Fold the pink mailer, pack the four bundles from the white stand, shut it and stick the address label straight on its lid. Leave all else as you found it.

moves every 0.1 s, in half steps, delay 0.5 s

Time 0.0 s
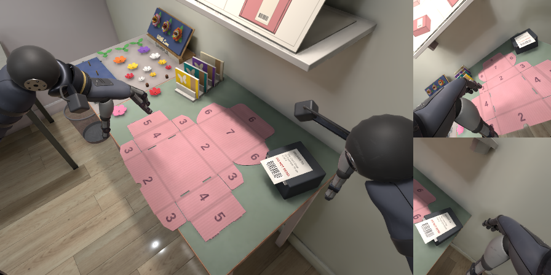C550 R562603309500600500573500568096t515488623i521606624m504606625r487607622l472604602e565581218 L447606351500600500427500432096t515512623i521394624m504394625r487393622l472396602e363603326

hold
B500500498
B499500493
B499500485
B499500477
R503500497 B498500470
L503500500 B497500464
B497500458
L500498497 B496500452
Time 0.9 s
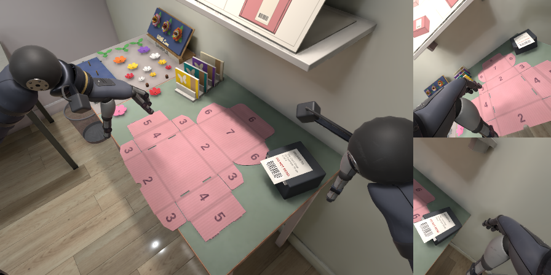C550 R563603306500600500574500567096t515488623i521606624m504606625r487607622l472604602e565581216 L449606350500600500426500433096t515512623i521394624m504394625r487393622l472396602e365603327

R500500497 B496500446
L501500499 B496500441
B495500436
R501500499 B495500432
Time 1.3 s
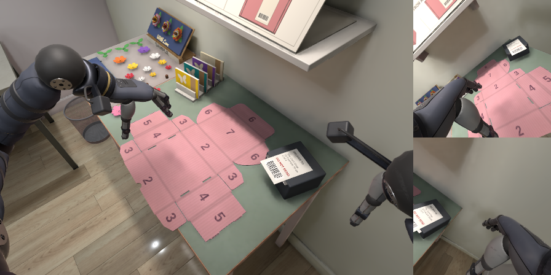C550 R571603294500600500580500560096t515488623i521606624m504606625r487607622l472604602e565581205 L461607348500600500420500440096t515512623i521394624m504394625r487393622l472396602e373603332

B495500428
L500498497 B494500424
B494500422
B494500420
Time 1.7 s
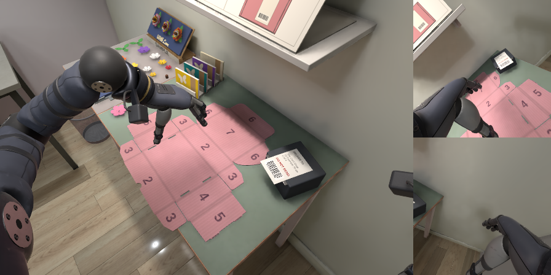C550 R582603265500600500590500543096t515488623i521606624m504606625r487607622l472604602e558581177 L486607340500600500410500457096t515512623i521394624m504394625r487393622l472396602e398602342

R499500499 L500500500 B494500418
B494500417
B494500418
B494500419
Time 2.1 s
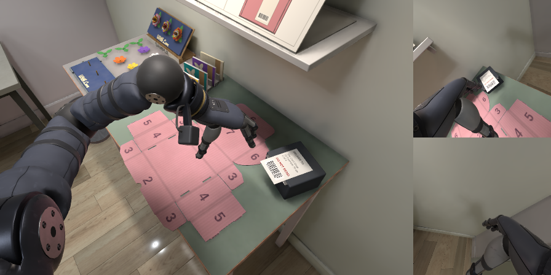C550 R588603229500600500598500521096t515488623i521606624m504606625r487607622l472604602e544581149 L512606324500600500402500479096t515512623i521394624m504394625r487393622l472396602e427602347

B494500419
B494500421
B494500424
B494500427
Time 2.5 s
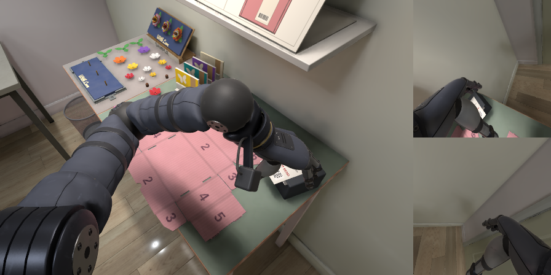C550 R585603189500600500600500496096t515488623i521606624m504606625r487607622l472604602e523581123 L535606301500600500400500504096t515512623i521394624m504394625r487393622l472396602e458602344

B494500430
B495500435
B496500440
R501500501 B496500446
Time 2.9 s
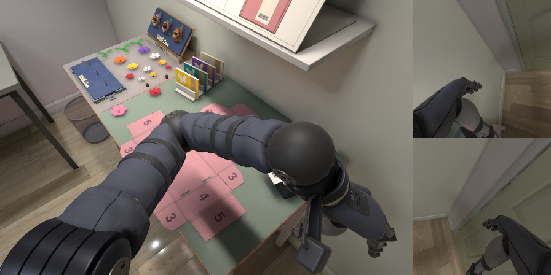C550 R575603157500600500597500474096t515488623i521606624m504606625r487607622l472604602e503581108 L550606277500600500403500526096t515512623i521394624m504394625r487393622l472396602e480602337

B496500452
B496500458
B497500464
L500500503 B498500471
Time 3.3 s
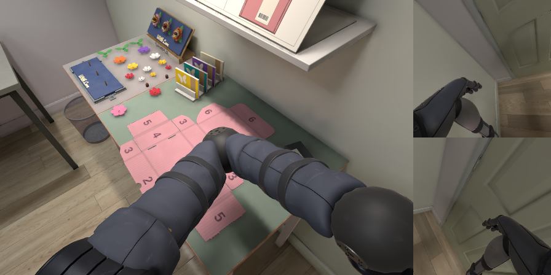C550 R556603126500600500588500453096t515488623i521606624m504606625r487607622l472604602e471581093 L559606248500600500412500547096t515512623i521394624m504394625r487393622l472396602e509602320

R501500501 L500500503 B498500478
B499500485
R501498504 L500500503 B499500492
B498500498
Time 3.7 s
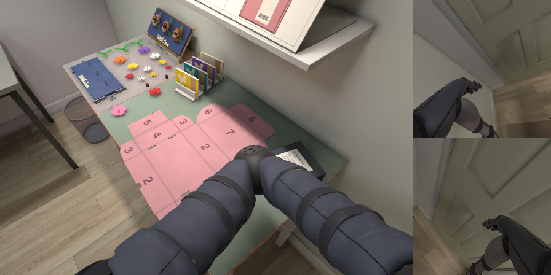C550 R543603112500600500582500442096t515488623i521606624m504606625r487607622l472604602e457581090 L561606232500600500418500558096t515512623i521394624m504394625r487393622l472396602e519602312

B492500501
B483500501
B473500500
B464500499
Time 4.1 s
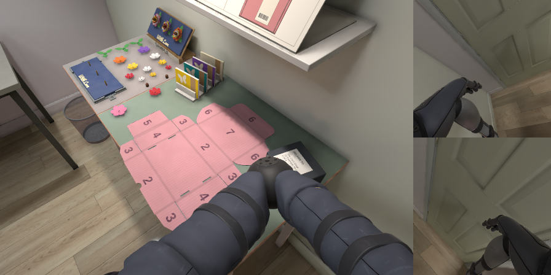C550 R536603105500600500578500437096t515488623i521606624m504606625r487607622l472604602e447581089 L562606224500600500422500563096t515512623i521394624m504394625r487393622l472396602e525602305

B457500499
B450500499
B444500499
B440500499
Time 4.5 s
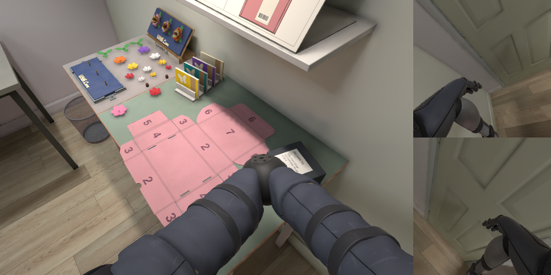C550 R532604110500600500578500438096t515488623i521606624m504606625r487607622l472604602e442581093 L557607229500600500422500562096t515512623i521394624m504394625r487393622l472396602e519603309

B437500500
B434500501
B432500501
R500500500 B433500501
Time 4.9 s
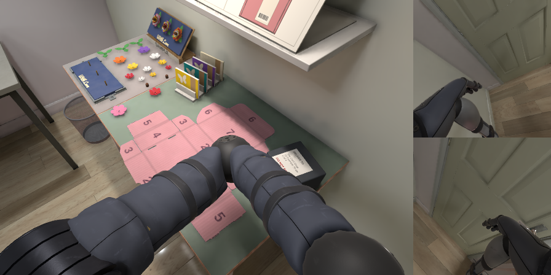C550 R515603124500600500578500438096t515488623i521606624m504606625r487607622l472604602e425581107 L539607243500600500422500562096t515512623i521394624m504394625r487393622l472396602e502603323

B434500501
B437500501
B441500501
B446500500
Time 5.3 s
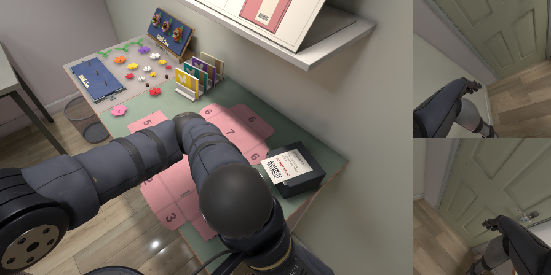C550 R495603140500600500578500438096t515488623i521606624m504606625r487607622l472604602e408581120 L519606259500600500422500562096t515512623i521394624m504394625r487393622l472396602e485603337

B452500500
B460500500
B468500501
B476500501
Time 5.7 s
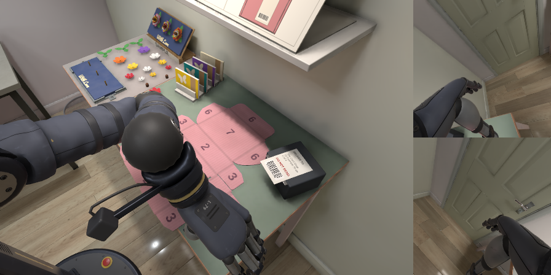C550 R470603160500600500578500438096t515488623i521606624m504606625r487607622l472604602e381581143 L494606280500600500422500562096t515512623i521394624m504394625r487393622l472396602e457603359

B484500500
hold
B499500504
B502500512
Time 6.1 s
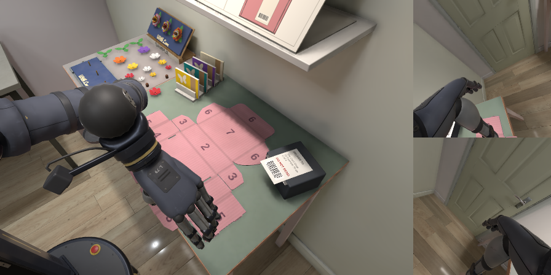C550 R455603172500600500578500438096t515488623i521606624m504606625r487607622l472604602e366581154 L479606292500600500422500562096t515512623i521394624m504394625r487393622l472396602e442603371

B502500521
L498498504 B503500529
B503500536
R501500501 B504500542
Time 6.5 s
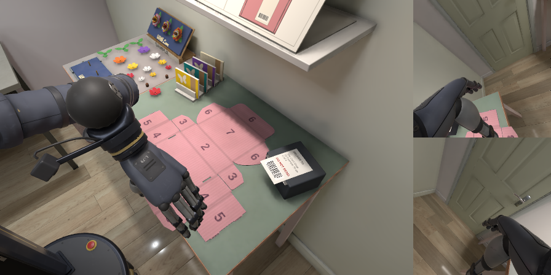C550 R452603174500600500578500438096t515488623i521606624m504606625r487607622l472604602e363581157 L476606294500600500422500562096t515512623i521394624m504394625r487393622l472396602e439603373

R501500501 L500502500 B505500548
R501500501 B506500555
L500500503 B507501561
B507501565
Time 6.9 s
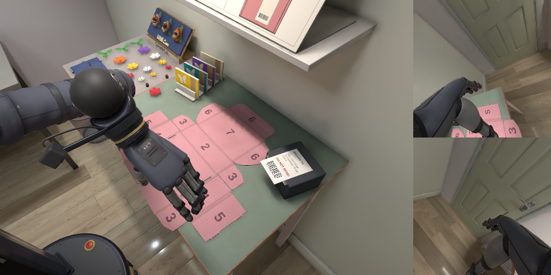C550 R461603183500600500583500445096t515488623i521606624m504606625r487607622l472604602e374581159 L475606305500600500417500555096t515512623i521394624m504394625r487393622l472396602e432603380

B507501569
B508501573
R499498501 B508501576
B508501579
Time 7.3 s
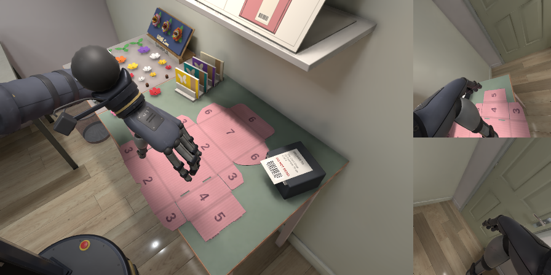C550 R478603204500600500591500459096t515488623i521606624m504606625r487607622l472604602e396581165 L472606325500600500409500541096t515512623i521394624m504394625r487393622l472396602e416603393

B508501580
R499500501 B509501581
B509501580
B508501580
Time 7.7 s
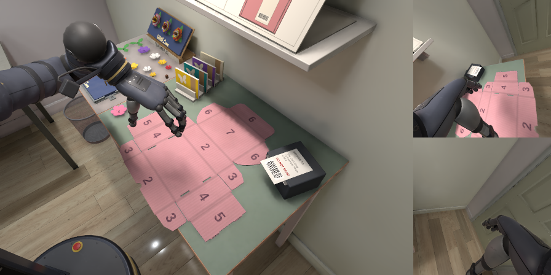C550 R493603230500600500598500478096t515488623i521606624m504606625r487607622l472604602e417581174 L463606349500600500403500522096t515512623i521394624m504394625r487393622l472396602e399603403

B508501578
B508501575
B507501571
B507501567
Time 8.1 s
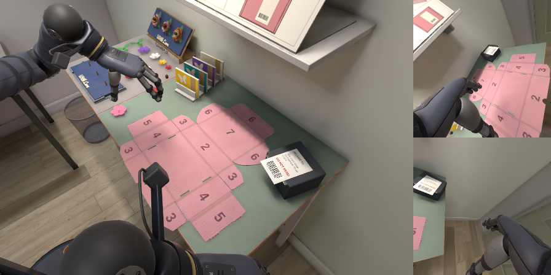C550 R504603268500600500600500503096t515488623i521606624m504606625r487607622l472604602e444581195 L446606375500600500400500497096t515512623i521394624m504394625r487393622l472396602e370603411

B507501563
B506501558
R501500499 B505501552
R500498497 B504501545
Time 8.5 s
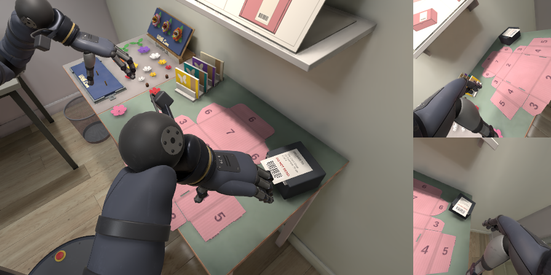C550 R505603310500600500596500529096t515488623i521606624m504606625r487607622l472604602e469581227 L421606398500600500404500471096t515512623i521394624m504394625r487393622l472396602e334603412

B504501538
L501498499 B503501531
R501500499 B502501524
L501500499 B502501516
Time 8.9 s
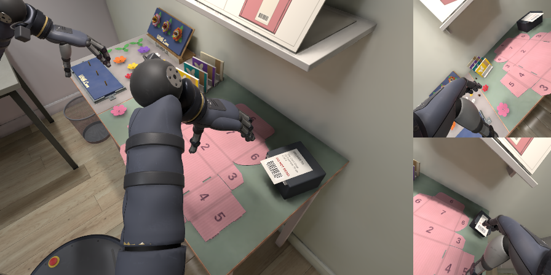C550 R500603336500600500590500544096t515488623i521606624m504606625r487607622l472604602e477581245 L403606408500600500410500456096t515512623i521394624m504394625r487393622l472396602e317603409

R502500496 L501500499 B501500508
hold
hold
L500498497
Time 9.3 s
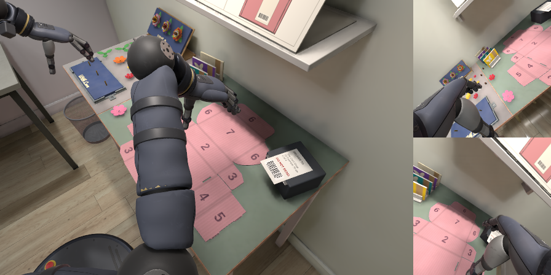C550 R494603353500600500584500555096t515488623i521606624m504606625r487607622l472604602e482581263 L389606414500600500416500445096t515512623i521394624m504394625r487393622l472396602e301603403

hold
hold
hold
hold
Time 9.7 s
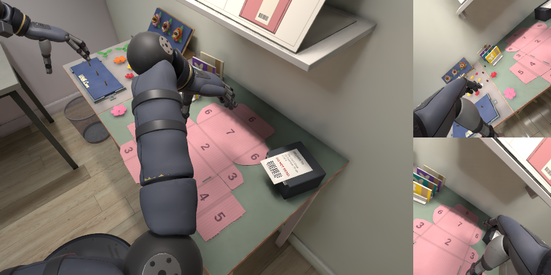C550 R494603355500600500583500556096t515488623i521606624m504606625r487607622l472604602e483581265 L387606414500600500417500444096t515512623i521394624m504394625r487393622l472396602e300603403

Lm500502500
Li498500500m500519499r500511501l500502501
Li496500500m500544485r500542494l502524507
Li495500500m501555462r502563467l506554496
Lm502541456r503551448l507561468
Li498500500m502517469r502523457l505538455
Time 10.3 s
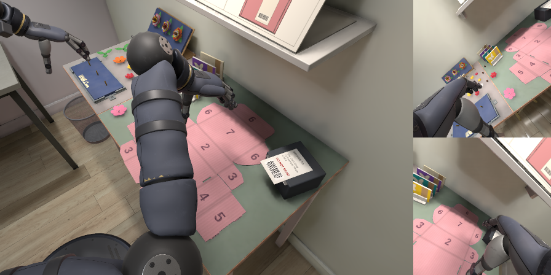C550 R494603355500600500583500556096t515488623i521606624m504606625r487607622l472604602e483581265 L387606414500600500417500444096t515512623i521394624m504394625r487393622l472396602e300603403

Ll501511465
Lm500501494l500500486
Lm500500496r500500498l501500497
Rm500498500 Lr500500498l501500498
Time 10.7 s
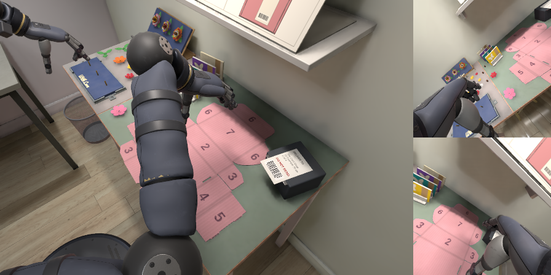C550 R494603355500600500583500556096t515488623i521606624m504606625r487607622l472604602e483581265 L387606414500600500417500444076t515512623i517395624m505448599r488450602l476438605e300603403

Ri498500500m500481499r500489501l500498501 Lr500500498
Ri496500500m500456485r500458494l502476507 Lr500500498l500500498
Ri495500500m502445462r502437467l506446496 Lr500500498
Rm502459456r503449448l507439468 Ll500500499
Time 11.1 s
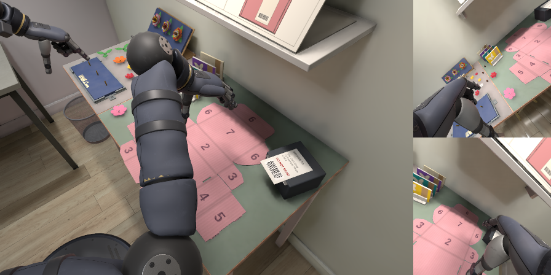C550 R494603355500600500583500556096t515488623i521606624m504606625r487607622l472604602e483581265 L387606414500600500417500444072t515512623i515395624m506456577r490460570l478462563e300603403

Ri498500500m502483469r502477457l505462455 Ll500499499
Rl501489465 Lr500499499
Rm500499494r500500495l500500486
Rm500500496r500500498l501500497
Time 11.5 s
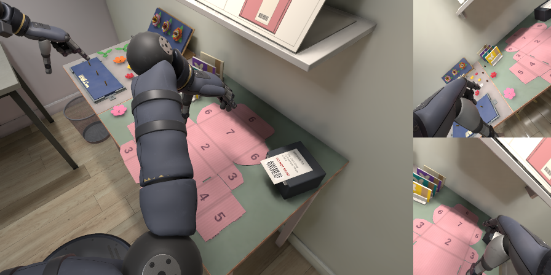C550 R494603355500600500583500556091t515488623i519606624m504584623r487590622l472598605e483581265 L387606414500600500417500444072t515512623i515394624m506456575r490461568l479462561e300603403

Rm500500497r500500498l501500498
R496502501503500503500r500500498
R488506505505500509500r500500498l500500498
R481512509509500516500r500500498e500508497
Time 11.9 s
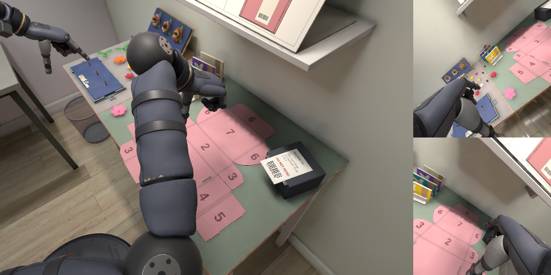C550 R494603355500600500583500556072t515488623i516605624m506544578r490539571l478538564e483581265 L387606414500600500417500444072t515512623i515394624m506456575r490460567l479461560e300603403

R474514513513500520500l500500499e502506490
R467516514516502526500r500501499e502510487
R458516516520502533500r500501499l500501499e501520489
R451514520521504541500e499526487
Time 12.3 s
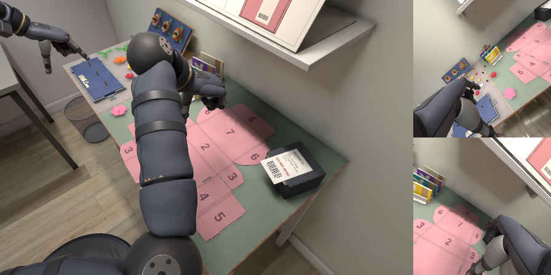C550 R493604355498600501583501556072t515488623i515606624m506544575r490539568l479538562e483582265 L387606414500600500417500444072t515512623i515394624m506456575r490460566l479461560e300603403

R445510520522506548500e499524484
R438504518526508555500e499526482
R435494518527512562500e500528476
R436484515525514569500e498530477
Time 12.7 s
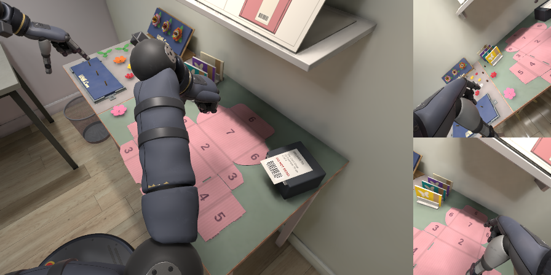C550 R486607359481597512583510556072t515488623i515606624m506544575r490540567l479538560e483585262 L387606414500600500417500444072t515512623i515394624m506456575r490460566l479461560e300603403

R439472513525516578500e497532476
R446460512523520585500e494538473
R456448508521522592500e493538471
R470438503518524600500e492538467
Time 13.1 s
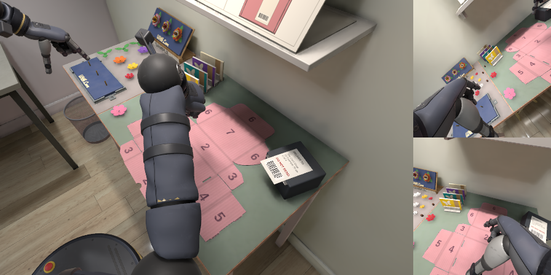C550 R474608364452583528579527555072t515488623i515606624m506544575r490540566l479539560e483589260 L387606414500600500417500444072t515512623i515394624m506456575r490460566l479461560e300603403

R486430499515526608500e490538466
R501428499512528614500e489536467
R513436502507528615500e487534474
R517452506503524611500e488532484
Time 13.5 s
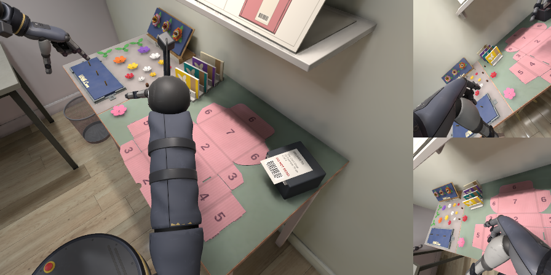C550 R459600368421537549561559554072t515488623i515606624m506544575r490540566l479539560e482596254 L387606414500600500417500444072t515512623i515394624m506456575r490460566l479461560e300603403

R512468510502520606500e489528494
R508482512501516602500
R507494510500514598500
R508506506500512598500
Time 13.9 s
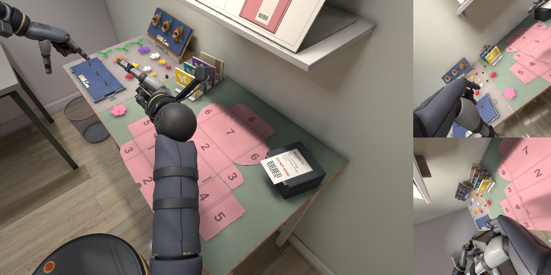C550 R455583369433466565511583555072t515488623i515606624m506544575r490540566l479539560e480604247 L387606414500600500417500444072t515512623i515394624m506456575r490460566l479461560e300603403

R510518502500512600500
R510530496501510602500e487520504
R510542491502510601500e489520502
R509550486501512599500e489520502
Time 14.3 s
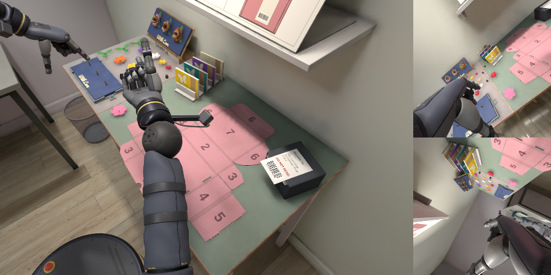C550 R461573371498430572450563560072t515488623i515606624m506544575r490540566l479539560e478611245 L387606414500600500417500444072t515512623i515394624m506456575r490460566l479461560e300603403

R505560482503512598500e489520502
R501566477504514594500e489518502
R497570473504516591500e489518502
R491572470503518587500e489516502
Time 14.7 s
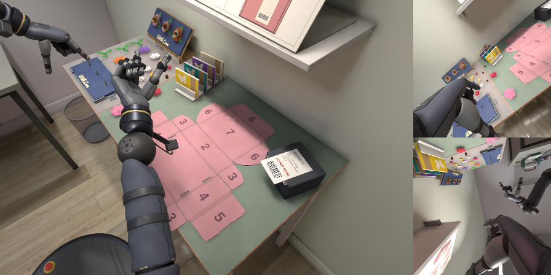C550 R465578372547446570426519564072t515488623i515606624m506544575r490540566l479539560e476614246 L387606414500600500417500444072t515512623i515394624m506456575r490460566l479461560e300603403

R487574465505522582500e490516504
R483574461505524577500e490514504
R481570458502526571500e490514504
R478566455503526565500e490514504
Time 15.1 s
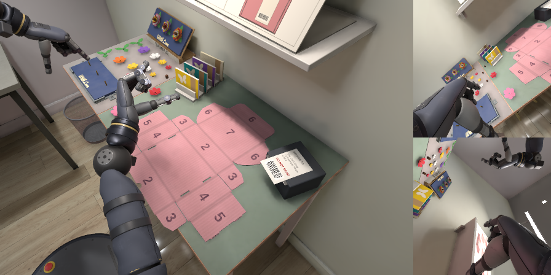C550 R467593367577493563439463570072t515488623i515606624m506544575r490540566l479539560e473618246 L387606414500600500417500444072t515512623i515394624m506456575r490460566l479461560e300603403

R475564452502528558500e491514502
R475556452500528551500e491512502
R477550454501528545500e491510502
R478544455501528540500e491510502
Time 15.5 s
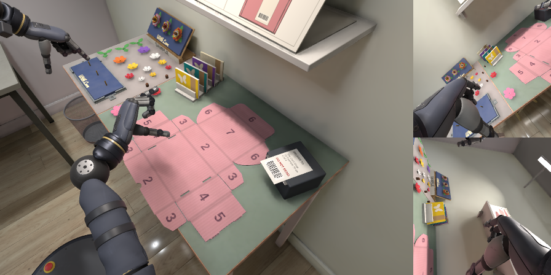C550 R465611359575541552485435574072t515488623i515606624m506544575r490540566l479539560e471622246 L387606414500600500417500444072t515512623i515394624m506456575r490460566l479461560e300603403

R478538458501526534500e493508504
R481532461499522528500e494508503
R483528464497520524500e494508503
R486522470499518520500e496506504
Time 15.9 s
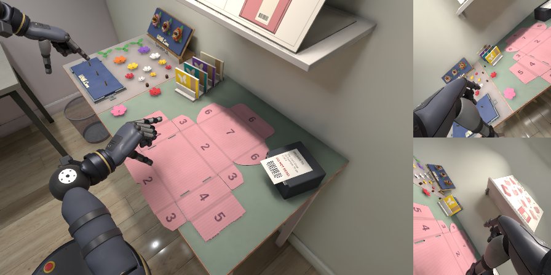C550 R458626349558571540530436571072t515488623i515606624m506544575r490540566l479539560e469625246 L387606414500600500417500444072t515512623i515394624m506456575r490460566l479461560e300603403

R487518474499516514500e497504503
R490514480499512511500e497502503
R494508487498508507500e499502501
R498504491498504504500e499502501
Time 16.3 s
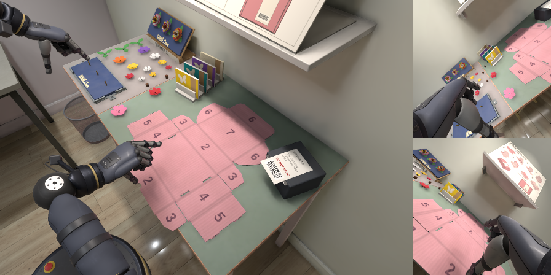C550 R453636339543585531559448562072t515488623i515606624m506544575r490540566l479539560e467627246 L387606414500600500417500444072t515512623i515394624m506456575r490460566l479461560e300603403

hold
hold
hold
R500524500t500507502i500493502 L526512484500514500500t500493502i500507502
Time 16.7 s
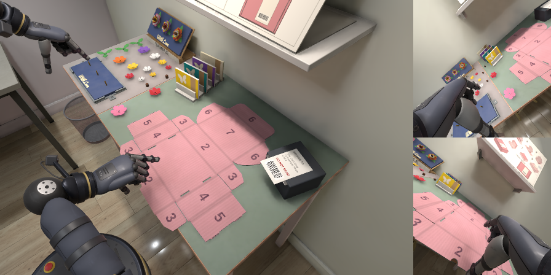C550 R450641332535590526573457553072t515488623i515606624m506544575r490540566l479539560e466628247 L387606414500600500417500444072t515512623i515394624m506456575r490460566l479461560e300603403

R500548500t500512501i500489501 L555524469501530499500t500488501i500511501
R501556499t500511501i500489501 L565528465503536500500t500489501i500511501
R501552499t500510499i500488495e492508483 L564530463501534499500t500490499i500512495e517450525
R500532497t500509494i500488488 L563530465500534497500t500491494i500512488e539494522
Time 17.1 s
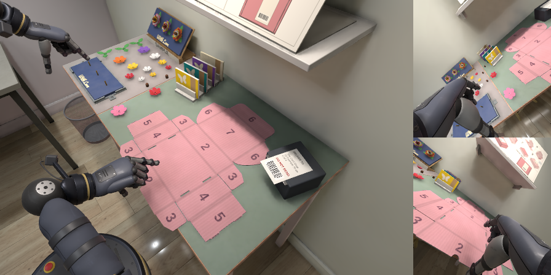C550 R449641331534591525574458553072t515488623i515606624m506544575r490540566l479539560e466628247 L387606414500600500417500444072t515512623i515394624m506456575r490460566l479461560e300603403

Rt500511488i501487483 L564530466500534497500t500489488i501513483e561542517
Rt501511484i501491487 L565530465501534499500t501489484i501509487
R501500501t500506490i500497494 L565530462501536499500t500494490i500503494
Rt500505493i500499499 L565528462503536497500t500495493i500501499
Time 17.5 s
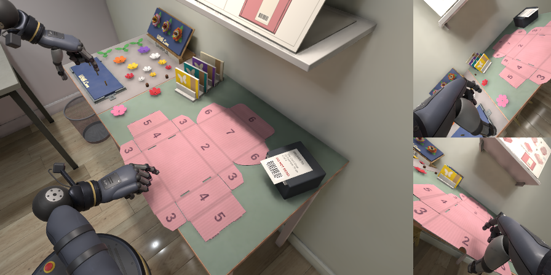C550 R450651331534591525574458553054t515499625i516593625m506544575r490540566l479539560e464630243 L398611408499600501407500463054t515501625i516407625m506456575r490460566l479461560e301595407

Rt499504498i500497499m500500499r500500499l500500499 L563528465503534497500t500496498i500503499m500500499r500500499l500500499
Rt500502498i500499500r500500499l501500500 L563528465501534499500t500498498i500501500r500500499l501500500
Rt500503499i500497499 L563528465501534499500t500497499i500503499l500500499
Rt501500499i500501500r500500501 L563528465501534499500t500500499i500499500r500500501l501500500
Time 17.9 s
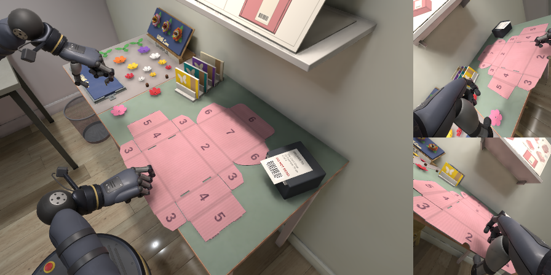C550 R450653331534591525574458553031t516514610i516577608m506544575r490540566l479539560e464630242 L414619399501600502400501492031t516486610i516423608m506456575r490460566l479461560e318603411

L561528463501534499500
Rt500499500 L561530463501534499500l500500501
L561530466501534499500
L561528466501534499500
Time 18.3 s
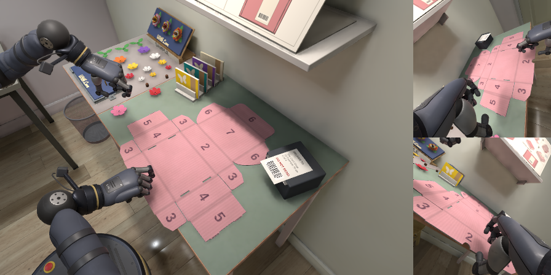C550 R450653331534591525574458553027t516518607i516575607m506544574r490540566l479539559e464630242 L428626391502600503402501519027t516482607i516425607m506456574r490460566l479461559e334612410

L563528465501534499500r500500499
L563528465501534499500
L561528466501532499500
L557532467501530499500
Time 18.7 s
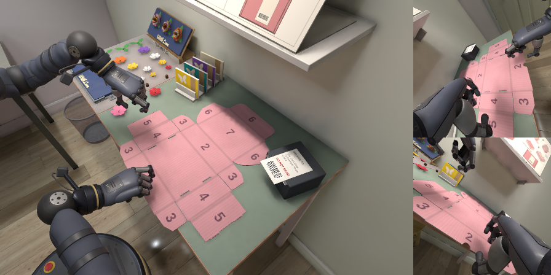C550 R450653331534591525574458553027t516518607i516576607m506544574r490540566l479539560e464630242 L442632383503600504410501544027t516482606i516424607m506456574r490460567l479461560e350617407

L551534470501528499500
L538542479501520499500
L523548487501512499500
L509552495501506499500
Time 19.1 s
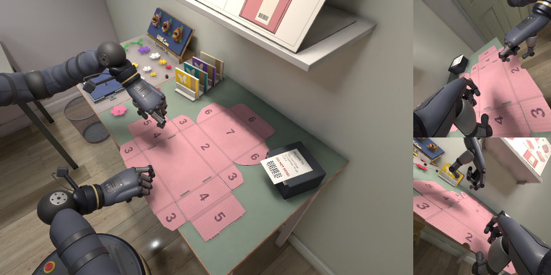C550 R450653331534591525574458553027t516518607i516576607m506544574r490540566l479539560e464630242 L456639375504600504425501566027t516482606i516424607m506456574r490460566l478461560e365619402

L501550499
L500534500
L500516500
L500504500
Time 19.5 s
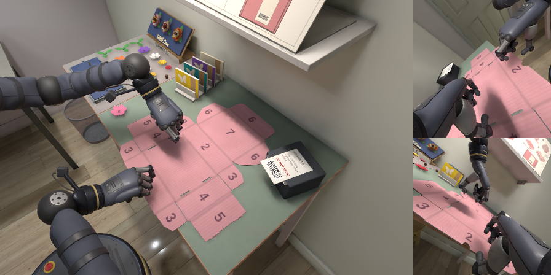C550 R450653331534591525574458553027t516518607i516576607m506544574r490540566l479539560e464630242 L465647370505600504436500577028t516482606i516424607m506456574r490460566l478461560e373619397

hold
hold
hold
L501504499
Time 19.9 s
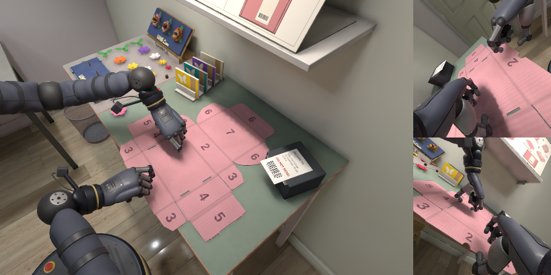C550 R450653331534591525574458553027t516518607i516576607m506544574r490540566l479539560e464630242 L465656370506600504437500578028t516482606i516424607m506456574r490460566l478461560e373623395

L504508499
L506508497
L506508497
L504508499
L500510500
L499510501
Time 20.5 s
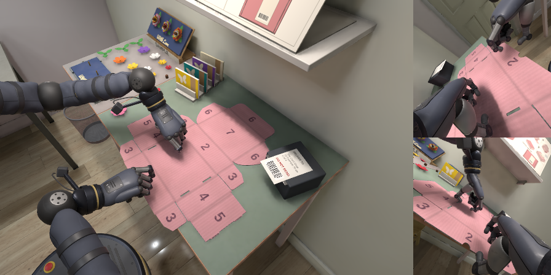C550 R450653331534591525574458553027t516518607i516576607m506544574r490540566l479539560e464630242 L465656370506600504437500578028t516482606i516424607m506456574r490460566l478461560e373623395

L499510501
L499510501
L497514503
L500500500
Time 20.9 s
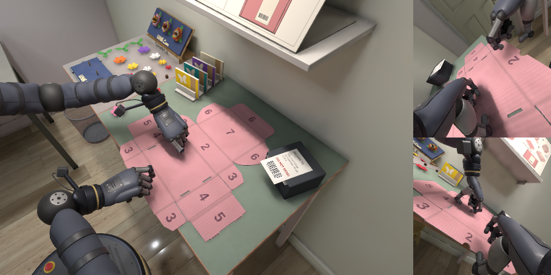C550 R450653331534591525574458553027t516518607i516576607m506544574r490540566l479539560e464630242 L467658370506600504437500578028t516482606i516424607m506456574r490460566l478461560e374624394

hold
Li499500501
Li499500501
hold
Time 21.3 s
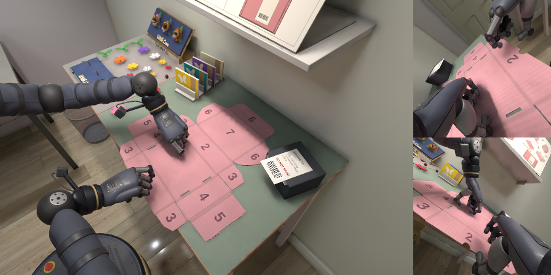C550 R449653331534591525574458553027t516518607i516576607m506544574r490540566l479539560e464630242 L467659370506600504437501578027t516482606i516424607m506456574r490460566l478461560e374624393

Li500499501
R501504501 L500504500
R503516500501500499500 L499508501
R504530499503500497500 L497514503
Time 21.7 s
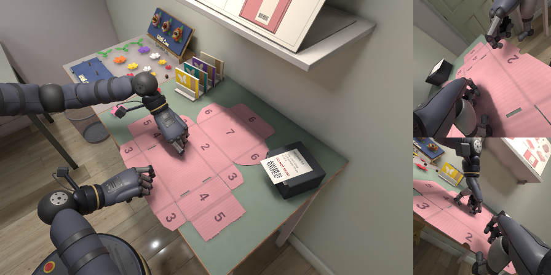C550 R450653331534591525574458553027t516518607i516576607m506544574r490540566l479539560e464630242 L467659370506600504437500578027t516482606i516424607m506456574r490460566l478461560e374624394

R507534499503500497500 L496520504
R510530502 L496526504
R515520508500500497500 L494532505
R518512511 L494538505
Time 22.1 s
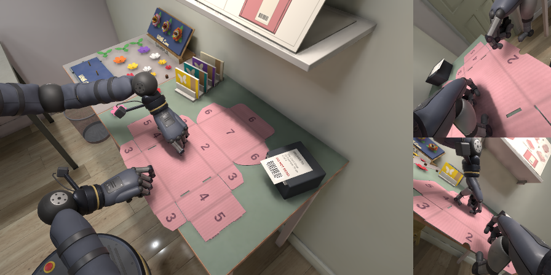C550 R450655331535590525573457553027t516518607i516576607m506544574r490540566l479539560e463631241 L467659370506600504437501578028t516482606i516424607m506456574r490460566l478461560e374624393

R519506515 L494544505t501502501
R519500515e510490508 L491548505
R516492512500500503500
R511486509498500504500 Lt501503501i499501503
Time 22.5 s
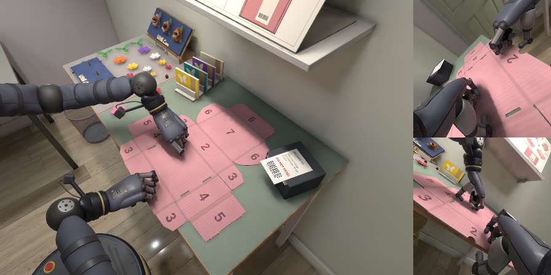C550 R451660331536589526573455552027t516518607i516576607m506544574r490540566l479539560e462632239 L466659370507600504437502578027t516482606i516423607m506456574r490460566l478461560e373624393

R508480506
R510476508496500504500 Lt502504502
R512472510495500507500 Li500502504
R515468513495500507500t500501499 Lt502504502
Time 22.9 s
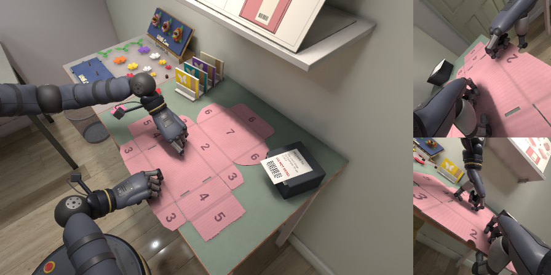C550 R455660334537589527572455552027t516518607i516576607m506544574r490540566l479539560e464630240 L466660370508600505437502578027t515481606i516422606m506456574r490460566l478461560e373624393

R522462518499500501500 Lt502504502
R529458523503500497500t500502498e518478516
R537464529501500499500e520476517 Lt502504501
R544474533497500503500t499503498e519478518
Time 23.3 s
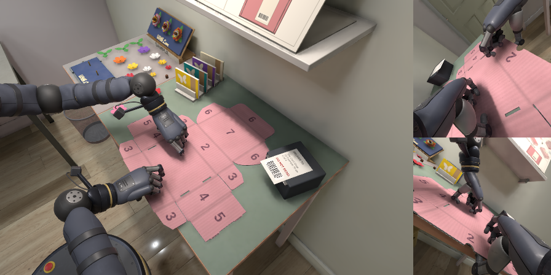C550 R456655334534591524574458553029t516516608i516576607m506544574r490540566l479539560e465628241 L466659370508600504437502578027t516481606i516423607m506456574r490460566l478461560e373624393

R549486536494500508500e516480518
R551498538494500511500e511482517 L491550508t502504502
R551510538494500508500e508486515
R546520536e505490514 Lt503505502
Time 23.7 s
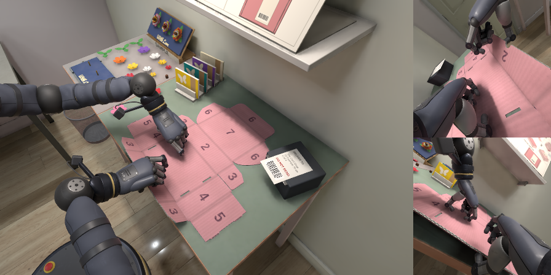C550 R461647338534591525574458553029t517516607i516576607m506544574r490540566l479539560e469625244 L466659370508600504437502578027t516482606i516423607m506456574r490460566l478461560e373625393

R540524529497502503500
R529524520
R518516514500500500500
Lt503505501
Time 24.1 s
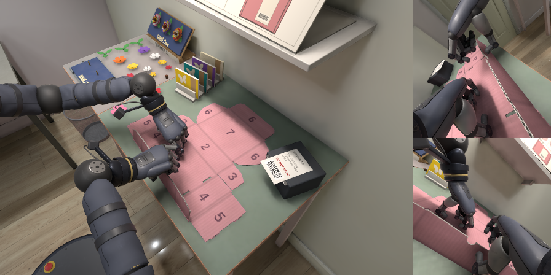C550 R470646344529593521576465555027t516518606i516576607m506544574r490540566l479539560e471621248 L466659370508600504437502578027t516482606i516424607m506456574r490460566l478461560e373625393

hold
hold
hold
Rt501501499
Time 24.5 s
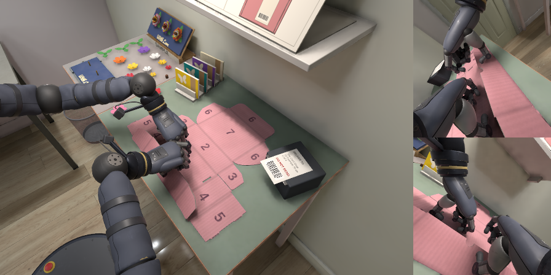C550 R474648347528594520576466555027t516517606i516576607m506544574r490540566l479539560e471620249 L466659370508600505437502578027t516482607i516424607m506456574r490460566l478461560e373624393

Lt504506501
hold
hold
Li500500504
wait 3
Rt502501499
Li499499503
hold
Lt505506501
hold
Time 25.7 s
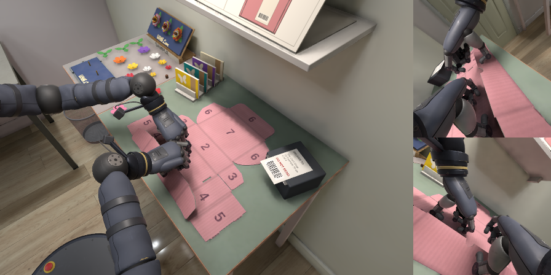C550 R474648347528594520576466555028t516517606i516576607m506544574r490540566l479539560e471620249 L467659370509600504437502578027t516482607i516424608m506456574r490460566l478461560e373625393

Li500498503
Rt501501500
Lt505506500
hold
hold
hold
Lt505507500
hold
Rt501502499
Li499498503
hold
hold
Lt506507500
hold
Li500497503
hold
hold
hold
Lt506508500
Li499497503
hold
hold
hold
Rt502503499
hold
hold
Rt501502499
hold
hold
Lt506509500
hold
Li499496503
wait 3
Rt501502500 Lt507509499
hold
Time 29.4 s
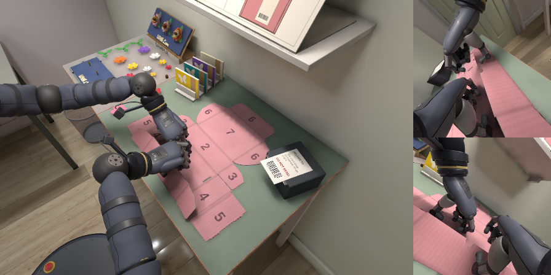C550 R474648347528594520576466555028t516517607i516576607m506544574r490540566l479539560e471620249 L467659370508600505437502578027t516482607i516424607m506456574r490460566l478461560e373624393

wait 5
Rt501502499
Lt507510499
hold
hold
hold
hold
Li499495503
hold
R510512508497502503500
R507508505495502507500
R496500498489500515500
R483492491483500520500
R473490482486500518500 Li499495504
R466492477491500511500
R463496474e500500494
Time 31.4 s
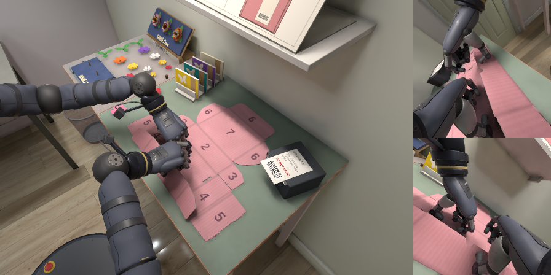C550 R474648347527594519577467555027t516518606i516576607m506544574r490540566l479539560e471620249 L467659370508600505438502578028t516482607i516424607m506456574r490460566l478461560e373624393

R463494477497500503500t500499500 Lt506510499
R473484482t499498501
R482476489
R492482497 Li499494504
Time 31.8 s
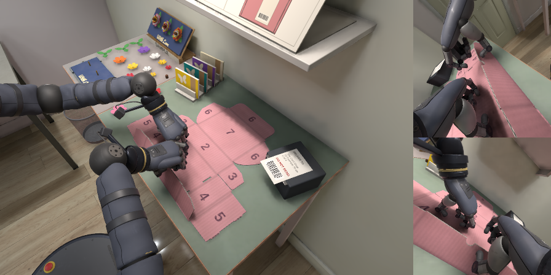C550 R469646344515598511580481557026t517519606i516576607m506544574r490540566l479539560e472619250 L467659370508600505438501578028t516482606i516424607m506456574r490460566l478461560e373624393

R499494501
hold
hold
hold
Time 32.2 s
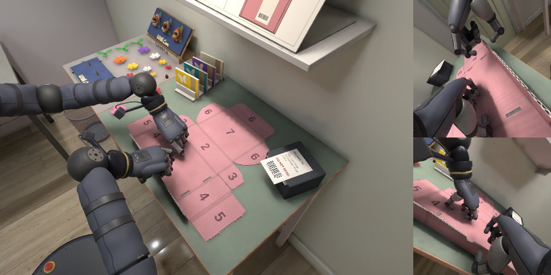C550 R461643338513599509580484558027t517518606i516576607m506544574r490540566l479539560e472619250 L467659370508600505438502578028t516483607i516424607m506456574r490460566l478461560e373624393

hold
hold
R505504509 Lt506509499
R507506510 Li498493504
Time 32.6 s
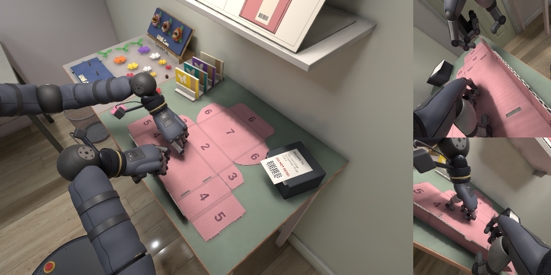C550 R459640336513599509580484558028t516517607i516576607m506544574r490540566l479539560e472619250 L467659370508600505438502578028t516483607i516424607m506456574r490460566l478461560e373624393

R508506509
R505506506
hold
R504504504
R505506506500500500500
R511520509501500499500
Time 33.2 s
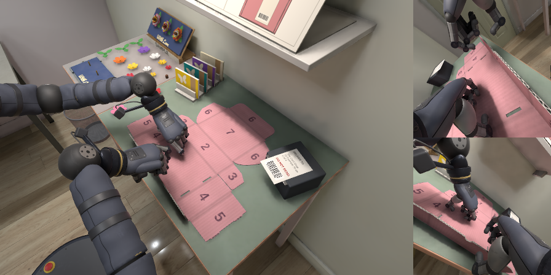C550 R459640337513599509580484558028t516517607i516576607m506544574r490540566l479539560e472619251 L467659370508600504438502578028t516482606i516424607m506456574r490460566l478461560e373624393

R516534512504500496500
R519532515508500490500
R516524515510500488500
R514514512514500482500
R515502511515500478500e501502489
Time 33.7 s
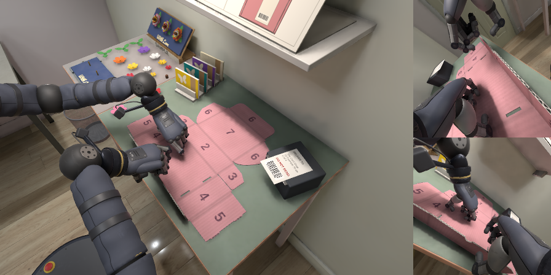C550 R460641337513599510580484558028t516517607i516576607m506544574r490540566l479539560e472619251 L467659370508600505438502578028t516482606i516424607m506456574r490460566l478461560e373624393

R520496517511500485500 Li498492504
R530498524
R540506532497500503500
R544514533495500507500t500501499
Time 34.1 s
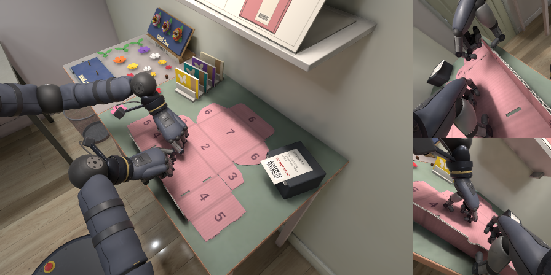C550 R463647340521596516578473556028t516517607i516576607m506544574r490540566l479539560e471621248 L467659370508600504438502578028t516482606i516424607m506456574r490460566l478461560e373624393

R538522530
R533526524e503496506
R525522518t500501499
R518516514
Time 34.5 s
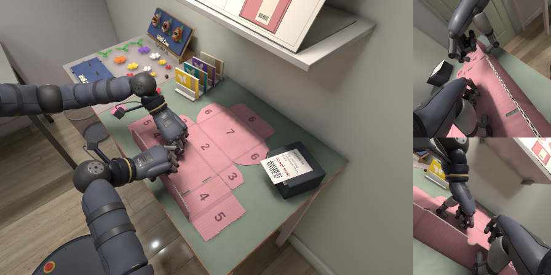C550 R468646343530593522576463554028t516516607i516576607m506544574r490540566l479539560e471621247 L467659370508600505438502578028t516482606i516424607m506456574r490460566l478461560e373624393

R516516512 Lt505508499
R518516511t501502499 Lt502505500i499497502
Rt502503499 Lt500498500i500503500m500500499r500500499l501500499
Lt500495499i501506499m500500497r500500497l501500497
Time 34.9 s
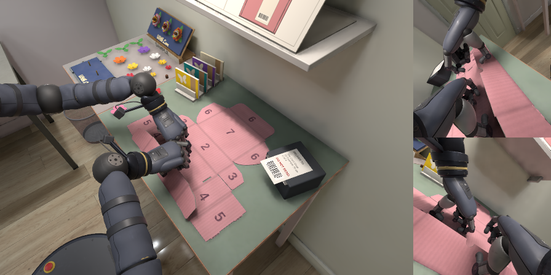C550 R474648348527594521576466555029t516516607i516576607m506544574r490540566l479539560e472620249 L466659370508600505438502578028t517483607i516423607m506456574r490460566l478461560e373624393

hold
R512518510 Lt501497500m500500497r500500497l501500497
R511518509500500500500 Lm500500497r500500497l500500498
R512520510 Lt501500501i500501502m500500497l500500498
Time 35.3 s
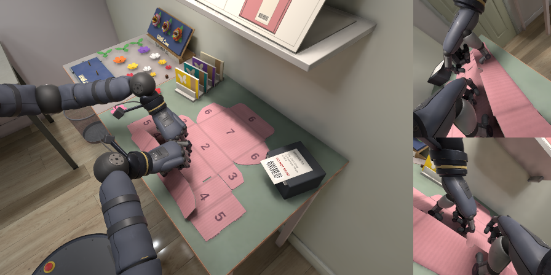C550 R474649348527594521576466555029t515516607i516576607m506544574r490540566l479539560e472620249 L466659370508600505437502578029t517483607i516422607m506456574r490460566l478461560e373624393

R512522510t503501500 Lt501501501i500500502m500500497r500499498l500500498
Rt504500500 Lm500500499l500499499
R512520508 Lt501502501i500499502m500500501r500499501
Lm500500502l500500502
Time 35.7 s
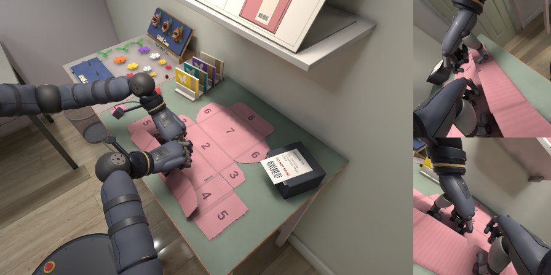C550 R475649348527594521576466555027t515518606i516576607m506544574r490540566l479539560e472620249 L465660371508600505437501578024t515480605i517426605m506456570r490460562l479461557e373625394

Lm500501503r500500502
Rt505499500 Lr500500502l501501502
Rt505498501 Lt501503501m500500502r500500502
Lm500500502r500500502l500500502
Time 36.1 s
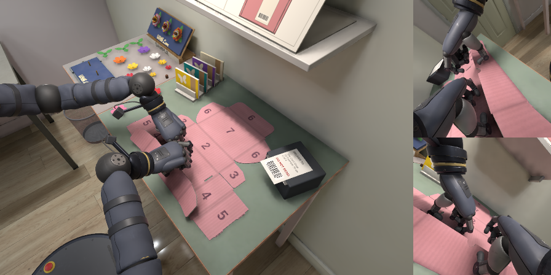C550 R475650348527594521576466555026t515519606i516576607m506544574r490540566l479539560e472620249 L465660371507600505437500578024t515479605i517426605m506456568r490459560l478460555e373625394

Li499498502
Ll500500501
Lm500500501r500500501
Rt504498500
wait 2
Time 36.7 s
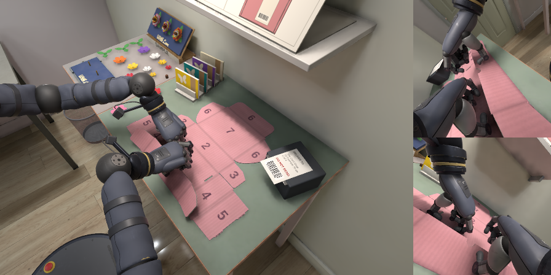C550 R475650348527594521576466555027t516518606i516576607m506544574r490540566l479539560e472620249 L465660370507600506437500578023t515480605i517426605m506457571r490459564l479461557e373625394

hold
hold
Rt505497501
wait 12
R508522509499500501500
R505516506494500505500
R500510503491500511500
R490500495488498516500
R482490486485498519500
R475488479489498515500t500500499
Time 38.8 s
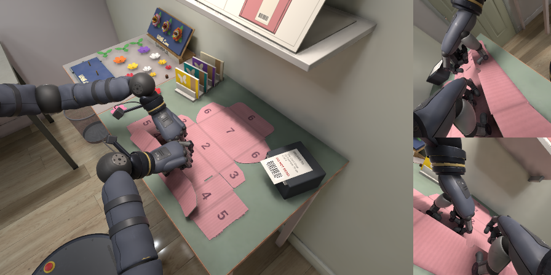C550 R475649348527594521576466555028t516517606i516576607m506544574r490540566l479539560e472620249 L465660370507600506437500578023t515480605i517426605m506457573r490459565l479461558e373625394

R470490476494498508500e505494493
R469494474t498501499e502498493
R471494477t497501499e499502493
R477486483t497501500e499500499
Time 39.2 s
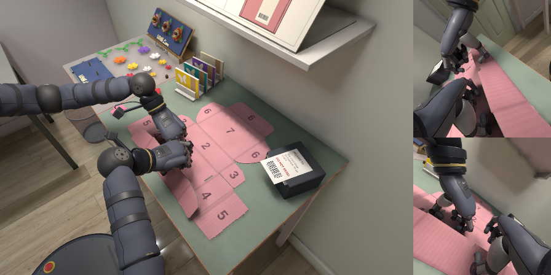C550 R473648347518597514578478558030t520515607i516576607m506544574r490540566l479539560e473618250 L466660370507600505437500578023t515480605i517426605m506457573r490459565l479461558e373625394

R485478489e503494503
R494484497
R501494501t499500500
hold
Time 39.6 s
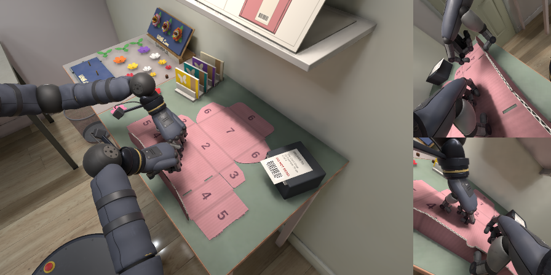C550 R465645340513599510579484560028t519517607i516576607m506544574r490540566l479539560e474617248 L466660370507600506437500578023t515480605i517426605m506457573r490459565l479461558e373625394

hold
hold
hold
hold
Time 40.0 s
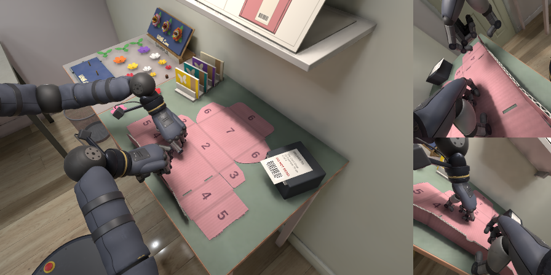C550 R461641338513599510579484560028t517517607i516576607m506544574r490540566l479539560e474616249 L466660370507600506437500578023t515480605i517426605m506457573r490459565l479461558e373624394

R508506503
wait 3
R516500494497486500500t499494507i499508510
R526498484494470497500t500489514i499517518
R531496480494464497500t497484516i499513515
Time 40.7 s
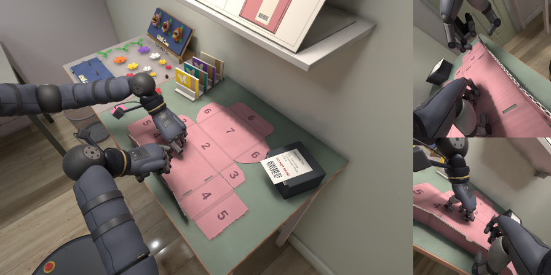C550 R461641337513599510579484560028t516517607i516576607m506544574r490540566l479539560e474616249 L466660370507600506437500578023t515480605i517426605m506457573r490459565l479461558e373624394

R531496480494464497500t498488510
R529496482494464497500t502493504i500502501
R529498482494464497500t503499501
R529498482494464497500t502499500
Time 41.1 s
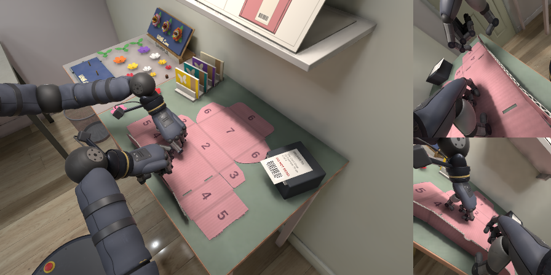C550 R463640335513599509571484568038t516512614i515586619m506544574r490540566l479539560e476614243 L466660370507600506437500578023t515480605i517426605m506457573r490459565l479461558e373624394

R531496480494466497500t498499500
R531496480494466497500t498499500
R529498482494466497500
R526506481496470498500e499466463
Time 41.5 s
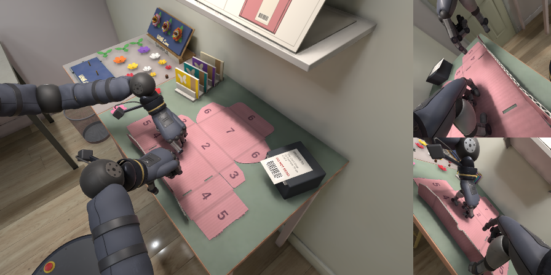C550 R468638330514599509549485586053t516500624i515593625m506544574r490540566l479539560e478607229 L466660370507600506437500578023t515480605i517426605m506457573r490459565l479461558e373624394

R522514483496474498500
R513528485
R508542490499496501500
R510548499
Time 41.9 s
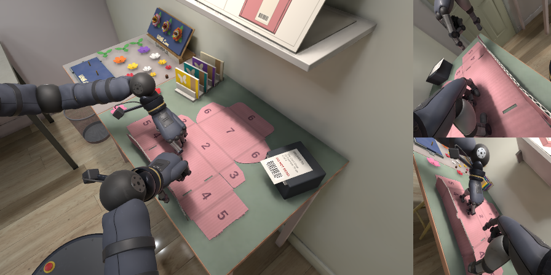C550 R473636325515599509527487595055t515499624i515594625m506544574r490540566l479539560e478601221 L466660370507600506437500578023t515480605i517426605m506457573r490459565l479461558e373624394

R518546508500498500500
R523532517501492501500
R532518523504484504500
R533508530508478506500
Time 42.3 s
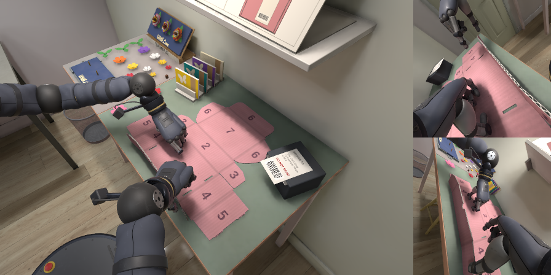C550 R476640321515598509512489599055t515499624i515594625m506544574r490540566l479539560e477596214 L466660370507600506437500578023t515480605i517426605m506457573r490459565l479461558e373624394

R531502534510474508500
R525500539510472508500
R518498543510470508500
R508496544510472508500t499502500
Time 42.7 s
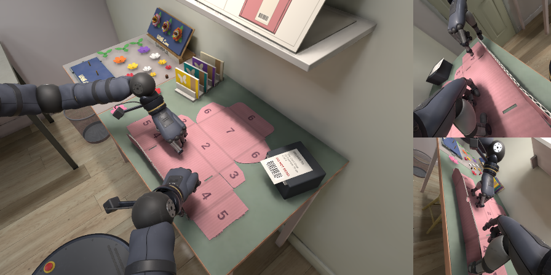C550 R479647322514598511508488599055t515499624i515594625m506544574r490540566l479539560e476599214 L466660370507600506437500578023t515480605i517426605m506457573r490459565l479461558e373624394

R501496545508474506500
R491498543507476507500
R485500540505478509500t497503500
R479502536504478507500
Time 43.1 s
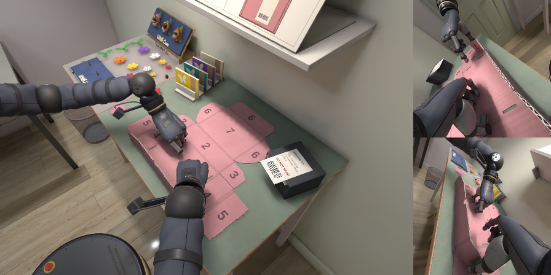C550 R483647331504598520486480597056t516498624i515594625m506544574r490540566l479539560e479598220 L466660370507600506437500578023t515480605i517426605m506457573r490459565l479461558e373624394

R474502531504478507500e501510531
R471504524504480507500t498503500
R468504521504482507500t498504500
R465504515504482507500
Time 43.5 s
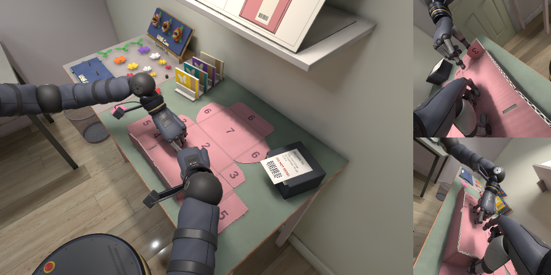C550 R480645340495596526470474592056t516498624i515594625m506544574r490540566l479539560e480602229 L466660370507600506437500578023t515480605i517426605m506457573r490459565l479461558e373624394

R464506508502482509500
R466506501502484509500t500503501
R470506497503486506500
R482506498501490504500t501502501
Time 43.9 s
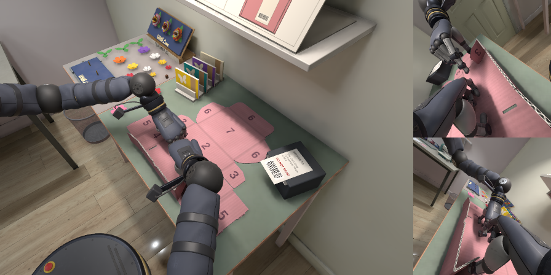C550 R472644345486595528457469585055t514499624i515594625m506544574r490540566l479539560e480604235 L466660370507600506437500578023t515480605i517426605m506457573r490459565l479461558e373624394

R496506501
Rt502501500
hold
Rt502501500
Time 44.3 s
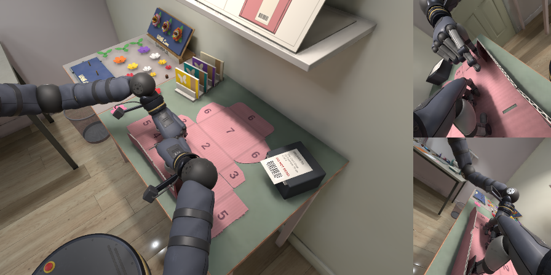C550 R464644345479594528449465579054t513500624i515594625m506544574r490540566l479539560e479607237 L466660370507600506437500578023t515480605i517426605m506457573r490459565l479461558e373624394

Rt502500500
hold
R507502505501498501500t501504500i500495498
R508488506507496505500t500507496i500487486
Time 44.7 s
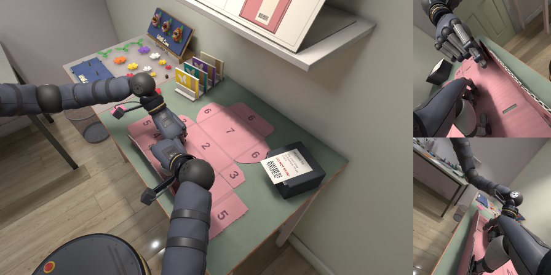C550 R462644344477593528447464577053t514501625i515594625m506544574r490540566l479539560e478608237 L466660370507600506437500578023t515480605i517426605m506457573r490459565l479461558e373624394

R511472509513496505500t500511489i501486483
R522472510509496498500t500512483i501490486
R539482510500496492500t501510486i501497494
R562494509492498485500t500504493i500499499e515468519
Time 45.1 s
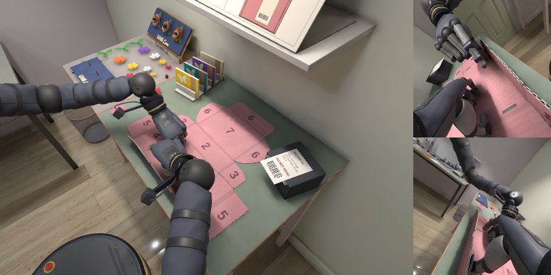C550 R462644344477593528447463576052t515501624i515592625m506544574r490540566l479539560e478608237 L466660370507600506437500578023t515480605i517426605m506457573r490459565l479461558e373624394

R580504505488502481500t500501499i500499499r500500499
R592514500487502480500t500501499i500499500
R598520497488502481500
R601530495491502484500
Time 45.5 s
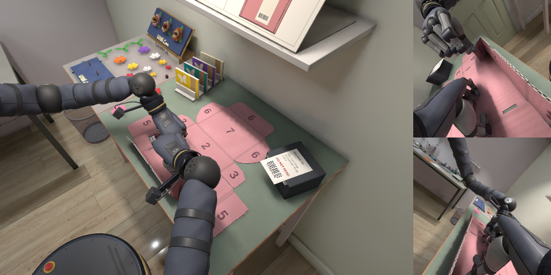C550 R466638345477592533444460572030t516515609i516577608m506544574r490540566l479539560e479607238 L466660370507600506437500578023t515480605i517426605m506457573r490459565l479461558e373624394

R597540493492500485500
R594548490492502488500i500501500
R588552490492502491500
R578554491493502493500
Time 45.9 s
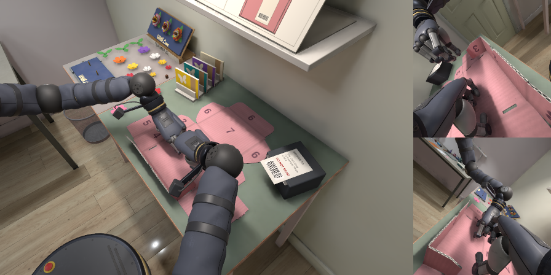C550 R482639345490596525440474576028t516517607i516576607m506544574r490540566l479539560e481602241 L466660370507600506437500578023t515480605i517426605m506457573r490459565l479461558e373624394

R564552493496502493500e497500535
R543548496e497504530
R523542501499500499500e495508521
R508534506
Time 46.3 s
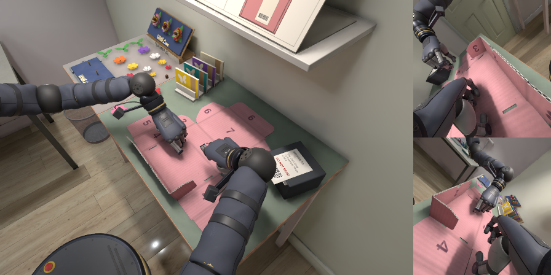C550 R505649341501598519439485578027t516518606i516576607m506544574r490540566l479539560e481601250 L466660370507600506437500578023t515480605i517426605m506457573r490459565l479461558e373624394

R504522507
R499514511
R495514515t500499500
R495514515
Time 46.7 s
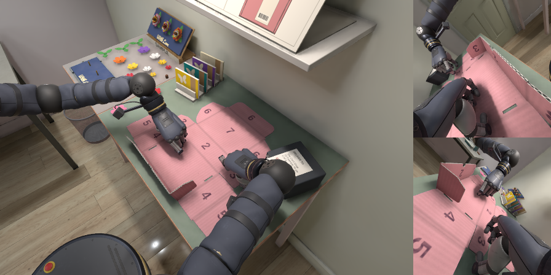C550 R514658339504598518439488578027t516518606i516577607m506544574r490540566l479539560e480602257 L466660370507600506437500578023t515480605i517426605m506457573r490459565l479461558e373624394

R497512514
R497508514504498504500t500501500 L499546501496502501500
R497504511507498507500
R497494511511498512500t500503499
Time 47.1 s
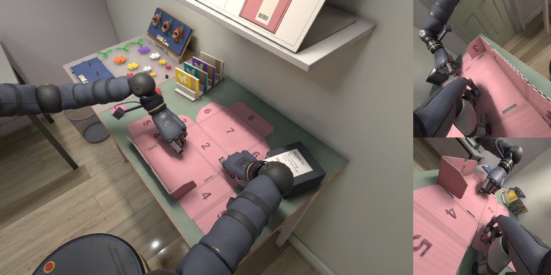C550 R514659340505598517439489578028t516517607i516577607m506544574r490540566l479539560e480602258 L466660370507600506437500578023t515480605i517426605m506457573r490459565l479461558e373624394

R495484513515496513500t500503499
R494472517518496514500t500504498 L499546501499500501500
R491468519519496515500
R486466523516496515500t499506497
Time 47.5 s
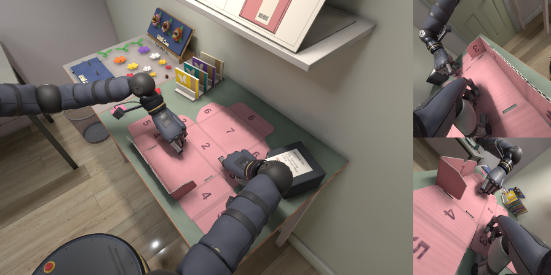C550 R514659341503598519439487578030t516515607i516577607m506544574r490540566l479539560e480603257 L466660370508600506437501578023t515480605i517426605m506457573r490459565l479461558e373625394

R485468528512496513500t499506497 L499546501496502501500
R484476530508496509500t500506497
R488490525
R503506506499500501500t500501499
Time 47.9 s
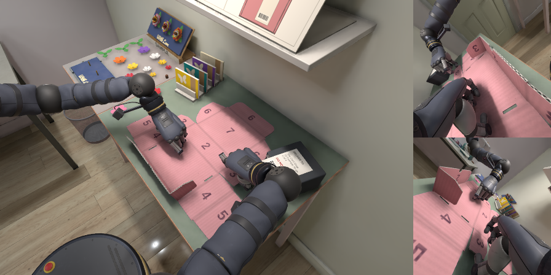C550 R513652341494595531439472574031t517514608i516577607m506544574r490540566l479539560e479603257 L466660370508599507437500578024t515480605i517427605m506457573r490459565l479461558e372625394

R518520487493500498500t501499500
R522538483490502495500t501497501
R519550488492502494500t501497501e499502501
R516558488492502494500t500497501e498506504
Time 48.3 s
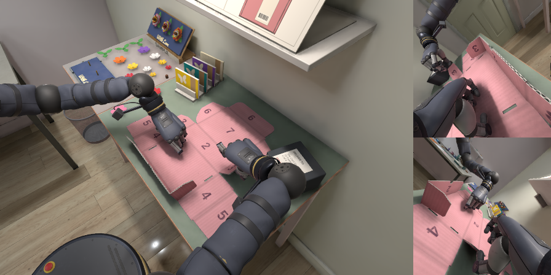C550 R510645344489592537439464571024t515521605i516577607m506544574r490540566l479539560e480603257 L466660370509599507437500578024t515480605i517427605m506457573r490459565l479461558e372625394

R515554492492502494500e495508507 L499546501
R507542502t500498501e497508508
R499522511497500500500e497506508
R494514517
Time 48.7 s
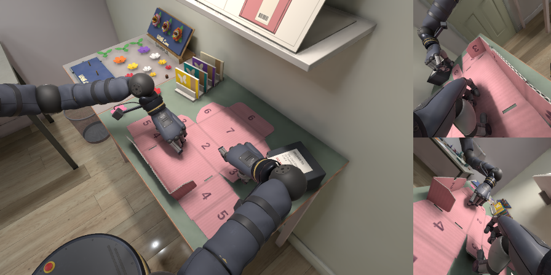C550 R513651341493595532439471573026t516520605i516577607m506544574r490540566l479539560e480603257 L466660370509599507437500578023t515480605i517426605m506457573r490459565l479461558e372625394

R490514522500498503500 L499546501
R490508522504498504500
R489500521507500507500
R492486518509498510500
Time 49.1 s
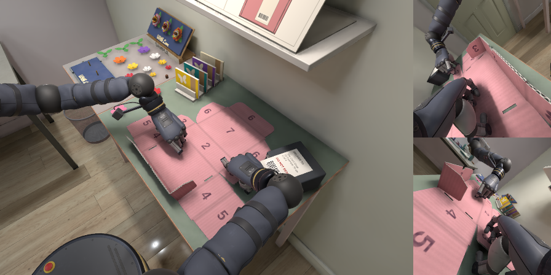C550 R514658340496596529439475575027t516518606i516577607m506544574r490540566l479539560e479604258 L466660370509599507437500578023t515480605i517426605m506457573r490459565l479461558e372625394

R497472514514498512500
R495464518516498512500
R489464524514498512500
R483468532508498509500
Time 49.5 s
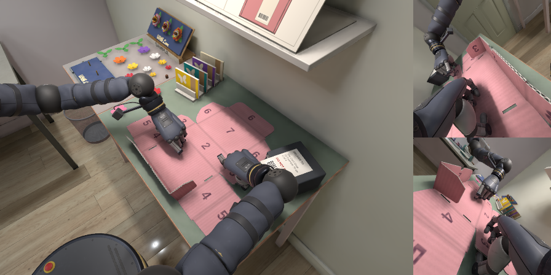C550 R511658343494595530439473574028t516517607i516577607m506544574r490540566l479539560e478605259 L466660370509599507437500578023t515480605i517426605m506457573r490459565l479461558e372625394

R480476537t500501499
R475486544497500497500e503490506
R474496545492502494500
R474510545489502494500t499501499
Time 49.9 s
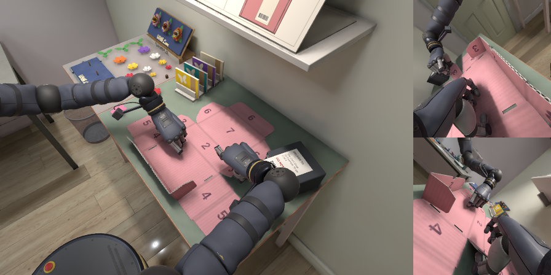C550 R509650346487591539440461570028t516517607i516577607m506544574r490540566l479539560e478605259 L466660370509599507437500578023t515480605i517426605m506457573r490459565l479461558e372625394

R474520545492502494500
R477530543
R481538536
R486544529t500499500
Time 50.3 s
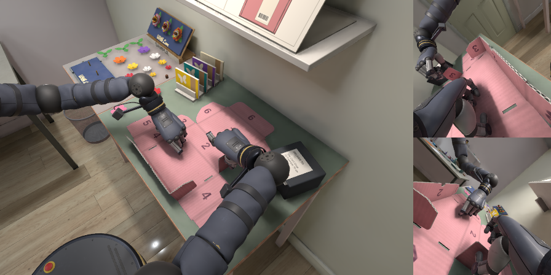C550 R502645355487591539440461570028t517517606i516577607m506544574r490540566l479539560e478604261 L466660370509599507437500578023t515480605i517426605m506457573r490459565l479461558e372625394

R490544522
R497532514
R502518509t500499500
hold
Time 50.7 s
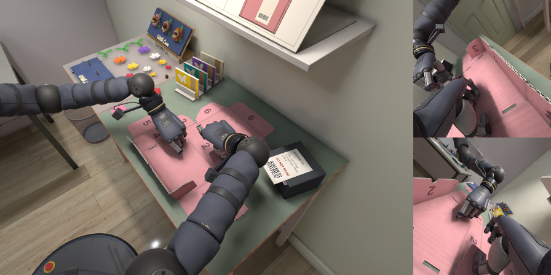C550 R495649364490593536439466572027t516518606i516577607m506544574r490540566l479539560e476605267 L466660370509599507437500578023t515480605i517426605m506457573r490459565l479461558e372625394

R504514504
hold
Rt500499500
R506510503499500501500
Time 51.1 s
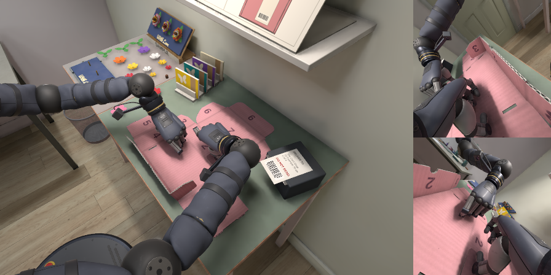C550 R493654366490593536439466572027t516518606i516577607m506544574r490540566l479539560e474608270 L466660370509599507437500578023t515480605i517426605m506457573r490459565l479461558e372625394

R510492499492500497500
R516472491486502491500
R521458484485502489500e527456476
R525460477482502489500e524454478
R526464469483502491500e520462471
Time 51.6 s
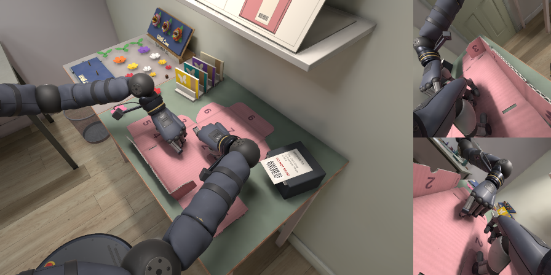C550 R493654366490593536439466572027t516518606i516577607m506544574r490540566l479539560e474608270 L466660370509599507437500578023t515480605i517426605m506457573r490459565l479461558e372625394

R522472459485502492500
R516486440487502498500
R506498424490502504500
R503510414491500508500
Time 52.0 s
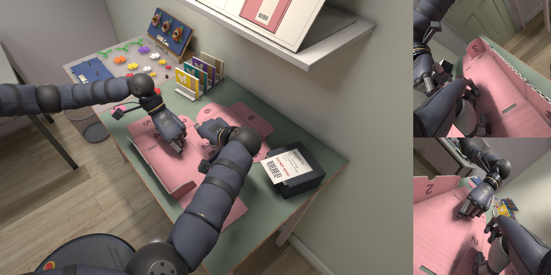C550 R497646362499597524438480576028t516517606i516577607m506544574r490540566l479539560e479599266 L466660370509599507437500578023t515480605i517426605m506457573r490459565l479461558e372625394

R506516411492500510500
R513526413494500508500e501504426
R521536416495498507500e496502433
R529544419495498507500
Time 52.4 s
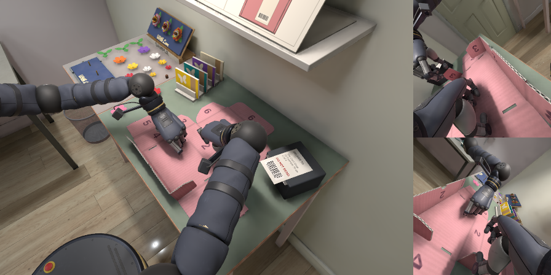C550 R499641348502599515439489579028t516517606i516577607m506544574r490540566l479539560e483596253 L466660370509599506437500578023t515480605i517426605m506457573r490459565l479461558e372625394

R533550424495500507500
R530550438497500506500
R523546454497500503500
R515544475497500503500
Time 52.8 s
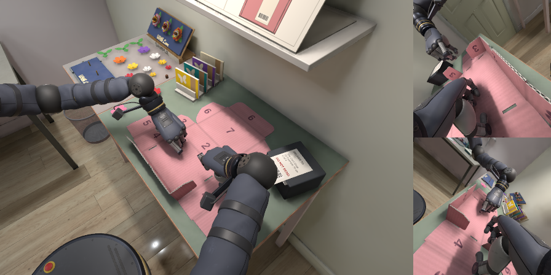C550 R499644330498599512440489579028t516517606i516577607m506544574r490540566l479539560e483596240 L466660370509599507437500578023t515480605i517426605m506457573r490459565l479461558e372625394

R510540493
R505528506
R502516509
R498516513
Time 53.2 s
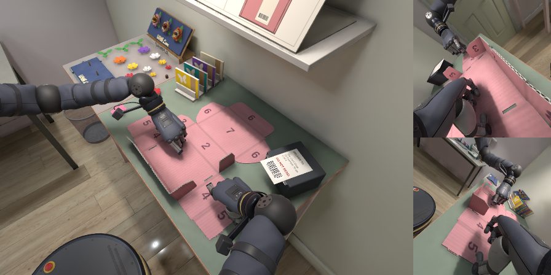C550 R504654313494599510440489579028t516517606i516577607m506544574r490540566l479539560e481599230 L466660370509599507437500578023t515480605i517426605m506457573r490459565l479461558e372625394

R494516517
R494514517t500501500
R495514515
R495512515501498504500
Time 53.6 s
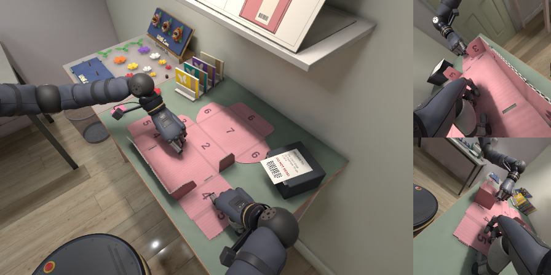C550 R505659311494599509440489579028t516517606i516577607m506544574r490540566l479539560e480602229 L466660370509599507437500578023t515480605i517426605m506457573r490459565l479461558e372625394

R494508514505498506500
R495502513508500509500t499503499
R497496514511500512500t499504498
R495488515514498512500t500505498
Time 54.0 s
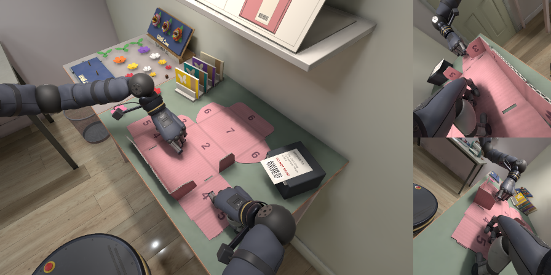C550 R505659312495599509440490579030t517516607i516577607m506544574r490540566l479539560e480602230 L466660370509599507437500578024t515480605i517426605m506457573r490459565l479461558e372625394

R494480517515498513500e499500499
R491476519515498513500t499506497
R489476524514498512500t499507496
R486476526514498512500
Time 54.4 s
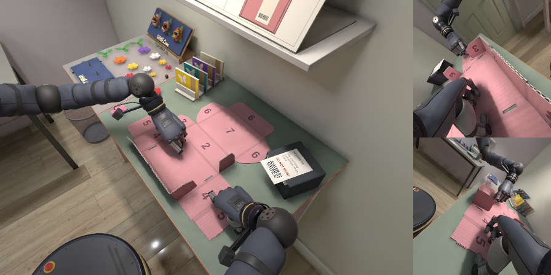C550 R505658312491599512441485579031t516515608i516577607m506544574r490540566l479539560e480602229 L466660370509599507437500578024t515480605i517427605m506457573r490459565l479461558e372625394

R486478529512498510500t499508496
R486484529508498509500
R486490526
R497500514500500503500t499501499
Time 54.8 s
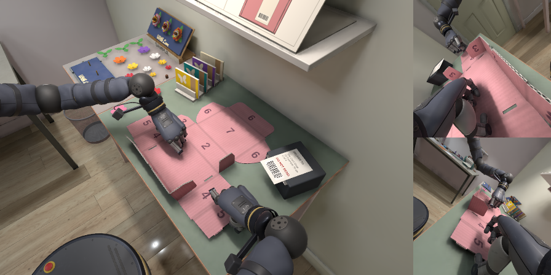C550 R504652312483596524442471576031t516515608i516577607m506544574r490540566l479539560e479603228 L466660370509599507437500578024t515480605i517427605m506457573r490459565l479461558e372625394

R510512499496500498500t499499500
R517524489492500497500t499497501
R519534488490500495500t499497501
R516544491492500494500t500497501
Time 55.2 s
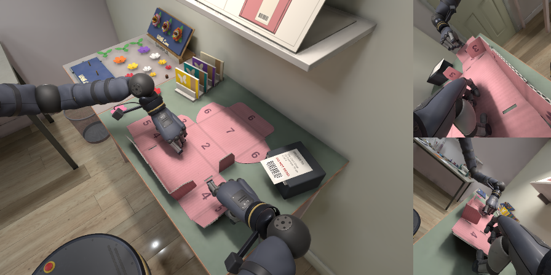C550 R502647315478593529443464574024t516522605i516577607m506544574r490540566l479539560e479603228 L466660370509599507437500578024t515480605i517427605m506457573r490459565l479461558e372625394

R515550492492500494500 L499546501
R510546496493500495500t500498500
R507536502494500497500e501504507
R501522510t501499500e503498506
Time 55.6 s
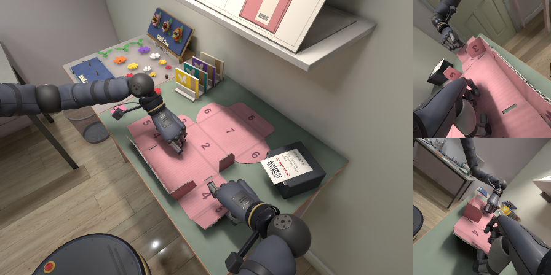C550 R504650313481595525443469576025t515520605i516577607m506544574r490540566l479539560e479603228 L466660370509599507437500578023t515480605i517426605m506457573r490459565l479461558e372625394

R497514514
R497514514
hold
Rt500499500
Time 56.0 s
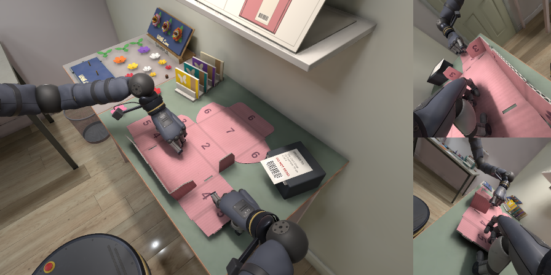C550 R505658311485597521441474577027t516518606i516577607m506544574r490540566l479539560e479604229 L466660370509599507437500578023t515480605i517426605m506457573r490459565l479461558e372625394

Rt500499501
R501514507
R497514514501500504500
R491512519503498506500t500499500
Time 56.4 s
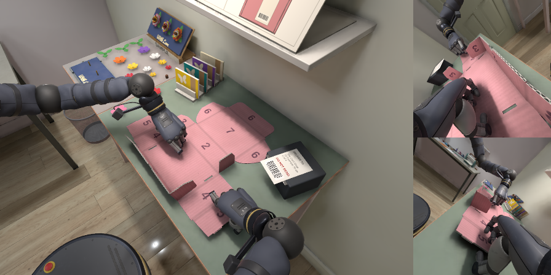C550 R505658312486597520441476577027t516518606i516577607m506544574r490540566l479539560e479604229 L466660370509599507437500578023t515480605i517426605m506457573r490459565l479461558e372625394

R491502519508498509500
R494488517511500512500
R496472517515500513500 L499546501
R495464518516500515500
R490466522519500518500
R486466529520500517500t500501500
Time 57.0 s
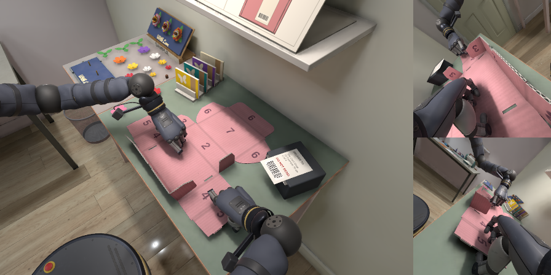C550 R503658314485597521441474577028t516517607i516577607m506544574r490540566l479539560e479605230 L466660370509599507437500578023t515480605i517426605m506457573r490459565l479461558e372625394

R481464536512500510500
R475462541501500501500e508486503
R471462548489500494500
R469466552479500486500t500501499
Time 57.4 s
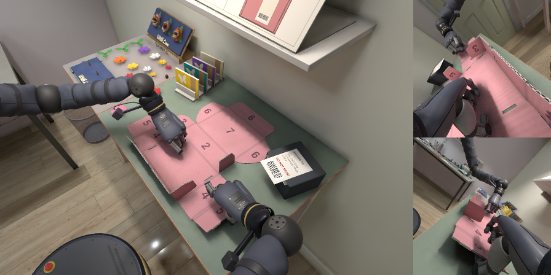C550 R501652317477592530444462573029t516516607i516577607m506544574r490540566l479539560e478606229 L466660370509599507437500578023t515480605i517426605m506457573r490459565l479461558e372625394

R463474558475500482500t500503499
R463480558475500482500
R477476540478500485500t500503499
R495470518481500488500m500499500
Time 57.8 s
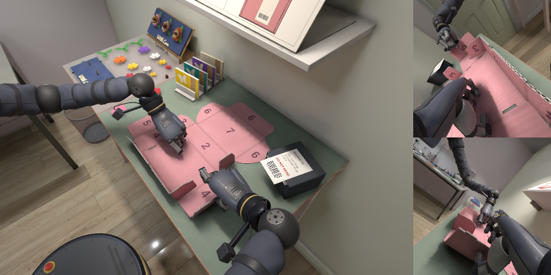C550 R495641324472588538447453570029t516516607i516577607m506544574r490540566l479539560e479604230 L466660370509599507437500578024t515480605i517426605m506457573r490459565l479461558e372625394

R513460496486500491500e511456503
R522456485490500492500
R511464503490502492500
R493482534489502491500t500499500
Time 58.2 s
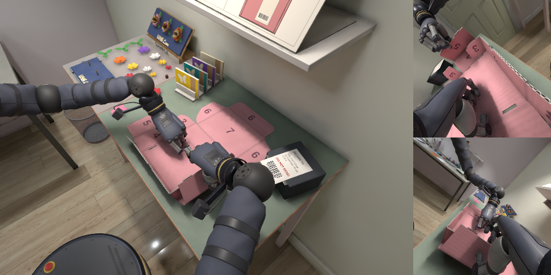C550 R488635333483596523442471576029t516516607i516577607m506544574r490540566l479539560e482598235 L466660370509599507437500578023t515480605i517426605m506457573r490459565l479461558e372625394

R483516561491504487500
R482548576494508484500
R487570563495506488500
R495582542496504493500e493524531
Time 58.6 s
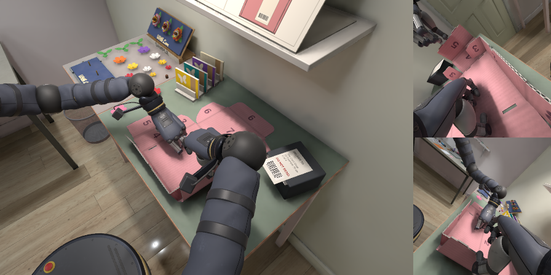C550 R489626333491599513440484578026t516519606i516577607m506544574r490540566l479539560e484589237 L466660370509599507437500578023t515480605i517426605m506457573r490459565l479461558e372625394

R500594521e492530515
R504598510
R506588503
R506572503
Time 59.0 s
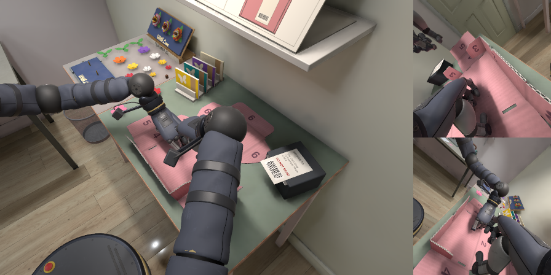C550 R484629345502600506442497582027t516518606i516577607m506544574r490540566l479539560e485589249 L466660371509599506437500578023t515480605i517426605m506457573r490459565l479461558e372625394

R504556504
R506544503
R501540501500500500500
R499542499
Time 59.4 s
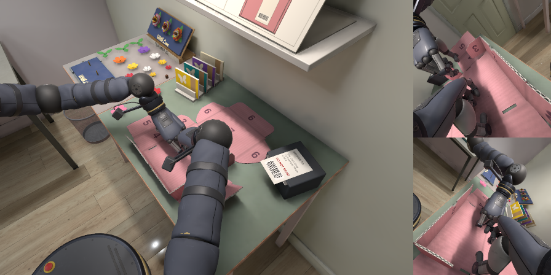C550 R484649348505600504443499582027t516518606i516577607m506544574r490540566l479539560e482596252 L466660370509599507437500578023t515480605i517426605m506457573r490459565l479461558e372625394

R497542497
R499552496 L501544501
R499554496t500498501i500499501 L504530499
Rt501498501 L507512499
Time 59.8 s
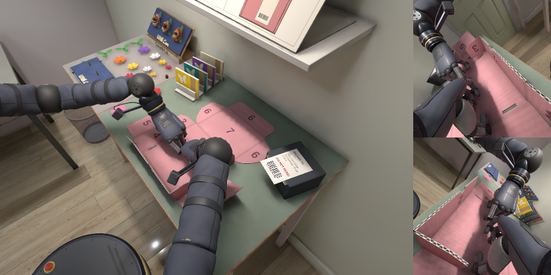C550 R485658348504600506444498583027t516518606i516576607m506544574r490540566l479539560e481601252 L466660370509599507438500578023t515480605i517426605m506457573r490459565l479461558e372625394

Rt501497501i500498501 L509490498
L507466496496496498500
Ri500498502 L503440492495486488500m500500501r500500501l500500501
Rt501497502 L496432490492478483500i499497500
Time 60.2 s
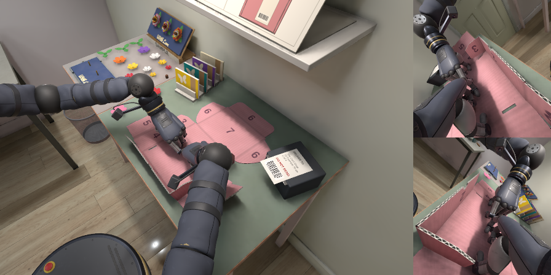C550 R485659348506600507445497584027t515519606i516578607m506544574r490540566l479539560e481602252 L465660370509599507438500578023t514480605i517427605m506457573r490459565l479461558e373625394

L493450493492480485500i500499500
L501480499
Rt500497501 L506500503497498500500
hold
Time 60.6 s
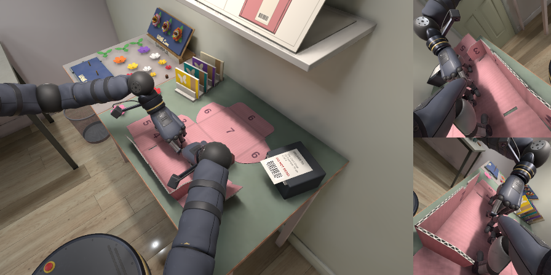C550 R485659348506600506445498583027t516518606i516577606m506544574r490540566l479539560e481602252 L465654369510599506436502577026t516482606i516425607m506457573r490459565l479461558e371624395

Ri500499503 L507506505
R506506503499500501500t500497502
hold
Rt500499501
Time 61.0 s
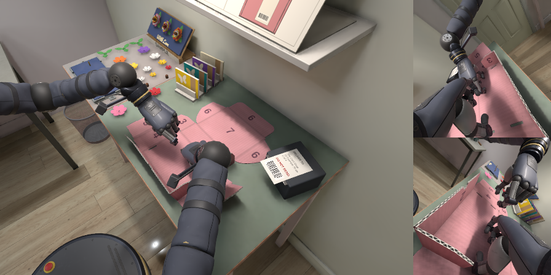C550 R485659348507600506445499583027t516518606i516576607m506544574r490540566l479539560e481601252 L463645367518598504428511569027t516482606i516423607m506457574r490459566l478461559e367625396

Rt500501500 L499498499
Rt499502499i499502501
R500516497 L499496499500496497500
R495540488499498501500t500501499 L495476491498488491500
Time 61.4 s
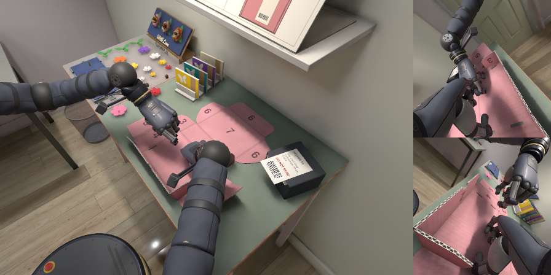C550 R485659349507600505445500583029t516516607i516575608m506544574r490540566l479539560e481601252 L464645367518598503428511569027t516482606i516423607m506457574r490459566l478461559e367625396

R491556481 L492462488496486487500
R489558483i500502501 L496476496498490491500
R492556485491496502500i500501502
Rt504498501
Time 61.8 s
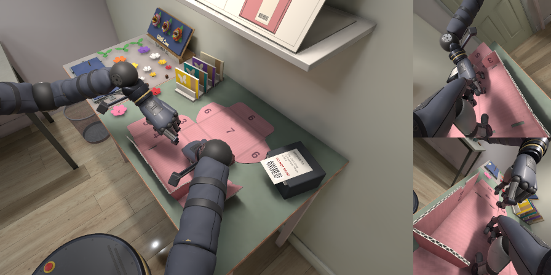C550 R485659349506600506445498583027t516517607i516575608m506544574r490540566l479539560e481602252 L464645367518598503428511569027t516482606i516423607m506457574r490459566l478461559e366625397

Rt505497501 L507506502
Rt505497502i499501504 L499504501500498500500t499506505i499494506
R494556487496498504500t506496502 L483502502500486503500t499510513i499487517
Rt506496502 L467500503500474506500t499516517i499486517
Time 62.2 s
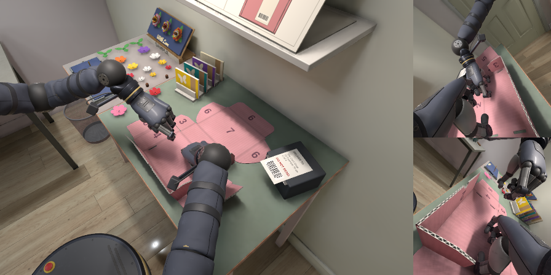C550 R485659348507599508445497583026t513519605i516577606m506544574r490540566l479539560e481602251 L462638365525597503424517563027t516482606i516423607m506457574r490459566l478461559e364626397

Rt507496502i499501505 L460500504500470506500t498511512i500492509
Rt507495502 L462500505500470506500t501508505i501496502
Rt508495502 L463500504500472506500i500498500
L462502502498472507500
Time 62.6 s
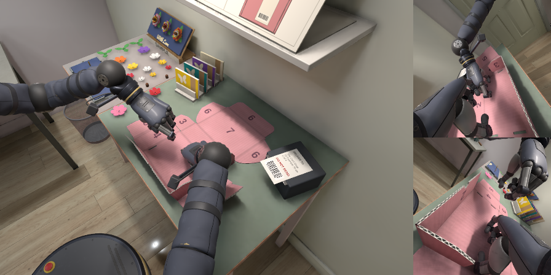C550 R485660348507600507444498583026t513519605i516577606m506544574r490540566l479539560e481602251 L462638365525597503423517562029t516483607i516422609m506457574r490459566l478461559e363626397

R495558486t508496501 L460502504498470507500t499501500
Rt509496501i499503504 L463502504500472506500
L469510504500478506500
Rt510495501i499504504 L474522504498484504500
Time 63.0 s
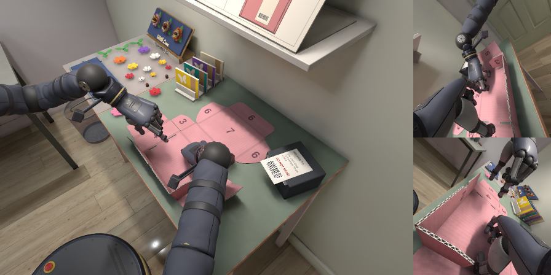C550 R485659348507600507444498583026t513518606i516576607m506544574r490540566l479539560e481602251 L453638366520598508411515544052t514499624i515408625m506457574r490459566l478461559e356628398

L486536505500492503500
Rt511495501i499505505 L498544510
L511544515
Rt512495501 L520536517499504499500
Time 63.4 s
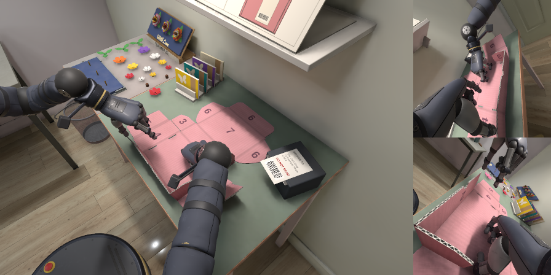C550 R485659349507600507444498583026t514518606i516575607m506544574r490540566l479539560e481602252 L443637366515598511403512523055t515501624i515406625m506457574r490459566l478461559e349629397

Ri499506505 L529522520497510497500
Rt513495501 L533508524494516497500
L537496523493524495500
Ri499507505 L540492517490528492500
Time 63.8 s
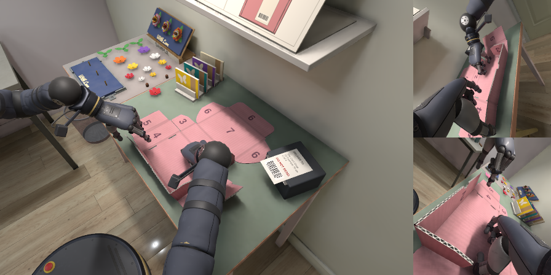C550 R485659349507600507443498582026t514518606i516575607m506544574r490540566l479539560e481602252 L438645367512598512402510516055t515501624i515406625m506457574r490459566l478461559e342632396

L543490509490528492500
Rt513495501i498508505 L545490499490528492500
L544490489489526494500t499498500
L540492482490524495500
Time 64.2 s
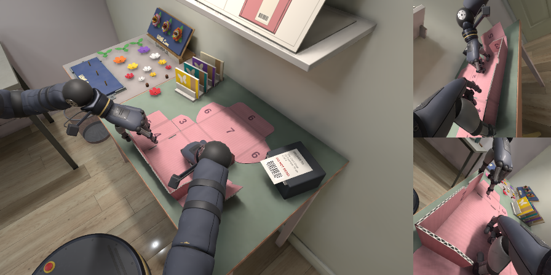C550 R485659349507600507443498582026t514518606i516575607m506544574r490540566l479539560e481602252 L443648371515598509403512523055t515501624i515406625m506457574r490459566l478461559e342631397

Ri498509505 L536494478492524497500
L534496472492522497500t498497500
L527500467492520497500
Ri498510505 L523502466493520498500t498496500
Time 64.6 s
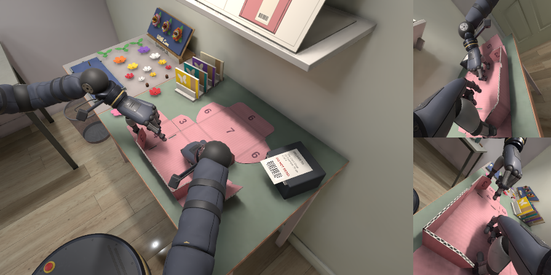C550 R485659349507600507443498582027t515518606i516575607m506544574r490540566l479539560e481602252 L452645371522598497413521544056t516502624i515406625m506457574r490459566l478461559e349627399

L516504464492520500500
L510506461492518500500
L503508462493518498500
Ri498511505 L499508463493518498500
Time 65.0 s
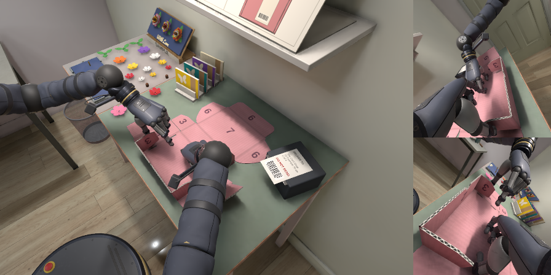C550 R485659349507600507443498582027t515518606i516575607m506544574r490540566l479539560e481602252 L458643366524596488421526555056t516502624i515406625m506457574r490459566l478461559e356627398

L493510466492516500500t500497501
L491510473493514501500
Rt512494501i498512505 L495508483496508501500
L500506494
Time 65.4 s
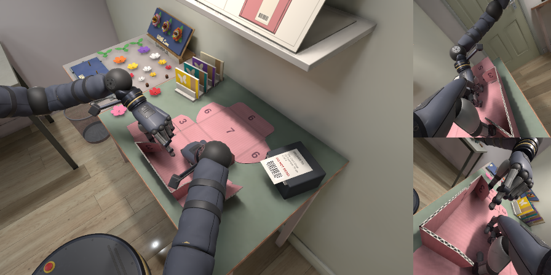C550 R485659349507600507443498582027t515518606i516575607m506544574r490540566l479539560e481602252 L461643356522595478432532566055t514501624i515406625m506457574r490459566l478461559e362629395

Rt509495501 L503506500499502501500t501498500
L506506503
Rt507495501 Lt502498500
Rt506495501
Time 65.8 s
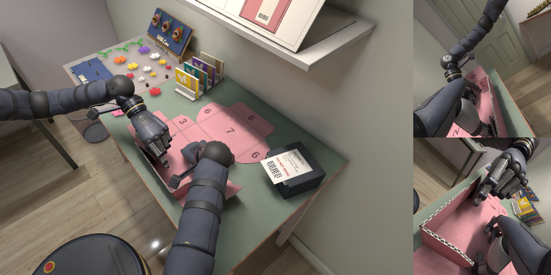C550 R485659348507600507443498582027t516518606i516576607m506544574r490540566l479539560e481602252 L458644349520594471440535571054t514500624i515406625m506457574r490459566l478461559e362630393

Rt505495501
Lt502498501
Rt504494501i498510504 Lt501496500i500502500
Rt503494501 L508490503496500496500t501494498i500509493
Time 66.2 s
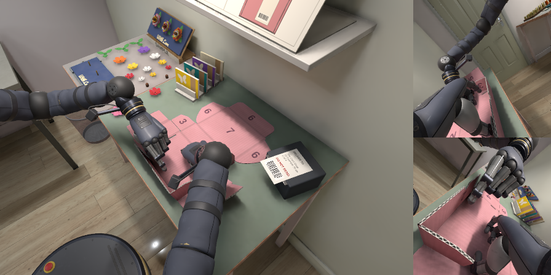C550 R485659348507600507444498583028t519517606i516577608m506544574r490540566l479539560e481602251 L457644347520593470441536572054t514500624i515406625m506457574r490459566l478461559e362631393

L510474505492504488500t500490490i500512486
Rt502494501 L507464505495504488500t501487483i501512483
L503460503502504490500i500504492
L492472500509502492500t500496492i501504496
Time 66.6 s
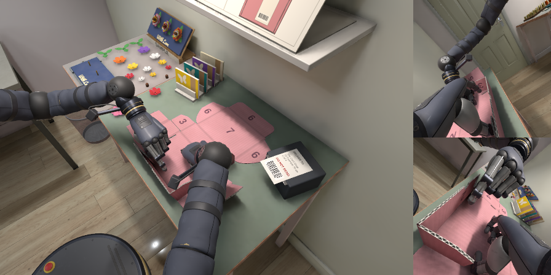C550 R485659348507600507444498583028t519517606i516577608m506544574r490540566l479539560e481602251 L457644347520593470441535572054t515500625i515406625m506457574r490459566l478461559e362631393

Rt501494501 L480494496512500495500t499499500
Rt501494502 L472510493511500498500t500501501i500500499
L469518493510500499500t500497499i500501500
Rt500494502i498509504 L472522493508498500500t500500499i500501499
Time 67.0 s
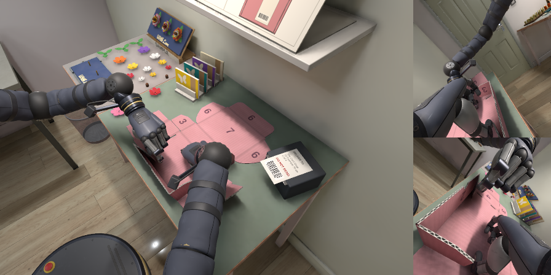C550 R485659348507600507444498583028t518517606i516577608m506544574r490540566l479539560e481602251 L458639347525591467445542572036t515489616i515420612m506457574r490459566l478461559e362631393

L476524495507500499500t500498500
L489530499504500499500t501492498i501508497m500500498r500500498l501500498
Ri498508504 L503538506503500500500t501489497i501510497m500500497r500500497
Rt500494501i499507504 L511540512t501501499i500498501m500500499r499500500l501500500
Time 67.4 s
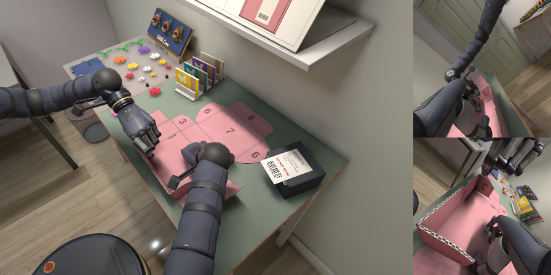C550 R485659348507600507444498583028t518518606i516577608m506544574r490540566l479539560e481602251 L452635346530592475448537577030t515485609i516423608m506457574r490459566l478461559e356630396

L515540513t500506500m500500502r500500502l500500502
L519528512r500500502
Rt500494501 L522514515
Rt500494501 L523504517
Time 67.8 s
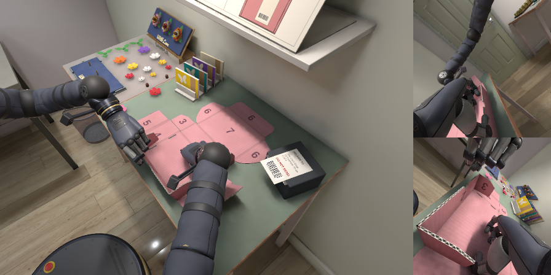C550 R485659348507600507444498583028t517517607i516578608m506544574r490540566l479539560e481602251 L447641344531593480448534578022t516479607i517428606m506457573r490459565l479461558e351631395

Rt499494501i499506504 L525500518t499501500
L519500512
Rt499495501i499505503 L511498509t499501500
Rt500501500i500498500 L507482507
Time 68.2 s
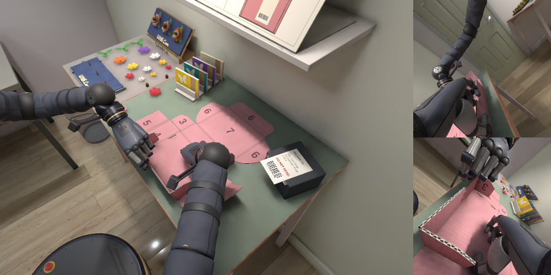C550 R485659348507600507445498583028t517517607i516578608m506544574r490540566l479539560e481602251 L449647346531593481448534578027t517482606i516424608m506457574r490459566l479461560e352632394

R500560492496498501500t501506499i501494499m500500497r500500498l500500498 L508462509
Rt501509499i501490498r500500497 L518464529501500504500t498500500
R499558493499496501500t501507499m500500497r500500497l500500497 L534482555505500509500
Rt502505500m500500497r500500497 L547498576507500510500
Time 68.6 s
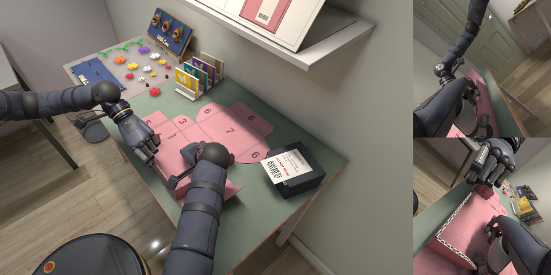C550 R484659348507600507444498583030t515516607i516578608m506544574r490540566l479539560e481602251 L451646348531593481448534578028t517483607i516424608m506457574r490459566l479461560e354632394

R497554500500498503500t502501501i500500502m500500497r500500497l501501498 L553508587508498512500
R497554500500498503500t502499501i500502502m500500497r500500497l501501498 L549516593509498510500t501500500
R494554500500498503500i499503503m500500497l500500498 L544522593508498509500
R494554500500498503500t501497502i499504503r500501499l500500498 L535532592508498509500
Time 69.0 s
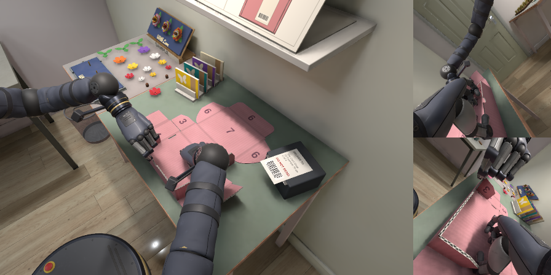C550 R485660347508599507445499583023t514520605i517573605m506544571r490540564l479539558e481602250 L453639352530594482447532578028t516483607i516424608m506457574r490459566l479461560e358627397

R494554500500498503500m500500501l499500500 L528540591510498508500
R496554501501498504500i499505503r500501502l500500501 L521548589510498505500
Rm500500503l500500502 L516552589511498503500
Rt501497501m500500503r500500503l501500502 L514554574508500503500
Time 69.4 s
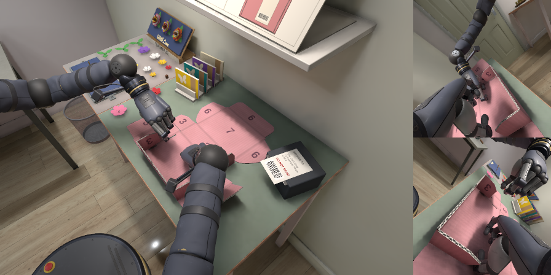C550 R485660347510599507444500583020t515522605i517571605m506544568r490540560l479540555e481602249 L463640370523597488444523580028t516483607i516424608m506457574r490459566l479461560e367621400

Rm500500503l501499502 L511552557506500503500
R496554498r500500502l501499502 L508548536504498502500
R496554498m500500502 L508544517
Rr500500501l500500501 L507534505501500501500
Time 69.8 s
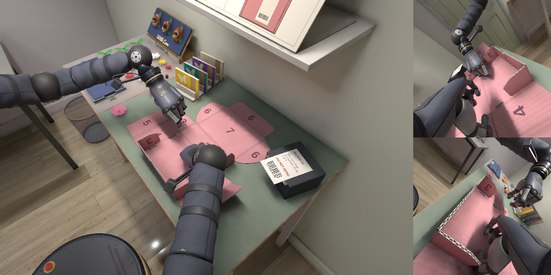C550 R485660347511599508444500583021t515521605i517570605m506544568r490541560l478540554e481602249 L467647387519598494442516580028t516483607i516424608m506457574r490459566l479461560e372618400

Rr500500501l500500501 L508518500
L513514496t500499500
Rm500500501 L516512491
L513512494
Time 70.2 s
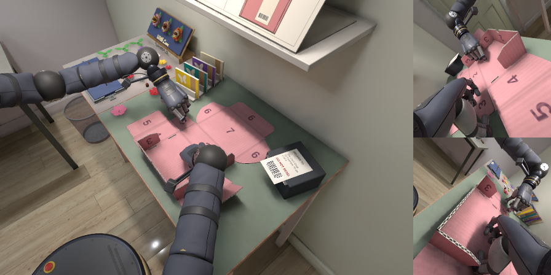C550 R485660347511599508444500583021t515521605i517570605m506544571r490541563l479539557e481602249 L468657400518598500442511580028t516483607i516424608m506457574r490459566l479461560e375617399

hold
hold
Rr500500501 L510512496t500499499
Ri499505503 L510510496497500500500
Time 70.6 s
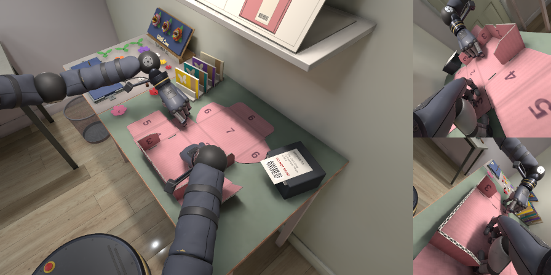C550 R485660347512599508444500583021t515521605i517571605m506543572r490541564l479539558e481602249 L469659399517598501442510581028t516483607i516424608m506457574r490459566l479461560e376617398

L510504496492502497500t500498499
L509496498489502494500
L510486496486502491500
L512478495482502489500
L513472491481504488500t500496498
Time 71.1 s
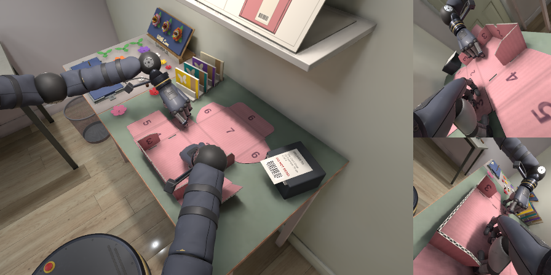C550 R485660347512599508444500583021t515520605i517571605m506543573r490541565l479539558e481602249 L469659398517598501442510581029t516484607i516424608m506457574r490459566l479461560e376617398

L518468487481504488500
L519470482482504489500
L522474480486504491500t500496498
L521484484t500497498
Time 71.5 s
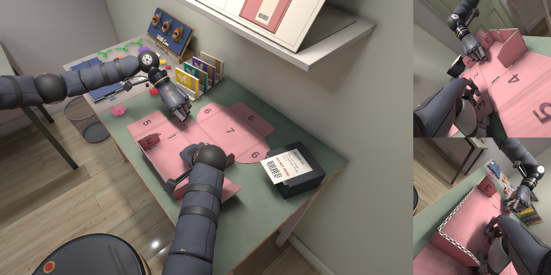C550 R485660347512599508444500583021t515520605i517571605m506543573r490541565l479539558e481602249 L469656398523597493443519580029t516485607i516424608m506457574r490459566l479461560e375618398

L515496492t500498499
L501510510501500504500
L490524525505498506500t500501500
L489540526507498507500t500502501
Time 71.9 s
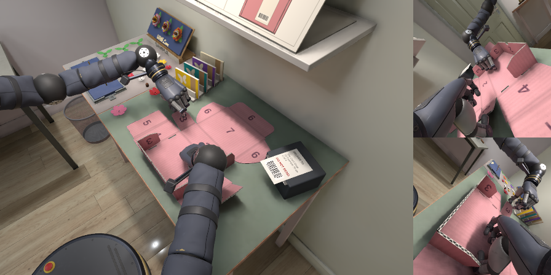C550 R485660347512599508444500583022t515520605i517571605m506543573r490541565l479539558e481602249 L471647395532593480448534578026t516482606i516424608m506457574r490459566l479461560e375618398

L495552521507498507500t500503501
L496558520507498507500
L498556515507498507500
R497554500 L504538507504500504500
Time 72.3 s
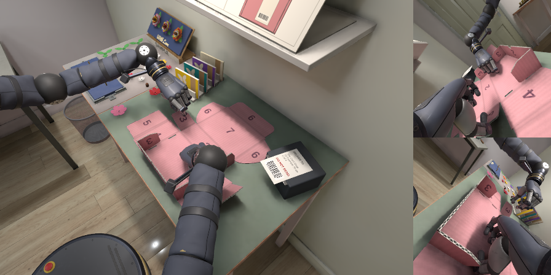C550 R485660347511599508444499583021t515521605i517571605m506543573r490541565l479539558e481602249 L471647396530594482447532579024t516480605i516424608m506457574r490459566l479461560e375618398

R497554497 L513518496
L517512489
L521510484497500500500
L521504484494502497500e506500497
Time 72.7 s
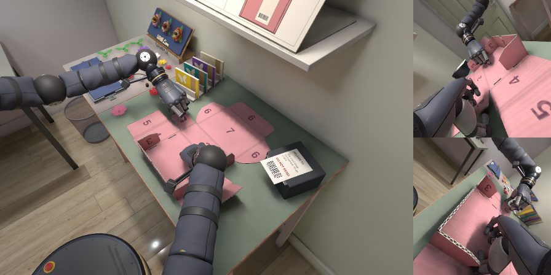C550 R485660347511599508444499583021t515521605i517571605m506543573r490541565l479539558e481602249 L468656399526596487445526579027t516482606i516424608m506457574r490459566l479461560e374619398

R497554500 L519494488490502495500
L516480494488502492500
L515470492485502489500
L517468489484502488500
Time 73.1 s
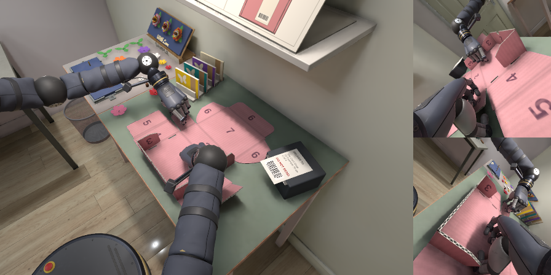C550 R485660347511599508444499583022t515521605i517571605m506543573r490541565l479539558e481602249 L470658397526596489445524580027t516482606i516424608m506457574r490459566l479461560e375620396

L521468484485502489500
L528472477490502495500
L533478470497500500500
L537488466504498504500
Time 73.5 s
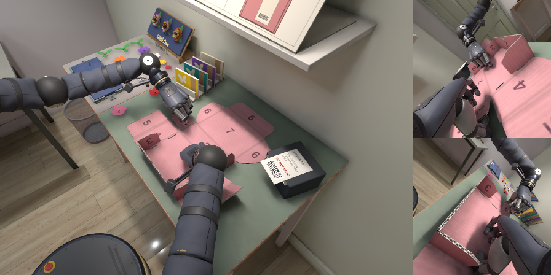C550 R485660347511599508444500583022t515520605i517571605m506543573r490541565l479539558e481602249 L472653394531593481448534578027t516482606i516424608m506457574r490459566l479461560e376619396

L538500465508498509500
L539512462508500509500
L537522464505500506500
L534534469503498503500t501500500
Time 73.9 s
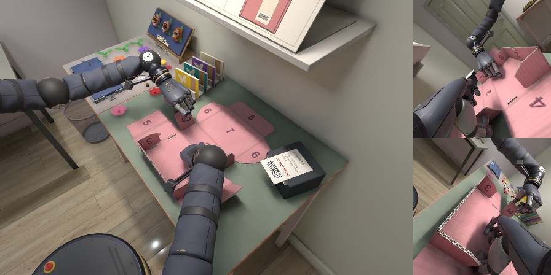C550 R485660347511599508444500583022t515520605i517571605m506543573r490541565l479539558e481602249 L476646388535590474451542576028t516483607i516424608m506457574r490459566l479461560e378620395

L531540475
L525544480
L519544488
L513534496
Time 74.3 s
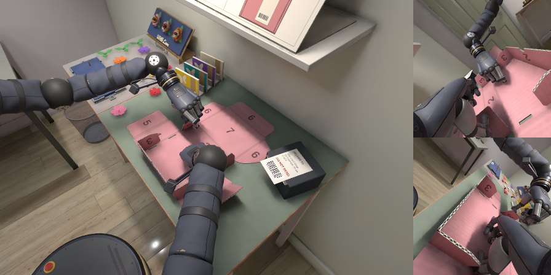C550 R485660347511599508444500583022t515521605i517571605m506543573r490541565l479539558e481602249 L484646378531593480448534578028t516483606i516424608m506457574r490459566l479461560e384618391

L511520501
Lt499500500
L507514505
hold
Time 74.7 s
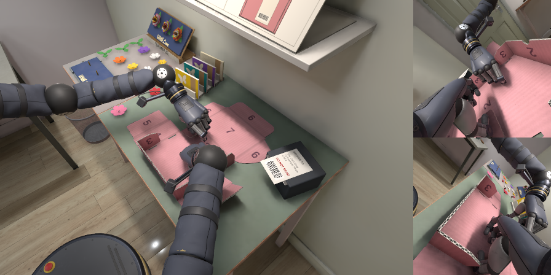C550 R485660347511599508444500583022t515521605i517571605m506543573r490541565l479539558e481602249 L488654373531593481447534578028t517483606i516424608m506457574r490459566l479461560e388620386

hold
L502492511505500506500
L498470518514498512500
L492458527515498513500e494466532
L486460532515498513500
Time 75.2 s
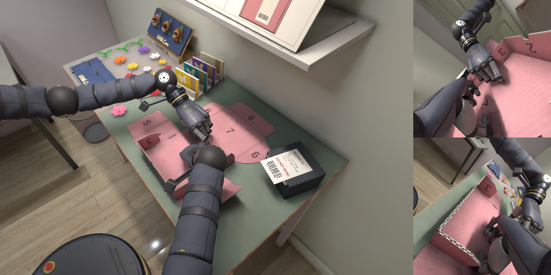C550 R485660347511599508444500583022t515521605i517571605m506543573r490541565l479539558e481602249 L488655372531593481447534578027t516483606i516424608m506457574r490459566l479461560e388620386

L477468534512498513500
L467474532509498513500
L449486530505498512500
L432498527499498511500
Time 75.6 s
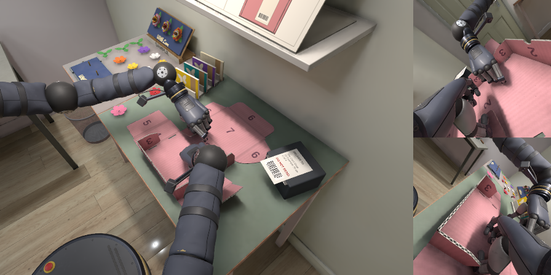C550 R485660347511599508444500583022t515521605i517571605m506543573r490541565l479539558e481602249 L487650374526596488445525580027t516483606i516424608m506457574r490459566l479461560e388618388

L419510527495500510500
L416518530494500508500
L419528536494500508500
L424536542494502508500
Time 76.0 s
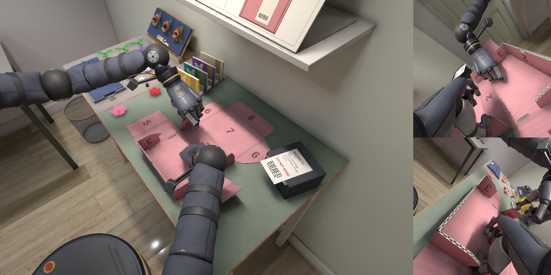C550 R485660347511599508444499583022t515521605i517571605m506543573r490541565l479539558e481602249 L477641381517599498442512580027t516483606i516424608m506457574r490459566l479461560e382613397

L431544549494502508500
L437548555495500507500
L447550548497500506500
L461548538496500504500
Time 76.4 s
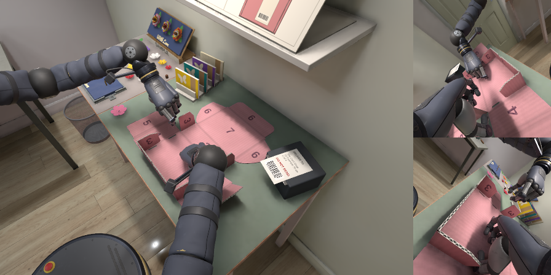C550 R485660347511599508444500583022t515521605i517571605m506543573r490541565l479539558e481602249 L459643386512599496441510580027t516483606i516424608m506457574r490459566l479461560e370616402

L481546523
L498542513
L505530506
L510518502
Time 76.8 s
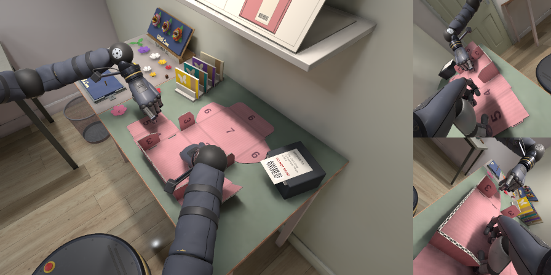C550 R485660347511599508444500583022t515520605i517571605m506543573r490541565l479539558e481602249 L443651395508599493441510580027t516483606i516424608m506457574r490459566l479461560e354618405

L513512496
L515512492e504498502
L516512494
L514512495
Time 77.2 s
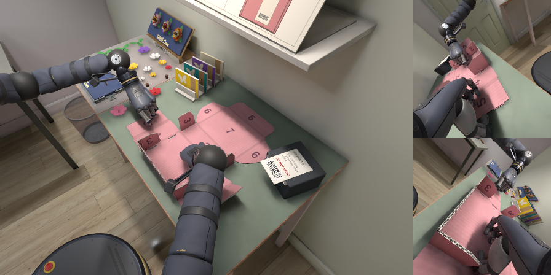C550 R485660347511599508444500583022t515521605i517571605m506543573r490541565l479539558e481602249 L438659399507599491441511580027t516483606i516424608m506457574r490459566l479461560e349620405

L513510494
L512506495493500498500t500497499
L512502495490500495500
L510496496488500492500
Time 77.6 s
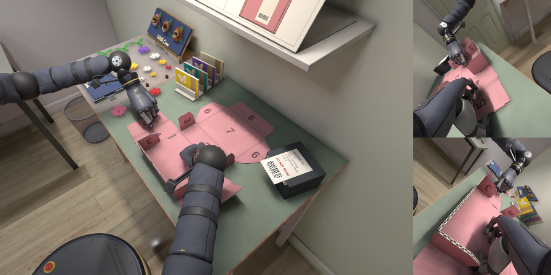C550 R485660347512599508444500583022t515520605i517571605m506543573r490541565l479539558e481602249 L439659398507600492440510580029t516484607i516424608m506457574r490459566l479461560e350620405

L512488495486502491500t500495498
L515482492483502491500
L516480491483500491500t500494497
L516478488485500489500
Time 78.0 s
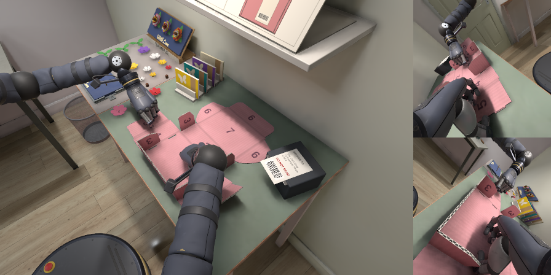C550 R485660347512599508444500583022t515520605i517571605m506543573r490541565l479539558e481602249 L439659397508599490440513579030t516485608i516424608m506457574r490459566l479461560e349620405

L518478487485502489500t499494497
L521480484485502492500
L522484483489500494500
L521490484
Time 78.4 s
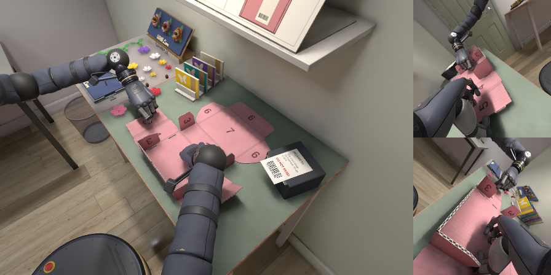C550 R485660347512599508444500583022t515520605i517571605m506543573r490541565l479539558e481602249 L440655397514597481442524578030t517485608i516424608m506457574r490459566l479461560e348621405

L513500496499500501500
L504508510501500504500t500501500
L496518520503500506500
L492530524507500507500t500502501
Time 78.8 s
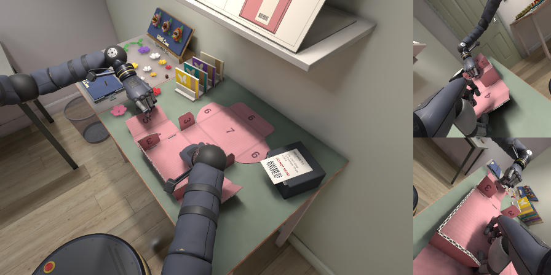C550 R485660347512599508444500583022t515520605i517571605m506543573r490541565l479539558e481602249 L441647395522593472444536575025t516480605i516424608m506457574r490459566l479461560e348621404

L493542522508500509500t500502501
L498550518507500507500t500502501
L501550513505500506500t500502501
L504542510505500506500
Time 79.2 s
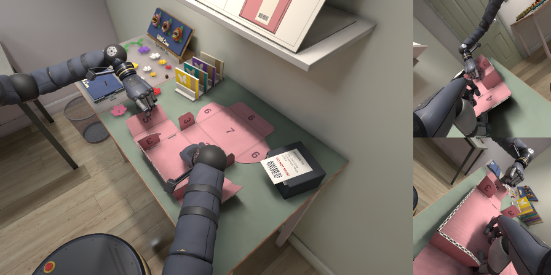C550 R485660347511599508444500583022t515520605i517571605m506543573r490541565l479539558e481602249 L441647395520594473444534575024t516480605i516424608m506457574r490459566l479461560e348621405

L510526502
L514514495
L518514487
L521510484496502498500
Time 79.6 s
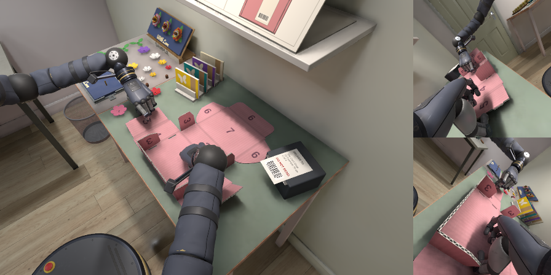C550 R485660347511599508444500583022t515520605i517571605m506543573r490541565l479539558e481602249 L438656398516596479442526577027t516482606i516424608m506457574r490459566l479461560e347622404

L518502487492502497500
L516490491488500492500
L515476492485500489500
L517468492484500488500
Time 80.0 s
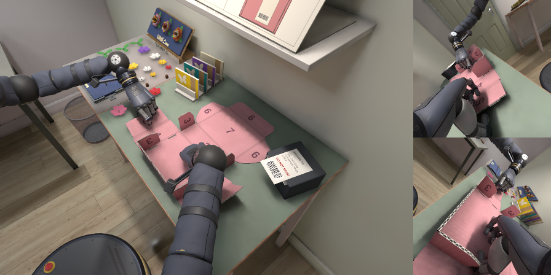C550 R485660347512599508444500583022t515520605i517571605m506543573r490541565l479539558e481602249 L439658397515597481442524578027t516483607i516424608m506457574r490459566l479461560e348622403

L519466488481500488500
L523468484479500486500
L529468476483500491500t500499499e507504496
L534466469492500497500
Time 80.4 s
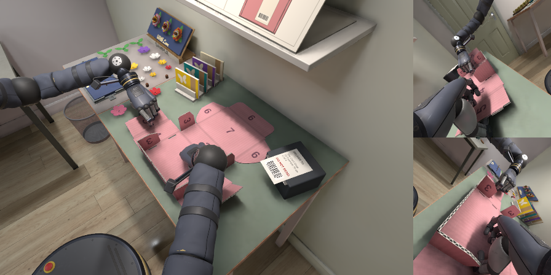C550 R485660347511599508444500583022t515520605i517571605m506543573r490541565l479539558e481602249 L442655394520594474444533576028t516483607i516424608m506457574r490459566l479461560e349624402

L537464464504500504500
L542466459515500513500
L545472454522500518500
L548480451523500519500r500501500
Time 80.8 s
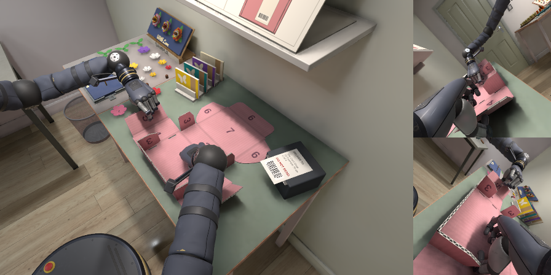C550 R485660347511599508444500583022t515520605i517571605m506543573r490541565l479539558e481602249 L445647390528588463447547571028t516483607i516424608m506457574r490459566l479461560e349625401

L540480464523500519500
L526476481520500517500
L507464505514498512500
L495456521508498509500
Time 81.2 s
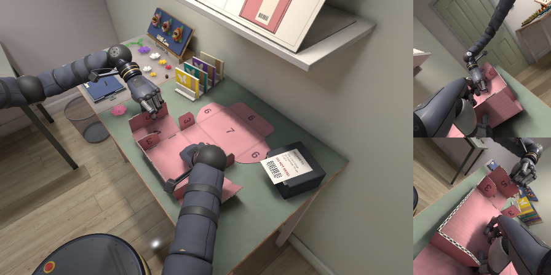C550 R485660347511599508444500583022t515520605i517571605m506543573r490541565l479539558e481602249 L452637380522593471445537575028t516483607i516424608m506457574r490459566l479461560e357621403

L499460517507500507500
L510468505507500507500
L513482499505500506500
L513494502t500501500
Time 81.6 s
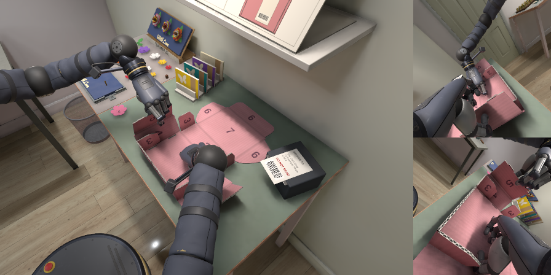C550 R485660347511599508444500583022t515520605i517571605m506543573r490541565l479539558e481602249 L456629375511598486441518579027t516482606i516424608m506457574r490460566l479461560e366613405

hold
hold
hold
hold
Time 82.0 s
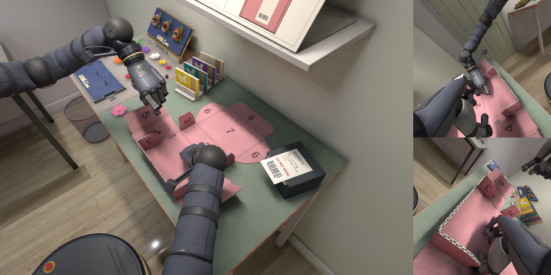C550 R485660347511599508444499583022t515520605i517571605m506543573r490541565l479539558e481602249 L455621376507599491440511579027t516482606i516424608m506457574r490460566l479461560e370608406

hold
L508508509
L512510510
L512512510
L511510509
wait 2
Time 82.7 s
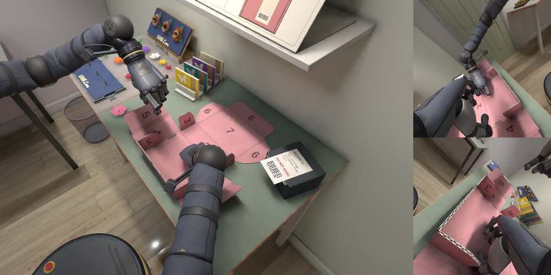C550 R485660347511599508444500583022t515520605i517571605m506543573r490541565l479539558e481602249 L456621375507599492440511580027t516483606i516424608m506457574r490460566l479461560e370608406

hold
Lt501502503i500497505m500500504
Lt503509512i501487514m499498520
Lt499519517i502477516m499478542
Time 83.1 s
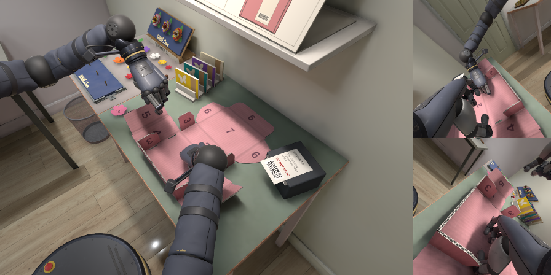C550 R485660347511599508444500583022t515520605i517571605m506543573r490541565l479539558e481602249 L456622376507599491440511580027t516483606i516424608m506457574r490460566l479461560e371608406

Lt498524513i504476510m500445545
Lt499520505i505488503m501447529
Lt499511499i504497500m501464507
Li504498500m501482499
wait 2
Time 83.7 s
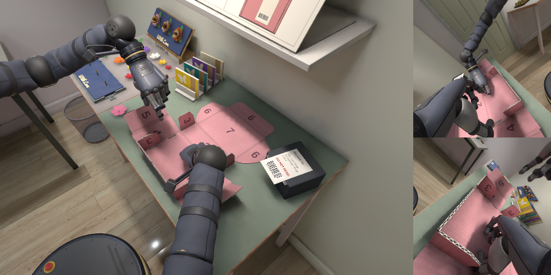C550 R485660347511599508444500583022t515520605i517571605m506543573r490541565l479539558e481602249 L456622376507599492440511580056t517497622i517404624m505447608r490460566l479461560e371608406

R496534504 L515512513501500501500t500494501i500504500m500506500
R495514507e500500503 L523518519t500486501i500513500m500513500
R494500508 L526520520503500500500t500484501i500511500m500513500
R494486505 L522518518t500487500i500507499m500512500
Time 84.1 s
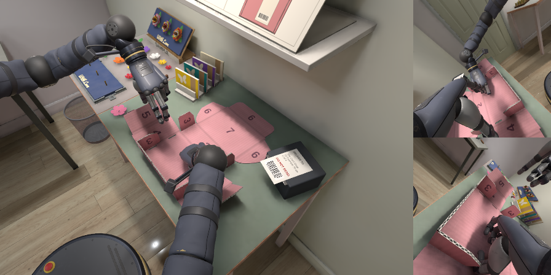C550 R485660347511599508444500583022t515520605i517571605m506543573r490541565l479539558e481602249 L456622376507599492440511580096t515512623i524396625m506395625r490460566l479461560e371608406

R494476503 L518514516503500497500t500487500i500509499m500512500
R496472504t500499500i500502500m500500501l500500501 L518514514t500485500i500512500m500512500
R488482514 L518516514503500500500t500486500i500512500m500512500
R478492523497502503500 L521516514503502500500t500489500i500512500m500512500
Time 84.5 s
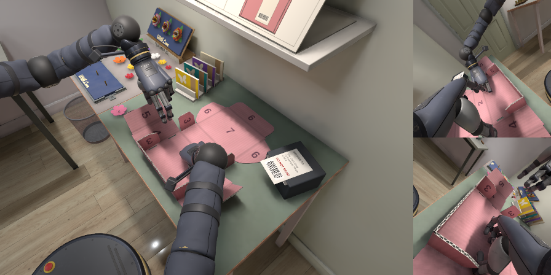C550 R485659348510599507443500582024t516518606i517572606m506543573r490541565l479539558e481601250 L459624379506600493440510580082t515502624i524406627m506403625r490460566l479461560e372608406

R470498530496502504500 L519516515504500499500t500491500i500512500m500512500
R469500531497500503500 L518516516t500501500i500501500m500501500
R472504528498500504500 L518516516504500499500t501490498i499505499m500505499r500500498l500500498
R478506523 L519514515t499500500i500502500m500501500r500499500l500501500
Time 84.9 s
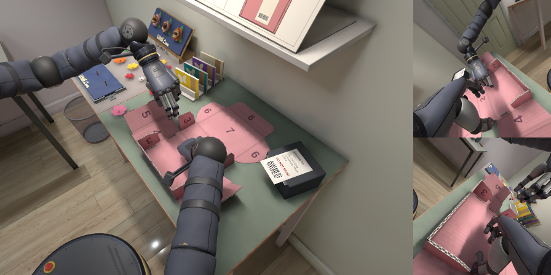C550 R482654350509599508443499582027t516518606i516576608m506543574r490541565l479539559e482599250 L464628383507600495440508580048t515483624i524419625m506420625r490460566l479461560e375607404

R485512513499500501500 L519514515t500490498i500508499m500507499r500500499l500500499
R494518505 L519514515503500497500t499501501i501501501m500502501r500500501l500500501
R499522501e497504503 L518516514504500499500t501495499i500502499m500503499l501500500
R500522500 L518516514t501487497i499507499m500506498r500499498l501500498
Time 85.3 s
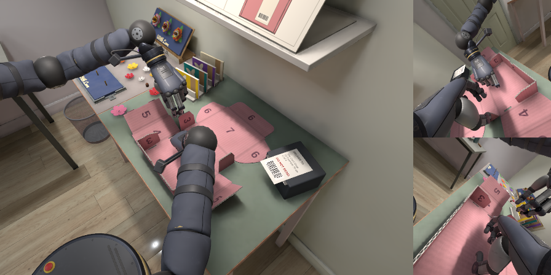C550 R477654355507600505444499583027t516518606i516577607m506543574r490541565l479539559e481599256 L468630386507600497440507580034t515477624i524427625m506428625r490460566l479461560e378607403

R501522499 L519514515503500500500t500503500i500501500m500499500r500500501l501500500
R500522497 L519516515504500499500t499507502r500500501l500500501
R502528493 L519516515
R503538492 L519516515501500499500t500504501
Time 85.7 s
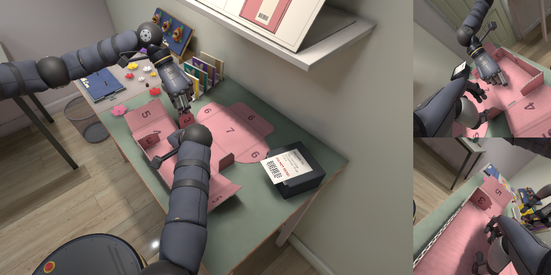C550 R474658358506600504444499583027t516518606i516577607m506543574r490541565l479539559e480601260 L473634390508600499441505580023t515471624i524432625m506433625r490460566l479461559e382605401

R503546492 L514510512i500499500
R503554489t501498501i500499502
R503556489
Rt501497502i500498503
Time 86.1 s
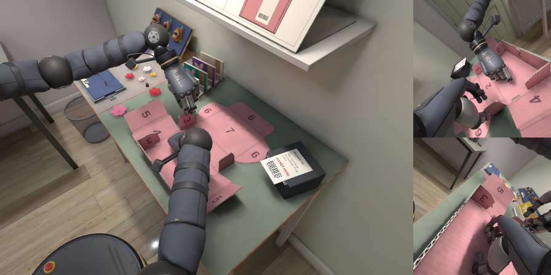C550 R474659358506600506444499583027t516518606i516577607m506543574r490541565l479539559e479602260 L477637393508600501441504581024t515473624i524434625m506433625r490460566l479461560e387604399

Rt501496502 L507508505
Ri500497503
Rt501496502
Rt501496502
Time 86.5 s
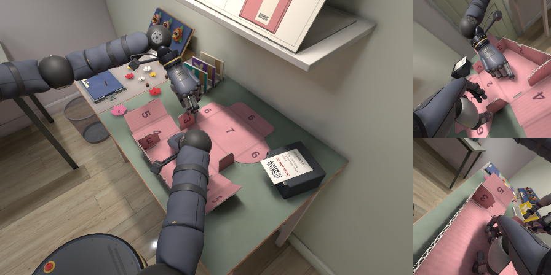C550 R474659358507600506445498583026t515519605i516578606m506543574r490541565l479539559e479602259 L478637394509600502441504581026t515474624i524433625m506432625r490460566l479461560e388603398

Ri500498504 L507504502
Rt502496502
Rt502495502
hold
R505558487
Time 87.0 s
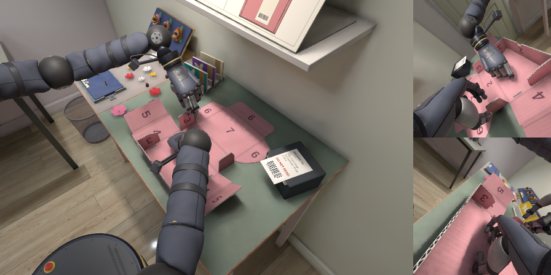C550 R474659358507600506445499583027t516518606i516577607m506543574r490541565l479539559e479602259 L478638394509600502441504580026t515474624i524433625m506432625r490460566l479461560e388603398

hold
L507514502501500501500t500495500i500504500m500504500
L507528502503500503500
Rt502496501 L508540500503500503500t500495500i500504500m500504500
Ri499500503 L510542502503500503500t500495500i500505500m500504500
L508534503503498503500t500496500m500504500
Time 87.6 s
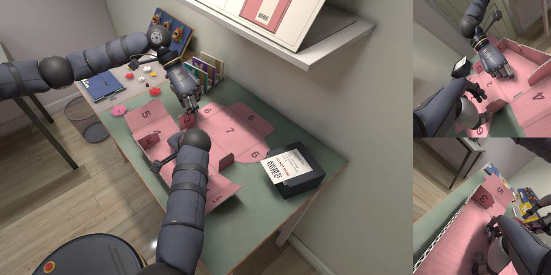C550 R474659358507600507445498583027t516517607i516576607m506543574r490541565l479539559e479602259 L478638394509600502441504580026t515474624i524433625m506432625r490460566l479461560e388603398

Ri499501503 L507520502t500496500i500505500m500504500
L507510502t500495500i500505500m500504500
Li500505500m500504500
Lt500495500i500505500m500505500
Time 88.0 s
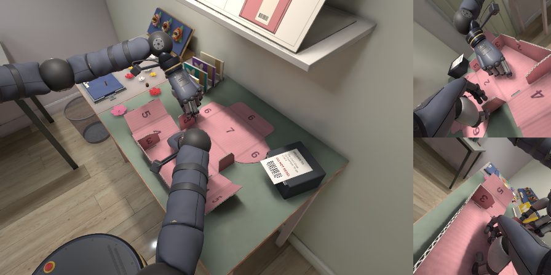C550 R474659358507600507444498583027t516517606i516576607m506543574r490541565l479539559e479602260 L478643393508600504441501581017t515468624i524437625m506437625r490460566l479461560e388605397

L507506502t500495500i500505500m500505500
Rt503496502 Lt500500499m500505500
Ri499502504 Lt500496498i499502499m500501499
Lt501488496i498504498m500503498r500500498l500500498
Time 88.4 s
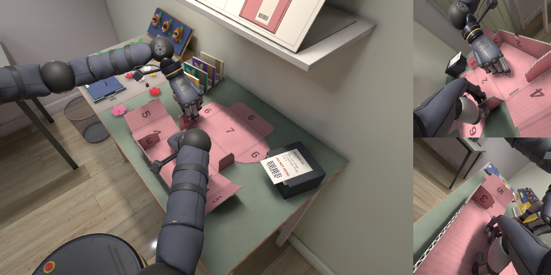C550 R474659358507600507444498583027t516517606i516576607m506543574r490541565l479539559e479602259 L478646393507600505440500580006t515463625i524443625m506442625r490460566l479461560e388606396

Ri499502503 Lt502481494i498506497m499504497r500500497
L501502499501500499500t502481493i498508497m499506497l501500497
L491494490506500492500i498509496m499507496r500500497l501499497e465510521
Ri499503503 L480492483510500488500i498510496r500500497
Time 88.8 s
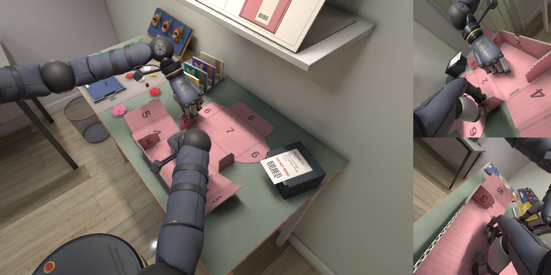C550 R474659358507600507444498583027t516517606i516576607m506543574r490541565l479539559e479602259 L478646393507600505440500580001t515462625i524447626m506447625r490460566l479461560e388606396

L473494479510502488500r500500497l500500498
L471498477508502488500r500500497l500500498
Ri499503504 L470504476508500488500
Rt503495501 L469512474510500488500m500506498r500499497l500499498
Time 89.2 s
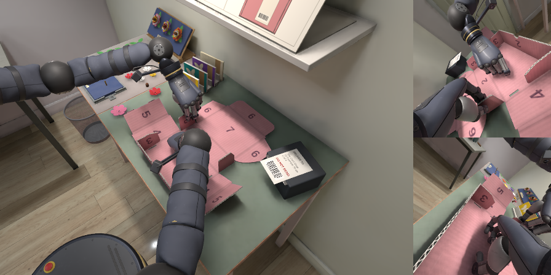C550 R474659358506600507444498583027t516518606i516576607m506543574r490541565l479539559e479602259 L477645392510599508440500580000t515459624i523446626m506446625r490460563l479461557e385607398

L467520473509500489500
L469528474509500489500
L471536477509500489500t506482493m500505499r499499498l500499498
L473542479506502492500
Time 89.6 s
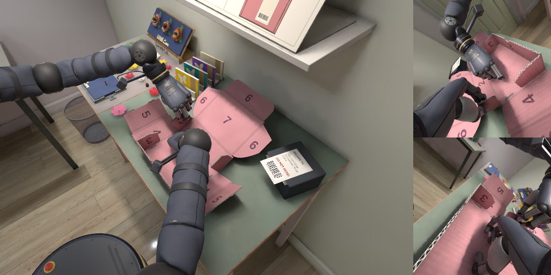C550 R474659358507600506444498583027t516518606i516576607m506543574r490541565l479539559e479602259 L472642388521597515440500580000t514459624i523446626m506447624r491460560l479460554e376611402

Rt504495502 L475548482506502495500m500503500r499499499
R505548490i499504504 L484544488503500497500
R503530494 L494534497
R503510497
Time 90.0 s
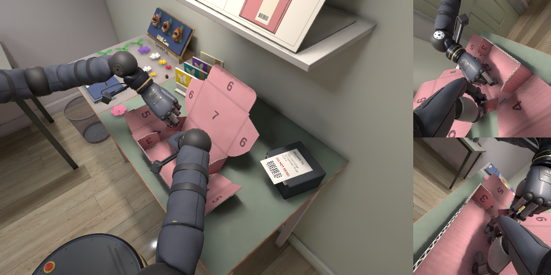C550 R474659358507600507444498583027t516518606i516576607m506543574r490541565l479539559e479602259 L466643383533591524440500580000t512460624i523447625m506447623r491459557l479459553e364615404

R503488497
R510462488t501497500e512474484
R523438471t497502499i500500499e519462467 Lt507481493i498510496m500502502r500499499
R529434457t497504498i501497497e518464457
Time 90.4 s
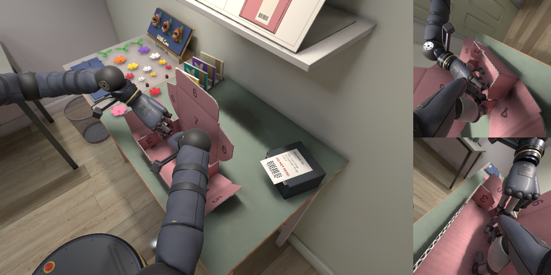C550 R474659358506600506444499583027t516517607i516576608m506543574r490541565l479539559e479602260 L461648379540587529441501580000t513460624i523447625m506448622r490458556l478459551e355620404

R532436455i501497497e515466457
R527450464t499502499
R516474482
R507492496
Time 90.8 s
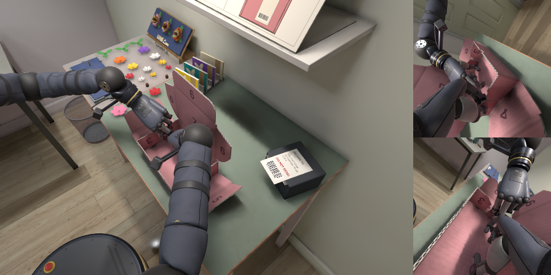C550 R476651354506600505444499583033t519513608i515580611m506543574r490541565l479539559e482597256 L461648379540587528441501581000t513460624i524447626m506447622r490458556l478459551e355620404

R506500500 Lt507482493i497511495
hold
hold
hold
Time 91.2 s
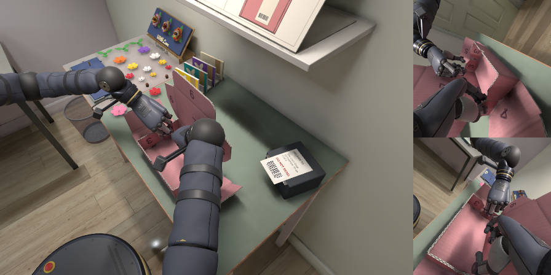C550 R481640346506600505444499583028t516517606i516577608m506543574r490541565l479539559e484592248 L461648379540587528441501581000t513459624i524446626m506447623r490457556l478459551e355620404

hold
Lt508481493i498512495m500502501
R499502501
hold
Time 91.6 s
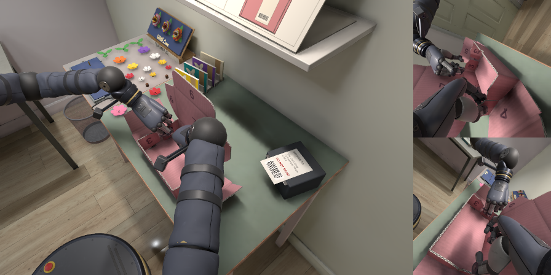C550 R481639346506600505444499583028t516517606i516577608m506543574r490541565l479539559e484592248 L461648379540587528441501581000t514459624i523446626m506447623r490457556l478459551e355620404

R501502501
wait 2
Rt500500501i500500502
Rt501496507i500506509m500501509
Rt501488515i502517516m499512533
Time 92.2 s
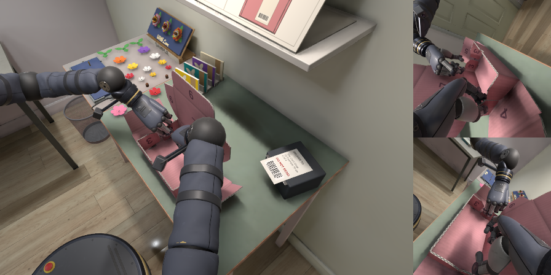C550 R481639346506600505444499583028t516517606i516577608m506543574r490541565l479539559e484592248 L461648379540587528441501581000t514459624i525446626m506447623r490457556l478459551e355620404

Rt499478515i503524513m499533546
Rt497476509i505517507m500554538 Lt509481492i496513494m500502501
Rt499483502i506507501m501549518
Rt500492499i505503500m501531503
Rt500497499i503504499m501513499
Rm501505500
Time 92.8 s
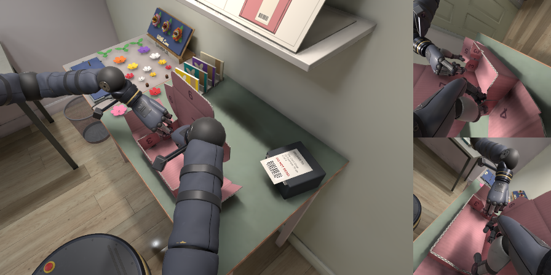C550 R481639346506600505444499583044t517509618i517590622m505548597r490541565l479539559e484592248 L461648379540587528441501580000t514459624i525446626m506447623r490457556l478459551e355620404

hold
hold
R511496485503500503500t500512502i500490501m500493500 L504518507t509478491i495515493m499503500
R520488468505498506500t500518502i500484501m500488500 L505516509t509471486i494519491m499507498
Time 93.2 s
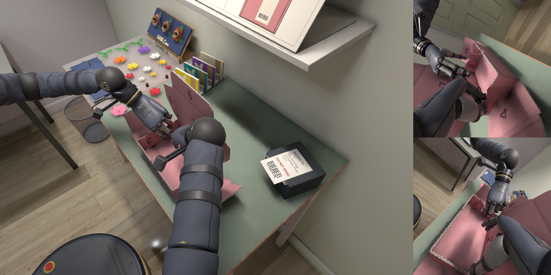C550 R481639346506600505444499583096t516489623i523602625m506601625r490541565l479539559e484592248 L461648379540587528441501580000t515459624i525446626m507447624r490457556l478459551e355620404

R524486462507498507500t500516501i500486501m500488500 Lt509471485i494520490
R523488463507498507500t500511500i500488500m500488500 L504518507t510471485
R521488464507496507500t500511500i500488500m500488500
R521486464507496507500t500514500i500489500m500488500
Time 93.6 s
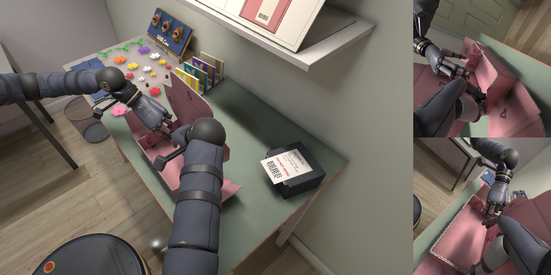C550 R481638345505600506444498583096t515490623i524603625m507605625r490541565l479539559e484592246 L461648379540587528441501581000t515459624i525446626m506447624r490457556l478459551e355620404

R523488463507498507500t500513500i500488500m500488500
R526488463507498507500i500495500m500488500
R526488463507498507500t500502500i500495500m500495500
R526490460508498509500t500501500i500497500m500495500e495496464
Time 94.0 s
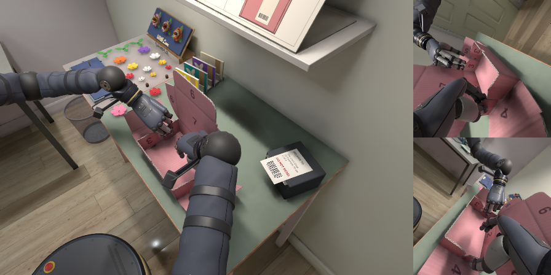C550 R486635336500599512442490581062t515509625i524584625m506588625r490541565l479539559e484593237 L461648379539588528441501581000t515458624i524446626m506446624r490457556l478459551e355620404

R532496452511496512500t500505499i499495499m500498499
R541504444513498515500t500501500i500499500m500498500
R550512436518498519500m500499500
R556518430522498524500
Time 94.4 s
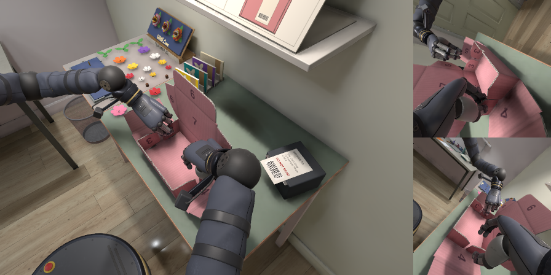C550 R490631327495598517442483579038t515521625i524574625m506574625r490541565l479539559e482593229 L461648379539588528441501581000t515458624i524446626m506446624r490457556l478459551e355620404

R553526433520500522500
R545534445518500519500e493518495
R533544465511498515500
R518554484504498507500
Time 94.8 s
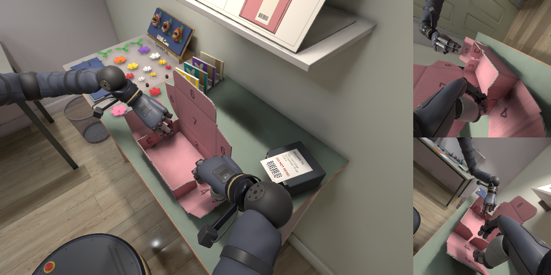C550 R498631315484595528443468575034t515523624i524572625m506572625r490541565l479539559e480596220 L461648379539588528441501581000t515458624i524446626m506446624r490457556l478459551e355620404

R504552499503500503500
R495546510
R486530523500500503500
R480514534503500503500
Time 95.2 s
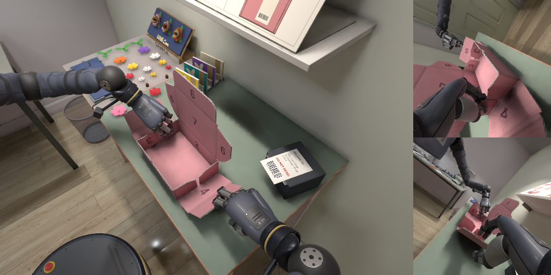C550 R507637302470586541449450569035t515522625i524572625m506572625r490541565l479539559e478600219 L461648379539588528441501581000t515458624i524446626m506446624r490457556l478459551e355620404

R476504538506500503500
R476498538505500506500
R479488536507500507500
R479480533510500508500e500502503
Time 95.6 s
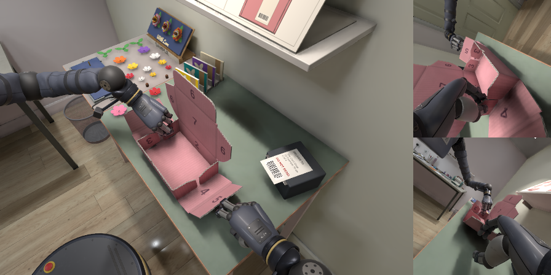C550 R505647304468585542450447568035t515522625i524572625m506572625r490541565l479539559e477605222 L461648379539588528441501581000t515458624i524446626m506446624r490457556l478459551e355620404

R479476533508500506500
R480474534m500501500
R477476537
R476482538
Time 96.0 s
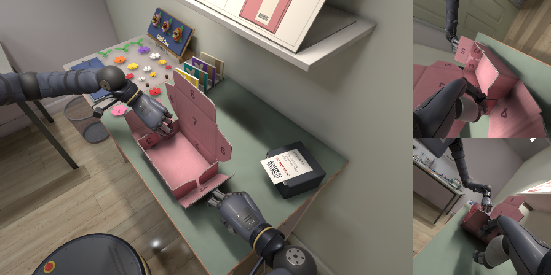C550 R500645312465581546452442566035t515522625i524572625m506572625r490541565l479539559e476608223 L461648379539588528441501581000t515458624i524446626m506446624r490457556l478459551e355620404

R476488538
R476492538m500502501
R479496536e504498510
R481500533m499500500
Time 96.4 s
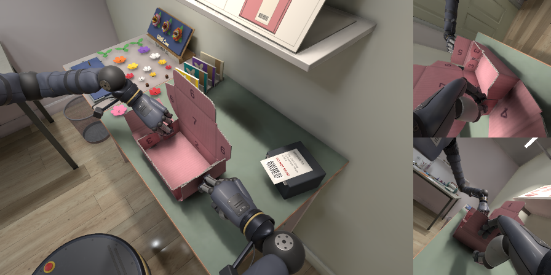C550 R495640318463579549453438563034t515522625i524572625m506571625r490541565l479539559e476608224 L461647379539588528441501581000t515458624i524446626m506446624r490457556l478459551e355620404

R483508532499500499500m500500499 Lt510472486i495521489
R485518528496500498500i500502500
R489526524493500495500m500501500
R490532522486500491500
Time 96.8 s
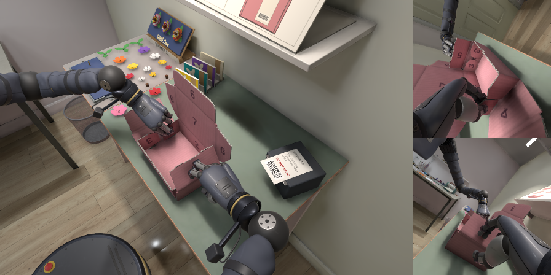C550 R489637326463579549453438563034t515522625i524571625m506572625r490541565l479539559e476608226 L461648379539588528441501581000t515458624i524446626m506446624r490457556l478459551e355620404

R491534519478500485500i500502501
R494532514473500479500m500501502
R498526510470500479500i500499500
R498518510470500479500e518460519
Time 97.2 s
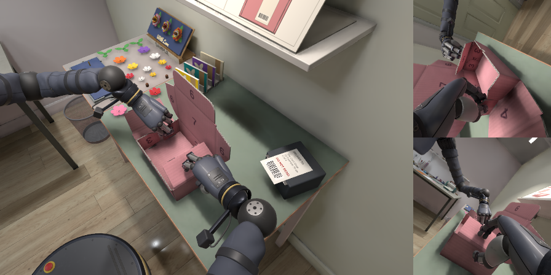C550 R485639332465581547452441565034t515522625i524571625m506571624r490541565l479539559e477609229 L461648379539588528441501581000t515458624i524446625m506447624r490457556l478459551e355620404

R498514510473500479500m501500501
R497510508474500480500
R498508507482500486500m500500499
R501506504492500494500i500502500
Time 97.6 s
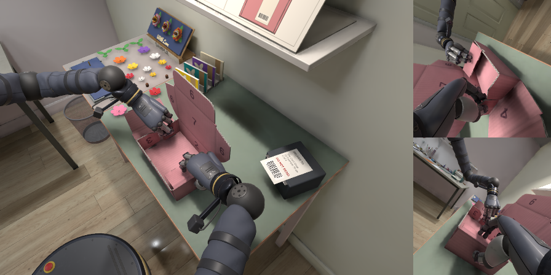C550 R484645334475591534446458573035t515522625i524572626m506572625r490541565l479539559e479606232 L461648379539587528441501580000t515458624i524446625m506447624r490457556l478459551e355620404

hold
Ri500503501
Ri500503501
hold
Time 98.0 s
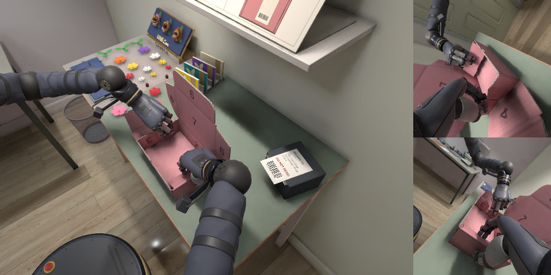C550 R483647335489598515441482579034t515522625i524570625m507571626r490541565l479539559e482598236 L461648379539588528441501580000t515458624i524446625m506447624r490457556l478459551e355619404

hold
R504508502496502498500t500505500i500501500m500501501 L504518507500502506500
R501510501492502494500t500506500i500499500
R501510501492500494500t500506500 L504518507498502504500i494522489m500506499
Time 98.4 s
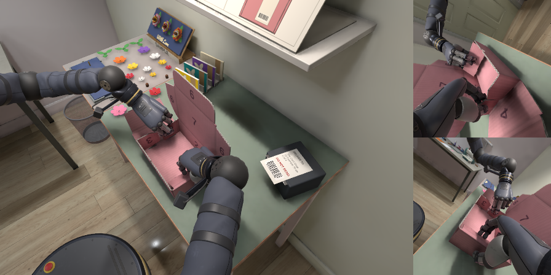C550 R483647335491599513441484579035t515522625i524572625m506572625r490541565l479539559e482597237 L461648379539588528441501580000t515458624i524446625m506447624r490457556l478459551e355619404

R501510501490500495500t501505499i500497500m500498500
R501510501492502497500t501507498i500497499m500496499r500500499l500500499
R500510500494502497500t501508498i500495499m500495499r500500498l500500498
Rt501509498r500500497
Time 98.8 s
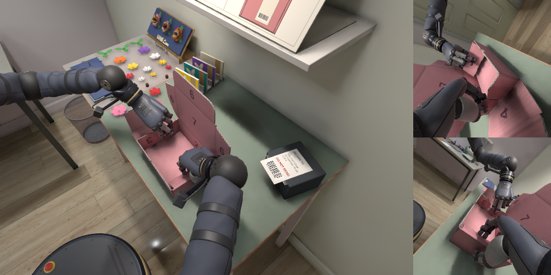C550 R483648335493599510442488580032t515525625i523572625m506572625r490541565l479539559e483596237 L461647379539588528442500581000t515458624i524446625m506447624r490457556l478459551e355619404

Rt502509498i500496500m500496499l501501498
R501506501t502510498r499500498l501501498
R501506501t502511497i499496499m500496499r499500498l500501498
R503506500505498506500t502512497i499495499m500495499
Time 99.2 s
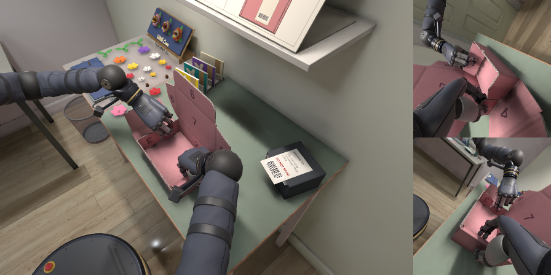C550 R483648334497600505442494581026t514528624i523569625m506569625r490541565l479539558e483595239 L461647380540588527442501582000t515458624i524446626m507447624r490457556l478459551e355619404

R503504497512498510500t502512497i499494499l500500499
R506502497518500514500t502512497i500494499m500494498r500501499
R507502496518500514500t502513497i500492498m500493498l501500499
R504502499512500510500t501513496i499491497m499492497r500501498
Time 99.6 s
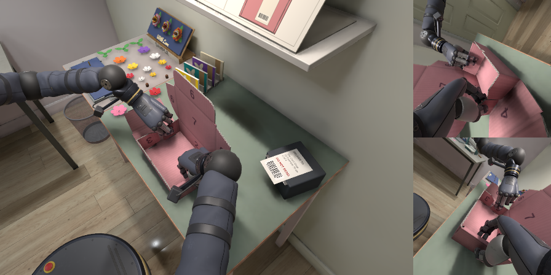C550 R484649334497600504442495581023t515530624i523568625m506568624r490541562l479540556e483595238 L461647379540588527442501582000t515458624i524446626m507447624r490457556l478459551e355619404

R503500503t501513496i499490497m499491496l500501499
R503498506503500503500t501513496i499490497m499491496
R501498504t501514496i499490497l500500499
R501500504t502515495m500491496r500500499
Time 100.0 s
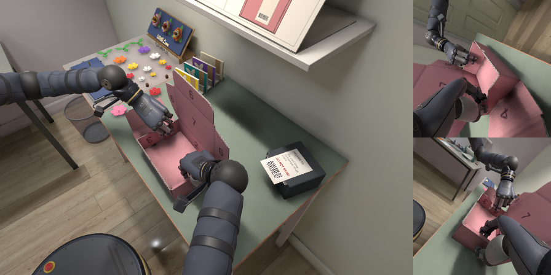C550 R484649333489598515442481580018t516534623i524567625m507566625r490541560l479540555e482599235 L461648380540588527442501582000t515458624i524446626m507447624r490457556l478459551e355619404

Rt502517494i498490497l501500499
Ri498489497m500490496r500501499
R501500504t502518494r500501499l500501499
Rt502519493i498488496m499489495r500501499
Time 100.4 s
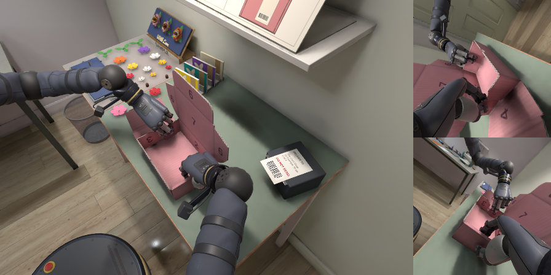C550 R484649333487598517443478579015t515535623i524565625m506564624r490542559l478541554e481600234 L461648380540588527442501581000t515458624i524446626m507447624r490457556l478459551e355619404

Rt502520492r500501499l500500499
Rt502521492i498487496m499489495r500500499
hold
Li494523488
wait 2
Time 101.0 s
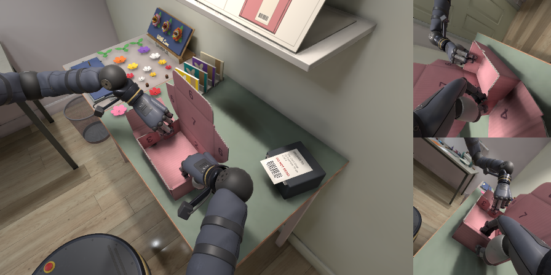C550 R484649333487598517443478579014t515535623i523564625m506564625r490543558l478542552e481600234 L461648380540588528442501581000t515458624i524446626m507447624r490457556l478459551e355619404

hold
hold
Ri499487495m500488494r500501499l500501499
hold
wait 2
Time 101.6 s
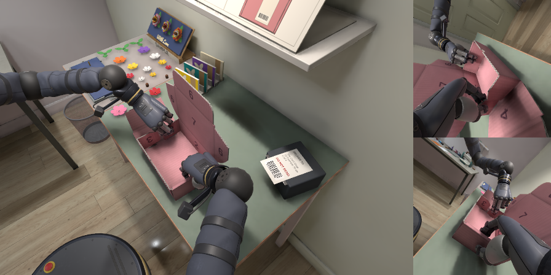C550 R484649333487598518443478579014t515535623i523564625m506564625r490542557l478541552e481600234 L461648380540588528442501581000t515458624i524446626m507447624r490457556l478459551e355619404

R501500504500500500500i499489496m499490495
R498502507496500496500t501510497i499495498m499496498
R498502510489500491500t500499500i500501500m500501500
R497504511485500489500t500498500i500502500m500502500e510476520
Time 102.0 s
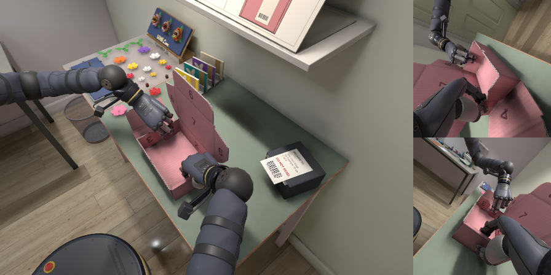C550 R484649333487598518443478579013t515535623i523563625m507563624r490543556l478542551e481600234 L461648380540588527442501581000t515458624i524446626m507447624r490457556l478459551e355619404

R495506513484500488500t500497500i500504500m501504500
R497508511485500489500i500503500
R498510507486500491500
R500510506489500494500m500502501
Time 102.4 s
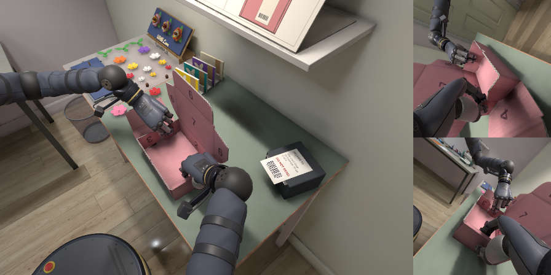C550 R484649333488598516443480580012t515535623i524562624m506562624r490543556l478542551e481599234 L461648380540588528442501581000t515458624i524446626m507447624r490457556l478459551e355619404

Ri500501501
Rt499503499
Rt499504499
Ri500501500
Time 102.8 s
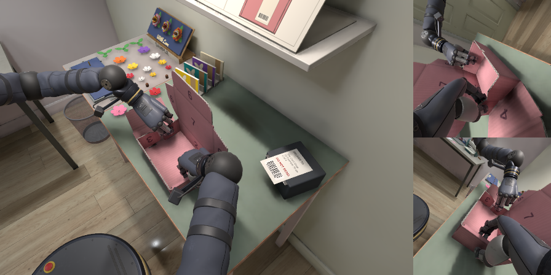C550 R483649334497600505442494581021t516529623i523566624m507566624r490543556l478542551e483595239 L461648380540588528442501581000t515458624i524446626m507447624r490457556l478459551e355619404

Rt499504499m500499500
Rt499498501i500502501m499497501r500497510l501497509
R501506501501500501500t499497501 Lt510473487
R501506501503500503500t500501500i500499500m499500500
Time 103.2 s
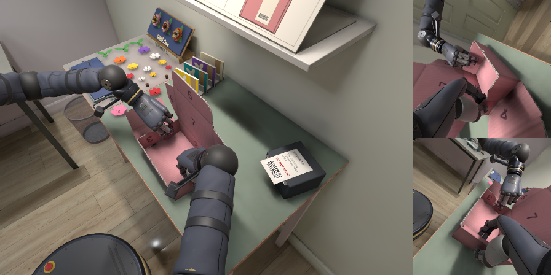C550 R483649334500600500442499581023t516529623i523567625m507567624r490543556l478542551e484593240 L461648380540588528442501582000t515458624i524446626m507447624r490457556l478459551e355619404

R503506500503500503500t501515496i499493498m500496498r499500500l501500500
R506506500503500503500t502526491i499488496m500492496r500500497l501500497
R504504502503500503500t502528490i499488496m500489495
R501502501503500503500i499489497m499489496r500500497l500500497
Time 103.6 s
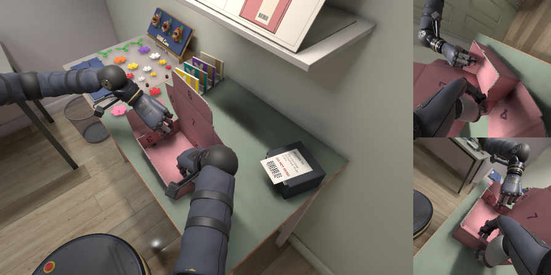C550 R483649335499600501442499581025t515527624i523569626m506566625r490540564l479539558e484594240 L461648380540588527442501582000t515458624i524446626m507447624r490457556l478459551e355619404

Rr500500497
Rt502523491l500500498
R503502503r500501497l501501498
R503504503501500501500l501501498
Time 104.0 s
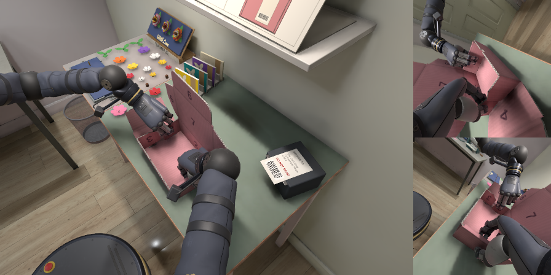C550 R483650334498600503442496581015t516533623i523563624m506563624r490541563l479539557e483594239 L461648380539588528442500581000t515459624i523446626m507447624r490457556l478459551e355619404

R503502500507500505500i499490497r500501497l500501498
R504502499512500510500
R506500497516500512500
R506500497516500512500i498490496r499501499l500501499
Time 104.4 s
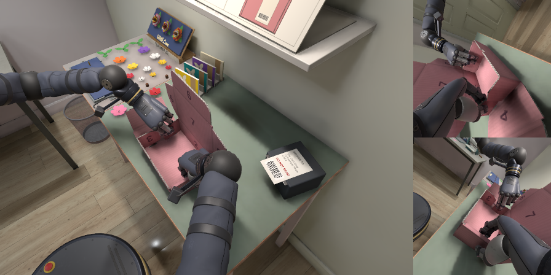C550 R483650334497600504442495581013t516534623i523562624m506562624r490540560l479539554e483595239 L462648380539588528442500581000t515459624i523446626m507447624r490457556l478459551e355619404

R504500499512500510500t501523491i498487495m500487494
hold
R503500500503502503500
hold
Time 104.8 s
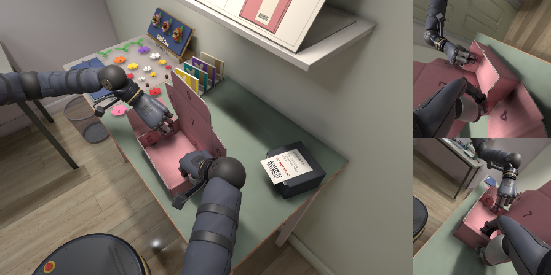C550 R484649333492599510442487580012t516535622i524562625m506562624r490542557l479541552e483597237 L462648380540588528442500581000t515459624i523446626m507447624r490457556l478459551e355619404

hold
hold
hold
R501500499
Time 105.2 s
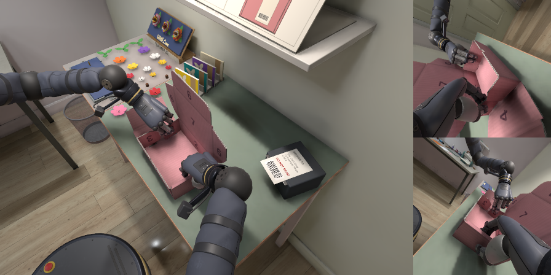C550 R484649333487598517443479579010t516536622i523562624m506561624r489543557l478542551e481600234 L461648380540588528442501581000t515459624i523447626m507447624r490457556l478459551e355619404

hold
hold
hold
hold
hold
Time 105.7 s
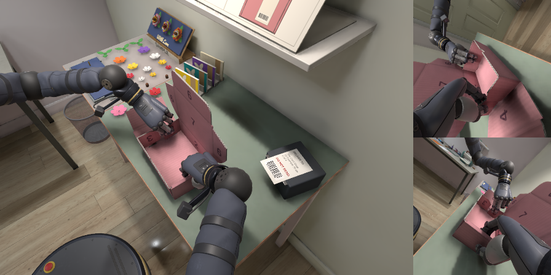C550 R484649333488598518443478579009t516537622i523561624m506561624r489543557l478542551e481600234 L462648380540588528442501581000t515459624i523447626m507447624r490457556l478459551e355619404

Li495521488m499505499
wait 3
R503498497512500510500
R506496495522500518500
R509494495523502519500
R507494496520502517500
R503498497505500506500e499500496 L499518501
R503502500489500494500t501519492i498488496m499488494r500500498
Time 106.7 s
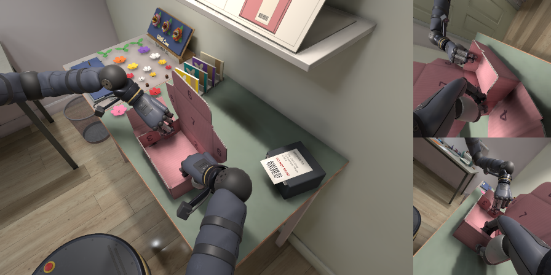C550 R484649333488598518443478579009t516537622i523561624m506561624r489543557l478542551e481600234 L462648380540588528442501581000t515459624i524447625m506447624r490457556l478459551e355619404

R500502503482500489500
R499506501481500488500t501519492i498485495m499486493
R499508501479500486500
R500510503478500488500t501520492m499485493
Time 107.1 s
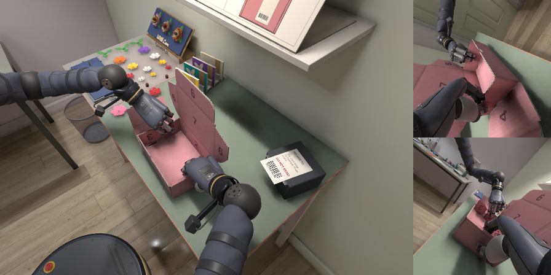C550 R484648333477592533447460574006t516539622i523561624m506560624r489543558l478542551e479605230 L462647380540587528442501581000t515459624i524447625m506447624r490457556l478459551e355619404

R501510501476500489500t501521491
R501510501478500488500m500487493
R501512501479500489500m500487493
R503516500481500491500
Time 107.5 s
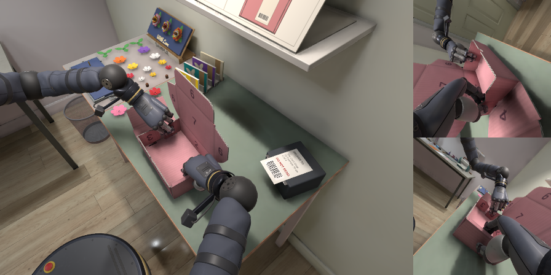C550 R484649332486597522443474578005t516540622i523560625m506560625r490543555l478542551e481600232 L462648380540588528442501581000t515459624i524447625m506447624r490457556l478459551e355619404

R503520500486500494500
R503524500490500495500e502492511
R503528497492498497500t502522490i498489496m499489495
R503532497492498497500
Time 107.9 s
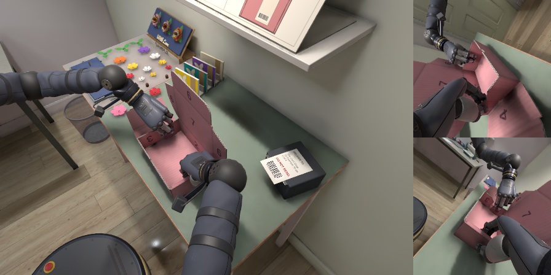C550 R484649333495600508442491581004t515539623i524559625m506558624r490543555l478542551e483596236 L461648380540588528442501581000t515459624i524447625m506447624r490457556l478459551e355619404

Rt503523489
hold
R504532496
hold
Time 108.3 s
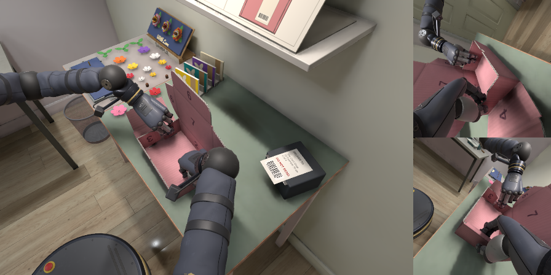C550 R484650333502600499442502581003t515539623i523558624m506557623r490543556l478542551e484592240 L461648380540587528442500581000t515459624i524447625m506447624r490457556l478459551e355619404

L506504503500500500500
hold
hold
hold
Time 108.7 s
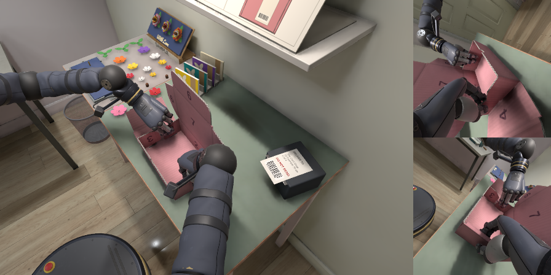C550 R484650333503600497442504581003t516539622i523557624m506557623r490543555l478542551e484592241 L461648380540587528442500581000t515459624i524447625m506447624r490457556l478459551e355619404

L504504502500500500500
hold
hold
hold
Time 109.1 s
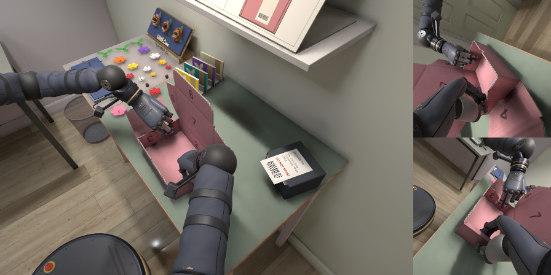C550 R484650333503600497442504581003t516539622i523557624m506557623r490543555l478542551e484592240 L461647380541587528442501581000t515459624i524447625m506447625r490457556l478459551e355619404

Lt510474487i495518491
R504530496 Lt505487495i497510496m500503499
R504528496 Lt499500500i499500500m500499500
R504526496 Lt500501500i499498500m500498500
R504524496 L504504502498500504500t501502500i500497500m500497500
R504522496 L504498504497500508500t501503500i500496500m500496501
L504490504492502512500t501509500i500492500m500491501r500502502l500501501
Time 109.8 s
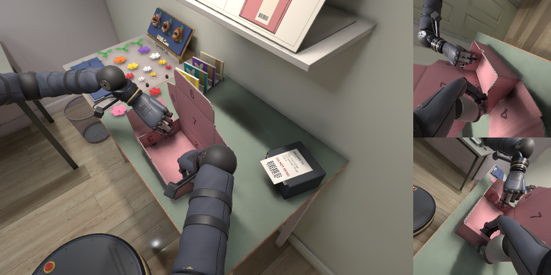C550 R484650333503600497442504581003t516539622i523557624m506557623r490543555l478542551e484592240 L462647380542586529442501581000t515459624i526447625m506447625r490457556l478459551e355620404

R503520497 L505468506489504515500t500516500i500486500m500485500r500501503l500501503
L504450510489504515500i500487500r500502507l501503504
L495450518485504513500l501501506
L483460523481504515500l500500504
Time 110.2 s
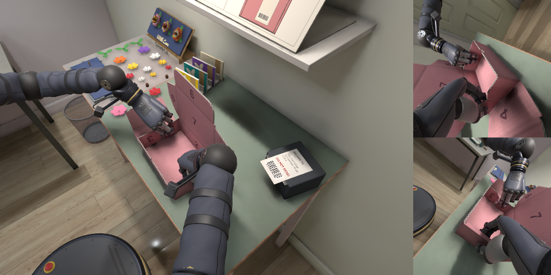C550 R484650333503600497442504581003t516539622i523557624m506557623r490543556l478542551e484592241 L461648380540587528442500581003t514462624i524444625m506444625r490457556l478459551e355619404

L467472532475504514500r500500502l500500502
L457482539471504513500r500500502l500500502
L450492546467504511500r500500502
L447496548467504508500r500500502
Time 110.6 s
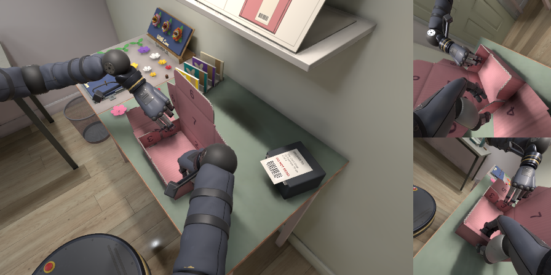C550 R484650333503600496442504581004t516539622i523558624m506557623r490543556l478542551e484592241 L461638382530594518445502583033t515477624i524429625m506429625r490460562l479461555e361614407

L449502554467504503500l501500501
L451508559466502498500r500500501
L455512563468502494500
L457518563469502490500
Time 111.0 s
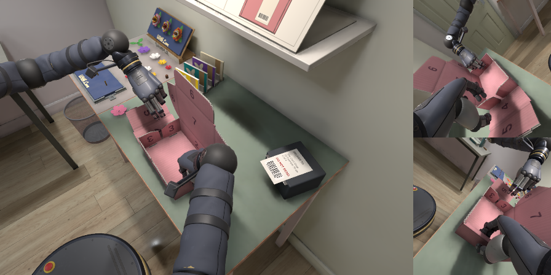C550 R484650333503600496442504581004t516539622i523557624m506557623r490543556l478542551e484592241 L451633389521598497447514583035t515478624i524428625m506428625r490460564l478461559e356611409

L465528554474500489500
L477538540482500492500
L489548524489502497500
L498552507
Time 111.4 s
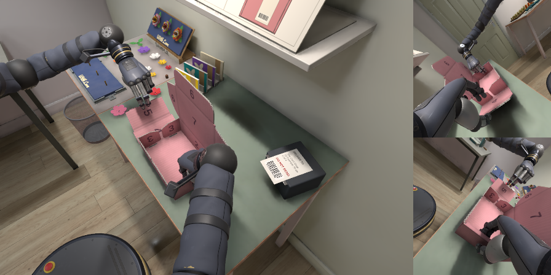C550 R484650333503600496442505581004t516539622i523557624m506557623r490543556l478542551e484592241 L439634401522593472449536578035t515478624i524428625m506428625r490460566l479461559e348613410

L507546493499500499500
L516532482499500499500
L523516471497500500500e505508493
L527506464496500498500
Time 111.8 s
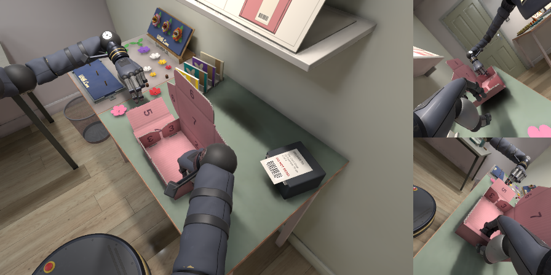C550 R484650333503600496442505581004t516539622i523557624m506557623r490543556l478542551e484592241 L433641410528586458452551572035t515478624i524428625m506428625r490460566l479461560e346616408

L529500463494500497500
L529496463493500495500
L524486467492500494500m500499501
L523476468489500494500
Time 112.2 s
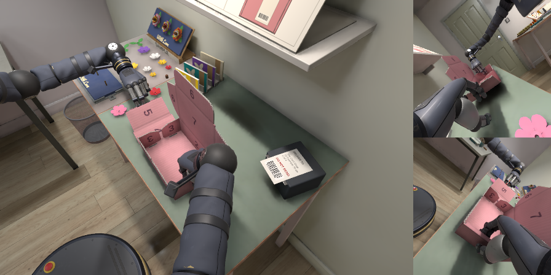C550 R484650333503600496442505581004t516539622i523557624m506557623r490543556l478542551e484592241 L435648406529585456453553571035t515478624i524428625m506428625r490460566l479461560e348619405

L524474470
L526474469497500497500
L526478466
L527484464
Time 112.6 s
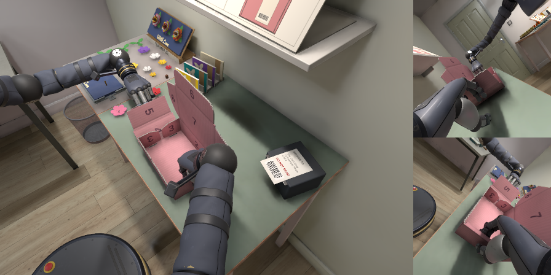C550 R484650333503600496442505581004t516539622i523557624m506557623r490543556l478542551e484592241 L441646398532581451455558568035t515478624i524428625m506428625r490460566l479461560e349622403

L529490463m501499500e510502499
L527494464
L526496469
L524498470i500499500
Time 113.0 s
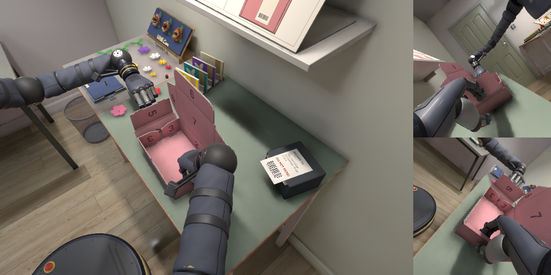C550 R484650333503600496442505581004t516539622i523557624m506557623r490543556l478542551e484592241 L445641391534579449457562566035t515478624i524428625m506429626r490460566l479461560e351623402

L522508474501500501500m499500500
L522520477504500504500
L519528480508500506500
L518534484514500509500m500497501
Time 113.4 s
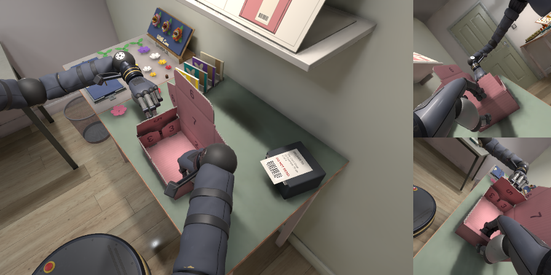C550 R484650333503600496442505581004t516539622i523557624m506557623r490543556l478542551e484592241 L451638382534579449457561566035t515478624i524429625m507428626r490460566l479461560e354624401

L515536487520500517500m500496501
L510532491527500521500m500498501
L507524493530500521500
L507518493532500520500m500501500
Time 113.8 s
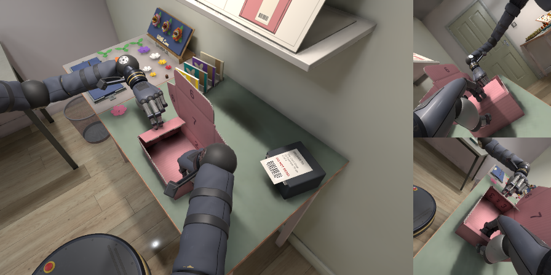C550 R484650333503600496442505581004t516539622i523557624m506557623r490543556l478542551e484592241 L454640378533580450456560567034t515478624i524429625m506431624r490460566l479461560e356625400

L509514495532498520500i500498501
L507512496527498518500
L506508497516500512500i500498501
L504506499508500506500i500498501
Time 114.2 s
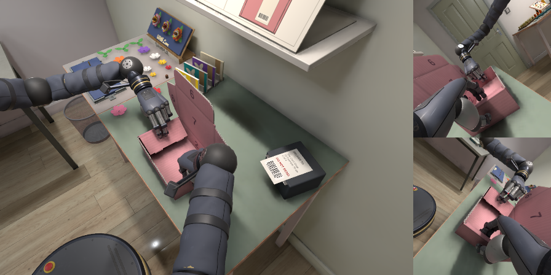C550 R484650333503600496442505581004t516539622i523557624m506557623r490543556l478542551e484592241 L456646375523591465450542576035t515478624i524430625m506427625r490460566l479461560e360623401

Li500497501
hold
hold
L503512500508500506500t500495500i500501500m500505500
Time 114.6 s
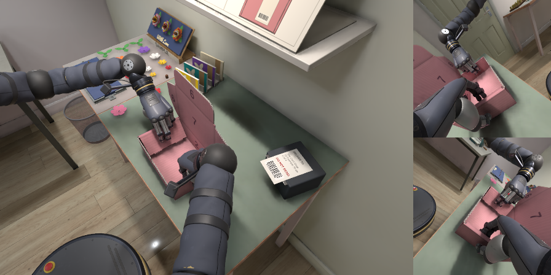C550 R484650333503600496442505581004t516539622i523557624m506557623r490543556l478542551e484592241 L457648375510599486445517582034t515478624i524429625m506428625r490460566l479461560e365617403

L503516500515500511500m501500500
L503516500516500512500m500499500e514484503
L501516501512500510500t501496499i500504499m500501500
L500514503504500504500t501485496i499509498m499508498r500500498l500500498
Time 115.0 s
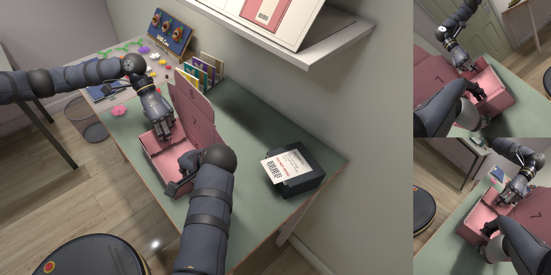C550 R484650333503600496442505581004t516539622i523557624m506557623r490543556l478542551e484592241 L457648375509599487445515582035t515478624i524429626m506428625r490460566l479461560e365617403

L500510503497500500500t502476492i499514496m499513496r500500497
L498510504496500498500t503473491i499513497m500512496r500500497l501500497
L501508504496500498500t503473491i499511497m500510497r500500497
L501506501494500500500t503475491i498510497m500509497r500499497l501499498
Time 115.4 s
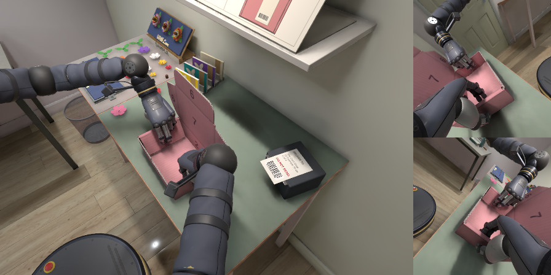C550 R484650333503600496442505581004t516539622i523557624m506557623r490543556l478542551e484592241 L457650375502600498444502583029t515474624i524430625m506430624r490460565l479461559e368614404

Li498511497l500500498
Lm499511496r500499497l500500498
L504508499497500500500l500500498
L501506501490500495500i499511496r500499497l500499498
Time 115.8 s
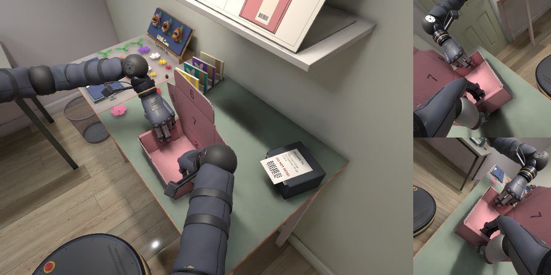C550 R484650333503600496442505581004t516539622i523557624m506557623r490543556l478542551e484592241 L456650376503600498444504583018t515469623i524436625m506436624r490459561l479461556e367614404

L501506504483500491500
L500504506481500488500
L500504506484500488500l500499498
L501504504488500492500
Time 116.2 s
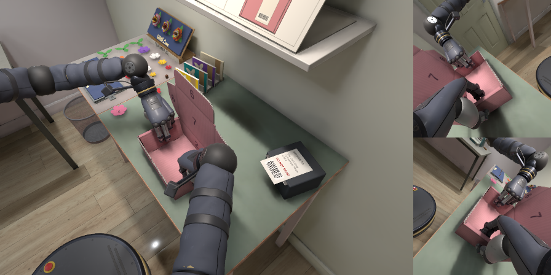C550 R484650333503600496442505581004t516539622i523557624m506557623r490543556l478542551e484592241 L456650376503600496444505583017t515468623i523436625m506437624r490458558l479460554e367614404

hold
hold
L501504501496500498500
hold
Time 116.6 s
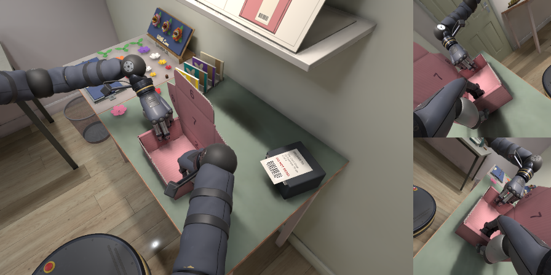C550 R484650333503600496442505581004t516539622i523557624m506557623r490543556l478542551e484592241 L456650376511598485445519582016t515467623i523436625m505436625r490457557l478459552e363618404

Lt503479492i498512496m500512494r500500499
hold
hold
L503502503489498497500
L501500504482498492500
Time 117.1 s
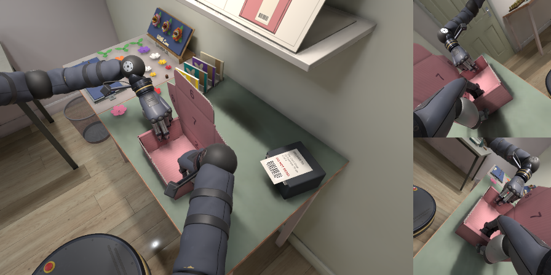C550 R484650333503600496442504581004t516539622i523557624m506557623r490543556l478542551e484592241 L456650376512598483446521582016t515466622i523436625m505436625r490457557l478459551e362618403

L500500506481500488500
L500498506481500488500
L500498506479498489500
L500498506481498491500
L501496504488500492500t502480493
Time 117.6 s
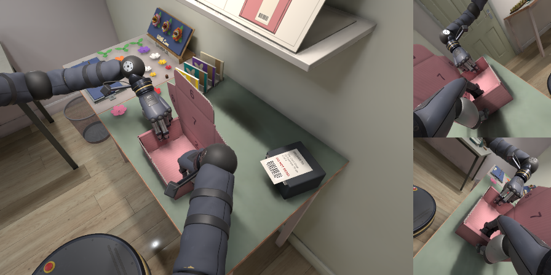C550 R484650333503600496442504581004t516539622i523557624m506557623r490543556l478542551e484592241 L456650376514597479446525581016t515467622i523436625m506436625r490456556l478459551e362619403

hold
hold
hold
hold
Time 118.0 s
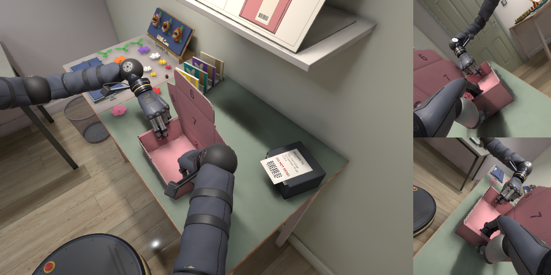C550 R484650333503600496442504581004t516539622i523557624m506557623r490543556l478542551e484592241 L455650377523591466449541576015t515466622i523436625m506436625r490456557l478459551e358623401

Lt502482493i499511496
L504498499501498504500t501491497i500505498m500506497r500500499
L506496495507498507500t500501500i500499500m500499500r500500499
L507498493512500510500t500501500i500498500m500498500r500500501
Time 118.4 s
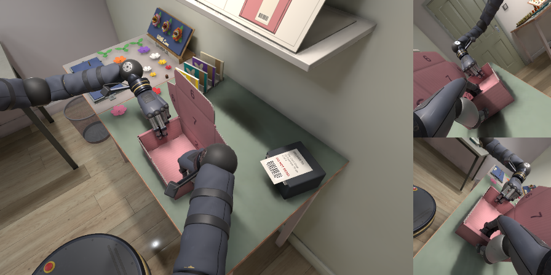C550 R484650333503600496442504581004t516539622i523557624m506557623r490543556l478542551e484592241 L455649377524591465450542576014t515466622i523437625m506437625r490456557l478459551e358623401

L506502492515500513500t500502500i499497500m500497500r500500501
L506504492520500517500
L507506493525500518500m500499499
L507508493526500520500e529470508
L507508493527500518500i500499500
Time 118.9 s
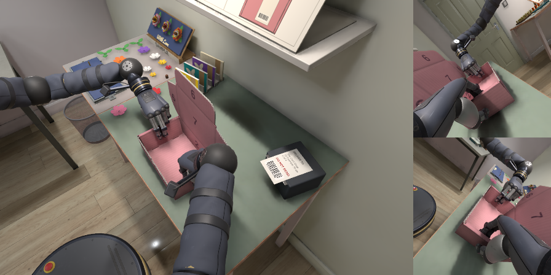C550 R484650333503600496442505581004t516538622i523557624m506557623r490543556l478542551e484592241 L456648377521593470448537577017t515468623i523436625m506436625r490456556l478459551e360621402

L506510495526500517500t501496499
L504512496523500517500i501499500
L506514497519500515500t501495499m500500501
L506514497518500514500
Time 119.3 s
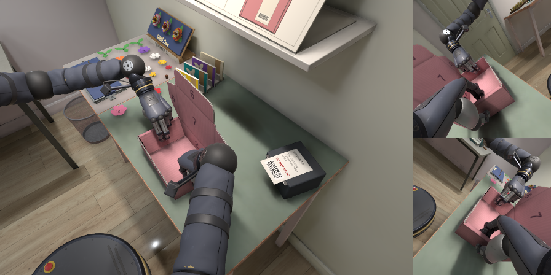C550 R484650333503600496442505581004t516538622i523557624m506557623r490543556l478542551e484592241 L456649375509599486445516582024t514472623i522433625m506433625r490456557l478459551e365616404

L504512496512500508500t501501501i501498501m500499501r500504509l501502508
L503510497504500504500t501498500i501500500m500501499r500503508
Lt501495500i500502500r500501503l500501504
L501508501501502501500t501495500i500502500r500500497l500499498
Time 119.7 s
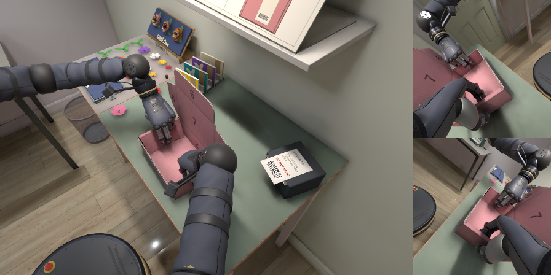C550 R484650333503600496442505581004t516538622i523557624m506557623r490543556l478542551e484592241 L456650375498600504444496583024t514472623i522433625m506433624r490456557l478459551e370612404

Lm500500501r500500497
L503508500499500501500t500498500m500499501r500500497
Lt500499500i500499500
Lt500497499i500500499r500499500l500500501
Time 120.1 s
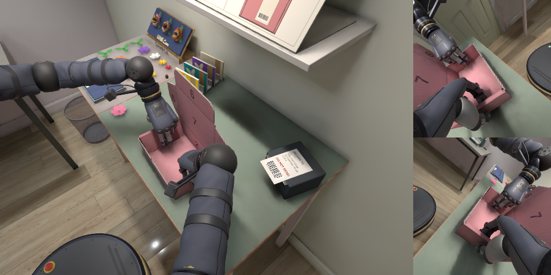C550 R484650333503600496442505581003t516538622i523557624m506557623r490543556l478542551e484592241 L457651375491599513445485582025t515473624i524432625m506434624r490460564l479461558e374610403

Lt501488497i499505499m500504499r500500501
L501508501t502477492i499510497m500509497r500499500l500500499
Lt503473490i498512497m500511496r500499497l500499498
Lt503473490i499510497
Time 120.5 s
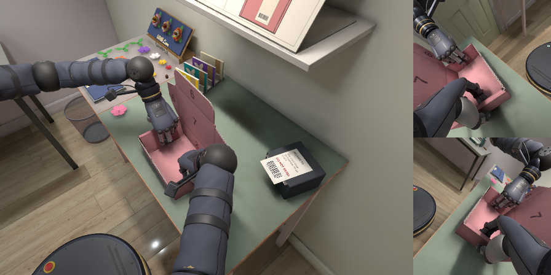C550 R484650333503600496442505581004t516538622i523557624m506557623r490543556l478542551e484592241 L457651375491599514445484582024t515472624i524433625m506434624r490459561l479460555e374610403

Lt503473490i499510497m499511496l501499498
L501506499r499499498l500499498
L501506499497500500500r499499498
R503520497 L503506500496500498500
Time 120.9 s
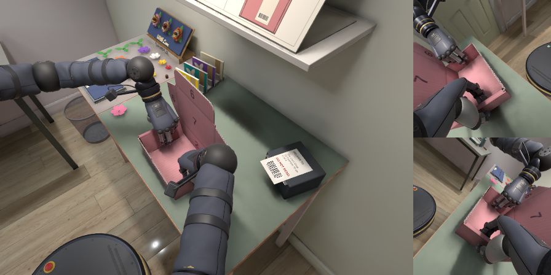C550 R484650333503600496442505581004t516538622i523557624m506557623r490543556l478542551e484592241 L457651375491599513445484582020t515471623i523436624m506435624r490458561l478460555e374610403

L503504500494502497500r500500499l500500499
L503504500494500497500
L501504501494500497500
L501504501494500497500
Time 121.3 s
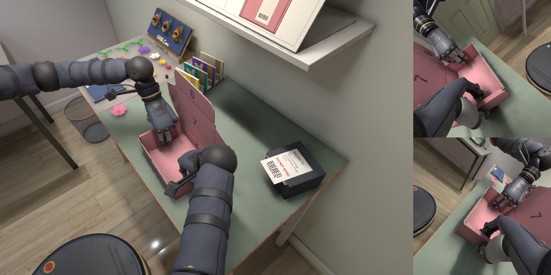C550 R484650333503600496442505581004t516538622i523557624m506557623r490543556l478542551e484592241 L456652376491599513445484582015t515468623i523438624m506438623r490457557l478458552e373610403

L501504501492500497500
L501502501490500495500t502477490
L500502503490498495500
L501502504489498494500i499508497
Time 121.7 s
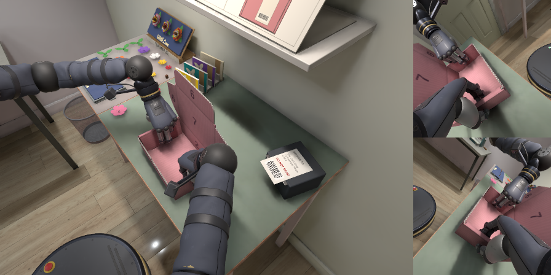C550 R484650333503600496442505581004t516538622i523557624m506557623r490543556l478542551e484592241 L456651376493599511445487582014t515467623i523438624m506438623r490457556l478458551e372611404

L501502504489498494500
L500502506490498495500m500507497
L501504504492498497500t502476490
L501504504
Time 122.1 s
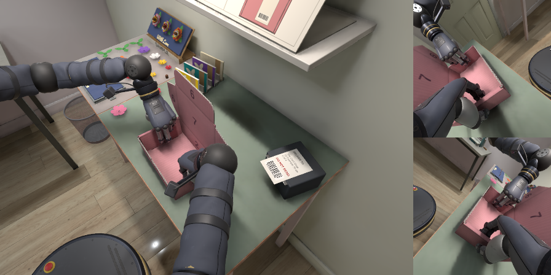C550 R484650333503600496442505581003t516539622i523557624m506557623r490543556l478542551e484592241 L456651376496600506445493583013t515467623i523439624m506439624r490456556l478458551e370612404

Li499507498
hold
L500504503t502482494i499505499m500505498
L499500499493496501500t500494498i500502499m500502499r500501500
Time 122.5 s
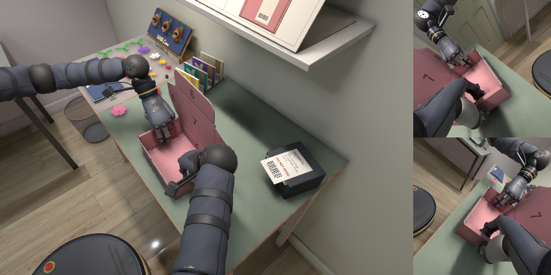C550 R484650333503600496442504581004t516539622i523557624m506557623r490543556l478542551e484592241 L456651376500600502445498584013t515467623i523439624m506439624r490456556l478458551e369613404

L496498496491496502500t500501500i500499500m500499500r500500501
L499496496t500502500i500498500m500498500r500500501
L502496496500498503500i500497500m500497500
L503496497504498504500
L501496499506500503500
hold
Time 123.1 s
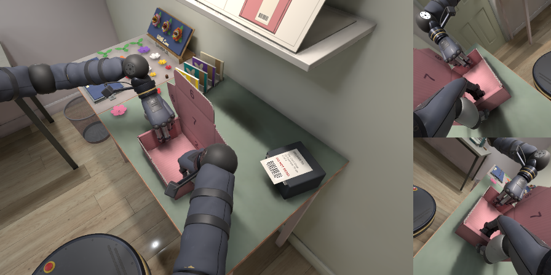C550 R484650333503600496442504581004t516538622i523557624m506557623r490543556l478542551e484592241 L455651376499600501444499583014t514468623i523439624m506439624r490456556l478458551e368613404

Lt501498499i500501499m500501499r500500499
Lt502498499
hold
Lt502498500i500498501m500500501r500504509l501503508
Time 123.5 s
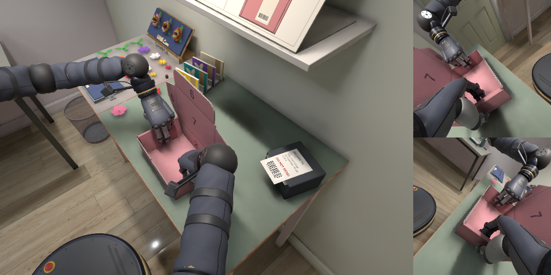C550 R484650333503600496441505581004t516538622i523557624m506557623r490543556l478542551e484592241 L455649375497600502443497582021t514471623i523435624m506435624r490456557l478458551e369612404

Lt502489498i500502500m500504499r500503508l501502507
L501500501499500501500t502479494i499508499m500509497r500502503l501501503
L503500503497500500500t503474491i499511497m500513495r500499497l501499498
L503500503m500511495
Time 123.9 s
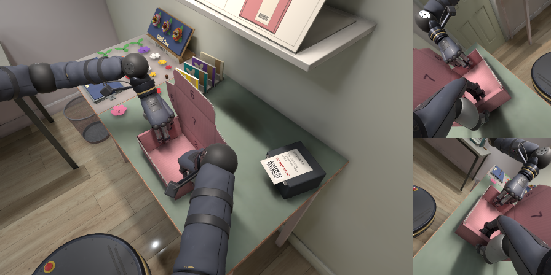C550 R484650333503600496441505581004t516538622i523557624m506557623r490543556l478542551e484592241 L455649375497600502444497582021t514471623i523435624m506435624r490456556l478458551e369612404

L501500501496500498500t503474490i499509497m500511496r500499497l501499498
L501500501494500497500i499510497l500500498
L501500501493498495500t502475490r500499498l500500498
L501500501494498497500m499511495r500499498l500500498
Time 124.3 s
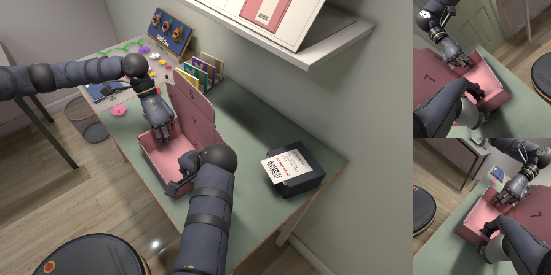C550 R484650333503600496441505581004t516538622i523557624m506557623r490543556l478542551e484592241 L455649375497600502444497583016t515468623i523438624m506438624r490459561l479460556e369612404

L501500501494500497500l500499498
L503500503493500495500
L503500503490500495500
L501500504489500494500
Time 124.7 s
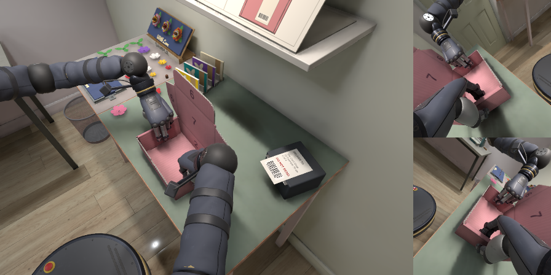C550 R484650333503600496441505581004t516538622i523557624m506557623r490543556l478542551e484592241 L455649376499600499444500583011t515466623i523439624m507440624r490458558l479459553e368613405

L501500504486498491500r500501499
L500498506486498491500
L500498506485500492500
L500498506485500492500t502477490
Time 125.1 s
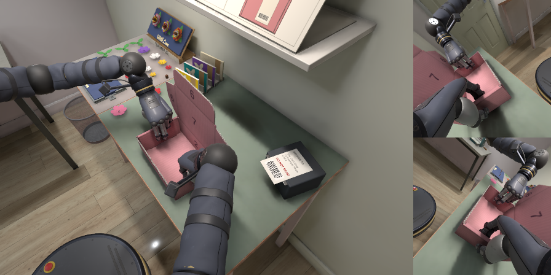C550 R484650333503600496442505581004t516538622i523557624m506557623r490543556l478542551e484592241 L455649376502600495444506582010t515465623i524440624m507440624r490456557l478459551e366614405

L501498504490498495500
hold
hold
L500500503486498494500m499511494
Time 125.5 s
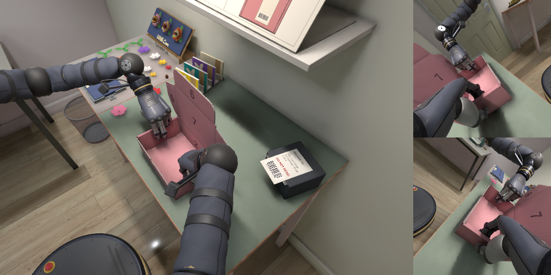C550 R484650333503600496442504581004t515538622i523557624m506557623r490543556l478542551e484592241 L454649376509598485445518581010t515465623i524440624m507440624r490456556l478459551e362617404

L498500507477498486500
L498500507474498486500
L498502507478498490500
L500502503492500500500
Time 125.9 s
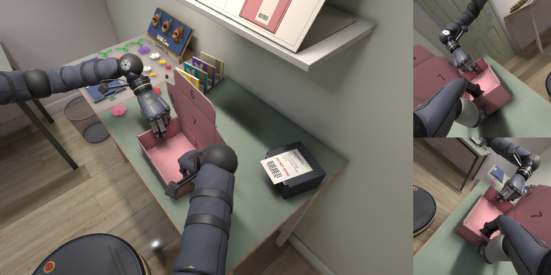C550 R484650333503600496442504581004t515538622i523557624m506557623r490543556l478542551e484592241 L455648376512598482445521581009t515465623i524440624m507440625r490456557l478459551e361617404

L501504501508500509500t501478491e505486509
L503504500513500515500t502475490i498512496m499515492
L501506499515500516500
L503508497516500515500
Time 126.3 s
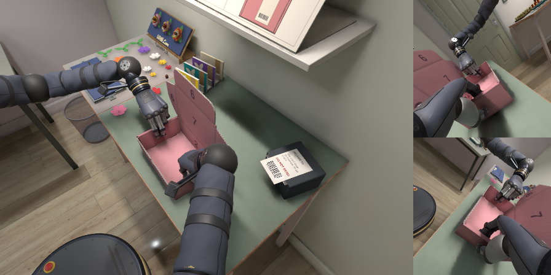C550 R484650333503600496442504581004t515538622i523557624m506557623r490543556l478542551e484592241 L454648376521593470448537577009t515464623i524440624m506440625r490456557l478459551e358621403

L503508497516500515500i498514495m499517491
L501508499516500515500
L503510500516500515500
L503512500516500515500
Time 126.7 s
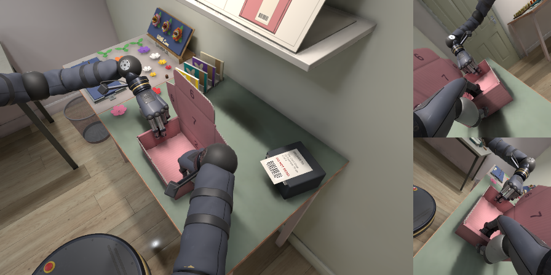C550 R484650333503600496442504581004t515538622i523557624m506557623r490543556l478542551e484592241 L454649377516596476446529579009t515463623i524439625m506440626r490457555l478459551e359619404

L500516500515500513500
L499520501512500510500t501475489i497511496m498515493
L500526503508502509500
L500530503507502507500
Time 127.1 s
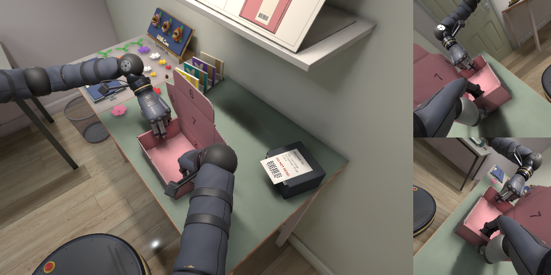C550 R484650333503600496442504581004t515538622i523557624m506557623r490543556l478542551e484592241 L454649376507599489444513582008t515463623i524440625m508441625r490457555l478459551e362616405

L498534504507500507500t504473488i498511496m497512495
L498536504
hold
hold
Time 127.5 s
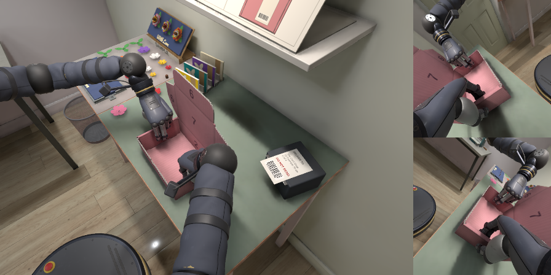C550 R484650333503600497442504581004t515539622i523557624m506557623r490543556l478542551e484592241 L455650376500600499443501582007t515464623i523442624m508442624r490457556l478459551e366613405

L497526506496500501500
L496518504493498498500
L497510503492498497500
L497504500490498495500
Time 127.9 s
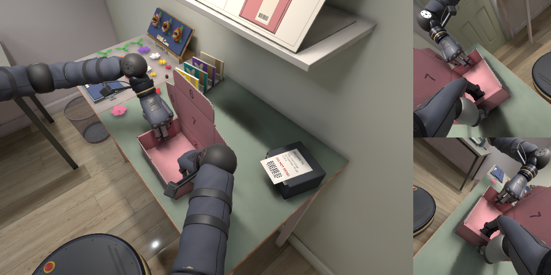C550 R484650333503600497442504581004t515539622i523557624m506557623r490543556l478542551e484592241 L454650376498600502443498582007t514464623i523442624m505442623r490457556l478459551e368613405

L497502500488500492500
L497500500486500491500
L499498501485500492500
L500498503483500491500
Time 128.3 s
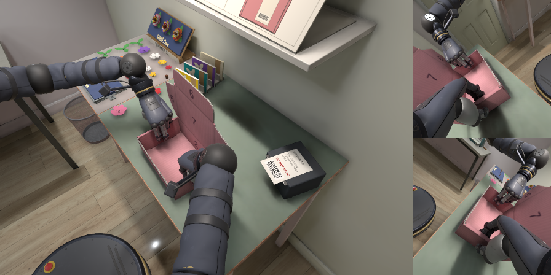C550 R484650333503600497442504581004t515539622i523557624m506557623r490543556l478542551e484592241 L454650376501600497442503582007t514464623i523442624m505442624r490457556l478459551e366614405

L501500504485498489500
L500500506486498491500
L500498503489498494500
hold
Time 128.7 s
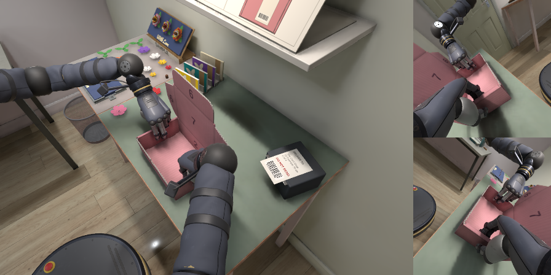C550 R484650333503600496441505581004t515538622i523557624m506557623r490543556l478542551e484592241 L454649376507599488443514581005t514464623i522443624m505443624r490457556l478459551e362616405

hold
hold
L501502501503500506500
L501504501509500510500m500512493e512484508
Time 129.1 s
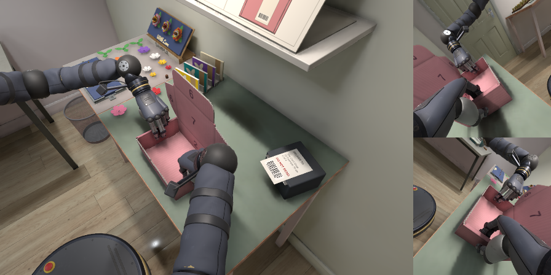C550 R484650333503600496441505581004t515538622i523557624m506557623r490543556l478542551e484592241 L454649376514597480444524579006t514463623i523443624m505443625r490456556l478459551e359618404

L503506500514498512500
L503508500515498513500t504474489i499512496m500514493
L503510500515500513500
L501512501511500512500
L501516501508500509500
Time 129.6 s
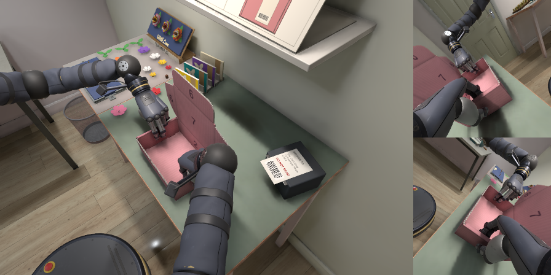C550 R484650333503600496441505581004t515538622i523557624m506557623r490543556l478542551e484592241 L453649376512598482444521580005t514463623i523443624m505443625r490457556l478459551e360617405

L501520501507500507500
L501522501507500507500
L501526501507500507500
L501530501505500509500
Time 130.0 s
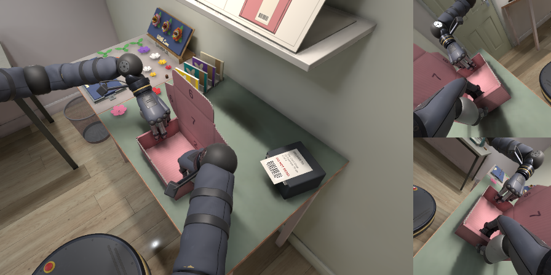C550 R484650333503600496441505581004t515538622i523557624m506557623r490543556l478542551e484592241 L454649376504600494442507581004t514462623i524443624m505443624r490457555l478459551e364614405

Rt504523490i498490496 L500534503504500507500t504474488m501512494
L500534503503500506500
hold
hold
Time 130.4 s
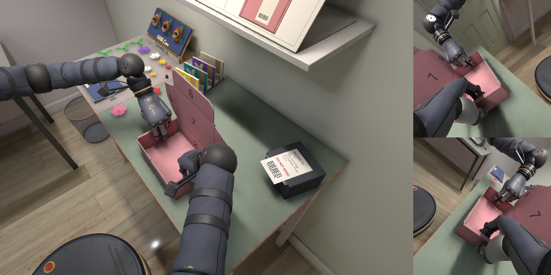C550 R484650333503600497442505581004t515538622i523557624m506557623r490543556l478542551e484592241 L454650376500600499442501581004t514462623i524444624m505444624r490457555l478459551e366613405

L497528503t503480492i498508497m498508497
L497520503t501493498i499503499m499503499
L497514503t500501500i500499500m500499500
L498504504499502501500t500502500i500498500m501498500
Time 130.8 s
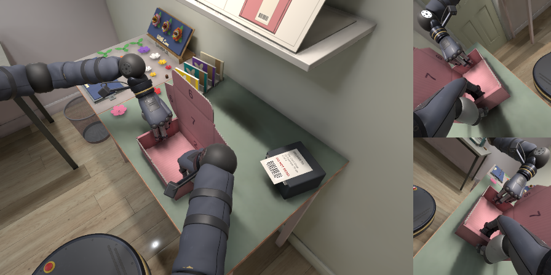C550 R484650333503600497442505581004t515538622i523557624m506557623r490543556l478542551e484592241 L454650376499600502442498581003t515462623i524444624m507444624r490457555l478459551e367612405

L497482506489500494500t500503500i500497500m501497500
L495458507478498485500t500504500i500496500m501497500
L495446507474496480500t500512500i501487500m500488500r500501502l500500503
L494444511474494480500t500512501i500486500m500486500r500502506l500501503
Rt503525489m500491497 L494452514478490485500i499487500m499488500l501502506
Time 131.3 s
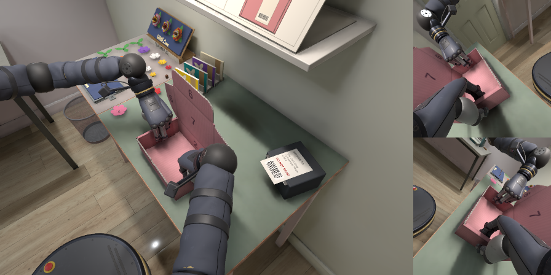C550 R484650333503600497442504581004t515538622i523557624m506557623r490543556l478542551e484592241 L454650376497600502442497581006t515464624i524443624m507443624r490457556l478459551e367612405

Rt503527488i499493498m500492497 L492462518484482488500i499492500m498493500r500501507l500501503
L489472521489474491500t501502500i499498500m497498499r500501505l500500503e451494512
L486476526495468494500i499503500m498501499r500501503l500500502
Rt502525489i498490496m499489496 L484478530497464497500i499508500m499505499r500500502
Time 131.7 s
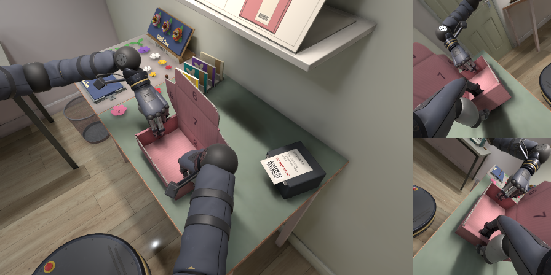C550 R485650332503600496442505581004t515537623i523556623m506556623r490543556l478542551e484592240 L453642376507599489441513580019t514469624i524435625m508435625r490457556l478459552e362613407

L486476535499462496500i499511500m499509499
L484474539497462494500i498514500m499512498l501500501
L482470543497460494500i498515499m498516497
L482466546499458493500i497516499m498519496
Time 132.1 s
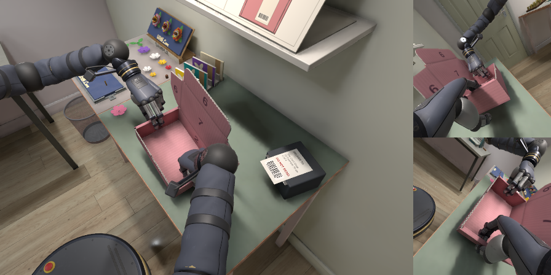C550 R484650334502600498441503581005t516538623i523558624m507559623r490543556l478542551e484592241 L451634379518596480431527567047t515478624i524415625m506418626r490460565l478460557e351613409

Rt502516491i498480494m499480493 L483464550498456491500i497517499m497522496l500501501
L482462554496454490500i497517499m496524495
Rt501510494m498473491 L482458560498452489500i496516498m495527493
Rt500507496 L480456564499450487500i496516498m494528492
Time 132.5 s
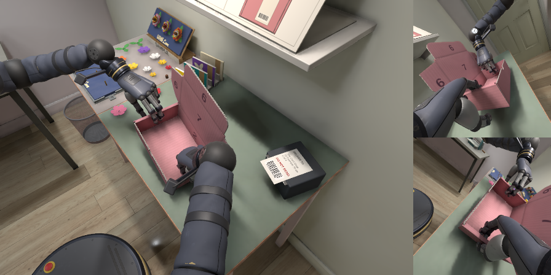C550 R483649336501600500441501581006t516544622i523565625m507565625r490543556l478542551e484592242 L449633382521597485416526548048t515479624i525417625m508414627r490460566l479460559e342611411

Rt500503498m497466489 L480456567499448487500i496515497m493530491
R501500499500500500500 L503500497500506500500t500503500i496509498m492527491
R502504496t500499501m498457488 Lm491527490
Rt501504498m498469489 Li498499500m495521490
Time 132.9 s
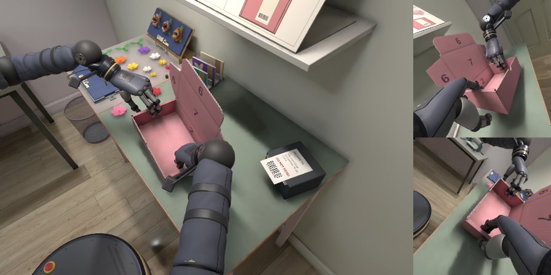C550 R482647338500600502441498581009t518555617i525579627m508578628r490543556l478542551e484592242 L446631385523597492407524526045t515479624i526424626m511415627r490460566l479461560e337609411

Li501492501
Rm498473489 Li502490502m498517491
R512512484 L498498513t500499500i502495501m499519491
R518516475 L504508507
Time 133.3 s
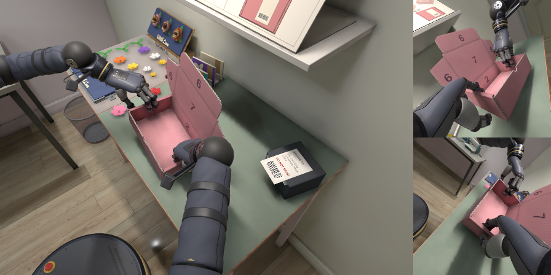C550 R480645340498600504442495581007t517555616i525577627m507577629r490543556l478542551e484593242 L445631385520598496404521521036t515479624i523433624m509424626r490460566l479461560e338609412

R521516470 L507514502i501500500
R520516471 L506516500t500499500
R518516473 L506518500m499518492
R517516474 L506520500
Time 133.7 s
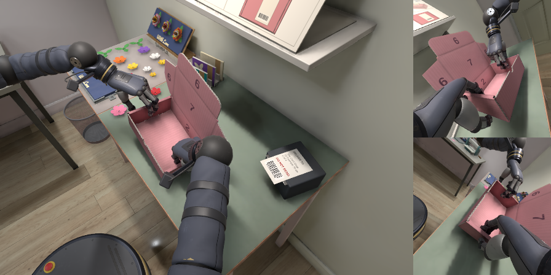C550 R480645340498600505441495581007t517552617i525573627m506573629r490543556l478542551e484593243 L445631384521597493405523523040t515482624i522428625m505427625r490460566l479461560e338609411

R517516477 L506522500m499517493
R515516478 L504522502
R512514481 L504524502
R511514482 L504524502m500515494
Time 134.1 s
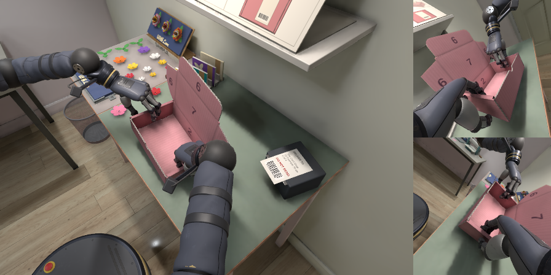C550 R482646337498600504441496581006t517552617i525573627m506573629r490543556l478542551e484593240 L448636381522597492405523522039t515481624i524426625m505427624r490460566l479461560e339612410

R511514485 L503522500m500513495
R511516485 L501518504m500511496
R509518486 L501514507m500509497
R509520489 L500514506m500507497
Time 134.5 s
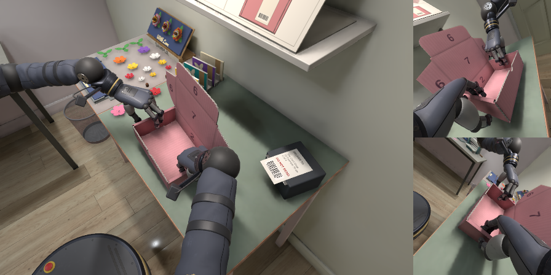C550 R484648334499600504441496581005t518552617i525572627m506572629r490543556l478542551e483594238 L449640379522597493405524522038t515480624i524426625m504429624r490460566l479461560e340615409

L501512504m500506498
Lm500505498
Lm500504499
Lm501502500
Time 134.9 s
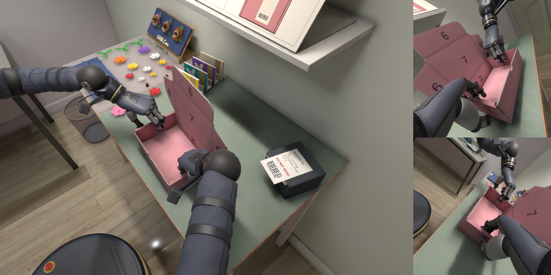C550 R484648333500600504441496581004t518552617i525571627m506571629r490543556l478542551e483594237 L450645378523597493405524521036t515480624i524426625m505432623r490460566l479461560e340617407

Lm501501500
R508518490t500504499i498486497m500486495 Lt500507500i500493500m501493500
R505516493t500501500i500499500m500499500 L501502507t500508500i500492500m500490500
R501512499t500499500i500502500m500501500e503492506 L501500510m500489501
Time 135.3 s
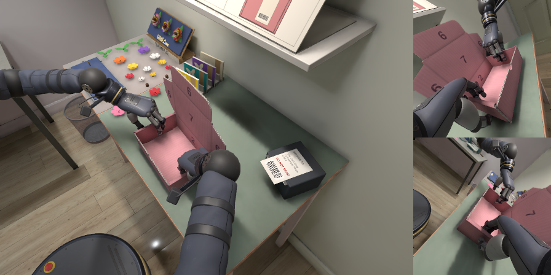C550 R484649333500600505441496580003t518552617i525570627m506570629r490543556l478542551e483594237 L450646378523597493405524521036t515480624i524426625m505432623r490460566l479461560e340618407

R499510501494500500500t500497500i500502499m499502499e502492509 L501498510m500491501
R496508504494502500500t500496501i500503499m499503499 L501498507m500494501
R493506504494502500500t499488504i500504499m500505498r500499502l500499501 L501498504m500499500
R493506504494502500500t498479507i499500499m500501498r500498505 L501496501m500501500
R493504504494502500500t498479506i499497499m500498498l501498505 L500496500
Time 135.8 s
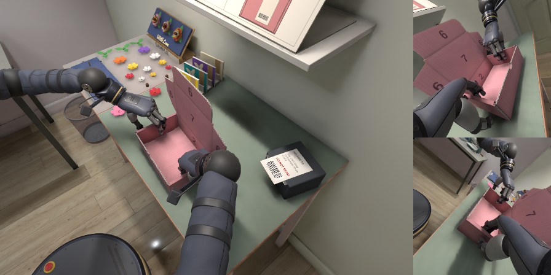C550 R484648333500600504441497581006t518551617i525573628m507572629r490543556l478542551e483593237 L450646379523597494405524520052t515487624i524419625m506422624r490460566l479461560e340617407

R493500504i499496500m500496499r500499510l501499503 L499496499
R491500505496500498500t499493502i500497500m500497499r500499509 L499494501
Rm500498499r501499508l500500502 L499488501
R497500500t500498500r500500505 L500478500
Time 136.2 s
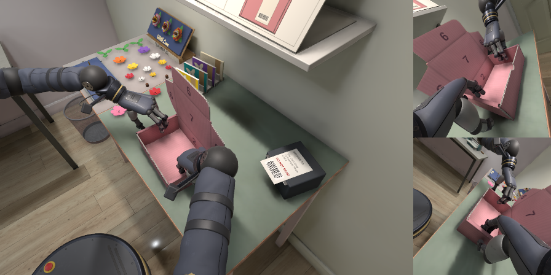C550 R483649334501600501442500582021t517539620i525576626m506576627r490542558l478541552e484592239 L450646380523597494405524520055t515488624i524418625m506418625r490460566l479461560e340617407

Rt500499500i500499500m500499500 L500472500
R500502500r500500503l500500502 L500468500
Rt500499500r500500502 L499468499
L499470501
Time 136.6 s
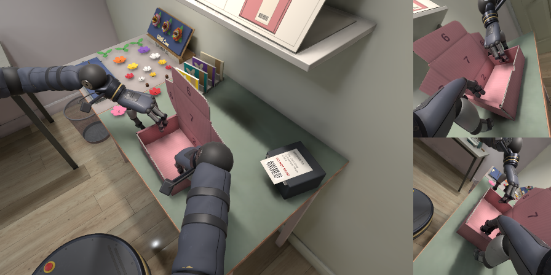C550 R482648335502600498443503582032t515525624i524571626m506571626r490540567l478540556e484592240 L450644380523597494405524520055t515488624i524418625m506418625r490460566l479461560e340616408

Rr500500501l501500501 L501478501
L500488500
Rr500500499 L500494500
Rl500500501
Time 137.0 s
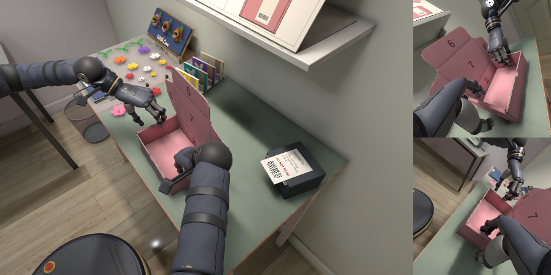C550 R482648334502600498443503582032t515524624i524571626m506571625r490539570l478539558e484591240 L449638380523597494405524520055t515488624i524418625m506418625r490460566l479461560e340614409

Rr500500499
Rr500501498
hold
Rr500501498
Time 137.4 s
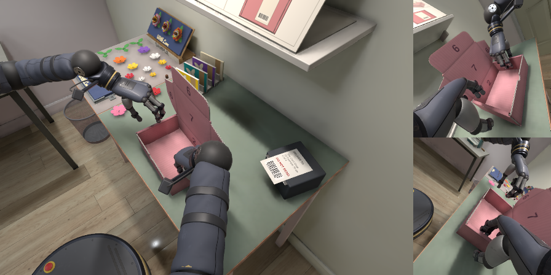C550 R482648335502600498443503582032t515523624i524571626m506571626r490539570l479539559e484591240 L449634380523597494405524520055t515488624i524418625m506418625r490460566l479461560e341613410

Rr500501498
L497498497
R499500499 L496496496
L494496497
hold
Rr500499501
hold
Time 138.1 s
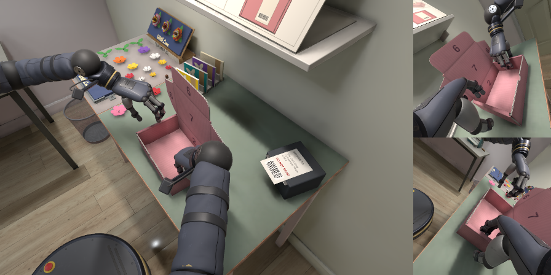C550 R482648335502600498443503582032t515523624i524571626m506571626r490541566l479539560e484592241 L449634380523597494405524520055t515488624i524418625m506418625r490460566l479461560e341613410

hold
R499498501500502500500t500505500i500493499m500495499 L491478519500494500500t500495500i500505500m500505500
R498496504501504501500m500495499 L480458537501486499500
R497492506501504501500i500494500m500495500 L478464544500478497500t500495500i500505500m500505500
R497492506501504501500t500504500i500495500m500496500 L481480542500470497500t500496500i500505500m500505500
R497494506504504502500t500504500i500495500m500496500 L485486540500466497500t500496500i500505500m500504500
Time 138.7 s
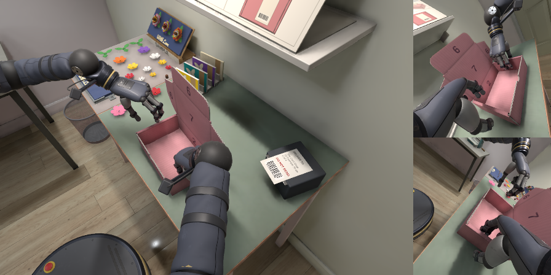C550 R481648334502600498443503582032t515523624i524571626m506571626r490540566l479539560e484592240 L449633380523597494405524520055t515488624i524418625m506418625r490460566l479461560e341612410

Rt500504500i500494500m500495500 L487484539502466496500t500496500m500503500
Rt500504500i500495500m500496500 L487486539503466497500
Rt500504500i500495500m500496500 L485486540501466499500t500490498i499505499m500505499r500500498l500499498
Rt500504500i500494500m500496500 L485486540500466497500t500498500i500501500m500501500r500500499l500499500
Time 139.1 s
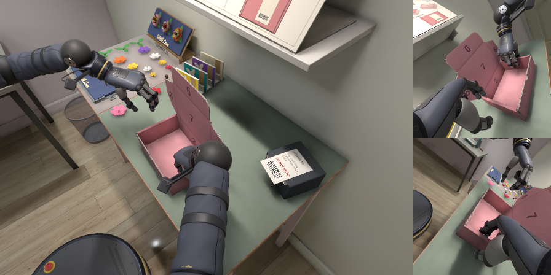C550 R481648335501600498445502583022t515528624i524564625m506566625r490540566l479539560e484591240 L445627386524597496404525511046t515484624i524423625m506423625r490460566l479461560e336609412

Rt499500500i500499500m500496500 L487486539503468497500t499501500i500499500r499500500
R500500500m500496500 L491486541501468499500m500498501r500500501l500500501
R500500500i499500499m500495500 L498488542500468500500
Rt500506499i499496499m500499500 L511492547499470501500t500501500
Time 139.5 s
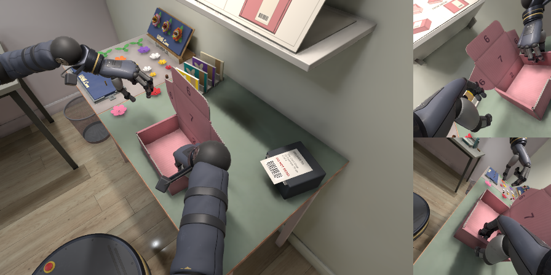C550 R481647336500600500446500584011t515533624i524557626m506560625r490540566l479539560e484592240 L442623397527596505405527482036t516479624i524428625m506427625r490460566l479461560e332608412

Rt502517495i498491497m500495497r500500498l500500498 L523496549498474504500
Rt503527490i497487495m499491494r500500497 L540500553497478506500
Rt503529488i497485494m499488493r500500497l501500497 L554502556495480507500
R500502500m499488493r500500497 L562504560492482510500
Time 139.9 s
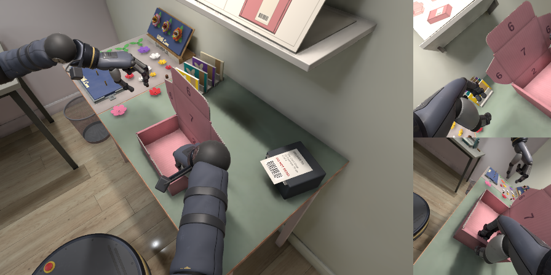C550 R481647336500600500446500584008t515532625i524556626m506556625r490540566l479539560e484592240 L439620407526596512413529459035t515478624i524428625m506428625r490460566l478460560e333608412

R500504500497500500500r500500497l501501497 L569508558491484511500
R500506500r500500497 L574516554492484510500
R500508500r500500497l500500498 L576522550492484510500
Ri495485493m501489494r500500497l500500498 L573530539494488508500
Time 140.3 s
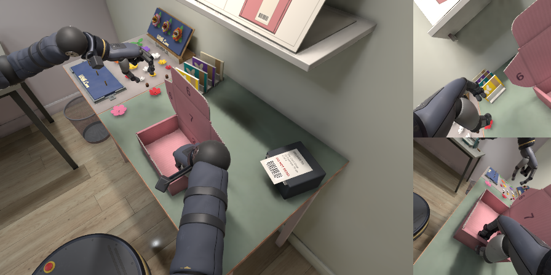C550 R481647336500600500446500584004t515535624i524554626m505555625r490540564l479539558e484592240 L446620418521597514422525442036t515479624i524428625m506428625r490460566l478461560e345610411

R500510497499500499500 L567532529495490507500e572482478
Rr500501498l500501498 L546524518498494504500e549484485
L524510508500496500500
L507504502
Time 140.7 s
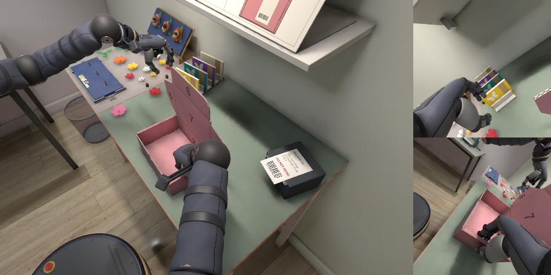C550 R481647336500600499446501584004t515535624i526553626m505554624r490540561l479540555e484591240 L459622429512599510428516433036t515479624i524428625m506428625r490460566l478461560e360608409

Rt502529487i492485493m498490495r499501499l500501499 L501500501
hold
hold
Rt503528488r500501499l500500499 L507516502t500496500i500503500m500504500
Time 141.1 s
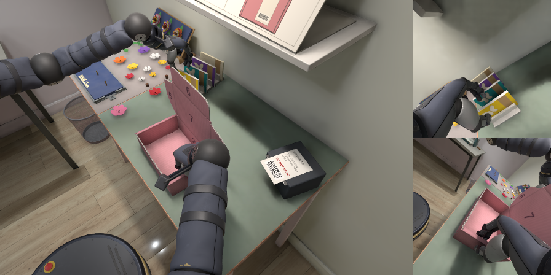C550 R481647336501600499447502585003t516535625i528553625m507554624r491540558l479540553e484591241 L472628436506600506433508427036t515479624i524428625m506428625r490460566l478461560e376605405

L513532502t500495500i500504500m500505500
L510536499i500504500m500505500
L506532497t500496500i500504500m500505500
L503528500t500497500i500504500m500505500
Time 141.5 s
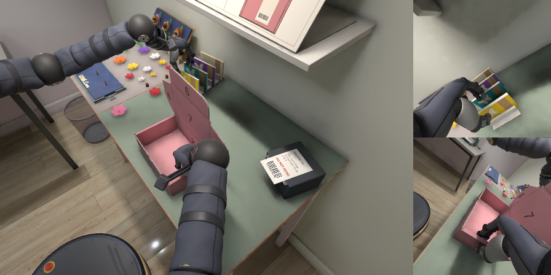C550 R481647336501600499447502584003t516535624i526553625m507554624r490541557l478542552e484591240 L473628436506600506433509426036t515479624i524428625m506428625r490460566l478461560e377605404

L501520501t500497500i500504500m500505500
L501510501t500496500i500504500m500505500
Rt504528488i494484493r500501500 Li500504500m500505500
Lt500496500i500504500m500505500
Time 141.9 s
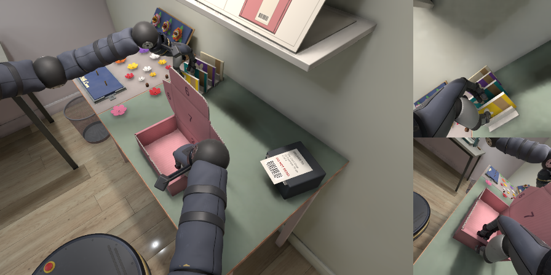C550 R481647336501600499446502584003t516535624i526553625m507554624r490542556l478542551e484591240 L475634436506600506433509426026t515474624i524432625m506433625r490460566l478461560e378606403

L500500500t500496500i500504500m500506500
Ri491483492 Lt500496500i500504500m500506500
Lt500496500i500505500m500506500
R500510497 Lt500501500i500505500m500501499
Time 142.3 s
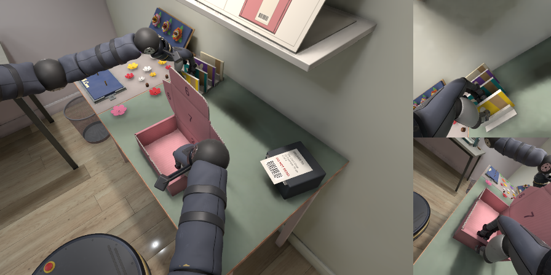C550 R481647336501600499446502584003t516535624i527553625m507554624r490542556l478542551e484591240 L475638436506600506433509426015t515469624i524438625m506440626r490460566l478461560e378608402

Rt506529487i500485493 Li500505500m500500499
L501500501i500505500
L501492501t500494499i499501499m500504499
Ri495484492 L501472501t501488497i499502498m499506498r500500498l501500498
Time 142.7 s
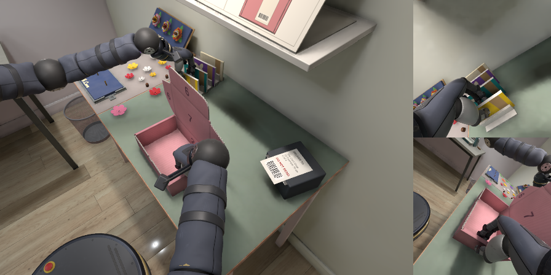C550 R480647336501600499446502584004t514535624i520553625m507554624r490543556l478542551e484591240 L475637436506600506433509426007t515466625i524443625m507446626r490460566l478461560e378608402

L500454500t501483495i498504498m499508497r500500497
L495440494i499506498l501500497
L485436489500502500500m499508496r500500497
L457452480503506497500r500500497l501500498
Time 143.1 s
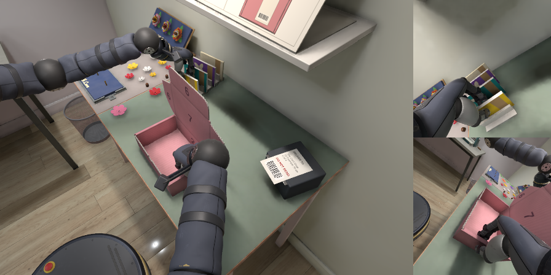C550 R481647336501600499446502584003t516535624i526553625m507554624r490543556l478542551e484591241 L475637436506600506433509426006t515467625i524447626m507447625r490460566l478461560e378608402

L426474470507510493500r500500497l500500498e415516531
L411488459508514490500
L412494448508514490500m500508496r500500497l500500498
L418494440509514489500
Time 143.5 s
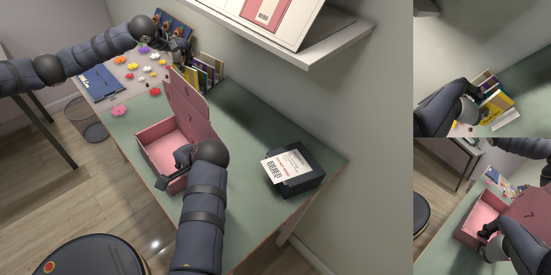C550 R481647336501600499446502584003t516535624i526553625m507554624r490543556l478542551e484591241 L474626435507600507433509426003t515465624i524446625m506447626r490460563l479460557e378605403

L425494433509516489500r500499497l500499498
Ri494483492m499490495 L438496432508514490500
L454496428508510490500
L477498424508508490500r499499499l500499499
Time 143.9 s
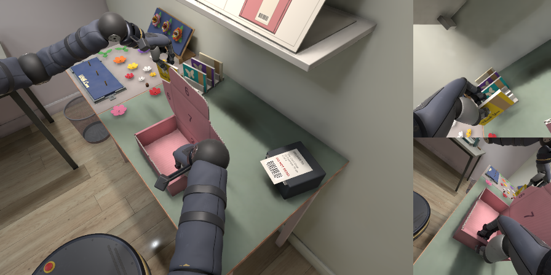C550 R481647336501600499446502584003t516535624i526553625m507554624r490543556l478542551e484591240 L458620428513598511428517433003t515465624i524447625m505448625r490460560l479460555e362607409

R503510500i500484493 L499500422506506492500e507514493
L524502419506504492500
L541502417506502492500r500498499l500499499
L549502415506502492500
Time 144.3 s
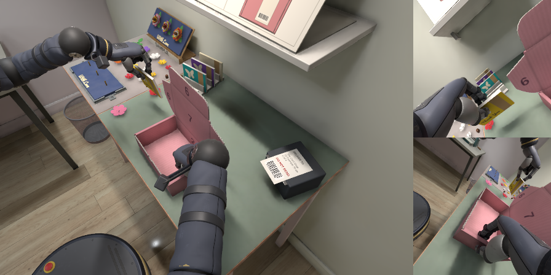C550 R480647336501600499446502584003t515535624i520554625m507554624r490543556l478542551e484591240 L442618411524595518424530443003t515465624i524447625m506448625r490459557l478459552e340611411

L554502413508500490500
L554502413508500490500
L553502416506500492500e581520456
L552508423506500492500e571516457
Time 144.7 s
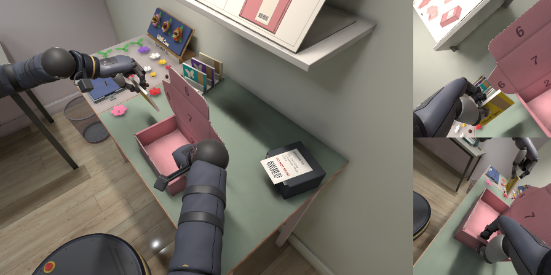C550 R480647336501600499446502584003t514535624i519553625m507554624r490543556l478542551e484591241 L444618396531593521424537447003t515465624i524447625m506448625r490458557l478459552e343614409

L547518436505500493500e556518457
L540530455503502494500e533518465
L534542472502502496500e512518475
L526556490500500497500e496518484
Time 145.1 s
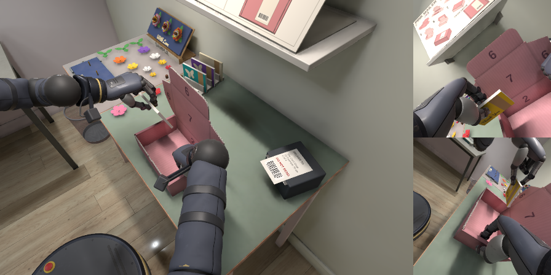C550 R480647336501600499446502584003t514535624i519553625m507554624r490543556l478542551e484591241 L456618377537589526427546449003t515465624i524447625m506448625r490457556l478458551e362623400

L521564502e485518489
L517560506e482516492
L513552505e485514495
L506542503
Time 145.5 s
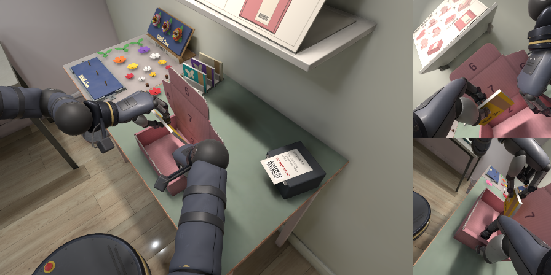C550 R480647336501600499446502584003t514535624i519554625m507554624r490543556l478542551e484591241 L466623364542586529429551451003t515465624i524447625m506448625r490457556l478458551e375626391

L501532501
Rt505528488m498489495 L501518501
L501508501
L501506501
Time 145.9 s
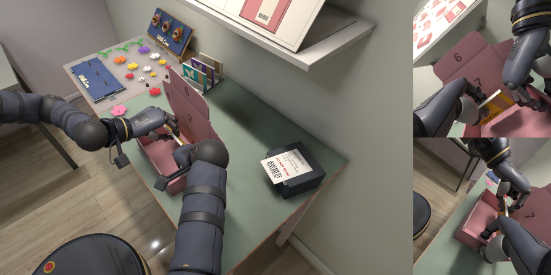C550 R480647336501600499446502584003t514535624i519553625m507554624r490543556l478542551e484591241 L470637364542586529430552451003t515465624i524447625m506448625r490457556l478458551e372631388

hold
hold
hold
L499508501497500506500t500493498i499503499m500504498
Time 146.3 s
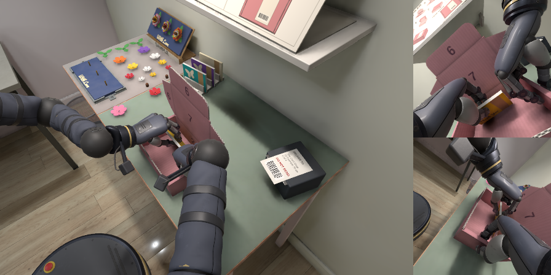C550 R480647336501600499446502584004t514535624i519554625m506554624r490543556l478542551e484591241 L470641364543586529430552451003t515465624i524447625m506448625r490457556l478458551e371632387

L496512498494500511500t500499500i500501500m500501500
L496514496491500511500t500501500i500498500m500498500
L497514497491500511500t500502499i500496500m500496500
L496512498494500511500t500502499i500495500m500495500
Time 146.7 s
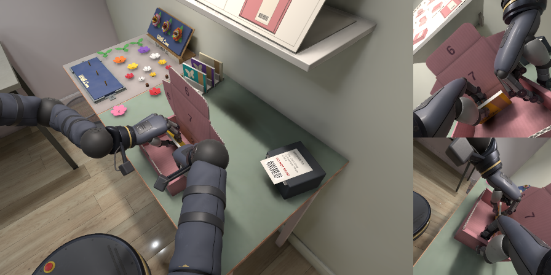C550 R480647336501600499446502584004t514535624i519554625m505554625r490543556l478542551e484591241 L470641363543586529430552451003t515465624i524447625m506448625r490457556l478458551e371632387

L494512497494500511500t500506499i500489500m500487501r500501502l500501501
L497514497490500512500t500515500i500485501m500480501r500504504l501502505
Rt504528488i501483493m500490495 L497514497488500514500t500511500i500487500m500485500r500501505l500501503
L497514497491500514500r500501503l501502505
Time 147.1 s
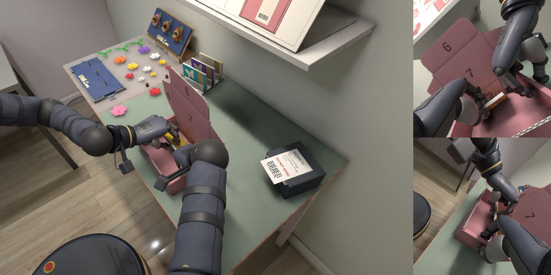C550 R480647336501600499446502584004t514535624i519554625m505554625r490543556l478542551e484591241 L469644362536590525426543449007t515469625i524446625m506447624r490457556l478458551e371633386

Ri499485494 L497516497489500515500m500499500r500499504l500500503e508494500
Ri495491496 L496516498489500515500
L496514498489500515500r500499503l500500502
Ri495489495m499489495 L492510494488500516500r500500502
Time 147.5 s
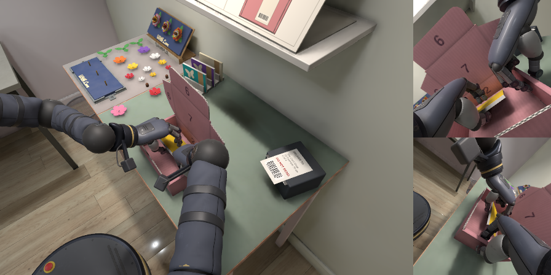C550 R480647336501600499446502584004t514535624i522554625m505555625r490543556l478542551e484591241 L467647361527595518422533446036t515480624i524431626m506429625r490460560l478459554e372633386

L489506491488500516500
L486504491488500516500r500501501l501500501
Ri497487494 L488502492491500517500t500498500r500501501
L493492495494500511500t500497500l501501501
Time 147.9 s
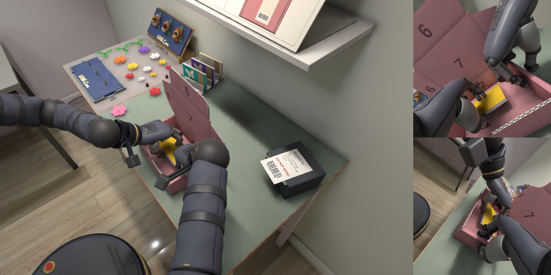C550 R481647336501600499446502584004t515535624i525554626m506555625r490543556l478542551e484591241 L466651360516598511419519444039t515482624i524428625m506428625r490459564l478460558e374632385

L496478498
L498450504503500494500
L498426513508500488500e513474520
L492420527509500486500
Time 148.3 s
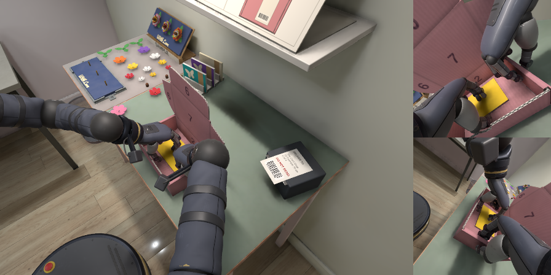C550 R481647336501600499446502584004t515536624i524554626m506555625r490543556l478542551e484591241 L463652358505600503418506443038t515481624i524428625m506428625r490459565l479460559e375632384

L485428540510500488500
L473448560508500490500
L463464575506500492500
L455474584506500492500
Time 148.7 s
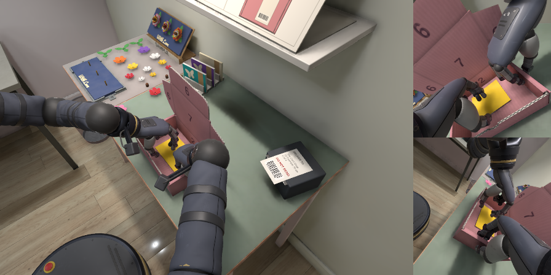C550 R481647336501600499446502584003t515535624i526553625m506555625r490543556l478542551e484591241 L462641359506600504418507443036t515479624i524428625m506428625r490460566l479461560e378628386

Rt504528488i495487495m500490495 L454476586505500493500e418480550
L452478587505500493500
L454480586505500493500
L461480585505500493500
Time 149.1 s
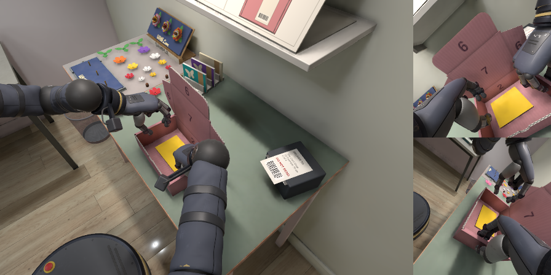C550 R481647336501600499446502584003t515535624i526553625m506555625r490543556l478542551e484591241 L456629372515598510419518444036t515479624i524428625m506428625r490460566l479461560e371624395

L472482585504498496500
L488486582503496497500
Ri496486494m499489495 L503490578501494499500
L521494576500494500500
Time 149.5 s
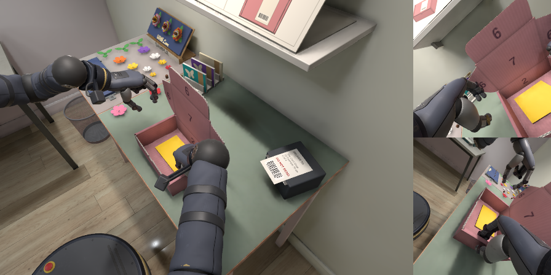C550 R481647336501600499446502584004t515535624i524554626m507555625r490543556l478542551e484591241 L447624389520597513420524445036t515479624i524428625m506428625r490460566l479461560e357621403

L538498574499492501500
L556502571496490504500e554488503
L570506568494488505500e572486499
L576508566495488507500
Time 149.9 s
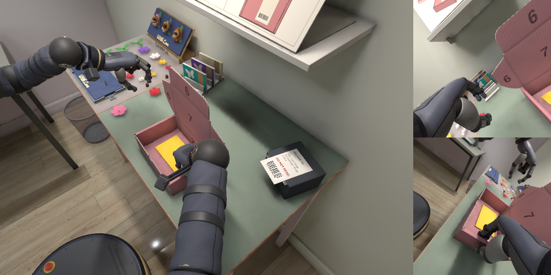C550 R481647336501600499446502584004t515535624i524554626m507555625r490543556l478542551e484591241 L442620410522596516422528443036t515479624i524428625m506428625r490460566l479461560e342615409

L579510563495488507500
L584516559497488506500
L585524552497490506500
L582528542496490504500
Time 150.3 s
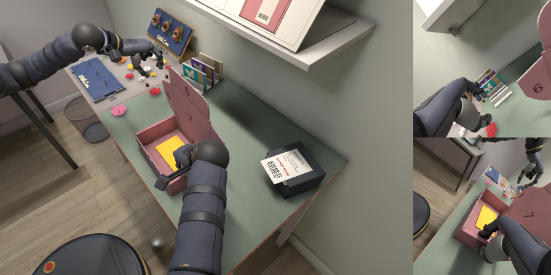C550 R481647336501600499446502584004t515535624i524554626m507555625r490543556l478542551e484591241 L452620424519597515425524438036t515479624i524428625m506428625r490460566l479461560e348613409

L573530533497490503500
L549522521500494503500
L525510510
Rt505527488i497485493
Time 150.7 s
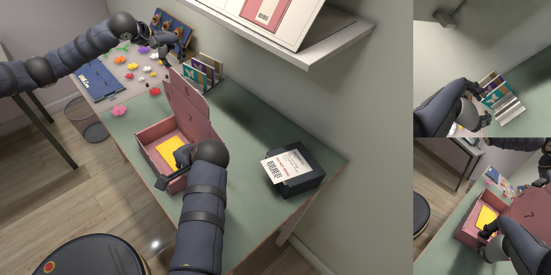C550 R481647336501600499446502584004t515535624i524554626m507555625r490543556l478542551e484591241 L471623439512599511430517430036t515479624i524428625m506428625r490460566l479461560e373607405

L504502499500500500500
hold
Rt504528488i494488495
L500502500t500497500i500503500m500504500
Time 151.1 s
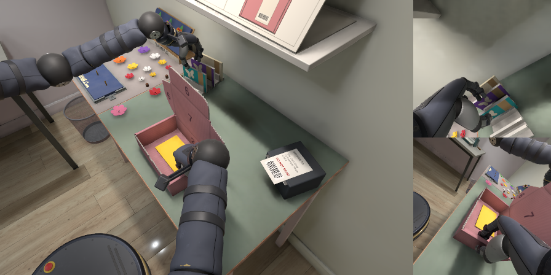C550 R481647336501600499446502584004t515535624i524554626m507555625r490543556l478542551e484591241 L482628444509599510433514427036t515479624i524428625m506428625r490460566l479461560e385602400

L497516497t500496500i500504500
Ri496485493 L495530494t500496500i500504500m500504500
L496536496t500496500i500504500m500504500
L500532500t500496500i500504500m500504500
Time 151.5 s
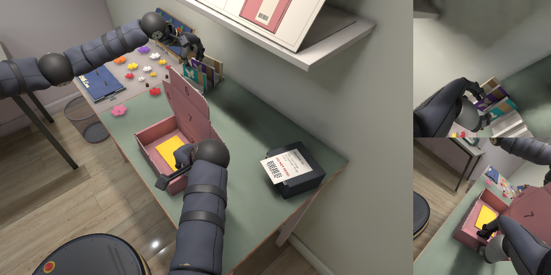C550 R481647336501600499446502584003t516535624i526553625m507554625r490543556l478542551e484591241 L482628444509599510433514427036t515479624i524428625m506428625r490460566l479461560e386602400

L501528501i500504500m500504500
L503520500t500496500i500504500m500505500
L500512500t500496500i500504500m500504500
Li500504500m500505500
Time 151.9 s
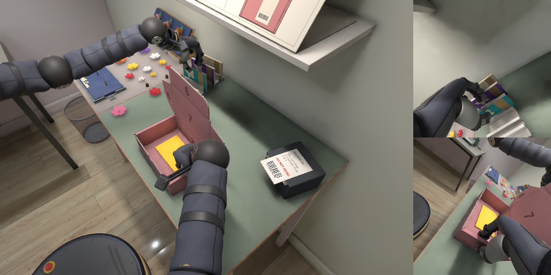C550 R481647336501600499446502584004t515535624i524553625m507554625r490543556l478542551e484591241 L481633443509599510433514427027t515474624i524433625m506433625r490460566l479461560e384605400

Lt500496500i500504500m500505500
Lt499496500i500504500m500505500
Lt499496500i500504500m500505500
Lt500496500i500505500m500505500
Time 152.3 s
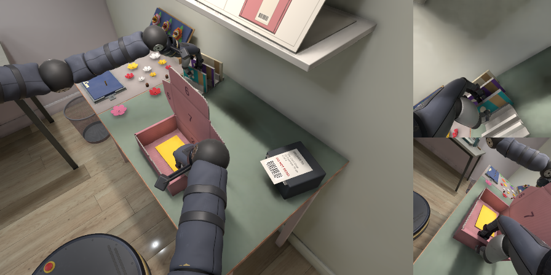C550 R481647336501600499446502584004t516535624i525553625m507554625r490543556l478542551e484591241 L482638443509599510433514427017t515470624i524438625m506438625r490460566l479461560e384607399

Lt500496500i500505500m500502500
Lt500501500i500505500m500499500
Lt500496498i499501499m500503498
L501498499t501490497i498503498m500506497r500500498l500499498
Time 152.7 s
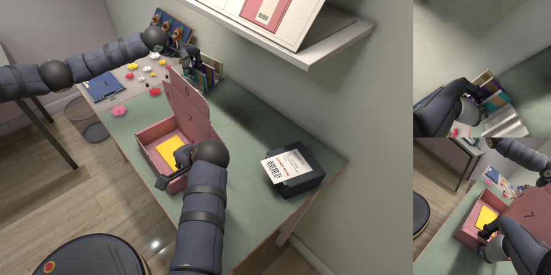C550 R481647336501600499446502584004t516535624i525553625m507554625r490543556l478542551e484591241 L481638443509599510433514427007t515465624i524443625m506444625r490460566l479461560e384607399

L501480499t502484495i498506497m500508497r500500497l500500497
L501456499l501500497
L499442499i499507497r500500497l501500497e501474513
L490438492r500500497e492476515
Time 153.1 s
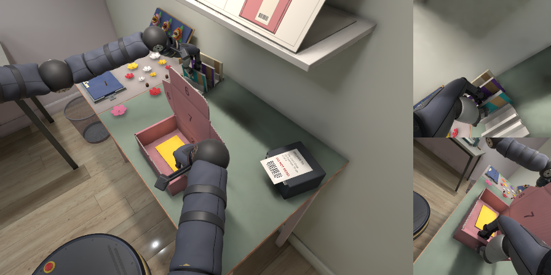C550 R481647336501600499446502584004t516535624i525553625m507554625r490543556l478542551e484591241 L481638443509599510433514427006t515465625i525445626m506444626r490460566l479461560e384607399

L464450481501502499500t501487495l500500498e461502522
Rt506528488 L436466472504506496500r500500497l500500498
L420484462504510496500
L414492454505512493500m499507496r500499497l500499498
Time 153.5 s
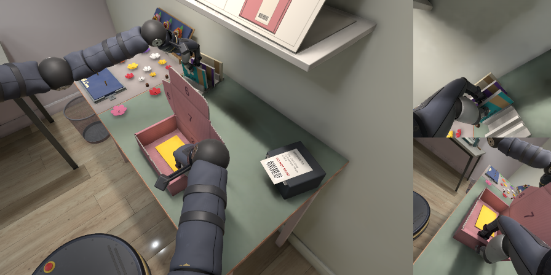C550 R481647336501600499446502584004t516535624i525553625m507554625r490543556l478542551e484591241 L482631443509599510433514427003t515463624i524445625m507446626r490460563l479461557e384605399

L416494444505512493500
L421494437505512493500
L427496434506512495500r499499499l500499499e415510510
L431496433504512496500
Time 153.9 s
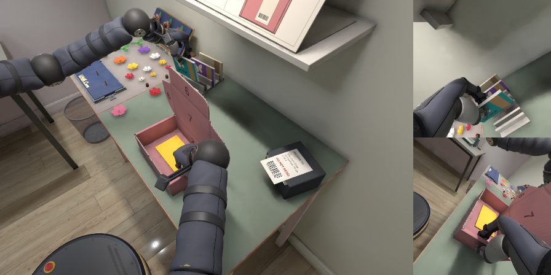C550 R481647336501600499446502584004t516535624i525553625m507554625r490543556l478542551e484591241 L469621437513598513431518430003t515463624i524446625m507446626r490460559l479461554e371607406

L442496431503510494500
L457496429505508493500r500499499l500499499
L478498425506506492500
L495500423508506490500
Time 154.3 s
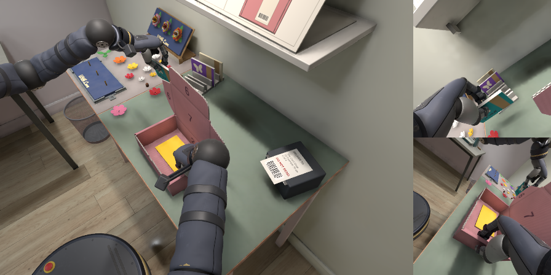C550 R481647336501600499446502584004t516535624i525553625m507554625r490543556l478542551e484591241 L452620424520597516426526438003t515463624i524446625m507446625r490459557l479459552e351613409

L515500421508504490500
L531500418508502490500
L544500417508502490500e571532471
L551500416508500490500e578530467
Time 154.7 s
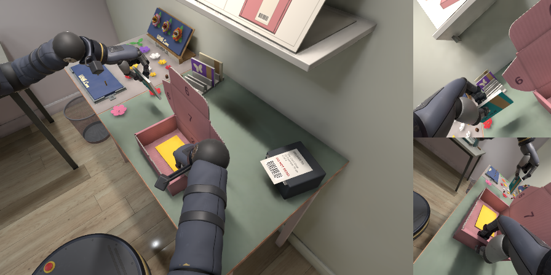C550 R481647336501600499446502584004t516535624i525553625m507554625r490543556l478542551e484591241 L442618410525595519424531443003t515463624i524446625m507446625r490458556l478458551e341614409

L552502415508500488500e581528458
L552502415508500488500e576526453
L550506422508500490500e567522452
L547512430508500490500e556518454
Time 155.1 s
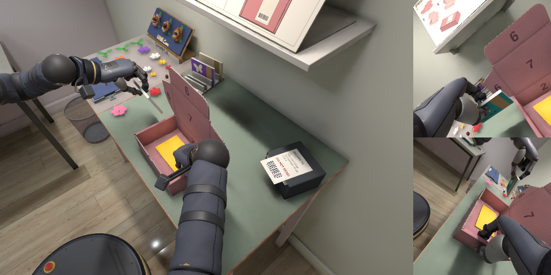C550 R481647336501600499446502584004t516535624i525553625m507554625r490543556l478542551e484591241 L448618390534591524426542448003t515463624i524446625m507446625r490458556l478458551e351622403

L541526447506502492500
L536538465503502494500
L528550486
L523558498i499505499r500499500
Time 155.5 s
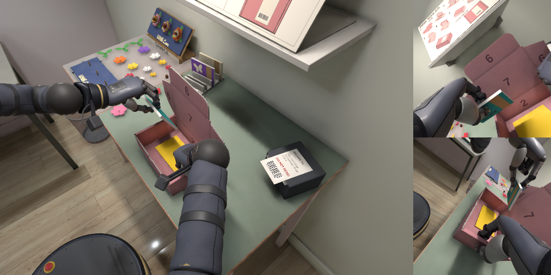C550 R481647336501600499446502584004t516535624i525553625m507554625r490543556l478542551e484591241 L459619372542586530430551450003t515463624i524446625m507446625r490458556l478458551e368628393

L515558502e485514495
L511552503e486510497
L506542503i498506498e486510497
L501532501e489508497
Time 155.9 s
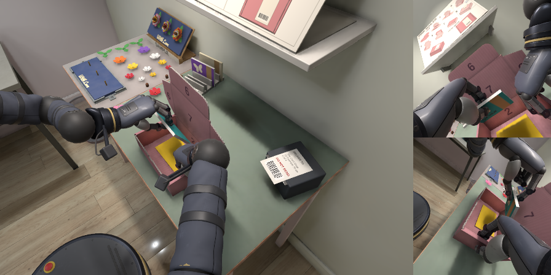C550 R481647336501600499446502584004t516535624i525553625m507554625r490543556l478542551e484591241 L467626363545583532432556452003t515463624i524446625m507446625r490458556l478458551e373632386

L500518500e493504498
L500504500e497500500
hold
L500500500
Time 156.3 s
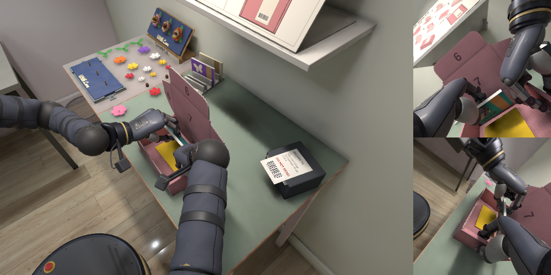C550 R481647336501600499446502584004t516535624i525553625m507554625r490543556l478542551e484591241 L470638364546583532432556452003t515463624i524445626m507446625r490457556l478458551e370634385

Lt501490497i499505498m499505498
L499504499497498506500t500497499i500502499m500502499
L496508496492498510500t500501500i500499500m500499500
L496510496491500511500t500502500i500498500m500498500
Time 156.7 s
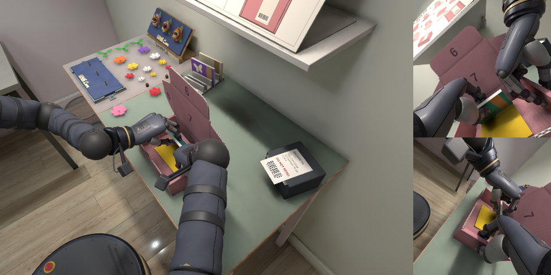C550 R481647336501600499446502584004t516535624i525553625m507554625r490543556l478542551e484591241 L470640364546583532432556452003t515463624i523445626m507446625r490457556l478458551e369635385

L494510497492502512500t500503500i500496500m500496500
L494510497492500512500t500503500i500495500m500496500
L494510497492500512500t500511500i500487500m500487500r500502503l500502504
L497512497491500514500t500513500i500486500m500486500r500502506l500501503
L497514497489500515500r500501504l501502506
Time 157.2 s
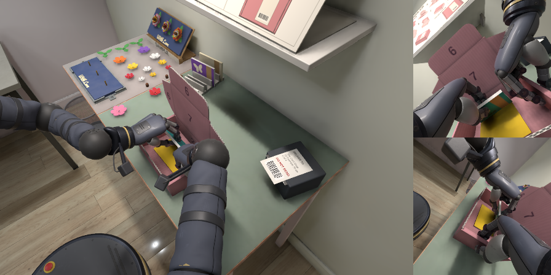C550 R481647336501600499446502584004t516535624i525553625m507554625r490543556l478542551e484591241 L469641363542586530430552450005t515465624i524445626m507445625r490457556l478458551e369635384

L499514499488500516500r500500502l500500503
L499516499488500516500i500499500m499498500r500500502l500500503e513494502
L497518500488500516500l500500502
L497516500488500516500r500500502
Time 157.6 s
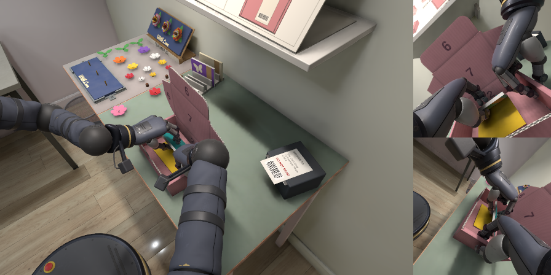C550 R481647336501600499446502584004t516535624i525553625m507554625r490543556l478542551e484591241 L468644362534591524426542448017t515470624i523438626m507439625r490458557l478459552e370635383

L493510495488500516500t500498500r500500502
L490506492489500515500r500500502l501500501
L489504491489500515500r500500502
L489502491489500515500
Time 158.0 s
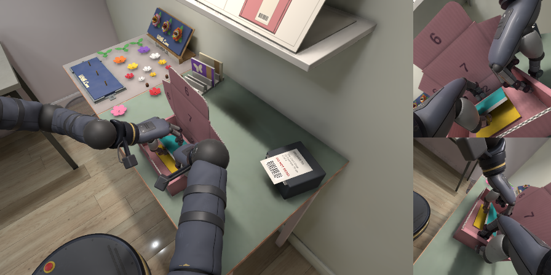C550 R481647336501600499446502584004t516535624i525553625m507554625r490543556l478542551e484591241 L466648361521597515421526444038t515480624i523427626m506428625r490459562l478460557e373634383

L492496494494500511500r500501501l500501501
L494484497r500501501
L497460503500500497500
L498436513505500493500
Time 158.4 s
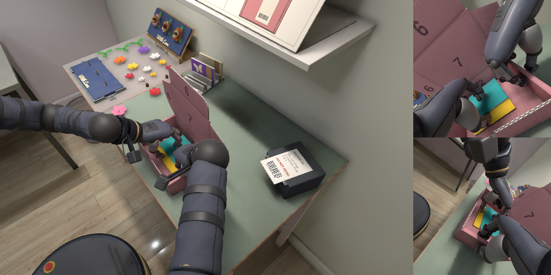C550 R481647336501600499446502584004t516535624i525553625m507554625r490543556l478542551e484591241 L464650360511599507419513443037t515479624i523428626m506427625r490459564l478460558e375634382

L493426525509500489500
L486430538510500488500e493474534
L473446557508500490500e471478545
L463464572506500492500e447486548
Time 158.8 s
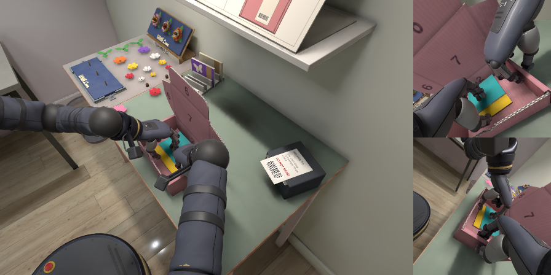C550 R481647336501600499446502584004t516535624i525553625m507554625r490543556l478542551e484591241 L462647358504600503418504442036t515479624i523428626m506427625r490460566l479461560e377633382

L457474580505500493500e431488549
L454478586505500493500e424486547
L454480586505500493500e419486544
L455478584505500493500e419482539
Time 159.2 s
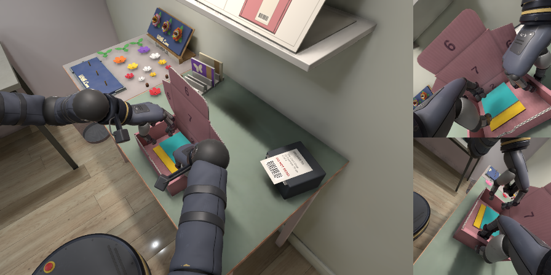C550 R481647336501600499446502584004t516535624i525553625m507554625r490543556l478542551e484591241 L460633364511599508419514443036t515479624i523428626m506427625r490460566l479461560e377629386

L462480583505500493500e425478530
L472484582505498493500e434476525
L486488580504496496500
L501490578503496497500
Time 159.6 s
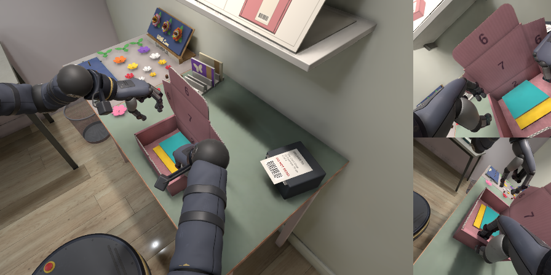C550 R481647336501600499446502584004t516535624i525553625m507554625r490543556l478542551e484591241 L451626381517598512420521444036t515479624i523428626m506427625r490460566l479461560e363625397

L516494574503496497500
L529496574503494497500
L545500570501492499500
L559502568501490499500
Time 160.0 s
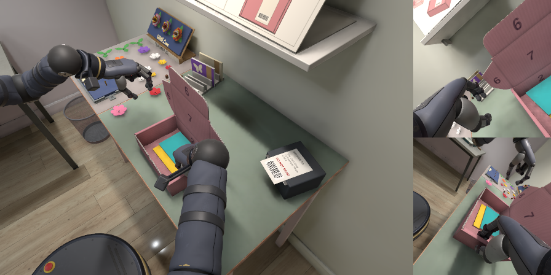C550 R481647336501600499446502584004t516535624i525553625m507554625r490543556l478542551e484591241 L442621402523596516422528444036t515479624i523428626m506427625r490460566l479461560e345620406

L569506567500490500500
L573508566500490500500
L576510563500490500500
L579512560501492499500
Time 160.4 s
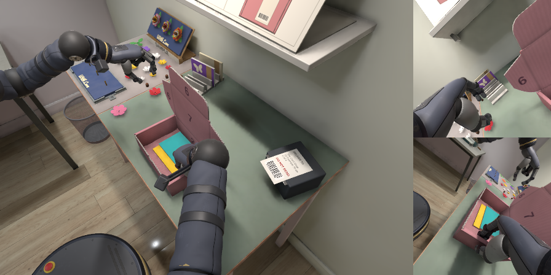C550 R481647336501600499446502584004t516535624i525553625m507554625r490543556l478542551e484591241 L446620417524595518424530442036t515479624i523428626m506427625r490460566l479461560e345618407

L581516556501492499500
L583522552500490500500
L580526543500490500500
L573526533503492500500
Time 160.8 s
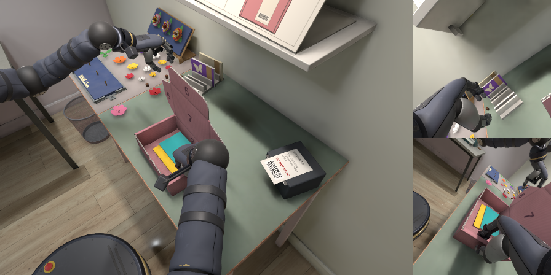C550 R481647336501600499446502584004t516535624i525553625m507554625r490543556l478542551e484591241 L462621434522596519429529436036t515479624i523428626m506427625r490460566l479461560e363615405

L549518521
L525510510501498499500
Rt505527489
L503502500
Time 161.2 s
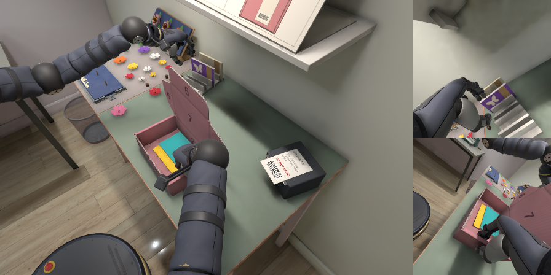C550 R481647336501600499446502584004t516535624i525553625m507554625r490543556l478542551e484591241 L479625446520596520434528431036t515479624i523428626m506427625r490460566l479461560e381609400

hold
hold
hold
hold
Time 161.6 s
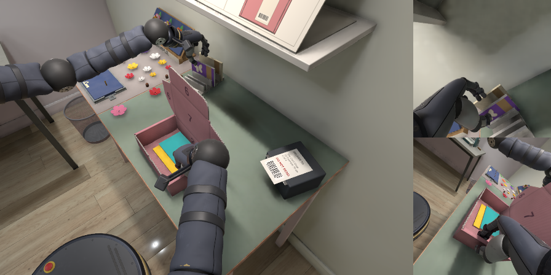C550 R481647336501600499446502584004t516535624i525553625m507554625r490543556l478542551e484591241 L488628451520596521436529429036t515479624i523428626m506427625r490460566l479461560e388605397

L504502502
hold
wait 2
L503516503t500496500i500505500m500505500
L505530506
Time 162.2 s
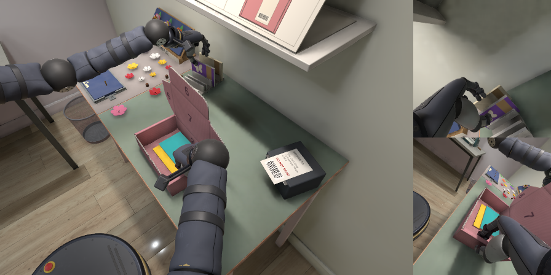C550 R481647336501600499446502584004t516535624i525553625m507554625r490543556l478542551e484591241 L488628450520596522436529429036t515479624i523428626m506427625r490460566l479461560e388605397

L505538506t500496500i500506500m500505500
L504536504t500496500i500506500m500505500
L503530503i500506500m500505500
L503524503t500496500i500506500m500505500
Lt500496500i500506500m500505500
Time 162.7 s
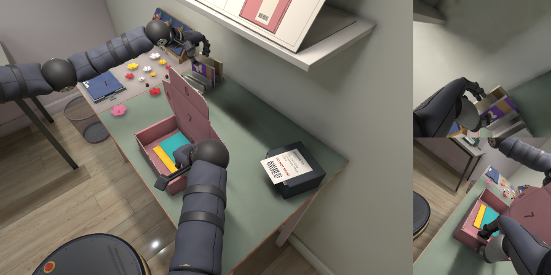C550 R481647336501600499446502584004t516535624i525553625m507554625r490543556l478542551e484591241 L489630451520596521436529429032t515477624i523430626m506430625r490460566l479461560e389605396

Lt500496500i500506500m500505500
L501500499t500496500i500506500m500505500
Lt500496500i500506500m500505500
Lt500496500i500506499m500505500
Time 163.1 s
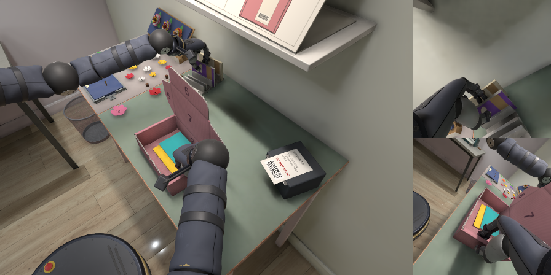C550 R481647336501600499446502584004t516535624i525553625m507554625r490543556l478542551e484591241 L489637452520596522436529429022t515473624i524437626m506435625r490460566l479461560e389607395

Lt500496500i500503499m500505500
Lt500499500i500503499m500501500
Lt500494498i499505498m500502498r500500499l500500499
Lt501489496i498508497m500504497r500500497l501500497
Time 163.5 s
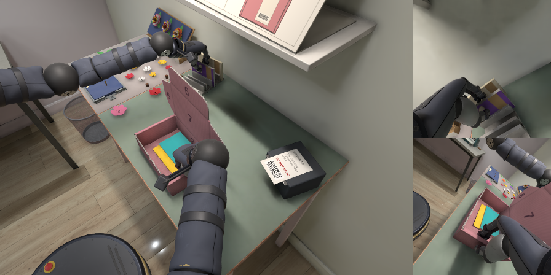C550 R481647336501600499446502584004t516535624i525553625m507554625r490543556l478542551e484591241 L490638452520596522436529429009t515468624i524444626m506442625r490460566l479461560e390607395

L501498501t501486495i497509497m500506497
L501480501r500500497l501499497e497488508
L500458500t501486496i498509497r500500497l501499497
L499446499r500500497
L492444494r500500497l500500498
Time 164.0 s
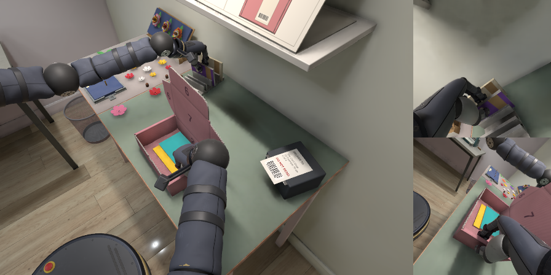C550 R481647336501600499446502584004t516535624i525553625m507554625r490543556l478542551e484591241 L490638452520596522436529429004t516465624i525447626m506446625r490460565l478461559e390607395

L470450482500502500500
L443464468500506500500t502486495m499506497r500499497l500500498
L425480460500508500500
L417490454500510500500
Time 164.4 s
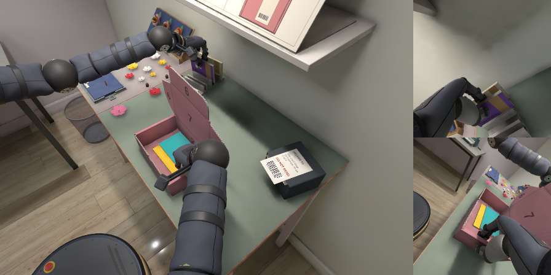C550 R481647336501600499446502584004t516535624i525553625m507554625r490543556l478542551e484591241 L489631452520596522436529429003t515465624i524448626m507446625r490460561l479460555e389604396

L419496447500510500500r499499499l500499499e413530523
L424496440499510501500e417522519
L425496436499510501500e423518513
L427496434499510501500r500499499l500499499
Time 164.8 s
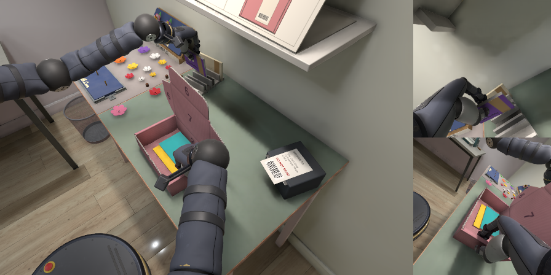C550 R481647336501600499446502584004t516535624i525553625m507554625r490543556l478542551e484591241 L478622445521595521434530432003t515465624i525448626m506446625r491459558l479460553e377610402

L429496434500510500500
L435496432500508500500
L447496430501508499500
L461498430502508496500
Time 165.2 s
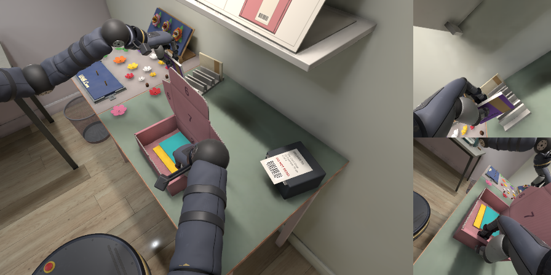C550 R481647336501600499446502584004t516535624i525553625m507554625r490543556l478542551e484591241 L461620432523595520429531437003t515465624i525448626m506446625r490459557l478459552e358616406

L477500427505506493500
L491500425506504492500t503485495i497508497r500499500
L507500421506504489500
L521500419508502488500e534528478
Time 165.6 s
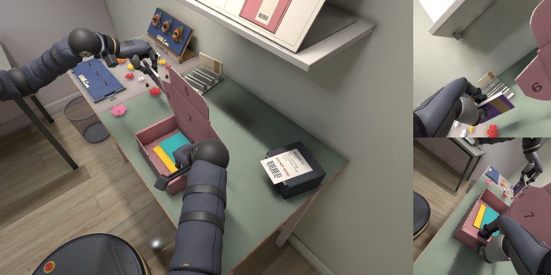C550 R481647336501600499446502584004t516535624i525553625m507554625r490543556l478542551e484591241 L446619417526595520425533442003t515465624i525448626m506446625r490458556l478458551e345618406

L535502417512500486500
L546502417512500484500
L551502416512502484500
L552504415512502484500
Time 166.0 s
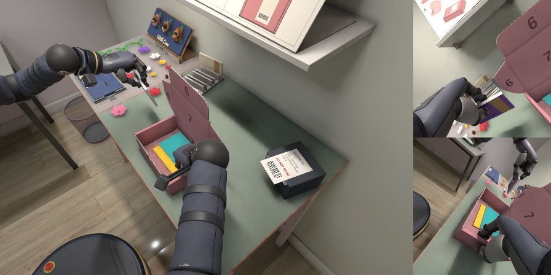C550 R481647336501600499446502584004t516535624i525553625m507554625r490543556l478542551e484591241 L444618401533591523426541447003t515465624i524448626m506446625r490457556l478458551e343623403

L551506419514500482500e556528449
L549510426512500484500e549522453
L544520441509500486500e535520458
L537532458506500489500e519518467
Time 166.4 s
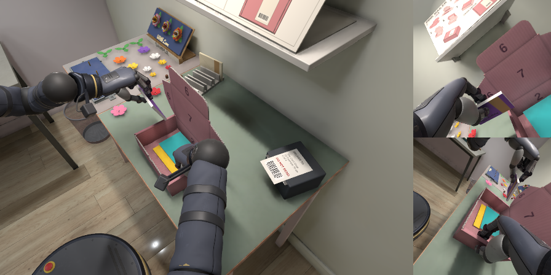C550 R481647336501600499446502584004t516535624i525553625m507554625r490543556l478542551e484591241 L451618384543585530431552450003t515465624i524448626m506446625r490457556l478458551e352629397

L529548479e500514479
L523558495e489512488
L517556504
L511550503
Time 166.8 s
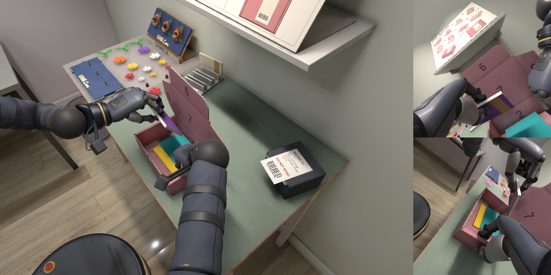C550 R481647336501600499446502584004t516535624i525553625m507554625r490543556l478542551e484591241 L464621366554575538438566457003t515465624i524448626m506446625r490457556l478458551e367637383

L506542503
L501532501
L500518500
L500504500501500499500
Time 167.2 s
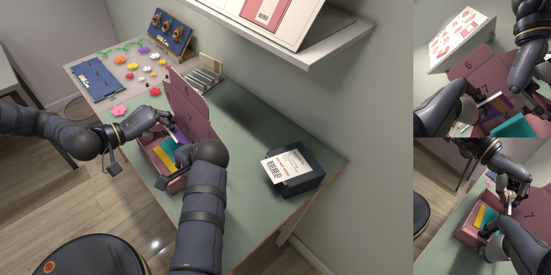C550 R481647336501600499446502584004t516535624i525553625m507554625r490543556l478542551e484591241 L469632363555573539440568457003t515465624i524448626m506446625r490457556l478458551e366640380

L501500501
Lt504485495m500505498
hold
hold
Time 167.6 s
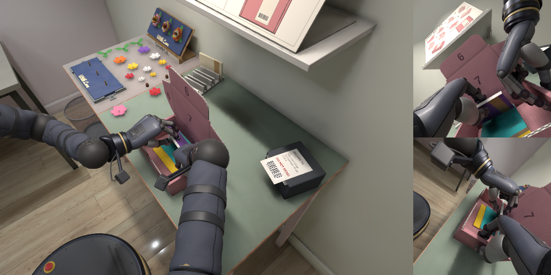C550 R481647336501600499446502584004t516535624i525553625m507554625r490543556l478542551e484591241 L470639363555574539440568457003t515465624i524448626m506447625r490457556l478458551e363641379

L499504499494500508500t501492498i499504499m500502499
L497508497489500515500t499500500i500501500m499500500
L496508496488500516500t500502500i500499500m500498500e513494502
L496508496488500516500t500502500i500494501m500497500
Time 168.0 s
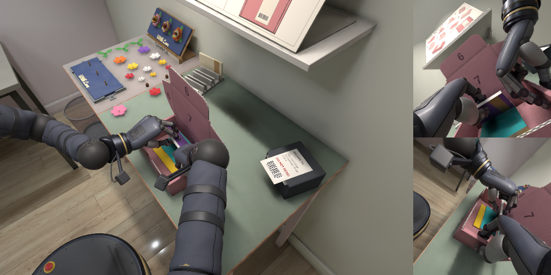C550 R481647336501600499446502584004t516535624i525553625m507554625r490543556l478542551e484591241 L470639364556573539440568458003t516465624i524448626m506447625r490457556l478458551e363641379

L494508497489500518500t500502499i500495500m500495500
L494508497488500519500t500506499i500488499m500491500r500501502l500501501
L497510497486500518500t500513500i499485499m500484500r500502504l501503503
L499512499485500519500i500486499r500501503l501502505
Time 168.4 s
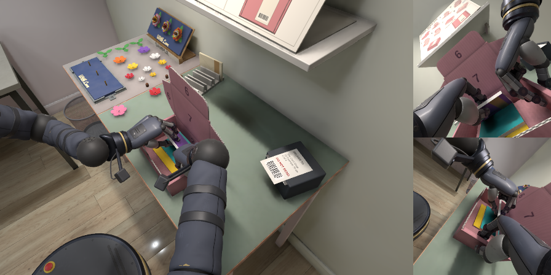C550 R481647336501600499446502584004t516535624i525553625m507554625r490543556l478542551e484591241 L469640363551579535436562454005t515467625i524447626m506446625r490457556l478458551e364641378

L499514499485500522500r500501506
L500514500485500522500l500500502
L500516500485500522500r500501505l500500502
L499516499485500522500r500500502
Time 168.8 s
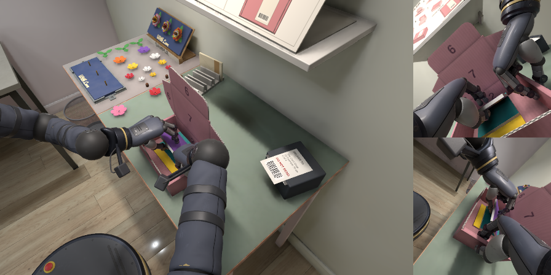C550 R481647336501600499446502584004t516535624i525553625m507554625r490543556l478542551e484591241 L467642362538589526428546449023t515474624i524436626m506436625r490458558l478460552e367640378

L496510496486500521500r500500502l500500502
L492506494486500518500e517492501
L488504492489500515500l500500502
L488504492491500514500t500496499i500501500m500501500
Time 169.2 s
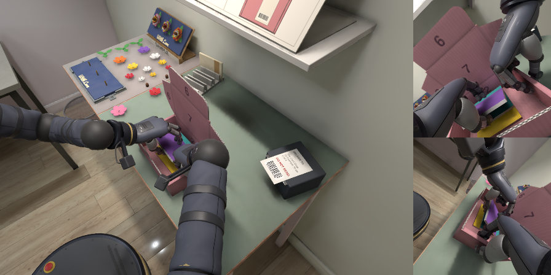C550 R481647336501600499446502584004t516535624i525553625m507554625r490543556l478542551e484591241 L466646361522596516421527444039t515481625i524428625m506428625r490460564l479461556e371639376

L490500492491500511500t500491499i500503500m500504500r500500499l501500500e510494502
L493492495t500485497i499505499m500506499r500500497l501500497e509486513
L497472503500500500500t501484497i499506499m500508499e512476525
L499448514504500496500t501488498m500507499r500500497e516472526
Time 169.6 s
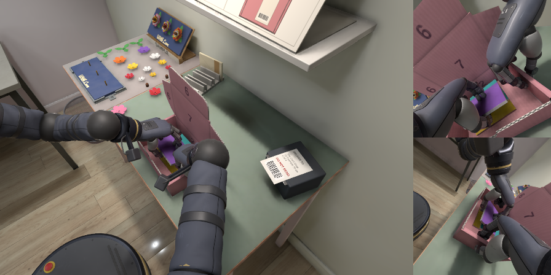C550 R481647336501600499446502584004t516535624i525553625m507554625r490543556l478542551e484591241 L464647360510599507419512443040t515482625i524427625m506427625r490460566l478461558e374638376

L495434527508500490500t500496500r500500497l501499498
L485432540508500488500t499511502i501495501m500494501r500500502l500500502
L473448560508500490500r500500502l500500502
L463466575506500492500m500495501
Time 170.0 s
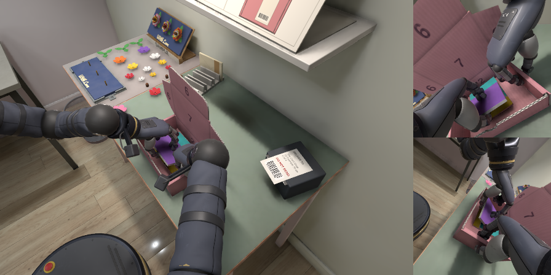C550 R481647336501600499446502584004t516535624i525553625m507554625r490543556l478542551e484591241 L462644358505600503418506443026t516472623i523431625m506430624r490460564l479461557e377635379

L456476583505500493500r500500502l500500502
L454478583505500493500e428486549
L454478583505500493500
L456480583505500493500
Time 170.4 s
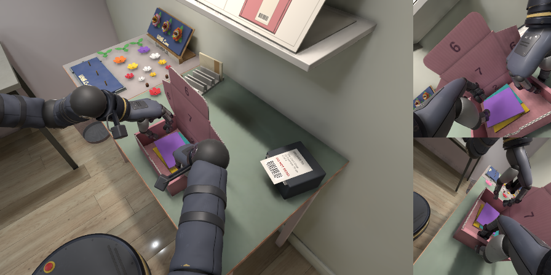C550 R481647336501600499446502584004t516535624i525553625m507554625r490543556l478542551e484591241 L460631365513599508419515443027t515473624i523431625m506430624r491460563l479461557e377631383

L464480582506498495500
L471482581506498495500
L486486580505498493500e454492512
L499492576505496493500
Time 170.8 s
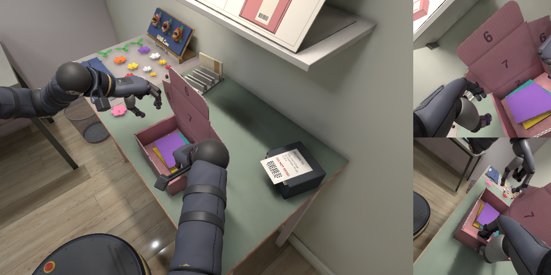C550 R481647336501600499446502584004t516535624i525553625m507554625r490543556l478542551e484591241 L450625384518598512420522444036t515479624i524428625m506427625r491460566l479461559e364629394

L514494574506496495500
L528498572506496495500
L543500571505494493500
L555502569505492493500
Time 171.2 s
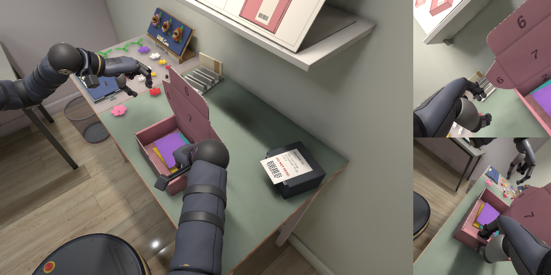C550 R481647336501600499446502584004t516535624i525553625m507554625r490543556l478542551e484591241 L443621404523596516422529444036t515479624i524428625m506427625r490460566l479461559e347625402

L565506565506492495500
L571508566506492495500
L573508566506492495500
L575508564506492495500
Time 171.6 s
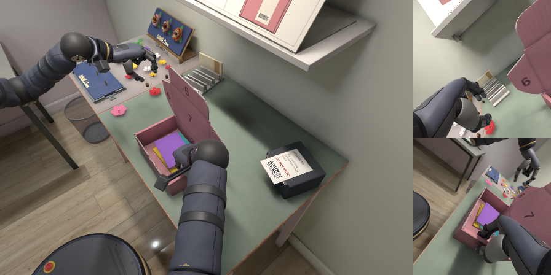C550 R481647336501600499446502584004t516535624i525553625m507554625r490543556l478542551e484591241 L447620419526594520425533443036t515479624i524428625m506427625r490460566l479461559e346623403

L576510560506492495500
L578512559507490493500
L580518555507490493500
L581522551505492493500
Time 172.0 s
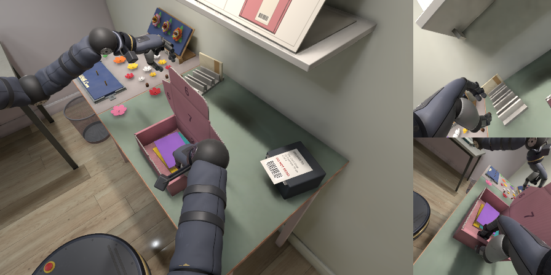C550 R481647336501600499446502584004t516535624i525553625m507554625r490543556l478542551e484591241 L463621436529592526431539439036t515479624i524428625m506427625r490460566l479461559e360621402

L579524545505492493500
L571522536506494495500
L549516521504496496500
L525508510
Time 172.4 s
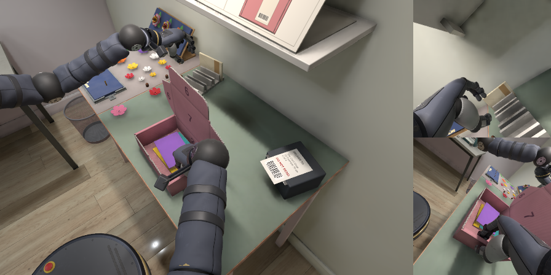C550 R481647336501600499446502584004t516535624i525553625m507554625r490543556l478542551e484591241 L478623448531590531436543437036t515479624i524428625m506427625r490460566l479461559e372618399

L510502502
L504500499
hold
hold
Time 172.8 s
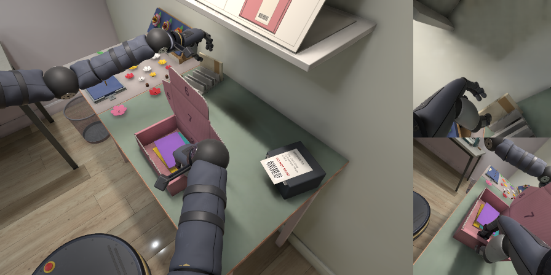C550 R481647336501600499446502584004t516535624i525553625m507554625r490543556l478542551e484591241 L494628458533588535441548435036t515479624i524428625m506427625r490460566l479461559e391608393

L504516504t500495500i500505500m500505500
L507532507
L507540507i500505500m500505500
L508540506t500496500i500505500m500505500
L507532505i500505500m500505500
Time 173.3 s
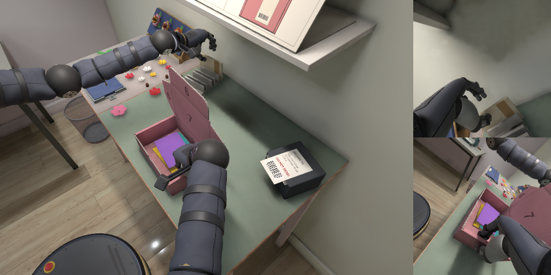C550 R481647336501600499446502584004t516535624i525553625m507554625r490543556l478542551e484591241 L495628458533588535441548435036t515479624i524428625m506427625r490460566l479461559e392607392

L503524503t500497500i500505500m500505500
Lt500496500i500505500m500505500
L501506501t500496500i500505500m500505500
Lt500496500i500506500m500505500
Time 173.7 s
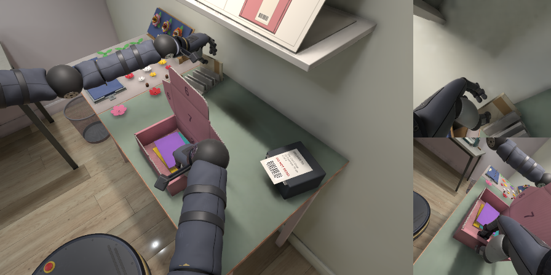C550 R481647336501600499446502584004t516535624i525553625m507554625r490543556l478542551e484591241 L496634459533588535441548435027t515474624i524433625m506432625r490460566l479461559e394606391

Lt500496500i500504500m500505500
Lt500496500i499500500m500505500
Lt500496500m500505500
Lt499500500i500502500m500501500
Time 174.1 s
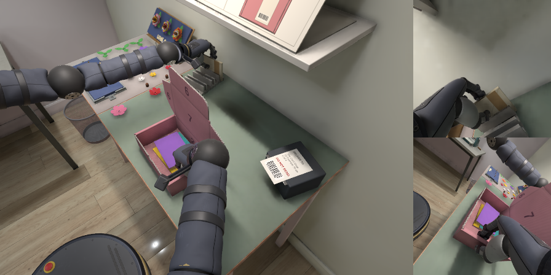C550 R481647336501600499446502584004t516535624i525553625m507554625r490543556l478542551e484591241 L497639460533588535441548435017t515471624i524439626m506438625r490460566l479461559e396606390

L500500500t500495498i500505499m500503498r500500499
L500496500t501489496i499508497m499505496r500500497l500500497
L503488500t501486495i498508497m499507496l501500497
L503468500r500500497
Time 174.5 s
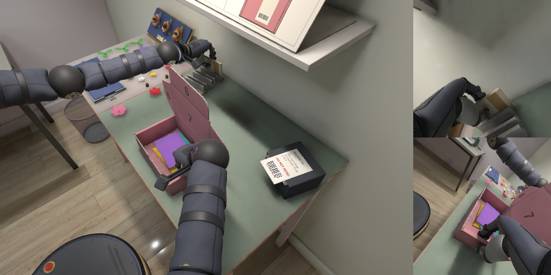C550 R481647336501600499446502584004t516535624i525553625m507554625r490543556l478542551e484591241 L497639460533587536441548435007t515466624i524443626m506444626r490460566l479461559e396605389

L500450500m500507497r500500497l501499498
L492440494l500500498e479500522
L481438485r499500497l500500498
L456458472498504504500t502487496r499500497l500500498
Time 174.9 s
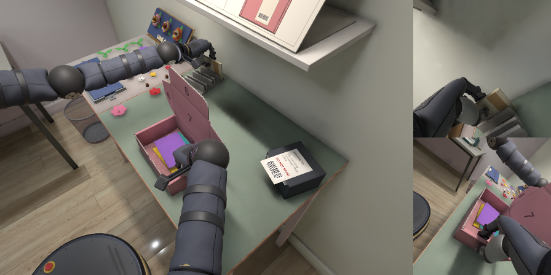C550 R481647336501600499446502584004t516535624i525553625m507554625r490543556l478542551e484591241 L497639460533588535441548435005t515465624i524445625m506445625r491460565l479461559e396606390

L431480460497506506500
Rt504526489 L417492451494508505500m499505498r500499498l500499498
L416494447494510505500
L419496441494510505500
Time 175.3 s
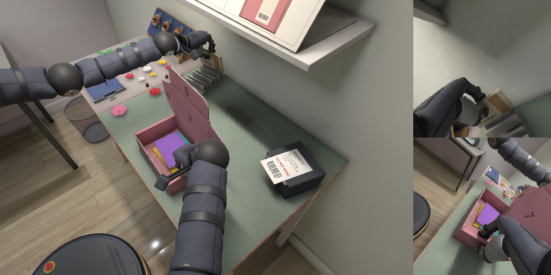C550 R481647336501600499446502584004t516535624i525553625m507554625r490543556l478542551e484591241 L496627459533587536441549435003t515464624i523446625m507446625r491460561l479460555e391606394

L424496437493508507500r500499499l500499499e423524516
L425494436494508508500
L425494433495508507500
L427496431494508505500i499505498r500499499
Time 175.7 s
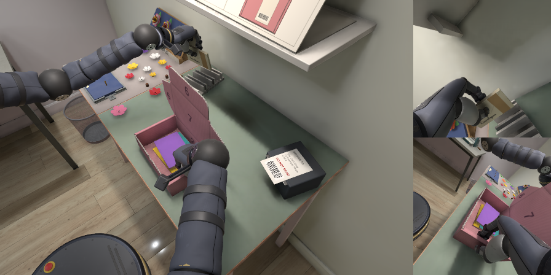C550 R481647336501600499446502584004t516535624i525553625m507554625r490543556l478542551e484591241 L480622449532589532437545437003t515464624i523446625m506446625r490460558l479460553e373617399

L428494433493508507500
L438494432494508505500
L448496428497508503500
L462498426500506497500e468508494
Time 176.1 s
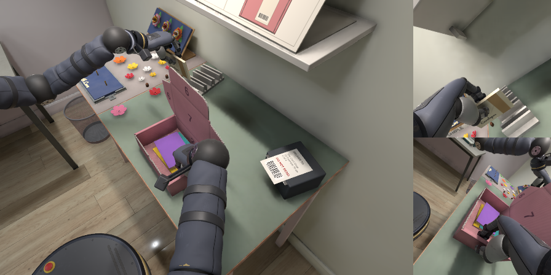C550 R481647336501600499446502584004t516535624i525553625m507554625r490543556l478542551e484591241 L462621435530592527431540440003t515464624i523446625m506446625r490459557l478459552e357622402

L478498425503504494500
L495498423506504492500
L511500420506504489500
L527502416511502485500
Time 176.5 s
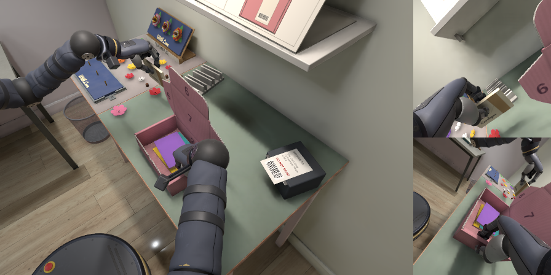C550 R481647336501600499446502584004t516535624i525553625m507554625r490543556l478542551e484591241 L447619419528593522426536443003t515464624i523446625m506446625r490458556l478459551e345625402

L539502413514500482500
L548504413514500479500
L552504412515500478500e548536446
L554504413515500478500e548532446
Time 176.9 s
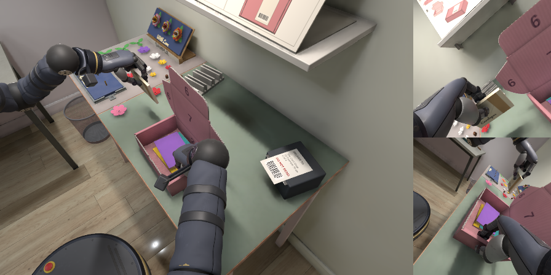C550 R481647336501600499446502584004t516535624i525553625m507554625r490543556l478542551e484591241 L443618402534591525426542447003t515464624i523446625m506446625r490458556l478459551e344629398

L553506416515500478500t500487495r499499499e544528444
L550516430514500482500e532524449
L543526450511500485500e520518460
L538540473508500490500
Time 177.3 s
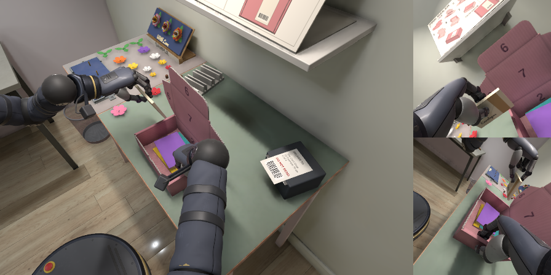C550 R481647336501600499446502584004t516535624i525553625m507554625r490543556l478542551e484591241 L452619383547582533433557453003t515464624i523446625m506446625r490458556l478459551e355638386

L533552494
L527556505
L518552508
L510542505
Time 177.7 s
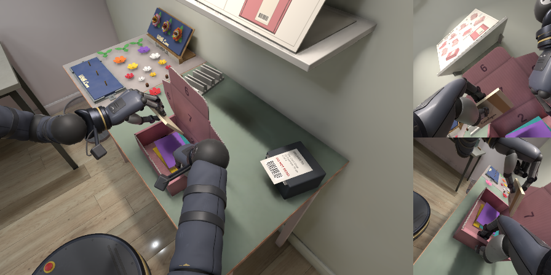C550 R481647336501600499446502584004t516535624i525553625m507554625r490543556l478542551e484591241 L464621366558570542443572459003t515464624i523446625m506446625r490457556l478458551e363643375

L503530503
L500518500
L500510500e497498506
hold
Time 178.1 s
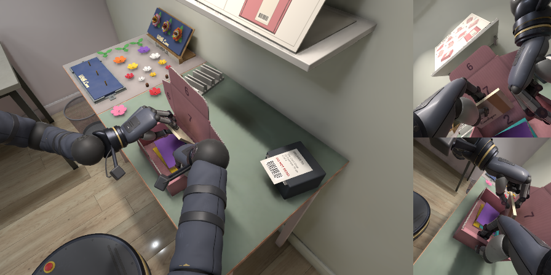C550 R481647336501600499446502584004t516535624i525553625m507554625r490543556l478542551e484591241 L471632364560567543445574461003t515464624i523446625m506446625r489457556l478458551e361645372

hold
hold
L493504495t500493498i500503499m500503499
L486508491499500501500t500499500i500501500m500501500
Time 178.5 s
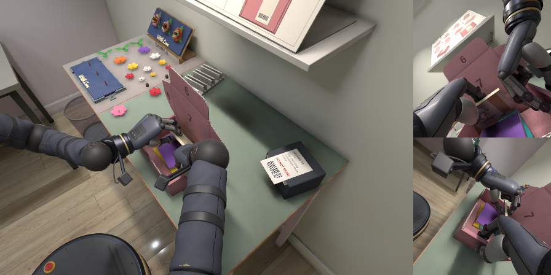C550 R481647336501600499446502584004t516535624i525553625m507554625r490543556l478542551e484591241 L471637364560567543445574461003t515464624i523446625m506446625r489457556l478458551e360646372

L486508491492500510500t500501500i500499500m500499500
L492506494485500519500t500502500i500497500m500497500
L496504496482500525500t500503500i500495500m500496500
L496504496483500526500t500507500i500491500m500490500r500501502l500500502
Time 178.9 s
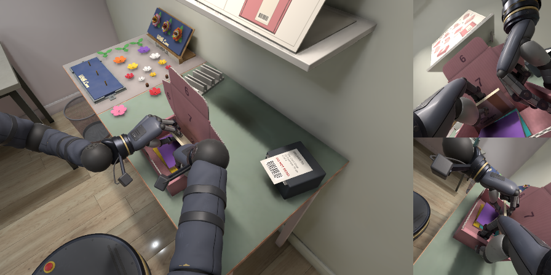C550 R481647336501600499446502584004t516535624i525553625m507554625r490543556l478542551e484591241 L471638365560567543445574461003t515464624i523446625m506446625r489457556l478458551e359646372

L497506497480500526500t500513500i500485500m500485500r500502504
L499508499480500526500m500487500r500501503l501502505e530490500
L499510499483500526500r500501506l501501503
L500514500483500526500
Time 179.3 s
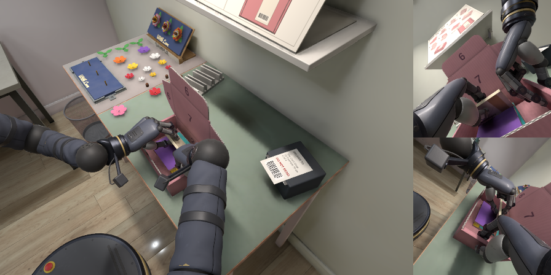C550 R481647336501600499446502584004t516535624i525553625m507554625r490543556l478542551e484591241 L468640363553576538438565456008t515467624i523444625m506444625r489457556l478458551e361646371

L500516500480500526500r500500504l500500502
L500514500480500526500r500500502
L497512497483500523500r500500502e527490500
L495510494486500518500l500500502e521486511
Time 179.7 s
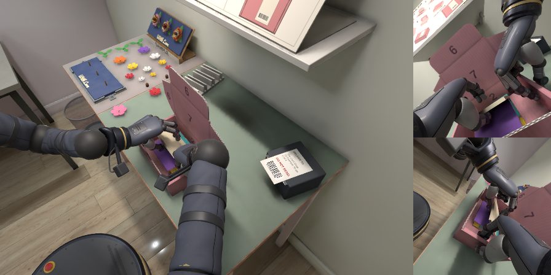C550 R481647336501600499446502584004t516535624i525553625m507554625r490543556l478542551e484591241 L467641362539588527428548449033t515478624i523431625m506430625r490459559l478459554e365645370

L492506494489500515500t501499500e515484516
L488502492491500514500t501498500r500500501e511486515
L489496494492500510500l501501501e509488513
L493490495495500507500t500499500e509488516
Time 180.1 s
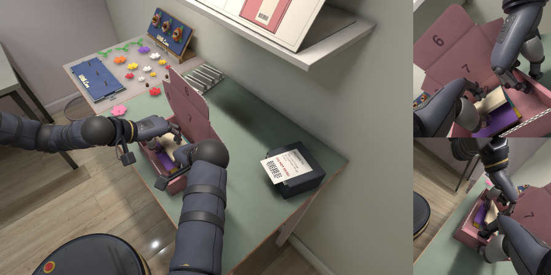C550 R481647336501600499446502584004t516535624i525553625m507554625r490543556l478542551e484591241 L466645361520597514421525444038t514481624i523428625m506428625r490459564l478460557e372643369

L499474501500500500500e513478526
L501454510505500493500e514468539
L503430519509500489500e518460546
L505412523509500486500e524458535
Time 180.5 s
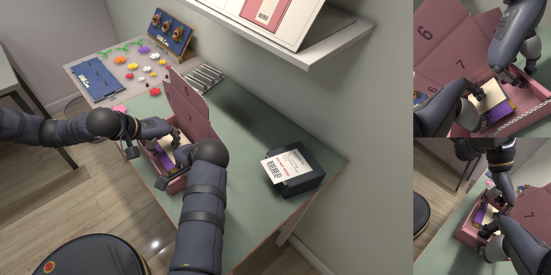C550 R481647336501600499446502584004t516535624i525553625m507554625r490543556l478542551e484591241 L463646359507600505419509442037t515480624i523428625m506428625r490459566l478460559e376640372

L505404520508500488500e530460524
L505404517506500492500e537456520
L506404516506500495500e540438532
L505404514506500495500e537432531
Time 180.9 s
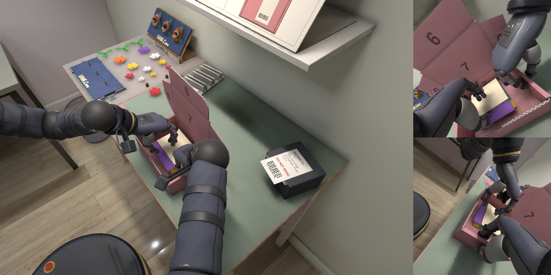C550 R481647336501600499446502584004t516535624i525553625m507554625r490543556l478542551e484591241 L462640359508600505419510442036t515479624i523428625m506428625r490459566l479461560e378635377

L504402516505500493500e534436523
L506406516505500493500e528428528
L517418522505500493500e521432526
L531436531505500493500
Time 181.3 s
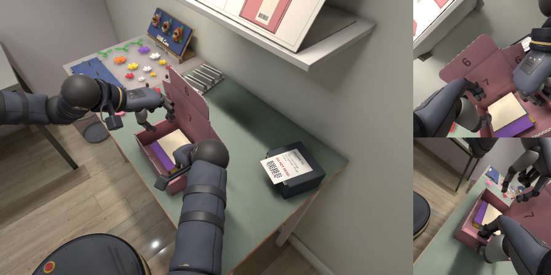C550 R481647336501600499446502584004t516535624i525553625m507554625r490543556l478542551e484591241 L463617364518598512420521443036t515479624i523428625m506428625r490459566l479461560e387622386

L548462540505500493500
L557482542505500493500
L542494532503500494500
L522498515
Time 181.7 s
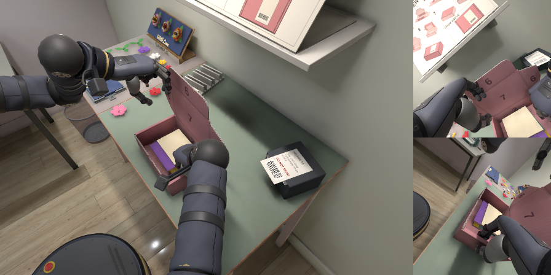C550 R481647336501600499446502584004t516535624i525553625m507554625r490543556l478542551e484591241 L465595368523596516422528444036t515479624i523428625m506428625r490459566l479461560e393607392

L508502506
L504502502
hold
hold
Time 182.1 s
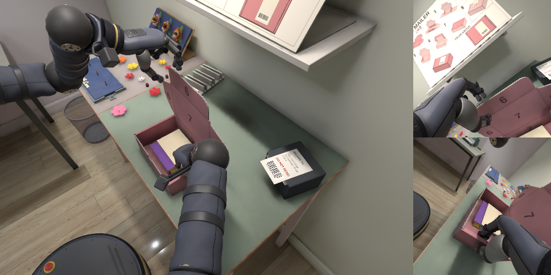C550 R481647336501600499446502584004t516535624i525553625m507554625r490543556l478542551e484591241 L474588375527595519423533445036t515479624i523428625m506428625r490459566l479461560e395602392

L500516500t500496500i500503500m500504500
Rt505526490 L500530500i500504500m500505500
L501534501500502500500t500496500m500505500
L503530500t500496500i500504500m500505500
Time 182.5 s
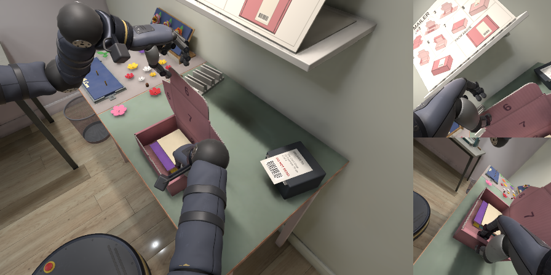C550 R481647336501600499446502584004t516535624i525553625m507554625r490543556l478542551e484591241 L477587377528594519423534446036t515479624i523428625m506428625r490459566l479461560e395602392

L500524497501500499500i500504500m500505500
L497514497503500497500t500497500i500504500m500505500
L497506497t500496500i500504500m500505500
L497502497503500497500i500504500m500505500
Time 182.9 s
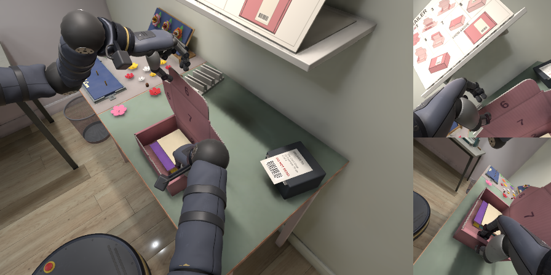C550 R481647336501600499446502584004t516535624i525553625m507554625r490543556l478542551e484591241 L477591377528594519423534446029t515476624i523431625m506432625r490459566l479461560e394604392

L496502496502500496500t500496500i500504500m500505500
L494502497502500496500t500496500i500504500m500505500
L496502498503500497500t500496500i500504500m500505500
L497504497504500496500t500496500i500504500m500506500
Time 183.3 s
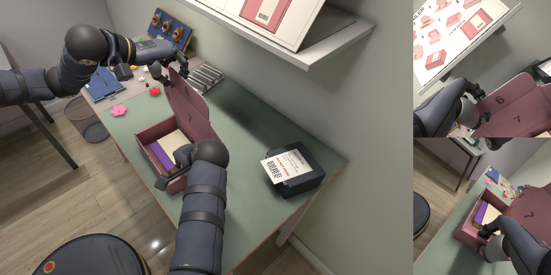C550 R481647336501600499446502584004t516535624i525553625m507554625r490543556l478542551e484591241 L476596377529593520423536447019t515472624i523436625m506438625r490459566l479461560e391608392

L492506494508500490500t499496500i500504500m500506499
L485508489511500482500t499496500i500505500m500502499e474518510
L481512488515500475500t500498500i500505500m500500499
L479518486521500473500t500499500m500501500
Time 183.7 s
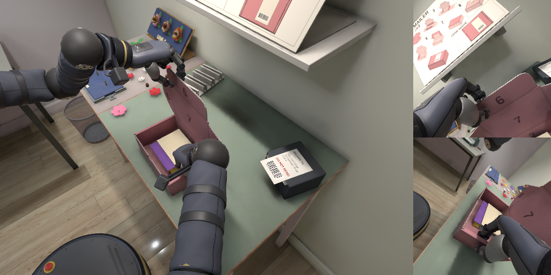C550 R481647336501600499446502584004t516535624i525553625m507554625r490543556l478542551e484591241 L475596376532592522424539448009t516467624i523441625m506444626r490459566l479461560e390609393

L479522486521500473500t500495498i499502499m500506498r500500499l500500499
L482528486520500471500t501489496i498506497m499509496r500500497l500500497
L486534491520500471500t501485494i498508496m499511495l501500497
L488540492521500473500i498509496r500500497l501499497e450532502
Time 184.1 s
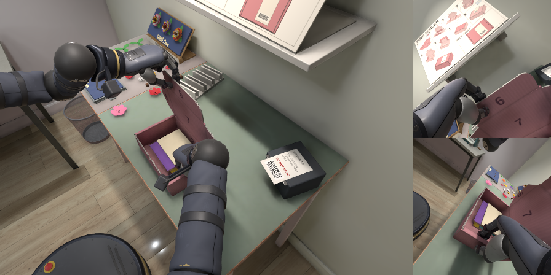C550 R481647336501600499446502584004t516535624i525553625m507554625r490543556l478542551e484591241 L473596374542586528429550450002t515463624i524446625m506447626r490459566l479461560e387611394

L493548495521498473500t501488496m499511494r500500497l501499498e453530499
L499554499520498474500t501488496i498508497m498510495l501499498e455532495
L504560502520500474500r500500497l500500498e459530494
L507560505520500474500
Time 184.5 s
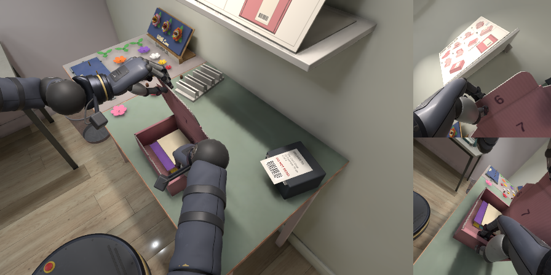C550 R481647336501600499446502584004t516535624i525553625m507554625r490543556l478542551e484591241 L469598371560569541444573460000t515460623i523446625m507447626r490460564l478461558e378619395

L508552506520500474500t502488495i499508497r500499497l500500498
L508544506518500475500
L507534505510500488500
L507524505t502485494i499507498r500499498l500499498
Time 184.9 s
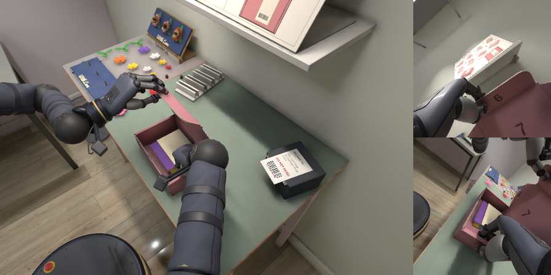C550 R481647336502600499446502584004t516535624i525553625m507554625r490543556l478542551e484591241 L466604370575542551466591475000t515458623i523445625m506445626r490460561l479460554e366627395

L507520505498500504500
hold
Lr500499499l500499500
hold
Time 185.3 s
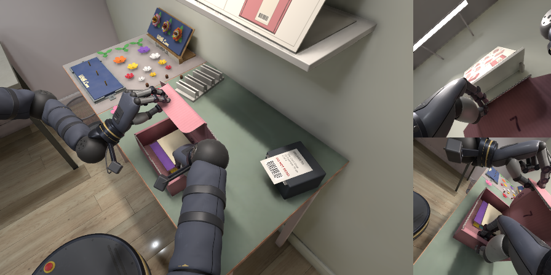C550 R481647336502600499446502584004t516535624i525553625m507554625r490543556l478542551e484592241 L467609370581521556483598488001t515460624i524445625m506444626r490459558l479460553e363630393

Rt504520492i497489495m498492496 Lt501489496i499506498m500509497
R501508499t501507498i499496499m499497499 L506512503495500510500t500496499i500502499m500503499
R501504499t500499500i500501500m500501500 L506506503492500512500t500501500i500499500m500499500r500501500l500501500
R501500499t500498500i500502500m501502500 L504502502492500512500t500502500i500498500m499498500
R501498499t500497500i500503500m501503500 L501496501492500512500t500503500i500497500m500497500
R501496499500498500500t500496500i500504500m501504500 L499488499492500510500t500504500i500497500m500496500
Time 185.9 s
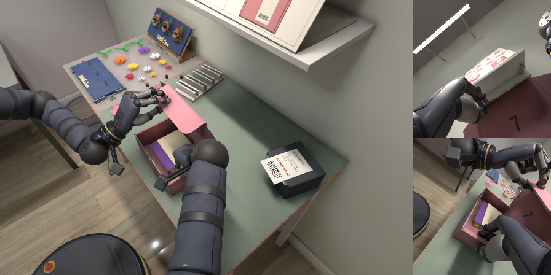C550 R481647336502600499446502584004t516535624i525553625m507554625r490543556l478542551e484592241 L467610370581519556485598489001t515460624i524445626m506444626r490457556l478458551e362630393

R503496500t500490500i500514500m500513500r500499502l500499504 L494482497492498510500t500512500i500488499m500488499r500502503l501500501
R503496500501498501500t500493500i499512500r500498506l500499503 L494480497492498510500i499487499m500488498r500501506l501502505e510490505
R503496500503496503500m499508500r500499504l501498506 L492478497492500510500t500509500i499489498m500490498r500501505l500501504
R503492500l500500503 L486476499487502509500i499497499m500498499l500501503
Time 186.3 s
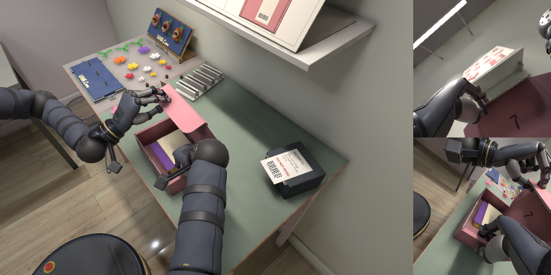C550 R481647336501600498446502584008t516533625i525555626m507556625r490543556l478542551e484591241 L467610370580525555479597486005t515462624i524442626m506442626r490458556l478459551e362630393

R501486501501498501500r500500502l500500503 L483476502481502509500i500502500m500502500r500500502l500500502
R500472500504500502500l500500502 L478476506476502509500i500504501m500504501r500500502
R500462500507500505500r500500502 L474478510470502509500r500500502l501500502
R501454499510500508500r500500502 L475484517467502508500r500500502
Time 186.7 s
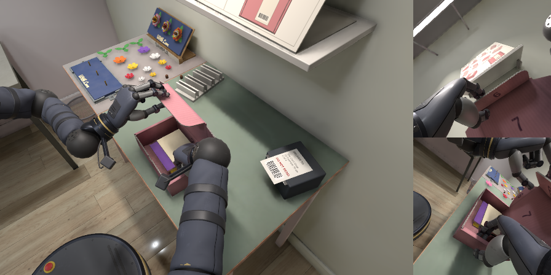C550 R481646336501600499445501583027t515525625i525567626m507567625r490542559l478541553e484591241 L466606369577534554473594480026t515471624i524431626m506431625r490460559l478460553e364629394

R502452496512502508500r500500502l501500501e501488477 L482490525467504508500r500500502l500500502
R505460490509508510500r500500502e500490473 L487496533466504507500r500500502l500500502
R509470486506518516500e497496467 L490502539464504505500
R511480482502526517500r500499501l500499501 L490506542466504504500
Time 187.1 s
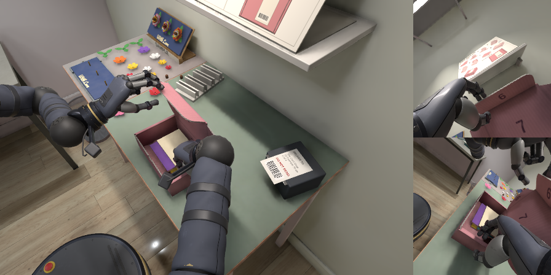C550 R481641336499600502444498583030t515524625i524569626m507569625r490541562l478540558e484590239 L461601370575548545465587465031t515475624i524430625m506430625r490460563l478461557e364627395

R512486478498530515500r500499501 L491508543466504504500
R512490478495530515500 L492508545466504504500e461482522
R512490475495530515500 L492508545466504504500e459478524
R514488477496532517500 L492508545466506504500
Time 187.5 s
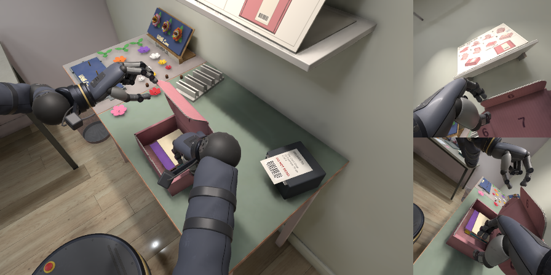C550 R482632335492599509448488585030t515524625i524569626m507569625r490541565l479540559e484588234 L457600375573563528459573445030t515475624i523431626m506431625r490460566l478461559e359625399

R512488478496532517500 L492510545464506505500
R512490478497532514500 L492510545464504505500
R514490479497532514500 L492510545466504504500
R514488482498530515500 L492510545466504504500
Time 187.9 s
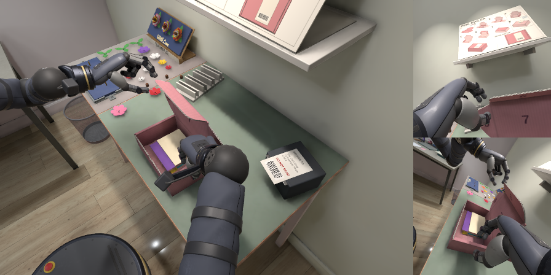C550 R484628330482598511470484594030t515524625i524569626m507569625r490540566l479539560e483587226 L455602384571570508454554430030t515475624i523431626m506431625r490460566l479461559e350622403

R513486485501530516500 L494510544466504504500
R515486489502532514500 L494510544466504504500
R516486491504532516500e491484473 L497514541467504503500
R517486495505530514500e493486477 L520524525477504502500
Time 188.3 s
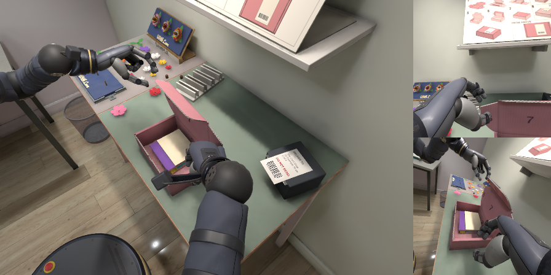C550 R487626325473595514497484599030t515524625i524569626m507569625r490540566l479539560e481585218 L454604394568572486450532420030t515475624i523431626m506431625r490460566l479461559e342618407

R516484499506530513500 L541534509487502501500
R517486501506532513500 L535524500
R517484501508532515500 L513508499499500501500
R515482502508532515500 L499500499
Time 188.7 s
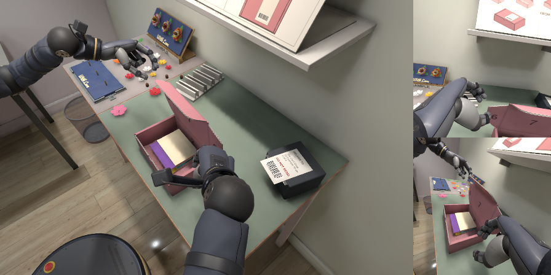C550 R489623323467592521519485597030t515524625i524569626m507569625r490540566l479539560e480584213 L452606402566568467447511416030t515475624i523431626m506431625r490460566l479461559e337615408

R514482503506532513500
R514484503506532513500
R515486502508532515500
R515484502509532513500
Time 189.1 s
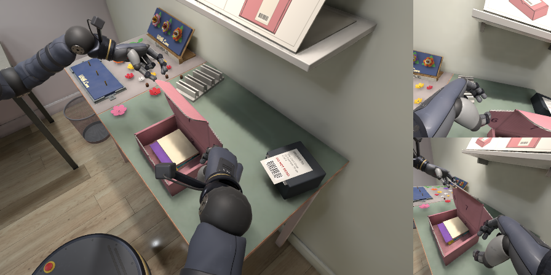C550 R493620323464587533544484589030t515524625i524569626m507569625r490540566l479539560e478582208 L458611405564564458445500416030t515475624i523431626m506431625r490460566l479461559e341618407

R514484503506532513500
R514486503508532515500
R514486503508532515500
R515484502508532515500e500498500
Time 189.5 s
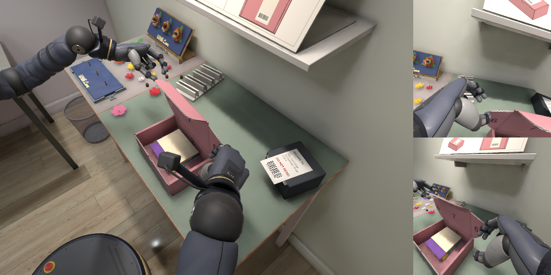C550 R497615324465580549568486572030t515524625i524569626m507569625r490540566l479539560e476580205 L458611405564564458445500416030t515475624i523431626m506431625r490460566l479461559e341618407

R515482502508532515500e501496501
R514484503508532515500
R514488509506530513500
R514506525505522509500
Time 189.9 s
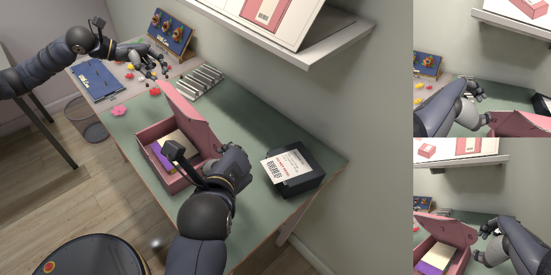C550 R500612325471573561585490552030t515524625i524569626m507569625r490540566l479539560e476580204 L458611404564564458445500416030t515475624i523431626m506431625r490460566l479461559e341618407

R512520540504512504500
R508520533500506503500
R505510517
hold
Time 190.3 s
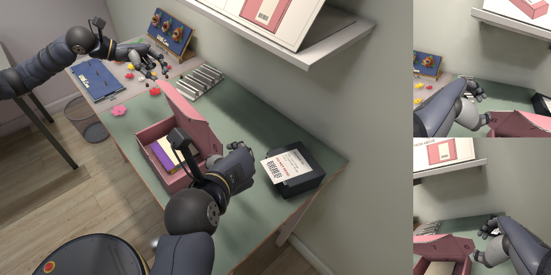C550 R504608326480567572595497530030t515524625i524569626m507569625r490540566l479539560e476580205 L458611404564564458445500416030t515475624i523431626m506431625r490460566l479461559e341618407

hold
hold
hold
R499500501
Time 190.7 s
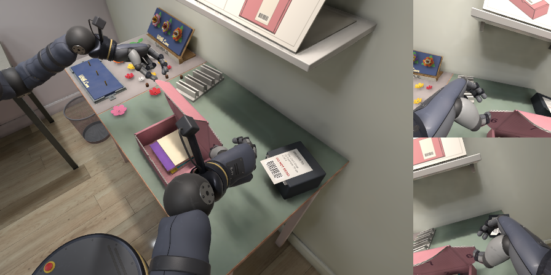C550 R507611333483565574598500522030t515524625i524569626m507569625r490540566l479539560e479583211 L458611405564564458445500416030t515475624i523431626m506431625r490460566l479461559e341618407

hold
L499498501
R499498501 L497498500
hold
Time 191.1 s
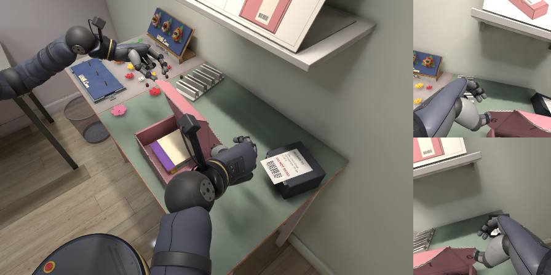C550 R507611333484565574598500522030t515524625i524569626m507569625r490540566l479539560e479583212 L458611404564564458445500416030t515475624i523431626m506431625r490460566l479461559e341618407

hold
hold
R490512509503500500500t500506500i500493500m500495500 L505510487t500496501i500506500m500505500
R482524519 L512522475
R481528523i500493500m500495500 L516528470t500496500i500506500m500505500
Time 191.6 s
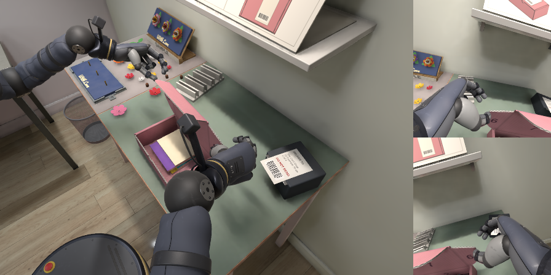C550 R507611334484565574598500522030t515524625i524569626m507569625r490540566l479539560e479583212 L458611404564564458445500416030t515475624i523431626m506431625r490460566l479461559e341617407

R482526522500498500500t500505500i500493500m500495500 L513526472500498500500t500494500i500506500m500505500
R487516512t499504500i500493500m500495500 L506516483i500506500m500505500
R494506503t499505500i500493499m500495500 L502506493t500495500i500506500m500506500
Rt500505500i499493499m500495500 L500500497t500495500i500506500m500506500
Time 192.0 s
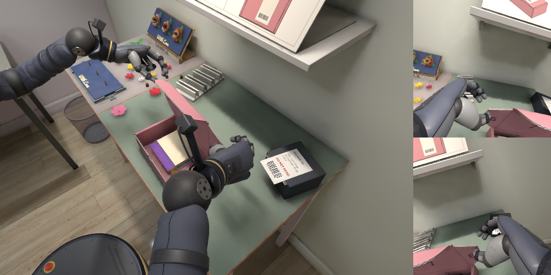C550 R505613336483564575598500522022t515528625i524564626m507566625r490540566l479539560e480585214 L459613402564564458445500416023t515473625i524435626m506434626r490460566l479461559e342619406

Rt500505500i499494500m500495500 Lt500495500i500506500m500506500
Rt500505500m500495500 Lt500495500i500506500m500506500
Rt500505500m500494500 Lt500494499m500501499
Rt501506498i499495498m499497498 L499500499t501489496i499506497m500505497r500500499l500500499
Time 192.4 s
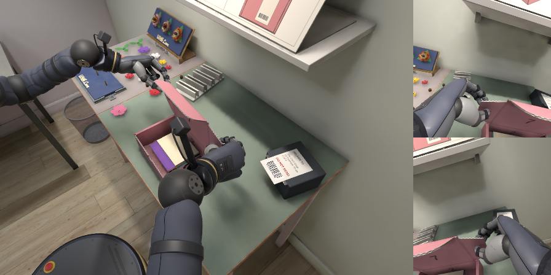C550 R502617339483564575597500523010t515533625i524556626m507560625r490540566l479539560e480588216 L461617398564564458446500416011t515467625i524442626m506440626r490460566l479461559e344622404

Rt502517493i498490496m499493496r500500498l500501498 Lt502479491i497509495m499511494r500500497l500500497
R499502501500502500500t503527487i496486494m499489493r500500497l501500497 L499500499t504472486i496513493m499516491l501500497
R497500500500504500500t504529486i496486494m499487493l501501497 L499500499500496500500r500500497
R494500497500506500500i496484493r500500497l501501497 L494500497500494500500t504474488r500500497l501499498
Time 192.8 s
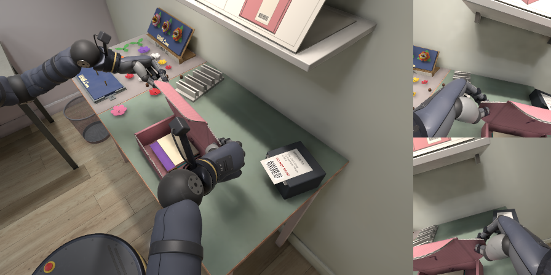C550 R502617339483564575597500523001t515537625i524552626m507555626r490540566l479539560e480588216 L461617398564564458446500416002t515463625i524448626m506445626r490460566l479461559e344622404

R493502495500508500500m498487493r500500497 L493500495500492500500i498514494l501499498
R490502495500510500500l500500498 L492500494500490500500r500500497l500500498e497502497
R487502495500512500500r500500497l500500498 L492500491500488500500r500500497l500500498
R483502496501518501500 L489502485499482499500
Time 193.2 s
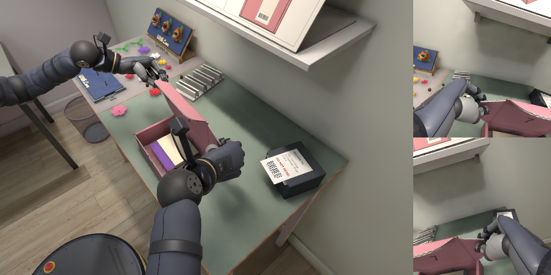C550 R502617339484564575598500521000t514540624i522551626m507555625r490540563l479539557e480588217 L461617397565564459447500415000t515460623i522449625m507446625r490460563l479461557e344623404

R478504496504524502500r500501497l500501498 L488502478499476496500m497515492r500499498l500499498
R469504499506530500500e503524527 L490504471497470494500
R464504503507534499500e505528544 L493504466497466494500
R464504511507534499500r499501499l500501498e507530558 L498504462497466494500m496515492r499499499l500499499
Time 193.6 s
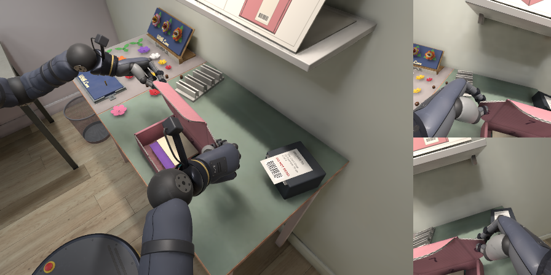C550 R500617338488564576599500515000t514540624i524550626m505555625r490540560l479540555e480589217 L460617396567564463452500412000t514460624i521449625m508446625r491460560l479460554e344623403

R464504517508532500500 L505502461498466491500
R467504520507530499500i495482492m500489495r499501499 L507504464499468493500i499515493m499512494r499499499
R471504521506526500500 L509506468497474494500t505473487m503508496r500499499
R478504517503516500500i495480491m500492496r500501499 L510506478499484496500
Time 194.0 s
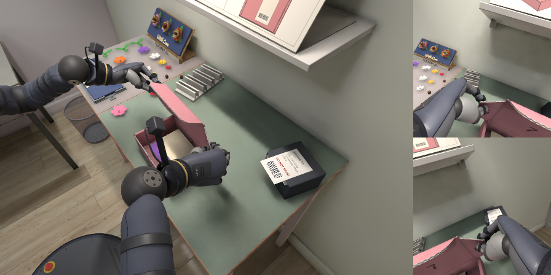C550 R495618336508561579600499491000t514540624i524551626m505554624r491541557l479541552e480595222 L457618393576561480474500403000t514460624i521449625m509446624r491459558l479459552e347631396

R487504512501508499500 L508502485500492497500
Ri497481492m500494497 Lt500472487i496514494r500499499
R494504508
Rt501529486i496480491
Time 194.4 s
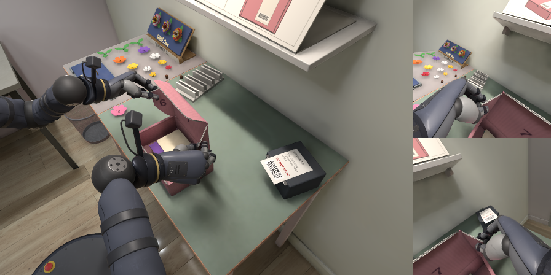C550 R490617339527556578594500467000t516539624i522553626m505551623r490542556l478542551e481601236 L457618386582557499499500400000t517461624i524448626m506450623r490458557l478458551e356638387

hold
Rt500526488i497482492m500495498 Lt499475488i495513494m501505497
R491504511501496501500t499522490i496484493m501497499r500501500 L505502487t498479491i496511495m501503499
R484506515503498500500t498519492i495485494m501499500 L505504482500502497500t497482493i497510496m501502500
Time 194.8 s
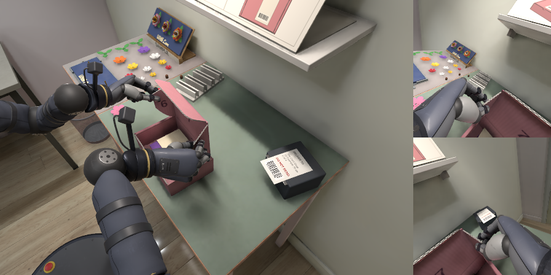C550 R489618339532555577593500462000t516539624i522553626m505551623r490543556l478542551e481603239 L457618385583556503504500400000t518461624i525447626m505450623r490457556l478458551e358639384

R479504516t497517493i495486494m501500500 L505504479500500497500t496484494m500502500e506502495
R479506516t498515494i499486495m500500501 L507504478t496486495i498509497m500501500
R481506518t497514495i498486495 L510504478t495487495
R479508519501496501500t496513495m499500500 L510506475499504499500
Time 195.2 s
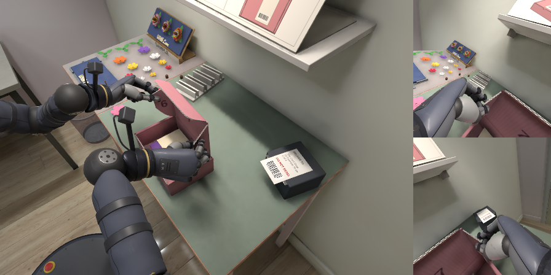C550 R489618339532555577593500462000t517539624i526553626m505551623r490543556l478542551e481603239 L457618385583556503504500400000t518461624i524447626m506449623r490457556l478458551e358639384

R474512513503496500500m500500499 L503510473499504496500t494488495m500502499
R470518506504496499500t495512495 L496516471500504494500t494489495i498511496
R469524501507496499500t495512496i498484495m500499500e482540498 L491522470499504493500t494489496
R469528499507494499500t495512496e472554490 L489526470499506493500m500503499
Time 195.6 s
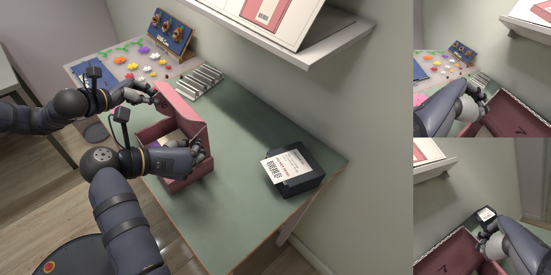C550 R487618341533554577592500461001t517539624i525556627m507553625r490543556l478542551e480605242 L457619383584555506506500400001t518462625i525444627m506448625r490457556l478458551e359639383

R469532499506494497500t500513495i497486495m499495498e471554489 L487530471500506494500
R472534502506496497500e469550490 L490532474500504494500
R473536503504496499500m500497498e469548487 L491536473499504496500t496489496
R474538502503494500500t500514495e465548486 L493538474499506496500m499503499
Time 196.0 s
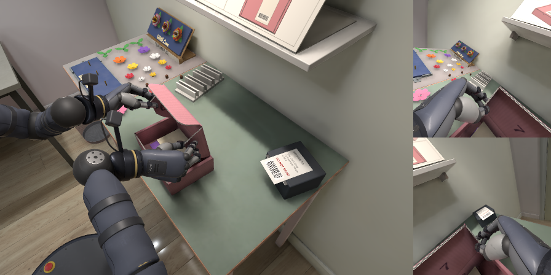C550 R483620340537550578591500457003t517538625i524557628m506554625r490543556l478542551e478610244 L455621380586550509510500400003t517462624i525442627m507446625r490457556l478458551e357642380

R477542502504494502500e463548483 L495540477499506496500
R481542503504496502500e464542484 L498542480499506499500t498489496i496512496
R484542504e468532486 L499542484499504501500
R490542504494496505500e477524486 L501540489497504506500t501488496m500502499
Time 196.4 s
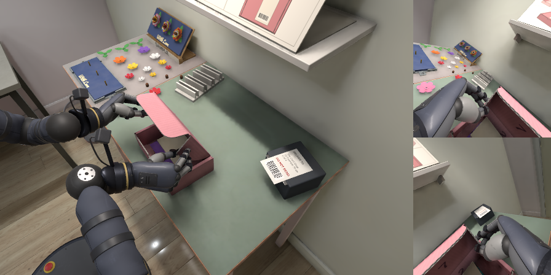C550 R479624337540544580590499456003t516536625i525557627m506553625r490543556l478542551e473619242 L451625377589545511512501401003t515462625i526442627m507446626r490457556l478458551e351645378

R496540501491496508500e481518488 L500538494495504510500
R500534500491496508500e486514488 L500534500497504511500
R500524503t508515495i496488496e493506493 L503524503t505488496i496512496m500501499
R500516506493494507500e500500497
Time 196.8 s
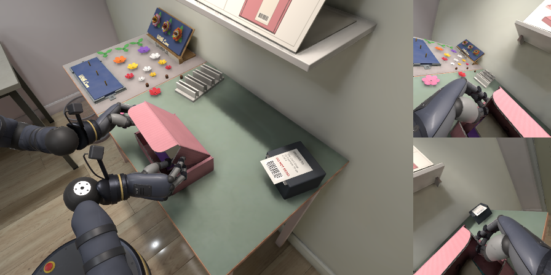C550 R475631335543538582589499454004t512536625i526556627m506553624r490543556l478542551e463630237 L448631374591539514514501401004t513463625i526443627m506446626r490457556l478458551e343647375

Lt507487496i496511496
hold
Lt506490497i497509497
L507508499498506507500t502497499i499503499
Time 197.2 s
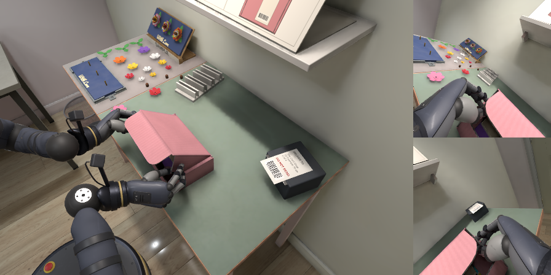C550 R475635333544540581588499453002t510537624i526555627m506553624r490543556l478542551e460633235 L446635374590541514515501401003t510463625i526444626m506446626r490457556l478458551e340647374

Rt508514496i496488496m500496498 L506504500497508508500t500501500i500499500m500499500
L507500502497508508500t500502500i500498500m500497500
L507498505498508507500t500502500i500497500m500496500
L504498504498508507500t500503499i500496499m500495500
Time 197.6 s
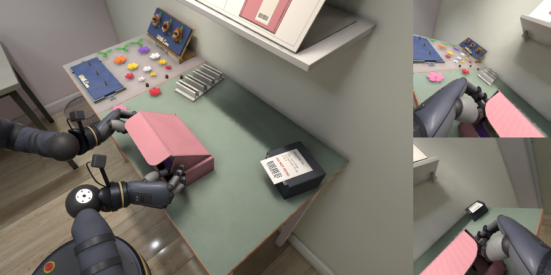C550 R475636333543541581588500453002t511537624i526555627m506553625r490543556l478542551e460633234 L446636375590541513514501401003t511463624i526445626m506446625r490457556l478458551e340647375

Rt508515495 L501496504498508507500t502511499i501487500m500488500r500502504l501502502
L494496500500512508500t503514500i499483499m500484500r500501504l501503503
R500510506 L486496499500516508500t503511500i498484499r500502507l500502505
L479496500500518508500t502505500i497494499
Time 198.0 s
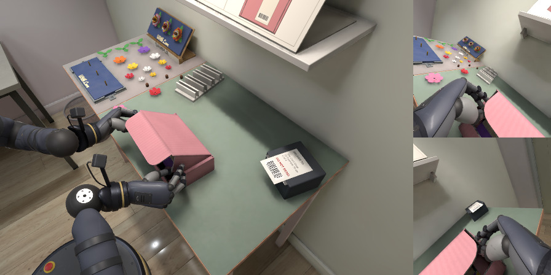C550 R475636333542541581589500454003t512536625i526555627m507553624r490543556l478542551e460633235 L446635375589545509510500401008t511466625i526442626m506444625r490457556l478458551e340646377

L479496503501520510500i498500500r500500504l500501503e471468540
L482494516502520514500t501500500i499503501r500500502l501500502e471458551
L484494530502522517500r500500502
L486494538501522518500r500500502l500500502
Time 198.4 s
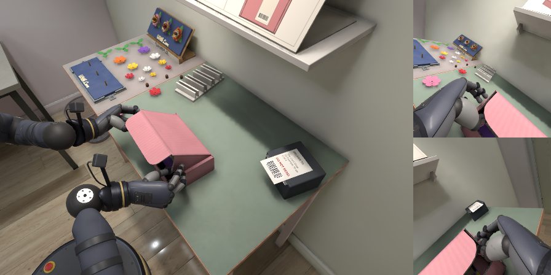C550 R475636333542541581589500454002t513536625i526555627m507552624r490543556l478542551e460633235 L445634375587549501502500400036t513479624i525426625m506429625r490459560l479461554e337644381

L486490538503524519500
L492484529505526520500
L498478521503526519500
L504470513502526520500
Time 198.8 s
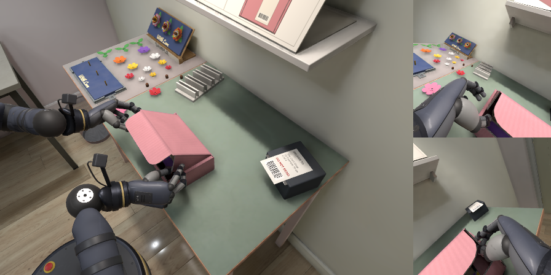C550 R475636334542541581589500454002t513536625i526555627m507552624r490543556l478542551e460633235 L441633376582557491488501401039t514480624i523426625m506427625r490459564l479461558e332638388

L507466505503528521500
L510466502505528520500
L510466502505528520500
L510464502503528521500
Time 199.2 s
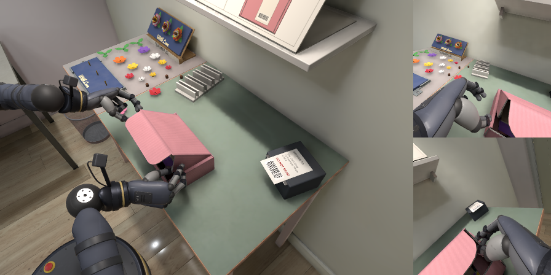C550 R475636334542541581589500454002t513536625i526555627m507552624r490543556l478542551e460633235 L438631383570568478470500405038t515480624i523427626m506427625r490459566l478462559e326625400

L511464501503528521500
L514468495506526519500
L516472488511524517500
L518478478515522516500
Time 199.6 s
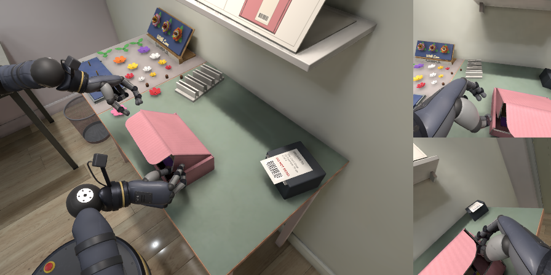C550 R475636334542541581589500454002t513536625i526555627m507552624r490543556l478542551e460633235 L438624383553579467450497413038t515480624i523427626m506427625r490459566l478462559e330615408

Rt509515495i495487496 L520484468519518515500
L525490456525514512500
L529494449529512508500e584482491
L531496445531512507500
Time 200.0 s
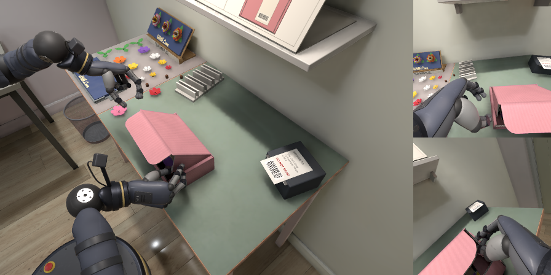C550 R475636334542541581589500454002t513536625i526555627m507552624r490543556l478542551e460633235 L440615382530588463433492426038t515480624i523427626m506427625r490459566l478462559e343607412

L530498443531512507500
L530500443531512507500
L528500445529510508500e582466474
L529504449521508508500e570456476
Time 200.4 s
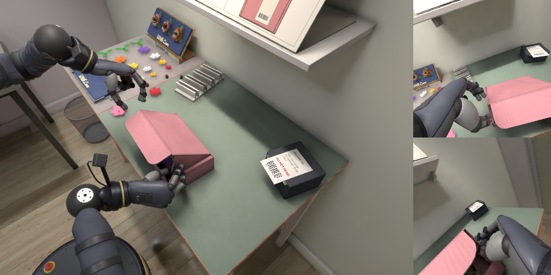C550 R475636334542541581589500454002t513535625i526553627m506552624r490543556l478542551e460633235 L444613375519595475426497433038t515480624i523427626m506427625r490459566l478462559e355605412

L532510455512506508500e558460477
L530516462502502509500e546466480
L530518465495500507500e536468483
L530518467493500507500e532474482
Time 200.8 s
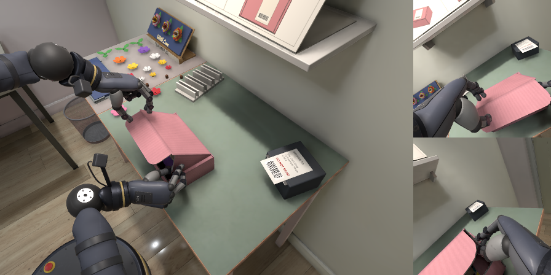C550 R475636334542541581589500454002t513535625i526553626m506551624r490543556l478542551e460633235 L451613361511599499419509442038t515480624i523427626m506427625r490459566l478462559e379599406

L525516471495500507500e529490479
Rt508517495i496490497m499499500 L516510482497500506500e518500487
L509504492
hold
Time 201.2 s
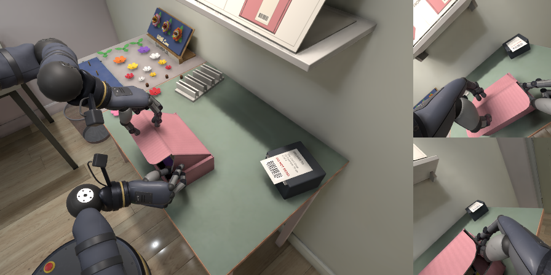C550 R475636334542541581589500454002t513535625i526553626m506551624r490543556l478542551e460633235 L457615353505600504418507444038t515480624i523427626m506427625r490459566l478462559e388592402

hold
Ri495488496
L501502501
hold
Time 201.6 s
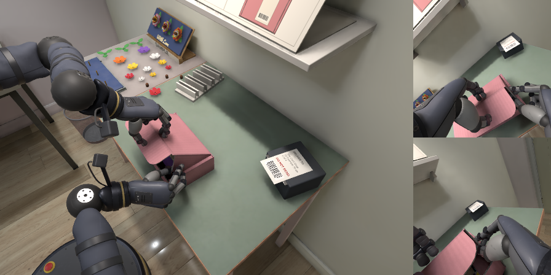C550 R475636334542541581589500454002t513536625i526554627m506551624r490543556l478542551e460633235 L461618347501600501417501444038t515480624i523427626m506427625r490459566l478462559e395589397

hold
L501502501
L503502503
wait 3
R500506503t504508498i499494499m500499500e497502500
R501502504493496504500t500501500i500501500m500499500e493506501
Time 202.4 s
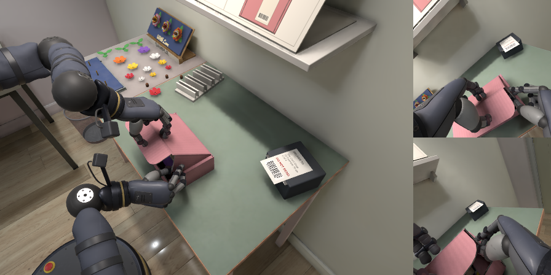C550 R475636334542541581589500454002t513536625i525554627m505552624r490543556l478542551e460633235 L461618347501600501417501444038t515480624i523427626m506427625r490459566l478462559e395589397

R504500504t500499500i500502500m500502500
R504498504494496505500t501498500i499504501m500504500e493506501
R503498503494496505500t502498499i500505501m500505500
R499496499494494503500t502495499i500511499m500509500r500499502l500499501
R495494491493488501500t502487499i499520497m500516501r500500504l501497503
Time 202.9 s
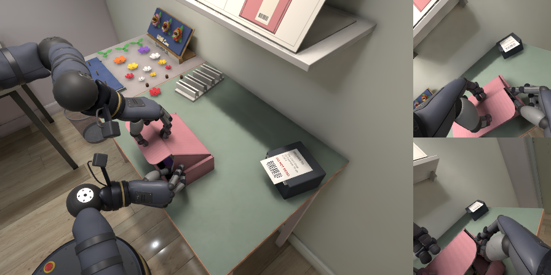C550 R475636334542542581589500454002t513535625i525554627m505552624r490543556l478542551e460633235 L462618347501600501417501444038t515480624i523427626m506427625r490459566l478462559e395589397

R492494485493484504500i499518497m500516501r500499504l501498505
R495492480491482505500t501493500i499511499m501511501r500497504
R500494479490480504500i500502500r500497504l500500502
R515494478490478504500r500499504l500500503
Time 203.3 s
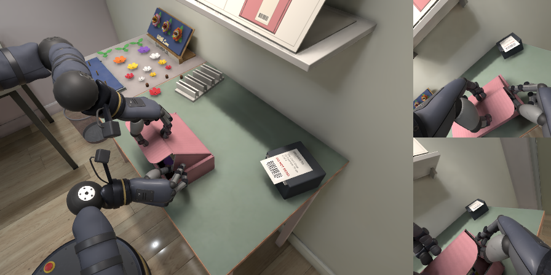C550 R475635334539546580590500456009t513532625i524557627m505556624r490543556l478542551e459634234 L462618347501600501417501444038t515480624i523427626m506427625r490459566l478462559e395589397

R532492476490474507500i500499500r500501503
R542492481488472508500i500499500r500500502l500500503e530428435
R546492491488472508500r500500502e528430450
R552492510487472509500e528440474
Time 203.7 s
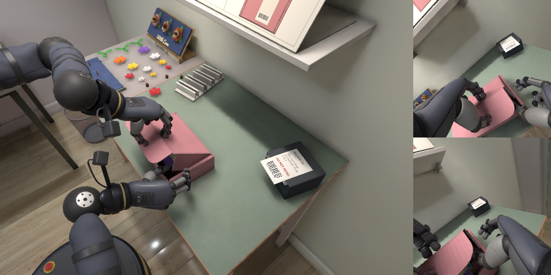C550 R474634331529551581594501466038t515520624i523575625m506572625r490542561l479539555e461631229 L462618347501600501417501444038t515480624i523427626m506427625r490459566l478462559e395589397

R557494527487472512500e530450500
R562494541485472513500e532458523
R566494551484470512500e533464543
R564496558484470512500e534470558
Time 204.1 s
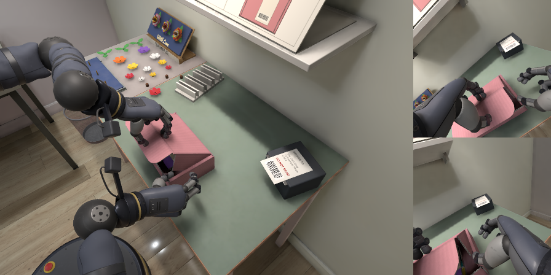C550 R480633326509560580599503486038t515520625i524574625m506573625r490540565l478539559e468616213 L462618347501600501417501444038t515480624i523427626m506427625r490459566l478462559e395589397

R555502563484472512500e532474571
R542510573484474512500
R530520581485476511500
R517530584485478508500
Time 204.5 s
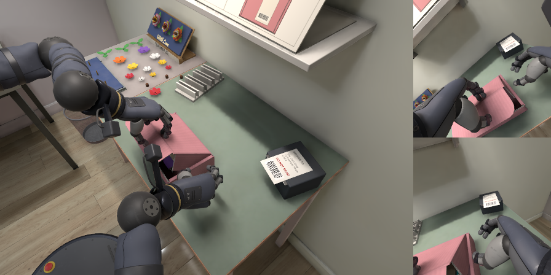C550 R493632333486568572599512508038t515520625i524573625m506573625r490540566l478539559e475606217 L462618347501600501417501444038t515480624i523427626m506427625r490459566l478462559e395589397

R506536581487482506500
R493540566491490505500
R484542547494496503500
R480538532497498500500
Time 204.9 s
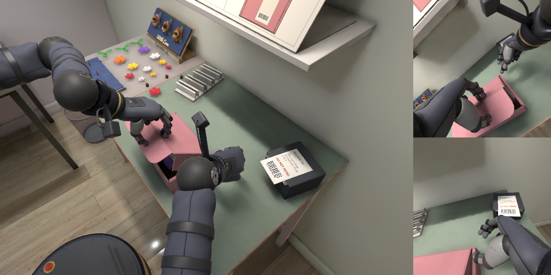C550 R503632345468573561595522524038t515520625i524573625m506573625r490540566l478539559e480602230 L462618347501600501417502444038t515480624i523427626m506427625r490459566l478462559e395589397

R481534520
R487524512
R493510507
R497502503
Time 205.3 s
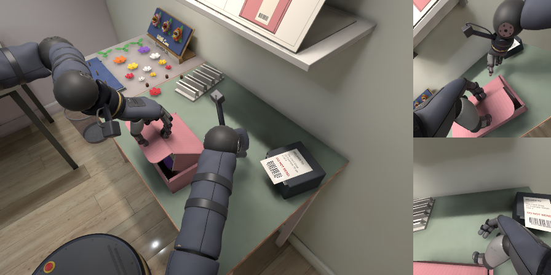C550 R504641363455575548589531535038t515520625i524573625m506573625r490540566l478539559e480603254 L462618348501600501417501444038t515480624i523427626m506426625r490459566l478462559e395589397

hold
hold
hold
hold
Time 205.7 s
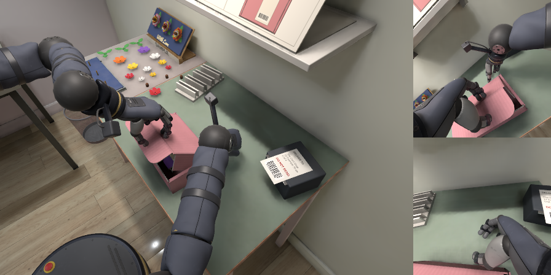C550 R500647367455576547588531535038t515520625i524573625m506573625r490540566l478539559e478606257 L462618347501600501417501444038t515480624i523427626m506426625r490459566l478462559e395589397

hold
R501500499
Lm501501501
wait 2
R496500498 L499502501500500497500m500501500
R490500495500498500500 L500504503503500494500
R489500494 L501504504505500493500
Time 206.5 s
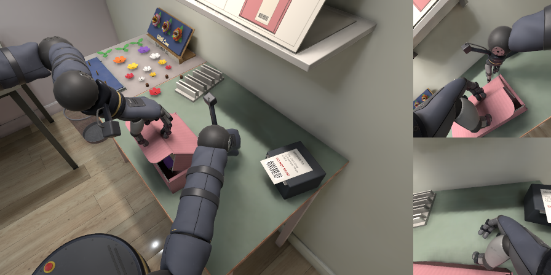C550 R500647367455576547589530535038t515520625i524573625m506573625r490540566l478539559e478606257 L462618347501600501417501444038t515480624i523427626m506426625r490459566l478462559e395589397

R490500495 L501504504505500493500
R494500497 L499504501509500486500m499500499
R496500498 L497506500514500479500
R496500498 L496508498517500477500
L494508497520498474500t500498500m500499500
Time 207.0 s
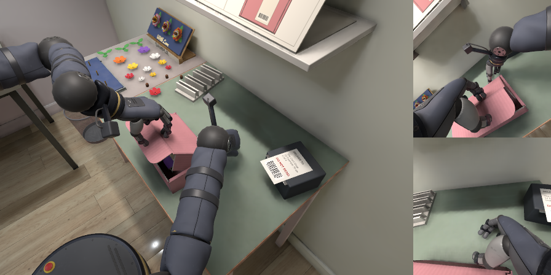C550 R499647367455576547588530536038t515520625i524573625m506573625r490540566l478539559e478606256 L462619348504600503417505444038t515480624i523427626m507427626r490459566l478462559e394589398

Rt500497500 L494510497520498471500
R497502500 L497514497518500473500
Rt499496500 L501520501515500478500e499506501
R496500498e503496497 L506522503512500484500
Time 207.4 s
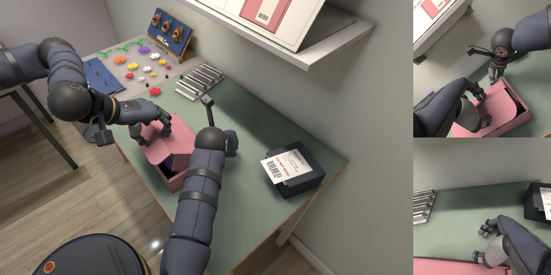C550 R498647366455576547588531536036t515522625i524573625m506573625r490540566l478539559e478606256 L462619349514599509418516444039t515481624i523427626m506427625r490459566l478462559e393590398

Rt499495500e503494494 L512522508505500493500
L516524512497500506500
Rt499494500 L519520515491500514500
Rt498493500 L519516515486500518500t501498500
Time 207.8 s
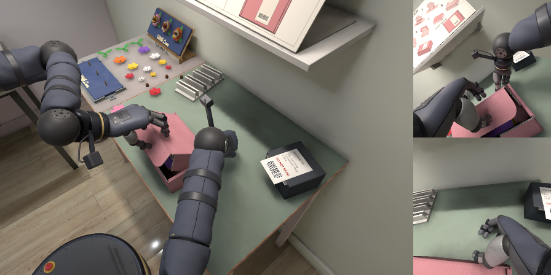C550 R498647366455576547588531536036t515522624i524573625m506573625r490540566l478539559e478606255 L462622348535591524425542449038t515480624i523427626m506427625r490459566l478462559e393593398

Rt498492500 L514512512491500514500
L510508508495500507500t502497500
Rt498491500
Lt502496500
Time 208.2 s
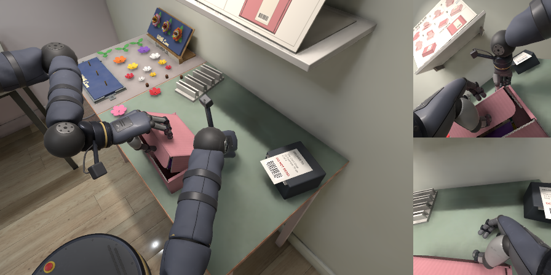C550 R498647366455576547588531536035t516523624i524573625m506573625r490540566l478539559e479606255 L464626350536590525426544449039t514480624i523427626m506427625r490459566l478462559e392594398

Rt498490501
Rt497490501 Lt502495500
L503504503
L497514500503500497500t502494500
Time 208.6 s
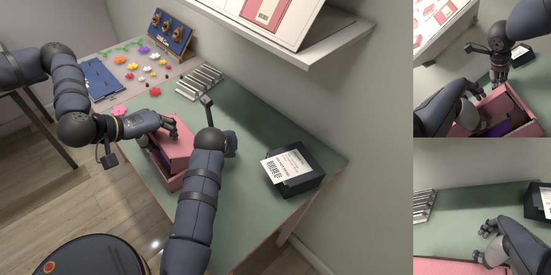C550 R498647366455576547588531536035t516523624i524573625m506573625r490540566l478539559e479606255 L466628351529594519422534447040t514482624i523427626m506427625r490459566l478462559e392594399

Rt498491500 L492524497506500492500
L489530497511500485500
L487532495515500478500e499520493
L488530492518500475500
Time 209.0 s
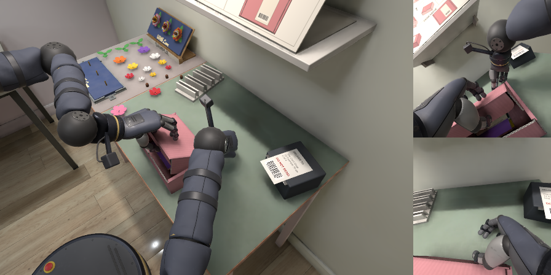C550 R498647366455576547588531536037t515521624i524573625m506573625r490540566l478539559e479605255 L466628351529594519422534447040t514481624i523427626m506427625r490459566l478462559e392594399

L488526492515498478500
L493514495501498499500
L500502500489500518500
Rt499494500 L501496501483500526500t501497500
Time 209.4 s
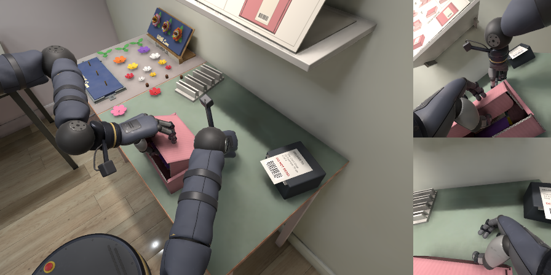C550 R498647366455576547588531536038t515520624i524573625m506573625r490540566l478539559e479606255 L464632350536590524425543450038t516479625i523427626m506427625r490459566l478462559e391598398

L500498500480500529500e498486507
Rt500495500 L497502500479500530500i500501499m500502500
Rt500496500 L494506497480500529500m500504501
L492516494483500526500t501491498i500503499
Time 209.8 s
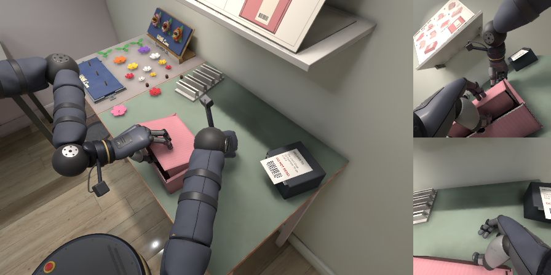C550 R498647366455576547588531536040t514518624i524573625m506573625r490540566l478539559e479606255 L462636349542586529429551452038t515479625i523426626m506426625r490459566l478462559e391600397

Rt500498500 L490524492485500522500t500491498m500507500
Rt500499500 L490528492488500516500t500492498i500503500m500509499
Rt500501500 L492530494490500512500i500500501m500505498e496506501
Rt500502500 L494522497494500508500t500494499i500502500m500505498r500500498l501499498e499500501
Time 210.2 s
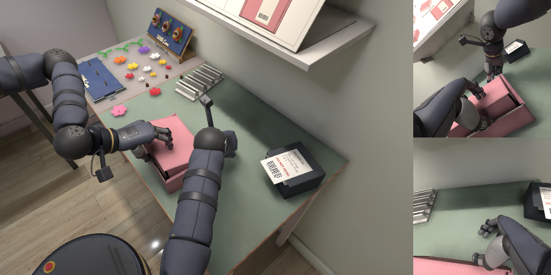C550 R498647366455576547588531536041t514517624i524573625m506573625r490540566l478539559e479606255 L461635348524596516421529447045t516484625i524424626m506422625r490459566l478462559e390598398

Rt501502500 L497514500t500495500r500500497e497506500
R501502501t501502500 Lt500497500m500501500l501499497e499506499
Rt501502500 Lt500499501i500502500m500499501r500500497
R503496500t500504500i500497500m500496500 L500508503t500499500r500500497l500500498
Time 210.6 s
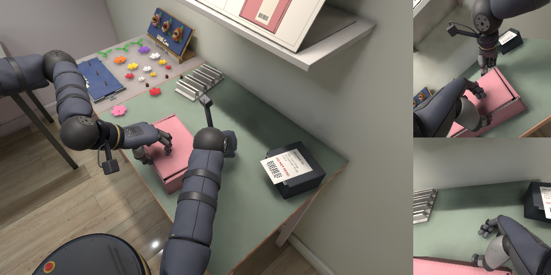C550 R497647366455576547588531536042t514516624i524573625m506573625r490540566l478539559e479606255 L459639347512599508418514445035t516476624i524428625m506424626r490459566l478462559e390599398

R509474495499500493500t500505500i500496500m500495500 L497488508t500497500m500501500l500499498
R516450488496502484500t500505500i500496500m500495500 L495466515499502501500r500499498
R518440484495504480500t500505500i500496500 L493460520500510500500t500496499i500504499m500503499
R515442481497504479500t500503499i500499500 L493468522501518499500t500495499i500504499m500503499r499499498l500500499
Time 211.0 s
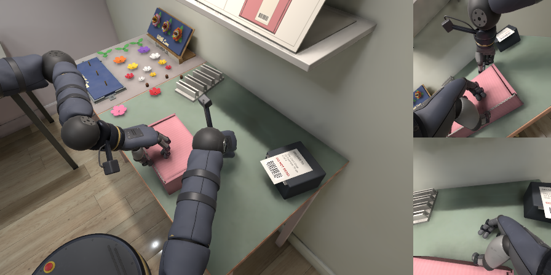C550 R497647366455576547588530536040t515518624i524573625m506573625r490540566l478539559e479606255 L458640346510599506418512445031t515473623i524427625m506427624r490459563l479460557e390599398

R512458484497502481500t500501500 L496482520500520497500t499503501i500504500m500504500r500501506l500502505
R508482490t500502500i500499500m500498500 L499494511m500503501
Rt500506499i500497500m500496499r500500498l501500499 Li500498501m500498501
Rt499500500i500501500m500500499r500499500l501500500 Lt500497500i500501500m500501500r500500501
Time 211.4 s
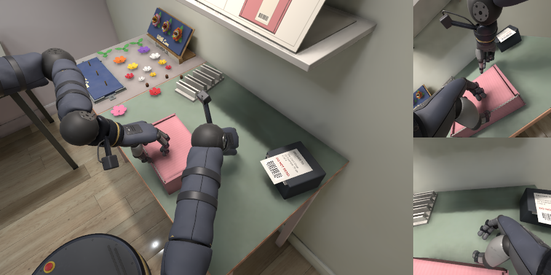C550 R500640364461580546591524534030t515523624i524569625m506568625r490540566l478539559e481601253 L458636348509599505417511446028t516471623i524428625m506427625r490459560l479459554e388596401

R502498496500500497500t500499500i500500501m500502500r500500501 L500498503500504500500t500501500i500501500m500502500
R506490486498502486500r500500501l500500501 L497496514500516497500i500501500
R511484479495504477500i500499500 L495494524500524497500
R512482475494504476500 L495494527499528496500r500500501
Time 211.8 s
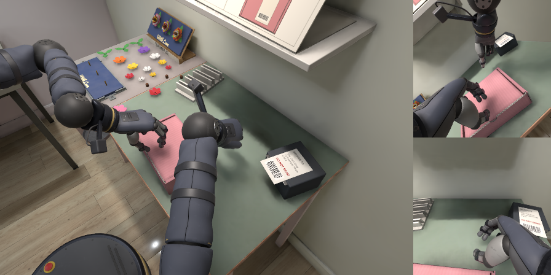C550 R502633361470584545593515533026t515526624i524568625m506566625r490540566l478539559e482599251 L457632352511599505412512455025t515472624i524433625m506431625r490460565l479461559e383595405

R514484474493504474500 L497494527499530496500
R516488470493504471500 L499496528499532499500
R519492467493504469500 L499496531500534497500
R517496468494504467500 L497496532499536496500
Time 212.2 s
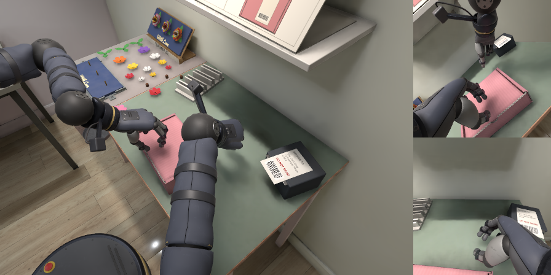C550 R504632359477587544594509532026t515527624i524568626m506567625r490540566l479539559e482598249 L457632354512599504408513462025t515473624i524433625m506433625r490460566l479461559e378594408

R517498468496506469500 L497496532499534496500
R514502468494506470500 L498494534499534496500e457474515
R517504468494504470500 L498494534499534496500
R516508470494504470500e498502480 L500494533499534496500
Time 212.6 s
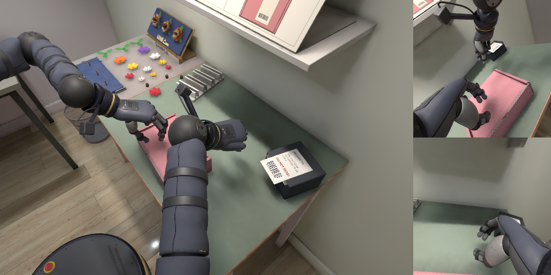C550 R508629352497592540595490529026t515527624i524567625m506568625r490540566l479539560e483596244 L456631360515599500402515485026t515474624i524433625m506433625r490460566l479461559e366591414

R516508470494504470500 L499496531499534496500
R516508470494504470500 L497496532499534496500
R514510471493506471500 L498494534499534496500
R517508471494506470500 L501494534499536496500
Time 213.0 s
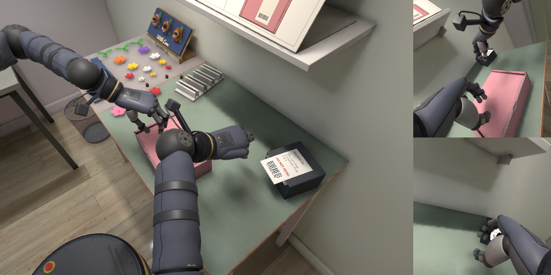C550 R512628345521591536591468526026t515527624i524567625m506568625r490540566l479539560e482597239 L456630367517598495402518511026t515474624i524433625m506433625r490460566l479461559e356586417

R517510471494504470500 L500496533502536496500
R516510470494504470500 L499496531502536496500
R513510472496504474500 L500496530499534496500
R508504485498502486500e500498494 L499494528499532496500
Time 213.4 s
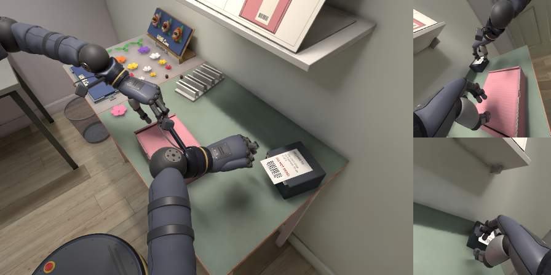C550 R516630339540586532584452525026t515527624i524567625m506568625r490540566l479539560e482598236 L456629373518598490408521533026t515474624i524433625m506433625r490460566l479461559e352584418

Re503494500 L499496523500528497500
L501498516500518497500
L500500506499508499500
L499498501500502500500
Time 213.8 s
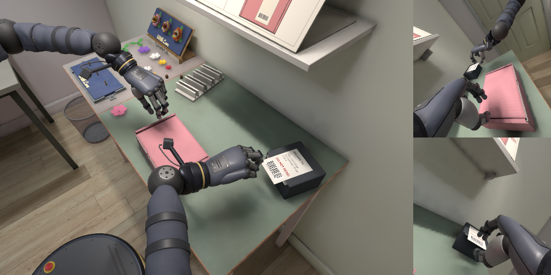C550 R521632331562574525570433525026t515527624i524567625m506568625r490540566l479539560e480602232 L456627381518597485422524559026t515474624i524433625m506433625r490460566l479461559e352587418

hold
L500500500
hold
R504506502500500497500
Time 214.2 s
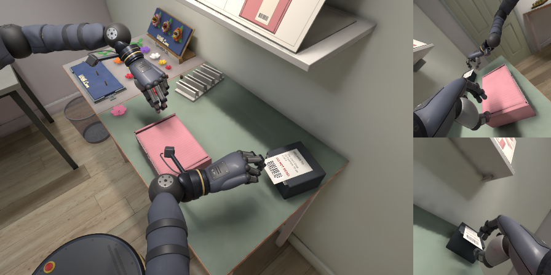C550 R522632330565572524568431525026t515527624i524567625m506568625r490540566l479539560e481601232 L456627386518597481434526571026t515474624i524433625m506433625r490460566l479461559e355589417

R517522504503502492500
R528534504505502487500
R529532506503500489500
R528522507502500490500
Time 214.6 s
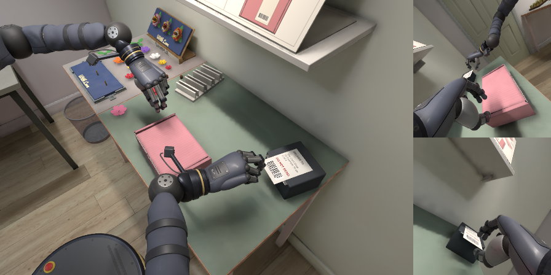C550 R522632330565572525568431525026t515527624i524567625m506568625r490540566l479539560e481601232 L456626386518597481435526571026t515474624i524433625m506433625r490460566l479461559e355589417

R527512508
R528504510
R528500510
R524500508e504492510
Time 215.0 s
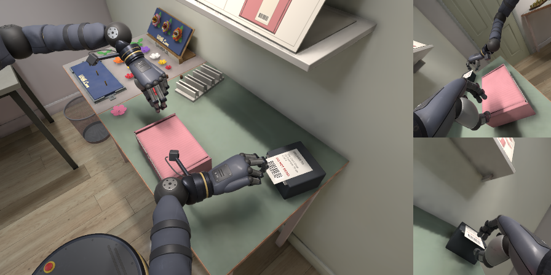C550 R525636331569568525564427523026t515527624i524567625m506568625r490540566l479539560e480604233 L456626386518597481434526571026t515474624i524433625m506433625r490460566l479461559e355589417

R514500503
hold
hold
Rt500501500i500498500m500499500
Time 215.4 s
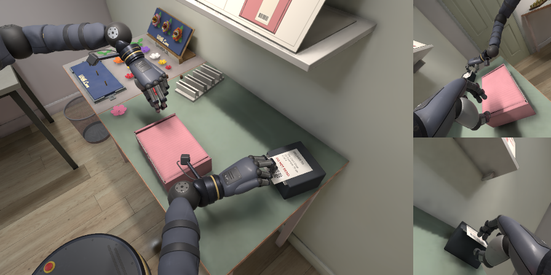C550 R533639333572565526561424522026t515527624i524567625m506568625r490540566l479539560e479606237 L456626386518597481434526571026t515474624i524433625m506433625r490460566l479461559e355589417

Rt500504500i500495500m500495500
Ri500495500
Rt500504500i500495500m500495500
Rt500503500i500495500m500495500
Rt500503500i500495500m500495500
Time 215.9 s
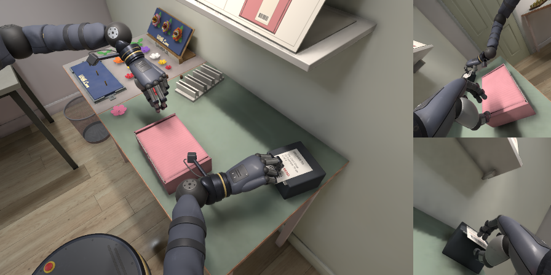C550 R535639334572565526561424522025t515527624i524567625m506567625r490540566l479539560e480605238 L456626386518597481434526571026t515474624i524433625m506433625r490460566l479461559e355589417

Rt500503500i500495500m500495500
Rt500503500i500494500m500495500
Rt500503500i500494500m500495500
Rt499504501i500499500m500499500
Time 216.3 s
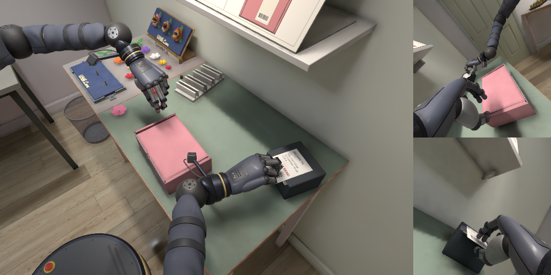C550 R535639334572565526561424522015t515531624i524561625m506562625r490540566l479539560e480605238 L456627386518597481434526571026t515474624i524433625m506433625r490460566l479461559e355589417

Rt499505500m500500499
Rt500503499i499496499m500497499
Rt501507497i499492498m499495498r500500498l500500499
Ri499491497m499494498r500500497l500500497
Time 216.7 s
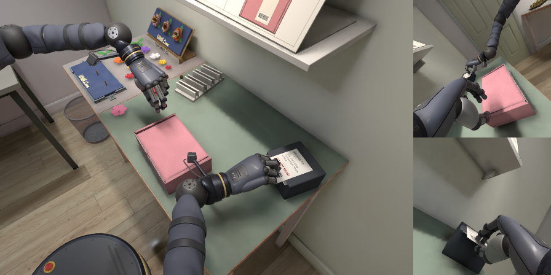C550 R535639334572565526561424522007t516534624i524555626m507556626r490540566l479539560e480605238 L456626386518597481434526571026t515474624i524433625m506433625r490460566l479461559e355589417

Ri499494498r500500497
Rr500500497l501500497
R500504500t500507498r500500497
Rt500508498i498494498l500501498
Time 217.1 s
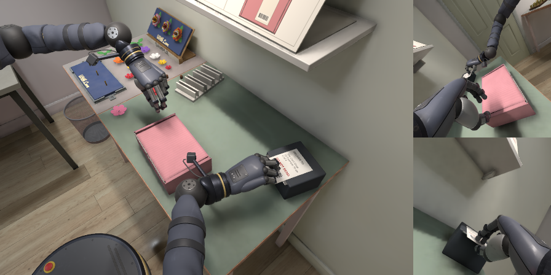C550 R535639334572564526560424522006t515535625i524555626m507556625r490540566l479539560e480605237 L456626386518597481434526571026t515474624i524433625m506433625r490460566l479461559e355589417

Rt501509497m500495498r500501498l500501498
Rt501510497i498493497r500501498l500501498
hold
Ri498492497m500494497r500501497l500501498
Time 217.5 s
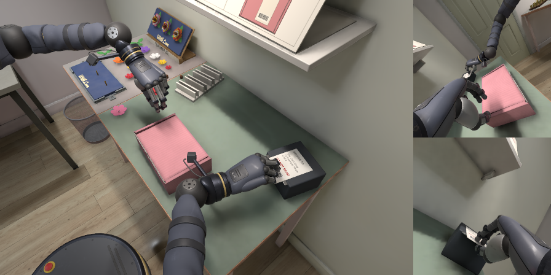C550 R535638334572564526560423522003t515535624i524553626m506554625r490540562l479539556e480605238 L456626386518597481434526571026t515474624i524433625m506433625r490460566l479461559e355589417

hold
hold
Rr499501499l500501499
hold
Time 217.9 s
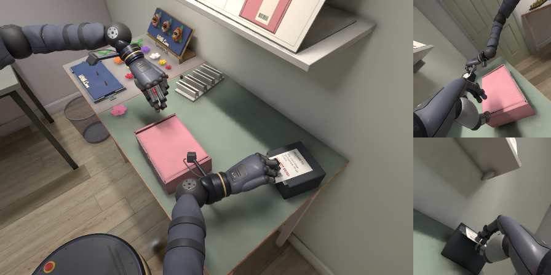C550 R535638334572564526560423522002t515537624i524553626m506554625r490541560l479541554e480605238 L456626386518597481434526571026t515474624i524433625m506433625r490460566l479461559e355589417

hold
R496492498
R490474498
R480454493501500499500t500506498i498491497m499494498r500501499
R469436490505500493500
R461430490503498489500m499495498e505480482
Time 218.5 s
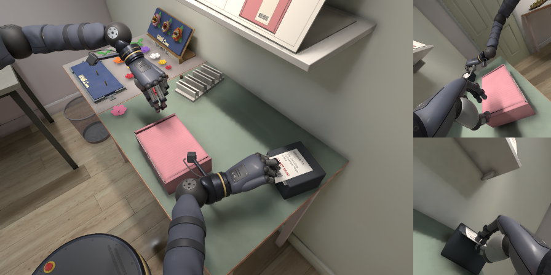C550 R535638334572564526560423522002t515537624i524553626m507554625r490542557l478542551e480605238 L456626386518597481434526571026t515474624i524433625m506433625r490460566l479461559e355589417

R449434492503498486500i498495498e505480485
R433452501505496487500t501506498e502494496
R419476512505494490500e498510510
R408494521505492493500e496520522
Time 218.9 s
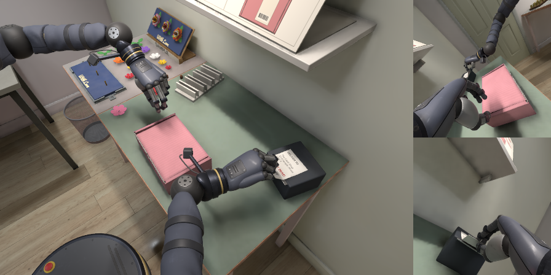C550 R532631333573563526559422521000t515540623i524550625m506552625r490543556l478542551e480603236 L456627386517597481434526571026t515474624i524433625m506433625r490460566l479461559e355589417

R404504525505492493500e493526531
R402506527503492492500e491530538
R402506527502490493500e490530542
R401508528503490494500e486532548
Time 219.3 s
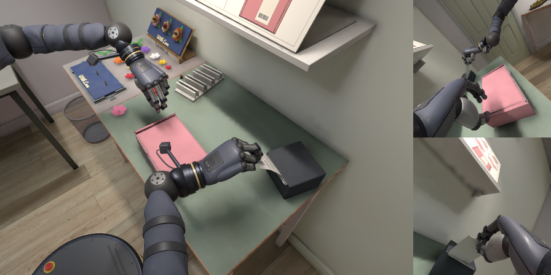C550 R520618332578555530551417520000t515539623i523550625m506551625r490543556l478542551e481600233 L456627386517597481434526571026t515474624i524433625m506433625r490460566l479461559e355589417

R401508528503490494500e482532552
R402508527505490493500e479534554
R402508527505490493500e468550548
R407506525502492493500e450572534
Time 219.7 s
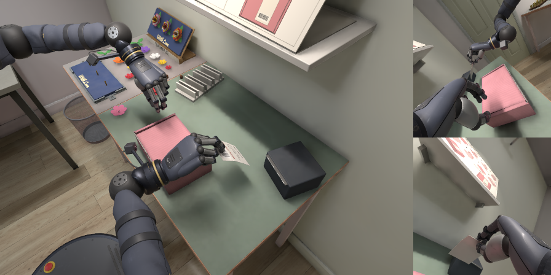C550 R498619338578550537545413521000t515539623i523550625m506551625r490543556l478542551e480606239 L456627386518597481434526571026t515474624i524433625m506433625r490460566l479461559e355589417

R415506523503492494500e438580524
R438504516502494496500e453558513
R467502508
R487502504501498499500t500506499i499494498
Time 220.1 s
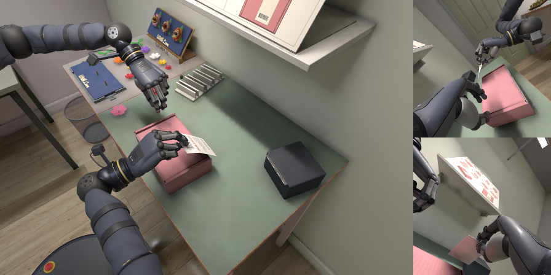C550 R473620345578544545539410522000t515539623i523550625m506551625r490543556l478542551e474616253 L456627386518597481434526571026t515474624i524433625m506433625r490460566l479461559e355589417

hold
hold
Rt500507498m500494497
hold
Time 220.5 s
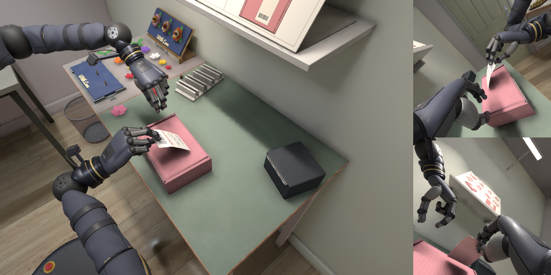C550 R459621349577542548535409523000t515539623i523550625m506551625r490543556l478542551e464628257 L456626386518597481434526571026t515474624i524433625m506433625r490460566l479461559e355589417

R503504500501502501500 L513504485497502497500
R504510502504506502500 L531508466492504494500e527514491
R506514503504508502500 L543510455489504491500e535520487
R506516500503506503500e483518499 L546510453488504490500e538522485
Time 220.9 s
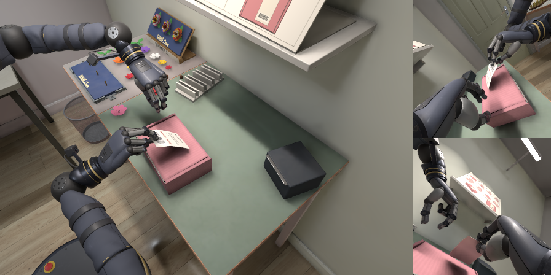C550 R459621349577541549534409522000t515539624i524550625m506551625r490543556l478542551e464629257 L456626386518597481434526571026t515474624i524433625m506433625r490460566l479461559e355589417

R503522500e476526489 L546512453488504490500
R500526500e479522489 L543512452489504488500
R500526500 L543510452489504488500
R500528500 L545510454488504490500
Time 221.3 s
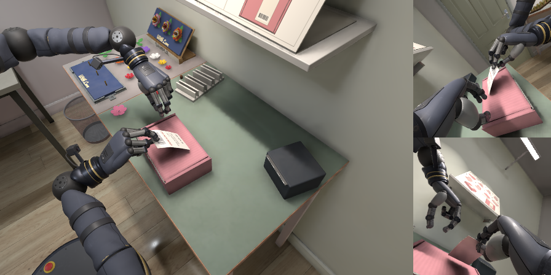C550 R460623350578541547536409519000t515539624i524550625m507551625r490543556l478542551e462630258 L462628379521595476437532571026t515474624i524433625m506433625r490460566l479461559e360592415

R500528500 L542512457489504491500
R501528499 L536514462490504492500
R499528499 L527516473493502493500
R499528499 L516522482496500496500
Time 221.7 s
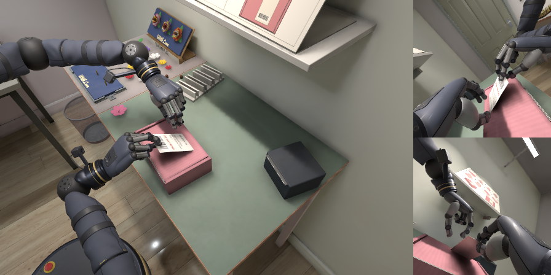C550 R460628350578541546537409518000t515539624i524550625m507551625r490543556l478542551e459634256 L472630368528590466443544570026t515474624i524433625m506433625r490460566l479461559e369598411

R499520501 L507524493
L500524497
L497518500
L497516497t500503501e499500501
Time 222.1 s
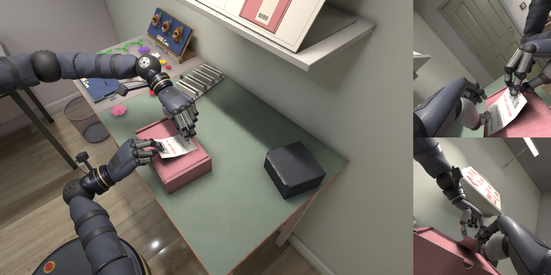C550 R460634350578541546537409518000t515539624i524550625m507551625r490543556l478542551e457635254 L480633360531586459447551568026t515474624i524433625m506433625r490460566l479461559e375603406

L492514494t500505502
L484512488t501507502
L477512483t502509502
L474510483t503512503
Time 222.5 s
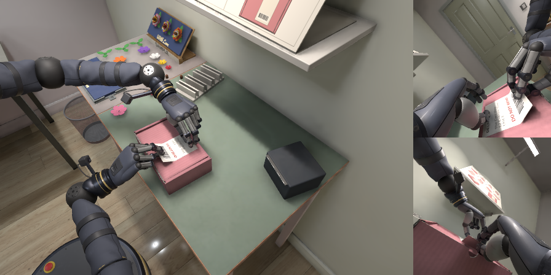C550 R460637349579541546537409518000t514539624i524550625m507551625r490543556l478542551e456637254 L481637359533585458448553567022t515470623i524433625m506433625r490460566l479461559e377607403

Rt502508498i498494498m499494497 L481510488t503513503
Lt503514503
Lt504515503
L496512498t504515503
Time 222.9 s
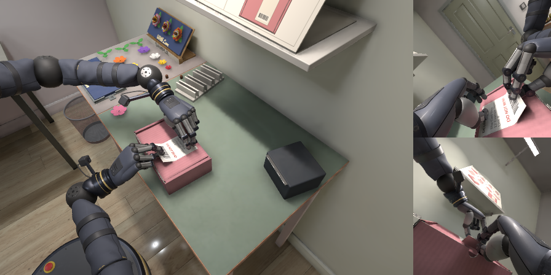C550 R460637349578541546537409518000t514539624i524550625m507551625r490543556l478542551e456637254 L478637357533585459448553567019t513467623i524433625m506433625r490460566l479461559e375607405

Rt501508497i499495498m499495497 Lt505516503
R504496502495502510500t501503499i500498499m500498499 Lt505517502
R508488503488500522500t500499500i500501500m500501500e508492503 Lt506518502
R510488505483498529500t500499500i500505501m500502500e513488505 Lt505518502
R510490505483500529500t500498500i500506502m500504500e508490506 Lt505518502
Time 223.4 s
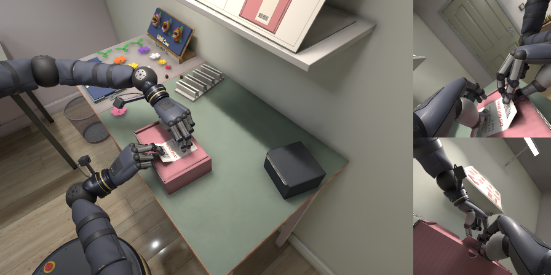C550 R460637349578541546537409518000t514539624i523549625m506550625r490543556l478542551e456637254 L476637355533585459448553567021t513469624i524433625m506433625r490460566l479461559e373607406

R510492505483500529500t500496500m500505500 Lt505519502
R510494505482498530500t500490500i500514500m500511500r500499502l500499501 Lt505519502
R510496505482498530500t500484500i500515499m500513501r500500504l501497503 Lt504519502
R510498505483500529500t500484500r500499504l500498503 Lt504520502
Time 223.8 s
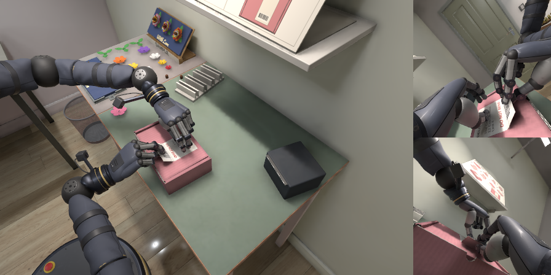C550 R461636350571555543550417525000t514537624i523549625m506551625r490543556l478542551e457635254 L476637355533585458448553567022t515470624i524433625m506433625r490460566l479461559e373607405

R508500506483500529500t500488500i501507500r500498506l501498505e508492517
R507500505483498532500i501502500r500498505e508490517 Lt503520502
R506500503483498532500r500500503l501500504e503492519 Lt503521502
R503502503483498529500t500498500r500500502l500500502
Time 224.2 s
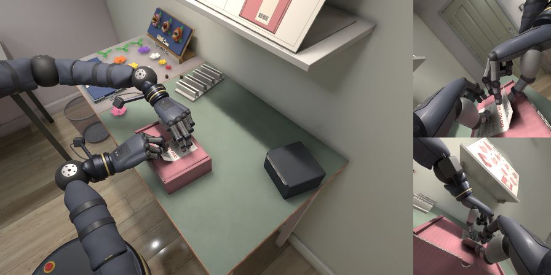C550 R462635350556575535567434535018t515528624i523561626m506562625r490542558l478541552e458634256 L476636355533585458448553567024t516471624i524433625m506433625r490460566l479461559e373607405

R497500500488498522500t500499500r500500502l500500502 Lt502521502
R490498495491500514500t500499500 Lt501521502
R486498491t500505500
R486498491t500508500 Lt500521501
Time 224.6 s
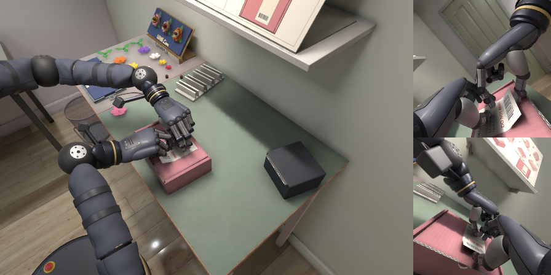C550 R464636351536590524579457543033t515519624i524567626m506567626r490541564l479539558e459632260 L476636355533585458448553567024t517472624i524433625m506433625r490460566l479461559e373607406

R490500492
hold
Lt500521501
hold
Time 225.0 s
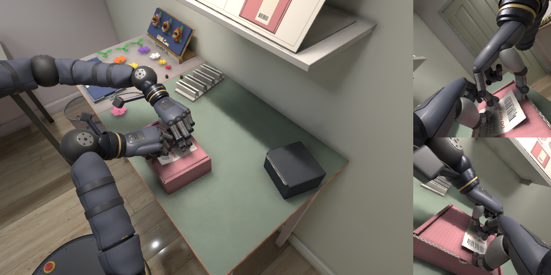C550 R462636350525595518583469546034t515518624i524567625m506567626r490541566l478539559e459632263 L476636355533585458448553567025t517473624i524433625m506433625r490460566l479461559e373607406

hold
Lt499521501
hold
R501502504 Lt499521502
hold
R503502503 Lt499520502
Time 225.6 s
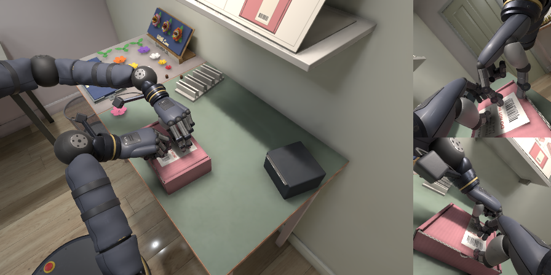C550 R460636349525595518583469546026t515526624i524567625m506567626r490541566l478539559e458633262 L476636355533585458448553567026t516474624i524433625m506433625r490460566l479461559e373607406

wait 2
R500504503499498501500t500494500i500507500m500507500
R497508503497496503500t500488500i500512500m500512500 Lt499520501
R497510503496496501500
R497510503496496501500
R497512503496496501500t500491501
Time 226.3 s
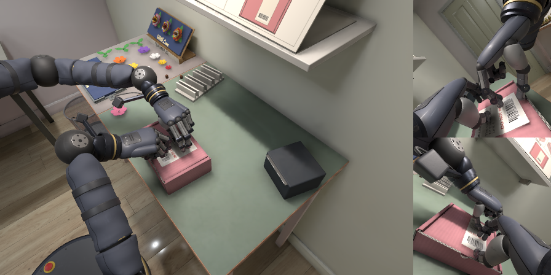C550 R460636349525595518583469546026t515526624i524567625m506567626r490541566l478539559e458633263 L476636355533585458448553567026t515473625i524433625m506433625r490460566l479461559e373607406

R497514503496496501500t500489501
R497522503496496501500t500487502
R499530501t500485502 Lt499519501
R499536501t501483502
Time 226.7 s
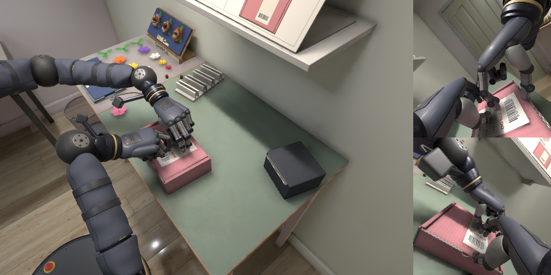C550 R459637349524596516582471549042t515522623i524579625m506579626r490541566l478539559e458633263 L476636355533585458448553567026t515474624i524433625m506433625r490460566l479461559e373607406

R499540499t500479502
R497540497t501477502
R494540497t501473502e498506486
R488540492t501469501
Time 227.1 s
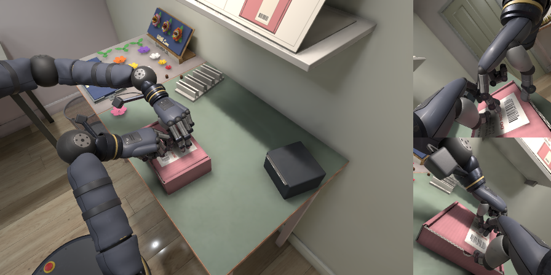C550 R459638350523596516581472551040t515524623i524579625m506579626r490541566l478539559e458633263 L476636355533585458448553567026t515474624i524433625m506433625r490460566l479461559e373607406

R481540488t501466501 Lt500518501
R475540485t501462500
R474536483t501456501 Lt500517501
R478530488t501449500 Lt499517501
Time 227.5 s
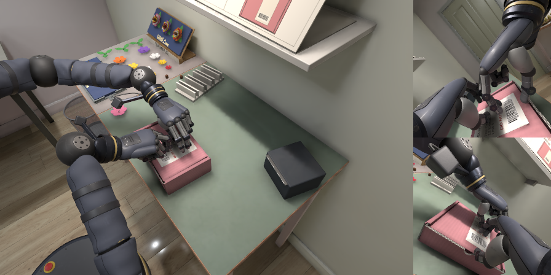C550 R458638349523596517581472551036t515528623i524579625m506579626r490541566l478539559e458633262 L476636354533585458448553567026t514474624i524433625m506433625r490460566l479461559e373607405

R481522491t500443500 L497514503
R486504494t500445498 L501494504t494516501
R495484491 L502470509
R515476481496494501500t499461495 L492456518501498501500t492509501
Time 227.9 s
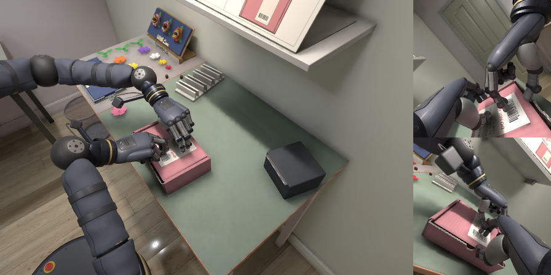C550 R455640347524596517581471550026t517538620i524579625m506579626r490541566l478539560e457634261 L476636355533585458448553567026t517474624i524433625m506433625r490460566l479461559e373607406

R540468469499490499500t500487496e534478461 L477454529503496503500t496497500
R561470458500488497500t498513502e543472434 L461466546506490503500t500487500e453462532
R576478450500486500500t497526504e538472411 L449480566508486506500t502486499
R580480449500486500500t497525503e534470401 L442486579508486509500
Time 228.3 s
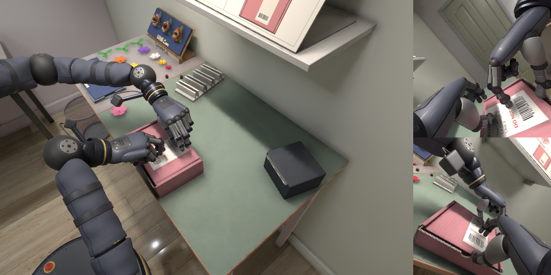C550 R453637345522596515581473551066t518498625i524579625m506579626r490541566l478539560e457634262 L476633356532585458447552567039t516486625i524433625m506433625r490460566l479461559e372605407

R579482447500486500500t499517501e527464399 L440488579507486510500
R580482446499486501500 L440488579508484509500t501498500
R580482446499486501500 L441490578509486510500
R576484450500486500500 L446490574508486509500
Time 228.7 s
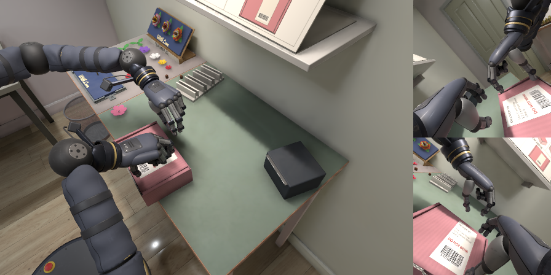C550 R466631337521596516576473559067t516497624i524579625m506579626r490541566l478539560e465629248 L468626366532588465441548565031t513479625i524433625m506433625r490460566l479461559e363597413

R566486456501488501500 L452490566507488507500
R544490471 L467494544505492506500
R522496485500498500500 L485496522503496503500
R509500495 L495500510
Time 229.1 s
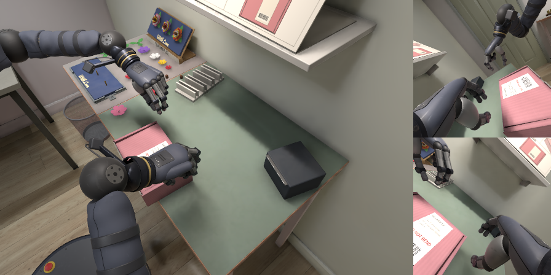C550 R484626325519597517569474567050t515513625i524579625m506579626r490541566l478539560e470620227 L455623385529592474431539560026t515474624i524433625m506433625r490460566l479461559e347591418

L500502503
hold
hold
hold
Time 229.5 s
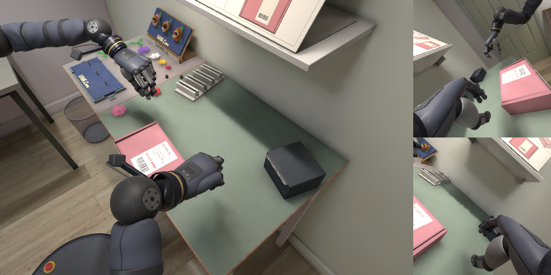C550 R493624318517597519566474571050t515514625i524579625m506579626r490541566l478539560e470615217 L447622394527594479425535557026t515474625i524433625m506433625r490460566l479461559e340588418

hold
hold
L499500499
R499500499
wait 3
R462506521501502499500
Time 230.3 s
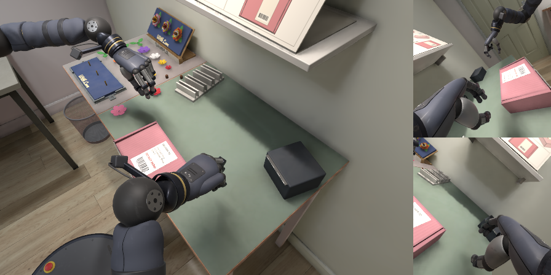C550 R494624318517597519566475571050t515514625i524579625m506579626r490541566l478539560e470614216 L447622395527594479425534557026t515474625i524433625m506433625r490460566l479461559e339588418

R426512543501506499500
R413514553501508499500
R414512551501510499500
R416512547502508496500e487536587
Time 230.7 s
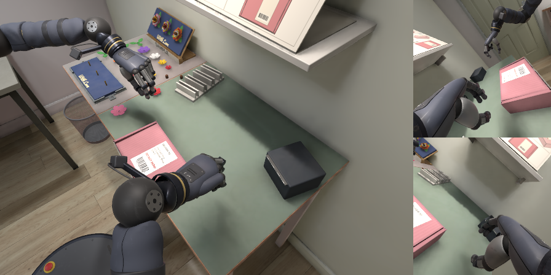C550 R494624318517597519566474571050t515514625i524579625m506579626r490541566l478539560e470614216 L447622395527594479425534557026t515474625i524433625m506433625r490460566l479461559e339588418

R416512544503508494500e482532584 Le499492501
R416512539506508495500e474532578
R416512533507508493500e467532571
R418514526508508490500e465530562
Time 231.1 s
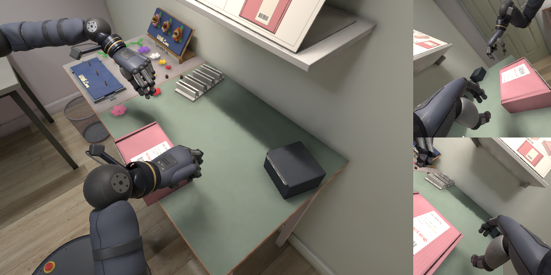C550 R479626327519596519569473568050t515514625i524579625m506579626r490541566l478539560e469621227 L447622395527594479425534557026t515474625i524433625m506433625r490460566l479461559e339588418

R421514520509506486500
R428516516511506485500
R437520511513506485500e453534526
R454530509515504484500e452540498
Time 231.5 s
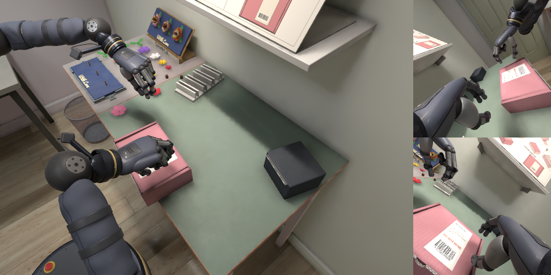C550 R458629337525594522572467561050t515514625i524579625m506579626r490541566l478539560e463631249 L447622395527594479425534557026t515474625i524433625m506433625r490460566l479461559e339587419

R470538506515502481500e455538474
R487538504514500482500e464530463
R498532504511500485500e480518467
R510522508506500492500e498504483
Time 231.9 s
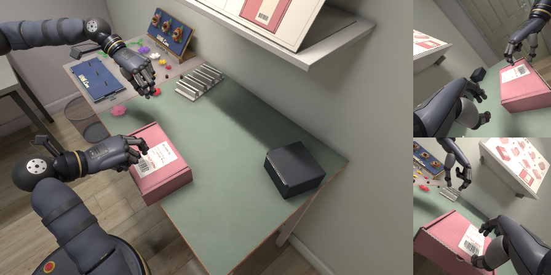C550 R444632341535590527571456555050t515514625i524579625m506579626r490541566l478539560e457635258 L447622395527594479425534557026t515474625i524433625m506433625r490460566l479461559e339587419

R519510512 L500500500
R523504514
R525500515
R525500515t500501500
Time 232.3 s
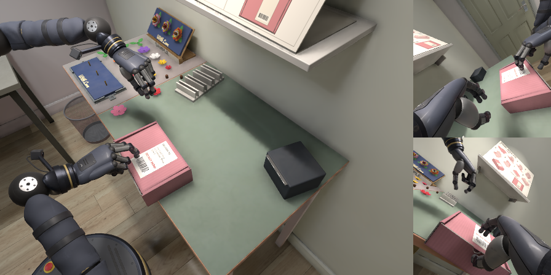C550 R439640343548580536564440548050t515514625i524579625m506579626r490541566l478539560e446644253 L447622395527594479425534557026t515474625i524433625m506433625r490460566l479461559e339587419

R525500515
R525500515
R523502517t500502500
R523500517e515488505
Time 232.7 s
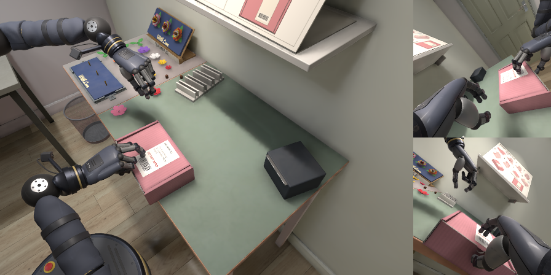C550 R443642346549579537563439548051t515513625i524579625m506579626r490541566l478539560e448643252 L447622395527594479425534557026t515474625i524433625m506433625r490460566l479461559e339587419

R521500514
R512500508
R503498500
R492488494t500502499
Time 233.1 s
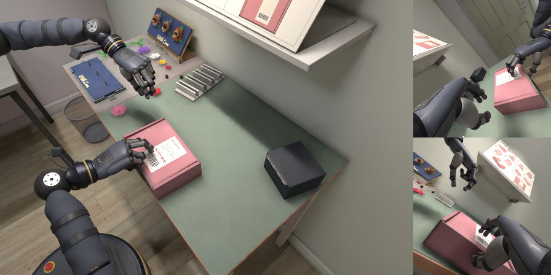C550 R448642349549579537563439548051t515513625i524579625m506579626r490541566l478539560e450642253 L447622395527594479425534557026t515474625i524433625m506433625r490460566l479461559e339587419

R484474488499500501500
R488458490492500510500t499500500
R502448493488500516500
R523446490483498520500t500499501e523478528
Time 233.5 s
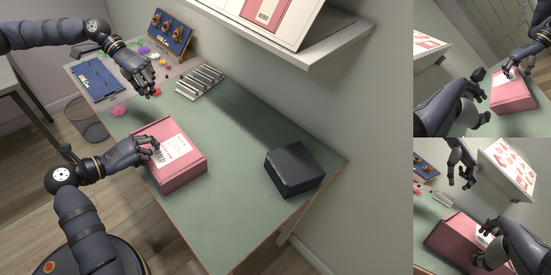C550 R451641351549579537563439548050t515514625i524579625m506579626r490541566l478539560e451640254 L447622395527594479425534557026t515474625i524433625m506433625r490460566l479461559e339587419

R540450482483496520500
R561458469485492519500
R576468458485490519500e549466458
R579472456485490516500e556456449
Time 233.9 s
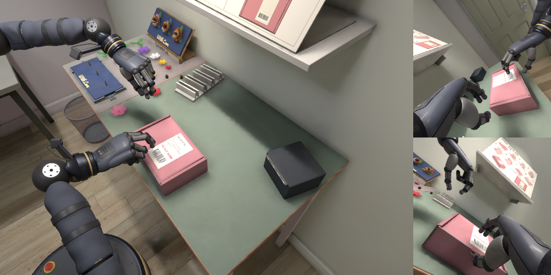C550 R449635349545583534566444550049t515515624i524579625m506579626r490541566l478539560e451640256 L447622395527594479425534557026t515474625i524433625m506433625r490460566l479461559e339587419

R570476461488490514500e545460451
R545484475492494510500
R520492490
R507498496499498501500
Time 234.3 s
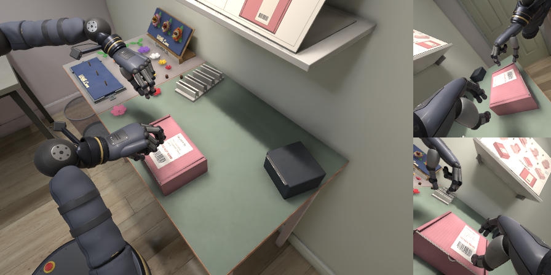C550 R459625344530592525571461559049t515515625i524579625m506579626r490541566l478539560e457635258 L447622395527594479425534557026t515474625i524433625m506433625r490460566l479461559e339587419

R501500499
hold
hold
hold
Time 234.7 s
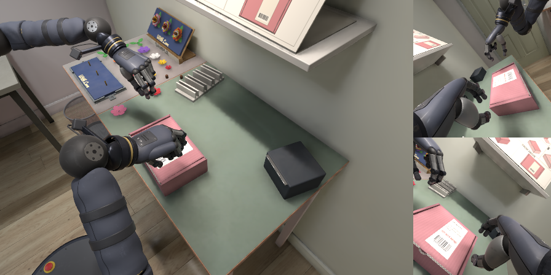C550 R472621336520596519571472565049t515515625i524579625m506579626r490541566l478539560e466627248 L447622395527594479425534557026t515474625i524433625m506433625r490460566l479461559e339587419

hold
hold
hold
hold
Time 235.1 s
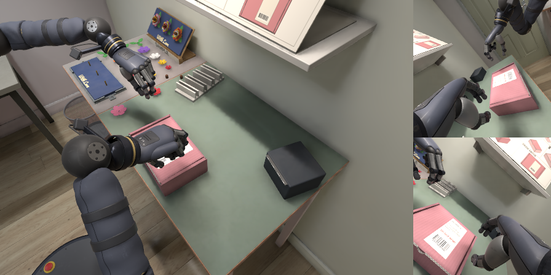C550 R472621336520596519570473566049t515515625i524579625m506579626r490541566l478539560e467627247 L447622395527594479425534557026t515474625i524433625m506433625r490460566l479461559e339587419

hold
hold
hold
hold
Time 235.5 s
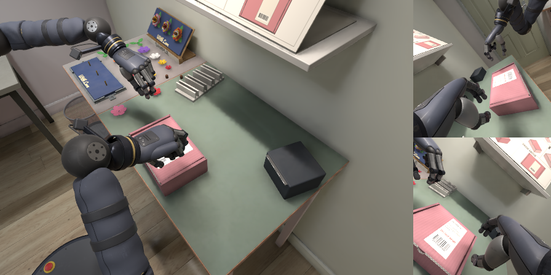C550 R472621336520596519570473566049t515515625i524579625m506579626r490541566l478539560e467627247 L447622395527594479425534557026t515474625i524433625m506433625r490460566l479461559e339587419

hold
hold
hold
hold
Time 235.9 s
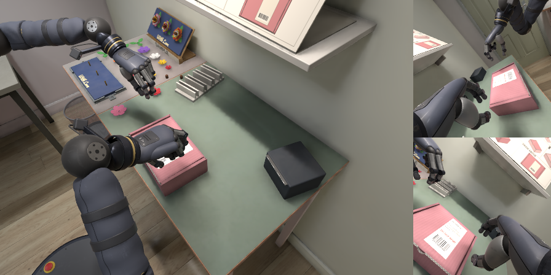C550 R472621336520596519570473566049t515515625i524579625m506579626r490541566l478539560e467627247 L447622395527594479425534557026t515474625i524433625m506433625r490460566l479461559e339587419

done
